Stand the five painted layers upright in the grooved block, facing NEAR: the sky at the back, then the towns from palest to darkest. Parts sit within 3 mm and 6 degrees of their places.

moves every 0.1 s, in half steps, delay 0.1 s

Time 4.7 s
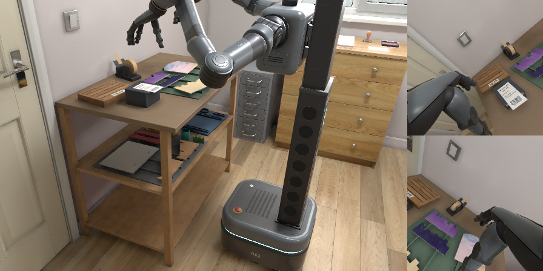C529 R481577681500600501409500542096t517487622i529606624m506607625r482607621e570560722 L451578573501600500591499459096t517513622i529394623m506393625r482393621e514580501

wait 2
Lr501511502
Lr504542495
Lr505563468
Lr504552450
Lr501525456
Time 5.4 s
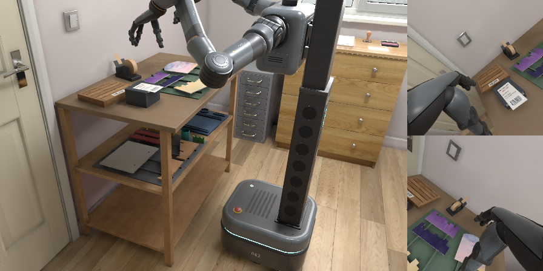C529 R481577681500600501409500542096t517487622i529606624m506607625r482607621e570560722 L451578573501600500591499459096t517513622i529394623m506393625r486436615e514580501

hold
Lr500501493
Lr500500495
Lr500499496
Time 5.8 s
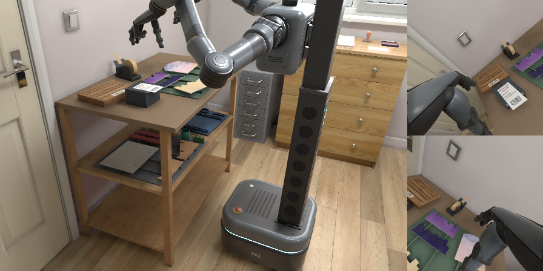C529 R481577681500600501409500542096t517487622i529606624m506607625r482607621e570560722 L451578573501600500591499459096t517513622i529394623m506393625r487461571e514580501

Rr501490501
Rr504458495
Rr505437468
Rr504448448
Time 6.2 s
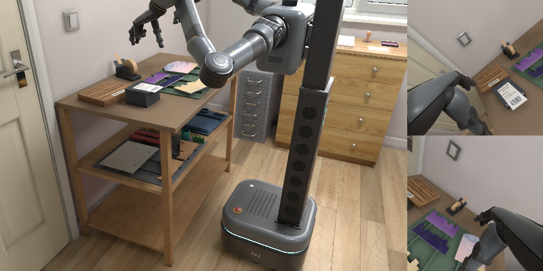C529 R481577681500600501409500542096t517487622i529606624m506607625r483592622e570560722 L451578573501600500591499459096t517513622i529394623m506393625r487460567e514580501

Rr501476454
Rr500496476
Rr500500492
hold
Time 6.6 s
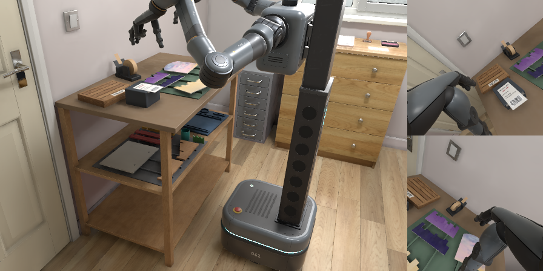C529 R481577681500600501409500542096t517487622i529606624m506607625r487540570e570560722 L451578573501600500591499459096t517513622i529394623m506393625r487460567e514580501

R505504504498502501500t500506502i499494501m500494500 L501502509t500494502i499506501m500506500
R512512509496504500500t500511502i499489501m500488500 L500506523503500501500t500489502i499511501m500512500
R523524519492510498500t500512502i499489501m500488500 L499514547505502504500t500488502i499511501m500512500
R534538531487516498500t500512500i499488500m500488500 L500522572506504506500t500488500i499511500m500512500
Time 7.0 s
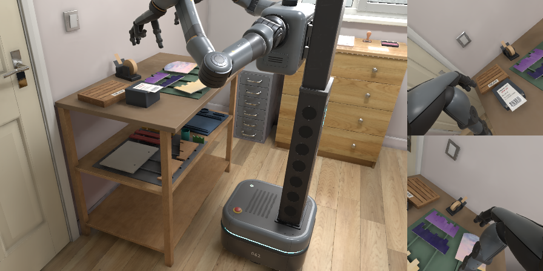C529 R482578681500600499410500543092t517492623i528599625m506601625r487540567e572560723 L451579575501600501591500459092t517508623i528401625m506399625r487460567e513580501

R546550543482520497500t500510500i499488500m500488500 L501528590508504507500t500499500i500501500m500501500
R557562550477524497500t500509500i499489500m500488500 L501530598510504506500t500496500i500503500m500502500r500500498
R561566555477526497500t500511500i499489500m500488500 L501532601511504507500t500499500i500503500m500504500r500500499
R561566555477526497500t500510500i499489500m500488500 L500532599509504508500m500505500r500500501
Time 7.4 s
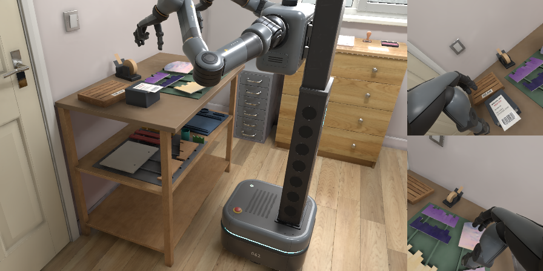C529 R492589689501599486417508556063t517506624i527585625m506586625r487540567e586565727 L450585594497600506590506456076t517500624i528408625m506407625r487460567e507581508

R560566553476528498500t500509500i499488500m500488500 L498534600509504508500t500498500r500500501
R555564551475528496500t500509500i499488500m500488500 L498534600511504507500t500497500
R543556551476526495500t500509500i499494500m500495500 L501534601511504507500t500498500i500501500m500502500r500500499
R527546551477526497500t500510500i500496500m500495500e545504495 L499532602511506507500t500495500i500503500m500504500r500500497
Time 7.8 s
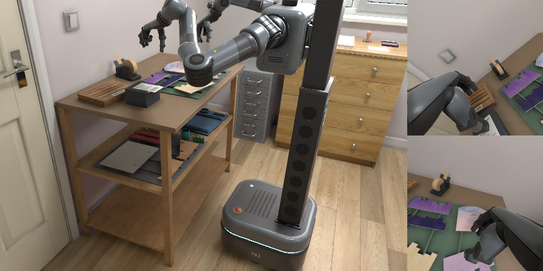C529 R505603701498595468431521569037t517517624i526571625m506571625r487540567e607566729 L450592616492599514588514455068t517496624i527412625m506411625r487460567e500587520

R508534551477528497500t500503499i500496499m500497499r500500499 L498532600511506507500t500502500i500499500m500501500r500500501e481524567
R492524551476528495500t500502500i500498500m500498500 L498534600511504507500t500497500i500502500m500501500r500499500
R482516549477528497500t500502500i500499500 L498532600509504508500t500501500i500499500m500498500r500500502
R480516546477528497500t500506499i500498500m500498500r500500499 L498534600508504507500
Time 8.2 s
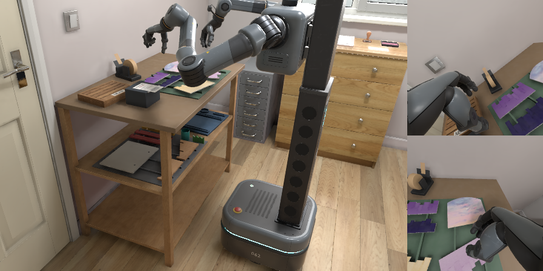C529 R508611712492588453447536577025t517525624i525565624m506566624r487540566e614567729 L449599639487597522585522453065t517495624i527413625m506414625r487460566e495592535

R478514545479528496500t500502500i500501500m500499500r500500501 L497534599511504507500
R478514545479526496500t500501500i500501500r500500501 L499534598511504507500
R479514547477528497500m500501500 L499532598511504507500e503514570
R479512547477528497500 L498532600511504507500e505510573
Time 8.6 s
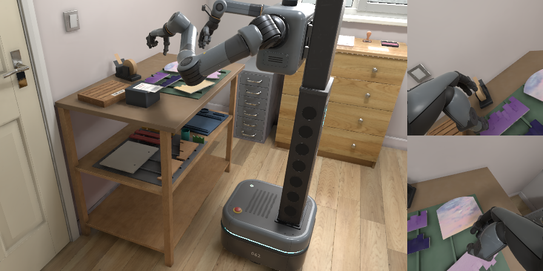C529 R503614721484579441465551579021t517528624i525566625m506565624r487540567e609572729 L449606661483594528583529452065t517494624i527412625m506412625r487460567e494597552

R478514545477528497500 L496534601511504507500e511510575
R478514545477528497500 L497534599511504507500e514508577
R479512547479528496500 L497532599511504507500e519504577
R479512547479528496500 L497532599511504507500
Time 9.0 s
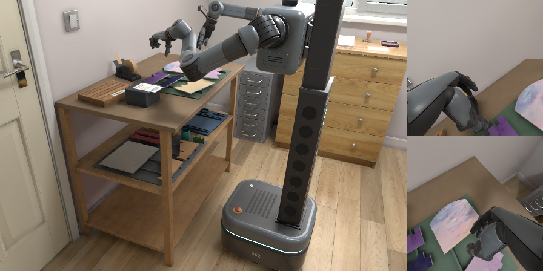C529 R498617731472568433483565574022t517528624i525566625m506566624r487540567e604576728 L448613684480591536580537452066t517494624i527412625m506412625r487460567e496598569

R478514545477528497500 L495532595511504507500
R479516544477528497500 L495534591510504506500
R479514544480528498500 L497538575507504505500
R479512544480528498500 L498542552507502505500
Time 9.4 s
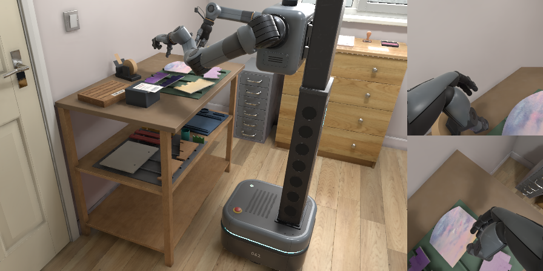C529 R493620741459557429500578563022t517528624i525566625m506566624r487540567e596580727 L447621706477587543576544452066t517494624i527412625m506412625r487460567e502597587

R481512539480526498500 L497538527
R482510533482522497500 L495530507
R486508524487516498500 L497518499
R492504514493510500500
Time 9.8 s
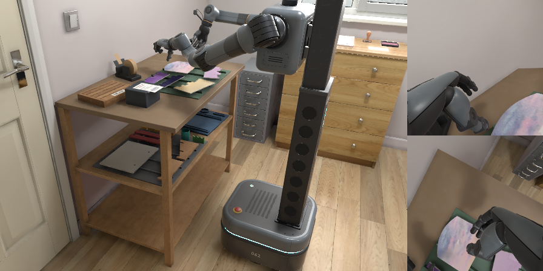C529 R488623750447548430513586549022t517528624i525566625m506566624r487540567e587581725 L447628714475585546575547453066t517494624i527412625m506412625r487460567e508597596

R496502509497506499500
hold
hold
R502500499500500500500 L499502498
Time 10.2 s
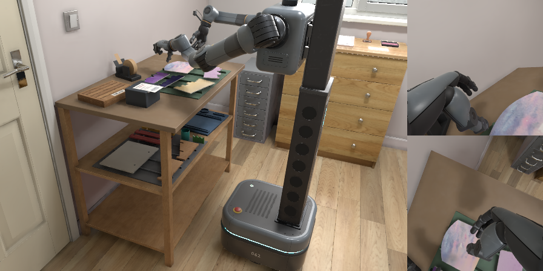C529 R486623753443546431516588545022t517528624i525566625m506566624r487540567e585581724 L447629714475585546575547453066t517494624i527412625m506412625r487460567e508598596

R500502500 L499510498
R499506498 L498520497
R496512498 L497532495
R495518496497500499500 L497540495
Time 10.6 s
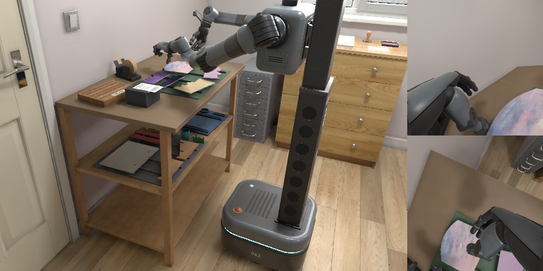C529 R486624752443546431516588545022t517528624i525566625m506566624r487540567e585581724 L447633713475585546575547453066t517494624i527412625m506412625r487460567e509598596

R495522496 L498536497
R494526494 L499526498
R494528497499502498500 L499518498
R494526497 L499512498
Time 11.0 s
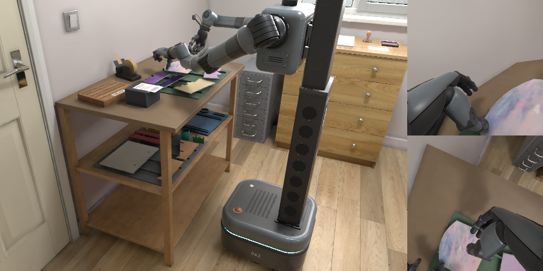C529 R485630751444545431516588544022t517528624i525566625m506566624r487540567e583583723 L447640713475585546575547453065t517494624i527412625m506412625r487460567e511600597

R493522495 L499512498t500500499
R495520496498500501500 L500510500
R496514498 Lt499501499
R497510499499500498500 Lt499502500
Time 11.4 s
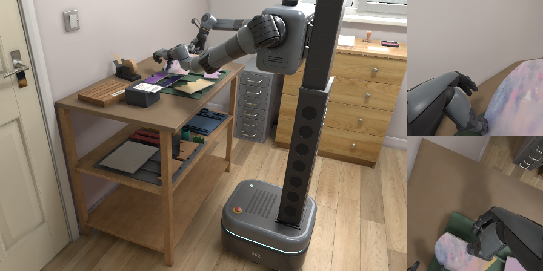C529 R484634750443544430517589543022t517528624i525566625m506566624r487540567e581584722 L447641712475585546575547453064t517493623i527412625m506412625r487460567e512600598

hold
R498502501500500500500
Lt499503500
hold
R500500500
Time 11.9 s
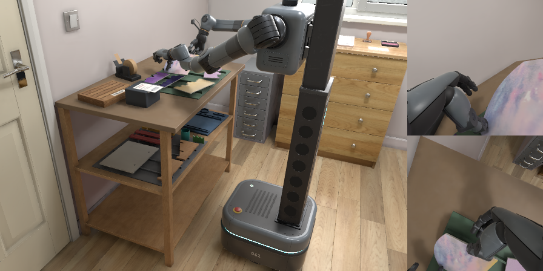C529 R484635750444544430517589543022t517528624i525566625m506566624r487540567e580585721 L447641712476585546575547453064t517493623i527412625m506412625r487460567e512600598

R500498496502502499500 Lt500504500
R498496492504502500500
R494494485506502499500
R489496476506502499500
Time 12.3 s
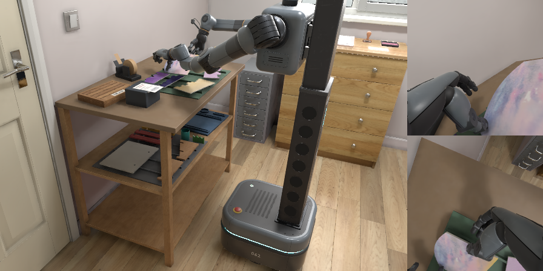C529 R484635749443546432518588545022t517528624i525566625m506566624r487540567e582585722 L447641712476585546575547453065t517493623i527412625m506412625r487460567e512600598

R482504473 Lt499505500
R480510473t500504500i500497500m500497500
R480510477t500506500i500495500m500495500
R487508485i499495500
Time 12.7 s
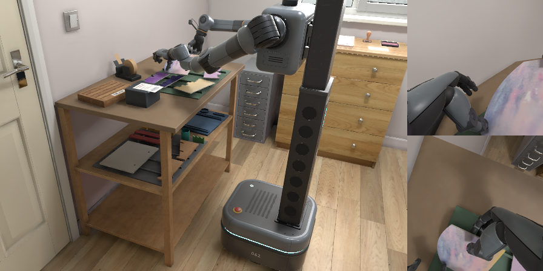C529 R480636743443548434518587546019t517529624i525565625m506565625r487540567e582586722 L447641712476585546575547453065t517494624i527412625m506412625r487460567e512600598

R493504492t500505500i499494500m500495500
Rt500505500i499494500m500495500 Lt500505500
Rt500505500i499494500m500495500
Rt500505500i500499500m500495500
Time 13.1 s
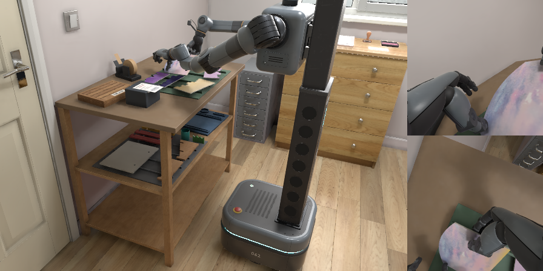C529 R479636742443548433518587546006t517536624i525558625m506558625r487540567e582586722 L447641712476585546575547453065t516494624i527412625m506412625r487460567e512600598

Rt500505500i500500499m500495500
Ri500499500m500499500 Lt501506500
Rt501511496i499491498m500495497r500500498
Rt503522490i499485495m500489494r500500497 Lt501506499
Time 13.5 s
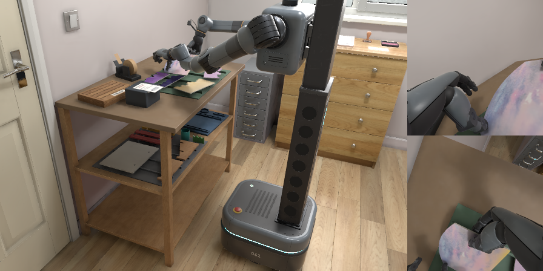C529 R479636742443548433518587546001t517539624i524558625m506556625r487540567e582586721 L447641712476585546575547453065t516494624i527412625m506412625r487460567e512600598

Rt504530484i498481492m500484491
Rt504529485r500500497 L500506500
Rt504529485i498481492r500500497 Le495496499
Rm500485492r500500497 L500500500
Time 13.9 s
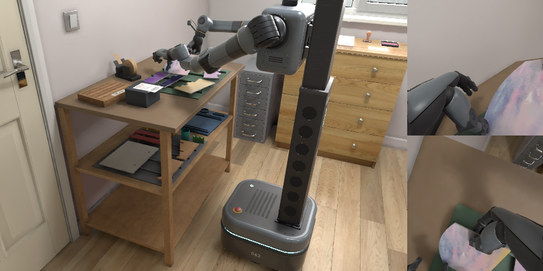C529 R479636742443548433518587546000t517541623i524556625m506555624r487540563e582586721 L446641712476585546575547453066t517494623i527412625m506412625r487460567e512600598

R498498501r500500497 L500492500
R498492501 L499478498
R500484500t505530485r500501497 L498462492t500500501
R502474499498500501500 L493446483t500496501
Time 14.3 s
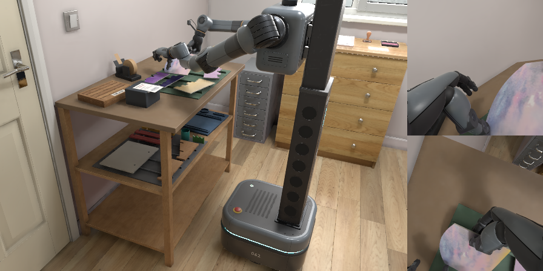C529 R478635742443548433518587546000t516541623i524555625m506555624r487540560e581586722 L446638712475585546575547453071t517499623i527412625m506412625r487460567e510599597

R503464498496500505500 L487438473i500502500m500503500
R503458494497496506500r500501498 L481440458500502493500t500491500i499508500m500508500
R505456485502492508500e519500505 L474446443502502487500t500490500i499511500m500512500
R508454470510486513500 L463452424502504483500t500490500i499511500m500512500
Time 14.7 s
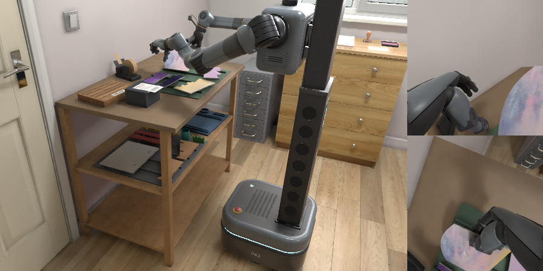C529 R479627741442545432514588545000t516541623i524555625m506555624r487542557e583584723 L443625705478586547576545453059t517493624i527417625m506417625r487460567e503598588

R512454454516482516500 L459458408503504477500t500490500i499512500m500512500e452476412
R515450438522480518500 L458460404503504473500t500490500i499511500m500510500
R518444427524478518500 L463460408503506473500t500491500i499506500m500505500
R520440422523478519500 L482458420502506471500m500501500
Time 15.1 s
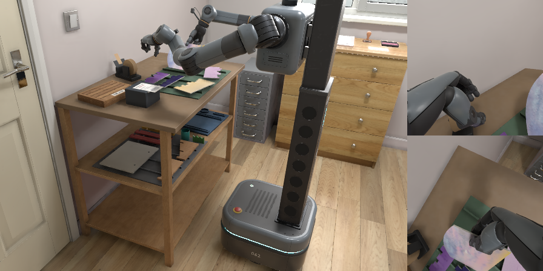C529 R481617730446548431497581558000t516541623i524555625m506555624r487542556e593584725 L435616686495587549581533451033t517481624i525431625m506432625r487460567e494594570

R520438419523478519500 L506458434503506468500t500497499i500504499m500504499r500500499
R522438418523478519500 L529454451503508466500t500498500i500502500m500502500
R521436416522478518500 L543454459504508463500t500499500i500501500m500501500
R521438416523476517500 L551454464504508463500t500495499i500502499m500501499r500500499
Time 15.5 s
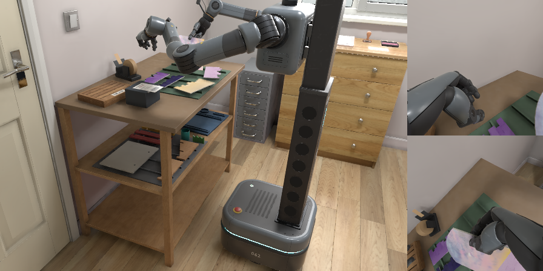C529 R486603713450553431475568570000t516541623i524555625m506555624r487542556e603580727 L438606672518584551583515447025t517476624i525434625m506434624r487460566e489587556

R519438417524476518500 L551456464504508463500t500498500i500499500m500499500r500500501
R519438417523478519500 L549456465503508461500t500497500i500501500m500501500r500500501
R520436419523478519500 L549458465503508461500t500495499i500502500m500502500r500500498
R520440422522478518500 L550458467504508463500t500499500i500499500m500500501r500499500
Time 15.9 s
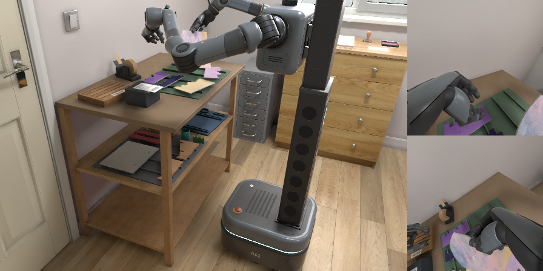C529 R490589694453558433455549575000t516544622i524552624m506553624r487542556e607574728 L451595664543574552581494442022t517473624i525435625m506434624r487460567e489584548

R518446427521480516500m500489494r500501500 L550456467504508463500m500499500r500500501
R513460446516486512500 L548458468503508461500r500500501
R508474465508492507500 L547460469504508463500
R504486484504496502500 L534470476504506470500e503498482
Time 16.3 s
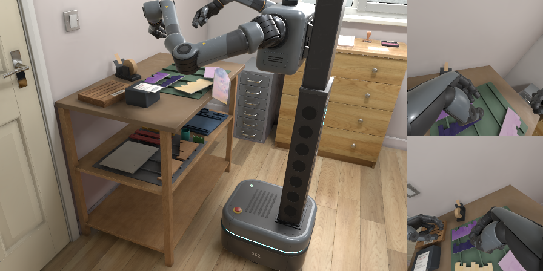C529 R494579681455563436441533574000t516545622i524552624m506550623r486543556e607569729 L463585657564557551573475436022t517472623i525434624m506434624r487460567e490583542

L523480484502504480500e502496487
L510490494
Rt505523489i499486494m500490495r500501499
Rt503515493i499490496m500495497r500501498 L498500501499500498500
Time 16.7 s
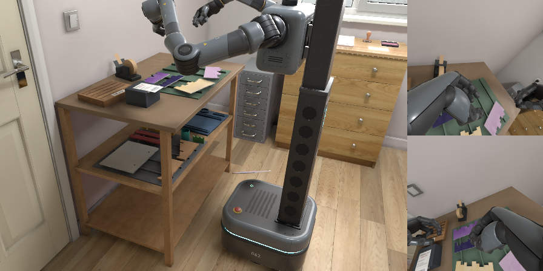C529 R494578680456563437440532574000t516545622i524552624m506550623r486543556e606568729 L467581654572549550568468434022t517472623i525433624m506434624r487460566e490583539

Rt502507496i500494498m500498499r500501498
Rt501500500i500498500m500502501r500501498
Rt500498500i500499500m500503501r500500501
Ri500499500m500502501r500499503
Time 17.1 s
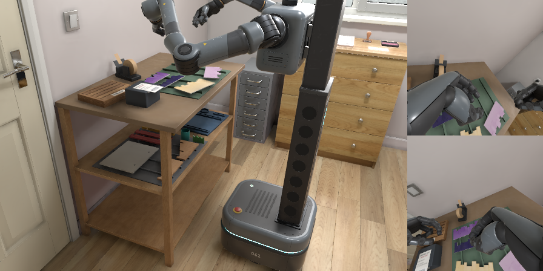C529 R494578680456563437440532574000t516543622i524553625m506552624r486544555e606568729 L467581654572548550568467434022t517472623i525433624m506434624r487460566e490583539

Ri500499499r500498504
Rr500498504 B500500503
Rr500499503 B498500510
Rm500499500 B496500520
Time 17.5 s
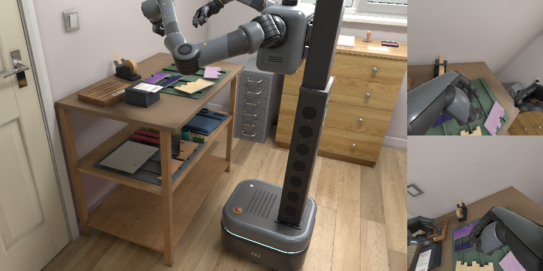C529 R494578679456563436440532573000t516542622i524553625m506553624r487542559e606568729 L467581653572548550568467434022t517472623i525433624m506434624r487460566e490583539

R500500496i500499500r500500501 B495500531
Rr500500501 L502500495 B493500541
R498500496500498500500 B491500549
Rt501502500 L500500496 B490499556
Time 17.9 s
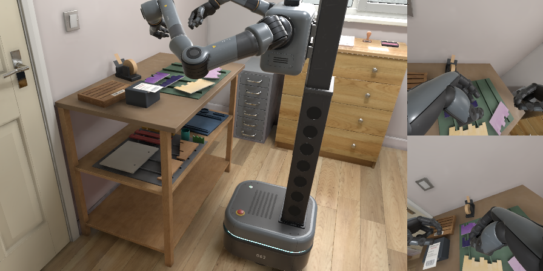C529 R488578667463563432433532567000t516542622i524553625m506553624r487541561e597569728 L465581638566548557574467442022t517472623i525433624m506434624r487460566e498583529

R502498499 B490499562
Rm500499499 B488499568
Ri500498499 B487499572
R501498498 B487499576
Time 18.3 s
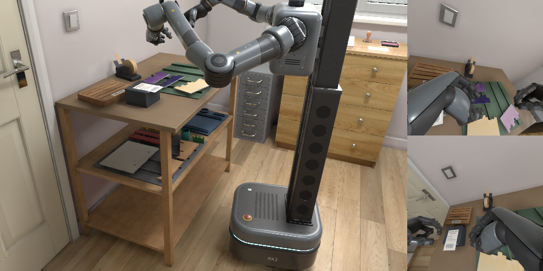C529 R481578642477563426421532552000t516542623i524553625m506553624r487542561e577569724 L464581609554548569584467457022t517472623i525433624m506434624r487460566e517583509

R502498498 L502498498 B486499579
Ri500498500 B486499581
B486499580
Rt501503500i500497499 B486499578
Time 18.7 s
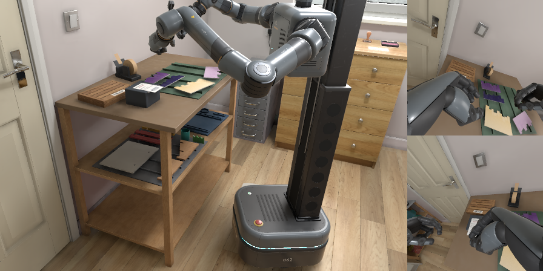C529 R480578610496563423411532531000t516542623i524553625m506553624r487542561e553569713 L471581574536548580592467479022t517472623i525433624m506434624r487460566e546583490

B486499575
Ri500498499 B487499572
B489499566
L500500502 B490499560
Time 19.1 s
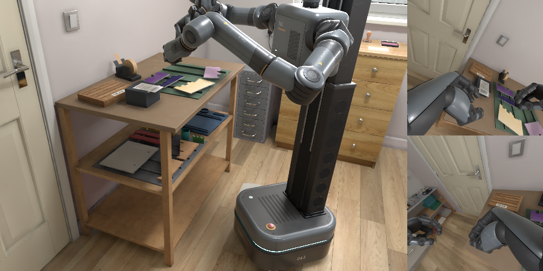C529 R486578581513563424406532510000t516542623i524553625m506553624r487542561e534569697 L486581544517548586594467500022t517472623i525433624m506434624r487460566e578583479

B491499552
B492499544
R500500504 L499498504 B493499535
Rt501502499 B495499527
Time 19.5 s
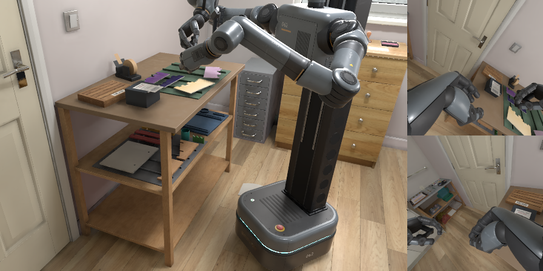C529 R494578562525563427405532496000t516542623i524553625m506553624r487542561e522569683 L499581525503548587593467515022t517472623i525433624m506434624r487460566e602583475

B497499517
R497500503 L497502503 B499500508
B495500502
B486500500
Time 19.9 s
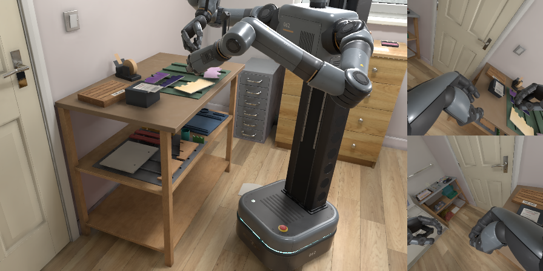C529 R497578557528563428406532491000t516542623i524553625m506553624r487542561e519569678 L503581521499548588593467519022t517472623i525433624m506434624r487460566e610583475

B475500499
B464500498
R510494503499502502500 B454500498
B446500498
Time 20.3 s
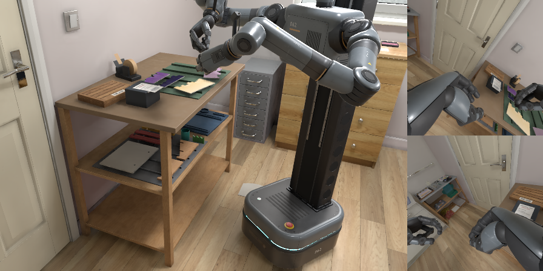C529 R507578563528563428406532491000t516542623i524553625m506553624r487542561e527569683 L513581527499548588592467519022t517472623i525433624m506434624r487460566e619583480

B441500498
B437500499
B435500499
B435500500
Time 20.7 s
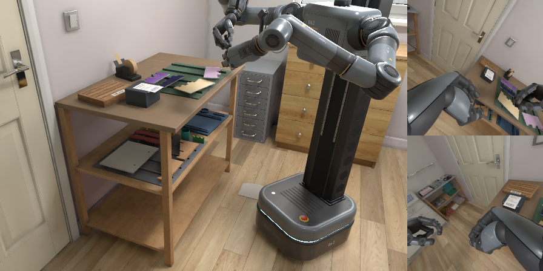C529 R530578577527563427406532492000t516542623i524553625m506553624r487542561e549569697 L536581541500548588593467519022t517472623i525433624m506434624r487460566e641583494

B438500500
B443500500
B450500500
B458500500
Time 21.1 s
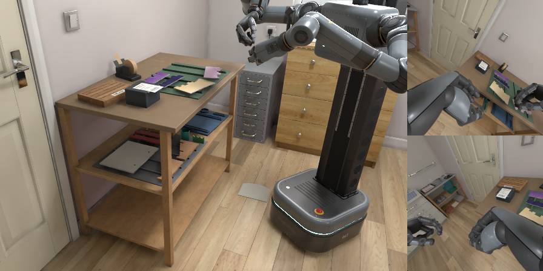C529 R553577592527563427405531492000t516542623i524553625m506553624r487542561e573569711 L560581555499549587593467519022t517472623i525433624m506434624r487460566e664583508

B467500500
R496502498 B478500500
B489500500
B497500497
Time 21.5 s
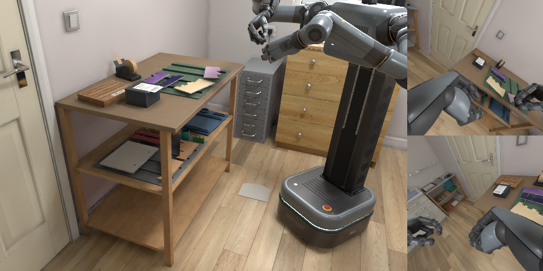C529 R565577599527563427405531492000t516542623i524553625m506553624r487542561e586569719 L571580562499549587593468519022t517472623i525433624m506434624r487460566e677583515

B498500489
B494500477
R502498505 B491500465
L507494510 B488500453
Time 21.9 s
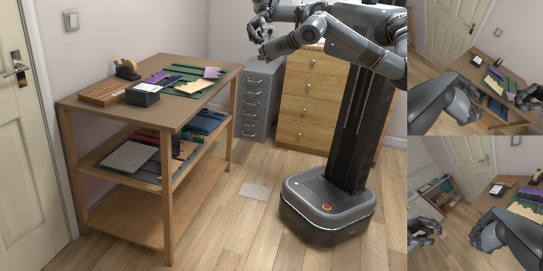C529 R563578604524563426405532497000t516542623i524553625m506553624r487542561e590569723 L568582567504548588593467514022t517472623i525433624m506434624r487460566e675583517

L501496507 B486501444
B483501436
B482501430
R501500502 B481501426
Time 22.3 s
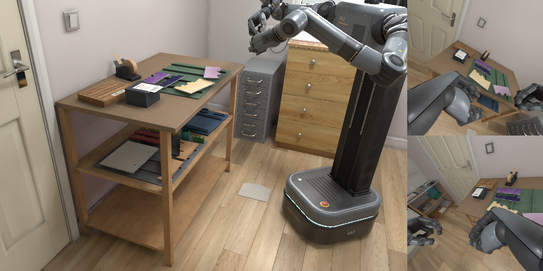C529 R565578631511563423406532513000t516542623i524553625m506553624r487542561e611568741 L563581594519548586594467498022t517472623i525433624m506434624r487460566e661583524

L504498503 B480501422
B480502420
B480502420
B480502423
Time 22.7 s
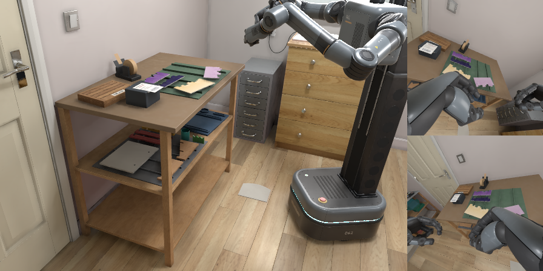C529 R575578664493563423412532534000t516542623i524553625m506553624r487542561e644568760 L564581629538548579591467476022t517472623i525433624m506434624r487460566e643583538

B481501428
L502498498 B483501434
B485501441
R499500496 B487501449
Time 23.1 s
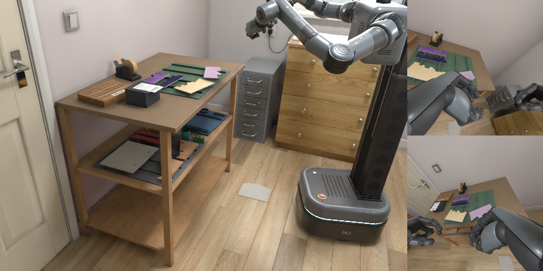C529 R590578692476563426421532552000t516542623i524553625m506553624r487542561e679568771 L572581659554548569584467457022t517472623i525433624m506434624r487460566e629583554

B489501459
L499500496 B492501471
B495501482
R497500497 L496502495
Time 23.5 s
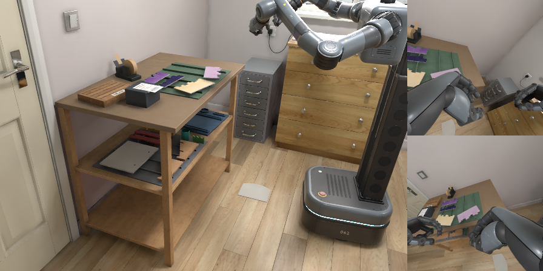C529 R601578705468563429428532561000t516542623i524553625m506553624r487542561e701568774 L579581675561549562579467448022t517472623i525433624m506434624r487460566e623583566

L496502495
hold
R499500498
hold
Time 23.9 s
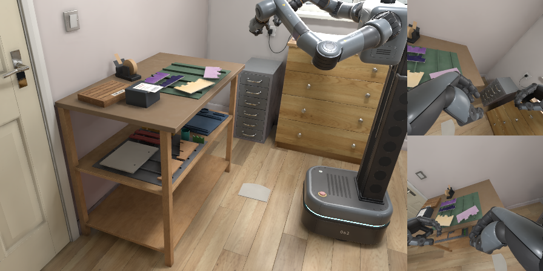C529 R601578705468563430428532562000t516542623i524553625m506553624r487542561e703569774 L579581675562548562578467447022t517472623i525433624m506434624r487460566e622583566

hold
hold
hold
B500500500
R503500497497500499500
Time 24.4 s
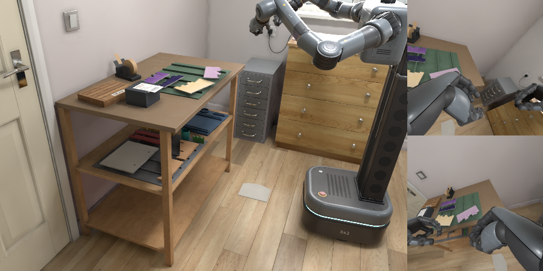C529 R601578705468563429428532562000t516542623i524553625m506553624r487542561e703569774 L579581675562548562578467447022t517472623i525433624m506434624r487460566e623583566

R507498491495498498500
R510496486492496496500e503496501
R514496480488496496500e507492502
R518494472483494493500e507494502
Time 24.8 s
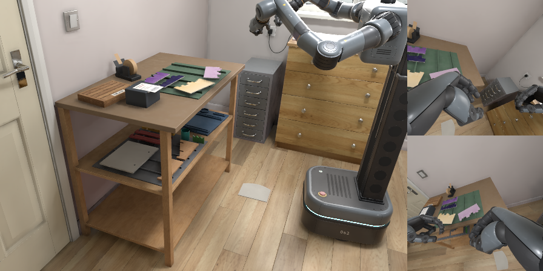C529 R602577703470561427428535559000t516542623i524553625m506553624r487542561e703568774 L579581675562548562578467447022t517472623i525433624m506434624r487460566e623583566

R523490469480494490500e504494501
R528488465477492489500e510494503
R530484460472492487500e510496503
R532478459467492484500e509494501
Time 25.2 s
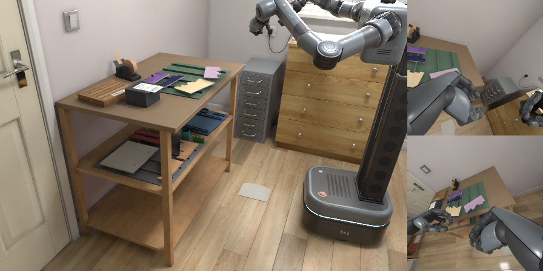C529 R607575696477551417428548550000t516542623i524553625m506553624r487542561e704567775 L579581675562548562578467447022t517472623i525433624m506434624r487460566e622583566

R534472458464494483500e511492502
R536468458461494480500e511492502
R535460460458494479500e513486502
R532452465455498476500e513484502
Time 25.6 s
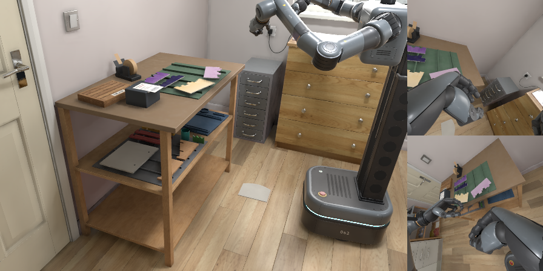C529 R615568686486529405433568531000t516542623i524553625m506553624r487542561e706565775 L579581675562548562578467447022t517472623i525433624m506434624r487460566e622583566

R527448469452500472500e513488502
R521444476449502469500e513490502
R513440483446504468500e515488501 Le500498500
R506440492445506464500e515486501 Le500500500
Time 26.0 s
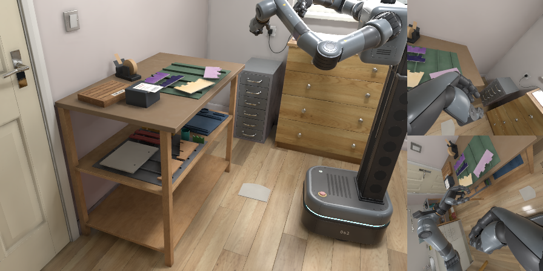C529 R621556679489496401450586502000t516542623i524553625m506553624r487541561e709561775 L579581675562548562578467447022t517472623i525433624m506434624r487460566e622583566

R496440501444510461500e517486500
R485444512445514458500e515488499
R474450522443516454500e517484500
R465458532445518452500e517482500
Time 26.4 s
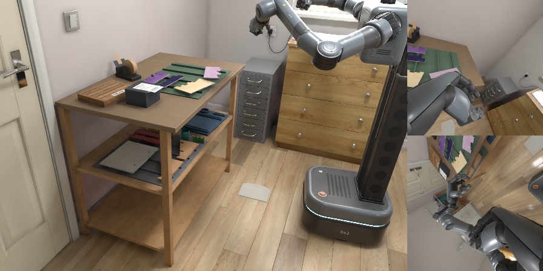C529 R620541680475461411475591468000t516542623i524553625m506553624r487541561e713558775 L579581675562548562578467447022t517472623i525433624m506434624r487460566e622583566

R455472541445520447500e515484499
R450486550445522445500e517488500
R445502555444526444500e514490497
R445518560444526439500e512494498
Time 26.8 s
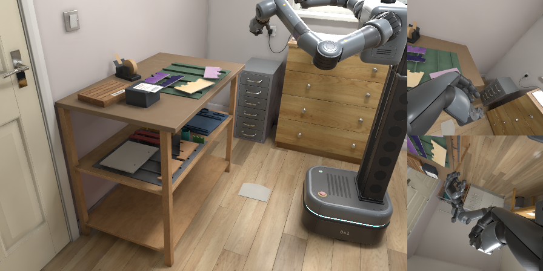C529 R609534689444445438500575434000t516542623i524553625m506553624r487541561e716554775 L579581675562548562578467447022t517472623i525433624m506434624r487460566e623583566

R447536561446524437500e510496499
R448552563446526437500e510494499
R446564568449530435500e506496500
R445574573453534434500e500498500
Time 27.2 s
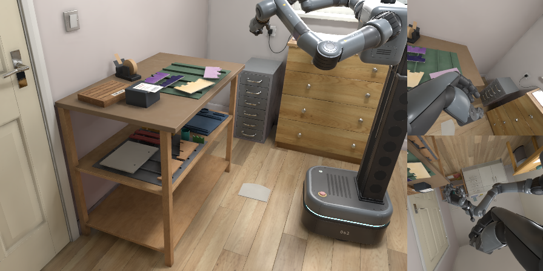C529 R597542704412461473512537408000t516542623i524553625m506553624r487541561e719552774 L579581675562548562578467447022t517472623i525433624m506434624r487460566e622583566

R447582578459538432500e492504501
R452588581464540430500e488504502
R464592577466538429500e484504502
R483592559468532429500
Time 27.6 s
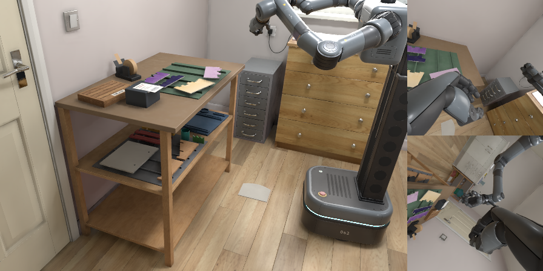C529 R585562723400508506494503400000t516542623i524553625m506553624r487541561e717552775 L579581675562548562578467447022t517472623i525433624m506434624r487460566e623583566

R501586538472526427500
R518578521473520429500
R531572504474514433500e477500500
R541560490476508438500e478496499
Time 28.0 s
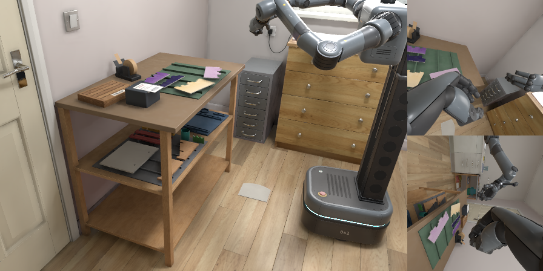C529 R585583732422560517472490405000t516542623i524553625m506553624r487541561e713553775 L579581675562548562578467447022t517472623i525433624m506434624r487460566e622583566

R546546481479504442500e483496500
R549534476481500445500e483498500
R550524474483498451500e480498498
R548516472485496457500e485498499
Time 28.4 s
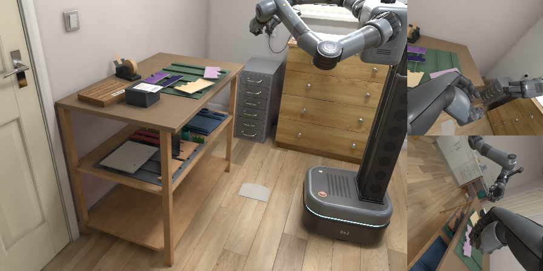C529 R596595728456590506463488408000t516542623i524553625m506553624r487541561e708552775 L579581675562548562578467447022t517472623i525433624m506434624r487460566e623583566

R544506474487494464500e485500499
R539500478489492468500e487496498
R534498482491494474500
R526498484493494479500
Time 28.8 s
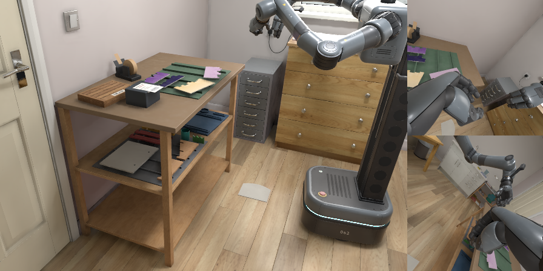C529 R607598722484599495464489407000t516542623i524553625m506553624r487541561e705552774 L579581675562548562578467447022t517472623i525433624m506434624r487460566e623583566

R521496488495496485500
R513496493497498491500
R506498498
R502500499
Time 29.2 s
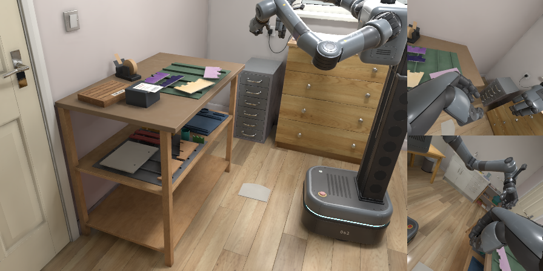C529 R612597720496599491465490407000t516542623i524553625m506553624r487541561e704552774 L579581675562548562578467447022t517472623i525433624m506434624r487460566e622583566

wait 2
Rm500499500
Rt501491502i501509502m500509502r500499501
Rt499472504i502526504m500530505r500499504
Rt501456501i504543501m500550501r500499505
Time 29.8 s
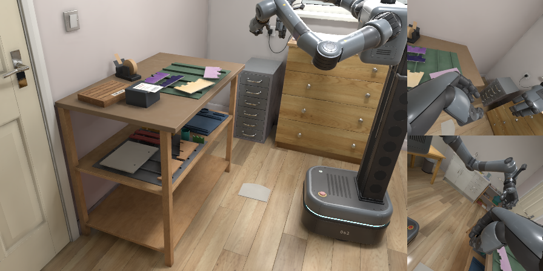C529 R612597720496599491465490407003t516538624i524557626m506557625r487541562e704552774 L579581675562548562578467447022t517472623i525433624m506434624r487460566e622583566

Rt501456498i504540498m500540499
Rt501470496i503527496r500500502
Rt500484496i501514496m500510497r500500501
hold
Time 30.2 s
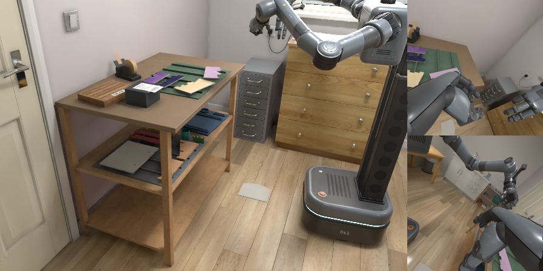C529 R612597720496599491465490407095t517491623i529602625m506602626r487540566e704552774 L579581675562548562578467447022t517472623i525433624m506434624r487460566e622583566

Rt500497499m500504499
hold
Lt499503501i500497501m500501499
Lt499512502i501487503m500511492
Lt500524502i503473502m500518475
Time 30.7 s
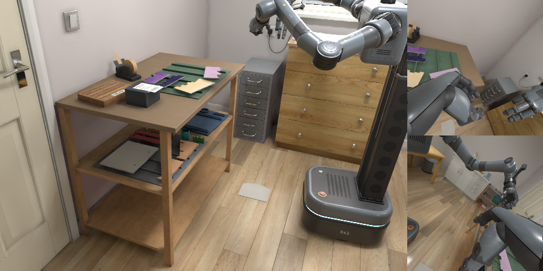C529 R612597720496599491465490407096t517487622i529602625m506607625r487540566e704552774 L579581675562548562578467447024t517474624i525432625m506435624r487460566e622583566

Lt501534498i503471499m500518462
Lt501527497i503475496m500510463
Lm500504476
Lt500509498m500501490
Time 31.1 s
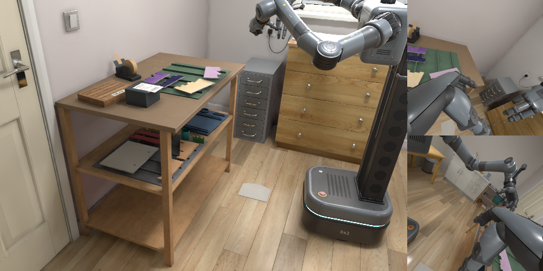C529 R612597720496599491465490407096t517487622i529602625m506607625r487540566e704552774 L579581675562548562578467447064t517507623i529399625m506455582r487460566e622583566

Lm500501496
hold
hold
R500504500 L500506500
R500512500e498508501 L500512500e500512500
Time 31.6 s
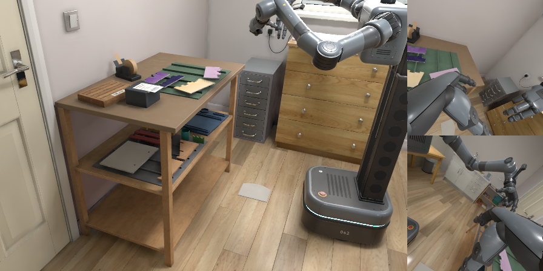C529 R612597720496599491465490407096t517487622i529602625m506607625r487540566e704552774 L579581675562548562578467447071t517513622i529395624m506456575r487460566e622583566

R500520500e498518501 L500518500e500520500
R500524500e498526501 L500524500e500526500
R500530500e498532501 L500530500e500530500
R500536500e498536501 L500536500e500536500
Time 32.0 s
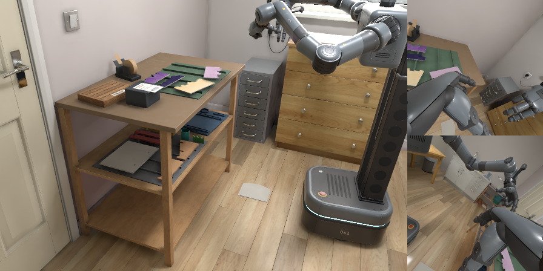C529 R612602720496599491465490407096t517487622i529602625m506607625r487540566e704555774 L579586675562548562578467447071t517513622i529395624m506456575r487460566e623587566

R500542500e498538501 L500542500e500540500
R500546500e498540501 L500548500e501542497
R500546500e500542500 L500548500e501542497
R500544500e500542500 L500542500e500542500
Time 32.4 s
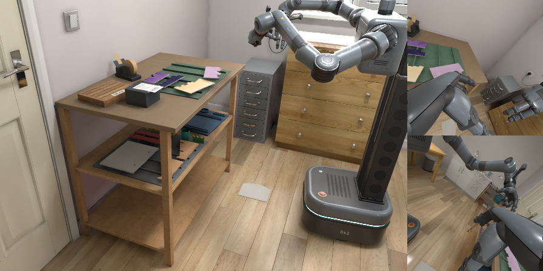C529 R612612720496599491465490407096t517487622i529602625m506607625r487540566e704564774 L579596675562548562578467447071t517513622i529395624m506456575r487460566e623595566

R502542499e498542501 L502540499e500544500
R502540499e498542501 L500540500e500542500
R500538500e498540501 L500540500e500540500
R500536500e498538501 L500536500e500538500
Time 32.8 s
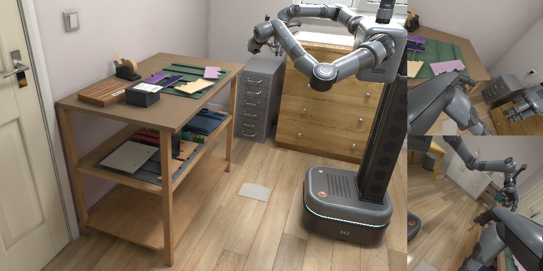C529 R612622720496599491465490407096t517487622i529602625m506607625r487540566e704573774 L579605675562548562578467447071t517513622i529395624m506456575r487460566e623605566

R500538500e498538501 L500538500e500538500
R500538500e498538501 L500538500e500538500
R500536500e498538501 L500536500e500538500
R500536500e498536501 L500536500e500538500
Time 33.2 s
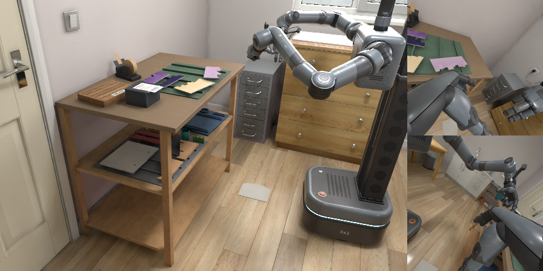C529 R612630720496599491465490407096t517487622i529602625m506607625r487540566e704582774 L579613675562548562578467447071t517513622i529395624m506456575r487460566e623613566

R502536499e498536501 L502536499e500536500
R500534500e500534500 L502534499e499534498
R500538500e497538499 L500538500e499538498
R500544500e498544501 L500544500e500544500
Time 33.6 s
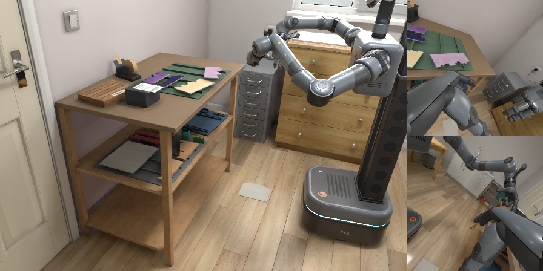C529 R612638720496599491465490407096t517487622i529602625m506607625r487540566e704590774 L580621675562548562578467447071t517513622i529395624m506456575r487460566e623621566

R500544500e498542501 L499542498e500542500
R500538500e498540501 L500538500e500540500
R502536499e500540500 L500538500e500540500
R502540499e500540500 L500538500e500540500
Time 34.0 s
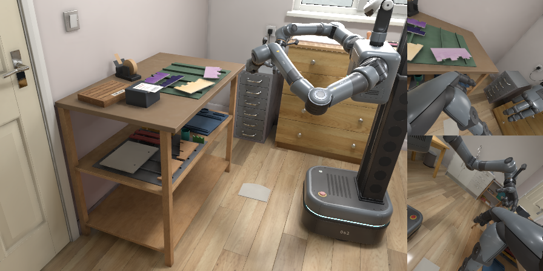C529 R612647720496599491465490407096t517487622i529602625m506607625r487540566e704599774 L579631675562548562578467447071t517513622i529395624m506456575r487460566e623630566

R500538500e498538501 L500538500e500540500
R500538500e498538501 L500538500e500538500
R500538500e498538501 L500538500e500538500
R500538500e498538501 L500538500e500538500
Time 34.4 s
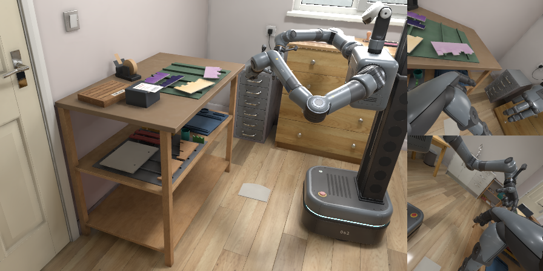C529 R612656720496599491465490407096t517487622i529602625m506607625r487540566e704608774 L579639675562548562578467447071t517513622i529395624m506456575r487460566e623639566

R500538500e498538501 L500538500e500538500
R500538500e498538501 L500538500e500538500
R500536500e498536501 L502536499e500536500
R500532500e498534501 L502532499e499534498
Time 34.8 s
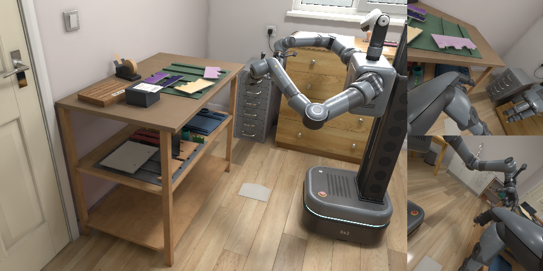C529 R612664720496599491465490407096t517487622i529602625m506607625r487540566e704616774 L579648675562548562578467447071t517513622i529395624m506456575r487460566e623648566

R502534499e500536500 L500536500e500536500
R502536499e500536500 L500538500e500536500
R500536500e497536499 L500534500e500536500
R500536500e497538499 L500536500e500538500
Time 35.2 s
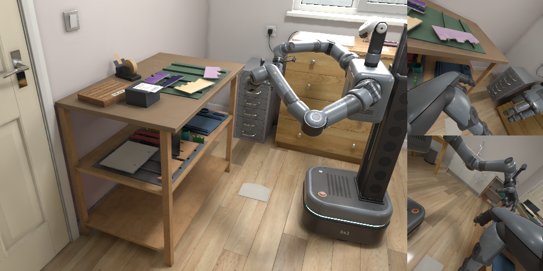C529 R612672719496599491465490407096t517487622i529602625m506607625r487540566e704624774 L579656675562548562578467447071t517513622i529395624m506456575r487460566e623655566

R500538500e498538501 L500538500e500538500
R500538500e498536501 L500538500e500536500
R500534500e498536501 L500534500e500536500
R500536500e498536501 L500536500e500538500
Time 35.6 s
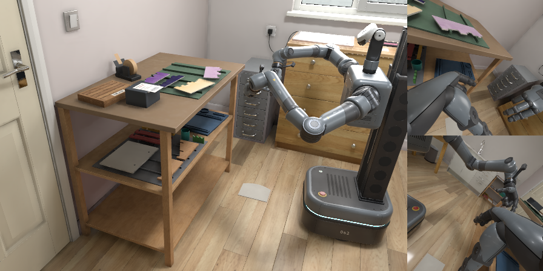C529 R612680720496599491465490407096t517487622i529602625m506607625r487540566e704632774 L579664675562548562578467447071t517513622i529395624m506456575r487460566e623664566

R500536500e498536501 L500536500e500538500
R500534500e500536500 L500536500e500536500
R500534500e500536500 L500534500e499534498
R500536500e498538501 L500536500e499536498
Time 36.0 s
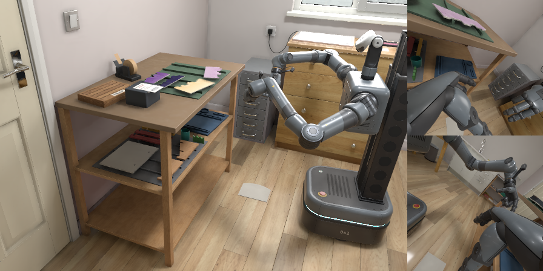C529 R612688720496599491465490407096t517487622i529602625m506607625r487540566e704640774 L579672675562548562578467447071t517513622i529395624m506456575r487460566e623672566

R500536500e500538500 L500534500e500538500
R502532499e500536500 L500530500e498536501
R502524499e500530500 L500524500e498530501
R500516500e498522501 L499516498e500520500
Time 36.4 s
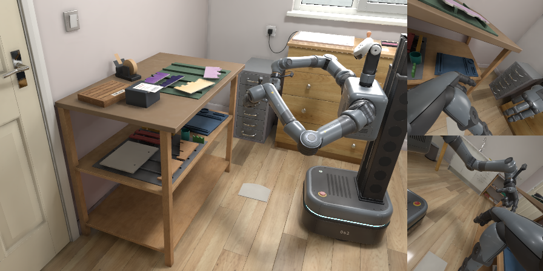C529 R612696719496599491465490407096t517487622i529602625m506607625r487540566e704648774 L579679675562548562578467447071t517513622i529395624m506456575r487460566e623680566

R500510500e498512501 L502510499e500510500
Re500506500 L502506499
hold
hold
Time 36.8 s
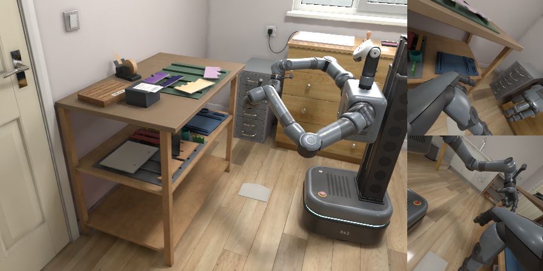C529 R612697719496599491465490407096t517487622i529602625m506607625r487540566e704652774 L579681675562548562578467447071t517513622i529395624m506456575r487460566e623683566

hold
R500504500 L500504500
R500512500e497508499 L500512500e500510500
R500522500e497520499 L500522500e500522500
R500530500e498532501 L500532500e500532500
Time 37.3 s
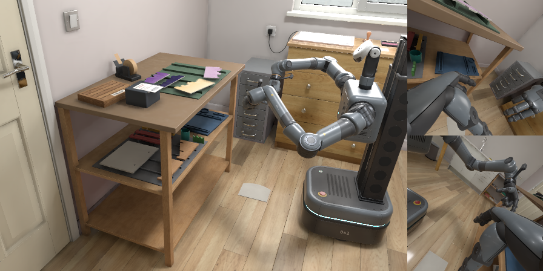C529 R612698719496599491465490407096t517487622i529602625m506607625r487540566e704652774 L579682675562548562578467447071t517513622i529395624m506456575r487460566e623684566

R500540500e498538501 L500540500e500538500
R500550500e498542501 L500548500e502544499
R500548500e498542501 L500548500e502544499
R500542500e498540501 L500542500e500540500
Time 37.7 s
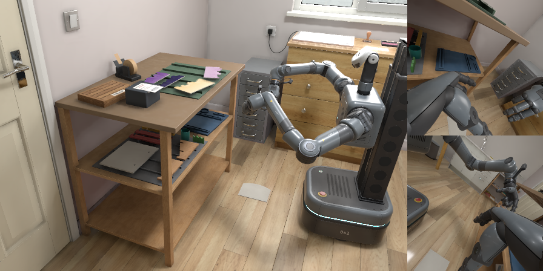C529 R612707719496599491465490407096t517487622i529602625m506607625r487540566e704660774 L579691675562548562578467447071t517513622i529395624m506456575r487460566e623692566

R500538500e498540501 L500538500e500540500
R500536500e500538500 L500536500e500538500
R500534500e500536500 L500536500e500536500
R500534500e500536500 L500534500e500536500
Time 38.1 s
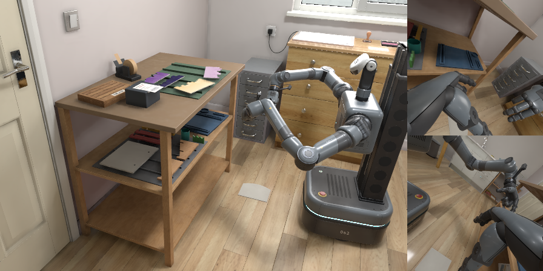C529 R612716719496599491465490407096t517487622i529602625m506607625r487540566e704669774 L579700675562548562578467447071t517513622i529395624m506456575r487460566e623701566

R500538500e498538501 L500538500e500538500
R500540500e498538501 L500538500e500538500
R500536500e500536500 L500538500e500538500
R500538500e500538500 L500538500e500538500
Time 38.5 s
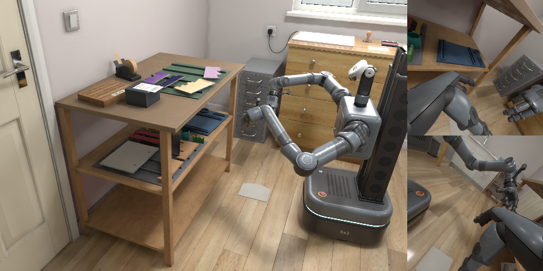C529 R612725719496599491465490407096t517487622i529602625m506607625r487540566e704677774 L579708675562548562578467447071t517513622i529395624m506456575r487460566e623709566

R500538500e500538500 L500536500e500538500
R500538500e500538500 L500536500e500538500
R502536499e500538500 L502538499e500538500
R502536499e500538500 L500538500e500536500
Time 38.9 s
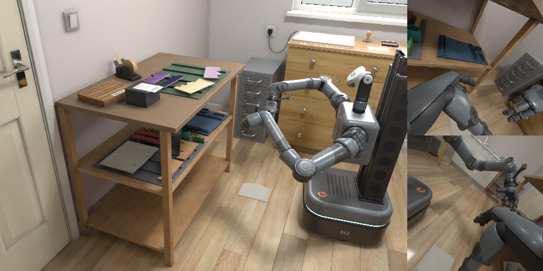C529 R612733719496599491465490407096t517487622i529602625m506607625r487540566e704686774 L579716675562548562578467447071t517513622i529395624m506456575r487460566e623717566

R500534500e498536501 L500534500e500534500
R500534500e497534499 L500534500e500534500
R500534500e497534499 L500534500e500536500
R500534500e498536501 L500534500e500536500
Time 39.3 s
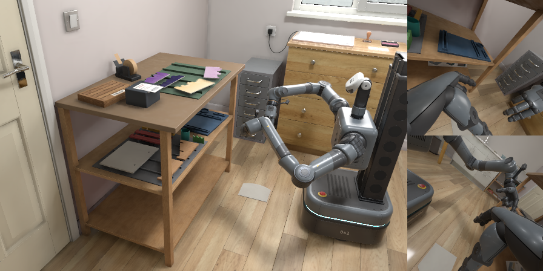C529 R612741719496599491465490407096t517487622i529602625m506607625r487540566e704694774 L579724675562548562578467447071t517513622i529395624m506456575r487460566e623725566

R500530500e500532500 L500530500e498532501
R500520500e499528498 L500522500e498528501
R500508500
hold
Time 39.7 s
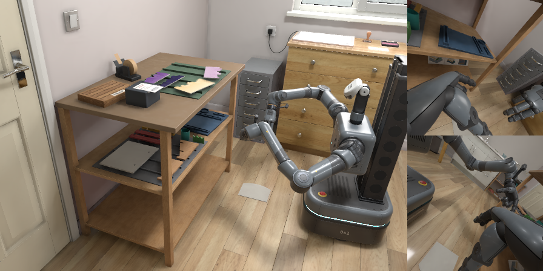C529 R612747719496599491465490407096t517487622i529602625m506607625r487540566e704701774 L579731675562548562578467447071t517513622i529395624m506456575r487460566e623732566

hold
hold
hold
R500512500 L503512501499500503500
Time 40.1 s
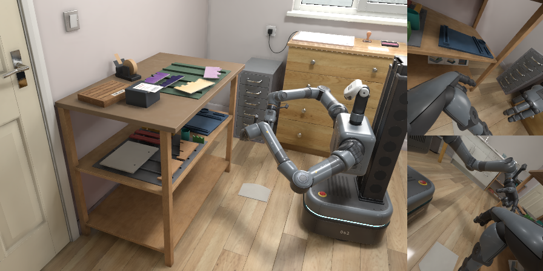C529 R612747719496599491465490407096t517487622i529602625m506607625r487540566e704701774 L579731675562548562578467447071t517513622i529395624m506456575r487460566e623733566

R497526499 L505528502497498503500
R494548500 L508550504496496506500
R491566499498498501500 L508570506496496508500
R491584499 L511590507493496511500
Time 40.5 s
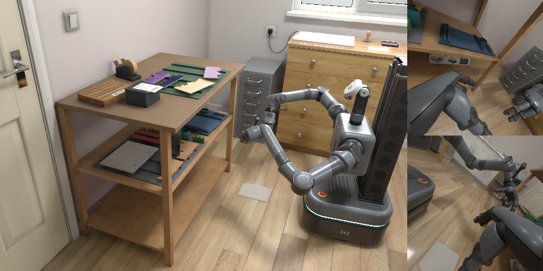C529 R611753719496599491465490407096t517487622i529602625m506607625r487540566e703703774 L580737675559551562580468449071t517513622i529395624m506456575r487460566e624735565

R491592499498500501500 L513600508491494512500
R489598500e485538499 L516606509492494513500
R487598498e482540496 L516608509492494513500
R489596498e481544494 L516608509492494513500
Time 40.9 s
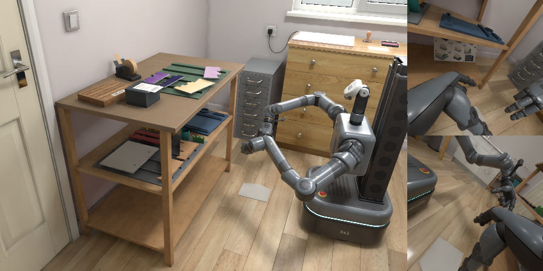C529 R609773719496599489466488407096t517487622i529602625m506607625r487540566e700712774 L582758677552560561585473454071t517513622i529395624m506456575r487460566e628742563

R491596499498500501500e478546491 L514606510492494513500
R489598500 L514608510491494512500
R487596500 L514604510492494513500
R489596498 L517606511492494513500
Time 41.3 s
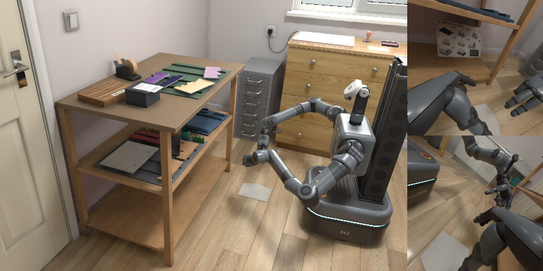C529 R607795719496599488466487407096t517487622i529602625m506607625r487540566e695722772 L585782679543568559589478460071t517513622i529395624m506456575r487460566e634751564

R489596498499502503500 L517608511492492513500e530546519
R489598500 L517606511492492513500
R489596500e475552473 L514604510492494513500
R489594500e474550469 L514606510492494513500
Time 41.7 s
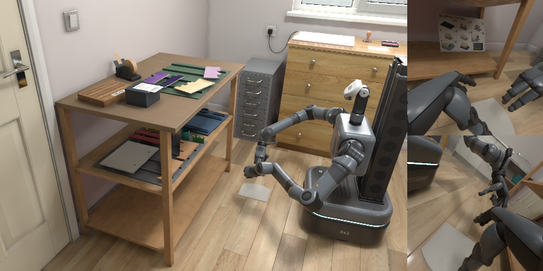C529 R605816718496599487466487407096t517487622i529602625m506607625r487540566e690735767 L588806681533576557593485466071t517513622i529395624m506456575r487460566e640761568

R491588499498500501500e475550466 L515604512492494513500
R495580498 L514600510492494513500
R496570499 L512592509493496511500
R496558501 L506582506496496508500e528524537
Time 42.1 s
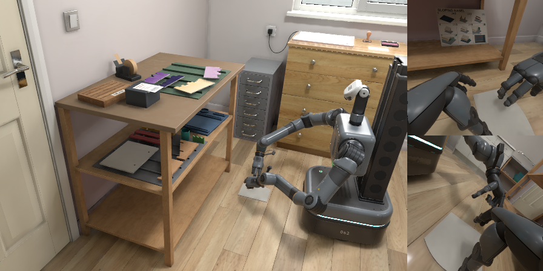C529 R603836718496599486466485407096t517487622i529602625m506607625r487540566e685746760 L591829683523582553595492471071t517513622i529395624m506456575r487460566e650772576

R498546501 L503572503498496505500e509510526
R500530500 L502556499e496502518
R500518500 L499542498e492500513
R498508501 L498528501500500500500e493498511
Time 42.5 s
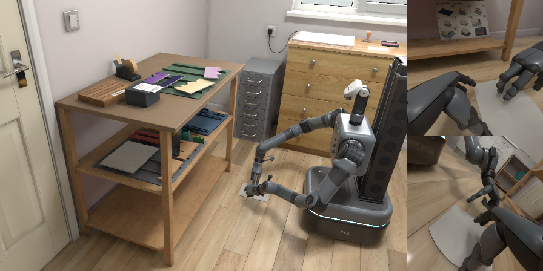C529 R603847718496599486466486407096t517487622i529602625m506607625r487540566e682752754 L592845684519584551596495473071t517513622i529395624m506456575r487460566e652775582

L498518501e494498508
hold
hold
hold
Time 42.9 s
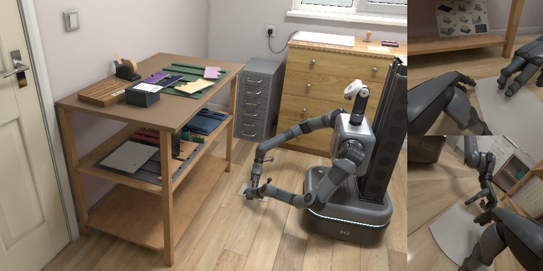C529 R603848718496599486466486407096t517487622i529602625m506607625r487540566e682753754 L592850684519584551596495473071t517513622i529395624m506456575r487460566e651775584

R502504499 L499504498
R502508499 L499508496
R501514497501500502500 L496514495500498500500
R501518496 L496518495e500500506
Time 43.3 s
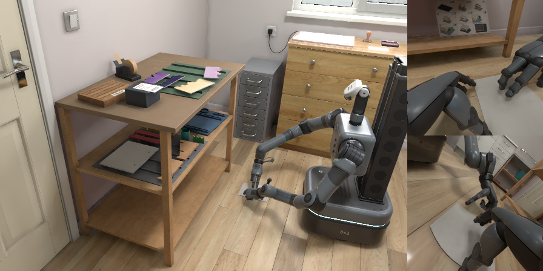C529 R603849718496599486466486407096t517487622i529602625m506607625r487540566e682753753 L592851684519584551596495474071t517513622i529395624m506456575r487460566e651775584

R501518497 L497516497e496498506
R502514499 L497512497e496498506
R502510499 L499510498e496498506
R500510500 L500508500e495498504
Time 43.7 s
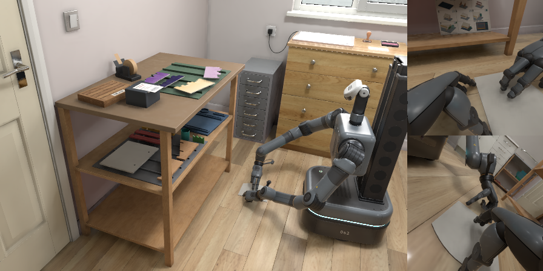C529 R603852717495599487466486407096t517487622i529602625m506607625r487540566e681755751 L591854683518584551596495474071t517513622i529395624m506456575r487460566e651775586

L498506501
R500504500 L498504501
L500502500
hold
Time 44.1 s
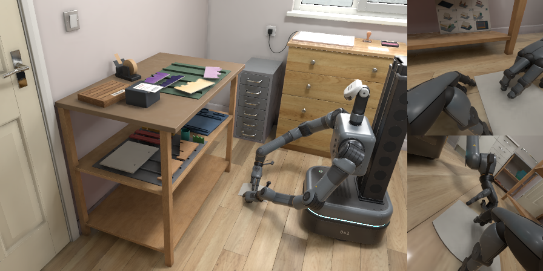C529 R603853717495599487466486407096t517487622i529602625m506607625r487540566e681756750 L591856683518584551596495474071t517513622i529395624m506456575r487460566e650775586

hold
R499500498
R498500494500500500500 L500502500499500498500t499499500
R497500492
R497500491t501502501 Li500502501
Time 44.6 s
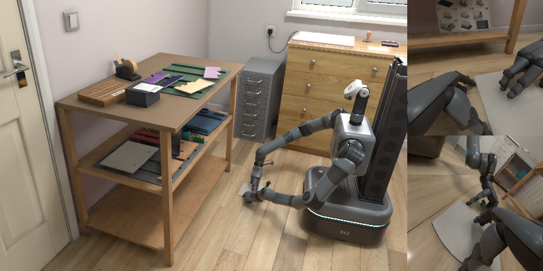C529 R603853716495599487466486407096t517486621i529602625m506607625r487540566e681756750 L591856683519584551596494474071t517513622i529395624m506456575r487460566e650774587

R496500489
R496500489 Li500501500
R497500492 Lt499498501i500499500
R498500494t500504502
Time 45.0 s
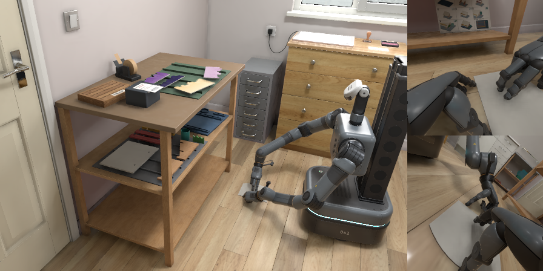C529 R602853714495599487466486407096t517485621i529602625m506607625r487540566e680756749 L591856683519584551596494474070t517513622i529397624m506456575r487460566e650774587

L500502500
Li500498499
Rt500505502
hold
Li500497499
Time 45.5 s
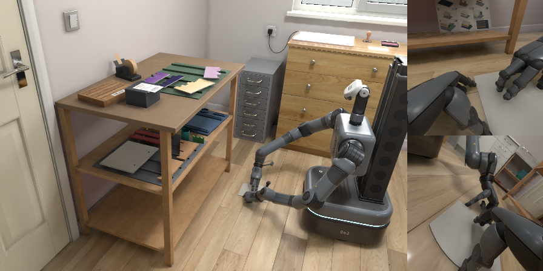C529 R602853714495599487466486407096t517485621i529602625m506607625r487540566e680756749 L591856683519584551596494474070t517513622i529396624m506456575r487460566e650774587

R500500500498500501500t500506502
R501494502487500505500 Li500496499
R500488506474500509500
R501486510466500512500t499506502
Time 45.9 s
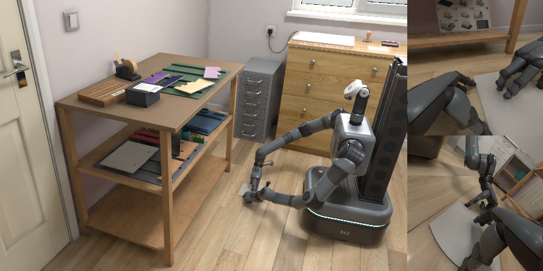C529 R602853714494598483466482408096t517486622i529602625m506607625r487540566e680757749 L591856683519584551596494474071t517513622i529395624m506456575r487460566e650774586

R502484512465500515500
R505482513467500514500 L500500500500500500500
R504482511468500511500 Lt499499500
R503480509472500510500
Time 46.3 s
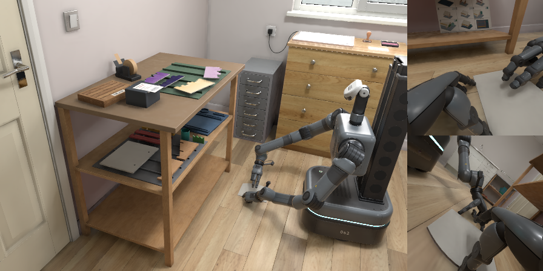C529 R602849716485590460469457415096t517488622i529602625m506607625r487540566e681761745 L591856683519584551596493475071t517512622i529393623m506456575r487460566e650774586

R503478508476498509500t500503501 Lt499500500i500501500
R501474504481498507500
R500472500489500504500 Li500502501
R499472498494500502500t500503501e521496524 Li500504502
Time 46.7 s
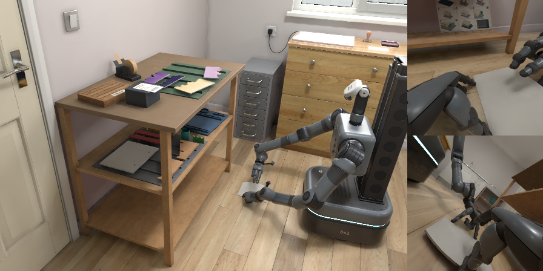C529 R603844717480581444472441424096t517488622i529602625m506607625r487540566e677761741 L591856683519584551597493475071t517513622i529393623m506456575r487460566e650774586

R501474496t500502501
R500478494 Li500502500
R500484494
hold
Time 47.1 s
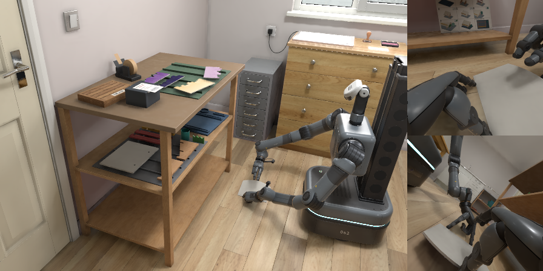C529 R603838716479579443473439426096t517488622i529602625m506607625r487540566e682761746 L591856683519584551597493475070t517513622i529395624m506456575r487460566e650774586

R501498497t500502501 Li500503501
hold
hold
Li499505502
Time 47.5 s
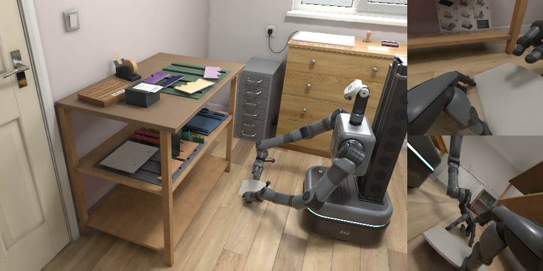C529 R603837716479579443473439426096t517487622i529602625m506607625r487540566e683761747 L591856683519584551597493475070t517513622i529395624m506456575r487460566e650774586

Li499506502
Li499507502
R497496499 Lt500500499i499505501
R496488495t500503501 L503504501
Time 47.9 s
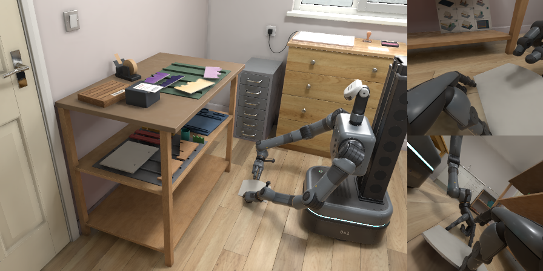C529 R603837716479579443473439426096t517487622i529602625m506607625r487540566e683761747 L591856683519584551597494475069t517513622i529398625m506456575r487460566e650774586

R497478492
R499472490 Lt500499501
R497470486 Li500505501
R495470485t499504501 Lt501498501i500506502
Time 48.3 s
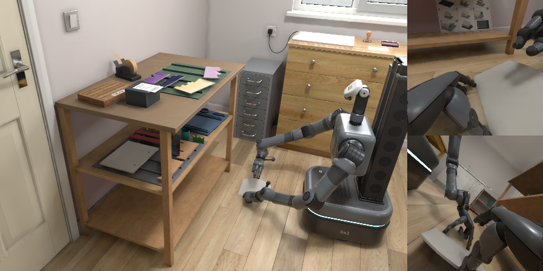C529 R602833715479579443473439426096t517487622i529602625m506607625r487540566e686760750 L591856683519584552597494475070t517513621i529398624m506456575r487460566e650774586

R495470485 Li499507501
R496470482e507488514 Li499508502
R496472482498498501500t499507502i500502500m500497500e505488513 Li499508502
R495476485496498501500e503494508 Lt501497501i499509502
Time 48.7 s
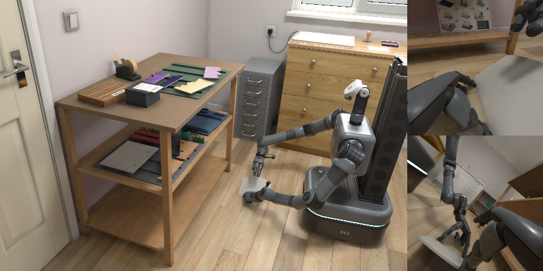C529 R601826712479579443473439426096t517487622i529602625m506607625r487540566e689757754 L590856683519584552597494475069t517513622i529398624m506456575r487460566e650774586

R497482491494500502500t500505502i500499500m500495500e503500503 L503504501t501496501i499509502
R498488494494500502500t500506502i500498501m500499500 Li499510502
R499492498494500502500t500512503i500494502m500496501r500500498 Lt500496501
R499494498494500502500t500520503i499491502m500492501r500500497 Lt500495501i499510502
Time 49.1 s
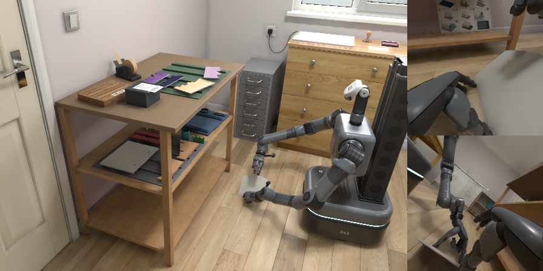C529 R600822710478578441473437427096t517491623i529602625m506603625r487540566e690756755 L590856683518584552597494475067t518511622i528400625m506456575r487460566e650775586

R499494496494500502500t500523503i499488502m500489501r500500497 Lt500495501
R499496496494500502500t500512502i500495501m500495500r500500497 Lt500495501i499510502
R499496496494500502500t500500499i500500499m500500499r500500497
R499494498494500502500t500496499i500501499m500501500
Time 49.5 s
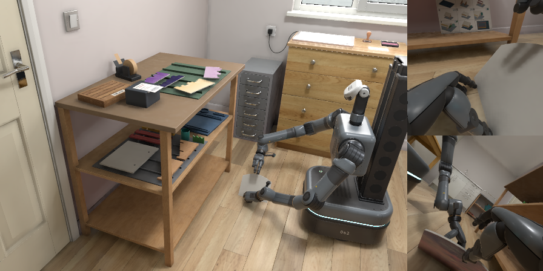C529 R600820709477575438474434429064t517512627i528591627m506594626r487540563e690757755 L590855683518584552597494475063t518509623i528402626m506456575r487460566e650775586

R499494498494500502500t500499499i500500499r500501498
R499496498494500502500t500503499i500498500m500498500
R499496498496500501500t499489498i500504499m500500499r500500506
R499496498496500501500t499493498i500501499m500496499 Lt500497501i500506501
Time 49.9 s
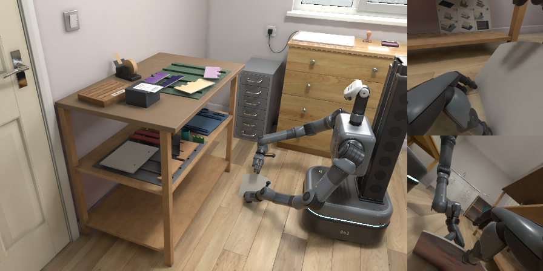C529 R600818708476572435475431432067t517510626i528592626m506595625r487541560e690758754 L590855683519584552597494475062t518508623i528403626m506456575r487460566e650775586

R499494496496500501500t500496499i500496499m500496500
R499496496496500501500t500501499i500498499m500495500
R499496496494500502500t500503500i500497500m500495500 Li499505501
R499496496494500502500t500503500i500496500m500495500 Lt499498500
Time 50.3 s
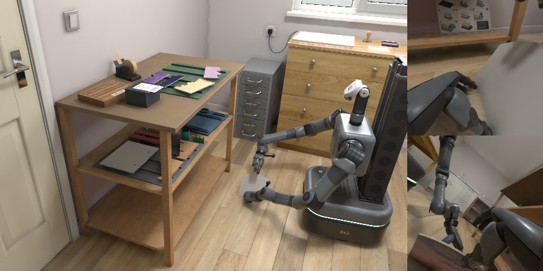C529 R600817708475570433476429434070t517503624i527590625m506590625r487541567e690758754 L590855683519584552597494475061t518508623i528404626m506456575r487460566e650775586

R498496494496498501500t500504500m500495500
R498498494496500501500t500504500i500496500m500495500 Li499504500
R499498496496500501500t500504500i500496500m500495500
R499498496496500501500t500504500i500496500m500495500e502512489 Lt499497501
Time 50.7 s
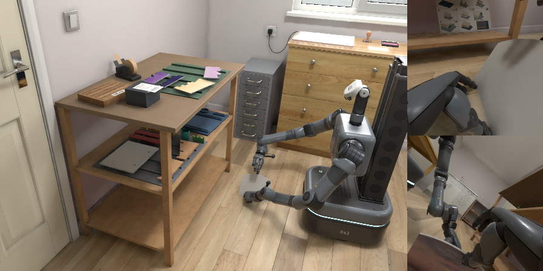C529 R599816706475568431477426436062t517507624i527586625m506584625r487541567e690759752 L591855683519584552597494475062t518508623i528403626m506456575r487460566e650775586

R498498494496500501500t500504500i500496500m500495500e502514487
R497500492496500501500t500504500i500496500m500496500
R498498494496500501500t500504500i500495500 Li499505501
Rt500504500
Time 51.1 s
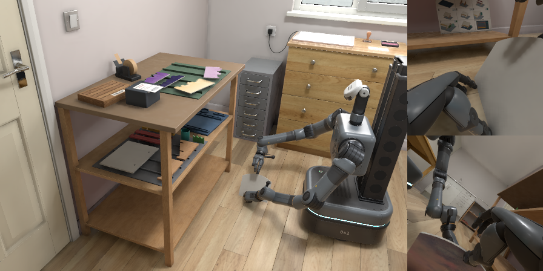C529 R599816705474565429478424439052t517511624i527581625m506578625r487541567e690761750 L591855683519584552597494475061t518508623i528403625m506456575r487460566e650774586

Rt500504500 Li499506501
Rt500505499i500497499m500497499r500500499 Lt499498500
Rt500501500i500499500m500499500r500499500 Li499507502
Rt500503500i500498500m500498500 Lt499499500
Rt500499500i500501500m500501500 Lt499498500
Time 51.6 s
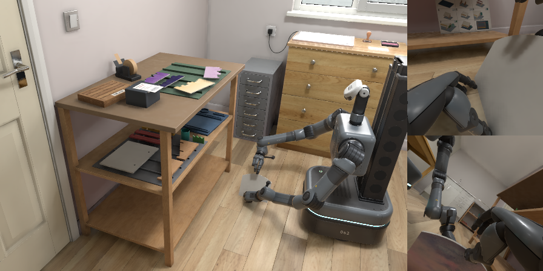C529 R599815705474564428478423439043t517517623i526576624m506576624r487540566e690762750 L591855683519584552597494475061t517508623i528404626m506456575r487460566e650774586

Rm500501500
Rt500499500r500501500 Lt500497501i500505501
Li500504500
Li500503500
Li500502500
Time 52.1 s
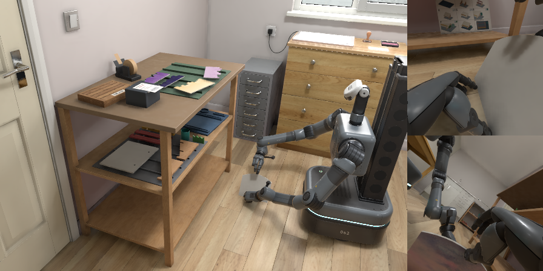C529 R599815705474564428478424439044t517516623i526577624m506577624r487540567e690762750 L591855683519583552597494475061t517508623i528404626m506456575r487460566e650774586

Lt500498500
Lt500499500
hold
Lt500498500
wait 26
R498502501498500501500t500502500i500498500m500498500
R497502499496500501500t500505500 L502504499
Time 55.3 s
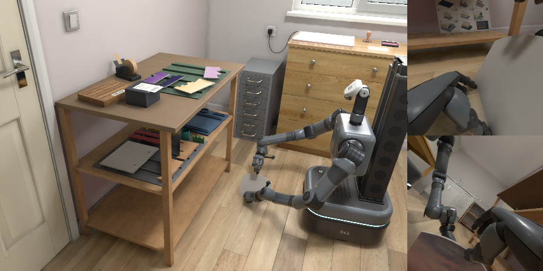C529 R599815705474564428478424439044t517516624i526577624m506577624r487541567e690762750 L591855683519584552596494474061t518507623i528403626m506456575r487460566e650774586

R499502496494500502500t501514498i500494500m500494499r500500498
R499500498494500502500t501519496i499491499m500491498r500500497
R499502498494500502500t502526493i499487497m500487496r500500497
R499502496494500502500t501517495i499489498m500490497r500500497
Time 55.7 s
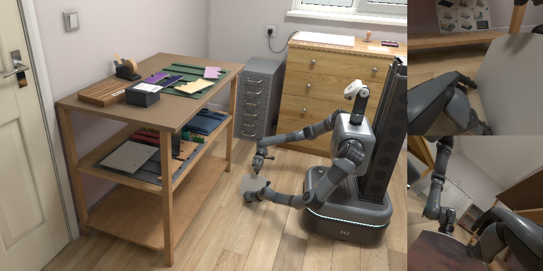C529 R599816704473561426479421442027t518528622i526571624m506571624r487541565e689763748 L591855683519584551596494474061t518507623i528403626m506456575r487460566e650774586

R499502496494500502500t499489503i500503501m500503502r500500503
R499502496494500502500i500506503m500506504
R498504494496500501500m500506503
R498504494496500501500t499493502r500500501
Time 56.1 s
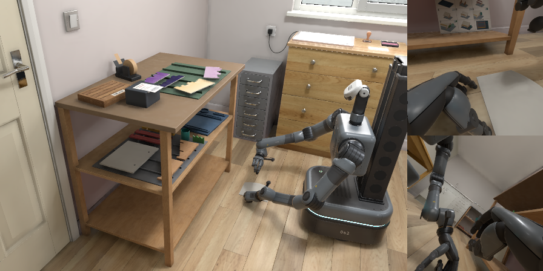C529 R598816703472558423480418446020t518531622i525568624m506567624r487540566e687764746 L591855683519584551596494474061t518507623i528403626m506456575r487460566e650774586

hold
hold
R500500500i500500499
hold
hold
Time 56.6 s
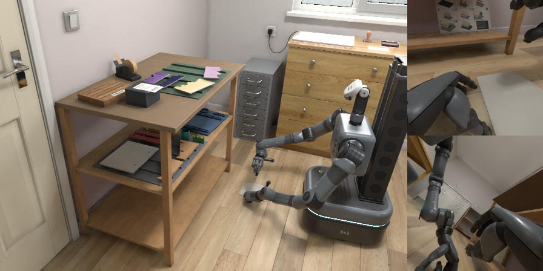C529 R598816703472556422481417447029t517524624i526569624m506569625r487541567e687764745 L591855683519584551596494474061t518507623i528403626m506456575r487460566e650774586

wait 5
Li500504501
hold
hold
hold
Li500503501
Li500503500
Li500502500
Li500501500
hold
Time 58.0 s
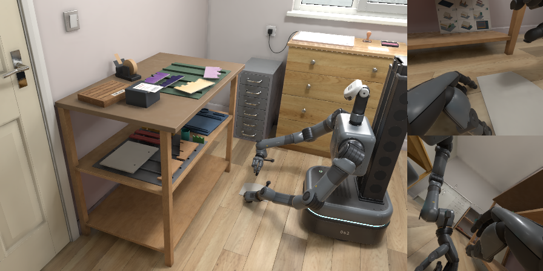C529 R598816703472556422481417447029t517524624i526569624m506569625r487541567e687764745 L591855683519584551596494474060t518507623i528403626m506456575r487460566e650774586

hold
hold
hold
hold
Li500501500
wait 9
Li500502500
hold
hold
hold
Li500503501
Li500504501
hold
Li500504501
Li500505501
hold
hold
hold
hold
hold
hold
L499504498
Lt500499501
hold
hold
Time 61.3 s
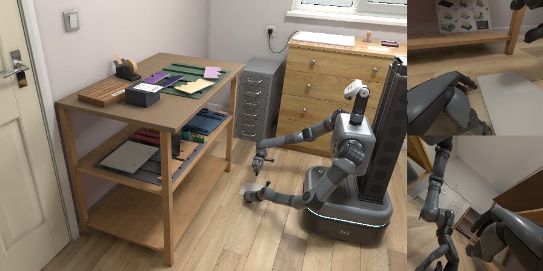C529 R598816703472556422481417447029t517524624i526569624m506569625r487541567e687764745 L591855683519584552596494474060t518507623i528404626m506456575r487460566e650774586

Lt500499500
Lt500500499
hold
Lt500499500
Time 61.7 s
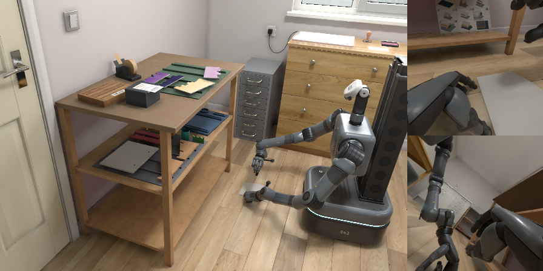C529 R598816703472556422481417447029t517524624i526569624m506569625r487541567e687764745 L591855683519584552596494474060t518507623i528404626m506456575r487460566e650774586

Lt500498501
Lt500499501
hold
Lt500499500
hold
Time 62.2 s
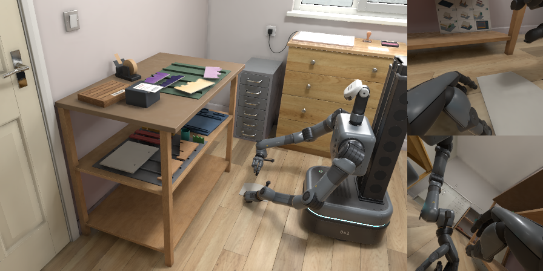C529 R598816703472556422481417447029t517524624i526569624m506569625r487541567e687764745 L591855683519584552596494474059t518506623i528404626m506456575r487460566e650774586

Li500503501
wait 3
Li500502500
Li500501500
Li500500499
hold
hold
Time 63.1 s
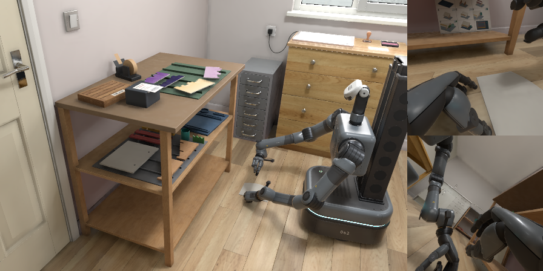C529 R598816703472556422481417447029t517524624i526569624m506569625r487541567e687764745 L591855683519584552596494474059t518506623i528404626m506456575r487460566e650774586

hold
Lt499499501i500501501
Li500502501
Lt499499500i500503501
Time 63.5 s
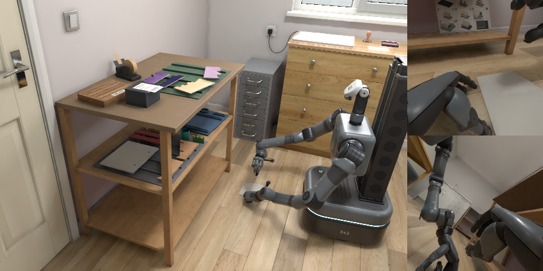C529 R598816703472556422481417447029t517524624i526569624m506569625r487541567e687764745 L591855683519584551596494474059t518506624i528404626m506456575r487460566e649774586

Lt499500499
Lt499501499
Lt499500500
Lt499499500
hold
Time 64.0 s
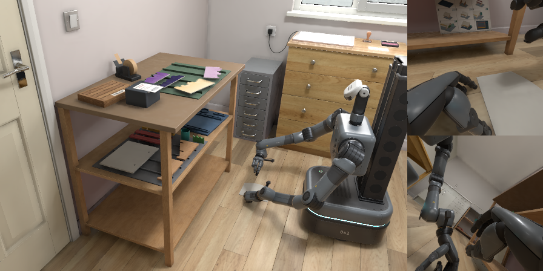C529 R598816703472556422481417447029t517524624i526569624m506569625r487541567e687764745 L591855683519584552596494474060t518506623i528404626m506456575r487460566e650774586

hold
hold
hold
hold
Li500502500
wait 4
Li500503501
hold
Li500504501
hold
hold
hold
R501502502502500499500t500497500i500503501m500503500 L501502497t499497501i499507502
R501504502504500499500t500492500i501509501m500509500 L501500497t499498500i499507501
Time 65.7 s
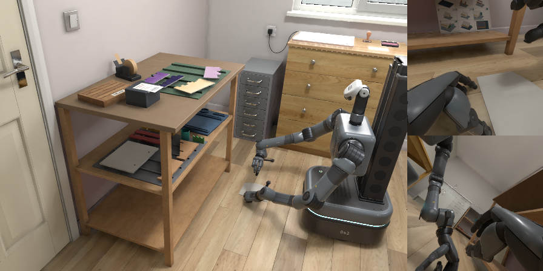C529 R598816703472556422481417447029t517524624i526569624m506569625r487541567e687764745 L591855683519584552596494474060t518506623i528404626m506456575r487460566e650774586

R501508504508500497500t500486500i501514500m500514500 L499496498
R505510507511500496500t500483500i502517500m500517500 L500494500t500501500i500503500
R505512509515502495500t500482500i502517500m500518500 L500494500t500504500i500497500
R506516511517502494500t500483500i502517500m500518500 L500496500t500505500i501490498
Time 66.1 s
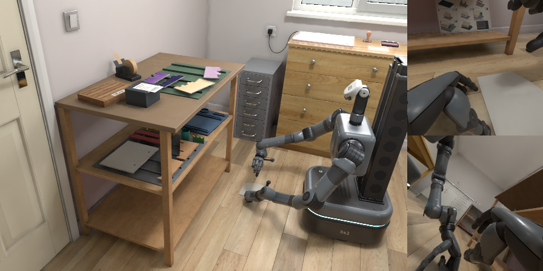C529 R598818704473561426479421443055t517512624i527583625m506583625r487541567e688763747 L591855683519584551596494474054t517505623i527411627m506456575r487460566e649774585

R506516511516500492500t500483499i502516499m500518500 Li501489498
R506516511516500492500t500487497i501512498
R503516509517500494500m500507500 L501500502
R505518509519500493500
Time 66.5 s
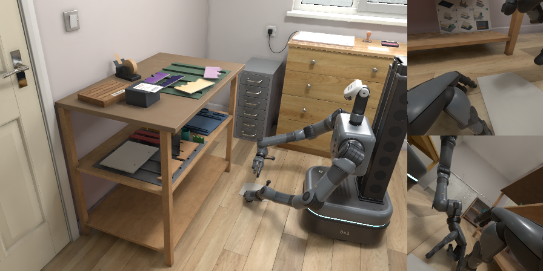C529 R600822706476571434475430433096t516491623i529604624m506605625r487541567e690762750 L591854683519584551596494474065t517510623i529399625m506456575r487460566e649774585

R505516509519500493500
R506516511517502494500
R506516511517502494500
R506518511519500493500 L501498502
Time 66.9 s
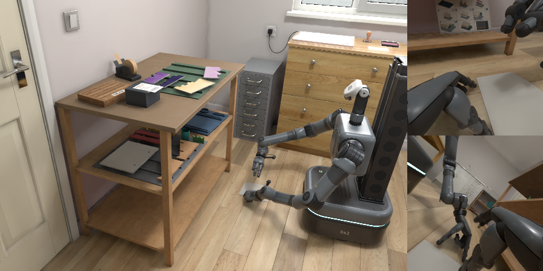C529 R601826709479581445472441425096t516487621i529604624m506607625r487541567e691759753 L591854683519584551596494474066t517510623i529398625m506456575r487460566e649774585

R503516509517500494500
R506516511517500494500
R505518509519500493500 L501500502
R505518509519502493500
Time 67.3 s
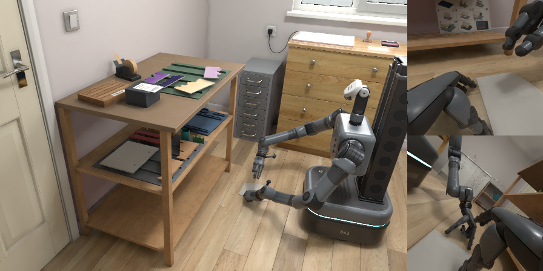C529 R602830712483588456469453417096t516487621i529604624m506607625r487541567e692757755 L591854683519584551596494474066t517510623i529398625m506456575r487460566e649774585

R505518509516502492500
R505516509516500492500
R506516511517500494500
R506518511517500494500 L501500502
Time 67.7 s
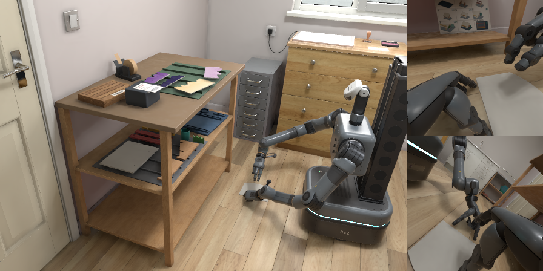C529 R604834714488594468466466412096t516487621i529604624m506607625r487541567e691755757 L591854684519584551596494474066t517510623i529398625m506456575r487460566e649774586

R505520509519500493500
R505518509517502494500
R505520507513502495500
R503524508511500496500 L501498502
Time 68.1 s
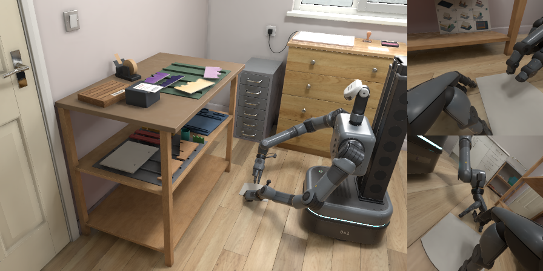C529 R605838717493598481464480409096t516487621i529604624m506607625r487541567e690752758 L591854684519584551596494474066t517510623i529398625m506456575r487460566e649774586

R501526504508500497500
R501524502504500499500
R502524499
R500522500 L501500502
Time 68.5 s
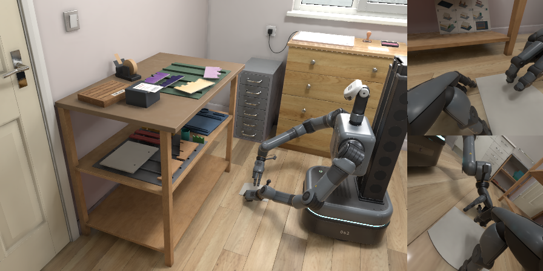C529 R606844718495599487464486408096t516487621i529604624m506607625r487541567e689754757 L591854684519584551596494474066t517510623i529398625m506456575r487460566e649774586

R500516500
R499508498
hold
hold
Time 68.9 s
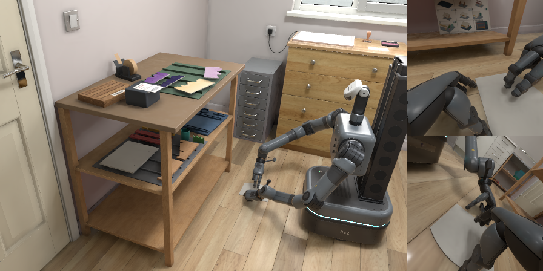C529 R606847718495599487464486408096t516487621i529604624m506607625r487541567e688756755 L591854684519584551596494474066t517510623i529398625m506456575r487460566e649774586

hold
R501500502
R500504500e496496501 L502500499
R499510498 L502502499
R499514496 L502504499
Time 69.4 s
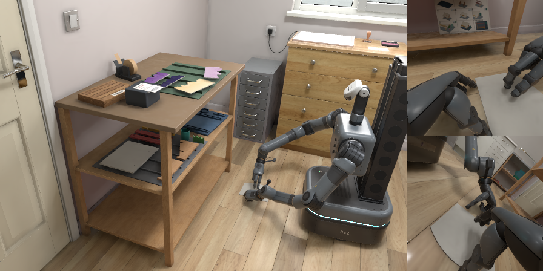C529 R606848718495599487464486408096t516487621i529604624m506607625r487541567e687755755 L592854684519584551596494474066t517510623i529398625m506456575r487460566e650774586

R499518496 L504506501
R499518496 L504506501500502500500
R499514498 L502506499
R499510498 L499506498
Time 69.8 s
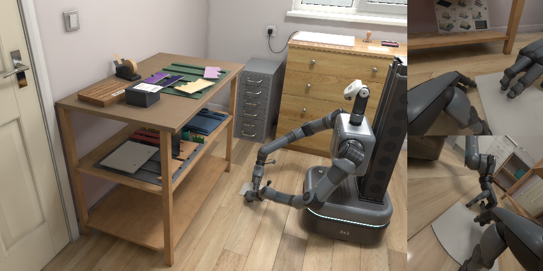C529 R605852717495599487464486408096t516487621i529604624m506607625r487541567e686757752 L592855684520584551596494474066t517510623i529398625m506456575r487460566e650775586

R497508499
R497506497 L500502500
R498502494
R497500492 L500502500
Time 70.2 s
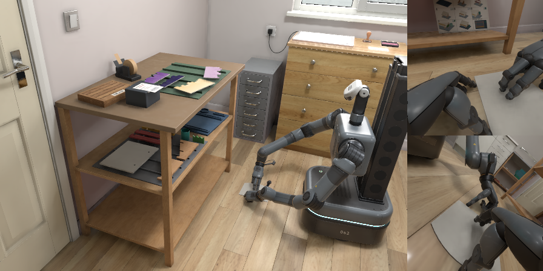C529 R605853717495599487464486408096t516487621i529604624m506607625r487541567e685758751 L592856684520584551596493474066t517510623i529398625m506456575r487460566e650775587

R497500492t501500501
R497502492
R498502494 Lt499499500
hold
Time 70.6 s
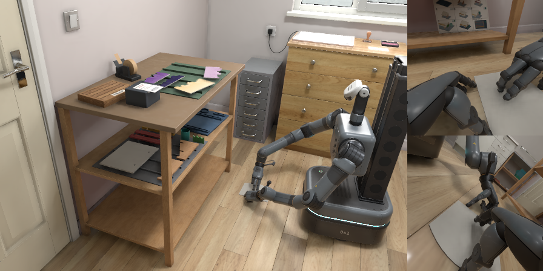C529 R604853715495599487464486408096t517485621i529604624m506607625r487541567e685758750 L592856684520584551596493473066t517510623i529398625m506456575r487460566e650775587

hold
Rt500503501 Lt499498501i500499500
hold
Rt500504501
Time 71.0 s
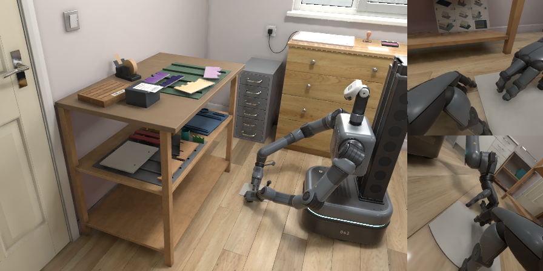C529 R604853715495599487464486408096t517485621i529604624m506607625r487541567e684758750 L592856684520584551596493474066t517510623i529398625m506456575r487460566e650775587

R500498500492500503500
R502490506477500508500
R503484509469500513500t501504501
R504484511465500515500
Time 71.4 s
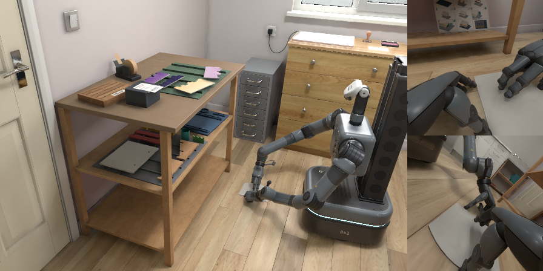C529 R604852716491597477465476410096t517486621i529604624m506607625r487541567e685760750 L592856684520584551596493474065t517509623i529399625m506456575r487460566e650775587

R504484511465500515500t500504501
R504484511467500514500
R503482509471500513500
R503478508474500511500t500502500
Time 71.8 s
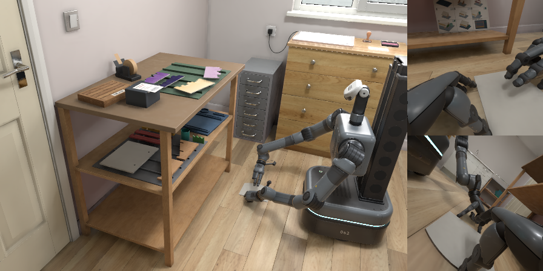C529 R605848717482587454468451419096t517489622i529604624m506607625r487541567e686763746 L592856684520584551596493474065t517509623i529399625m506456575r487460566e650775587

R503474508479500507500t500499500
R502474506487500505500t500497500
R501474502492500503500e507492514
R499474498e515492518 Li500498499
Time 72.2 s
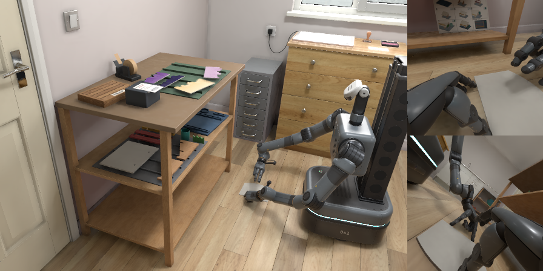C529 R605842718477579443471439426096t517487622i529604624m506607625r487541567e684764744 L592856684520584551596493474065t517509623i529399625m506456575r487460566e650775587

R498476494t500502501i500499500m500498500e519494517
R501478496e519498517
R501480497t500504501i500498500m500496499
R502484499t500507502m500498500r500500499
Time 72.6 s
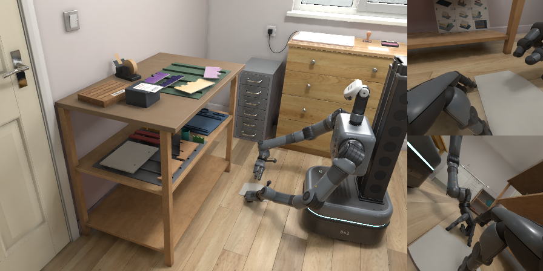C529 R605837717477579443471439427096t517489623i528600625m506605625r487541567e688762748 L592856684520584551596493474065t517510623i528400625m506456575r487460566e650774587

R499486498t500504501i500501499m500499500r500499500 Lt500498501
R499488498498498501500i500502499
R499488498t500509502i500501500m500495500r500500499 Li501496498
R499488498t500502500i500504499m500498500r500501500
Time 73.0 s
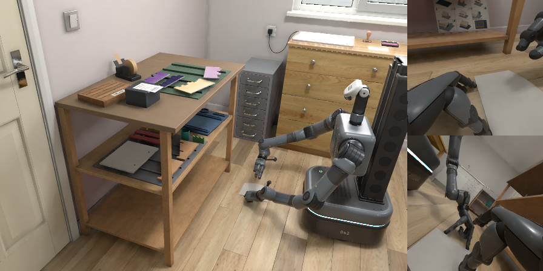C529 R605834717477578442472438427089t517494624i528596626m506603625r487540567e690762750 L592856684520584551596493474065t517509623i528400625m506456575r487460566e650775587

R499488498t500503499i500502498m500496499
R499488498i500500499m500495500r500500501
R499488498t500502499i499494499 Li500496498
R499488498498500501500t499503500i500496498m500494500 Li501495498
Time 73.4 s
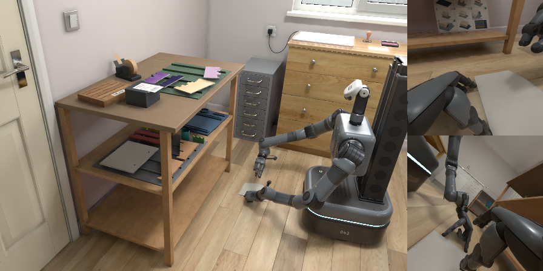C529 R605831717477578442472438427081t517499623i528595627m506597624r487540567e692761751 L592856684520584551596493473065t517510623i529399625m506456575r487460566e650774587

R499488496t499505500i500496498m500495500 Li501494497
R499488496i500501499m500495500 Li501494497
R499490496t500505500i500496500m500495500 Li501494497
R499490496t500502500i500499500m500499500 Lt500498501i501494497
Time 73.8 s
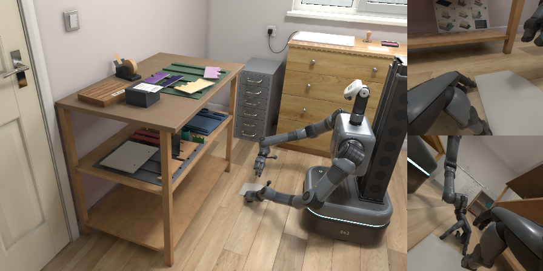C529 R605829716477578442472437427072t517503623i528592625m506591625r487540567e693761752 L592856684520584551596493473066t517509623i529398625m506456575r487460566e650774587

R499490496498500501500t501510500i500495500m500496500r500500498 Lt499498501i501493497
R499490496t500502500i500499500m500498500r500500499 Li501493497
R498490494t500505500i500496500m500495500r500500501 Li500496498
R498490494i500496500m500495500r500500501 Lt500494502i500505502m500500498r500500499
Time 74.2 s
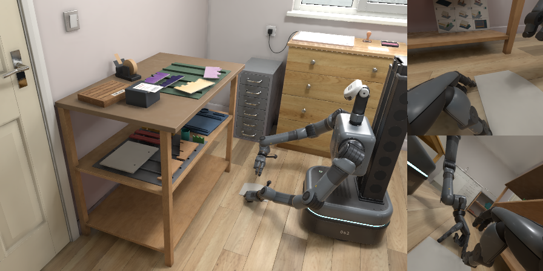C529 R604826715477577441472437428062t517509624i527588625m506588625r487540566e694761753 L592856684520584551596493473067t517509623i529396624m506456575r487460566e650774587

R498490494t500504500m500495500 Li500506502m500500497r500500497
R497490492498500501500t500504500i500496500m500495500 Lt500496501i500504501m500500497
R497492492t500504500i500496500m500495500 Lm500500497r500500497
R499492492t500504500i500496500m500495500 Lt500498500i500501500
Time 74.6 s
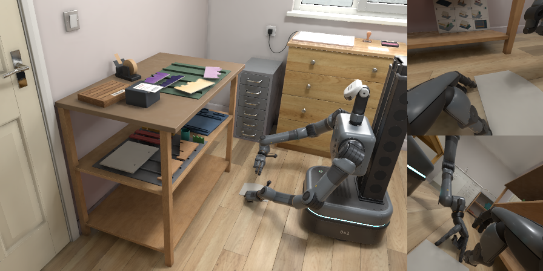C529 R604824714476577441472436428053t517513624i527583625m506582625r487540567e694760753 L592856684520584551596493474064t517509623i528400625m506456572r487460564e650774587

R497490492496500501500i500495500 Lt499500500i500498499m500500499r500499500
R497486491489500504500t500505500i500497500m500497500r500500499 Lm500500502r500500502
R496484489483500506500t500512498i500494499m500494498r500500497e493506492 Lt500499500
R495484487483500506500t500501500i500498500m500499500r500499500 Lm500500502
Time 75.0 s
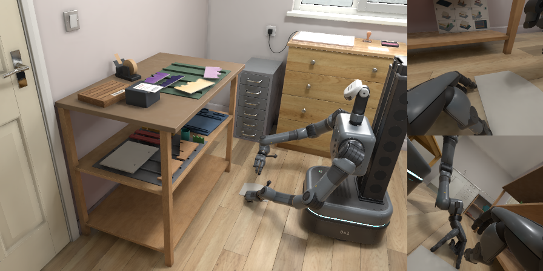C529 R603821711475573436474431432043t517518624i526578625m506577625r487540566e695761753 L592856684520584551596494474064t517509623i528401626m506456572r487459564e650775587

R493484487483500506500t500497500m500501500r500500501
R495486487482500509500i500502500m500503501
R495490485484500508500i500501500
R492490484487500505500
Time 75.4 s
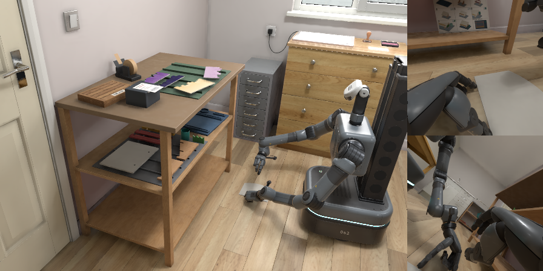C529 R602818708471562427478422442043t517517623i526577625m506577624r487540567e693763750 L592856684520584551596493474065t517510623i528401626m506456573r487460565e650775587

R492490484489500504500
R493494486489500504500e496516476
R495498487492500503500
R496502489
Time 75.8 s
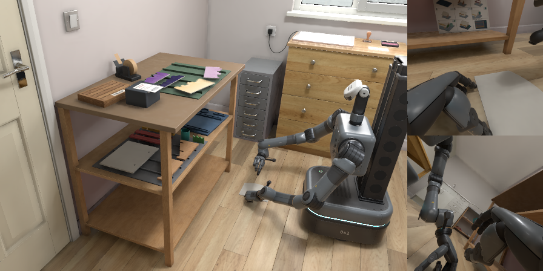C529 R600816704469555422480416449044t517517623i526577625m506577625r487540567e691766746 L592856684520584551596494474065t517510623i528401626m506456573r487460565e650775587

R494502489502500499500
R497504491506500498500
R497506491511500496500
R497510491517500494500
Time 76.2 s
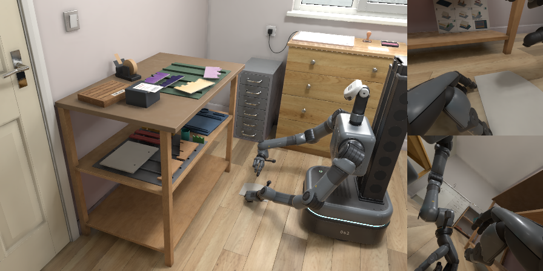C529 R599817702470557424479418447044t517517623i526577625m506577625r487540567e691767745 L592856684520584551596493474065t517510623i528401626m506456573r487460565e650775587

R496508489520500491500
R496508489524500489500
R497506492521500493500
hold
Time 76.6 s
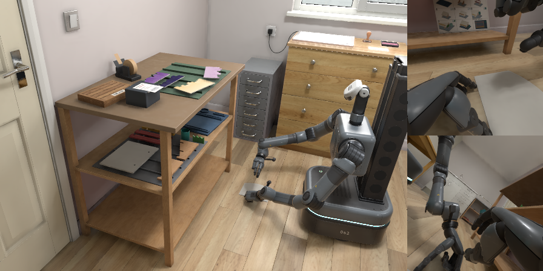C529 R598819700474570434475429434044t517517623i526577625m506577625r487540567e692765748 L592856684520584551596494474065t517510623i528401626m506456573r487460565e650775587

hold
R503506501504500499500t500497500i500502500m500503500
R504510505508500497500t500491500i501508500m500508500
R504514511511500494500t500486500i501513500m500513500
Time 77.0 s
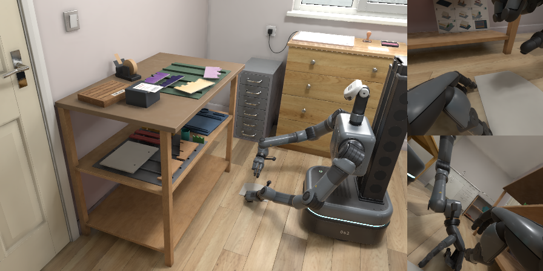C529 R599820700475574437474432431046t517516623i526578625m506578625r487540567e693764749 L592856684520584551596493474065t517510623i528401626m506456573r487460565e650775587

R506518517516500492500t500483500i502517500m500516500
R506522517519500493500t500482500i502517500m500518500
R506522517517500494500t500484499i502516499m500517500
R508522516517500494500t500489498
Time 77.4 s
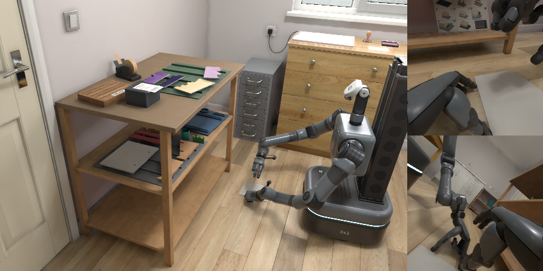C529 R600824704479582446471442424088t517495624i528599625m506598625r487540567e693762752 L592856684520584551596494474065t517510623i528401626m506456573r487460565e650775587

R508522516519502493500
R505520515518500491500e496482514
R505520515518500491500m500501500e492482513
R506522517517500494500e495486510
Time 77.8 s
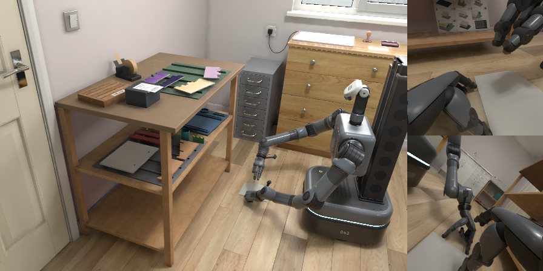C529 R602829708484589458467455417096t517487622i529604624m506606625r487540567e693759754 L592856684520584551596493474065t517510623i528401626m506456573r487460565e650775587

R508524516517500494500
R506522517519500493500
R506520517519500493500
R506522517516500492500
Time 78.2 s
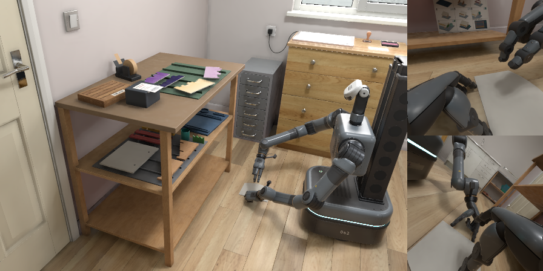C529 R603834713488595470466468412096t517487622i529604624m506607625r487540567e692756756 L592856684520584551596493474064t517510623i528401626m506456573r487460565e650774587

R508522516516500492500
R505524515519500493500
R505524513517500494500
R505526509511500496500
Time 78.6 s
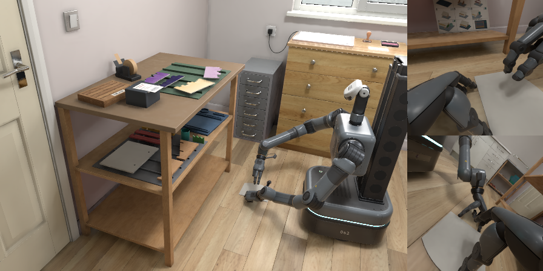C529 R605840717493598483464482408096t517487622i529604624m506607625r487540567e691754757 L592856684520584551596493474065t517510623i528401626m506456573r487460565e650774587

R501528504506500498500
R500532500
R499532498
R499532498
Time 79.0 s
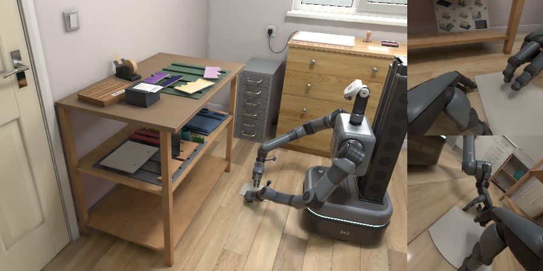C529 R605846717495599487464486408096t517487622i529604624m506607625r487540567e689756755 L592856684520584551596493474064t517510623i528401626m506456573r487460565e650774587

R497528499
R499522498
R499516498
R500512500
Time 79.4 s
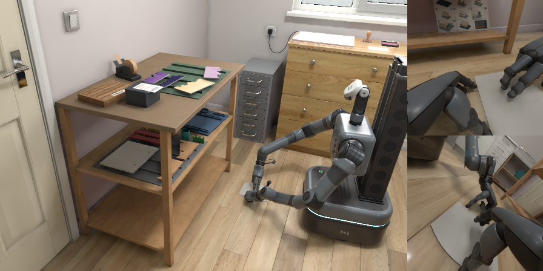C529 R605852717495599487464486408096t517487622i529604624m506607625r487540567e687759751 L592856684520584551596493474064t517510623i528401626m506456573r487460565e650774587

R499508496
R498504494
R496502495
R496502495
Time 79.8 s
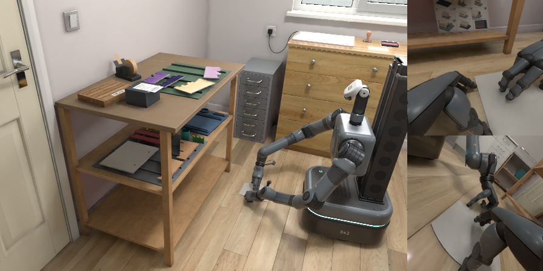C529 R605853716495599487464486408096t517487622i529604624m506607625r487540567e686760750 L592856684520584551596493474064t517510623i528401626m506456573r487460565e650774587

R497502492
R497500492
R498500494t500502501
hold
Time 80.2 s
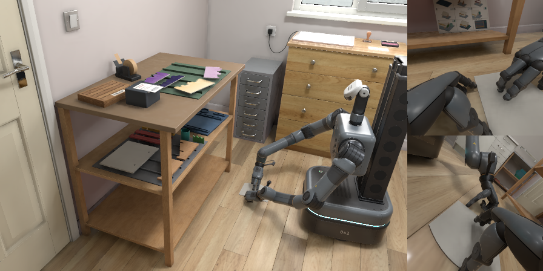C529 R604853715495599487464486408096t517485621i529604624m506607625r487540567e686760749 L592856684520584551596493474065t517510623i528401626m506456573r487460565e650774587

hold
R501494502487500505500t501503501
R503486508472500512500
R504484511465500515500t500504501
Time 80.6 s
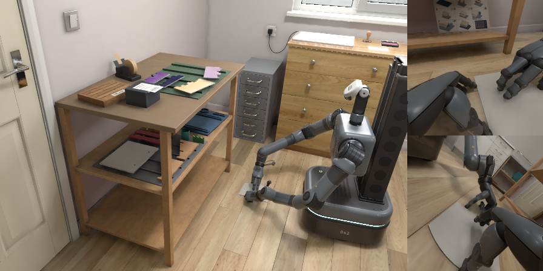C529 R604852715492598481465479409096t517486621i529604624m506607625r487540567e686761749 L592856684520584551596493474065t517510623i528401626m506456573r487459565e650775587

R504484511465500515500e497512484
R504484511469500513500e488508485
R504482511471500513500t500505502
R503480509472500510500
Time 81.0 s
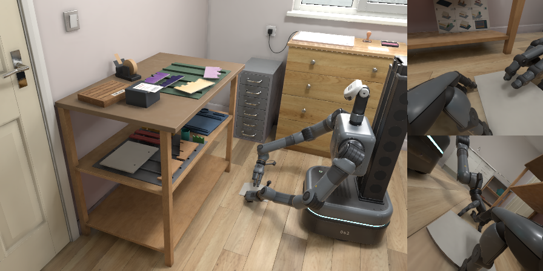C529 R605848717483589457468454417096t517487621i529604624m506607625r487540567e686763746 L592856684520584551596493474065t517510623i528401626m506456573r487460565e650775587

R503476508476500509500
R501474504483500506500t500504501
R501474502491498503500
R499470496494498502500
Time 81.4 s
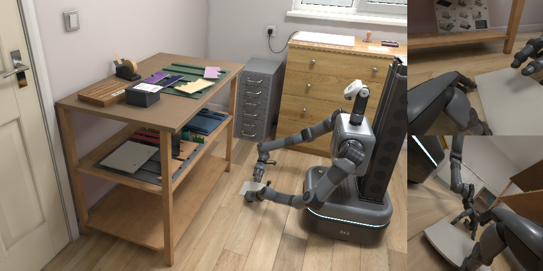C529 R606843718478580444471440426096t517487622i529604624m506607625r487540567e684764744 L592856684520584551596493474065t517510623i528401626m506456573r487460565e650775587

R497468492
R499468490
R499472490t500504501
R497484492
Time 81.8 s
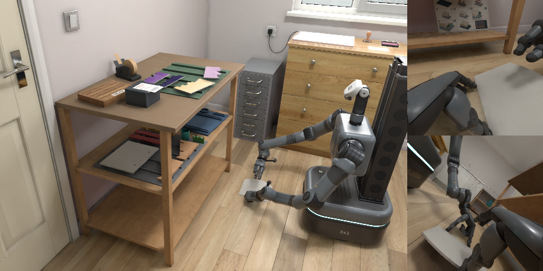C529 R605836717477579443471439426096t517487622i529604624m506607625r487540567e689764748 L592856684520584551596493474065t517510623i528401626m506456573r487460565e650775587

Rt500504501
R501500497
hold
hold
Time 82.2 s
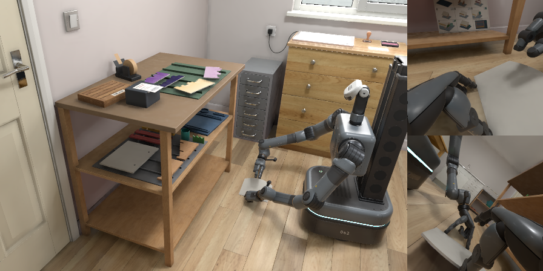C529 R605834716477579443471439426096t517487622i529604624m506607625r487540567e691763749 L592856684520584551596493474065t517510623i528401626m506456573r487460565e650775587

Rt500504500
Rt500505501
hold
Rt501504501
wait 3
R498492494
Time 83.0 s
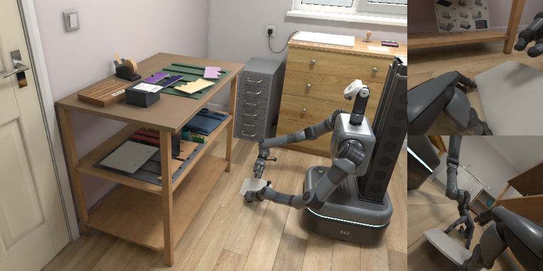C529 R605834716477579443471439426096t517489622i529604624m506607625r487540567e691763749 L592856684520584551596493474065t517510623i528401626m506456573r487460565e650775587

R496480489e506492511
R495472485e509490514
R494468483496500501500e511494513
R493466481
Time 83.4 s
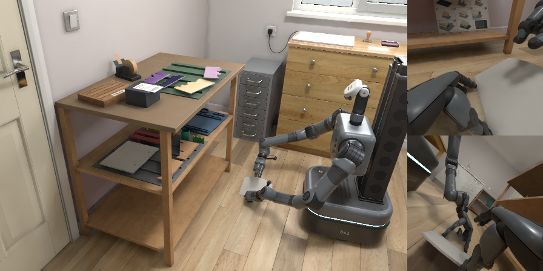C529 R604830715477579443471439426096t517489622i529604624m506607625r487540567e693762751 L592856684520584551596493474065t517510623i528401626m506456573r487460565e650774587

R494464477
R493466475496500501500
R491468474t501502500
R491472476496500499500
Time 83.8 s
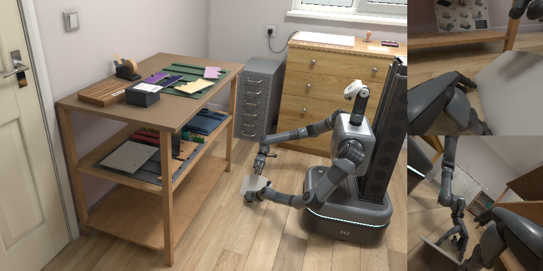C529 R603822711477578442472438427096t517490622i529604624m506607625r487540567e695760754 L592856684520584551596493474065t517510623i528401626m506456573r487460565e650775587

R493478479
R495488487496500501500
hold
hold
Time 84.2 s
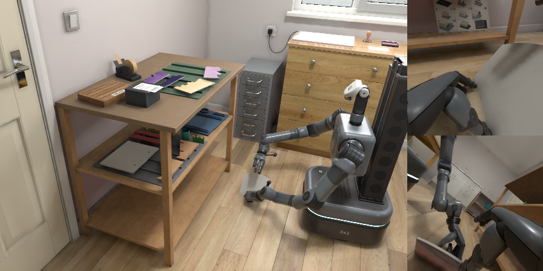C529 R601817706476577441472436428096t517491622i529604624m506607625r487540567e696760754 L592856684520584551596493473065t517510623i528401626m506456573r487460565e650775587

R500502500500500500500
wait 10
Rt501500501
hold
hold
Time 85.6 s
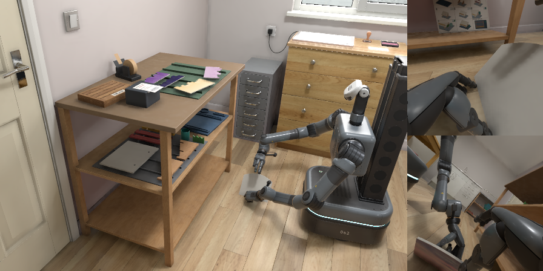C529 R601817706476577441472436428096t517491622i529604624m506607625r487540567e696760754 L592856684520584551596493473065t517510623i528400626m506456573r487460565e650774587

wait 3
Rt501502500
hold
hold
Rt501500500
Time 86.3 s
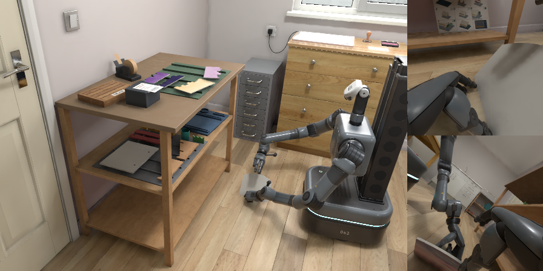C529 R601817706476577441472436428096t518491622i529604624m506607625r487540567e696760754 L592856684520584551596493473065t517510623i528400626m506456573r487460565e650774587

Rt501500500
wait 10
Rt500501500
hold
hold
hold
hold
hold
hold
hold
R499500498498500501500
R499496498491500503500t501500500
R500492500481500507500
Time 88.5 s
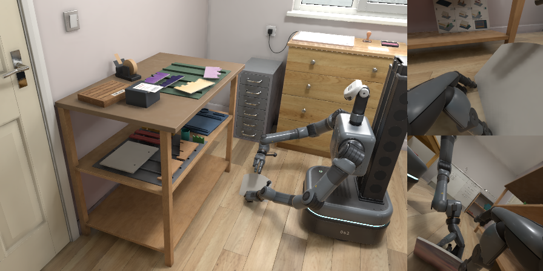C529 R601817706476577440472436429096t517492622i529604624m506607625r487540567e696760754 L592856684520584551596493473065t517510623i528400626m506456573r487460565e650774587

R500490500476500511500
R500490500476500511500
R500490500476500509500t499497501
R499490498474500509500t499496500
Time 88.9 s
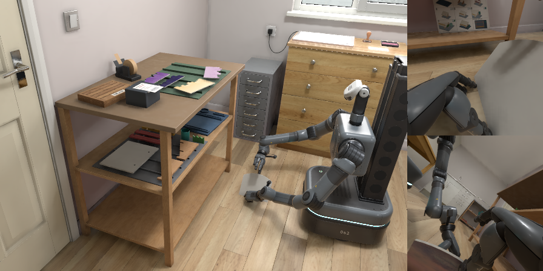C529 R601815706472565429477424440096t518492622i529604624m506607625r487540567e695764750 L592856684520584551596493473065t517510623i528400626m506456573r487460565e650775587

R497492499476500511500
R497492499478500510500
R499494496481500507500
R498494494483500506500
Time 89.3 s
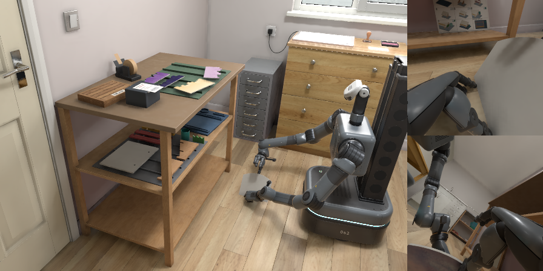C529 R600812705468548419483412455096t517488622i529604624m506607625r487540567e691767744 L592856684520584551596493473065t517510623i528400626m506456573r487460565e650775587

R495496493487500505500e484510474
R495498491491500503500e489510474
R495502487e494508483
R495504485504500499500e501506491
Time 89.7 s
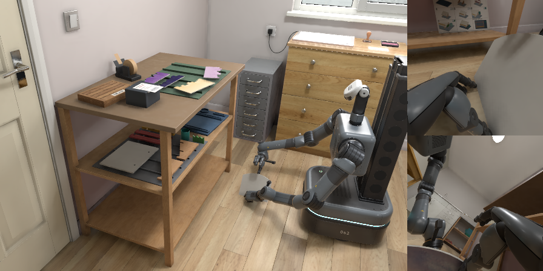C529 R600811703466538414486408465096t517488622i529604624m506607625r487540567e688769739 L592856684520584551596493473065t517510623i528400626m506456573r487460565e650774587

R494504483511500496500e511504500
R493508481519500493500
R493510479524500489500
R493510479526500489500
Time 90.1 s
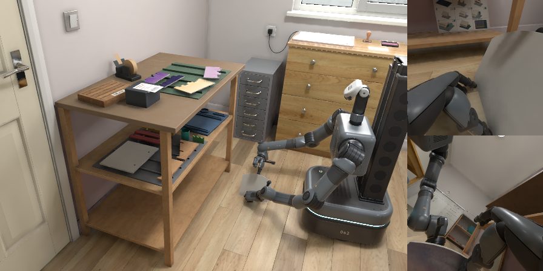C529 R598812700467546417484411457096t517488622i529604624m506607625r487540567e690770739 L592856684520584551596493473065t517510623i528400626m506456573r487460565e650774587

R495506487517500494500
hold
hold
hold
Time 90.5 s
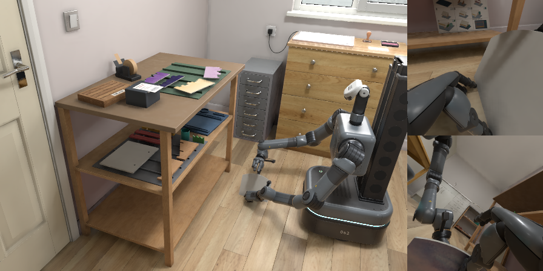C529 R597814697470557424479418447096t517488622i529604624m506607625r487540567e692770741 L592856684520584551596493473065t517510623i528400626m506456573r487459565e650774587

hold
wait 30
R500504500506500498500t500502501i500499500m500497500
R500506500509500497500t500504502i500498501
R500506500508500497500i500498501m500496500
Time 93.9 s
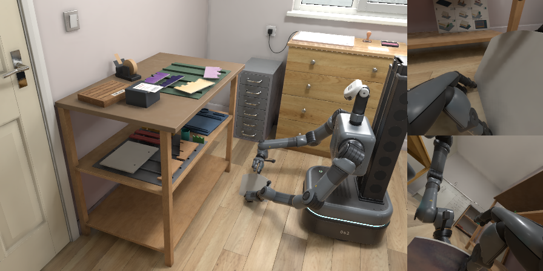C529 R597814697470559425479420445096t517488622i529602625m506606625r487540567e692769742 L592856684520584551596493473065t517510623i528400626m506456573r487460565e650774587

R500506500508498497500t500509502i500501500m500499500
R502506499509498497500t500518503i500496501m500495501r500500498
R502504499509500497500t500504501i500497500m500496500r500499500
R500506500508500497500t500499499i500497499r500500501
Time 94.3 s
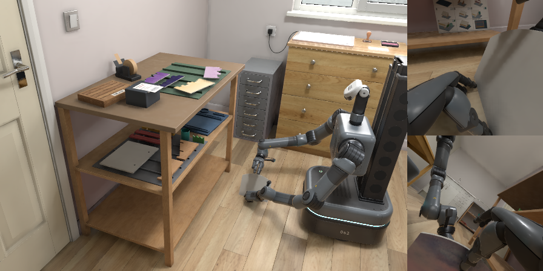C529 R598816697472565429478424439084t517500625i528599626m506601625r487540566e693769743 L592856684520584551596493473065t517510623i528400626m506456573r487460565e650774587

R500506500508498497500i500498499m500497499r500500501
R500506500509500497500i500497500m500496500
R501506502509500497500t500502499i500495500m500495500
R501504502508498497500m500495500
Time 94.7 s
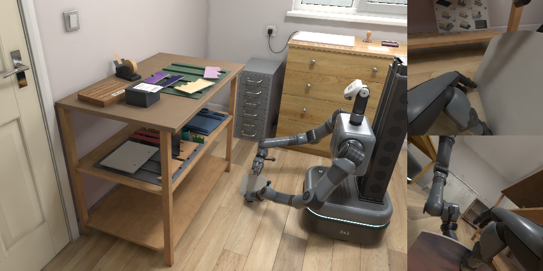C529 R598817697474570433476428434083t517497624i528595625m506597625r487540567e693768744 L592856684520584551596493473065t517510623i528400626m506456573r487460565e650774587

R500504500508498497500t500504500i500496500m500495500
R500506500509500497500t500505500i500496500m500495500
R503506501509500497500t500505500i500496500m500495500
R501504502508500497500t500505500i500496500m500495500
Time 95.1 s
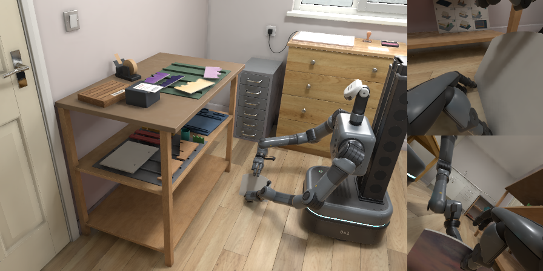C529 R598819698476574438475433430073t517501624i527590625m506590625r487540567e693767746 L592856684520584551596493473065t517510623i528400626m506456573r487459565e650774587

R501504502508500497500t500505500i500496500m500495500
R503504501508498497500t500505500i500496500m500495500
R501506502509498497500t500505500i500496500m500495500
R501506502509500497500t500505500i500496500m500495500
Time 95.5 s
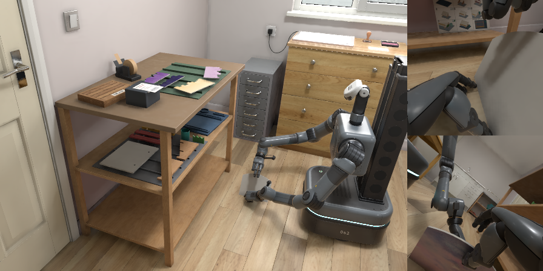C529 R598820698478579442474438426062t517507624i527585625m506584625r487540567e694766747 L592856684520584551596493473065t517510623i528400626m506456573r487460565e650774587

R501504502509500497500t499505500i500495500m500495500
R503504503508498497500t499505500i500495500m500495500
R501504504508498499500t500507500i500495500m500495500e498490511
R501504502509500497500t500504500i500495500m500495500
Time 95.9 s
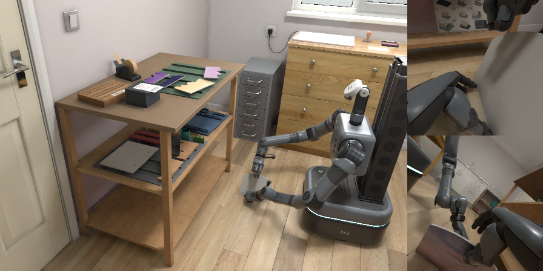C529 R599821699480583447474444422050t517512624i526579625m506578625r487540567e693764749 L592856684520584551596493473065t517510623i528400625m506456573r487460565e650774587

R501504502509500497500t500506500i500495500m500495500
R501504502508498497500t500504500i499494500m500495500
R501504502508498497500t500506500i499494500m500495500
R501504504509500497500i500495500m500496500
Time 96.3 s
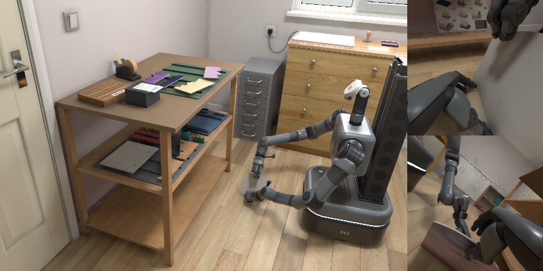C529 R599822700483586453473450418038t517518624i526573625m506572625r487540567e693762751 L592856684520584551596493473065t517510623i528400625m506456573r487460565e650774587

R501504504509500497500t500504500i499494500m500495500
R501504502508500497500t500504500m500496500
R501502502508500497500t500505500
Rt500505500
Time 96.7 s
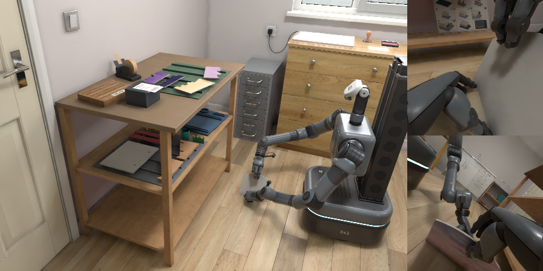C529 R599823701484590459472456415027t517523624i525566625m506567625r487540567e693761752 L592856684520584551596493473065t517510623i528400625m506456573r487460565e650774587

Rt500504499i500498499m500498499
Rt501507499i500496499m500496499r500500497
Rt500504500i500495500m500495500r500501500
Rt500503500r500500501
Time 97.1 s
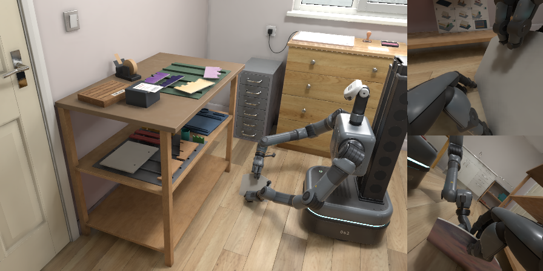C529 R599823701485590460472457414018t517529623i525563624m506564624r487540565e692761752 L592856684520584551596493473065t517510623i528400625m506456573r487460565e650774587

Rt499503500i500496500m500496500
Rt500504500i500495500m500495500
Ri500495500m500495500
Rt500504500i500495500m500495500
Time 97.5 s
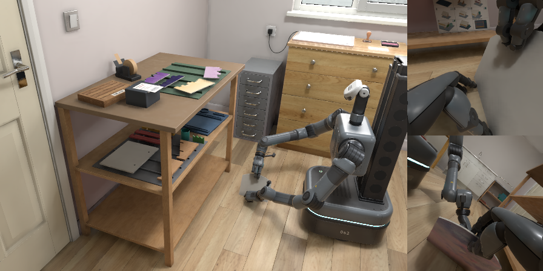C529 R599823701485590460472457414009t517533623i524558625m506558624r487540567e692761752 L592856684520584551596493473065t517510623i528400625m506456573r487460565e650774587

Rt500504500i500495500m500495500
Rt500504500i500495500m500495500
Rt500501500i500498500m500499500
Rt501512496i500494497m500496497r500500498
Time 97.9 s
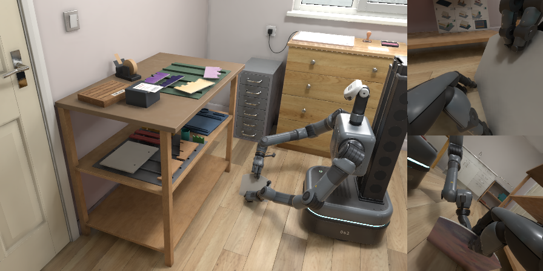C529 R599823701485590460472457414002t517535624i524553625m506553625r487540567e692761752 L592856684520584551596493473065t517510623i528400625m506456573r487460565e650774587

Rt503523490i499489494m500491494r500500497
Rt504531485i499485492m500487492
Rt504529486r500500497
Ri499484493m500487493r500500497
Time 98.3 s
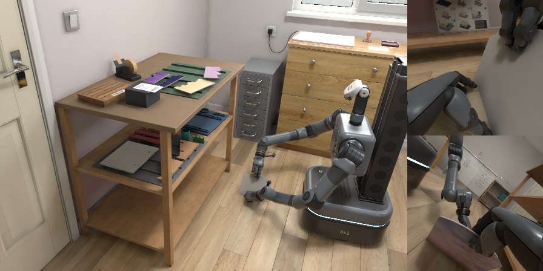C529 R599823701485590460472457414000t517538622i524553624m506552624r487540564e692761752 L592856684520584551596493473065t517510623i528400625m506456573r487460565e650774587

Rr500500497
Rr500500497
hold
Rr500500497 L500502500
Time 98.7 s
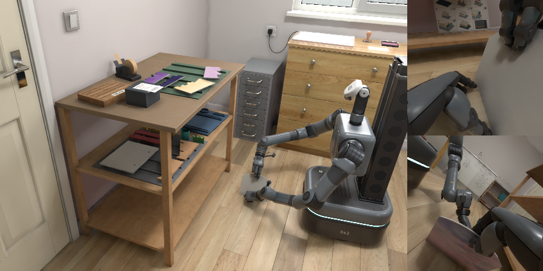C529 R599823701485590460472457414000t516539622i524553624m506552624r487540561e692761752 L592856684520584551596493473065t517510623i528400625m506456573r487460565e650774587

L499498498
R500496500 L498492494
R502490499502500499500r500501499 L496484489498500501500m500500501r500500501
R503482503508502497500 L491474482497502503500t499501500m500500502r500500502
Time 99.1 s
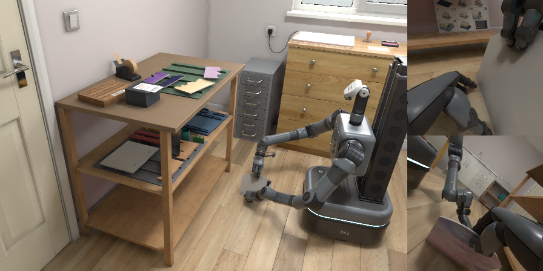C529 R599822701485590460472457414000t516539622i524553624m506552624r487540558e693761753 L592855683520584551596493474064t517509623i528400625m506456573r487460565e650774586

R504472505513504493500 L486464471493508505500
R503462508516508492500r500501499 L481454460490512508500
R506456511520510491500 L476444449486514509500
R508454510522510490500 L474440444482518510500e446428443
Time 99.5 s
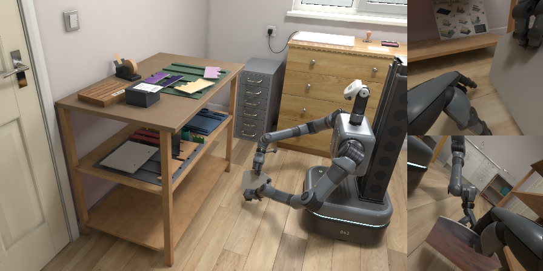C529 R600816703488595470466468411000t516539622i524553624m506552624r487542557e694756757 L589846676518588544595496468065t516510623i528400625m506456575r487460566e644769577

R507452508522512490500 L473438442481520513500e447420447
R504452505519516489500 L473436442483518512500e455418450
R501450502514520491500 L473434442484516510500
R498446494509524495500 L474430444486514509500
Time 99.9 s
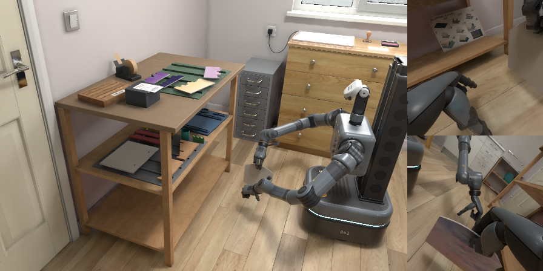C529 R601805705493599487455485412000t516539622i524553624m506552624r487542557e695747764 L583832663515594530589500455065t516510623i528400625m506456575r487459567e634753565

R495442487503530497500 L475426443489512506500
R494442483502532499500 L475422441491508505500
R494442483500534500500 L475420441493506505500
R494440483498534501500 L477420442494506502500
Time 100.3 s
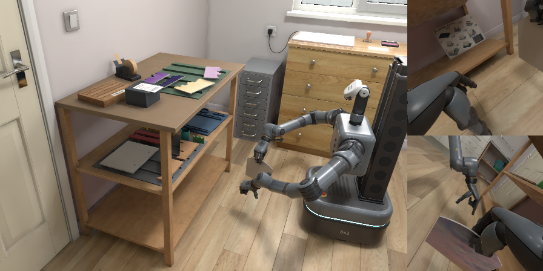C529 R600793703492599492436489424000t516539622i524553624m506552624r487542557e697742767 L577816650511597521585501448065t516510623i528400625m506456575r487459567e630735555

R494442483500534500500 L477418442494506502500
R492442484499534498500 L475418443495506504500
R491440482500534500500 L477420442493506505500
R491442482500534500500 L477418440493506505500
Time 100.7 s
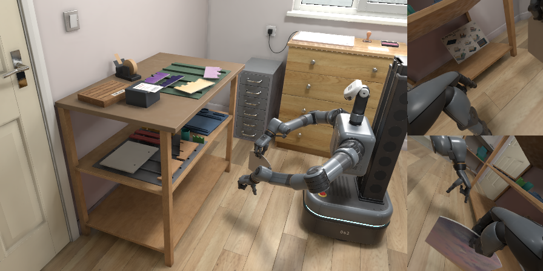C529 R598779699490599493418488444000t516539622i524553624m506552624r487542557e697742767 L572798637509598517583502444065t516510623i528400625m506456575r487459567e632717547

R492442484500534500500 L477418440492506503500e526422478
R494442483500534500500 L477420442494506502500e526430484
R492442484500534500500 L478418444495506504500
R491442482500532500500 L477420442493506505500
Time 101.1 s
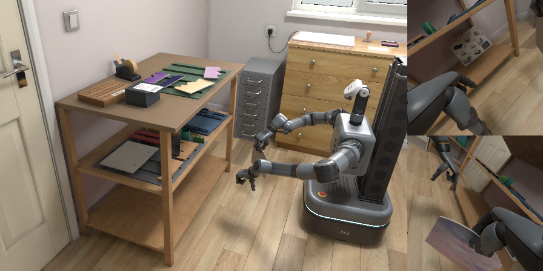C529 R596767696489599496406488467000t516539622i524553624m506552624r487542557e692743764 L567780624507599512580502439065t516510623i528400625m506456575r487459567e638700542

R491440482500532500500 L477418442493506505500
R494442483500534500500 L477420442492506503500
R494442483500534500500 L477418442492506503500
R491442482500532500500e440476475 L477420442493508505500
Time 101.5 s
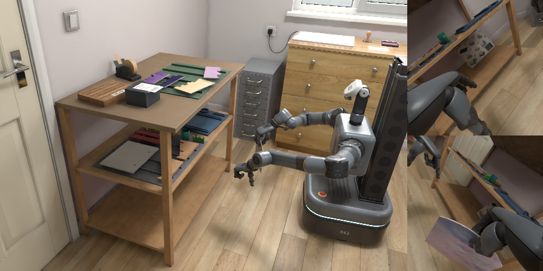C529 R595753692488599499401488492000t516539622i524553624m506552624r487542557e681743760 L562762611504600507576501436065t516510623i528400625m506456575r487459567e645692538

R491440482501532497500 L477420440493506505500
R492442484502532499500 L478422444494506502500
R493448486500530500500 L482430449494506502500
R493458487500524500500 L485444459495504504500
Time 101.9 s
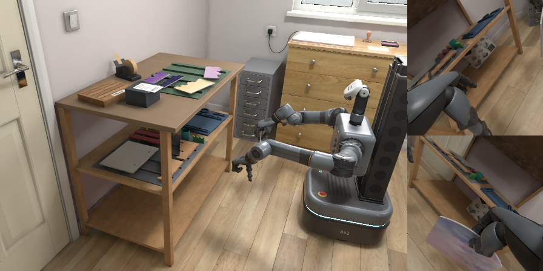C529 R593741688488599502402488516000t516539622i524553624m506552624r487542557e668737754 L557745598501600502573501431065t516510623i528400625m506456575r487459567e650688536

R495472491500516500500t505527487i499483492r500501500 L488460472
R499486496500508500500 L493478486498502501500
R500494500 L498492494
hold
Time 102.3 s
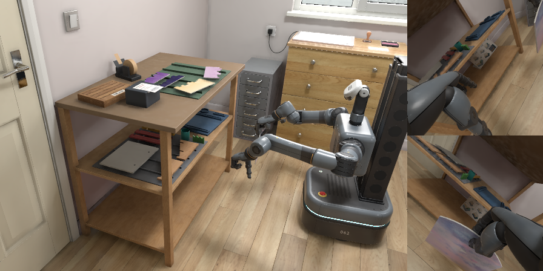C529 R592735687488599503404488527000t517538622i524553624m506552624r486543557e661734749 L555737593500600500571501430065t516510623i528400625m506456575r487459567e651687536

hold
R500498500 L500498500
R500494500 L500494500e499490503
R500486500500502500500e497484499 L500488500e499482503
R500480500e497478499 L500480500e500478500
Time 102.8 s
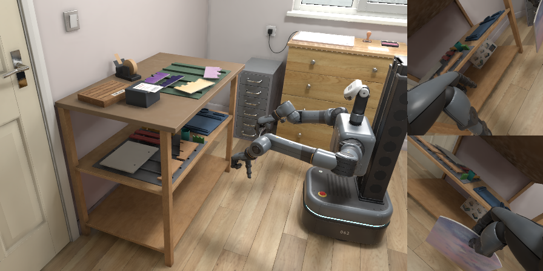C529 R592735687488599503404488526000t517538622i524553624m506552624r486543557e661733749 L555737593500600500571500430065t516510623i528400625m506456575r487459567e651686536

R500474500e500472500 L500474500e500474500
R500468500e500468500 L500468500e500468500
R500462500e500462500 L500462500e500464500
R500458500e499460498 L500458500e500462500
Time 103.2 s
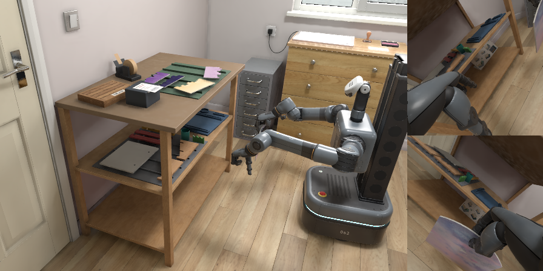C529 R592729687488599503405488527000t517538622i524553624m506552624r486543557e661727749 L555731593500600500571500430065t516510623i528400625m506456575r487459567e651681536

R500452500e497456499 L500452500e500460500
R502452499e497456499 L500452500e500458500
R502454499e499458498 L500456500e500458500
R500456500e500458500 L500458500e500458500
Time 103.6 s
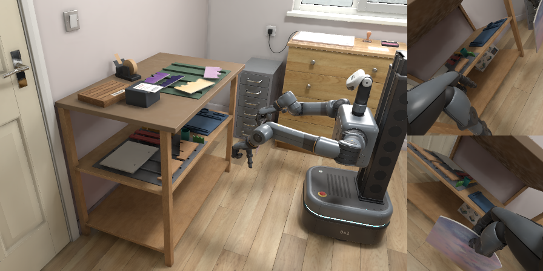C529 R592719687488599503405488527000t517538622i524553624m506552624r486543557e661718749 L555721593500600500571500430065t516510623i528400625m506456575r487459567e651672536

R500460500e500458500 L500458500e500458500
R500458500e500458500 L502456499e500458500
R500456500e500458500 L502456499e500458500
R500456500e500458500 L500458500e500458500
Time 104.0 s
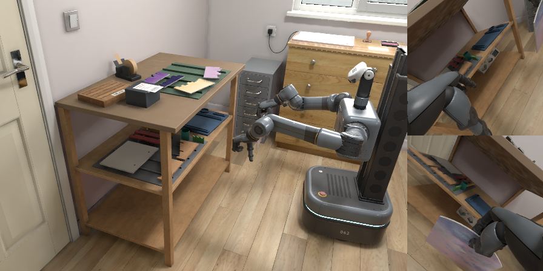C529 R592710687488599503405488527000t517538622i524553624m506552624r486543557e661709748 L555711593500600500571500430065t516510623i528400625m506456575r487459567e651662536

R500456500e500458500 L500458500e498458501
R500460500e501458502 L500460500e498458501
R500458500e500458500 L500458500e500458500
R500458500e500458500 L501458502e500458500
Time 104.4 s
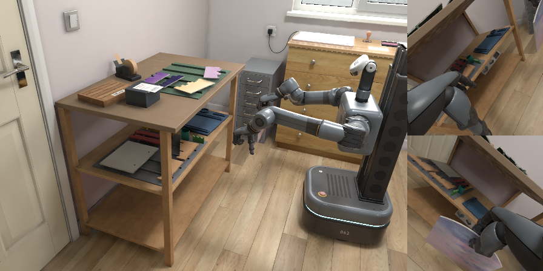C529 R592700687488599503405488527000t517538622i524553624m506552624r486543557e661699748 L555702593500600500571500430065t516510623i528400625m506456575r487459567e651653536

R501456502e500458500 L501458502e500458500
R501460502e500460500 L500460500e500458500
R500460500e500460500 L500460500e500460500
R502462499e500460500 L500460500e500460500
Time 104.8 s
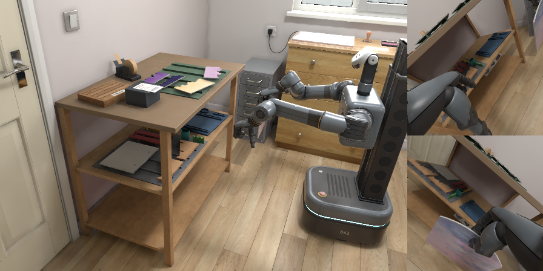C529 R592691687488599503405488527000t517538622i524553624m506552624r486543557e661690748 L555693593500600500571500430065t516510623i528400625m506456575r487459567e651644536

R502460499e500460500 L500460500e500460500
R500460500e500460500 L500460500e500460500
R500456500e500458500 L502458499e500460500
R500458500e500458500 L500458500e500460500
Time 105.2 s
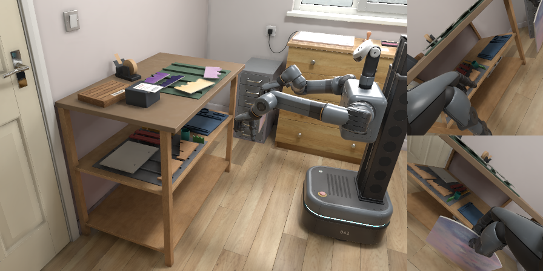C529 R592682687488599503405488527000t517538622i524553624m506552624r486543557e661681748 L555684593500600500571500430065t516510623i528400625m506456575r487459567e651635536

R500460500e500460500 L500460500e500460500
R500460500e500460500 L500460500e500460500
R500460500e500460500 L500458500e500460500
R500460500e500460500 L500460500e500460500
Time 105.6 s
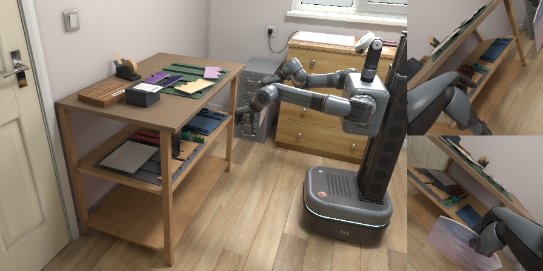C529 R592673687488599503405488527000t517538622i524553624m506552624r486543557e661672748 L555675593500600500571500430065t516510623i528400625m506456575r487459567e651626536

R500460500e500460500 L500460500e500460500
R500458500e500458500 L500458500e500458500
R500456500e500458500 L502458499e500458500
R502458499e500458500 L502460499e500458500
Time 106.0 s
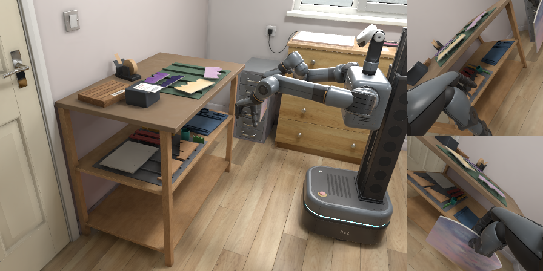C529 R592664687488599503405488527000t517538622i524553624m506552624r486543557e661663748 L555666593500600500571500430065t516510623i528400625m506456575r487459567e651617536

R500460500e500460500 L500460500e500458500
R501458502e500460500 L500458500e498460501
R501460502e500460500 L501458502e500460500
R502460499e500460500 L500460500e500460500
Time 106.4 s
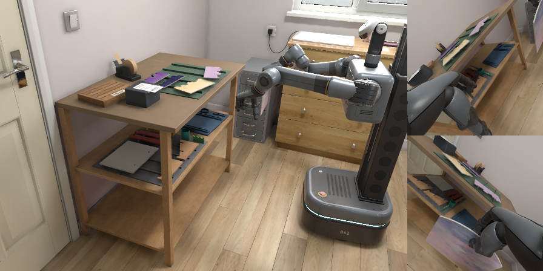C529 R592655687488599503405488527000t517538622i524553624m506552624r486543557e661654748 L555657593500600500571500430065t516510623i528400625m506456575r487459567e651608536

R500458500e500460500 L500460500e500460500
R500458500e500458500 L500460500e500460500
R500460500e500460500 L500458500e500460500
R500460500e500460500 L500460500e500460500
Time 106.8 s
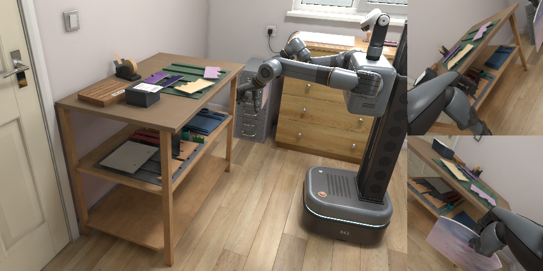C529 R592646687488599503405488527000t517538622i524553624m506552624r486543557e661645749 L555648593500600500571500430065t516510623i528400625m506456575r487459567e651599536

R500462500e500460500 L500462500e500460500
R500468500e503464501 L502468499e500462500
R500476500e504470501 L501476502e500466500
R500482500e503478501 L500482500e500476500
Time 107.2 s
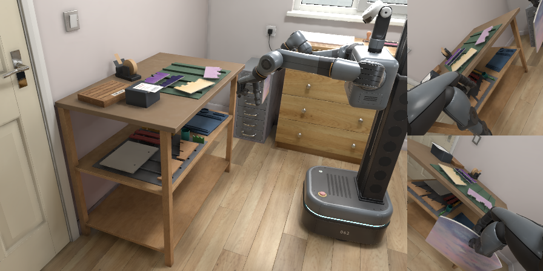C529 R592638687488599503405488527000t517538622i524553624m506552624r486543557e661637749 L555640593500600500571500430065t516510623i528400625m506456575r487459567e651590536

R500488500e500488500 L500488500e500488500
Ri499482491
hold
hold
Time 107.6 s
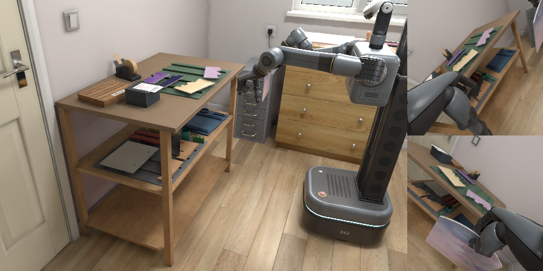C529 R592636687488599503405488527000t517538623i524553624m506552624r486543557e661634749 L555638593500600500571500430065t516510623i528400625m506456575r487459567e651587536

R502496499
hold
hold
R500494500e500494500 L500492500e500494500
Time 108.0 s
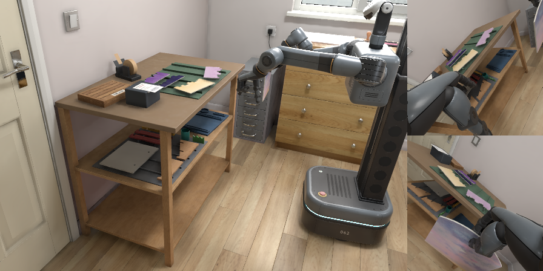C529 R592635687488599503405488527000t517538623i524553624m506552624r486543557e661634749 L555638593500600500571500430065t516510623i528400625m506456575r487459567e651587536

R500484500e500484500 L500484500e500484500
R500474500e500474500 L500474500e500474500
R500464500e500464500 L502464499e500464500
R500454500e500458500 L501454502e500458500
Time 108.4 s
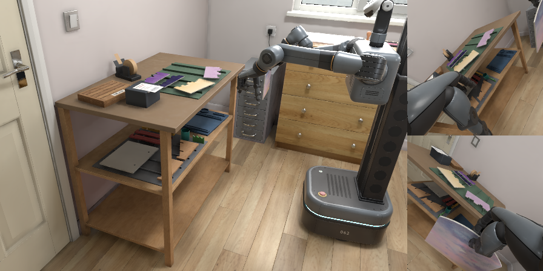C529 R592632687488599503405488527000t517538623i524553624m506552624r486543557e661631749 L555634593500600500571500430065t516510623i528400625m506456575r487459567e651584536

R503446501e497452499 L501446502e500456500
R503446501e497452499 L500448500e500456500
R500454500e498454501 L501454497e500456500
R500458500e500458500 L502458499e500458500
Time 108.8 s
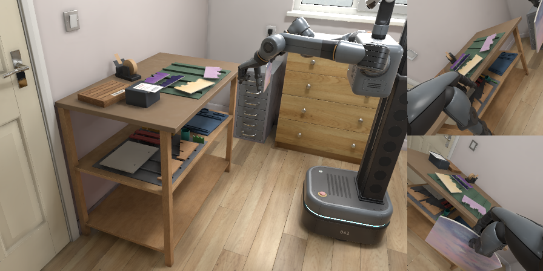C529 R592621687488599503405488527000t517538623i524553624m506552624r486543557e661621749 L555623593500600500571501430065t516510623i528400625m506456575r487459567e651574536

R500458500e500460500 L500458500e500458500
R500458500e500458500 L500458500e498458501
R500458500e500458500 L500458500e498458501
R500456500e500458500 L500458500e500458500
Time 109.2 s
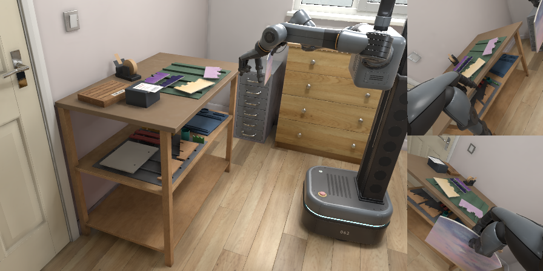C529 R592612687488599503405488527000t517538623i524553624m506552624r486543557e661611748 L555614593500600500571500430065t516510623i528400625m506456575r487459567e651565536

R500456500e500458500 L500458500e500458500
R500458500e500458500 L501458502e500458500
R500460500e500458500 L503458501e500458500
R502458499e500458500 L502458499e500458500
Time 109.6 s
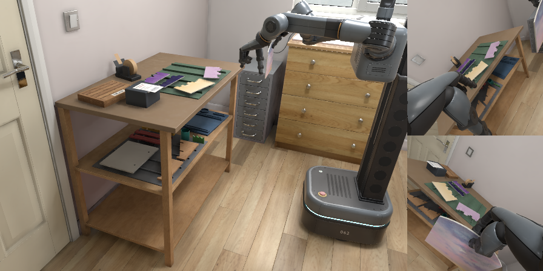C529 R592602687488599503405488527000t517538623i524553624m506552624r486543557e661602748 L555605593500600500571500430065t516510623i528400625m506456575r487459567e651555536

R503456501e500458500 L499458498e500458500
R500458500e500458500 L500460500e498458501
R500460500e500458500 L501460502e500458500
R500460500e500460500 L500458500e500458500
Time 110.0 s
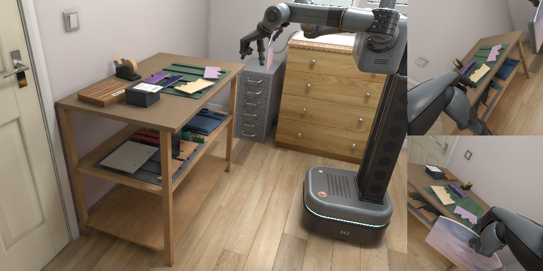C529 R592593687488599503405488527000t517538623i524553624m506552624r486543557e661593748 L555596593500600500571500430065t516510623i528400625m506456575r487459567e651546536

R501464502e503462501 L500464500e500460500
R500474500e505468502 L500474500e500464500
R500486500e503482501 L500486500e500480500
hold
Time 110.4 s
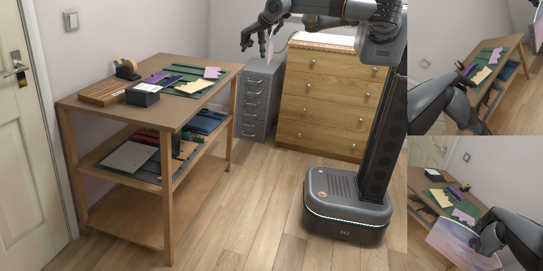C529 R592586687488599503405488527000t517538623i524553624m506552624r486543557e661584749 L555588593500600500571500430065t516510623i528400625m506456575r487459567e651537536

hold
hold
hold
hold
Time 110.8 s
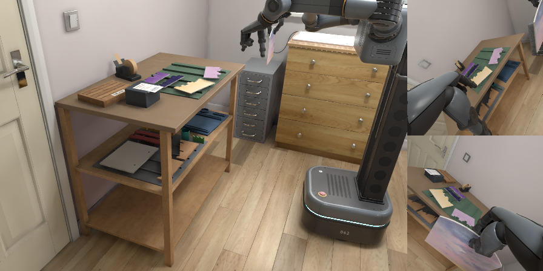C529 R592586687488599503405488527000t517538623i524553624m506552624r486543557e661584749 L555588593500600500571500430065t516510623i528400625m506456575r487459567e651537536

R502498499 B500500502
B502500508
B505500517
B508500528
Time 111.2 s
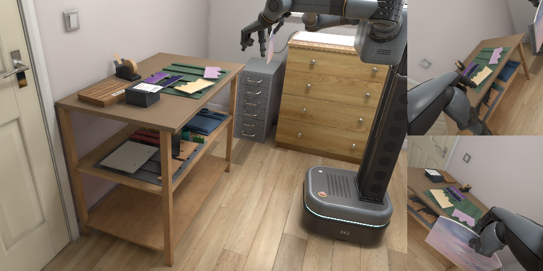C529 R592585686488599503404488527000t517538623i524553624m506552624r486543557e660584748 L555587592500600500572500430065t516510623i528400625m506456575r487459567e652537535

R497500497 L499500496 B510500537
L501500496 B512501545
B514501552
R501498498 B516501558
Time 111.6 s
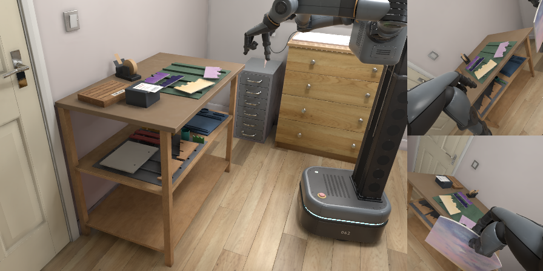C529 R583586673488599502402488516000t517538623i524553624m506552624r486543557e645584742 L557587576500600500579500438065t516510623i528400625m506456575r487459567e660537530

R500498498500498500500 B518501564
L500500498 B520501570
B521501574
B522502578
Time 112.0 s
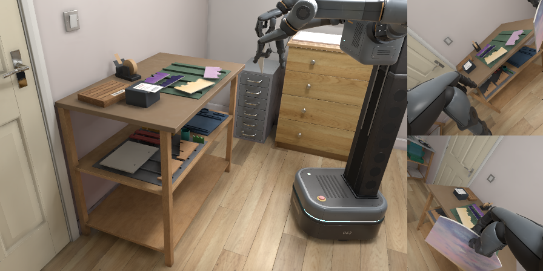C529 R573585647488599499401488496000t517538623i524553624m506552624r486543557e620584727 L566587547500600500589500455065t516510623i528400625m506456575r487459567e675537521

B522502581
B522502581
B522502579
B522502578
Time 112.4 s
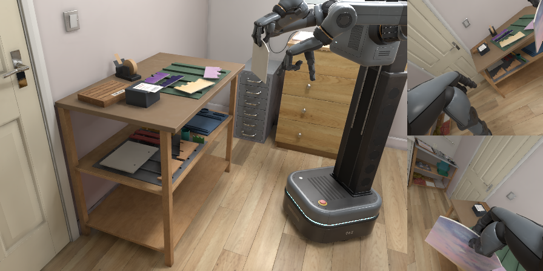C529 R566585613489599496405488472000t517538623i524553624m506552624r486543557e593584702 L584587513500600500597500478065t516510623i528400625m506456575r487459567e696537516

B522502576
B521502572
B519502568
B517501562
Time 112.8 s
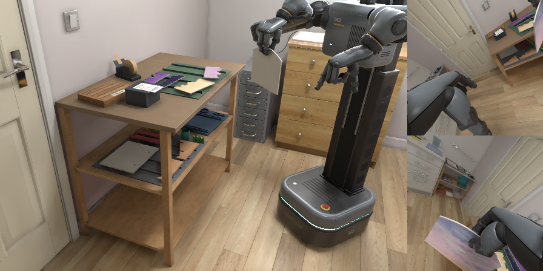C529 R568585578490599494414488451000t517538623i524553624m506552624r486543557e573584672 L609587486500600500600500501065t516510623i528400625m506456575r487459567e718537515

B516501556
B514501549
B512501543
L499500502 B510501534
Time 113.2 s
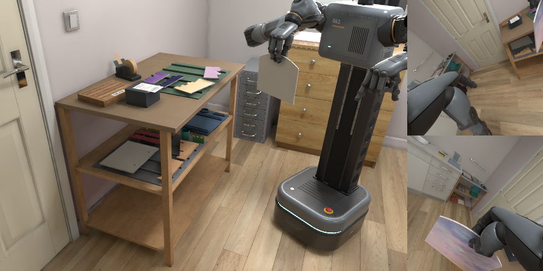C529 R575585554491599492424488436000t517538623i524553624m506552624r486543557e564584647 L632587470500600500598500519065t516510623i528400625m506456575r487459567e733537518

R500498503 B507501525
R499498504 L497498503 B504501515
R498500506500502500500 L496498505 B502501507
B505501501
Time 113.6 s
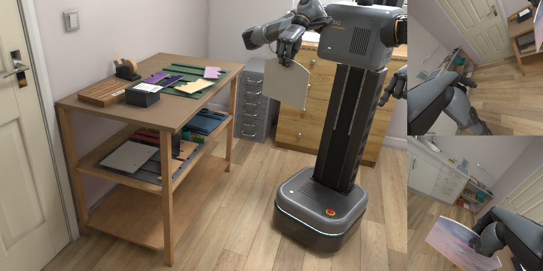C529 R580585543492599492429488430000t517538623i524553624m506552624r486543557e561584635 L643588464500600500596500527065t516510623i528400625m506456575r487459567e740537520

R499500502500500500500 B514501500
B526501499
Rt504527488m500488494 B536500497
R494504492 L494506492 B545500494
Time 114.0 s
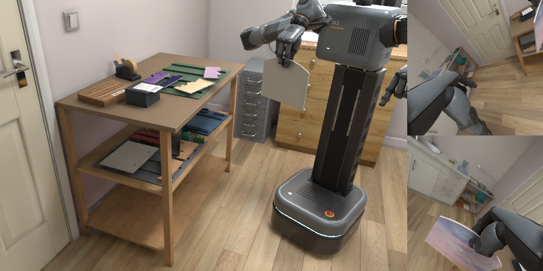C529 R577585539491599491430487430000t517538623i524553624m506552624r486543557e556584629 L641587461499600499596501528065t516510623i528400625m506456575r487459567e737537516

B553500495
B559500496
B563500495
B564499496
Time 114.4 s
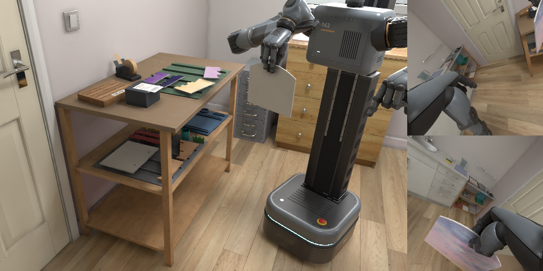C529 R561585523491599491429488430000t517538623i524553624m506552624r486543557e541584613 L624587444500600500596500528065t516510623i528400625m506456575r487459567e721537500

B564499496
B562499497
B558499498
B552499499
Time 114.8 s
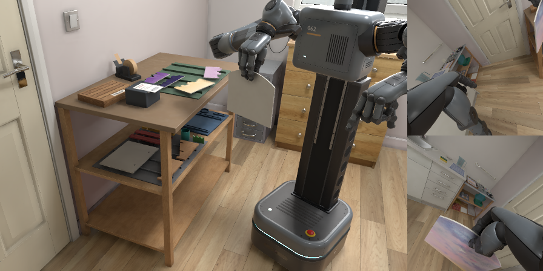C529 R540586503492599492429488431000t517538623i524553624m506552624r486543557e521584594 L603588424500600500596500527065t516510623i528400625m506456575r487459567e701537479

B544499500
B534499500
B524499501
B513499502
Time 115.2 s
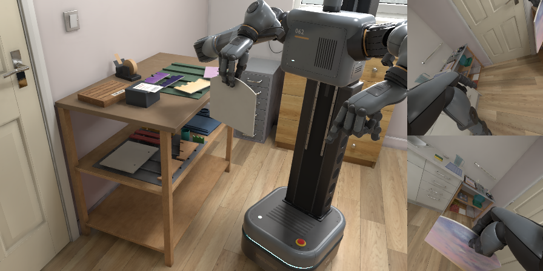C529 R525586489492599492428489431000t517538623i524553624m506552624r486543557e507584580 L588588409500600500596500526065t516510623i528400625m506456575r487459567e686537464

B505499500
B504499492
B508499480
L494502501 B513499466
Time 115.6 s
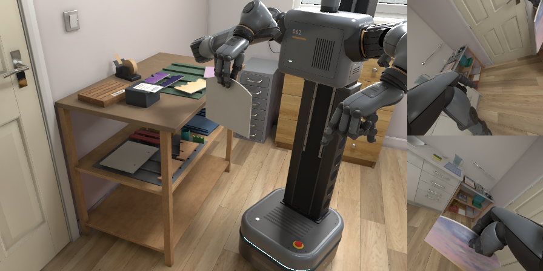C529 R523585487491599492428488432000t517538623i524553624m506552624r486543557e505584578 L584587407499600500597501526065t516510623i528400625m506456575r487459567e682537461

R490504500 L488504498 B517499455
B521498446
L496498502 B524498439
B527498435
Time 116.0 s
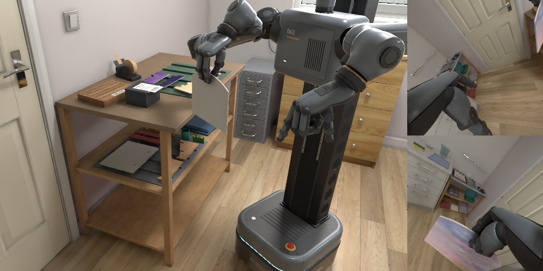C529 R506585497490599493420488442000t517538623i524553624m506552624r486543557e501584590 L556588409500600500599500513065t516510623i528400625m506456575r487459567e661537450

R499500502 B529498432
B530498427
B530497424
R499500504 B530497424
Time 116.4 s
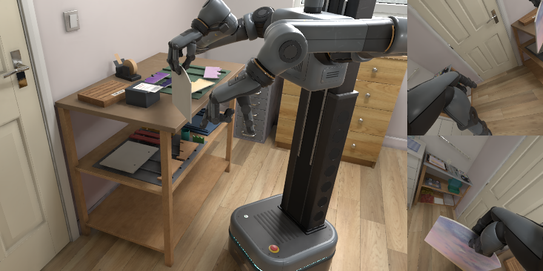C529 R482585516489599495409488460000t517538623i524553624m506552624r486543557e497584608 L512588420500600500600500491065t516510623i528400625m506456575r487459567e623537437

B529497428
B526498435
B524498441
B521498447
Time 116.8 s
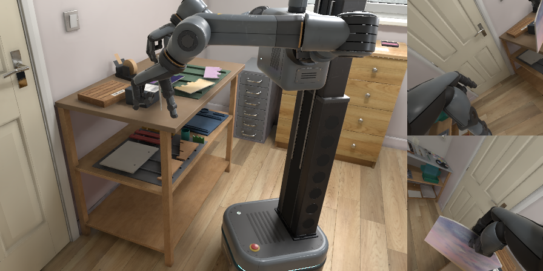C529 R462586543489599498402488482000t517538623i524553624m506552624r486543557e498584629 L470588442500600500595500468065t516510623i528400625m506456575r487459567e582537433

B518498454
R502498500 B514499465
L504498500 B510499476
R504498496 L506498496 B505499487
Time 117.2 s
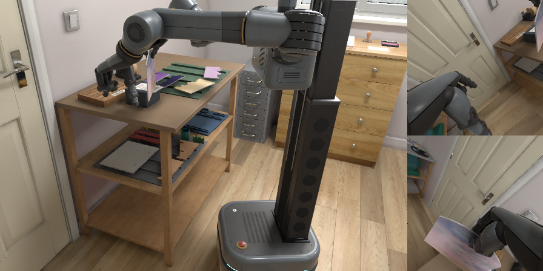C529 R453586561488599499401488496000t517538623i524553624m506552624r486543557e500584641 L446588460500600500589500455065t516510623i528400625m506456575r487459567e556537435

L506498494
R504496496
hold
hold
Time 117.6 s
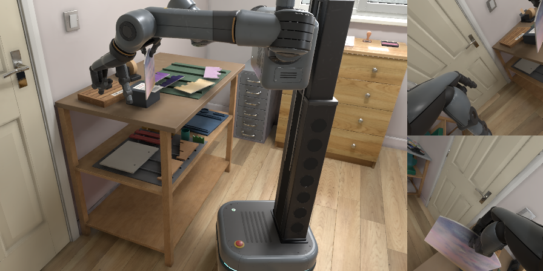C529 R452585563488599500401488498000t517538623i524553624m506552624r486543557e500584642 L444587462500600500589500454065t516510623i528400625m506456575r487459567e552537435

hold
hold
hold
hold
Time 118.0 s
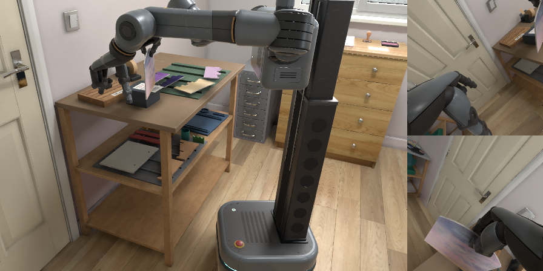C529 R452585563488599500401488498000t517538623i524553624m506552624r486543557e501584642 L443587463500600500588500453065t516510623i528400625m506456575r487459567e552537436

hold
hold
R492500506500502500500 B500500500
R485500515500504500500
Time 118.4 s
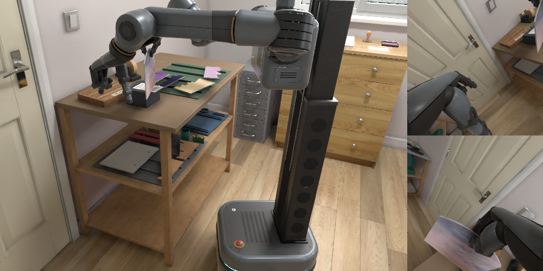C529 R452585564488599500401488499000t517538623i524553624m506552624r486543557e501584642 L443587463500600500588500453065t516510623i528400625m506456575r487459567e552537436

R471500528500508500500
R460500540502510502500
R447500553502514502500
R435500562502516502500
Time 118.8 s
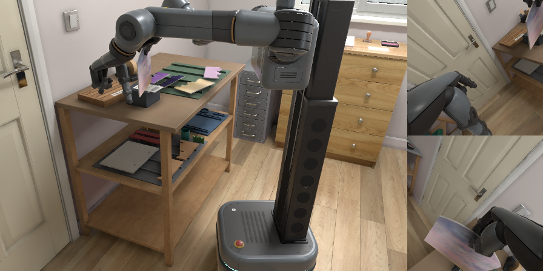C529 R444585571488599502401488505000t517538623i524553624m506552624r486543557e502583645 L443587463500600500588500453065t516510623i528400625m506456575r487459567e552537436

R429500564502518502500
R429500568504520502500
R429500568504518504500
R429502568502518504500e501482510
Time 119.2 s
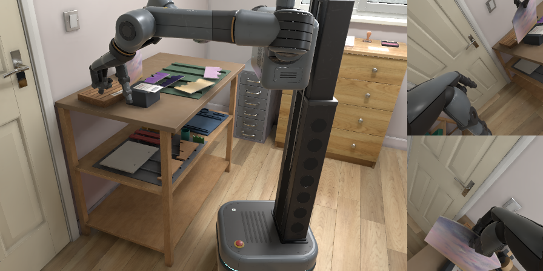C529 R429586585487599506403487519000t517538623i524553624m506552624r486543557e503581648 L443587463500600500588500453065t516510623i528400625m506456575r487459567e552537436

R429502568502518504500e498480508
R429500566502518502500
R427500566502518502500
R429502564502518504500
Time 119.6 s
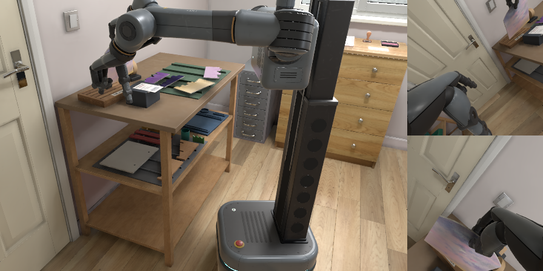C529 R413586601487599509406485532000t517538623i524553624m506552624r486543557e502577649 L443587463500600500588500453065t516510623i528400625m506456575r487459567e552537436

R433508560502516504500
R435514556502512502500
R440522547502508502500
R444530539502506502500
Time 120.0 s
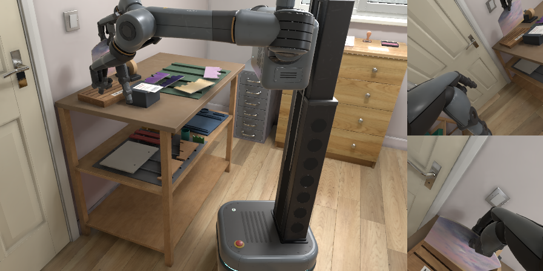C529 R398589614488599512410484541000t517538623i524553624m506552624r486543557e500575646 L443587463500600500588500453065t516510623i528400625m506456575r487459567e552537436

R450534531
R457536526500500502500
R465530520
R475524513
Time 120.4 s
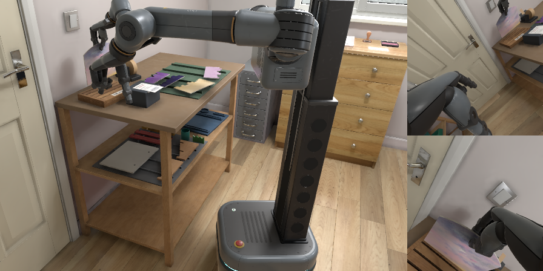C529 R388596621488598513411483543000t517538623i524553624m506552624r486543557e497574641 L443587463500600500588500453065t516510623i528400625m506456575r487459567e552537436

R484516507500500502500
R492510504t505527487m500487492
hold
hold
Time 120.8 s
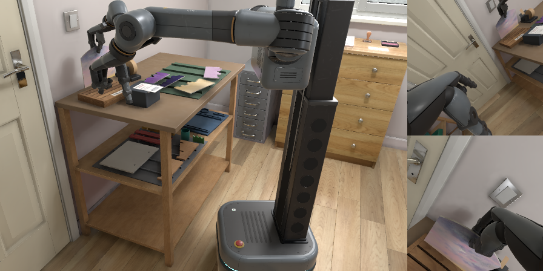C529 R385599623487598513411483543000t517538623i524553624m506552624r486543557e496575639 L443587463500600500588500453065t516510623i528400625m506456575r487459567e552537436

hold
R498506500500500502500
R494512500
R492518500502500502500
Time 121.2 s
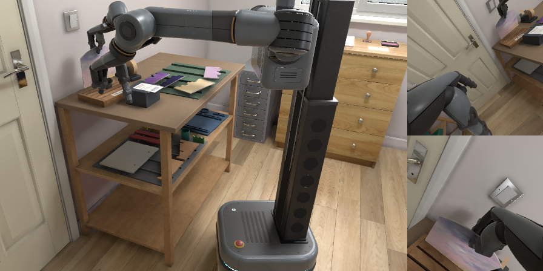C529 R384600623486598513411482543000t517538623i524553624m506552624r486543557e496575639 L443587463500600500588500453065t516510623i528400625m506456575r487459567e552537436

R490522503502500504500
R492520502502500504500e500502500
R494514502
hold
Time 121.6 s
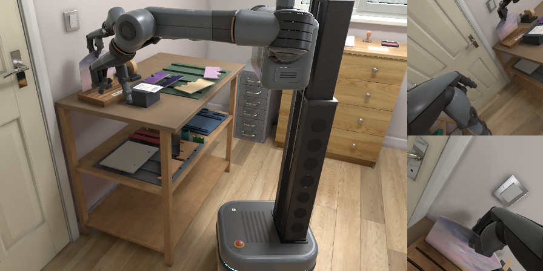C529 R382605623484598515412479542000t517538623i524553624m506552624r486543557e496576638 L443587463500600500588500453065t516510623i528400625m506456575r487459567e552537436

R500502500
hold
hold
R500500498
R500502498502500500500
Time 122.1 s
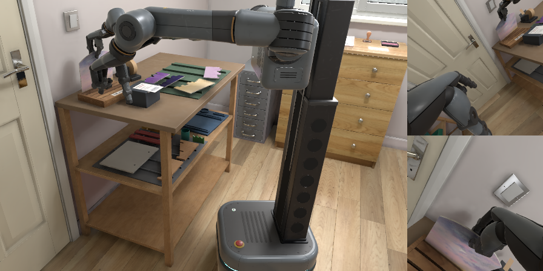C529 R382605623484598515412479542000t517538623i524553624m506552624r486543557e496576638 L443587463500600500588500453065t516510623i528400625m506456575r487459567e552537436

R500504500
R500506500
R502508500
R502506500
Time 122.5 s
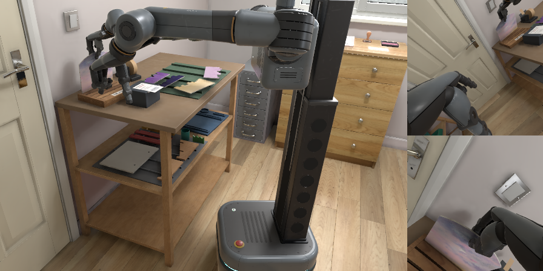C529 R382607623484598516412479542000t517538623i524553624m506552624r486543557e496577637 L443587463500600500588500453065t516510623i528400625m506456575r487459567e552537436

R500504498
R498502496
R498502498498500500500
R500504502496498500500
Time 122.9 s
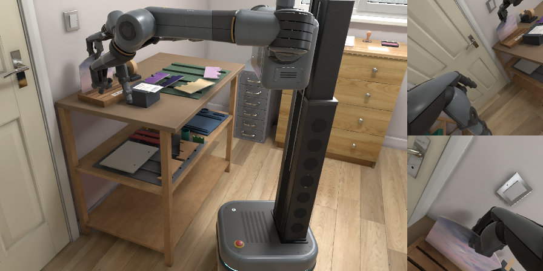C529 R382608623484598515412479542000t517538623i524553624m506552624r486543557e496577637 L443587463500600500588500453065t516510623i528400625m506456575r487459567e552537436

R500506506494498500500
R497506510494500498500
R493508512494500494500
R488508509494500492500
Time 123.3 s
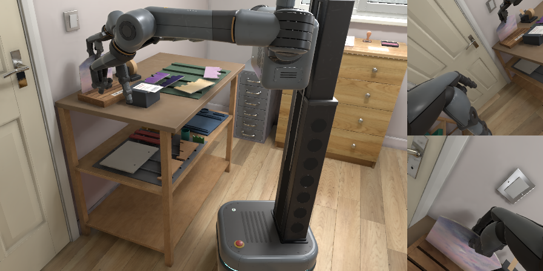C529 R381609624485598511411482542000t517538623i524553624m506552624r486543557e496578637 L443587463500600500588500453065t516510623i528400625m506456575r487459567e552537436

R490506507496500492500
R492504504498500494500
R496502502498500498500
hold
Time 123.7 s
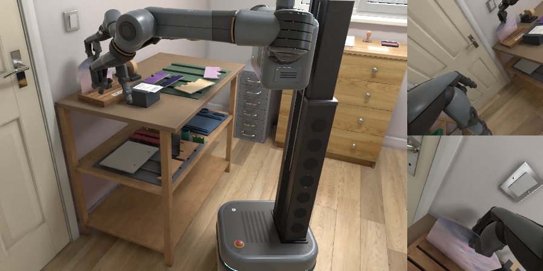C529 R379610625490599508410488543000t517538623i524553624m506552624r486543557e494575633 L443587463500600500588500453065t516510623i528400625m506456575r487459567e552537436

Rm500488493
R500502502
Rt503521491i499486494m500491495
Rt501507498i500495499m500497499
Rt500499500i500501500m500501500
Rt500499500i500501500m500501500
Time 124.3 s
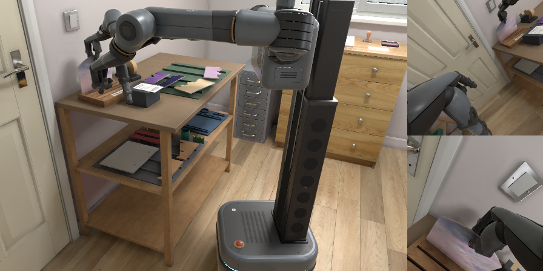C529 R379610625490599508410488543000t517537623i524553625m506552624r486543557e494575633 L443587463500600500588500453065t516510623i528400625m506456575r487459567e552537436

Rt500499499i500502499m500502499
Rt500498500i500502500m500502500
Rt500495500i501507500m500508500r500499501
Rt500491501i501510500m500510501r500499505
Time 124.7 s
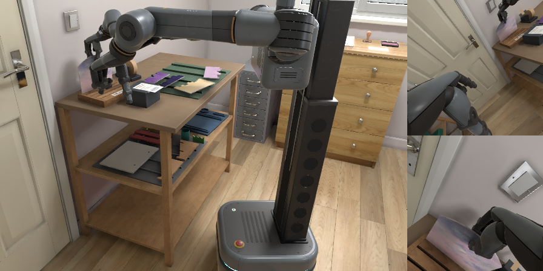C529 R379611626490599508410488543004t517535623i524556624m506555624r486543557e494575633 L443587463500600500588500453065t516510623i528400625m506456575r487459567e552537436

Rt500494501i501508500r500497507
Rt500498500r500498507
Rr500499505
Rt500501500
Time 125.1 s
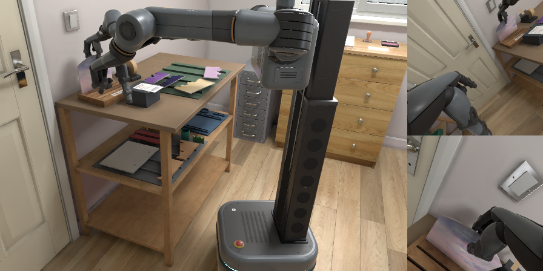C529 R379611626490599508410488543020t517529623i525565624m506564625r487540564e494575633 L443587463500600500588500453065t516510623i528400625m506456575r487459567e552537436

Rr500500502
hold
hold
R500494500
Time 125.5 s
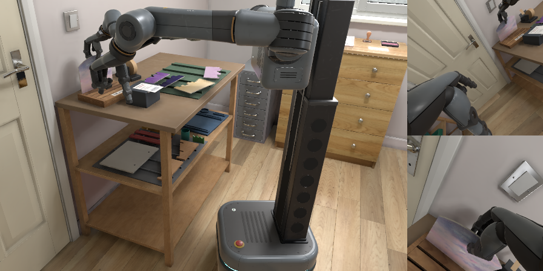C529 R379611626490599508410488543019t517529624i525565624m506564625r487540567e494575633 L443587463500600500588500453065t516510623i528400625m506456575r487459567e552537436

R500486500
R500476500
R500468500
R506464498
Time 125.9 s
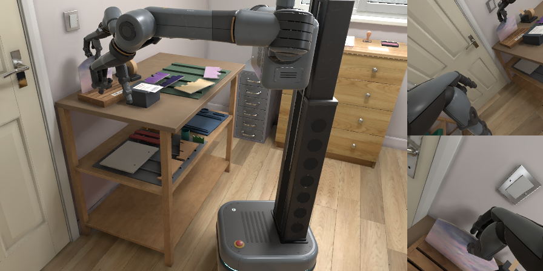C529 R379607626490599508410488543019t517529624i525565624m506564625r487540567e494574633 L443587463500600500588500453065t516510623i528400625m506456575r487459567e552537436

R514464493
R531466484
R549468475
R562472467e520510547
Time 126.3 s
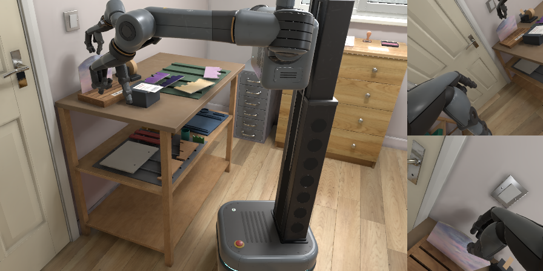C529 R384599623490599508411488543019t517529624i525565624m506564625r487540567e495573636 L443587463500600500588500453065t516510623i528400625m506456575r487459567e552537436

R572476460500500498500
R578484454500496496500
R579492448500490496500t500497500i500503500m500503500
R579502440500486496500t500491500i501508500m500509500
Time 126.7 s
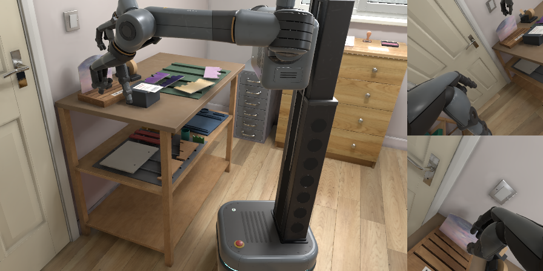C529 R400595614490599507410488541019t517529624i525565624m506565625r487540567e500576646 L443587463500600500588500453065t516510623i528400625m506456575r487459567e552537436

R581510436498482494500t500486500i501513500m500514500
R583516432498480494500t500483500i502516500m500517500e521522521
R584516429498478494500t500487500i501513500e517516517
R584516429498478494500
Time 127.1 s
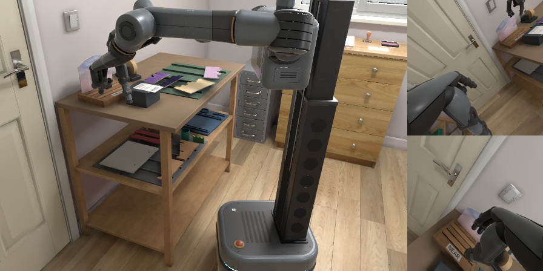C529 R417597599491599505405490529050t517514624i527580625m506581625r487540567e505581651 L443587463500600500588500453065t516510623i528400625m506456575r487459567e552537436

R582516430498478494500
R582516430498478494500m500501500
R582516428498478494500
R582516430498480494500
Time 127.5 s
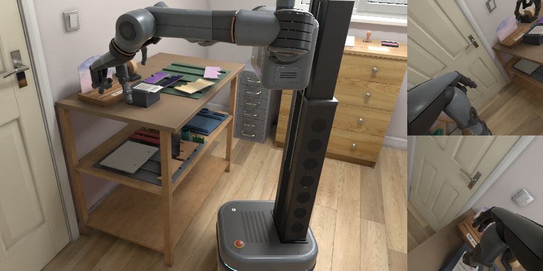C529 R435600584494600502401493513060t517509624i527585625m506585625r487540567e508586653 L443587463500600500588500453065t516510623i528400625m506456575r487459567e552537436

R581516432500480496500
R579514434500480496500
R571512438498480496500
R552510455498486496500e495506486
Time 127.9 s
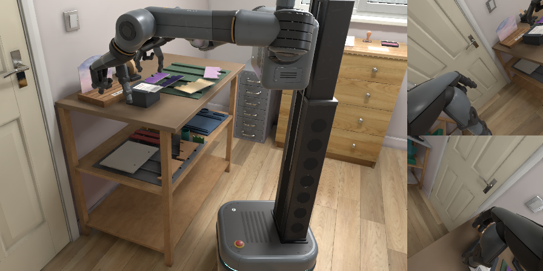C529 R453603569496600501400496497060t517509624i527585625m506585625r487540567e508591650 L443587463500600500588500453065t516510623i528400625m506456575r487459567e552537436

R533506472498492496500
R515502487
R506502496500498498500
hold
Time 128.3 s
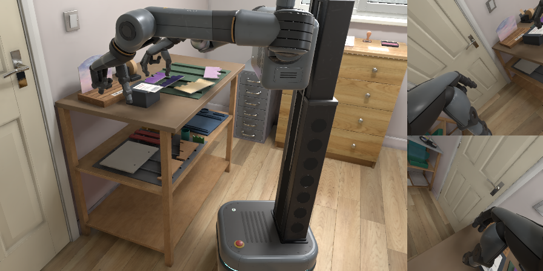C529 R459604563498600499400498492060t517509624i527585625m506585625r487540567e507592647 L443587463500600500588500453065t516510623i528400625m506456575r487459567e552537436

hold
hold
B500500494
B500500483
B500500469
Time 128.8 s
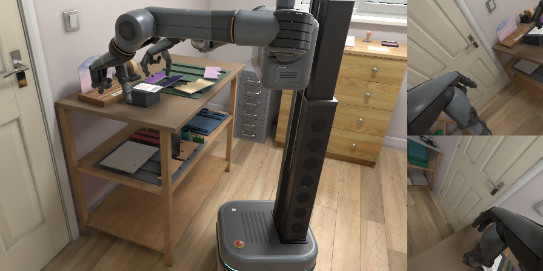C529 R459604564498600500400498493060t517509624i527585625m506585625r487540567e507592648 L442587464500600500588500452065t516510623i528400625m506456575r487459567e551537436

R498500504 L498500504 B500500457
R499500506 L499500506 B500500448
L499498506 B500500440
R502500502 B500500434
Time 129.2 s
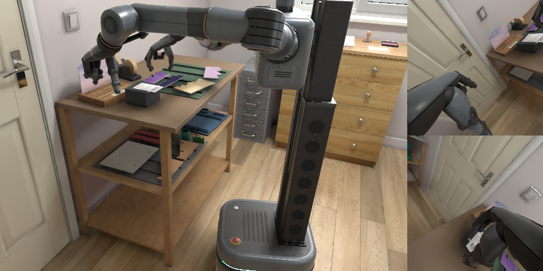C529 R461604582498600500400498506060t517509624i527585625m506585625r487540567e519592657 L431588485500600500581500441065t516510623i528400625m506456575r487459567e537537441

B500500428
B500500425
L501500502 B500500423
B500500424
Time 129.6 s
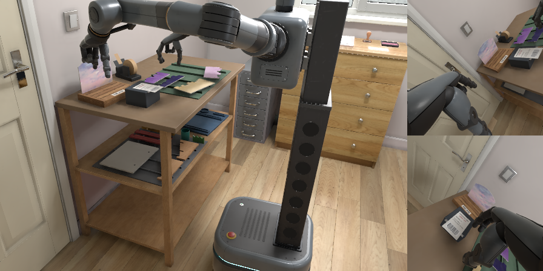C529 R469604609498600500404498528060t517509624i527585625m506585625r487540567e541592669 L418587521500600500566500425065t516510623i528400625m506456575r487459567e513537454

B500500426
B500500430
B500500437
B500500446
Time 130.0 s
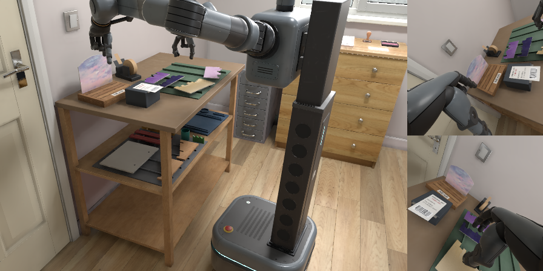C529 R483604634498600501412498548060t517509624i527585625m506585625r487540567e567592676 L414587559500600500548500412065t516510623i528400625m506456575r487459567e491537474

B500500456
L499500496 B500500466
B500500477
R497498497 B500500489
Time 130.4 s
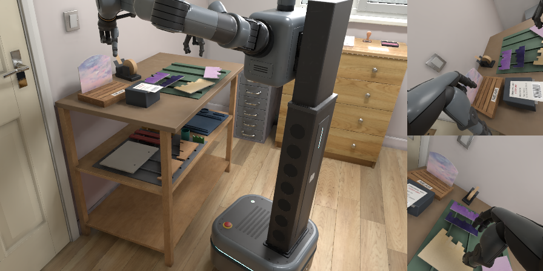C529 R494604646498600501419498559060t517509624i527585625m506585625r487540567e584592678 L416587581500600500536500407065t516510623i528400625m506456575r487459567e480537488

L499500496
hold
hold
hold
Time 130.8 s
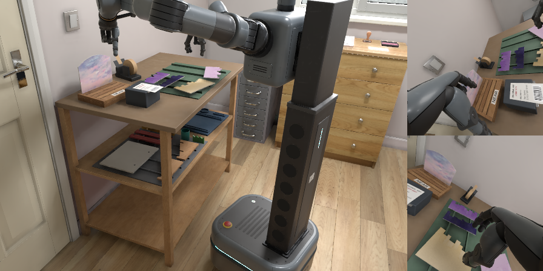C529 R494604647498600501420498560060t517509624i527585625m506585625r487540567e586592678 L416588583500600500535500406065t516510623i528400625m506456575r487459567e479537490

L501498501
hold
hold
hold
Rt500497500i500504500m500501500
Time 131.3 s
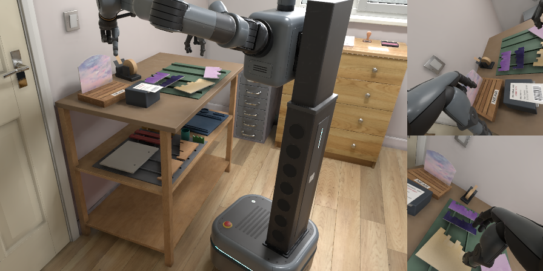C529 R494604647498600501420498560060t517509624i527585625m506585625r487540567e586592678 L416587582500600500535500406065t516510623i528400625m506456575r487459567e479537490

Rt500485500i502518497m500511499r500501508
Rt500469494i503533489m500522495r499515534
Rt500462485i504534486m500538487r496557547
Rt501470484i503528485m500535484r493585528
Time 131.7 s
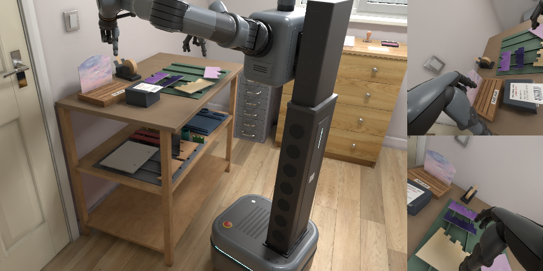C529 R494604647498600501420498560096t517487622i529609619m506600622r487545589e586592678 L416587583500600500535500406065t516510623i528400625m506456575r487459567e479537490

Rt500482487r494570506
Rm500510493
Rr498515492
Rt500497496
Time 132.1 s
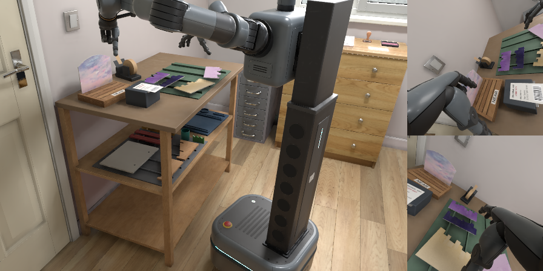C529 R494604647498600501420498560096t517464608i532630607m506630608r480624608e586592678 L416587583500600500535500406065t516510623i528400625m506456575r487459567e479537490

Rt500499499 Li500498499m500500501
Lt501500500i500497499m500499511
Lt501502499i501495498m500489531
Li501493498m500461546
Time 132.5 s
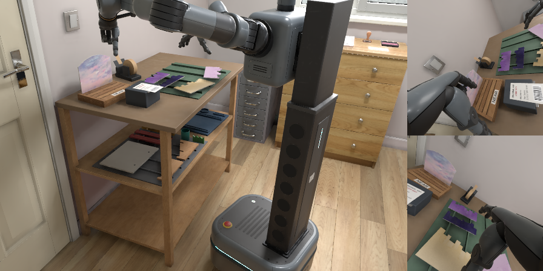C529 R494604647498600501420498560096t517464607i532630607m506631607r480631604e586592678 L416587583500600500535500406065t517510623i528401626m506456582r487459567e479537490

Lt500503499m500440537
Lm500455518
Lm500474501
Lm500489499
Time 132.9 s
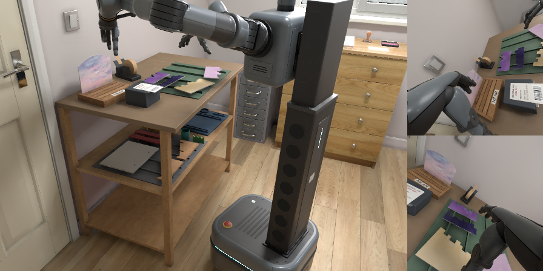C529 R494604647498600501420498560096t517464607i532630607m506631607r480631604e586592678 L416587583500600500535500406096t517513622i529395624m506402625r487459567e479537490

hold
hold
hold
Lm500499500
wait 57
R500512500t500504503i499493506m500495505r501495504 Lt500488502i500505501m500505500
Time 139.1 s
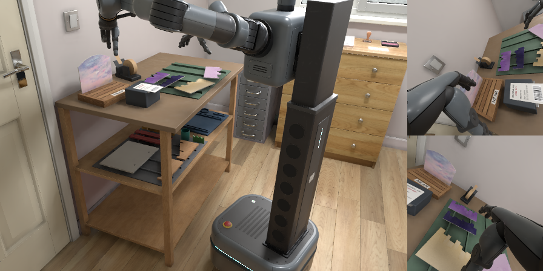C529 R494604647498600501420498560096t517464607i532630607m506631607r480631604e586592678 L416587583500600500535500406096t517513622i529394624m506393625r487459567e479537490

R500528500t500507507i499488510m500490509r501490509 Lt500483502i499510501m500511500
R499550501t500511509i498486511m500489510r501488510 Lt500483501i499511501m500512500
R499570501t500507506i499492505m500489508r501489508 Lt500488500i499509499m500512500
R497582500t500505503i499495503m500494504r501494504 Lt500488500i499508499m500512500
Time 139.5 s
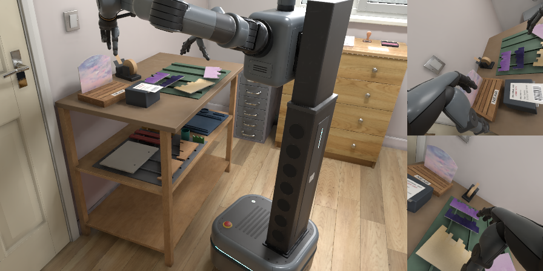C529 R494612647498600501420498560096t517472615i530618617m506621616r481620613e588594677 L416587583500600500535500406074t517496624i528406625m506404625r487459567e479537490

R497584500500502500500 Lt500486500i499510500m500512500
R499580501t500502500e520520492 Lt500483500i499512500m500512500
R499572501e518516493 Li499512500m500512500
R500560500t500502500e516516493 Lt500491500i499511500m500512500
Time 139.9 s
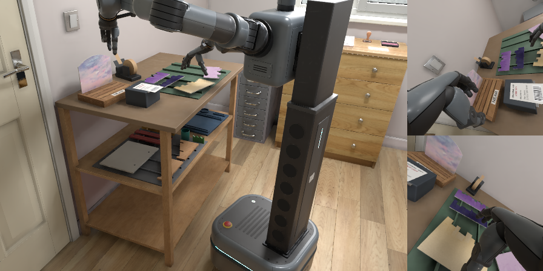C529 R494630647499600501420498560096t517476617i530615618m506617619r481616616e593600675 L416587583500600500535500406044t517479624i527419625m506419625r487459567e479537490

R501550499t500499500i500499501m500499501 Lt500499500i499512500m500512500
R500534500t500501500i500500499m500499500 Lt500498500i499505500m500505500
R500522500i500500499 Lt500498500i499506500m500505500
R500510500 Lt500498499i500502499m500501499
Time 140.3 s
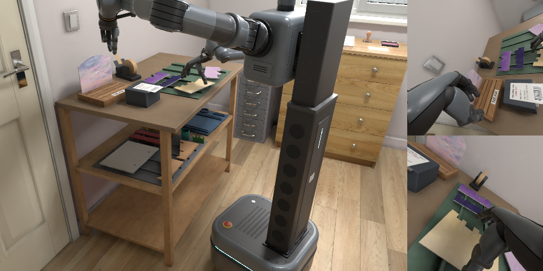C529 R494640647499600501420498560096t517477617i530614619m506616619r481616616e595603674 L416587583500600500535500406028t517475624i526430625m506431625r487459567e479537490

Ri500501500 Lt500494499i500504499m500504499r500500497
Lt500501500i500501500m500501500r500501500
Lt500497500i500502500m500502500r500500499
Lt500502501i500501501m500500501r500500502
R500504500 Lt500498500i500501500m500501500r500500501
R501510499 Lt500502500
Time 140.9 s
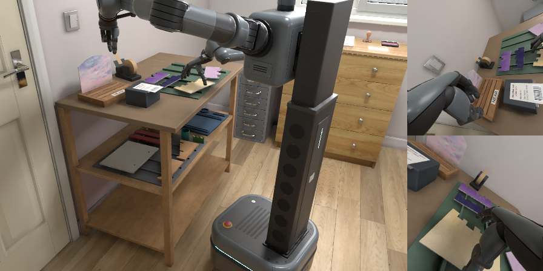C529 R494641647499600501420498560096t517478617i530615618m506615619r481616616e595603673 L416587583500600500535500406021t517471624i525434625m506434625r487460566e479537490

R501518499499502499500
R500522497
R500522497
R500520500t500502501i500496502m500498501r500497502
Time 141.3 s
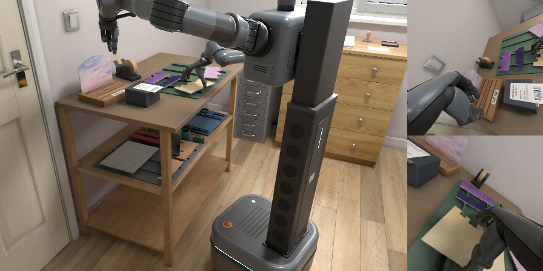C529 R494645647499600501421499561096t517478617i530615618m506615619r481616616e595605672 L416587583500600500535500406022t517473623i525434624m506434624r487460567e479537490

R500516500t500508505i499491505m500493505r501492505
R500510500t499511506i499488506m500489505r501488505
Rt499512505i499489505m500489504r501488503
Rt500503501i500499500m500501500r501495501
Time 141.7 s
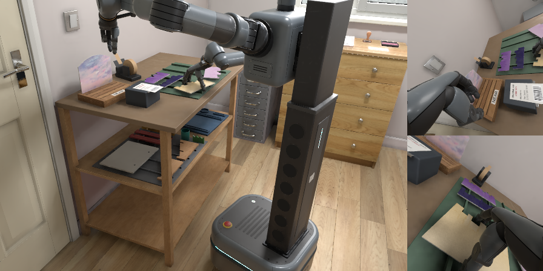C529 R494648647499600501421499561096t517485621i529606623m506608624r482607620e596606672 L416587583500600500535500406022t517473623i525434624m506434624r487460567e479537490

Rt500506502i500501500m500501500
Rt500506502i500501500m500499500
hold
Ri500498501m500496501r500499500
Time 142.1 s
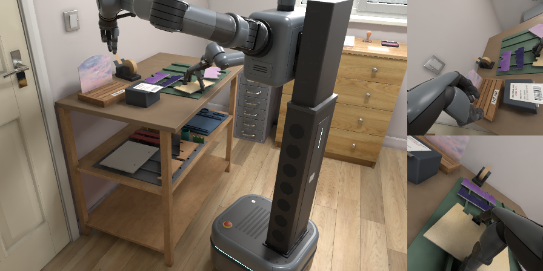C529 R494648647499600501421499561096t517488622i529605624m506610623r482604621e596606672 L416587583500600500535500406022t517473623i525434624m506434624r487460567e479537490

Rt500506502i500497501m500493502r500497500
Ri500497501r500496500
Ri500497501
Rt500507502
R501500499r500498501 L501498501
R501496499 L508484506499496496500
R500488500 L517466514499490490500
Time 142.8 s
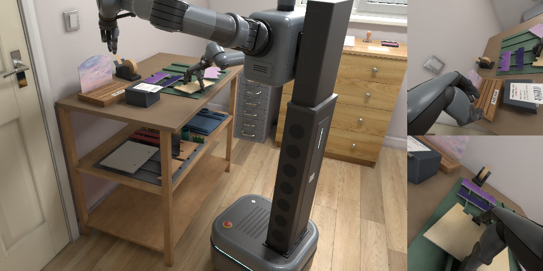C529 R494648647499600501421499561096t517489622i528600625m506609624r483601621e596606672 L416587583500600500535500406022t517473623i525434624m506434624r487460567e479537490

R499474501501498501500 L528442523497482483500
R497460500503498503500e491484511 L538424533496476479500
R493440501504496504500 L541416538496472476500
R489424503507494507500 L539424543495472475500
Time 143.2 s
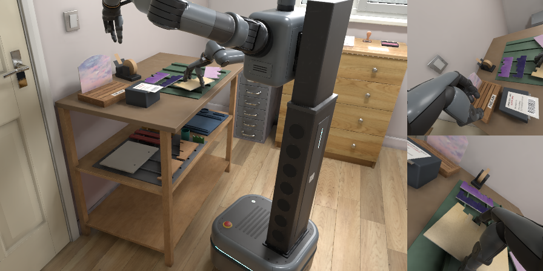C529 R493642647498600502420498560096t517489622i528600625m506609624r483601621e595604673 L422576587511599499546494412022t517473623i525434624m506434624r487460567e478535493

R483414503510490510500 L529450555496474476500
R476410504511488511500 L518480569496474476500
R469418505514486514500e480466514 L509500581495472475500e474486573
R465428507515484516500e483468514 L505512585495472475500
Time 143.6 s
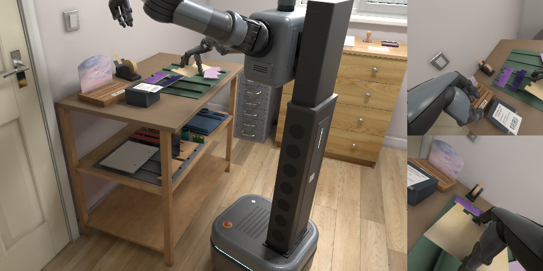C529 R489624648491599508417488554096t517489622i528600625m506609624r483601621e592599676 L429564599530595500561480423022t517473623i525434624m506434624r487460567e473532504

R460438508518482519500e486474511 L505516585495472477500
R456446510520482520500e489480508 L505516585495472477500
R453450510518482521500e491482506 L505514585497472477500
R453452510520480523500e494484506 L505516585497472477500
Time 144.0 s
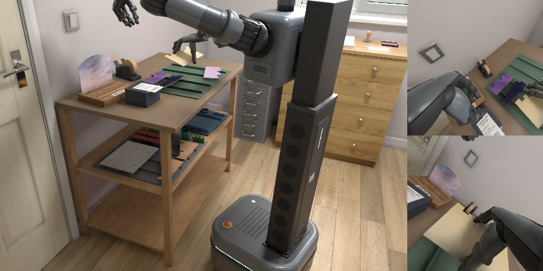C529 R480610650476595520413470540096t517489622i528600625m506609624r483601621e588593678 L431567618548588503571464439022t517473623i525434624m506434624r487460567e468530522

R452452511521480521500e494484506 L505516585497472477500
R452454511520480523500e494486506 L505514579496474479500
R453452510520480523500 L504512561497480483500
R455454511518480521500 L503508540499486490500
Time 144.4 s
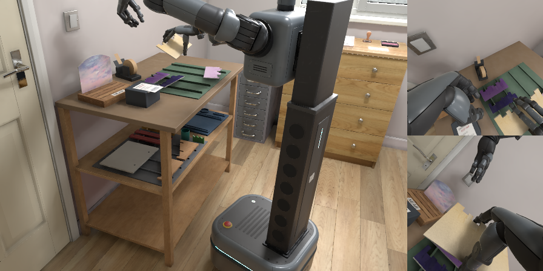C529 R468599652458586528415451521096t517489622i528600625m506609624r483601621e586589680 L432570637561578512574449456022t517473623i525434624m506434624r487460567e468532542

R453452510518480521500 L501502518
R455454508520480523500 L503500503501498499500
R460460508517482520500
R466468508514486514500
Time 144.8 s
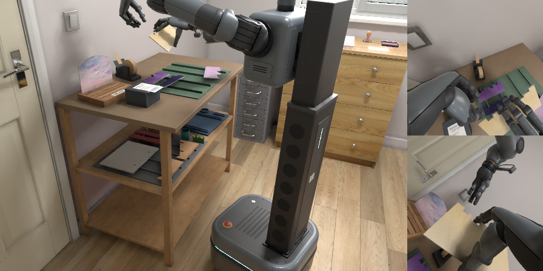C529 R457588655440573533423437500096t517489622i528600625m506609624r483601621e584587680 L433572643565575515573445461022t517473623i525434624m506434624r487460567e469533548

R476476507511490511500
R487484504506494509500
R496494501 L500498500
R499498501
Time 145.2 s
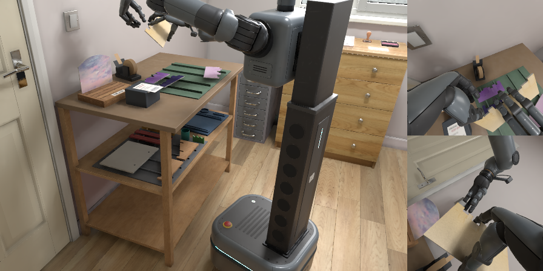C529 R451583656432565533429431488096t517489622i528600625m506609624r483601621e583587679 L433572643565575516573445461022t517473623i525434624m506434624r487460567e469533548

hold
hold
L508504500499500501500
R501500499 L518508502
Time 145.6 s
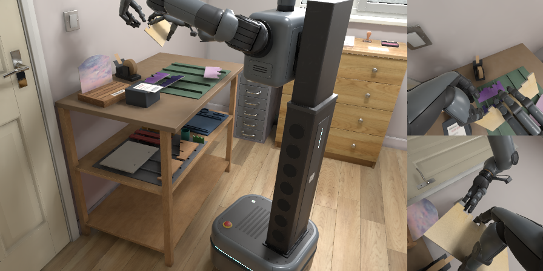C529 R451583657431565533429431488096t517489622i528600625m506609624r483601621e582587679 L433572643565575516574445461022t517473623i525434624m506434624r487460567e469533548

L528514503497498500500
L535520502496498501500
L535526502
L532528504t500498500i500502500m500502500
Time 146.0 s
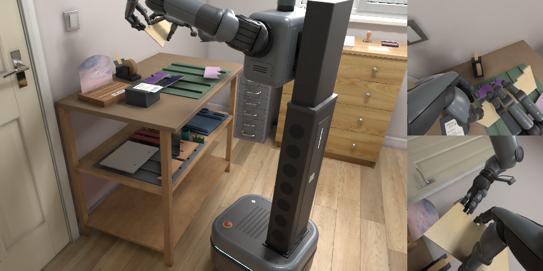C529 R451583656431565533429431488096t517489622i528600625m506609624r483601621e583587679 L440575643563576514575445463022t517473623i525434624m506434624r487460567e468533545

L523524503t500495500i500504500m500505500
L514514503i500504500e500496497
L507506501t500496500i500505500m500505500
L503502500t500496500i500505500m500505500
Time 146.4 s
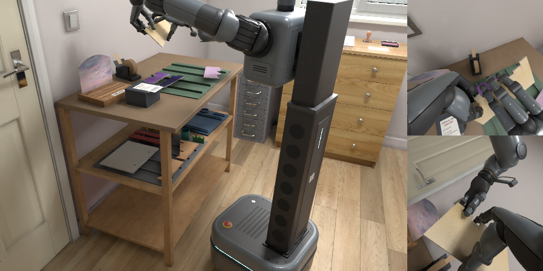C529 R451583656431565533429431488096t517489622i528600625m506609624r483601621e583587679 L444579644563576514575445463014t517469623i525438625m506439624r487460567e468533543

Lt500496500i500505500m500505500
Lt500496500i500505500m500505500
Lt500496500i500505500m500505500
Lt500496500i500505500m500505500
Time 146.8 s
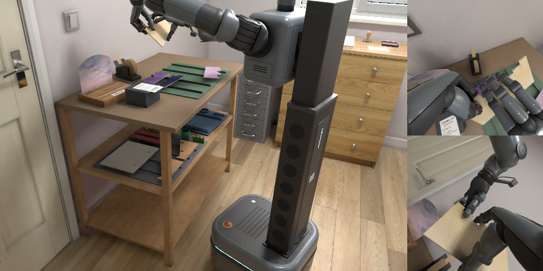C529 R451583656431565533429431488096t517489622i528600625m506609624r483601621e583587679 L444580644563576514575445463004t517464623i524444625m506445625r487460567e468533543

Lt500499500i500501500m500501500
Lt500493497i500504498m500503498r500500499
Rt499504501m500495501r500499500 Lt501485494i499507496m500506496r500500497
Rt500501500m500498500r500499500 Lt502480492i499510496m500509495
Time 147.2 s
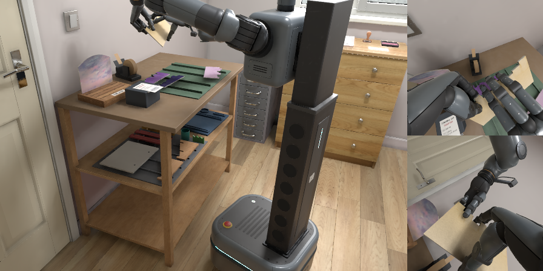C529 R451583656431565533429431488096t517489622i528600625m506609624r483601621e583587679 L444580644563576514575445463000t517463623i524446625m506447624r487460566e468533543

R501498499t500499500m500501500r500501500 Li499510496r500500497
Rt500499499i500501499m500502499r500502500 Lr500500497
R503498500t500498499i500502499m500502499r500503500 Lr500500497
R509492497t500498499i500504499m500502498r500503500 Lr500500497
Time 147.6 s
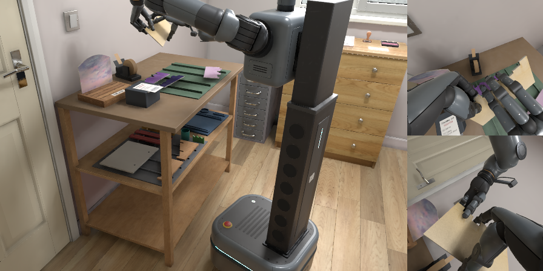C529 R451582656431565533429431488096t517487622i528599626m506611623r482602621e583587679 L444580644563576514575445463000t517462623i524446624m506447624r487460562e468533543

R516486493t500494497i501512495m500505497r499507498e507486507
R531474486t500490495i502515493m500508494r499514494e520478514 L496500496500502503500r500499497
R545468483500500497500t500499500i500500499m500496502r500497500 L490504487500502508500
R555478496499500493500t500511504i499494501m500488504r501491502 L479508476501502516500
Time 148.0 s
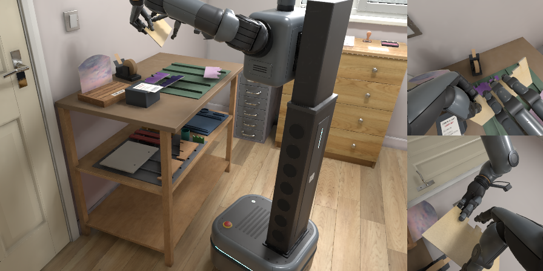C529 R456578654431565533429431488096t517480618i529607623m506616619r481612618e585584681 L443580643562577514575446462000t517462623i524446624m506448624r487459559e468533542

R562500515493500487500t500508504m500488505r501490503 L468510467501504521500i499510496r500499499
R563528536489502480500t500507503m500490502r500495501 L459514459500506528500
R563550553487502476500t500501501m500497501 L455518454501506533500
R563560561487500473500t500503501m500496500e579460512 L452520452501506535500t503482493r500499499
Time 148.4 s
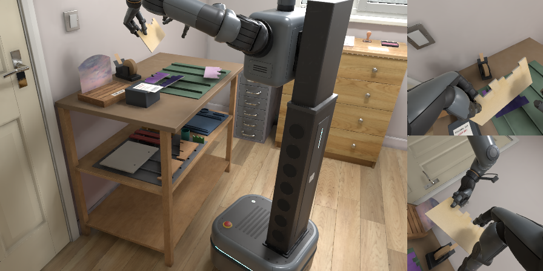C529 R470581659439574529421439493095t517488622i528596626m506603624r483601621e597578685 L435583635547587512583461459000t517462623i524446624m506448624r487458557e467533535

R562562563486502472500t499504501m500498500e572452508 L451522450501506535500
R562562563485502473500t499504501e566452502 L451520450500506534500
R562564563486502474500t500507502i500502500m500498501e562452498 L451522447500506534500
R560562564487502473500t500502500i501505498m500499500 L451522450503508534500
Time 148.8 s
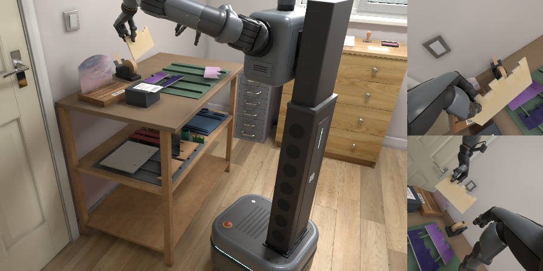C529 R485595673456587521411455499089t517493624i528596626m506600624r483600621e613569687 L423588624523597511588484455000t517462623i524446624m506448624r486457557e467533524

R560562564486502472500t500499500m500501500 L451524450503508534500
R560562564486502472500m500501500 L451526450501506533500
R560564564486502474500t500498500i500501500 L451530456501506533500
R559564563486502474500i500499500 L448538464500506528500
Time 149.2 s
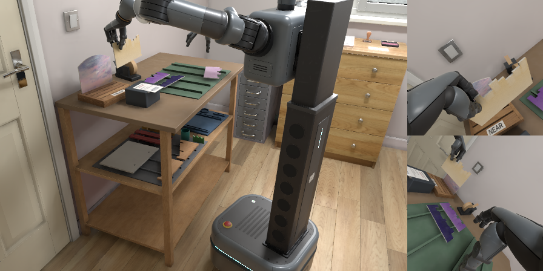C529 R499610687476596512403475504091t517493624i529601625m506600625r483600621e623559685 L411593614498599512587508451000t517462623i524446624m506448624r486457556e468536512

R555566558486502474500 L446544471501504524500
R548570551490500479500 L442552476501504521500e496524499
R539572543493500484500 L441560480498504518500
R534572534493502487500 L446558488500504514500
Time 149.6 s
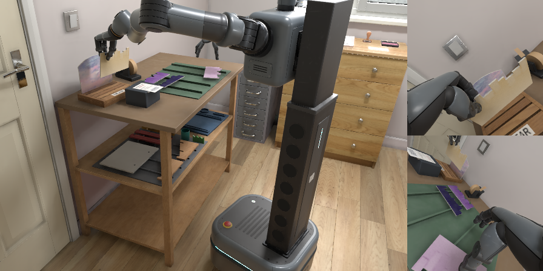C529 R511625699492600504401492506090t517493624i528599625m506600625r483600621e626557685 L398604607481597512582523448000t517462623i524446624m506448624r486457556e468541509

R527568527496502490500e494512503 L453554493501502513500
R518554519497500494500 L462544495501502510500
R511532511499500496500 L472536500500502506500
R507514504 L483522503
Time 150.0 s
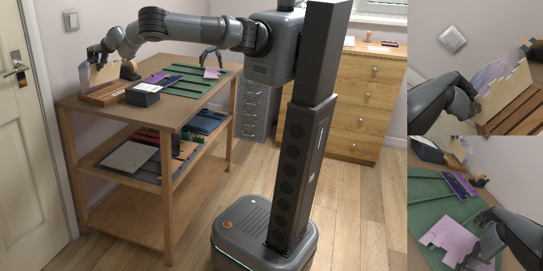C529 R516638704498600500400498507090t517493624i528599625m506600625r483600621e624560685 L388615606473595513579529446000t517462623i524446624m506448624r486457556e465549512

L493512501
L499502501
R500500500
R500500500
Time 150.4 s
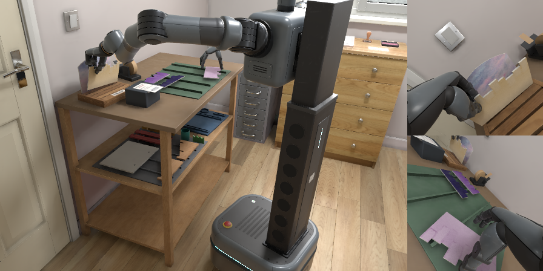C529 R517639704499600500400499507090t517493624i528599625m506600625r483600621e624560685 L387618606473595513579530446000t517462623i524446624m506448624r486457556e465551514

L500500500
hold
R501504501 L497504500503502500500
R501512504 L493510501
R503520506 L489516503506502500500
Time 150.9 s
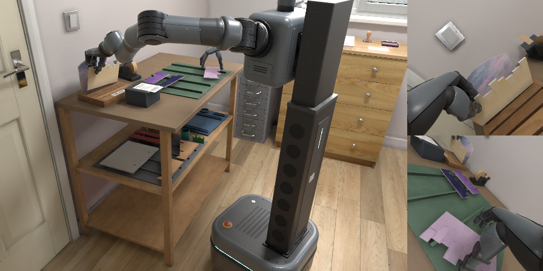C529 R517640705499600500400499507090t517493624i528599625m506600625r483600621e624561685 L386619606473595514579530446000t517462623i524446624m506448624r486457556e465552514

R503524506501498499500 L487516504507504499500
R500526503 L492516500
R500524500t500503500i500497500m500498500r500497500 L496510501
R501516501t500508500i499491500m500492500r501492500 L500508500
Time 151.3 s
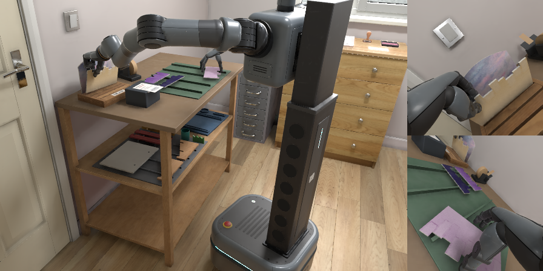C529 R517645706500600501400500506090t517493624i528599625m506600625r483600621e623563685 L384622607474595517578532446000t517462623i524446624m506448624r486457556e464555515

R501510501t500508500i500495500m500499500r501494500 L501504501500500497500
Rt500504501m500499500r500494500 L503502503
Rt500506501i500497501m500498500r500495500 L501502504
L500504503501500499500
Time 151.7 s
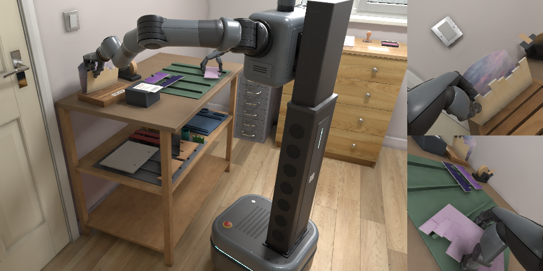C529 R518647706499600501400499506079t517500624i528594625m506597625r483593621e622564686 L384623608475595518578531446000t517462623i524446624m506448624r486457556e464555515

Rt500505500r500499500 L497506500504502499500
Rr500499500 L497506497504502499500
L499504499503500500500
L496502501504500504500
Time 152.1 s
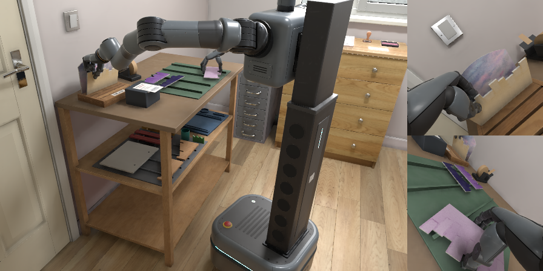C529 R518647706500600501400499506075t517502624i528592625m506594625r483592621e622564686 L384624608476595520578531446000t517462623i524446624m506448624r486457556e464557515

L497502503507500510500t502486495i499508497m500505497
Ri500497500 L496502504508498514500t501495499i500503499m500502499
L496504504508498514500t500501500i500499500m500499500
L494506506507500513500
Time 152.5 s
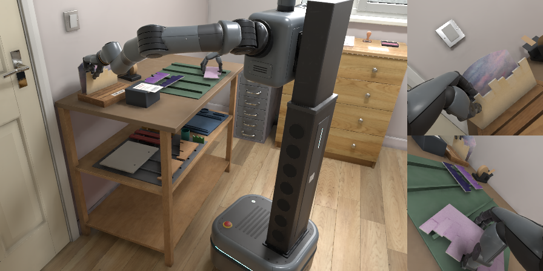C529 R518647706499600501400499506075t517502624i528592625m506594625r483592621e622564686 L382624608468592524576540449000t517462623i524445625m506447624r486457556e464562513

L494508506507500510500
R500500500 L497508503506500506500e501520501
Rt500505500m500499500 L499508501504500504500
L499506501m500502499
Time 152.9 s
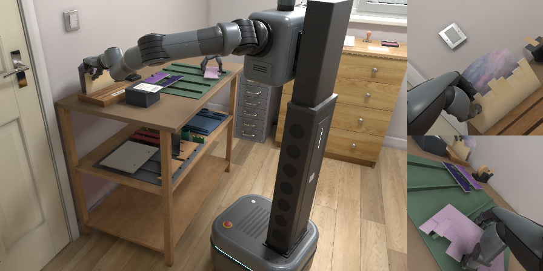C529 R518647706499600501400499506075t517502624i528592625m506594625r483592621e622564686 L381626609462588528573547451002t517464623i524444625m506445625r486457556e465569513

L499506501i500502499
Ri500496500m500499500
Lt501499500m500502499
Rt500506501 Li500502499
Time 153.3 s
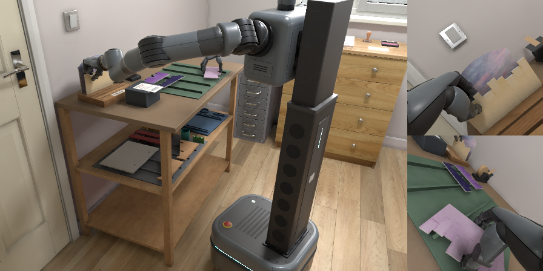C529 R518647706499600501400499506075t517502624i528592625m506593625r483592621e622564686 L380626609461588528573548451002t517464623i524444624m506446624r486457556e465570513

Rr500498500
Lt501502500i500499500m500499499
R500496500 Lt501504500i500497500m500497499
R500488500 L503502503t501505500i500497500m500496499
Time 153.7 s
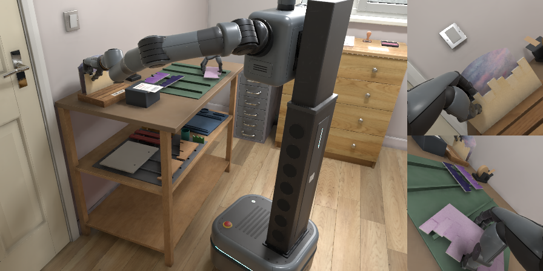C529 R518647706500600501400499506074t517502624i528592625m506593625r483592621e622564686 L380626609461588528573548451003t517464623i524443624m506445624r486457556e465570513

R496476499499504501500 L503500500t500504500i500497500
R490468493496508501500 L504496496t499501500i500497500m500496501r500501504
R482458487492514500500 L503492494r500502506
R475452483487520499500 L503486494m500497501r500503507
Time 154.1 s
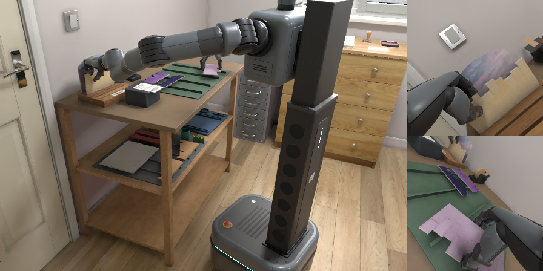C529 R516642705499600499401499510074t517502624i528592625m506593625r483592621e623562685 L381626609462588528573548451012t517468623i525440624m506441624r487458558e465570512

R465452479484524498500 L501474493r500501505
R456452473483528500500 L501462493500498500500r500500504
R454456470482530498500 L504452490501496499500
R451458470480532500500 L513446487503494494500r500500502
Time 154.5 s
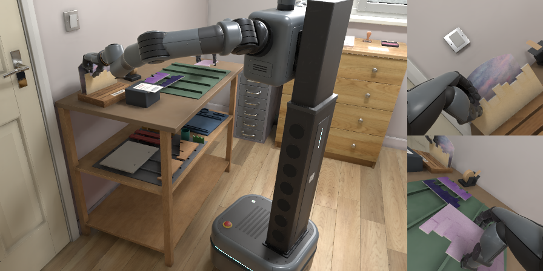C529 R508631699498599487405502530074t517502624i528592625m506593625r483592621e620561686 L382620608461588528573548452013t517468623i525439624m506438624r487460565e465566510

R448462467480532500500 L524444473507488487500
R445466464482530498500 L536440462510480482500
R444468463482530498500 L541438456511476477500
R444468463482532498500e452506502 L544438456513474476500
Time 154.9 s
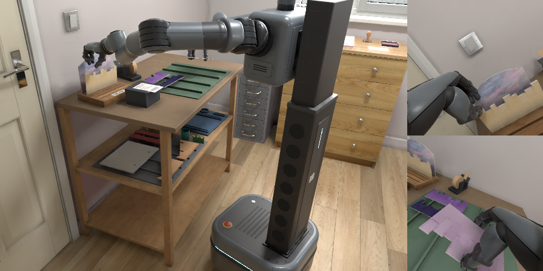C529 R496623691494596473414509551074t517502624i528592625m506593625r483592621e612563687 L388607601467590530583542463013t517468623i525439624m506438624r487460567e468556503

R444468463480532500500e450504501 L543444466513474476500
R442468461482532501500e448502498 L540450480510476476500t500504500i500496500m500496500e519464479
R442470461483530500500 L537460503510476476500t500505500i500495500e507470499
R442470464482530498500 L534470520513474476500m500496500
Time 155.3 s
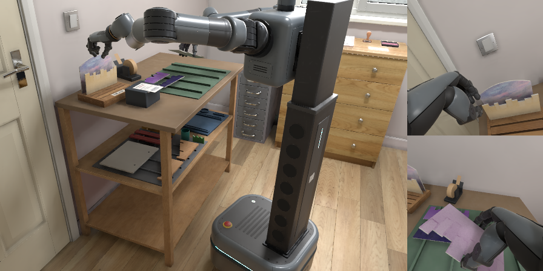C529 R482616682486592462429518568074t517502624i528592625m506593625r483592621e600564688 L398595595478592533594529483016t517469623i525437624m506437624r487460567e473547495

R442468464480532500500 L532476530513474476500
R442470461480532500500 L532476530510476476500
R444468460482530498500 L534474529511476477500
R444468460483530500500 L534474529511474477500
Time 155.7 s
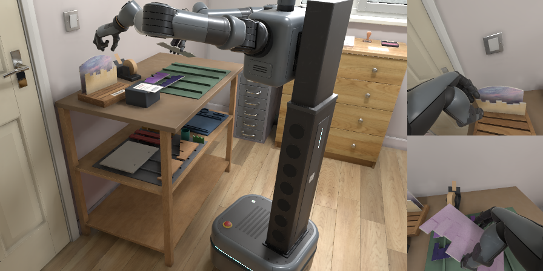C529 R469609674477585453447529580074t517502624i528592625m506593625r483592621e588565686 L405590602488592538599512504022t517472623i525434624m506434624r487460567e471544499

R442468461483532500500 L532476527511476477500
R442470461480532500500 L532476530513476476500
R444468460480532500500e441484474 L532478530513476476500
R445468461482530498500e439484470 L532476530511476477500
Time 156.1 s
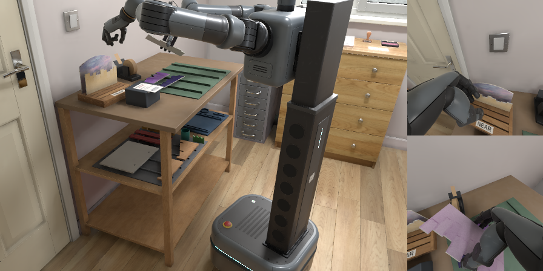C529 R456602665465578448468542585074t517502624i528592625m506593625r483592621e574565681 L413585608496589545597492523022t517473623i525434624m506434624r487460567e469542505

R445468461482530498500e441486466 L534476529511476477500
R444470460480532500500 L534476529511476477500
R444468460482532501500 L532476527511474477500
R444470460483530500500 L532478527513474476500
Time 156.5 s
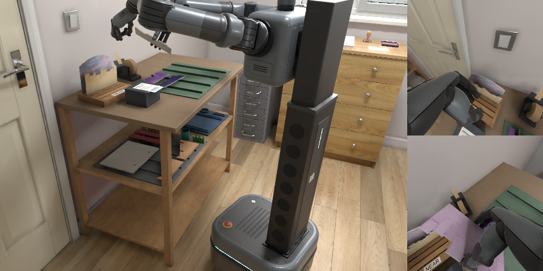C529 R443595656453571447488554583074t517502624i528592625m506593625r483592621e561561674 L421579615502585553588474539022t517473623i525434624m506434624r487460567e467541511

R442468459482530498500 L534478529513476476500
R445470459482532498500 L531478526510478479500
R451472464484528501500 L524484519507484484500
R458476471487522501500 L517488514506490489500e501490513
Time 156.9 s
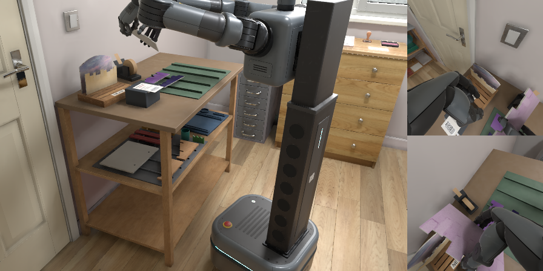C529 R430588648442564450508565575074t517502624i528592625m506593625r483592621e548558662 L428575621506580560574456551022t517473623i525434624m506434624r487460567e466539517

R472484480492516500500 L508494506503494494500
R483490486494510500500
R493494493497506500500
L501500501
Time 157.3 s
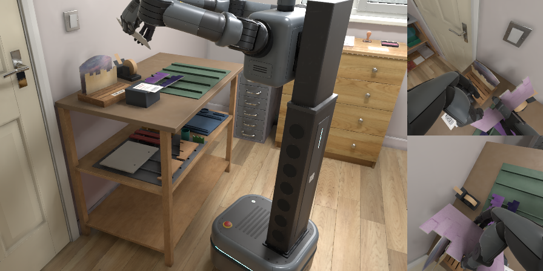C529 R424585643436561453515570570074t517502624i528592625m506593625r483592621e541555652 L429574622506578562570452553022t517473623i525434624m506434624r487460567e466538518

L501500501
hold
R500500500
L503504503501502499500
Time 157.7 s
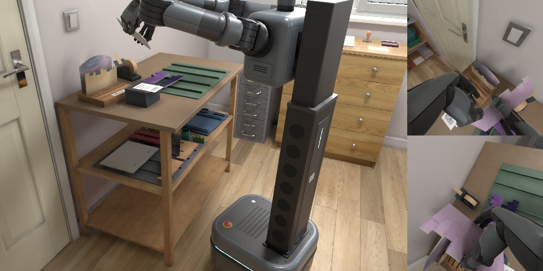C529 R425585644436561453516570570074t517502624i528592625m506593625r483592621e541555652 L429574622506578562570453553022t517473623i525434624m506434624r487460567e466538519

L507510507
L510518516500502497500
L513524521500502497500
L510526524
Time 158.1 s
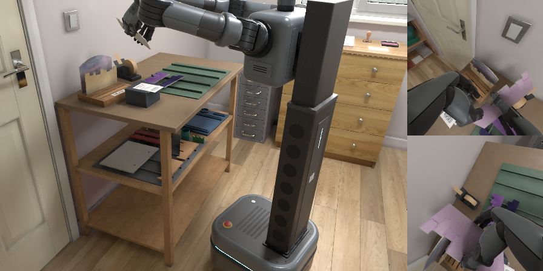C529 R424585643436561453516570570074t517502624i528592625m506593625r483592621e541555652 L431577625509578562570451552022t517473623i525434624m506434624r487460567e466539520

L508526523t500499500i500502500m500502500
L506520517t500496500i500504500m500505500
L501512510
L501504504i500504500m500505500
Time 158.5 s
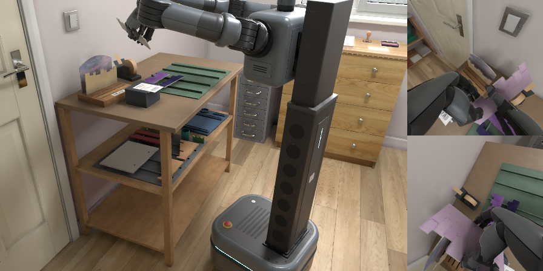C529 R424585644436561453516570570074t517502624i528592625m506593625r483592621e541555652 L432582629509578562570451551017t517471623i525436624m506437624r487460567e465541523

Lt500498500i500504500m500505500
Lt500498501i500504500m500505500
Lt500497501i500504500m500505500
Lt500497500i500504500m500505500
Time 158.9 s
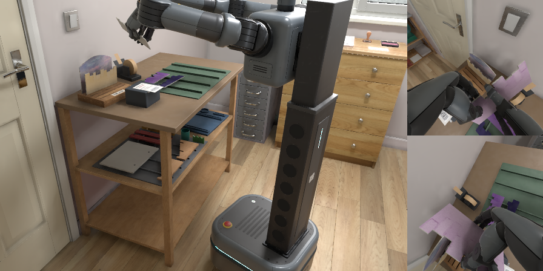C529 R424585644436561453516570570074t517502624i528592625m506593625r483592621e541555652 L432582629509578562570451551010t517468623i525441624m506443625r487460567e465541524

Lt500495500i500504500m500505500
Lt500495500i500505500m500504500
Lt500495500i500505500m500500499
Rt500505500i500498500 Lt500498499i500501499m500502499
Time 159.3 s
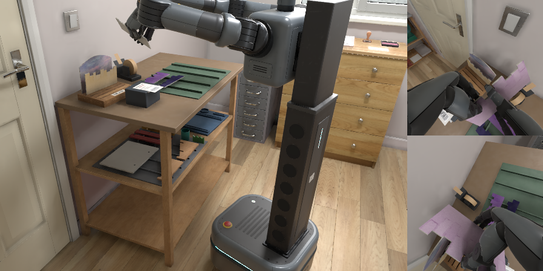C529 R424585644436561453516570570074t517502624i528592625m506593625r483592621e541555652 L432582629509578562570451551002t517464624i524445625m506447625r487460567e465541524

R500498500t500501500i500499500r500499500 Lt501492497i500504498m500505497r500500498
Rt500499500i500501500m500501500r500501500 L501500501t502487495i500506497m500508497r500500497
R501498501t500499500i500501500m500502500 Lt502485494i499508497m500508496
Rt500498500i500502500m500503500r500502500 Lm500508496r500500497
R507494504t500498500i500503500m500503500r500503500 Lr500500497
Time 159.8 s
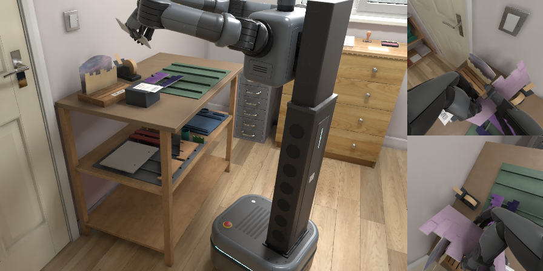C529 R424585644436561453516570570077t517500624i528593625m506594625r483593621e541555652 L432582629509578562570451551000t517462623i524445624m506448624r487460564e465541524

R514488509t500494500i501507500m500506500r499507500
R524480519500498500500i500505501m500506500r499508500 L499500496499504501500r500500497
R531476526503494500500t501500500i500499500m500499500r500501500e525486537 L497500491496508504500
R529488527507488499500t500502500i500498500m500497500r500497500e524490533 L494502486493512510500
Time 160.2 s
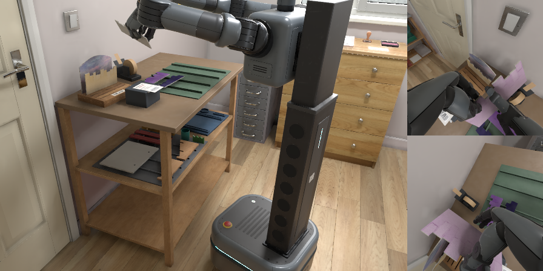C529 R427582646436561453515570570089t516495624i528600625m506600625r483599621e543555655 L432582629510578562571451551000t517462623i524445624m506448624r487460561e465541523

R522504523513480499500i500500499 L489506480491516514500r500499498
R513522518517474497500i500500499 L485508473490522515500
R506530517520472497500 L482508467487526518500
R504536516523470497500i500498500 L480510466486528520500t501486495m500506497r500499498
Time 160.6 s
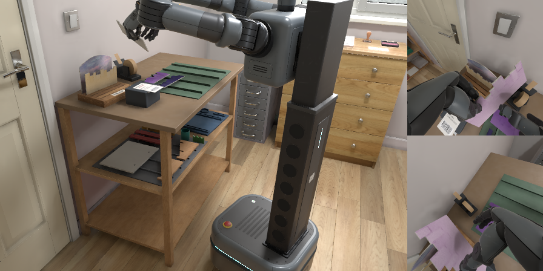C529 R433583651444566450506563578084t517497624i528598625m506597625r483597621e548554661 L430583625509583556581461544000t517462623i524445624m506448624r487459558e465541520

R506534517523470497500 L483510469486528520500
R507534518521470499500 L485508467486526520500
R507534518520470497500 L485508467487526518500
R507534516520470497500 L485510467487528518500
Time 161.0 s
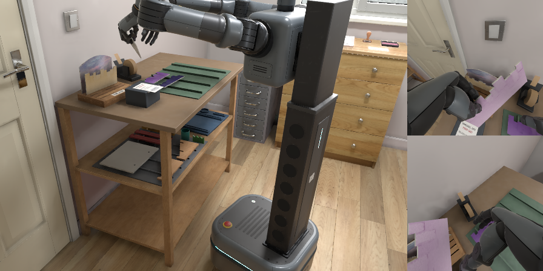C529 R434591655457576451488549586083t516497624i528596625m506597625r483597621e549557663 L426586617507589544593479528000t517462623i524445624m506448624r487458556e466542513

R506534514521470499500 L482508467486528520500e512494469
R506534514521470499500 L483508469486526520500
R506534514520470497500 L483510469486526520500
R506534514521472499500 L480516472487528518500
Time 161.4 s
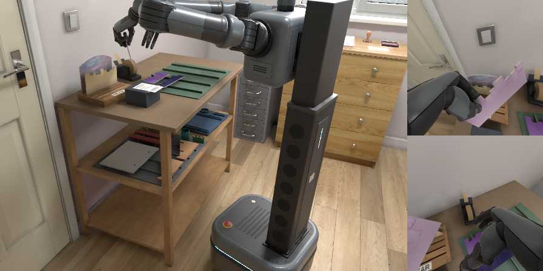C529 R436599658470584455468536588083t516497624i528596625m506597625r483597621e550559664 L422588610502594534599495509000t517462623i524446624m506448624r487458556e469541506

R506534514521472499500e504504507 L473522476487528518500
R506534514520470497500e506504506 L466532483487528518500
R506536517520470497500e508508506 L459542490487528521500
R507538516521470499500e508510509 L451552495487526521500
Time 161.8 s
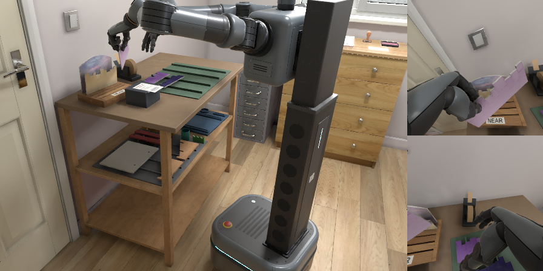C529 R437607662481591463449523583083t516497624i528596625m506597625r483597621e551561665 L416593604494597524599509487000t517462623i524446624m506448624r487458556e470542501

R506534514521470499500 L446558500487528518500
R506534514520470497500 L446556502487528518500
R507536513520470497500 L446556502487528518500
R507536513521472499500 L449556502489524517500
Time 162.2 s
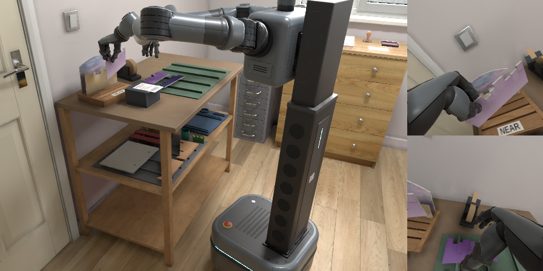C529 R439615666490596475431512571083t516497624i528596625m506597625r483597621e553563667 L404605603484597517592521465000t517462623i524446624m506448624r487458556e468548503

R508538514521472499500 L455554503490520515500
R508544514518472499500 L466544505494516511500
R508554514518472499500 L475534505497510506500
R507564513517476497500 L484522504499504504500
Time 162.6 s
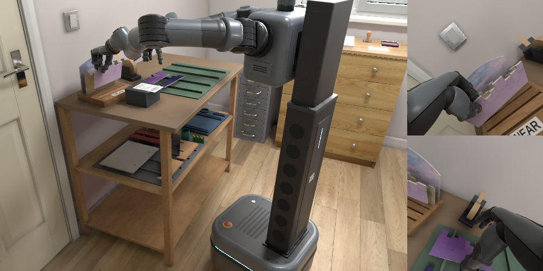C529 R441624669496599489417503556083t516497624i528596625m506597625r483597621e554567668 L394617604476596512582527449000t517462623i524446624m506448624r487458556e466554508

R506566511514480497500e500522494 L493512504
R506554509510486499500e501518496
R504534504506490500500e504512499 L500500500
R501516501
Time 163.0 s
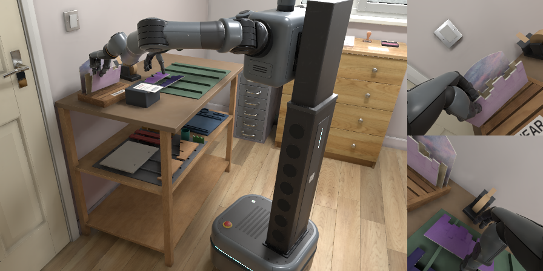C529 R442637672499600499409499542083t516497624i528596625m506597625r483597621e555572667 L391620605475596512581528448000t517462623i524446624m506448624r487458556e465556509

hold
L500498500
hold
R501500501501500501500 Li499509497m500506498r500499500
R501504501 L499502501501504499500
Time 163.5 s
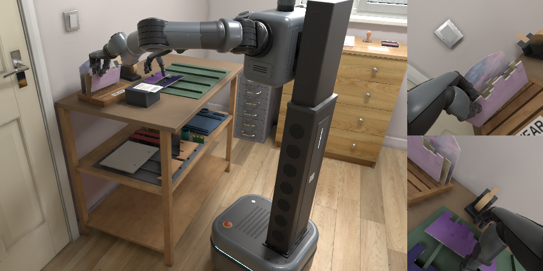C529 R442639672499600500408499540083t516497624i528596625m506597625r483597621e555572667 L391620605475596512581528448000t517462623i524446624m506448624r487458556e465556509

R500510500 L497508503501508499500e499498504
R499518499501500499500 L491514503501510499500e499498504
R499524499 L491516503501512499500
R499524499501502499500 L494514503501508499500
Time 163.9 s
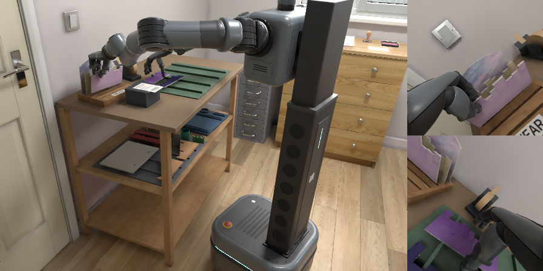C529 R442642672499600501408498540083t516497624i528596625m506597625r483597621e554573666 L390622605476596514578528444000t517462623i524446625m506448625r486457556e465556510

R499520499t500501499i500497500m500498499r500497500 L497510503
R501516501t500506499i499491500m500492499r501491500 L500506503499500499500
R503510500t500510500i499488500m500488500r501488500 L503504503
Rt500511500i499495500m500494500r501494500 L503502503499500499500
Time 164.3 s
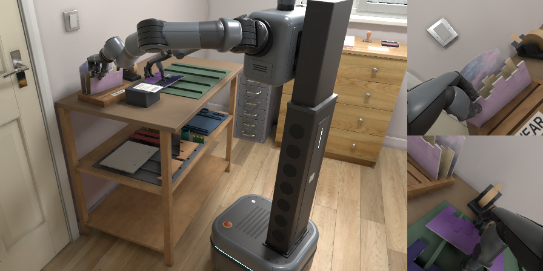C529 R442646672500600502409499541078t517499624i528593625m506594624r483593621e553576664 L389625606478596515576527441000t517462623i524446625m506448625r486457556e465557511

Rt500505500i500495500m500495500r500495500 L500502503500500497500
Rt501502500i500498500m500501500r500495500 L499504501503500497500
Rt501505500i500494500m500499500r500499500 L499506499504502499500
Rr500499500 L499506499504502499500
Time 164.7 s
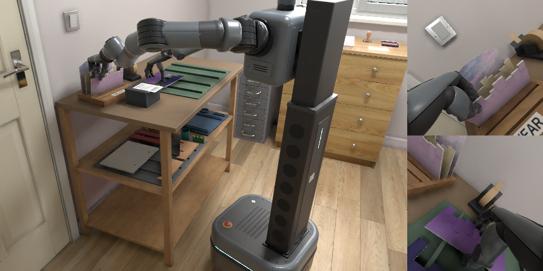C529 R442647672499600502409499540067t517504623i527587625m506586624r484585621e553576664 L389625607479597516577526441000t517462623i524446625m506448625r486457556e464557512

Rt500508500i500494500m500498500 L497502497503500500500
R500500500 L499502499504500504500
L499502501506500509500t501489497i500506498m500504498
L497502503506500511500t500496499i500502499m500502499
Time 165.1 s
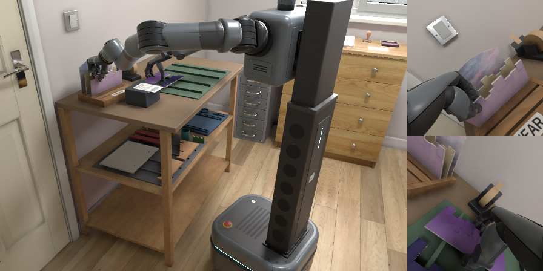C529 R442647672499600502409499541065t517504623i527587624m506585624r484585621e553576664 L389626606478596519576528442000t517463623i524446625m506448625r486457556e465559511

L497504503507500513500t500501500i500499500m500499500
L497506503507498510500t500501500i500499500m500499500
L497508503506498509500
L497508503
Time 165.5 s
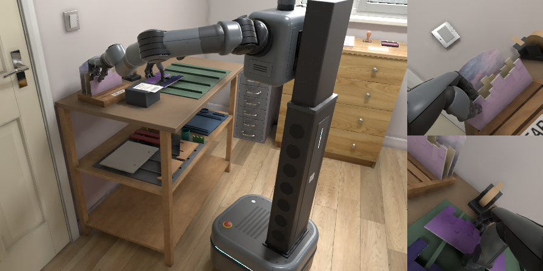C529 R442647672499600502409499540065t517504623i527587624m506585624r484585621e553576664 L388627607470593523574537444002t517464623i524444625m506447625r486457556e466565509

L499506501503500503500
L500506500
L500508500m500500499
Lt500500499i500501499
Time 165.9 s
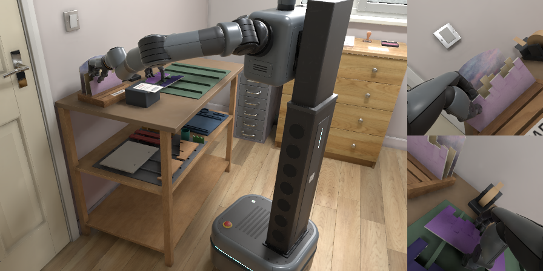C529 R442647672499600502409499540065t517504623i527587624m506585624r484585621e553576664 L387628607468591525573541446003t517464623i524444625m506447625r486457556e466569509

hold
hold
Lm500501500
L500502500m500501499r500503510
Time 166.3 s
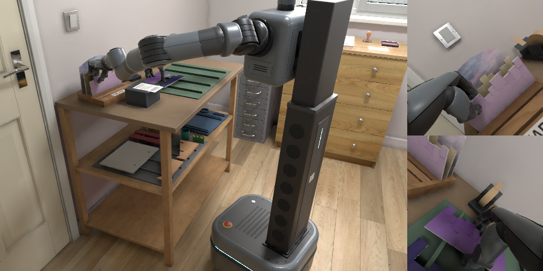C529 R442647672499600502409499540065t517504623i527587624m506585624r484585621e553576664 L387628607468591525573541446003t517464622i524444624m506446624r486457556e466569509

L500500500t501494499i500504499m500504498r500502508
Lt501489497i499507498m500506497r500501504
L499498499t501487496i499507497m500506497r500500497
L499496499i499507497m500506497r500500497
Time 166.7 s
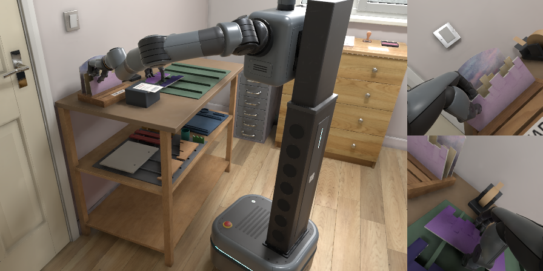C529 R442647672499600502409499540065t517504623i527587624m506585624r484585621e553576664 L387628607468591525573541445000t517463622i524445624m506447624r487459563e466569509

L496496496m500506497r500500497
L496496493r500500497
L496498493
L497502497
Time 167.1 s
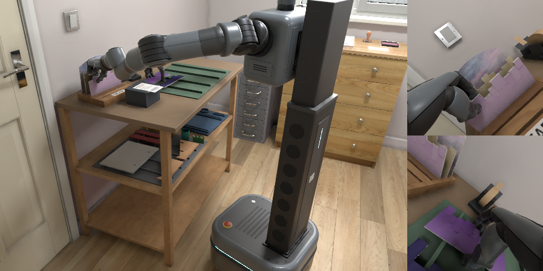C529 R442647672499600502409499540065t517504623i527587624m506585624r484585621e553576664 L386628606468591525573541445000t517463622i524445624m506448624r487459559e466568508

L497504500r500499499
L500504503
L504504504t501492498i500505499m500504499r500499499
L504504504t501494498i500504499m500503499r500499499
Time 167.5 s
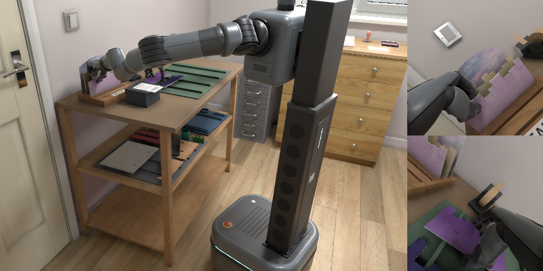C529 R442647672499600502409499541065t517504623i527587624m506585624r484585621e553576664 L386629606468591525573541445000t517462622i524445624m506447624r487458558e466569509

Lt501495499i500504499r500499499
L500502503t501497499i500503499m500502499
Lt500498499i500502499m500501499r500500501
Lt500499500m500501500r500501502
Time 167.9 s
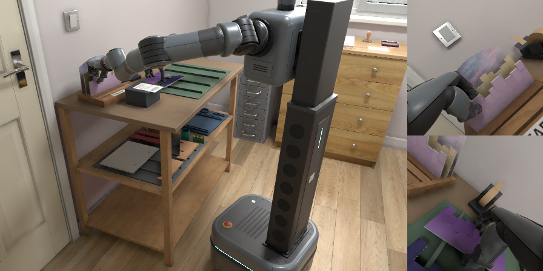C529 R442647672499600502409499541065t517504623i527587624m506585624r484585621e553576664 L386629607468591525573541445001t517463623i524445625m506447624r486457557e466570509

Lt500500501i500501499r500501504
Lt500499500
R500498500
R500494500 L501502499i500501500m500500499r500500499
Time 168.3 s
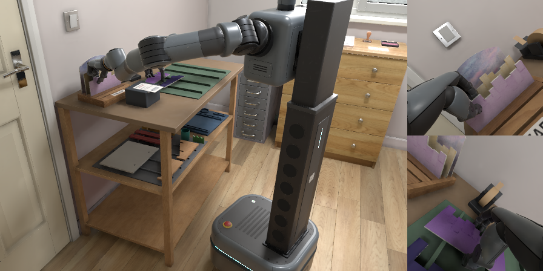C529 R442647672499600502409499540065t517504623i527587624m506585624r484585621e553576664 L386629607468591525573541445002t517464623i524444624m506447625r487459560e466570509

R500486500501500501500 Lt500501500i500500501m500499500r500500498
R501474499503498503500 L501502499t500502500i500499500
R503462497504498507500 L504500499t500503500i500498500m500498500
R506448494511498514500 L504494499t500504500i500497499m500497500
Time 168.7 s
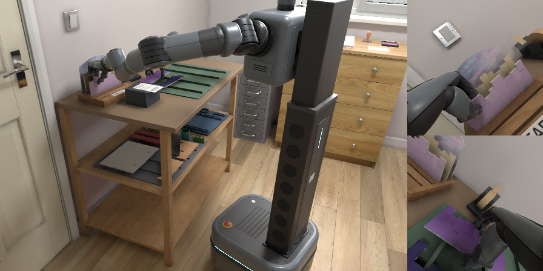C529 R442643672497600503408496540065t517504623i527587624m506585624r484585621e554575666 L387629606468591525573541445004t517465623i524443625m506446625r487459559e466570509

R509440492514496520500 L503484497i500497500m500496500
R511438489518494524500 L504470496i500497500m500494500r500501504
R513444485521492527500 L506456494r500501505e500464489
R514452480521492530500e539508526 L513440499501498496500t500500501r500501506e500446489
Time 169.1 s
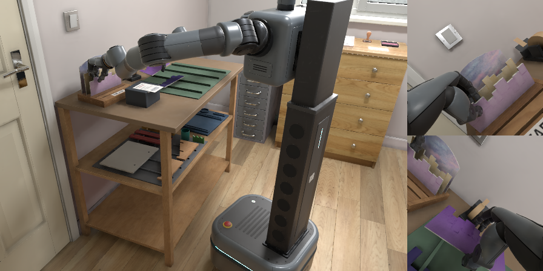C529 R443630670481597515409477535065t517504623i527587624m506585624r484585621e562572673 L388625606468591525573541445012t517468623i525440625m506440625r487459561e466567507

R516462479521492530500e537516520 L525428500500498492500i500499500r500500504
R516468476522492531500e534524514 L540416503499498487500r500500503
R516472476522494531500 L549412507499498484500
R517474477521494530500 L555424519497498480500
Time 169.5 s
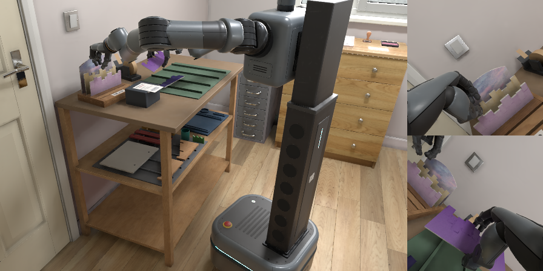C529 R446621665458586529416451523065t517504623i527587624m506585624r484585621e570576677 L394608606474593524577535446013t517468624i525439625m506438625r487460566e467554504

R516476476522492528500 L559442532496498476500t500502500i500498500m500498500
R514478480524492530500 L563466550496498470500t500505500i500495500m500496500
R514478480522494531500e520524500 L565486566497498466500m500496500
R513476479521494530500e513518499 L566494570496498465500t500503500
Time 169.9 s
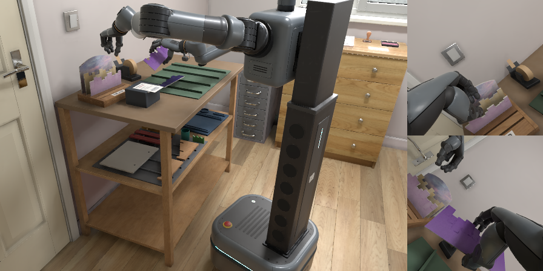C529 R449614661438568539429431509065t517504623i527587624m506585624r484585621e576583678 L409598615493597522582518446019t517471624i525435625m506436625r487460566e468545506

R513476479521492530500e510516499 L566494570496498465500
R513480479520494526500 L567496568497496463500
R511482483517494523500 L566496567496496462500
R506488489513496516500 L563496567496498465500e492494569
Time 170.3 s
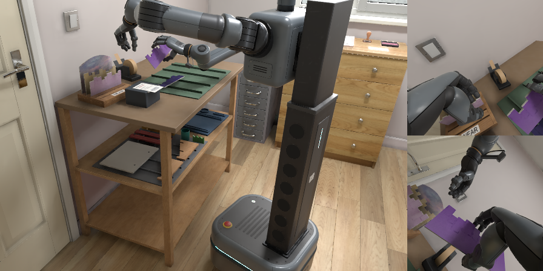C529 R451608656424547545445417494065t517504623i527587624m506585624r484585621e578586678 L425597630520596520585493448022t517472624i525434625m506434625r487460566e465544519

R503494494507498510500 L562496565496498467500
R501496496 L549496550497498475500
L531498531499498484500
L514500514500498492500
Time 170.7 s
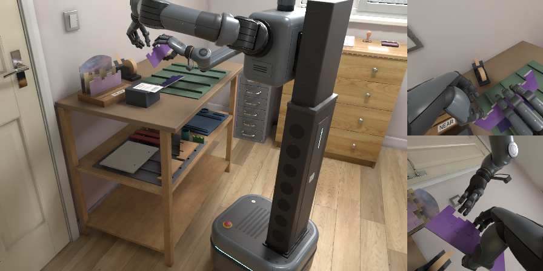C529 R452607655420540545450414490065t517504623i527587624m506585624r484585621e579587678 L437596642540590517582473449022t517472624i525434625m506434625r487460566e464543532

hold
hold
hold
L507504501
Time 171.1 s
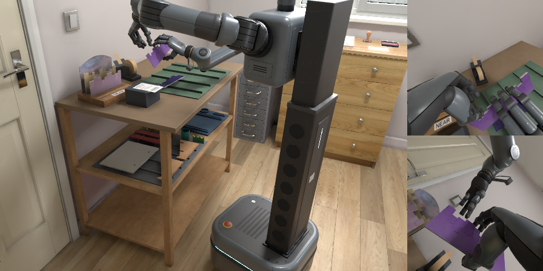C529 R452607655420540545450414489065t517504623i527587624m506585624r484585621e579587678 L439596643543589517581471450022t517472624i525434625m506434625r487460566e464544534

L514512503497500500500
L521524504496500499500
L527532504497500497500
L527536504
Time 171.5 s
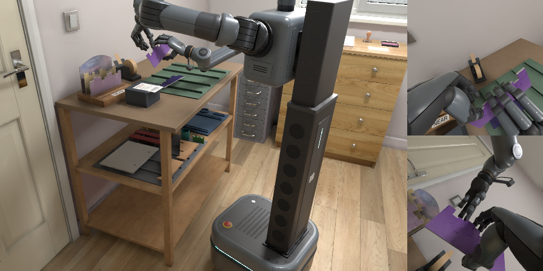C529 R452607655420540545450414489065t517504623i527587624m506585624r484585621e579587678 L442600644543589516581469450022t517472624i525434625m506434625r487460566e464544535

L524534504t500496500i500503500m500503500
L517526503t500494500i500505500m500505500
L513516502t500494500m500505500
L506508500t500494500i500505500m500505500
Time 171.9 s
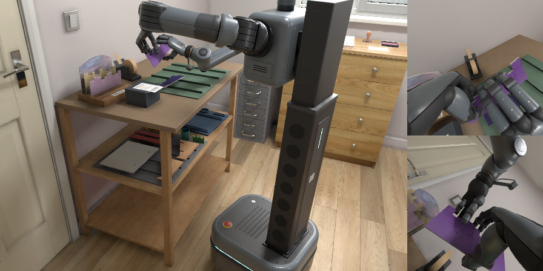C529 R452607655420540545450414489065t517504623i527587624m506585624r484585621e579587678 L447606645544589516581469451015t517469624i525437625m506437625r487460566e463547535

Lt500495500i500505500m500505500
Lt500495500i500505500m500505500
Lt500495500i499506500m500505500
Lt500495500i499506500m500505500
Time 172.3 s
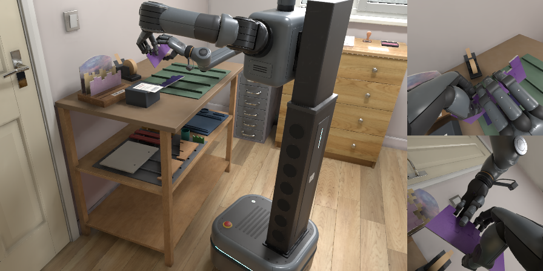C529 R452607655420540545450414489065t517504623i527587624m506585624r484585621e579587678 L447607645544589516581469451003t517463624i524442625m506443625r487460566e463547535

Lt500497499i500502499m500501499
Lt501492497i500503498m500503498r500500499
Lt502486495i500506497m500505497r500500497
Rt500506500i500496500 Lt502485494i499507497m500506497
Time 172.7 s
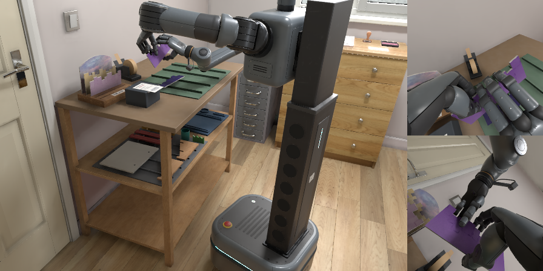C529 R452607655420540545450414489065t517504623i527587624m506585624r484585621e579587678 L447607645544589516581469451000t517461624i524443625m506445625r487460566e463547535

Rt500502500i500499500r500499500 Li499508497m500507497r500500497
R503498500t500499500i500501500m500501500r500501500 Lr500500497
Rt500498500i500501500m500502500r500502500
Rt500498500i500502500m500503500r500503500 Lr500500497
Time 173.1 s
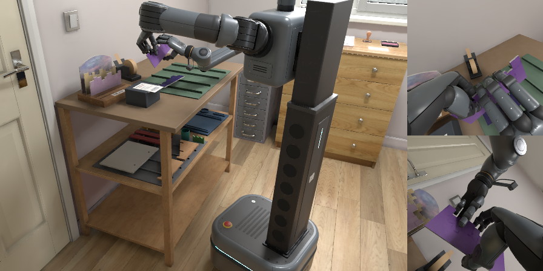C529 R452607655420540545450414490067t517503623i527588624m506585624r484586621e579587678 L447607645544589516581469451000t517460623i524444625m506445624r487460562e463547535

R507496496t500498500i500502500m500503500r500503500
R517492489t500495500i501506500m500507500r499507500 Lr500499497
R533484482t500492500i501509500m500511500r499510500 L496498496499500504500e501490499
R545478475t500494500m500509500 L489496491500502508500
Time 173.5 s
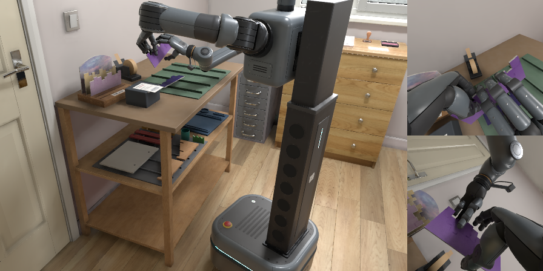C529 R454606653420540545450414489076t516499623i528592624m506591625r483591621e580587678 L447607645543589515581469451000t517460623i524444625m506446624r487459559e463547535

R547482473497502494500t500498500 L480494483501502518500r500499498
R541490479493504490500t500505500i500495500m500496500r500496500e521492510 L469494474500500525500
R521504490487504484500t500507500 L461492469500500531500
R504518501483506477500t500506500i499494500m500495500r500495500 L454492464501502535500
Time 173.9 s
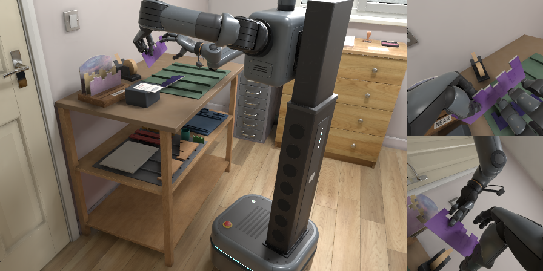C529 R464603648424546545446416494081t517498623i528595625m506595625r483595621e586586681 L441606640529595515585482450000t517460623i524444625m506446624r487458556e463545532

R496526507479508473500t500506500i499494500m500495500r500495500 L454492464503502537500
R494530508479508473500m500495500r500495500 L454494464503502537500
R493532510479508473500t500505500m500499500e487488501 L454496461500502537500
R491530511479508473500t500502500m500498500 L455502460500500534500
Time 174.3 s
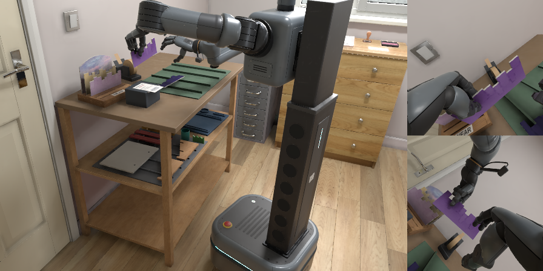C529 R463610650437567540430429509068t517504623i527588624m506589625r484589621e585585681 L429605633502599516586507449000t517460623i524444625m506446624r487458556e464545523

R491530511478508472500 L454510456501500530500e504508465
R491530511478508472500 L452520449500502525500e506510463
R493530513479508473500 L451532442500500520500e507514459
R491532511479508473500 L451544439501500516500
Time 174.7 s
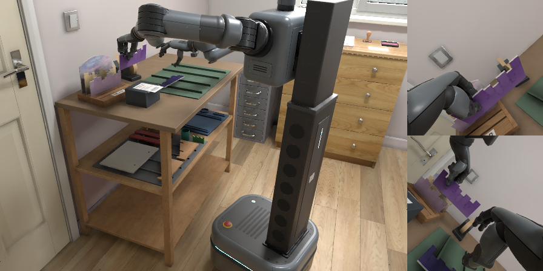C529 R462617653456584531418448525066t517506623i527588625m506588625r484588621e581582680 L418608622480597516582525449000t517460623i524444625m506445624r487458556e465547515

R491534511478508472500 L451548436501500513500
R491532511478508472500 L451550436500500511500
R493536513479508473500 L454548442501500510500
R493540513478506474500 L458544452500500508500
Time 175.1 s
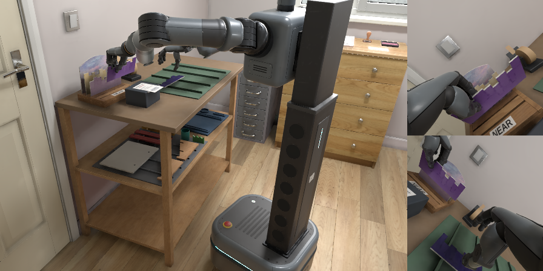C529 R461625655477596517411472537066t517506623i527588625m506588625r484588621e576580679 L407618608471594516579534449000t517460623i524444625m506445624r487458556e467552507

R493548513479506476500e476494490 L466540469500500506500
R493552510480508477500e473496487 L473534484501500504500
R494544508486506483500 L483524494
R497532506492502489500 L492514500
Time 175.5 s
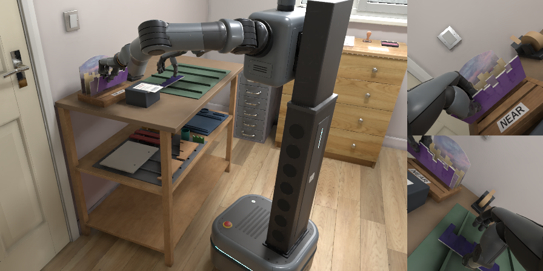C529 R460636657495600503410494544066t517506623i527588625m506588625r484588621e571579677 L399626602467593517578537449000t517460623i524444625m506445624r487458556e467557504

R500516503
hold
R503498500500502500500
hold
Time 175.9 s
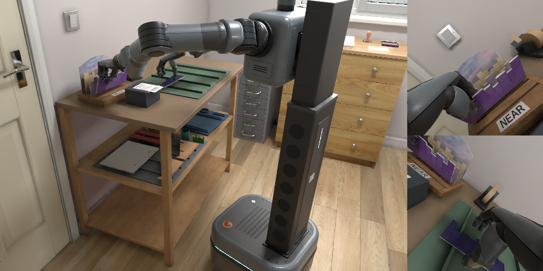C529 R460639657498600501410498544066t517506623i527588625m506588625r484588621e569580675 L399627602467593517578537449000t517460623i524444625m506445624r487458556e467558505

R500500500
L499500501
R500506500 L497504503
R499512499501500499500 L497508503500502503500
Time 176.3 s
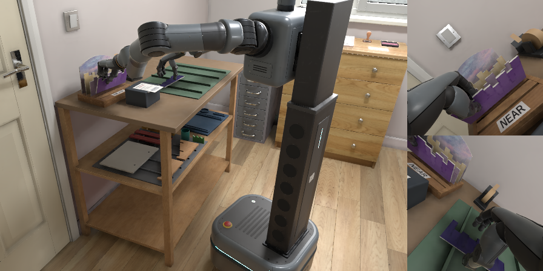C529 R460639657499600500411498545066t517506623i527588625m506588625r484588621e569580675 L398628603467593517578537449000t517460623i524444625m506445624r487458556e467558505

R499520499 L496514504501504504500e499508507
R499524499501500499500 L491518506501504504500
R499526499 L493514504
R500524500t500504500i500496500m500497500r500497500 L497512503
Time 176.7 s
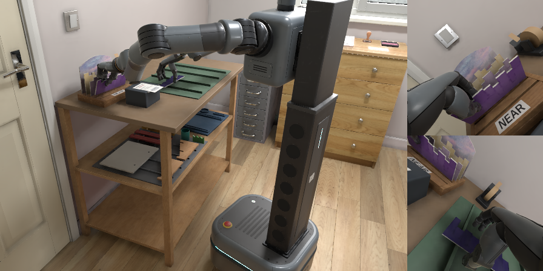C529 R460644657500600501411499545066t517506623i527588625m506588625r484588621e568582674 L397631604465592518576540448000t517460623i524444625m506445624r487458556e466560506

R501516499t500509500i499491500m500492500r501492500 L499506501499500496500
R501510499t500513500i499487500m500488500r501488500 L501502501
Rt500512500i499488500m500488500r501488500 L501500501499500499500
R500502500t500501500i500500501m500501500r500498500 L501502504500500497500
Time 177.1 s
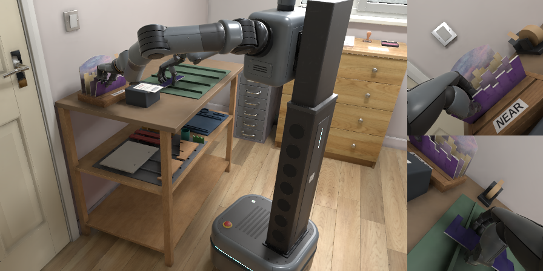C529 R460647657500600502411499545047t517515623i526577625m506579625r484580621e568584673 L397632604466593518576538448000t517460623i524444625m506445624r487458556e466561507

Rt500503500i500502500m500504500r500499500 L500504503
Rm500504500 L499506501503502497500
Rt500507499i500496499m500497499 L497504500504502499500
L497502500
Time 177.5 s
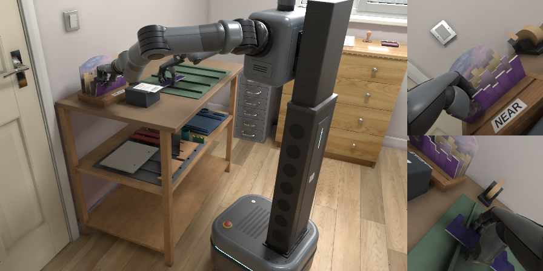C529 R459647657500600502411499545047t517516624i526577625m506580625r484580621e568584673 L397633604468593519577537447000t517460623i524444625m506445624r487458556e466562508

Rt500507500r500499500 L497502500504500504500
Rt500506500i500497500m500498500 L499502501506500509500t501490497i500506498m500505498r500499500
L496502501506500511500t500497499i500502499m500502499r500499500
L494504503507500513500t500501500i500499500m500499500r500501500
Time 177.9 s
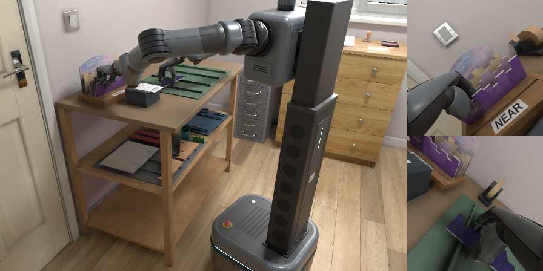C529 R460647657500600502411499545041t517518624i526575625m506576624r484581621e568584673 L396634604464591522575542449000t516460623i524444625m506445625r486457556e466564507

L496506501507500510500t500501500i500499500r500501500
L496508501506500509500
L497508503
L499508504501500501500
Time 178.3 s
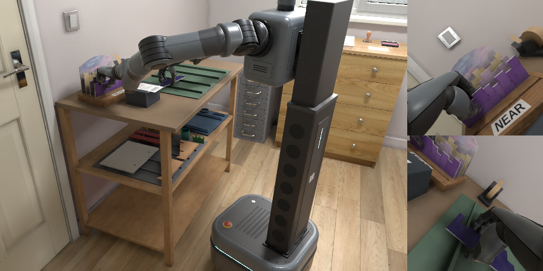C529 R460647657500600502411499545041t517518624i526575625m506576624r484581621e568584673 L394635605458587526572549451003t516462624i524442625m506444625r487458556e467569506

L499506501501500501500
L499504501
Lt500499499m500501499
Lt500498499i500502499
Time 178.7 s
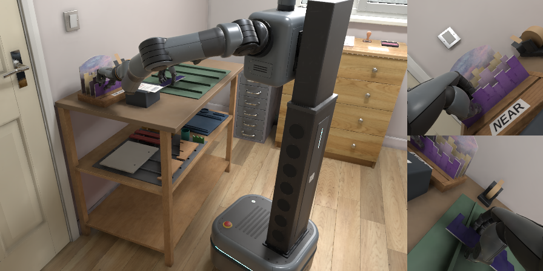C529 R460647657500600502411499545041t517518624i526575625m506576624r484581621e568584673 L394635605457586526571550451003t516462624i525441625m506444625r487458556e467571506

hold
hold
L500502500
hold
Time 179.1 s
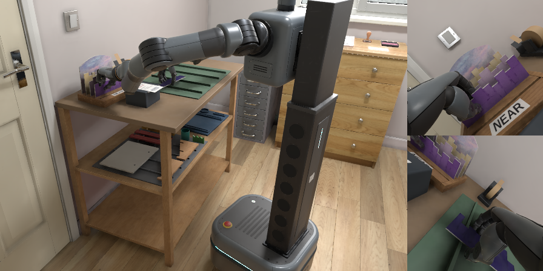C529 R460647657500600502411499545041t517518624i526575625m506576624r484581621e568584673 L394636605457586526571550451003t516462623i524442624m506444624r487458556e467571507

Lt501498500
R500500500t499506499 Lt501503500i500497499m500495499r500500501
R500494500 Lt501505501i500496500m500494500r500501505
R500484500 L500502500t501506500i500495500m500494500r500501507
R500466497501498501500 L503500500i500498501m500498501r500501507
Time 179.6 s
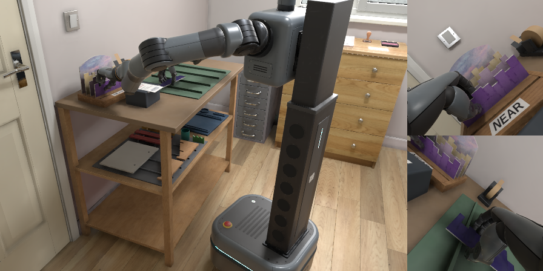C529 R460646657500600502411499545041t517518624i526575625m506576624r484581621e568584673 L394636605457586526571550451008t517464623i525440624m506440624r487458558e467571506

R500448492503498503500t500505499r500498499 L504496499t499502500r500501505
R500432483504496507500e504470513 L503488497i500501500r500500503
R500428477506494511500 L501478496r500500502
R502438473508492514500r500498500 L503466497
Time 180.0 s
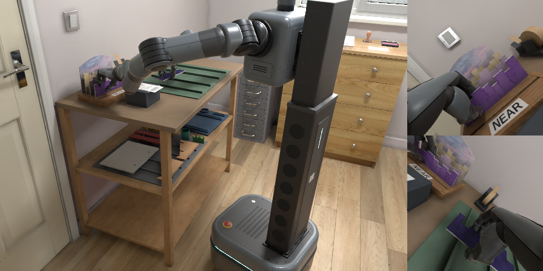C529 R459636655497600503410496544041t517518623i526575625m506576624r484582621e569579675 L395635605457586526571550451014t517468623i525438625m506438625r487460565e467570506

R502452470513490518500 L503452500e500462492
R502470470517488526500 L506436503500498497500
R503484472517486528500 L511422511501496496500
R503490472515484530500 L517408517501496493500
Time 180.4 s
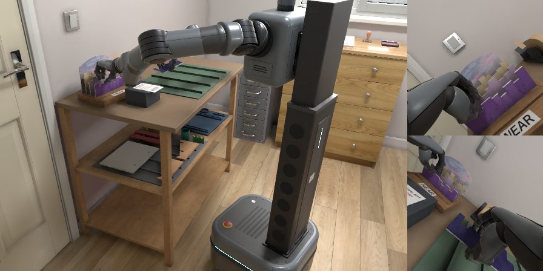C529 R459625649481598512409478536041t517518623i526575625m506576624r484582621e572578677 L395625605458587526572550452013t516468624i525438624m506438625r487460566e467563504

R502492470517484531500 L520396523501498493500
R502492470518484530500e520526500 L521394524501496493500
R502492470518484530500e518524499 L525398526501496490500
R503492472517486531500e518528496 L537416529502494484500
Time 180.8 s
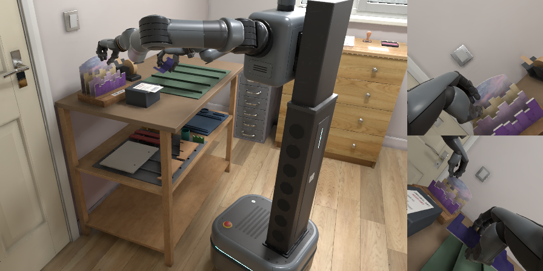C529 R459622643458588521413454520041t517518623i526575625m506576624r484582621e576584678 L400603610462588526576547454013t516468624i525438624m506438625r487460566e468552503

R503494472517486531500 L552438533503492480500t500504500i500496500m500496500
R502494473518484530500t501505499 L572470542503490475500
R500492475518484530500 L585494546504488468500i500496500e493482532
R499492473517484531500 L590504549505486465500e491484540
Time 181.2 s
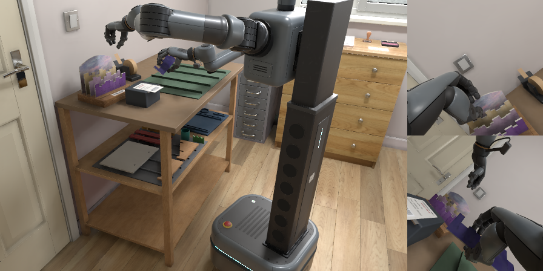C529 R458620636437573525425434503041t517518623i526575625m506576624r484582621e580591676 L412590617474593526584535459019t516471624i525436624m506435625r487460566e468545506

R500492472517484531500t500505500e506520492 L593506549503486466500e490490541
R500492472518484530500e501512493 L596506549503486466500e490494544
R500492472518484530500m500499500e499508493 L594506547506486466500e491494545
R500494475518484530500t500506499i500496499e492504494 L592508547506488466500e493496547
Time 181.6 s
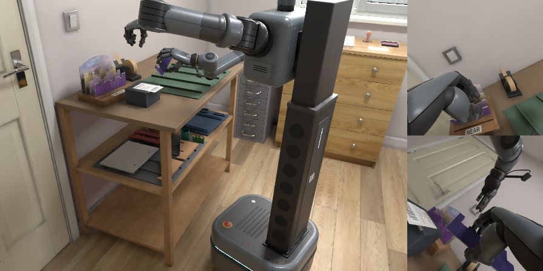C529 R458618630419553525443419485041t518518623i526575625m506576624r484582621e581595675 L433591628496596528594513469022t516472624i525434624m506434625r487460566e466542515

R500494475517484528500e487498496 L583506544504488468500e494498545
R499492476514486526500e484496496 L562506532502490476500e496500535
R500494480513490521500e482494496 L539502520503494486500e498500521
R500496486510492516500e486494497 L520500509501498493500
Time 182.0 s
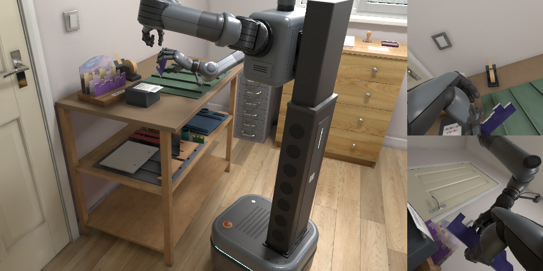C529 R457616624407531520464412469040t517518623i526574624m506575624r484582621e579596673 L452593637515594531597491478022t516472624i525434624m506434625r487460566e464542524

R499496490506494509500
hold
hold
L500506503
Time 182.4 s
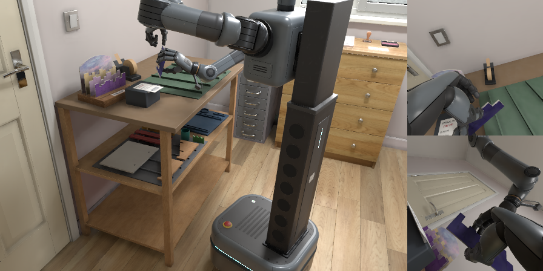C529 R457615622404523518472411463040t517518623i526574624m506575624r484582621e577595673 L454593638518593532597489479022t516472624i525434624m506434625r487460566e464542525

L504512504500498500500
L508522509499496499500
L511528511497496500500
L511532511
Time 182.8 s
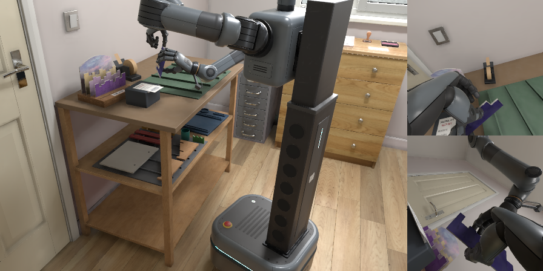C529 R457615622404523518472411463040t517518623i526574624m506575624r484582621e577595673 L455596639518593532597488480022t516472624i525434624m506434625r487460566e464543527

L510530510t500496500i500502500m500503500
L507522507t500494500i500504500m500505500
L504514504m500505500
Lt500495500i500504500m500505500
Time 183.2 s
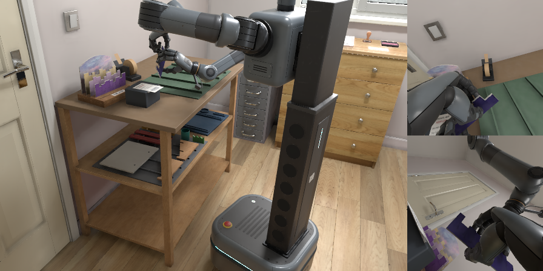C529 R457615622404523518472411463040t517518623i526574624m506575624r484582621e577595673 L457602641517593531598488481017t516469624i525435624m506437625r487460566e463546530

Lt500496500i500504500m500505500
Lt500496500i500504500m500505500
Lt500496500i500504500m500506500
Lt500496500i500504500m500506500
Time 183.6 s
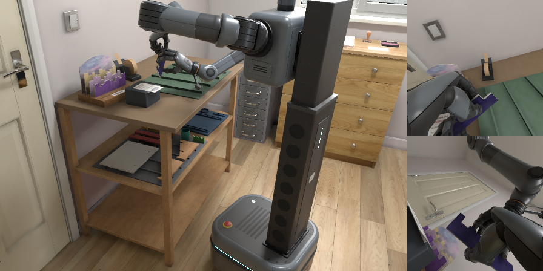C529 R457615622404523518472411463040t517518623i526574624m506575624r484582621e577595673 L457603641517593531598488482006t516464624i525440624m506443625r487460566e463546531

Lt500495500i500505500
Lt501500500i500505500m500500499
Lt501498499i500502500m500502499
Rt500505500i500497500r500499500 Lt501492497m500506497
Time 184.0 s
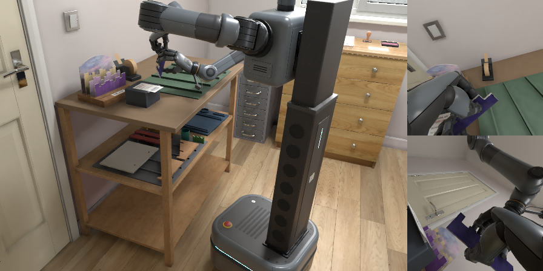C529 R457615622404523518472411463040t518518623i526574624m506575624r484581621e577595673 L457603641517593531598488481001t516463625i524444625m506446626r487460566e463546531

Rt500502500i500499500 Lt501485495i500504498m500508497r500500497
R503500500t500499500i500501500m500501500r500501500 Lt502482494i500506497m500509496
Rt500499500i500501500m500502500r500502500 Lt502484494r500500497
R503498500t500498500i500502500m500503500r500502500 Lr500500497
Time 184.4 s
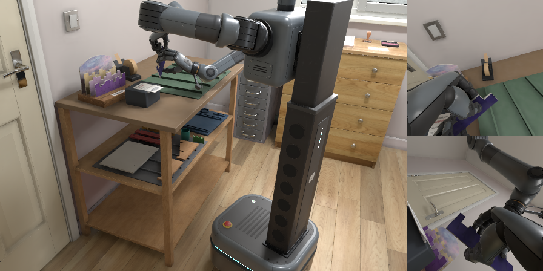C529 R457615622404523518472411463042t517517624i526575624m506575624r484582621e577595673 L457603641517593531598488481000t516461624i524445625m506447625r487460564e463546531

R509496497t500498500i500503500m500503500r500503500 Lt502485495r500500497
R520494497t500494500i501506500m500506500r499506500 Li499507498r500500497
R540490500t500489500i501511500m500511500r499510500 L493500496500502503500
R559488506t500498500i500502500m500502500r500501500 L483500491499504507500i499508497r500499497
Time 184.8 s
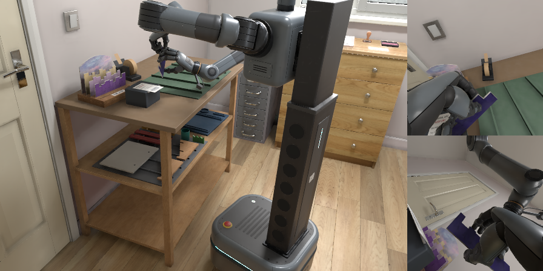C529 R460614622404523518472411463048t517514624i526579624m506579624r484586621e579595674 L457603641517593531598488481000t517461624i524444625m506447625r487460561e463546531

R573484520t500496500i500505500m500504500r500503500 L470500484497508511500
R582480537t499494500i501507500m500506500r500505500 L456500476497510517500
R586478550r500505500e582450537 L442502470496514524500r500499498e503496466
R589478556r500501500e585440532 L434502464494518528500e505494462
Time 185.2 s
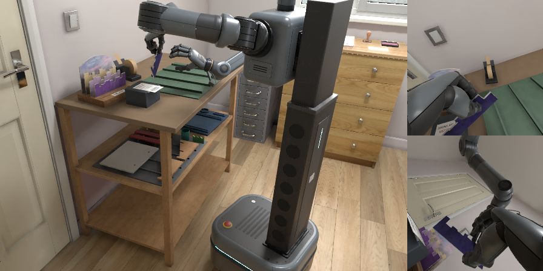C529 R475611626404523518471411463063t517507624i527586625m506586624r483592621e593591680 L450603638511595529597496476000t517461624i524445624m506447625r487459558e463546527

R583480556t500498500i500501500r500497500e585440523 L430504463494518528500
R575484550e576446512 L431512461493516527500
R555490536e555460505 L435524463494516525500
R534496523e533474502 L442536467496514524500
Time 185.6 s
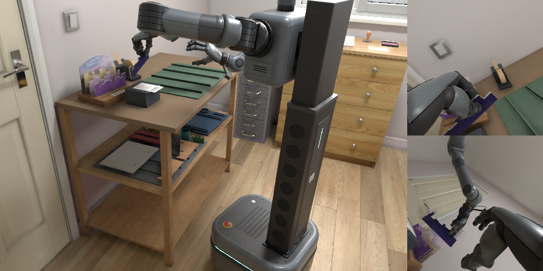C529 R493606638404523518471411464073t517502624i528591625m506591624r483592621e611578685 L435604630494597524592515463000t517461624i524445624m506447625r486458556e464546519

R514500511 L451554470496512521500
L455564474496512518500
L462566479496510516500
L468560484497508514500
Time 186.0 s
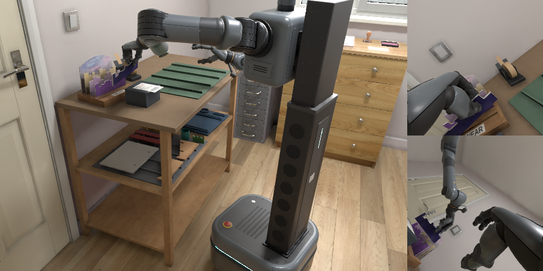C529 R498606641404523518472411463073t517502624i528591625m506591624r483591621e616575686 L423615623480596522584528454000t517461624i524445624m506447625r486458556e464552514

L475548491499506510500
L480536497
L487524501500500503500
L493512501
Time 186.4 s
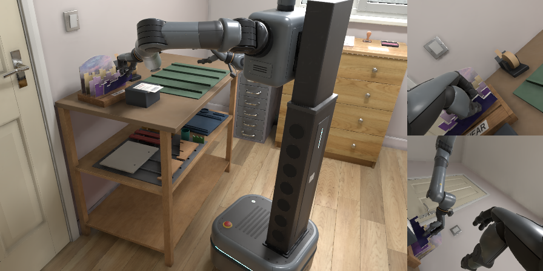C529 R498606641404523518472411464073t517502624i528591625m506591624r483591621e615575686 L416626621475594521580533449000t517461624i524445624m506447625r486458556e464558514

L499504501500500500500
hold
hold
hold
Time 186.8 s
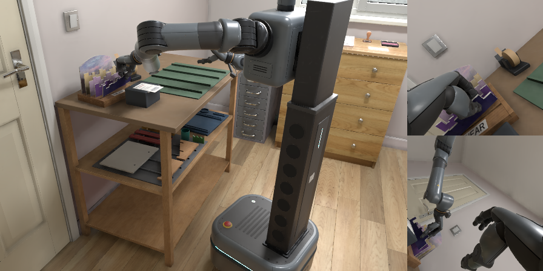C529 R498606641404523518472411464073t517502624i528591625m506591624r483591621e615575686 L415628621474594521580533450000t517461624i524445624m506447625r486458556e464559515

L499504501500502503500t501485494r500499500
L500510503499506504500e499498504
L500516503499508507500
L499516504497508508500
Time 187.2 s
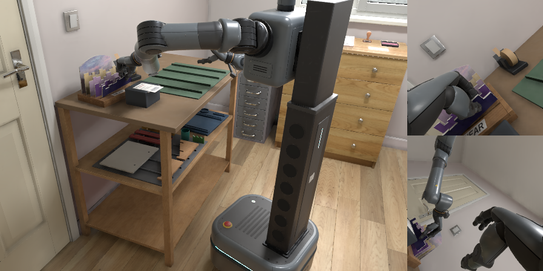C529 R498606641404523518472411464073t517502624i528591625m506591624r483591621e615575686 L415629622472594521577535447000t516461624i524445624m506447625r486457556e464560515

L497518503
L497512503497502500500
L499506501
L499502499497500497500
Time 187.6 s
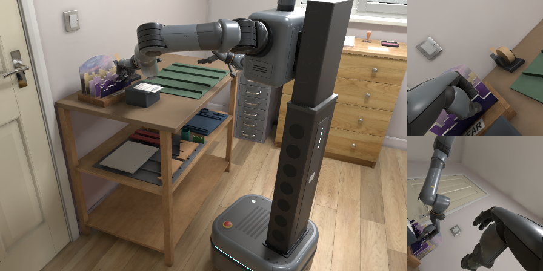C529 R498606641404523518472411464073t517502624i528591625m506591624r483591621e615575686 L415633622471593520575536444000t516461623i524445624m506447625r486457556e463562517

L499502496
L496502496499500499500
L497504497497500500500
L499506501496498501500
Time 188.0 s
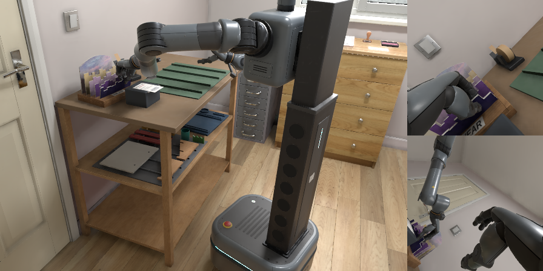C529 R498606641404523518472411464073t517502624i528591625m506591624r483591621e615575686 L414633622472594519575534444000t516461623i524445624m506447625r486457556e463561517

L500504503497498503500
L500502503499500504500
L500502503503500506500
L500502503506500509500t500489496i500505498m500506497
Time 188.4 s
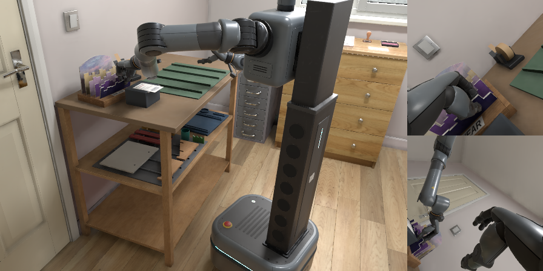C529 R498606641404523518472411464073t517502624i528591625m506591624r483591621e615575686 L414634622470594517575535443000t516461623i524445624m506447625r486457556e463562518

L500502503507500513500t500496499i500502499m500502499
L500506503507500516500t500501500i500499500m500499500
L500508503508502514500t500501500i500499500m500499500
L499510501507502510500t500502500i500499500m500499500
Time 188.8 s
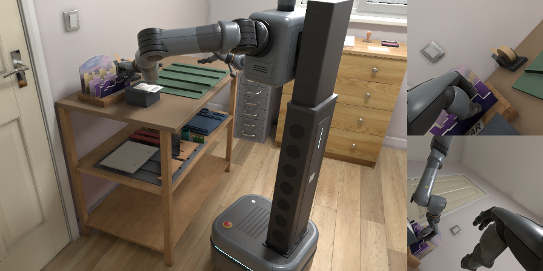C529 R498606641404523518472411464073t517502624i528591625m506591624r483591621e615575686 L413634623460589522571545446001t516462624i524443625m506446626r486457556e464566517

L497512503503500506500t500501500
L497510503m500499500
L499508501500500503500
L500506500
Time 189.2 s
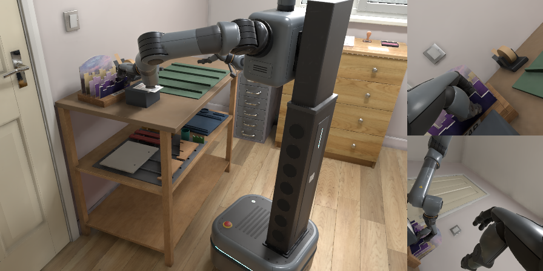C529 R498606641404523518472411464073t517502624i528591625m506591624r483591621e615575686 L413636623457587524569549447004t516464624i524442625m506445626r486457556e464569518

hold
L497500500
hold
hold
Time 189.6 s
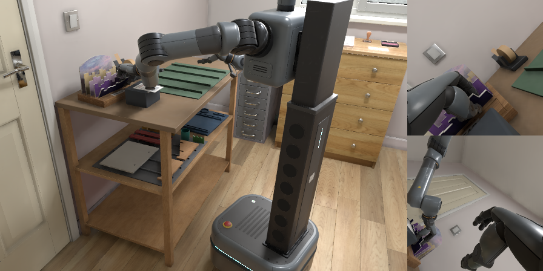C529 R498606641404523518472411464073t517502624i528591625m506591624r483591621e615575686 L413637623456587524569549447004t516464624i524442625m506444626r486457556e464570518

hold
hold
Lt501494500i500505500m500505499r500503511
hold
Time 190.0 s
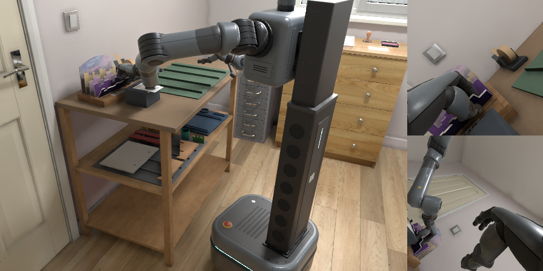C529 R498606641404523518472411464073t517502624i528591625m506591624r483591621e615575686 L413637623456587524568549447004t516464624i524442625m506444626r486457556e464570518

Lt501499500
Lt501494498i500502499m500503498r500500502
Lt501488495i500504497m500505496r500500497
Lt502483493i500506497m500506496
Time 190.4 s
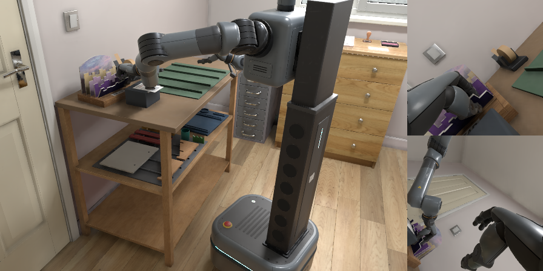C529 R498606641404523518472411464073t517502624i528591625m506591624r483591621e615575686 L413637623456587524568549447000t517463624i524445625m506447625r487460567e464569518

Lt502485494r500500497
L501498499i499508497m500507497r500500497
L501496499500500497500r500500497
L501494499497500494500t501486495r500500497
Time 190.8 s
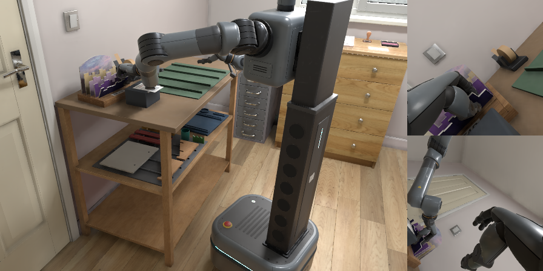C529 R498606641404523518472411464073t517502624i528591625m506591624r483591621e615575686 L413637623456587524569549447000t517461623i524444624m506447625r487460562e464569518

L503492500494500491500
L504490499494500489500r500499497
L501490499494500489500
L501492499494500491500
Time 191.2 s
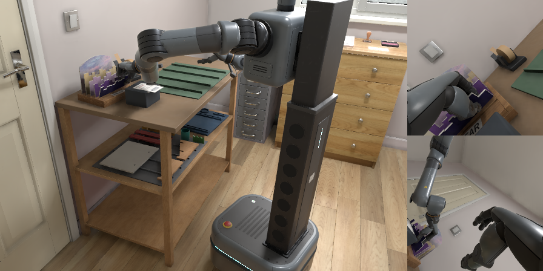C529 R498606641404523518472411464073t517502624i528591625m506591624r483591621e615575686 L413635623463590521572542445000t516461623i524444624m506447625r487459559e464566517

L501494499496500496500r500499498
hold
hold
L501500501
L503502503499498499500
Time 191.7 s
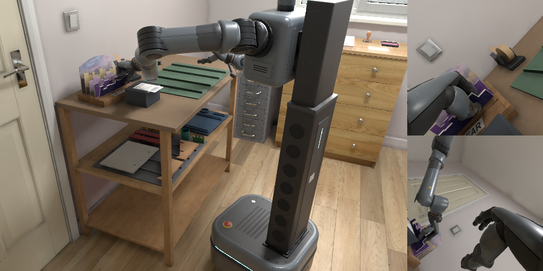C529 R498606641404523518472411464073t517502624i528591625m506591624r483591621e615575686 L414634623466592519573539444000t516461623i524444624m506447625r487458557e463564518

L504504501e499496507
L504506501497500500500e499496507
L503506503e499498507
L501506501
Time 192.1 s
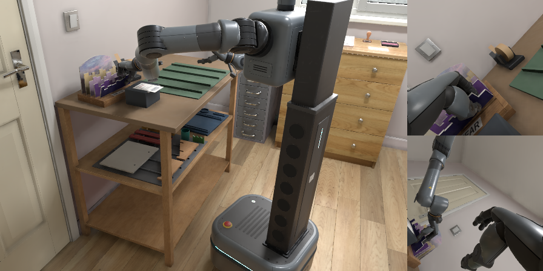C529 R498606641404523518472411464073t517502624i528591625m506591624r483591621e615575686 L414635623466592517574538444000t516461623i524444624m506447625r487458556e463564519

L501506501
hold
L501504499
L501502496
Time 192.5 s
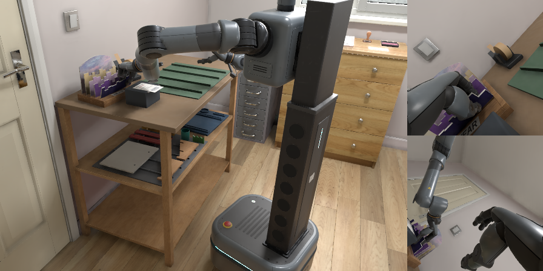C529 R498606641404523518472411464073t517502624i528591625m506591624r483591621e615575686 L415636623466592517574537444000t516461623i524444624m506447625r487458556e463564520

L499502496499498499500
L497502497
L497504500497500503500
L499506501497500503500
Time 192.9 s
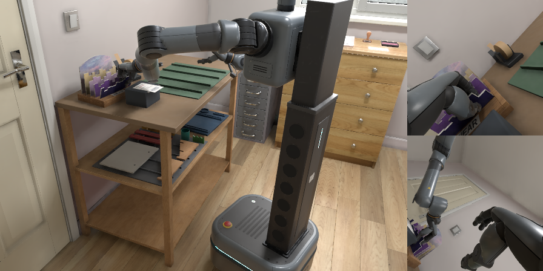C529 R498606641404523518472411464073t517502624i528591625m506591624r483591621e615575686 L414637623466593516574537444000t516461623i524444624m506447625r487458556e463564519

L499504501497498503500
L499502501
L500502500
hold
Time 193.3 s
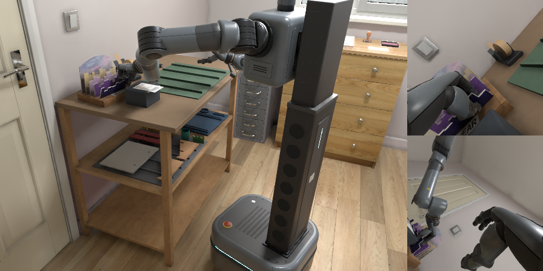C529 R498606641404523518472411464073t517502624i528591625m506591624r483591621e615575686 L414638623465592514574537444000t516461623i524444624m506447625r487458556e463565521

hold
hold
hold
L500500500499500501500
L500500500500502503500
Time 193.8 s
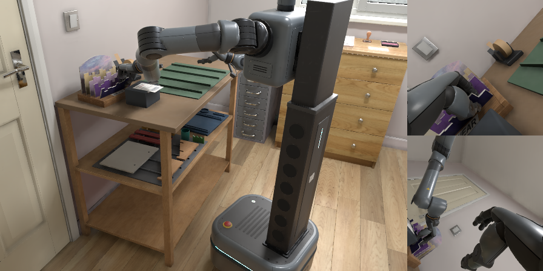C529 R498606641404523518472411464073t517502624i528591625m506591624r483591621e615575686 L414638623464592514574537444000t516461623i524444624m506447625r487458556e463565521

L501500501503502506500t501490497i500506498m500506497r500499500
L500500500503502509500t500496499i500502499m500502499
L501500501503502509500t500501500i500499500m500499500r500501500
L500502503504502507500i500499500m500498500r500501500
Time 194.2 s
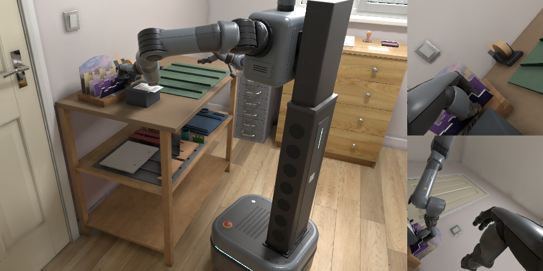C529 R498606641404523518472411464073t517502624i528591625m506591624r483591621e615575686 L414638623460590516571542443000t516462624i524444624m506447625r486457556e463566520

L499504501503502506500i500499500
L499504501501500504500
L499504501
L499506501
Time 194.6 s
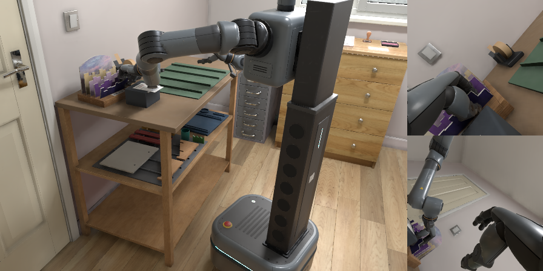C529 R498606641404523518472411464073t517502624i528591625m506591624r483591621e615575686 L413639623457588518569545444003t516463623i524442625m506445625r487458556e463568520

L497504500500502500500
L497504500
Lm500501500
Li500502500
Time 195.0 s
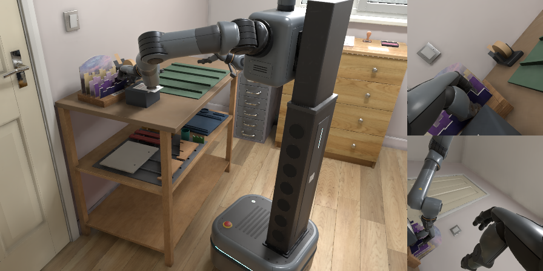C529 R498606641404523518472411464073t517502624i528591625m506591624r483591621e615575686 L413640624457588518569545443003t516462623i524442625m506444625r487458556e463569521

L500502500i500502499
hold
Lm500501499
Lt500503499i500499499m500499499
Lt500507500i500496500m500493499r500501503
Lt500508500i500495500m500492499r500501505
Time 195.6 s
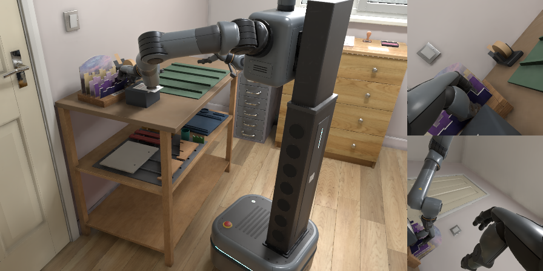C529 R498606641404523518472411464073t517502624i528591625m506591624r483591621e615575686 L413640624457588518569545443003t516462623i525442624m506445625r487458556e463569521

Lt501509501m500494500r500500507
Lt501509501i500499500m500499500r500501506
Lt501508502m500500501r500500505
L500502500499500499500t501508502
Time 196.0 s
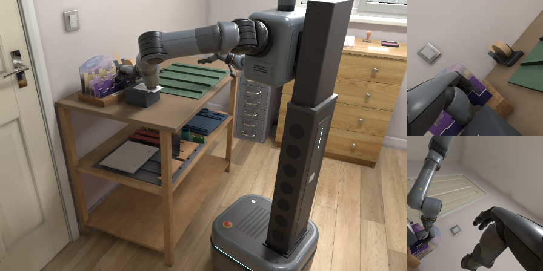C529 R498606641404523518472411464073t517502624i528591625m506591624r483591621e615575686 L413640624457588518569545443012t517466622i525437624m506438624r487459563e463569521

L503502500r500500502
L503498500t500507502
L501484499t500507502
L501470499
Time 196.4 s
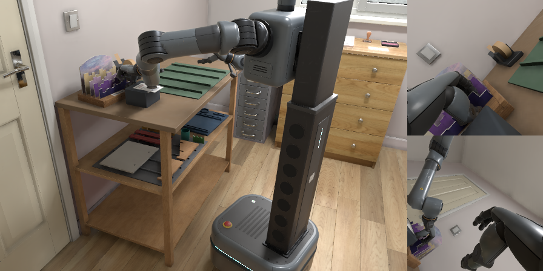C529 R498606641404523518472411464073t517502624i528591625m506591624r483591621e615575686 L413639624457589518569545443015t517469623i525438624m506439625r487460567e463568520

L503456500t500498500e499468493
L504448499t500495500
L503442497t500494499
L501440496
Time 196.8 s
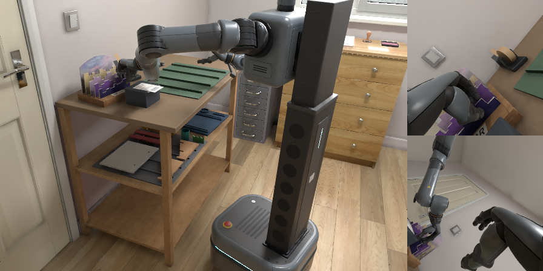C529 R498606641404523518472411464073t517502624i528591625m506591624r483591621e615575686 L414630623457589518569545443017t517472624i525438624m506439625r487460567e463563518

L503448494
L503462497
L501480499
hold
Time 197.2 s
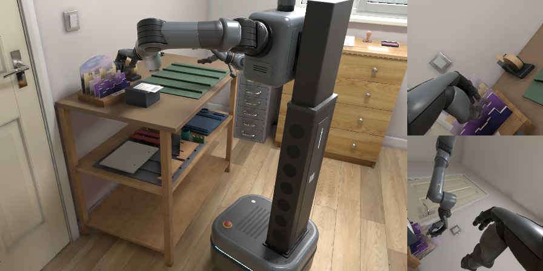C529 R498606641404523518472411464073t517502624i528591625m506591624r483591621e615575686 L414619622457589518569545443014t517468623i525438624m506439625r487460567e464557515

hold
hold
hold
hold
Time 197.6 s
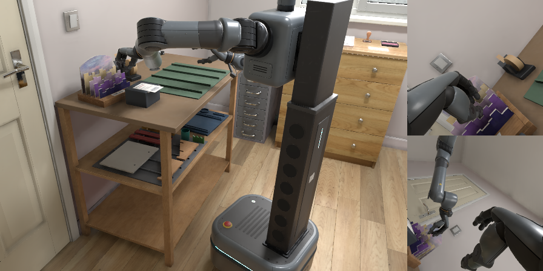C529 R498606641404523518472411464073t517502624i528591625m506591624r483591621e615575686 L414619622457589518569545443013t517468623i525438624m506439625r487460567e464557515

hold
hold
hold
L493492499500498497500t500506500i501494501m500493500
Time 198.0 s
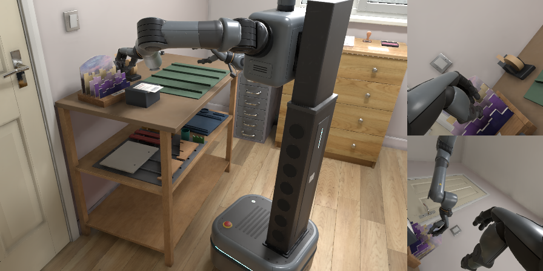C529 R498606641404523518472411464073t517502624i528591625m506591624r483591621e615575686 L414619622457589518569545443013t517468623i525438624m506439625r487460567e464557515

L484480496500498494500t500508500i501492501m500491500
L470464490499498490500
L459454487496496487500
L449444485494496483500e504456501
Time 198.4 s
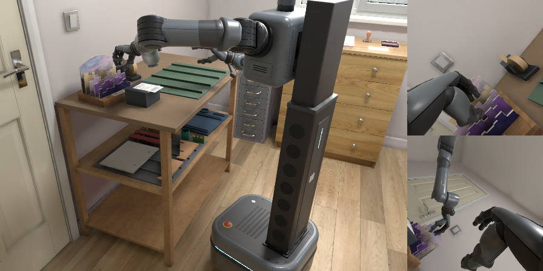C529 R498606641404523518472411464073t517502624i528591625m506591624r483591621e615575686 L411615621461591517571541443028t517475624i526431625m506431625r487460567e464554514

L445438484494496480500e506450506
L442440487496496482500e504454516
L443450494494496483500e500468528
L443464505494496483500
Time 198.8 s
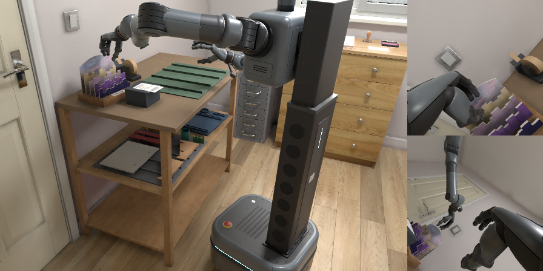C529 R498606641404523518472411464073t517502624i528591625m506591624r483591621e615575686 L400603618473596512578529444030t517476623i526430625m506430625r487460567e465545516

L442480515494496483500
L446492522494496486500
L456498524497496489500
L469498517499496493500
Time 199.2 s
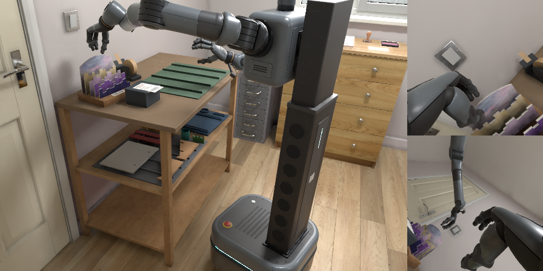C529 R498606641404523518472411464073t517502624i528591625m506591624r483591621e615575686 L388598621486599508582516445030t517476623i526430625m506430625r487460567e464543528

L480500508499498496500
L490500504
hold
hold
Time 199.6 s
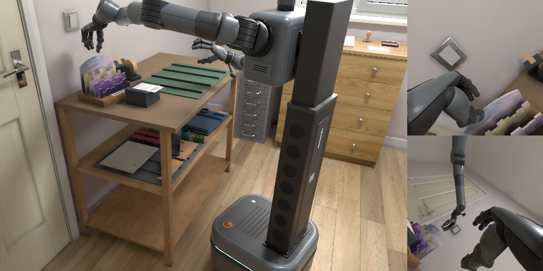C529 R498606641404523518472411464073t517502624i528591625m506591624r483591621e615575686 L383599624491599507583511446030t517476623i526430625m506430625r487460567e464544536

hold
L501506501
L501514501
L501524504500502500500
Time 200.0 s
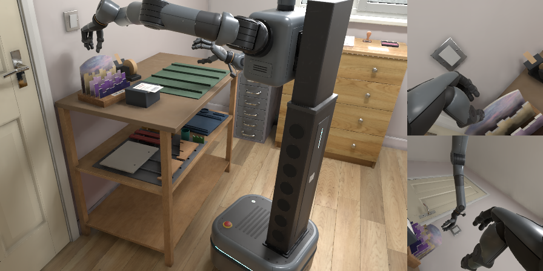C529 R498606641404523518472411464073t517502624i528591625m506591624r483591621e615575686 L383599624490599507583512446030t517476623i526430625m506430625r487460567e464545536

L501530507
L501530504500502500500
L501524501
L500520500e500504503
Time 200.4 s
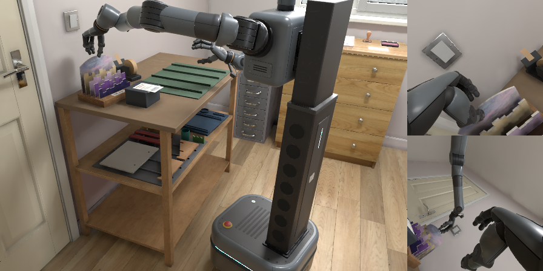C529 R498606641404523518472411464073t517502624i528591625m506591624r483591621e615575686 L383605625491599507583512445030t517476623i526430625m506430625r487460567e463547537

L500520500t500497500i500504500m500503500e500502506
L500512500t500494500i499507500m500505500
L500506500m500505500
L500502500t500496500i499507499m500505500
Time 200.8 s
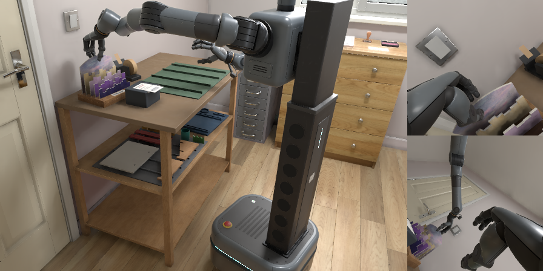C529 R498606641404523518472411464073t517502624i528591625m506591624r483591621e615575686 L383609625490599507583512445024t517474623i525433625m506432625r487460567e463548537

Lt500496500i499507499m500505500
L499500501i499506500m500505500
Lt500496500i500505500m500505500
Lt500496500i500505500m500505500
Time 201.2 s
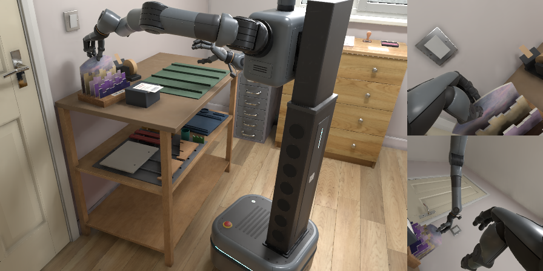C529 R498606641404523518472411464073t517502624i528591625m506591624r483591621e615575686 L383609625490599507583512445012t517468623i525442625m506438625r487460567e463548538

Lt499496500i499506500m500505500
L500500500t499496500m500506500
Li500502500m500506500
L497500500t501497499i500503499m500501499
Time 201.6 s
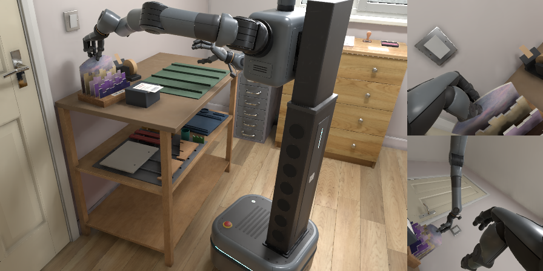C529 R498606641404523518472411464073t517502624i528591625m506591624r483591621e615575686 L383609625490599507583512445003t517465624i524446625m506445625r487460567e463549538

Lt501491497i500506498m500502498r500500498
Lt502486495i499508497m500504497r500500497
Li499509496
Lt502486495i499510496m500505497r500500497
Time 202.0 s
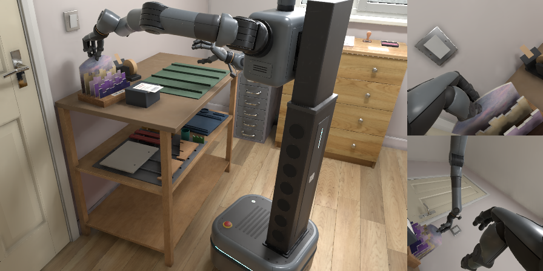C529 R498606641404523518472411464073t517502624i528591625m506591624r483591621e615575686 L383609625491599507583512445000t517463623i524447625m506447624r487460565e463549538

Lr500500497
hold
Lr500500497
hold
L497498503499500499500
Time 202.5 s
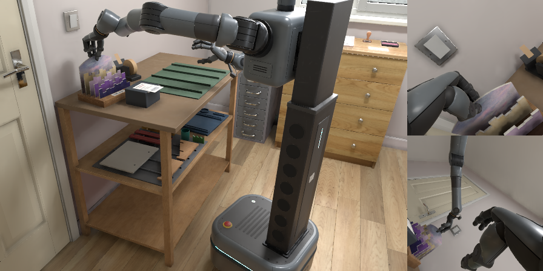C529 R498606641404523518472411464073t517502624i528591625m506591624r483591621e615575686 L383609625491599507583512445000t517463623i524447625m506447623r487460560e463549538

L494498503497500497500m500504498r500499498
L493498504499500496500
L494498506499500496500
Lr500499498
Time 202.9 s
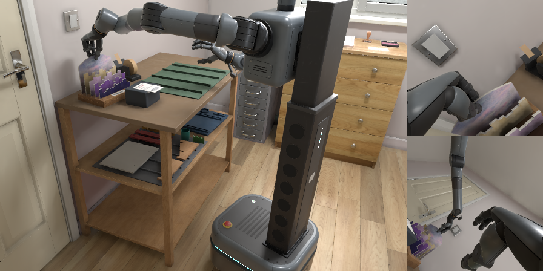C529 R498606641404523518472411464073t517502624i528591625m506591624r483591621e615575686 L382609626493600506583509445000t517463623i524447625m506447623r487459558e463549541

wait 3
Lt501490497i499508497m500503499r500499500
Lt500497499i500503499m500501499r500499500
Lt500501500i500499500m500499500r500501500
Lt500501500m500499500r500501500
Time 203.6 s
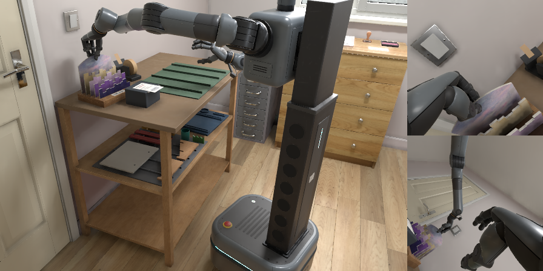C529 R498606641404523518472411464073t517502624i528591625m506591624r483591621e615575686 L381609626494600505583508445000t517464623i524447625m506447624r486457556e464550542

Lt500501500i500498500m500498500
Lt500502500i500498500m500497500
Lt500506500i501490501m500493500r500500502
Lt500507500i501490500m500491501r500501505
Lt500505500i501492499r500500506
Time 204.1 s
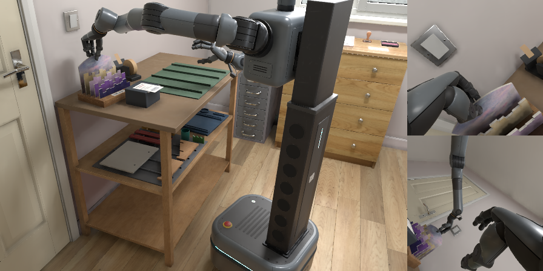C529 R498606641404523518472411464073t517502624i528591625m506591624r483591621e615575686 L381609626494600505583508445011t517468623i525440626m506441624r487458557e464550542

L499500499t500501500i500497499r500501506
Lr500501505
Lm500499500r500501504
hold
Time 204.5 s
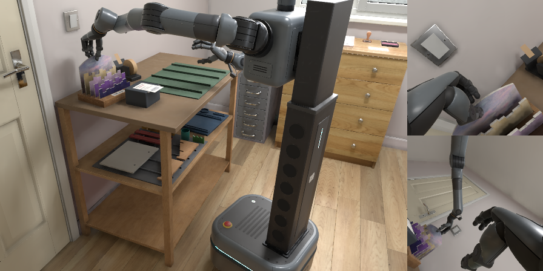C529 R498606641404523518472411464073t517502624i528591625m506591624r483591621e615575686 L381609626494600505583508445019t517471623i525435625m506436625r487460565e464550542

hold
hold
hold
hold
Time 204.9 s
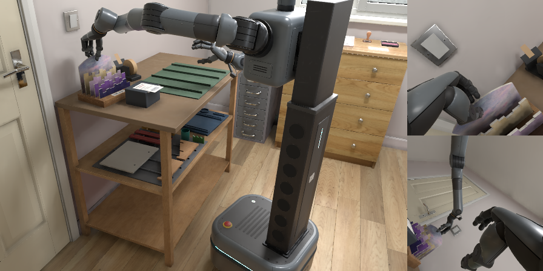C529 R498606641404523518472411464073t517502624i528591625m506591624r483591621e615575686 L381609626494600505583508445019t517471623i525435625m506435625r487460566e463550542

hold
hold
hold
hold
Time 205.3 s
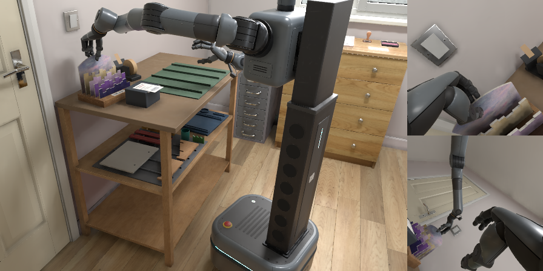C529 R498606641404523518472411464073t517502624i528591625m506591624r483591621e615575686 L381609626494600505583508445019t517471623i525435625m506435625r487460566e463550542

hold
hold
Lt500498500i500503500m500502500
Lt500495500i499506500m500505500
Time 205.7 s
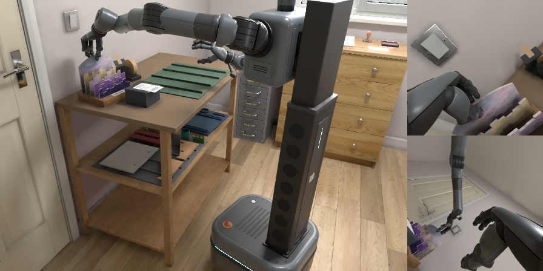C529 R498606641404523518472411464073t517502624i528591625m506591624r483591621e615575686 L381609626494600505583508445019t517471623i525435625m506435625r487460566e463550542

Lm500505500
Lt500496500i499506500m500505500
Lt500496500i499506500m500505500
Lt500496500i499506500m500505500
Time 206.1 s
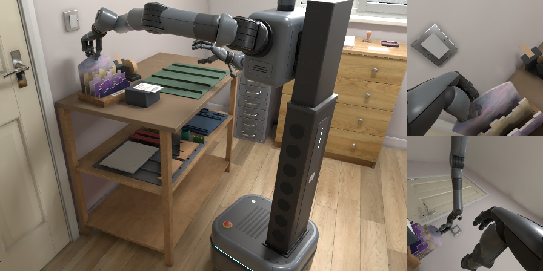C529 R498606641404523518472411464073t517502624i528591625m506591624r483591621e615575686 L381609626494600505583508445008t517466623i524442625m506441625r487460566e463550542

Lt500496500i499506500m500505500
Lt500499500i500502499
Lt501495498i500504498m500502499
Lt501489496i500506497m500503497r500500497
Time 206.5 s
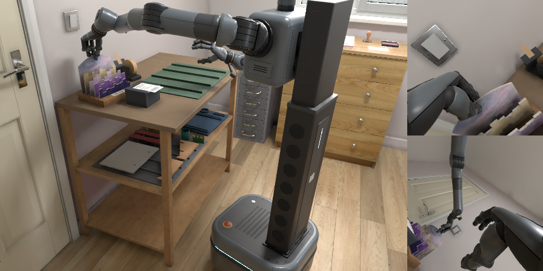C529 R498606641404523518472411464073t517502624i528591625m506591624r483591621e615575686 L381609626494600505583508445002t517464624i524446625m506446625r487460566e464550542

Lt502485495i499508497m500505497
L501496501t501487495r500500497
L501494501t502487496i499509497r500500497
Lr500500497
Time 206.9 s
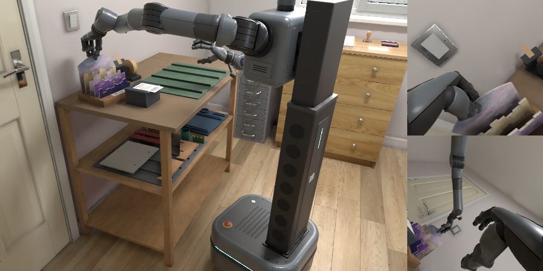C529 R498606641404523518472411464073t517502624i528591625m506591624r483591621e615575686 L381609626494600505583508445000t517462623i524446625m506446624r487460563e464550542

L500500500r500500497
L500502500
Lr500499497
L501502499
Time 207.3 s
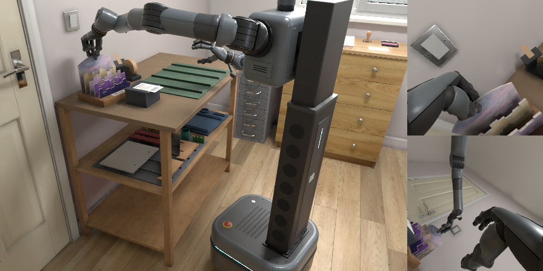C529 R498606641404523518472411464073t517502624i528591625m506591624r483591621e615575686 L381609626494600505583508445000t517462623i524446625m506447624r487460560e464550542

Lt501489496i499507497m500504498
Lt500496499i500503499m500502499r500501501
Lt500501500i500499500m500499500r500501502
Lt500501500i500499500
Lt500502500i500498500m500498500
Lt500502500i500498500m500497500
Lt500505500i501494500m500494500r500500501
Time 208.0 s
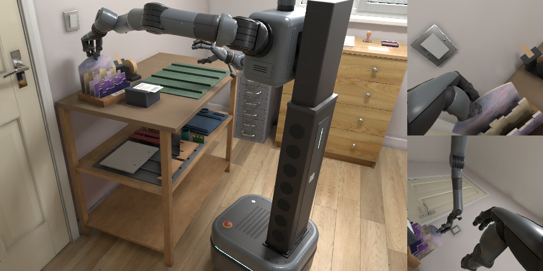C529 R498606641404523518472411464073t517502624i528591625m506591624r483591621e615575686 L381609626494600505583508445003t517464624i524444625m506445624r487460560e463550542

Lt500507500i501491500m500492500r500500504
Lt500505500m500493500r500500505
Lr500500505
hold
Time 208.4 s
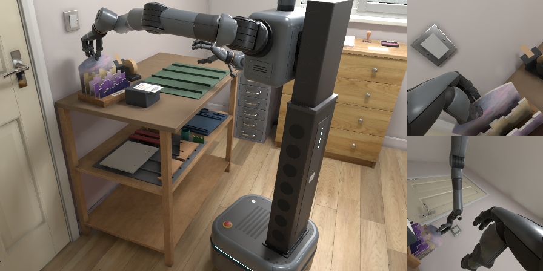C529 R498606641404523518472411464073t517502624i528591625m506591624r483591621e615575686 L381609626494600505583508445017t517470624i525436625m506437624r487460563e463550542

hold
Li500500499r500500501
hold
hold
hold
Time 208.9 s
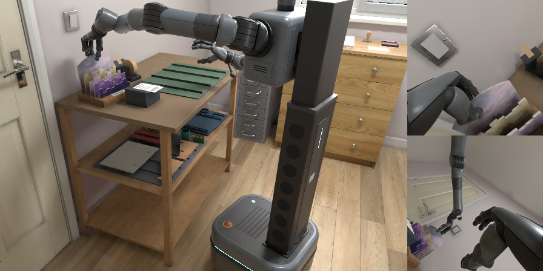C529 R498606641404523518472411464073t517502624i528591625m506591624r483591621e615575686 L381609626494600505583508445019t516471624i525435624m506436624r487460567e463550542

Lt500498500i500501500m500502500
Lt500495500i500504500m500504500
Lm500504500
Lt500495500i500504500m500504500
Lt500496500i500504500m500504500
Lt500496500i500504500m500504500
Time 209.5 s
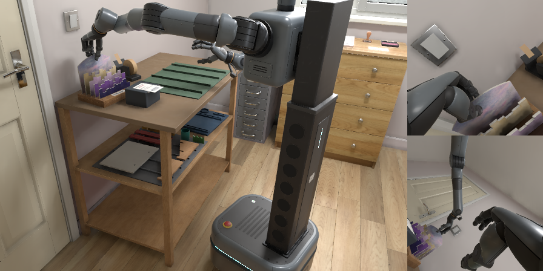C529 R498606641404523518472411464073t517502624i528591625m506591624r483591621e615575686 L381609626494600505583508445010t516466624i525439624m506440624r487460567e463550542

Lt500496500i500504500m500505500
Lt500495500i500504500m500505500
Lt500495500i500504500m500505500
Lt500499500i500501500m500501500
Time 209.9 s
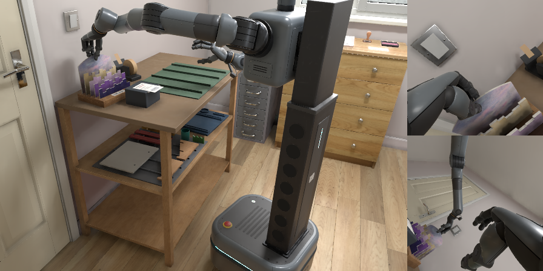C529 R498606641404523518472411464073t517502624i528591625m506591624r483591621e615575686 L381609626494600505583508445002t516462624i524443625m506445625r487460567e463550542

Lt501494497i500502499m500502498r500500499
Lt502488495i500504498m500505497r500500497
Lt502484494i499506497m500507496
L500496500t502486495r500500497
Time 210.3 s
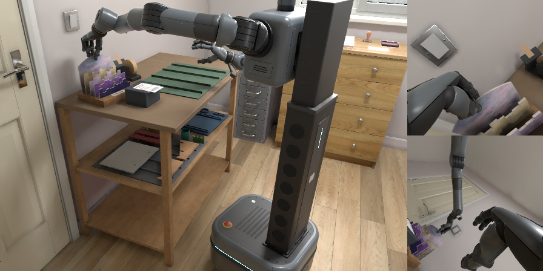C529 R498606641404523518472411464073t517502624i528591625m506591624r483591621e615575686 L381609626494600505583508445000t517461623i524444624m506445624r487460565e463550542

L500494500r500500497
Lr500500497
L500500500r500500497
hold
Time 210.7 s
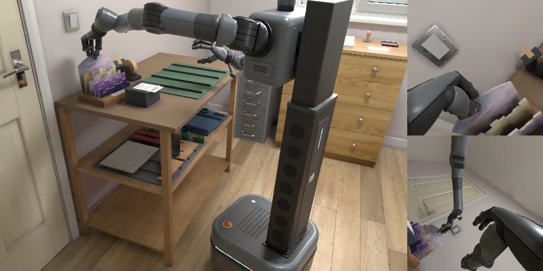C529 R498606641404523518472411464073t517502624i528591625m506591624r483591621e615575686 L381609626494600505583508445000t517460623i524444624m506445624r487460561e464550542

L500502500r500499497
hold
Lt501489496i500505498m500506497
Lt500496499i500502500m500502499r500501501
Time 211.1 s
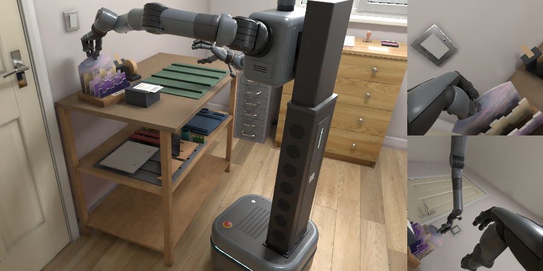C529 R498606641404523518472411464073t517502624i528591625m506591624r483591621e615575686 L381609626494600505583508445000t517460623i524444624m506445624r487459558e463550542

Lt500501500i500499500m500499500r500501502
Lt500501500i500499500m500499500
Lt500502500i500498500m500498500
Lt500502500i500498500m500498500
Lt500506500i500495500m500494500r500500501
Lt500507500i501494500m500493500r500500504
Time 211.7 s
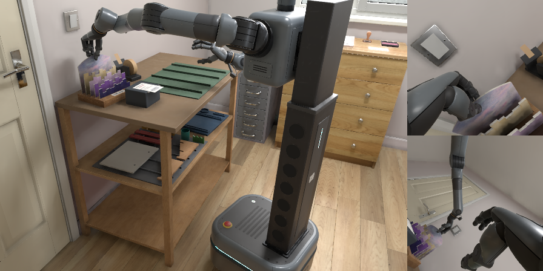C529 R498606641404523518472411464073t517502624i528591625m506591624r483591621e615575686 L381609626494600505583508445005t516464623i525441624m506442625r487460560e463550542

Lt500506500m500494500r500500505
Lr500500505
hold
Lt501501500r500500502
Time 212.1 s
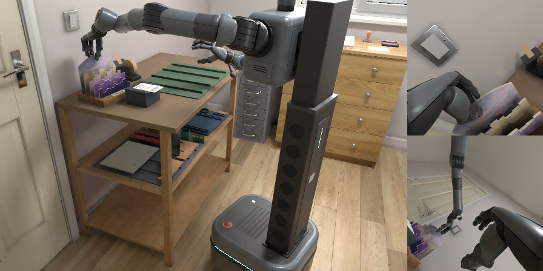C529 R498606641404523518472411464073t517502624i528591625m506591624r483591621e615575686 L381609626494600505583508445018t516470623i525436624m506436625r487460565e463550542

hold
hold
hold
hold
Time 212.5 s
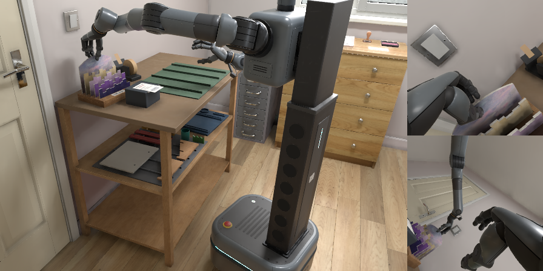C529 R498606641404523518472411464073t517502624i528591625m506591624r483591621e615575686 L381609626494600505583508445018t517471623i525436624m506436625r487460566e463550542

hold
hold
hold
hold
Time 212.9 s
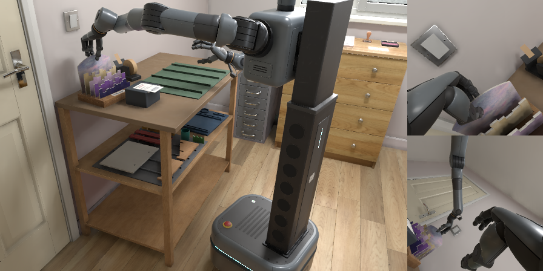C529 R498606641404523518472411464073t517502624i528591625m506591624r483591621e615575686 L381609626494600505583508445018t517471623i525436624m506436625r487460566e464550542

hold
L501500499t500498500i500501500m500502500
Lt500496500i500504500m500504500
L501500499m500504500
Lt500496499i500501500m500502499
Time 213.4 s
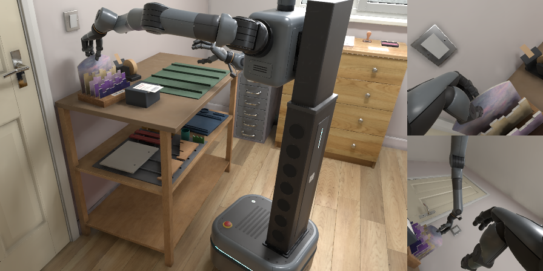C529 R498606641404523518472411464073t517502624i528591625m506591624r483591621e615575686 L381609626494600505583508445014t517468623i525438624m506438625r487460566e463550542

Lt500499500i500501500m500501500
Lt500498499m500502499
Lt500493498i500504499m500504499r500499498
Lt500501500i500501500m500500501r500499500
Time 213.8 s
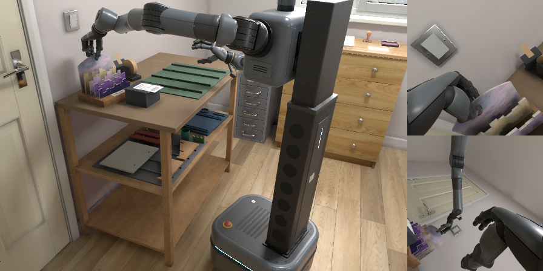C529 R498606641404523518472411464073t517502624i528591625m506591624r483591621e615575686 L381609626494600505583508445009t517465623i525439624m506441624r487460566e463550542

Lt500499500i500501500m500501500
Lt500504502i500499501m500498501r500500501
hold
Lt500508501i501493500m500492500
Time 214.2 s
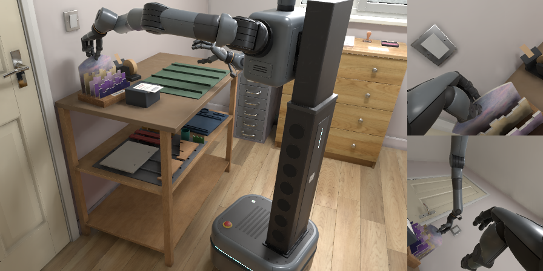C529 R498606641404523518472411464073t517502624i528591625m506591624r483591621e615575686 L381609626494600505583508445008t517465623i525440625m506441624r487459566e463550542

Lm500493500
hold
Li500498500
hold
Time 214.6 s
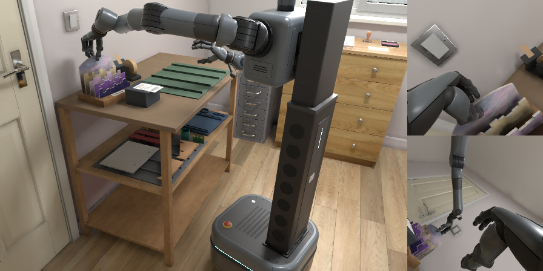C529 R498606641404523518472411464073t517502624i528591625m506591624r483591621e615575686 L381609626494600505583508445022t517472624i525434624m506434624r487459566e463550542

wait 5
Lt500494500i500504500m500505500
hold
Lt500494500i500504500m500505500
Lt500495500i500505500m500505500
Lt500495500m500505500
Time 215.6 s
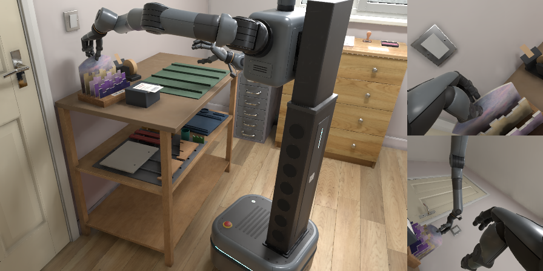C529 R498606641404523518472411464073t517502624i528591625m506591624r483591621e615575686 L381609626494600505583508445012t517467624i525437624m506438625r487459566e463550542

Lt500495500i500505500m500505500
Lt500495500i500505500m500505500
Lt500495500i500505500m500505500
Lt500500499m500501500
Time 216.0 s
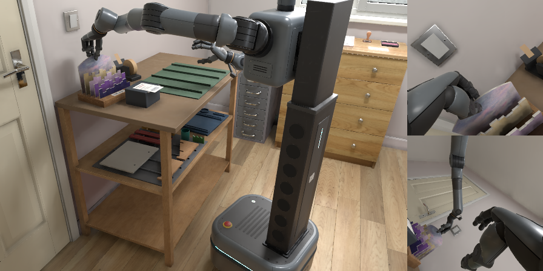C529 R498606641404523518472411464073t517502624i528591625m506591624r483591621e615575686 L381609626494600505583508445002t517462624i524443625m506444625r487459566e463550542

Lt500493497i500502499m500502498
Lt501487495i500504498m500505497r500500497
Lt502483494i500506497m500506496
Lt502485495m500507497r500500497
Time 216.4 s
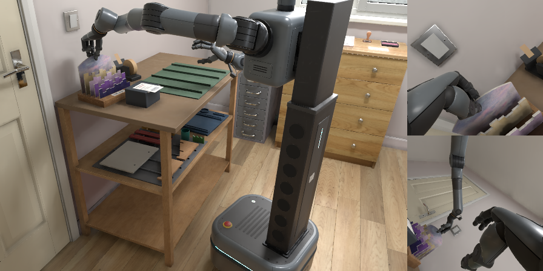C529 R498606641404523518472411464073t517502624i528591625m506591624r483591621e615575686 L381609626494600505583508445000t517461623i524444625m506445625r487459566e463550542

Lr500500497
hold
L500496500r500500497
L500494500
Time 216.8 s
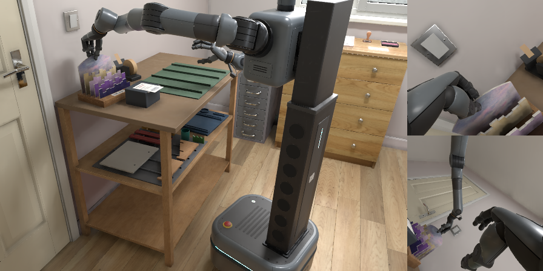C529 R498606641404523518472411464073t517502624i528591625m506591624r483591621e615575686 L381609626494600505583508445000t517460623i524444624m506445625r487459562e463550542

Lr500500497
hold
hold
L504500499r500499498
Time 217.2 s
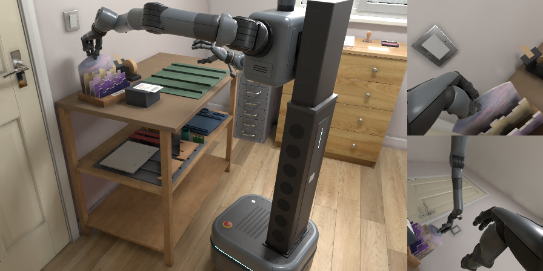C529 R498606641404523518472411464073t517502624i528591625m506591624r483591621e615575686 L381609626494600505583508445000t517460623i524444624m506445625r487459559e463549542

L507500496
L504500496
L501502499
hold
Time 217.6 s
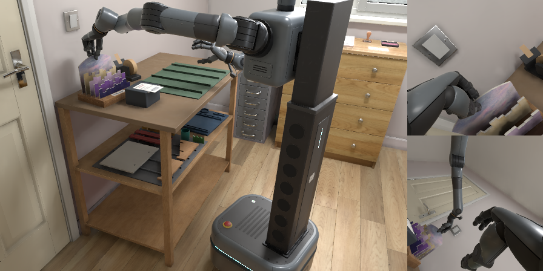C529 R498606641404523518472411464073t517502624i528591625m506591624r483591621e615575686 L382609625493600505583508445000t517460623i524444624m506445625r487458557e463549540

L500502500
hold
L500500500
hold
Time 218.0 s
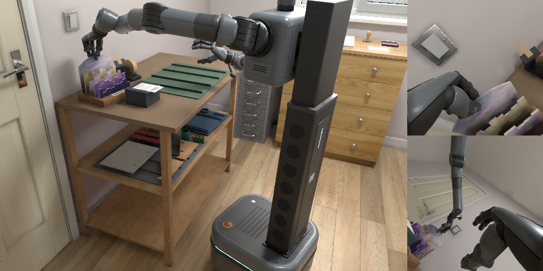C529 R498606641404523518472411464073t517502624i528591625m506591624r483591621e615575686 L382609626494600505583508445000t517460623i524444624m506445625r487458557e463549540

hold
Lt501493498i500504499m500504498
Lt500501500i500501500m500501500
Li500499500m500499500
Lt500501500i500498500m500498500
Lt500501500i500497500m500497500
Lt500502500i500497500m500497500
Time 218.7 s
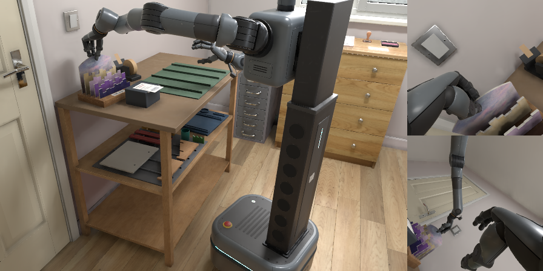C529 R498606641404523518472411464073t517502624i528591625m506591624r483591621e615575686 L382609626494600505583508445003t517462624i524442625m506444625r487458557e463549541

Lt500509500i501492500m500492500r500501504
Lt500510500m500492500r500501505
Lr500501505
Lr500500506
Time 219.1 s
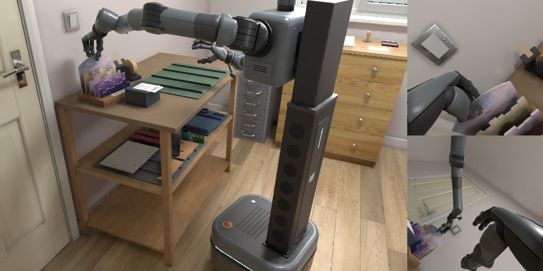C529 R498606641404523518472411464073t517502624i528591625m506591624r483591621e615575686 L382609626494600505583508445016t517469624i525436625m506437625r487459560e463549541

Lr500500505
Lr500500504
hold
hold
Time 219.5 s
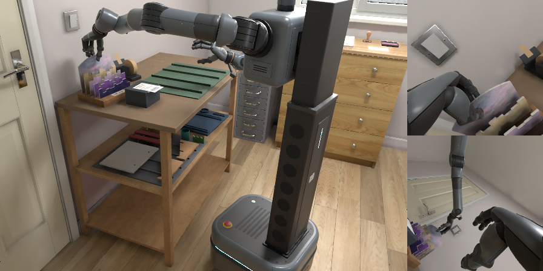C529 R498606641404523518472411464073t517502624i528591625m506591624r483591621e615575686 L382609626494600505583508445022t517473624i525434625m506434625r487459566e463549541

hold
hold
hold
hold
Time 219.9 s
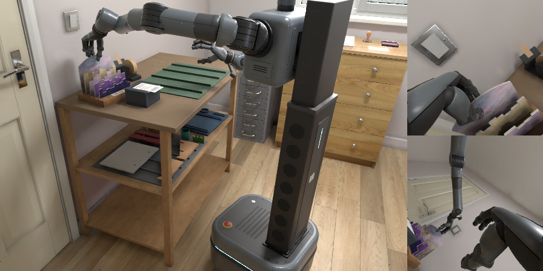C529 R498606641404523518472411464073t517502624i528591625m506591624r483591621e615575686 L382609626494600505583508445022t517473624i525434625m506434625r487459567e463549541

L501494499
L501486499
L500476500
L500470500
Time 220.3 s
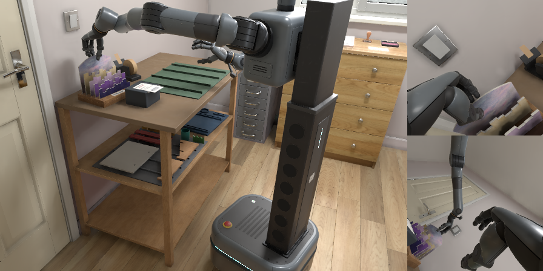C529 R498606641404523518472411464073t517502624i528591625m506591624r483591621e615575686 L382608625494600505583508445022t517473624i525434625m506434625r487459567e463549540

L501466499
L506462497
L516464490
L528468483e503466466
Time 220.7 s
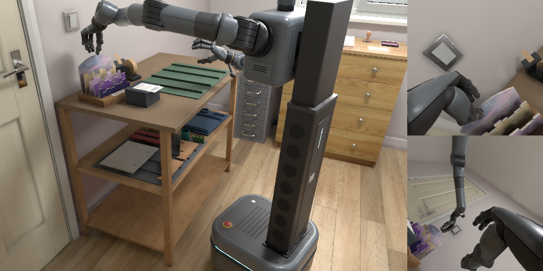C529 R498606641404523518472411464073t517502624i528591625m506591624r483591621e615575686 L383601625494600505583508445022t517473624i525434625m506434625r487459567e464546539

L548476472e505466442
L567486462500500497500e508472422
L575492457
L577492455
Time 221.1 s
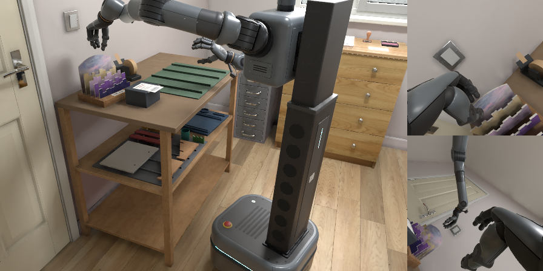C529 R498606641404523518472411464073t517502624i528591625m506591624r483591621e615575686 L393595620493600505583508445022t517473624i525434625m506434625r487459567e465539527

L578492457
L575492460
L561494468
L543496478500500497500
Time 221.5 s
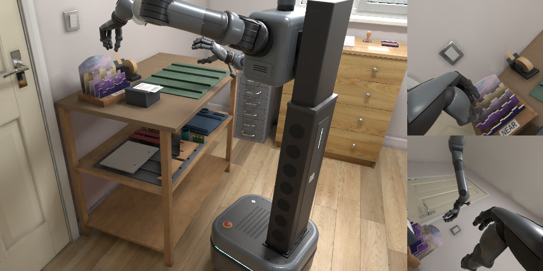C529 R498606641404523518472411464073t517502624i528591625m506591624r483591621e615575686 L409593610493600505583509445022t517473624i525434625m506434625r487459567e469537510

L521498487
hold
hold
hold
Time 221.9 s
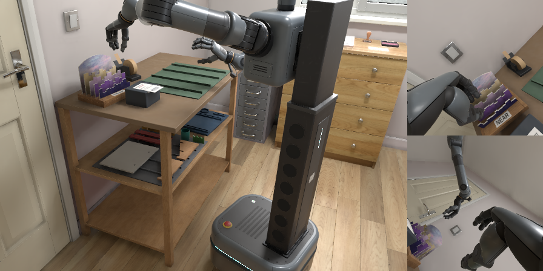C529 R498606641404523518472411464073t517502624i528591625m506591624r483591621e615575686 L415592607494600505583508445022t517473624i525434625m506434625r487459567e471536505

hold
hold
hold
hold
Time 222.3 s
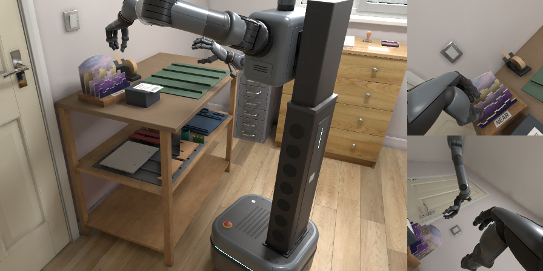C529 R498606641404523518472411464073t517502624i528591625m506591624r483591621e615575686 L415592607494600505583508445022t517473624i525434625m506434625r487459567e470536505

hold
hold
hold
hold
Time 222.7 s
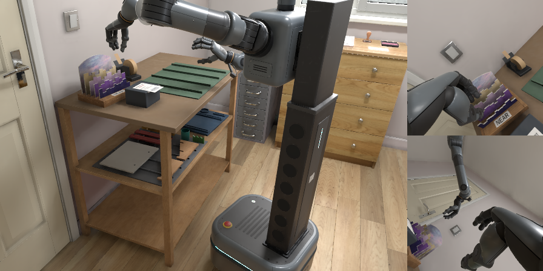C529 R498606641404523518472411464073t517502624i528591625m506591624r483591621e615575686 L415592607494600505583508445022t517473624i525434625m506434625r487459567e470536505

done
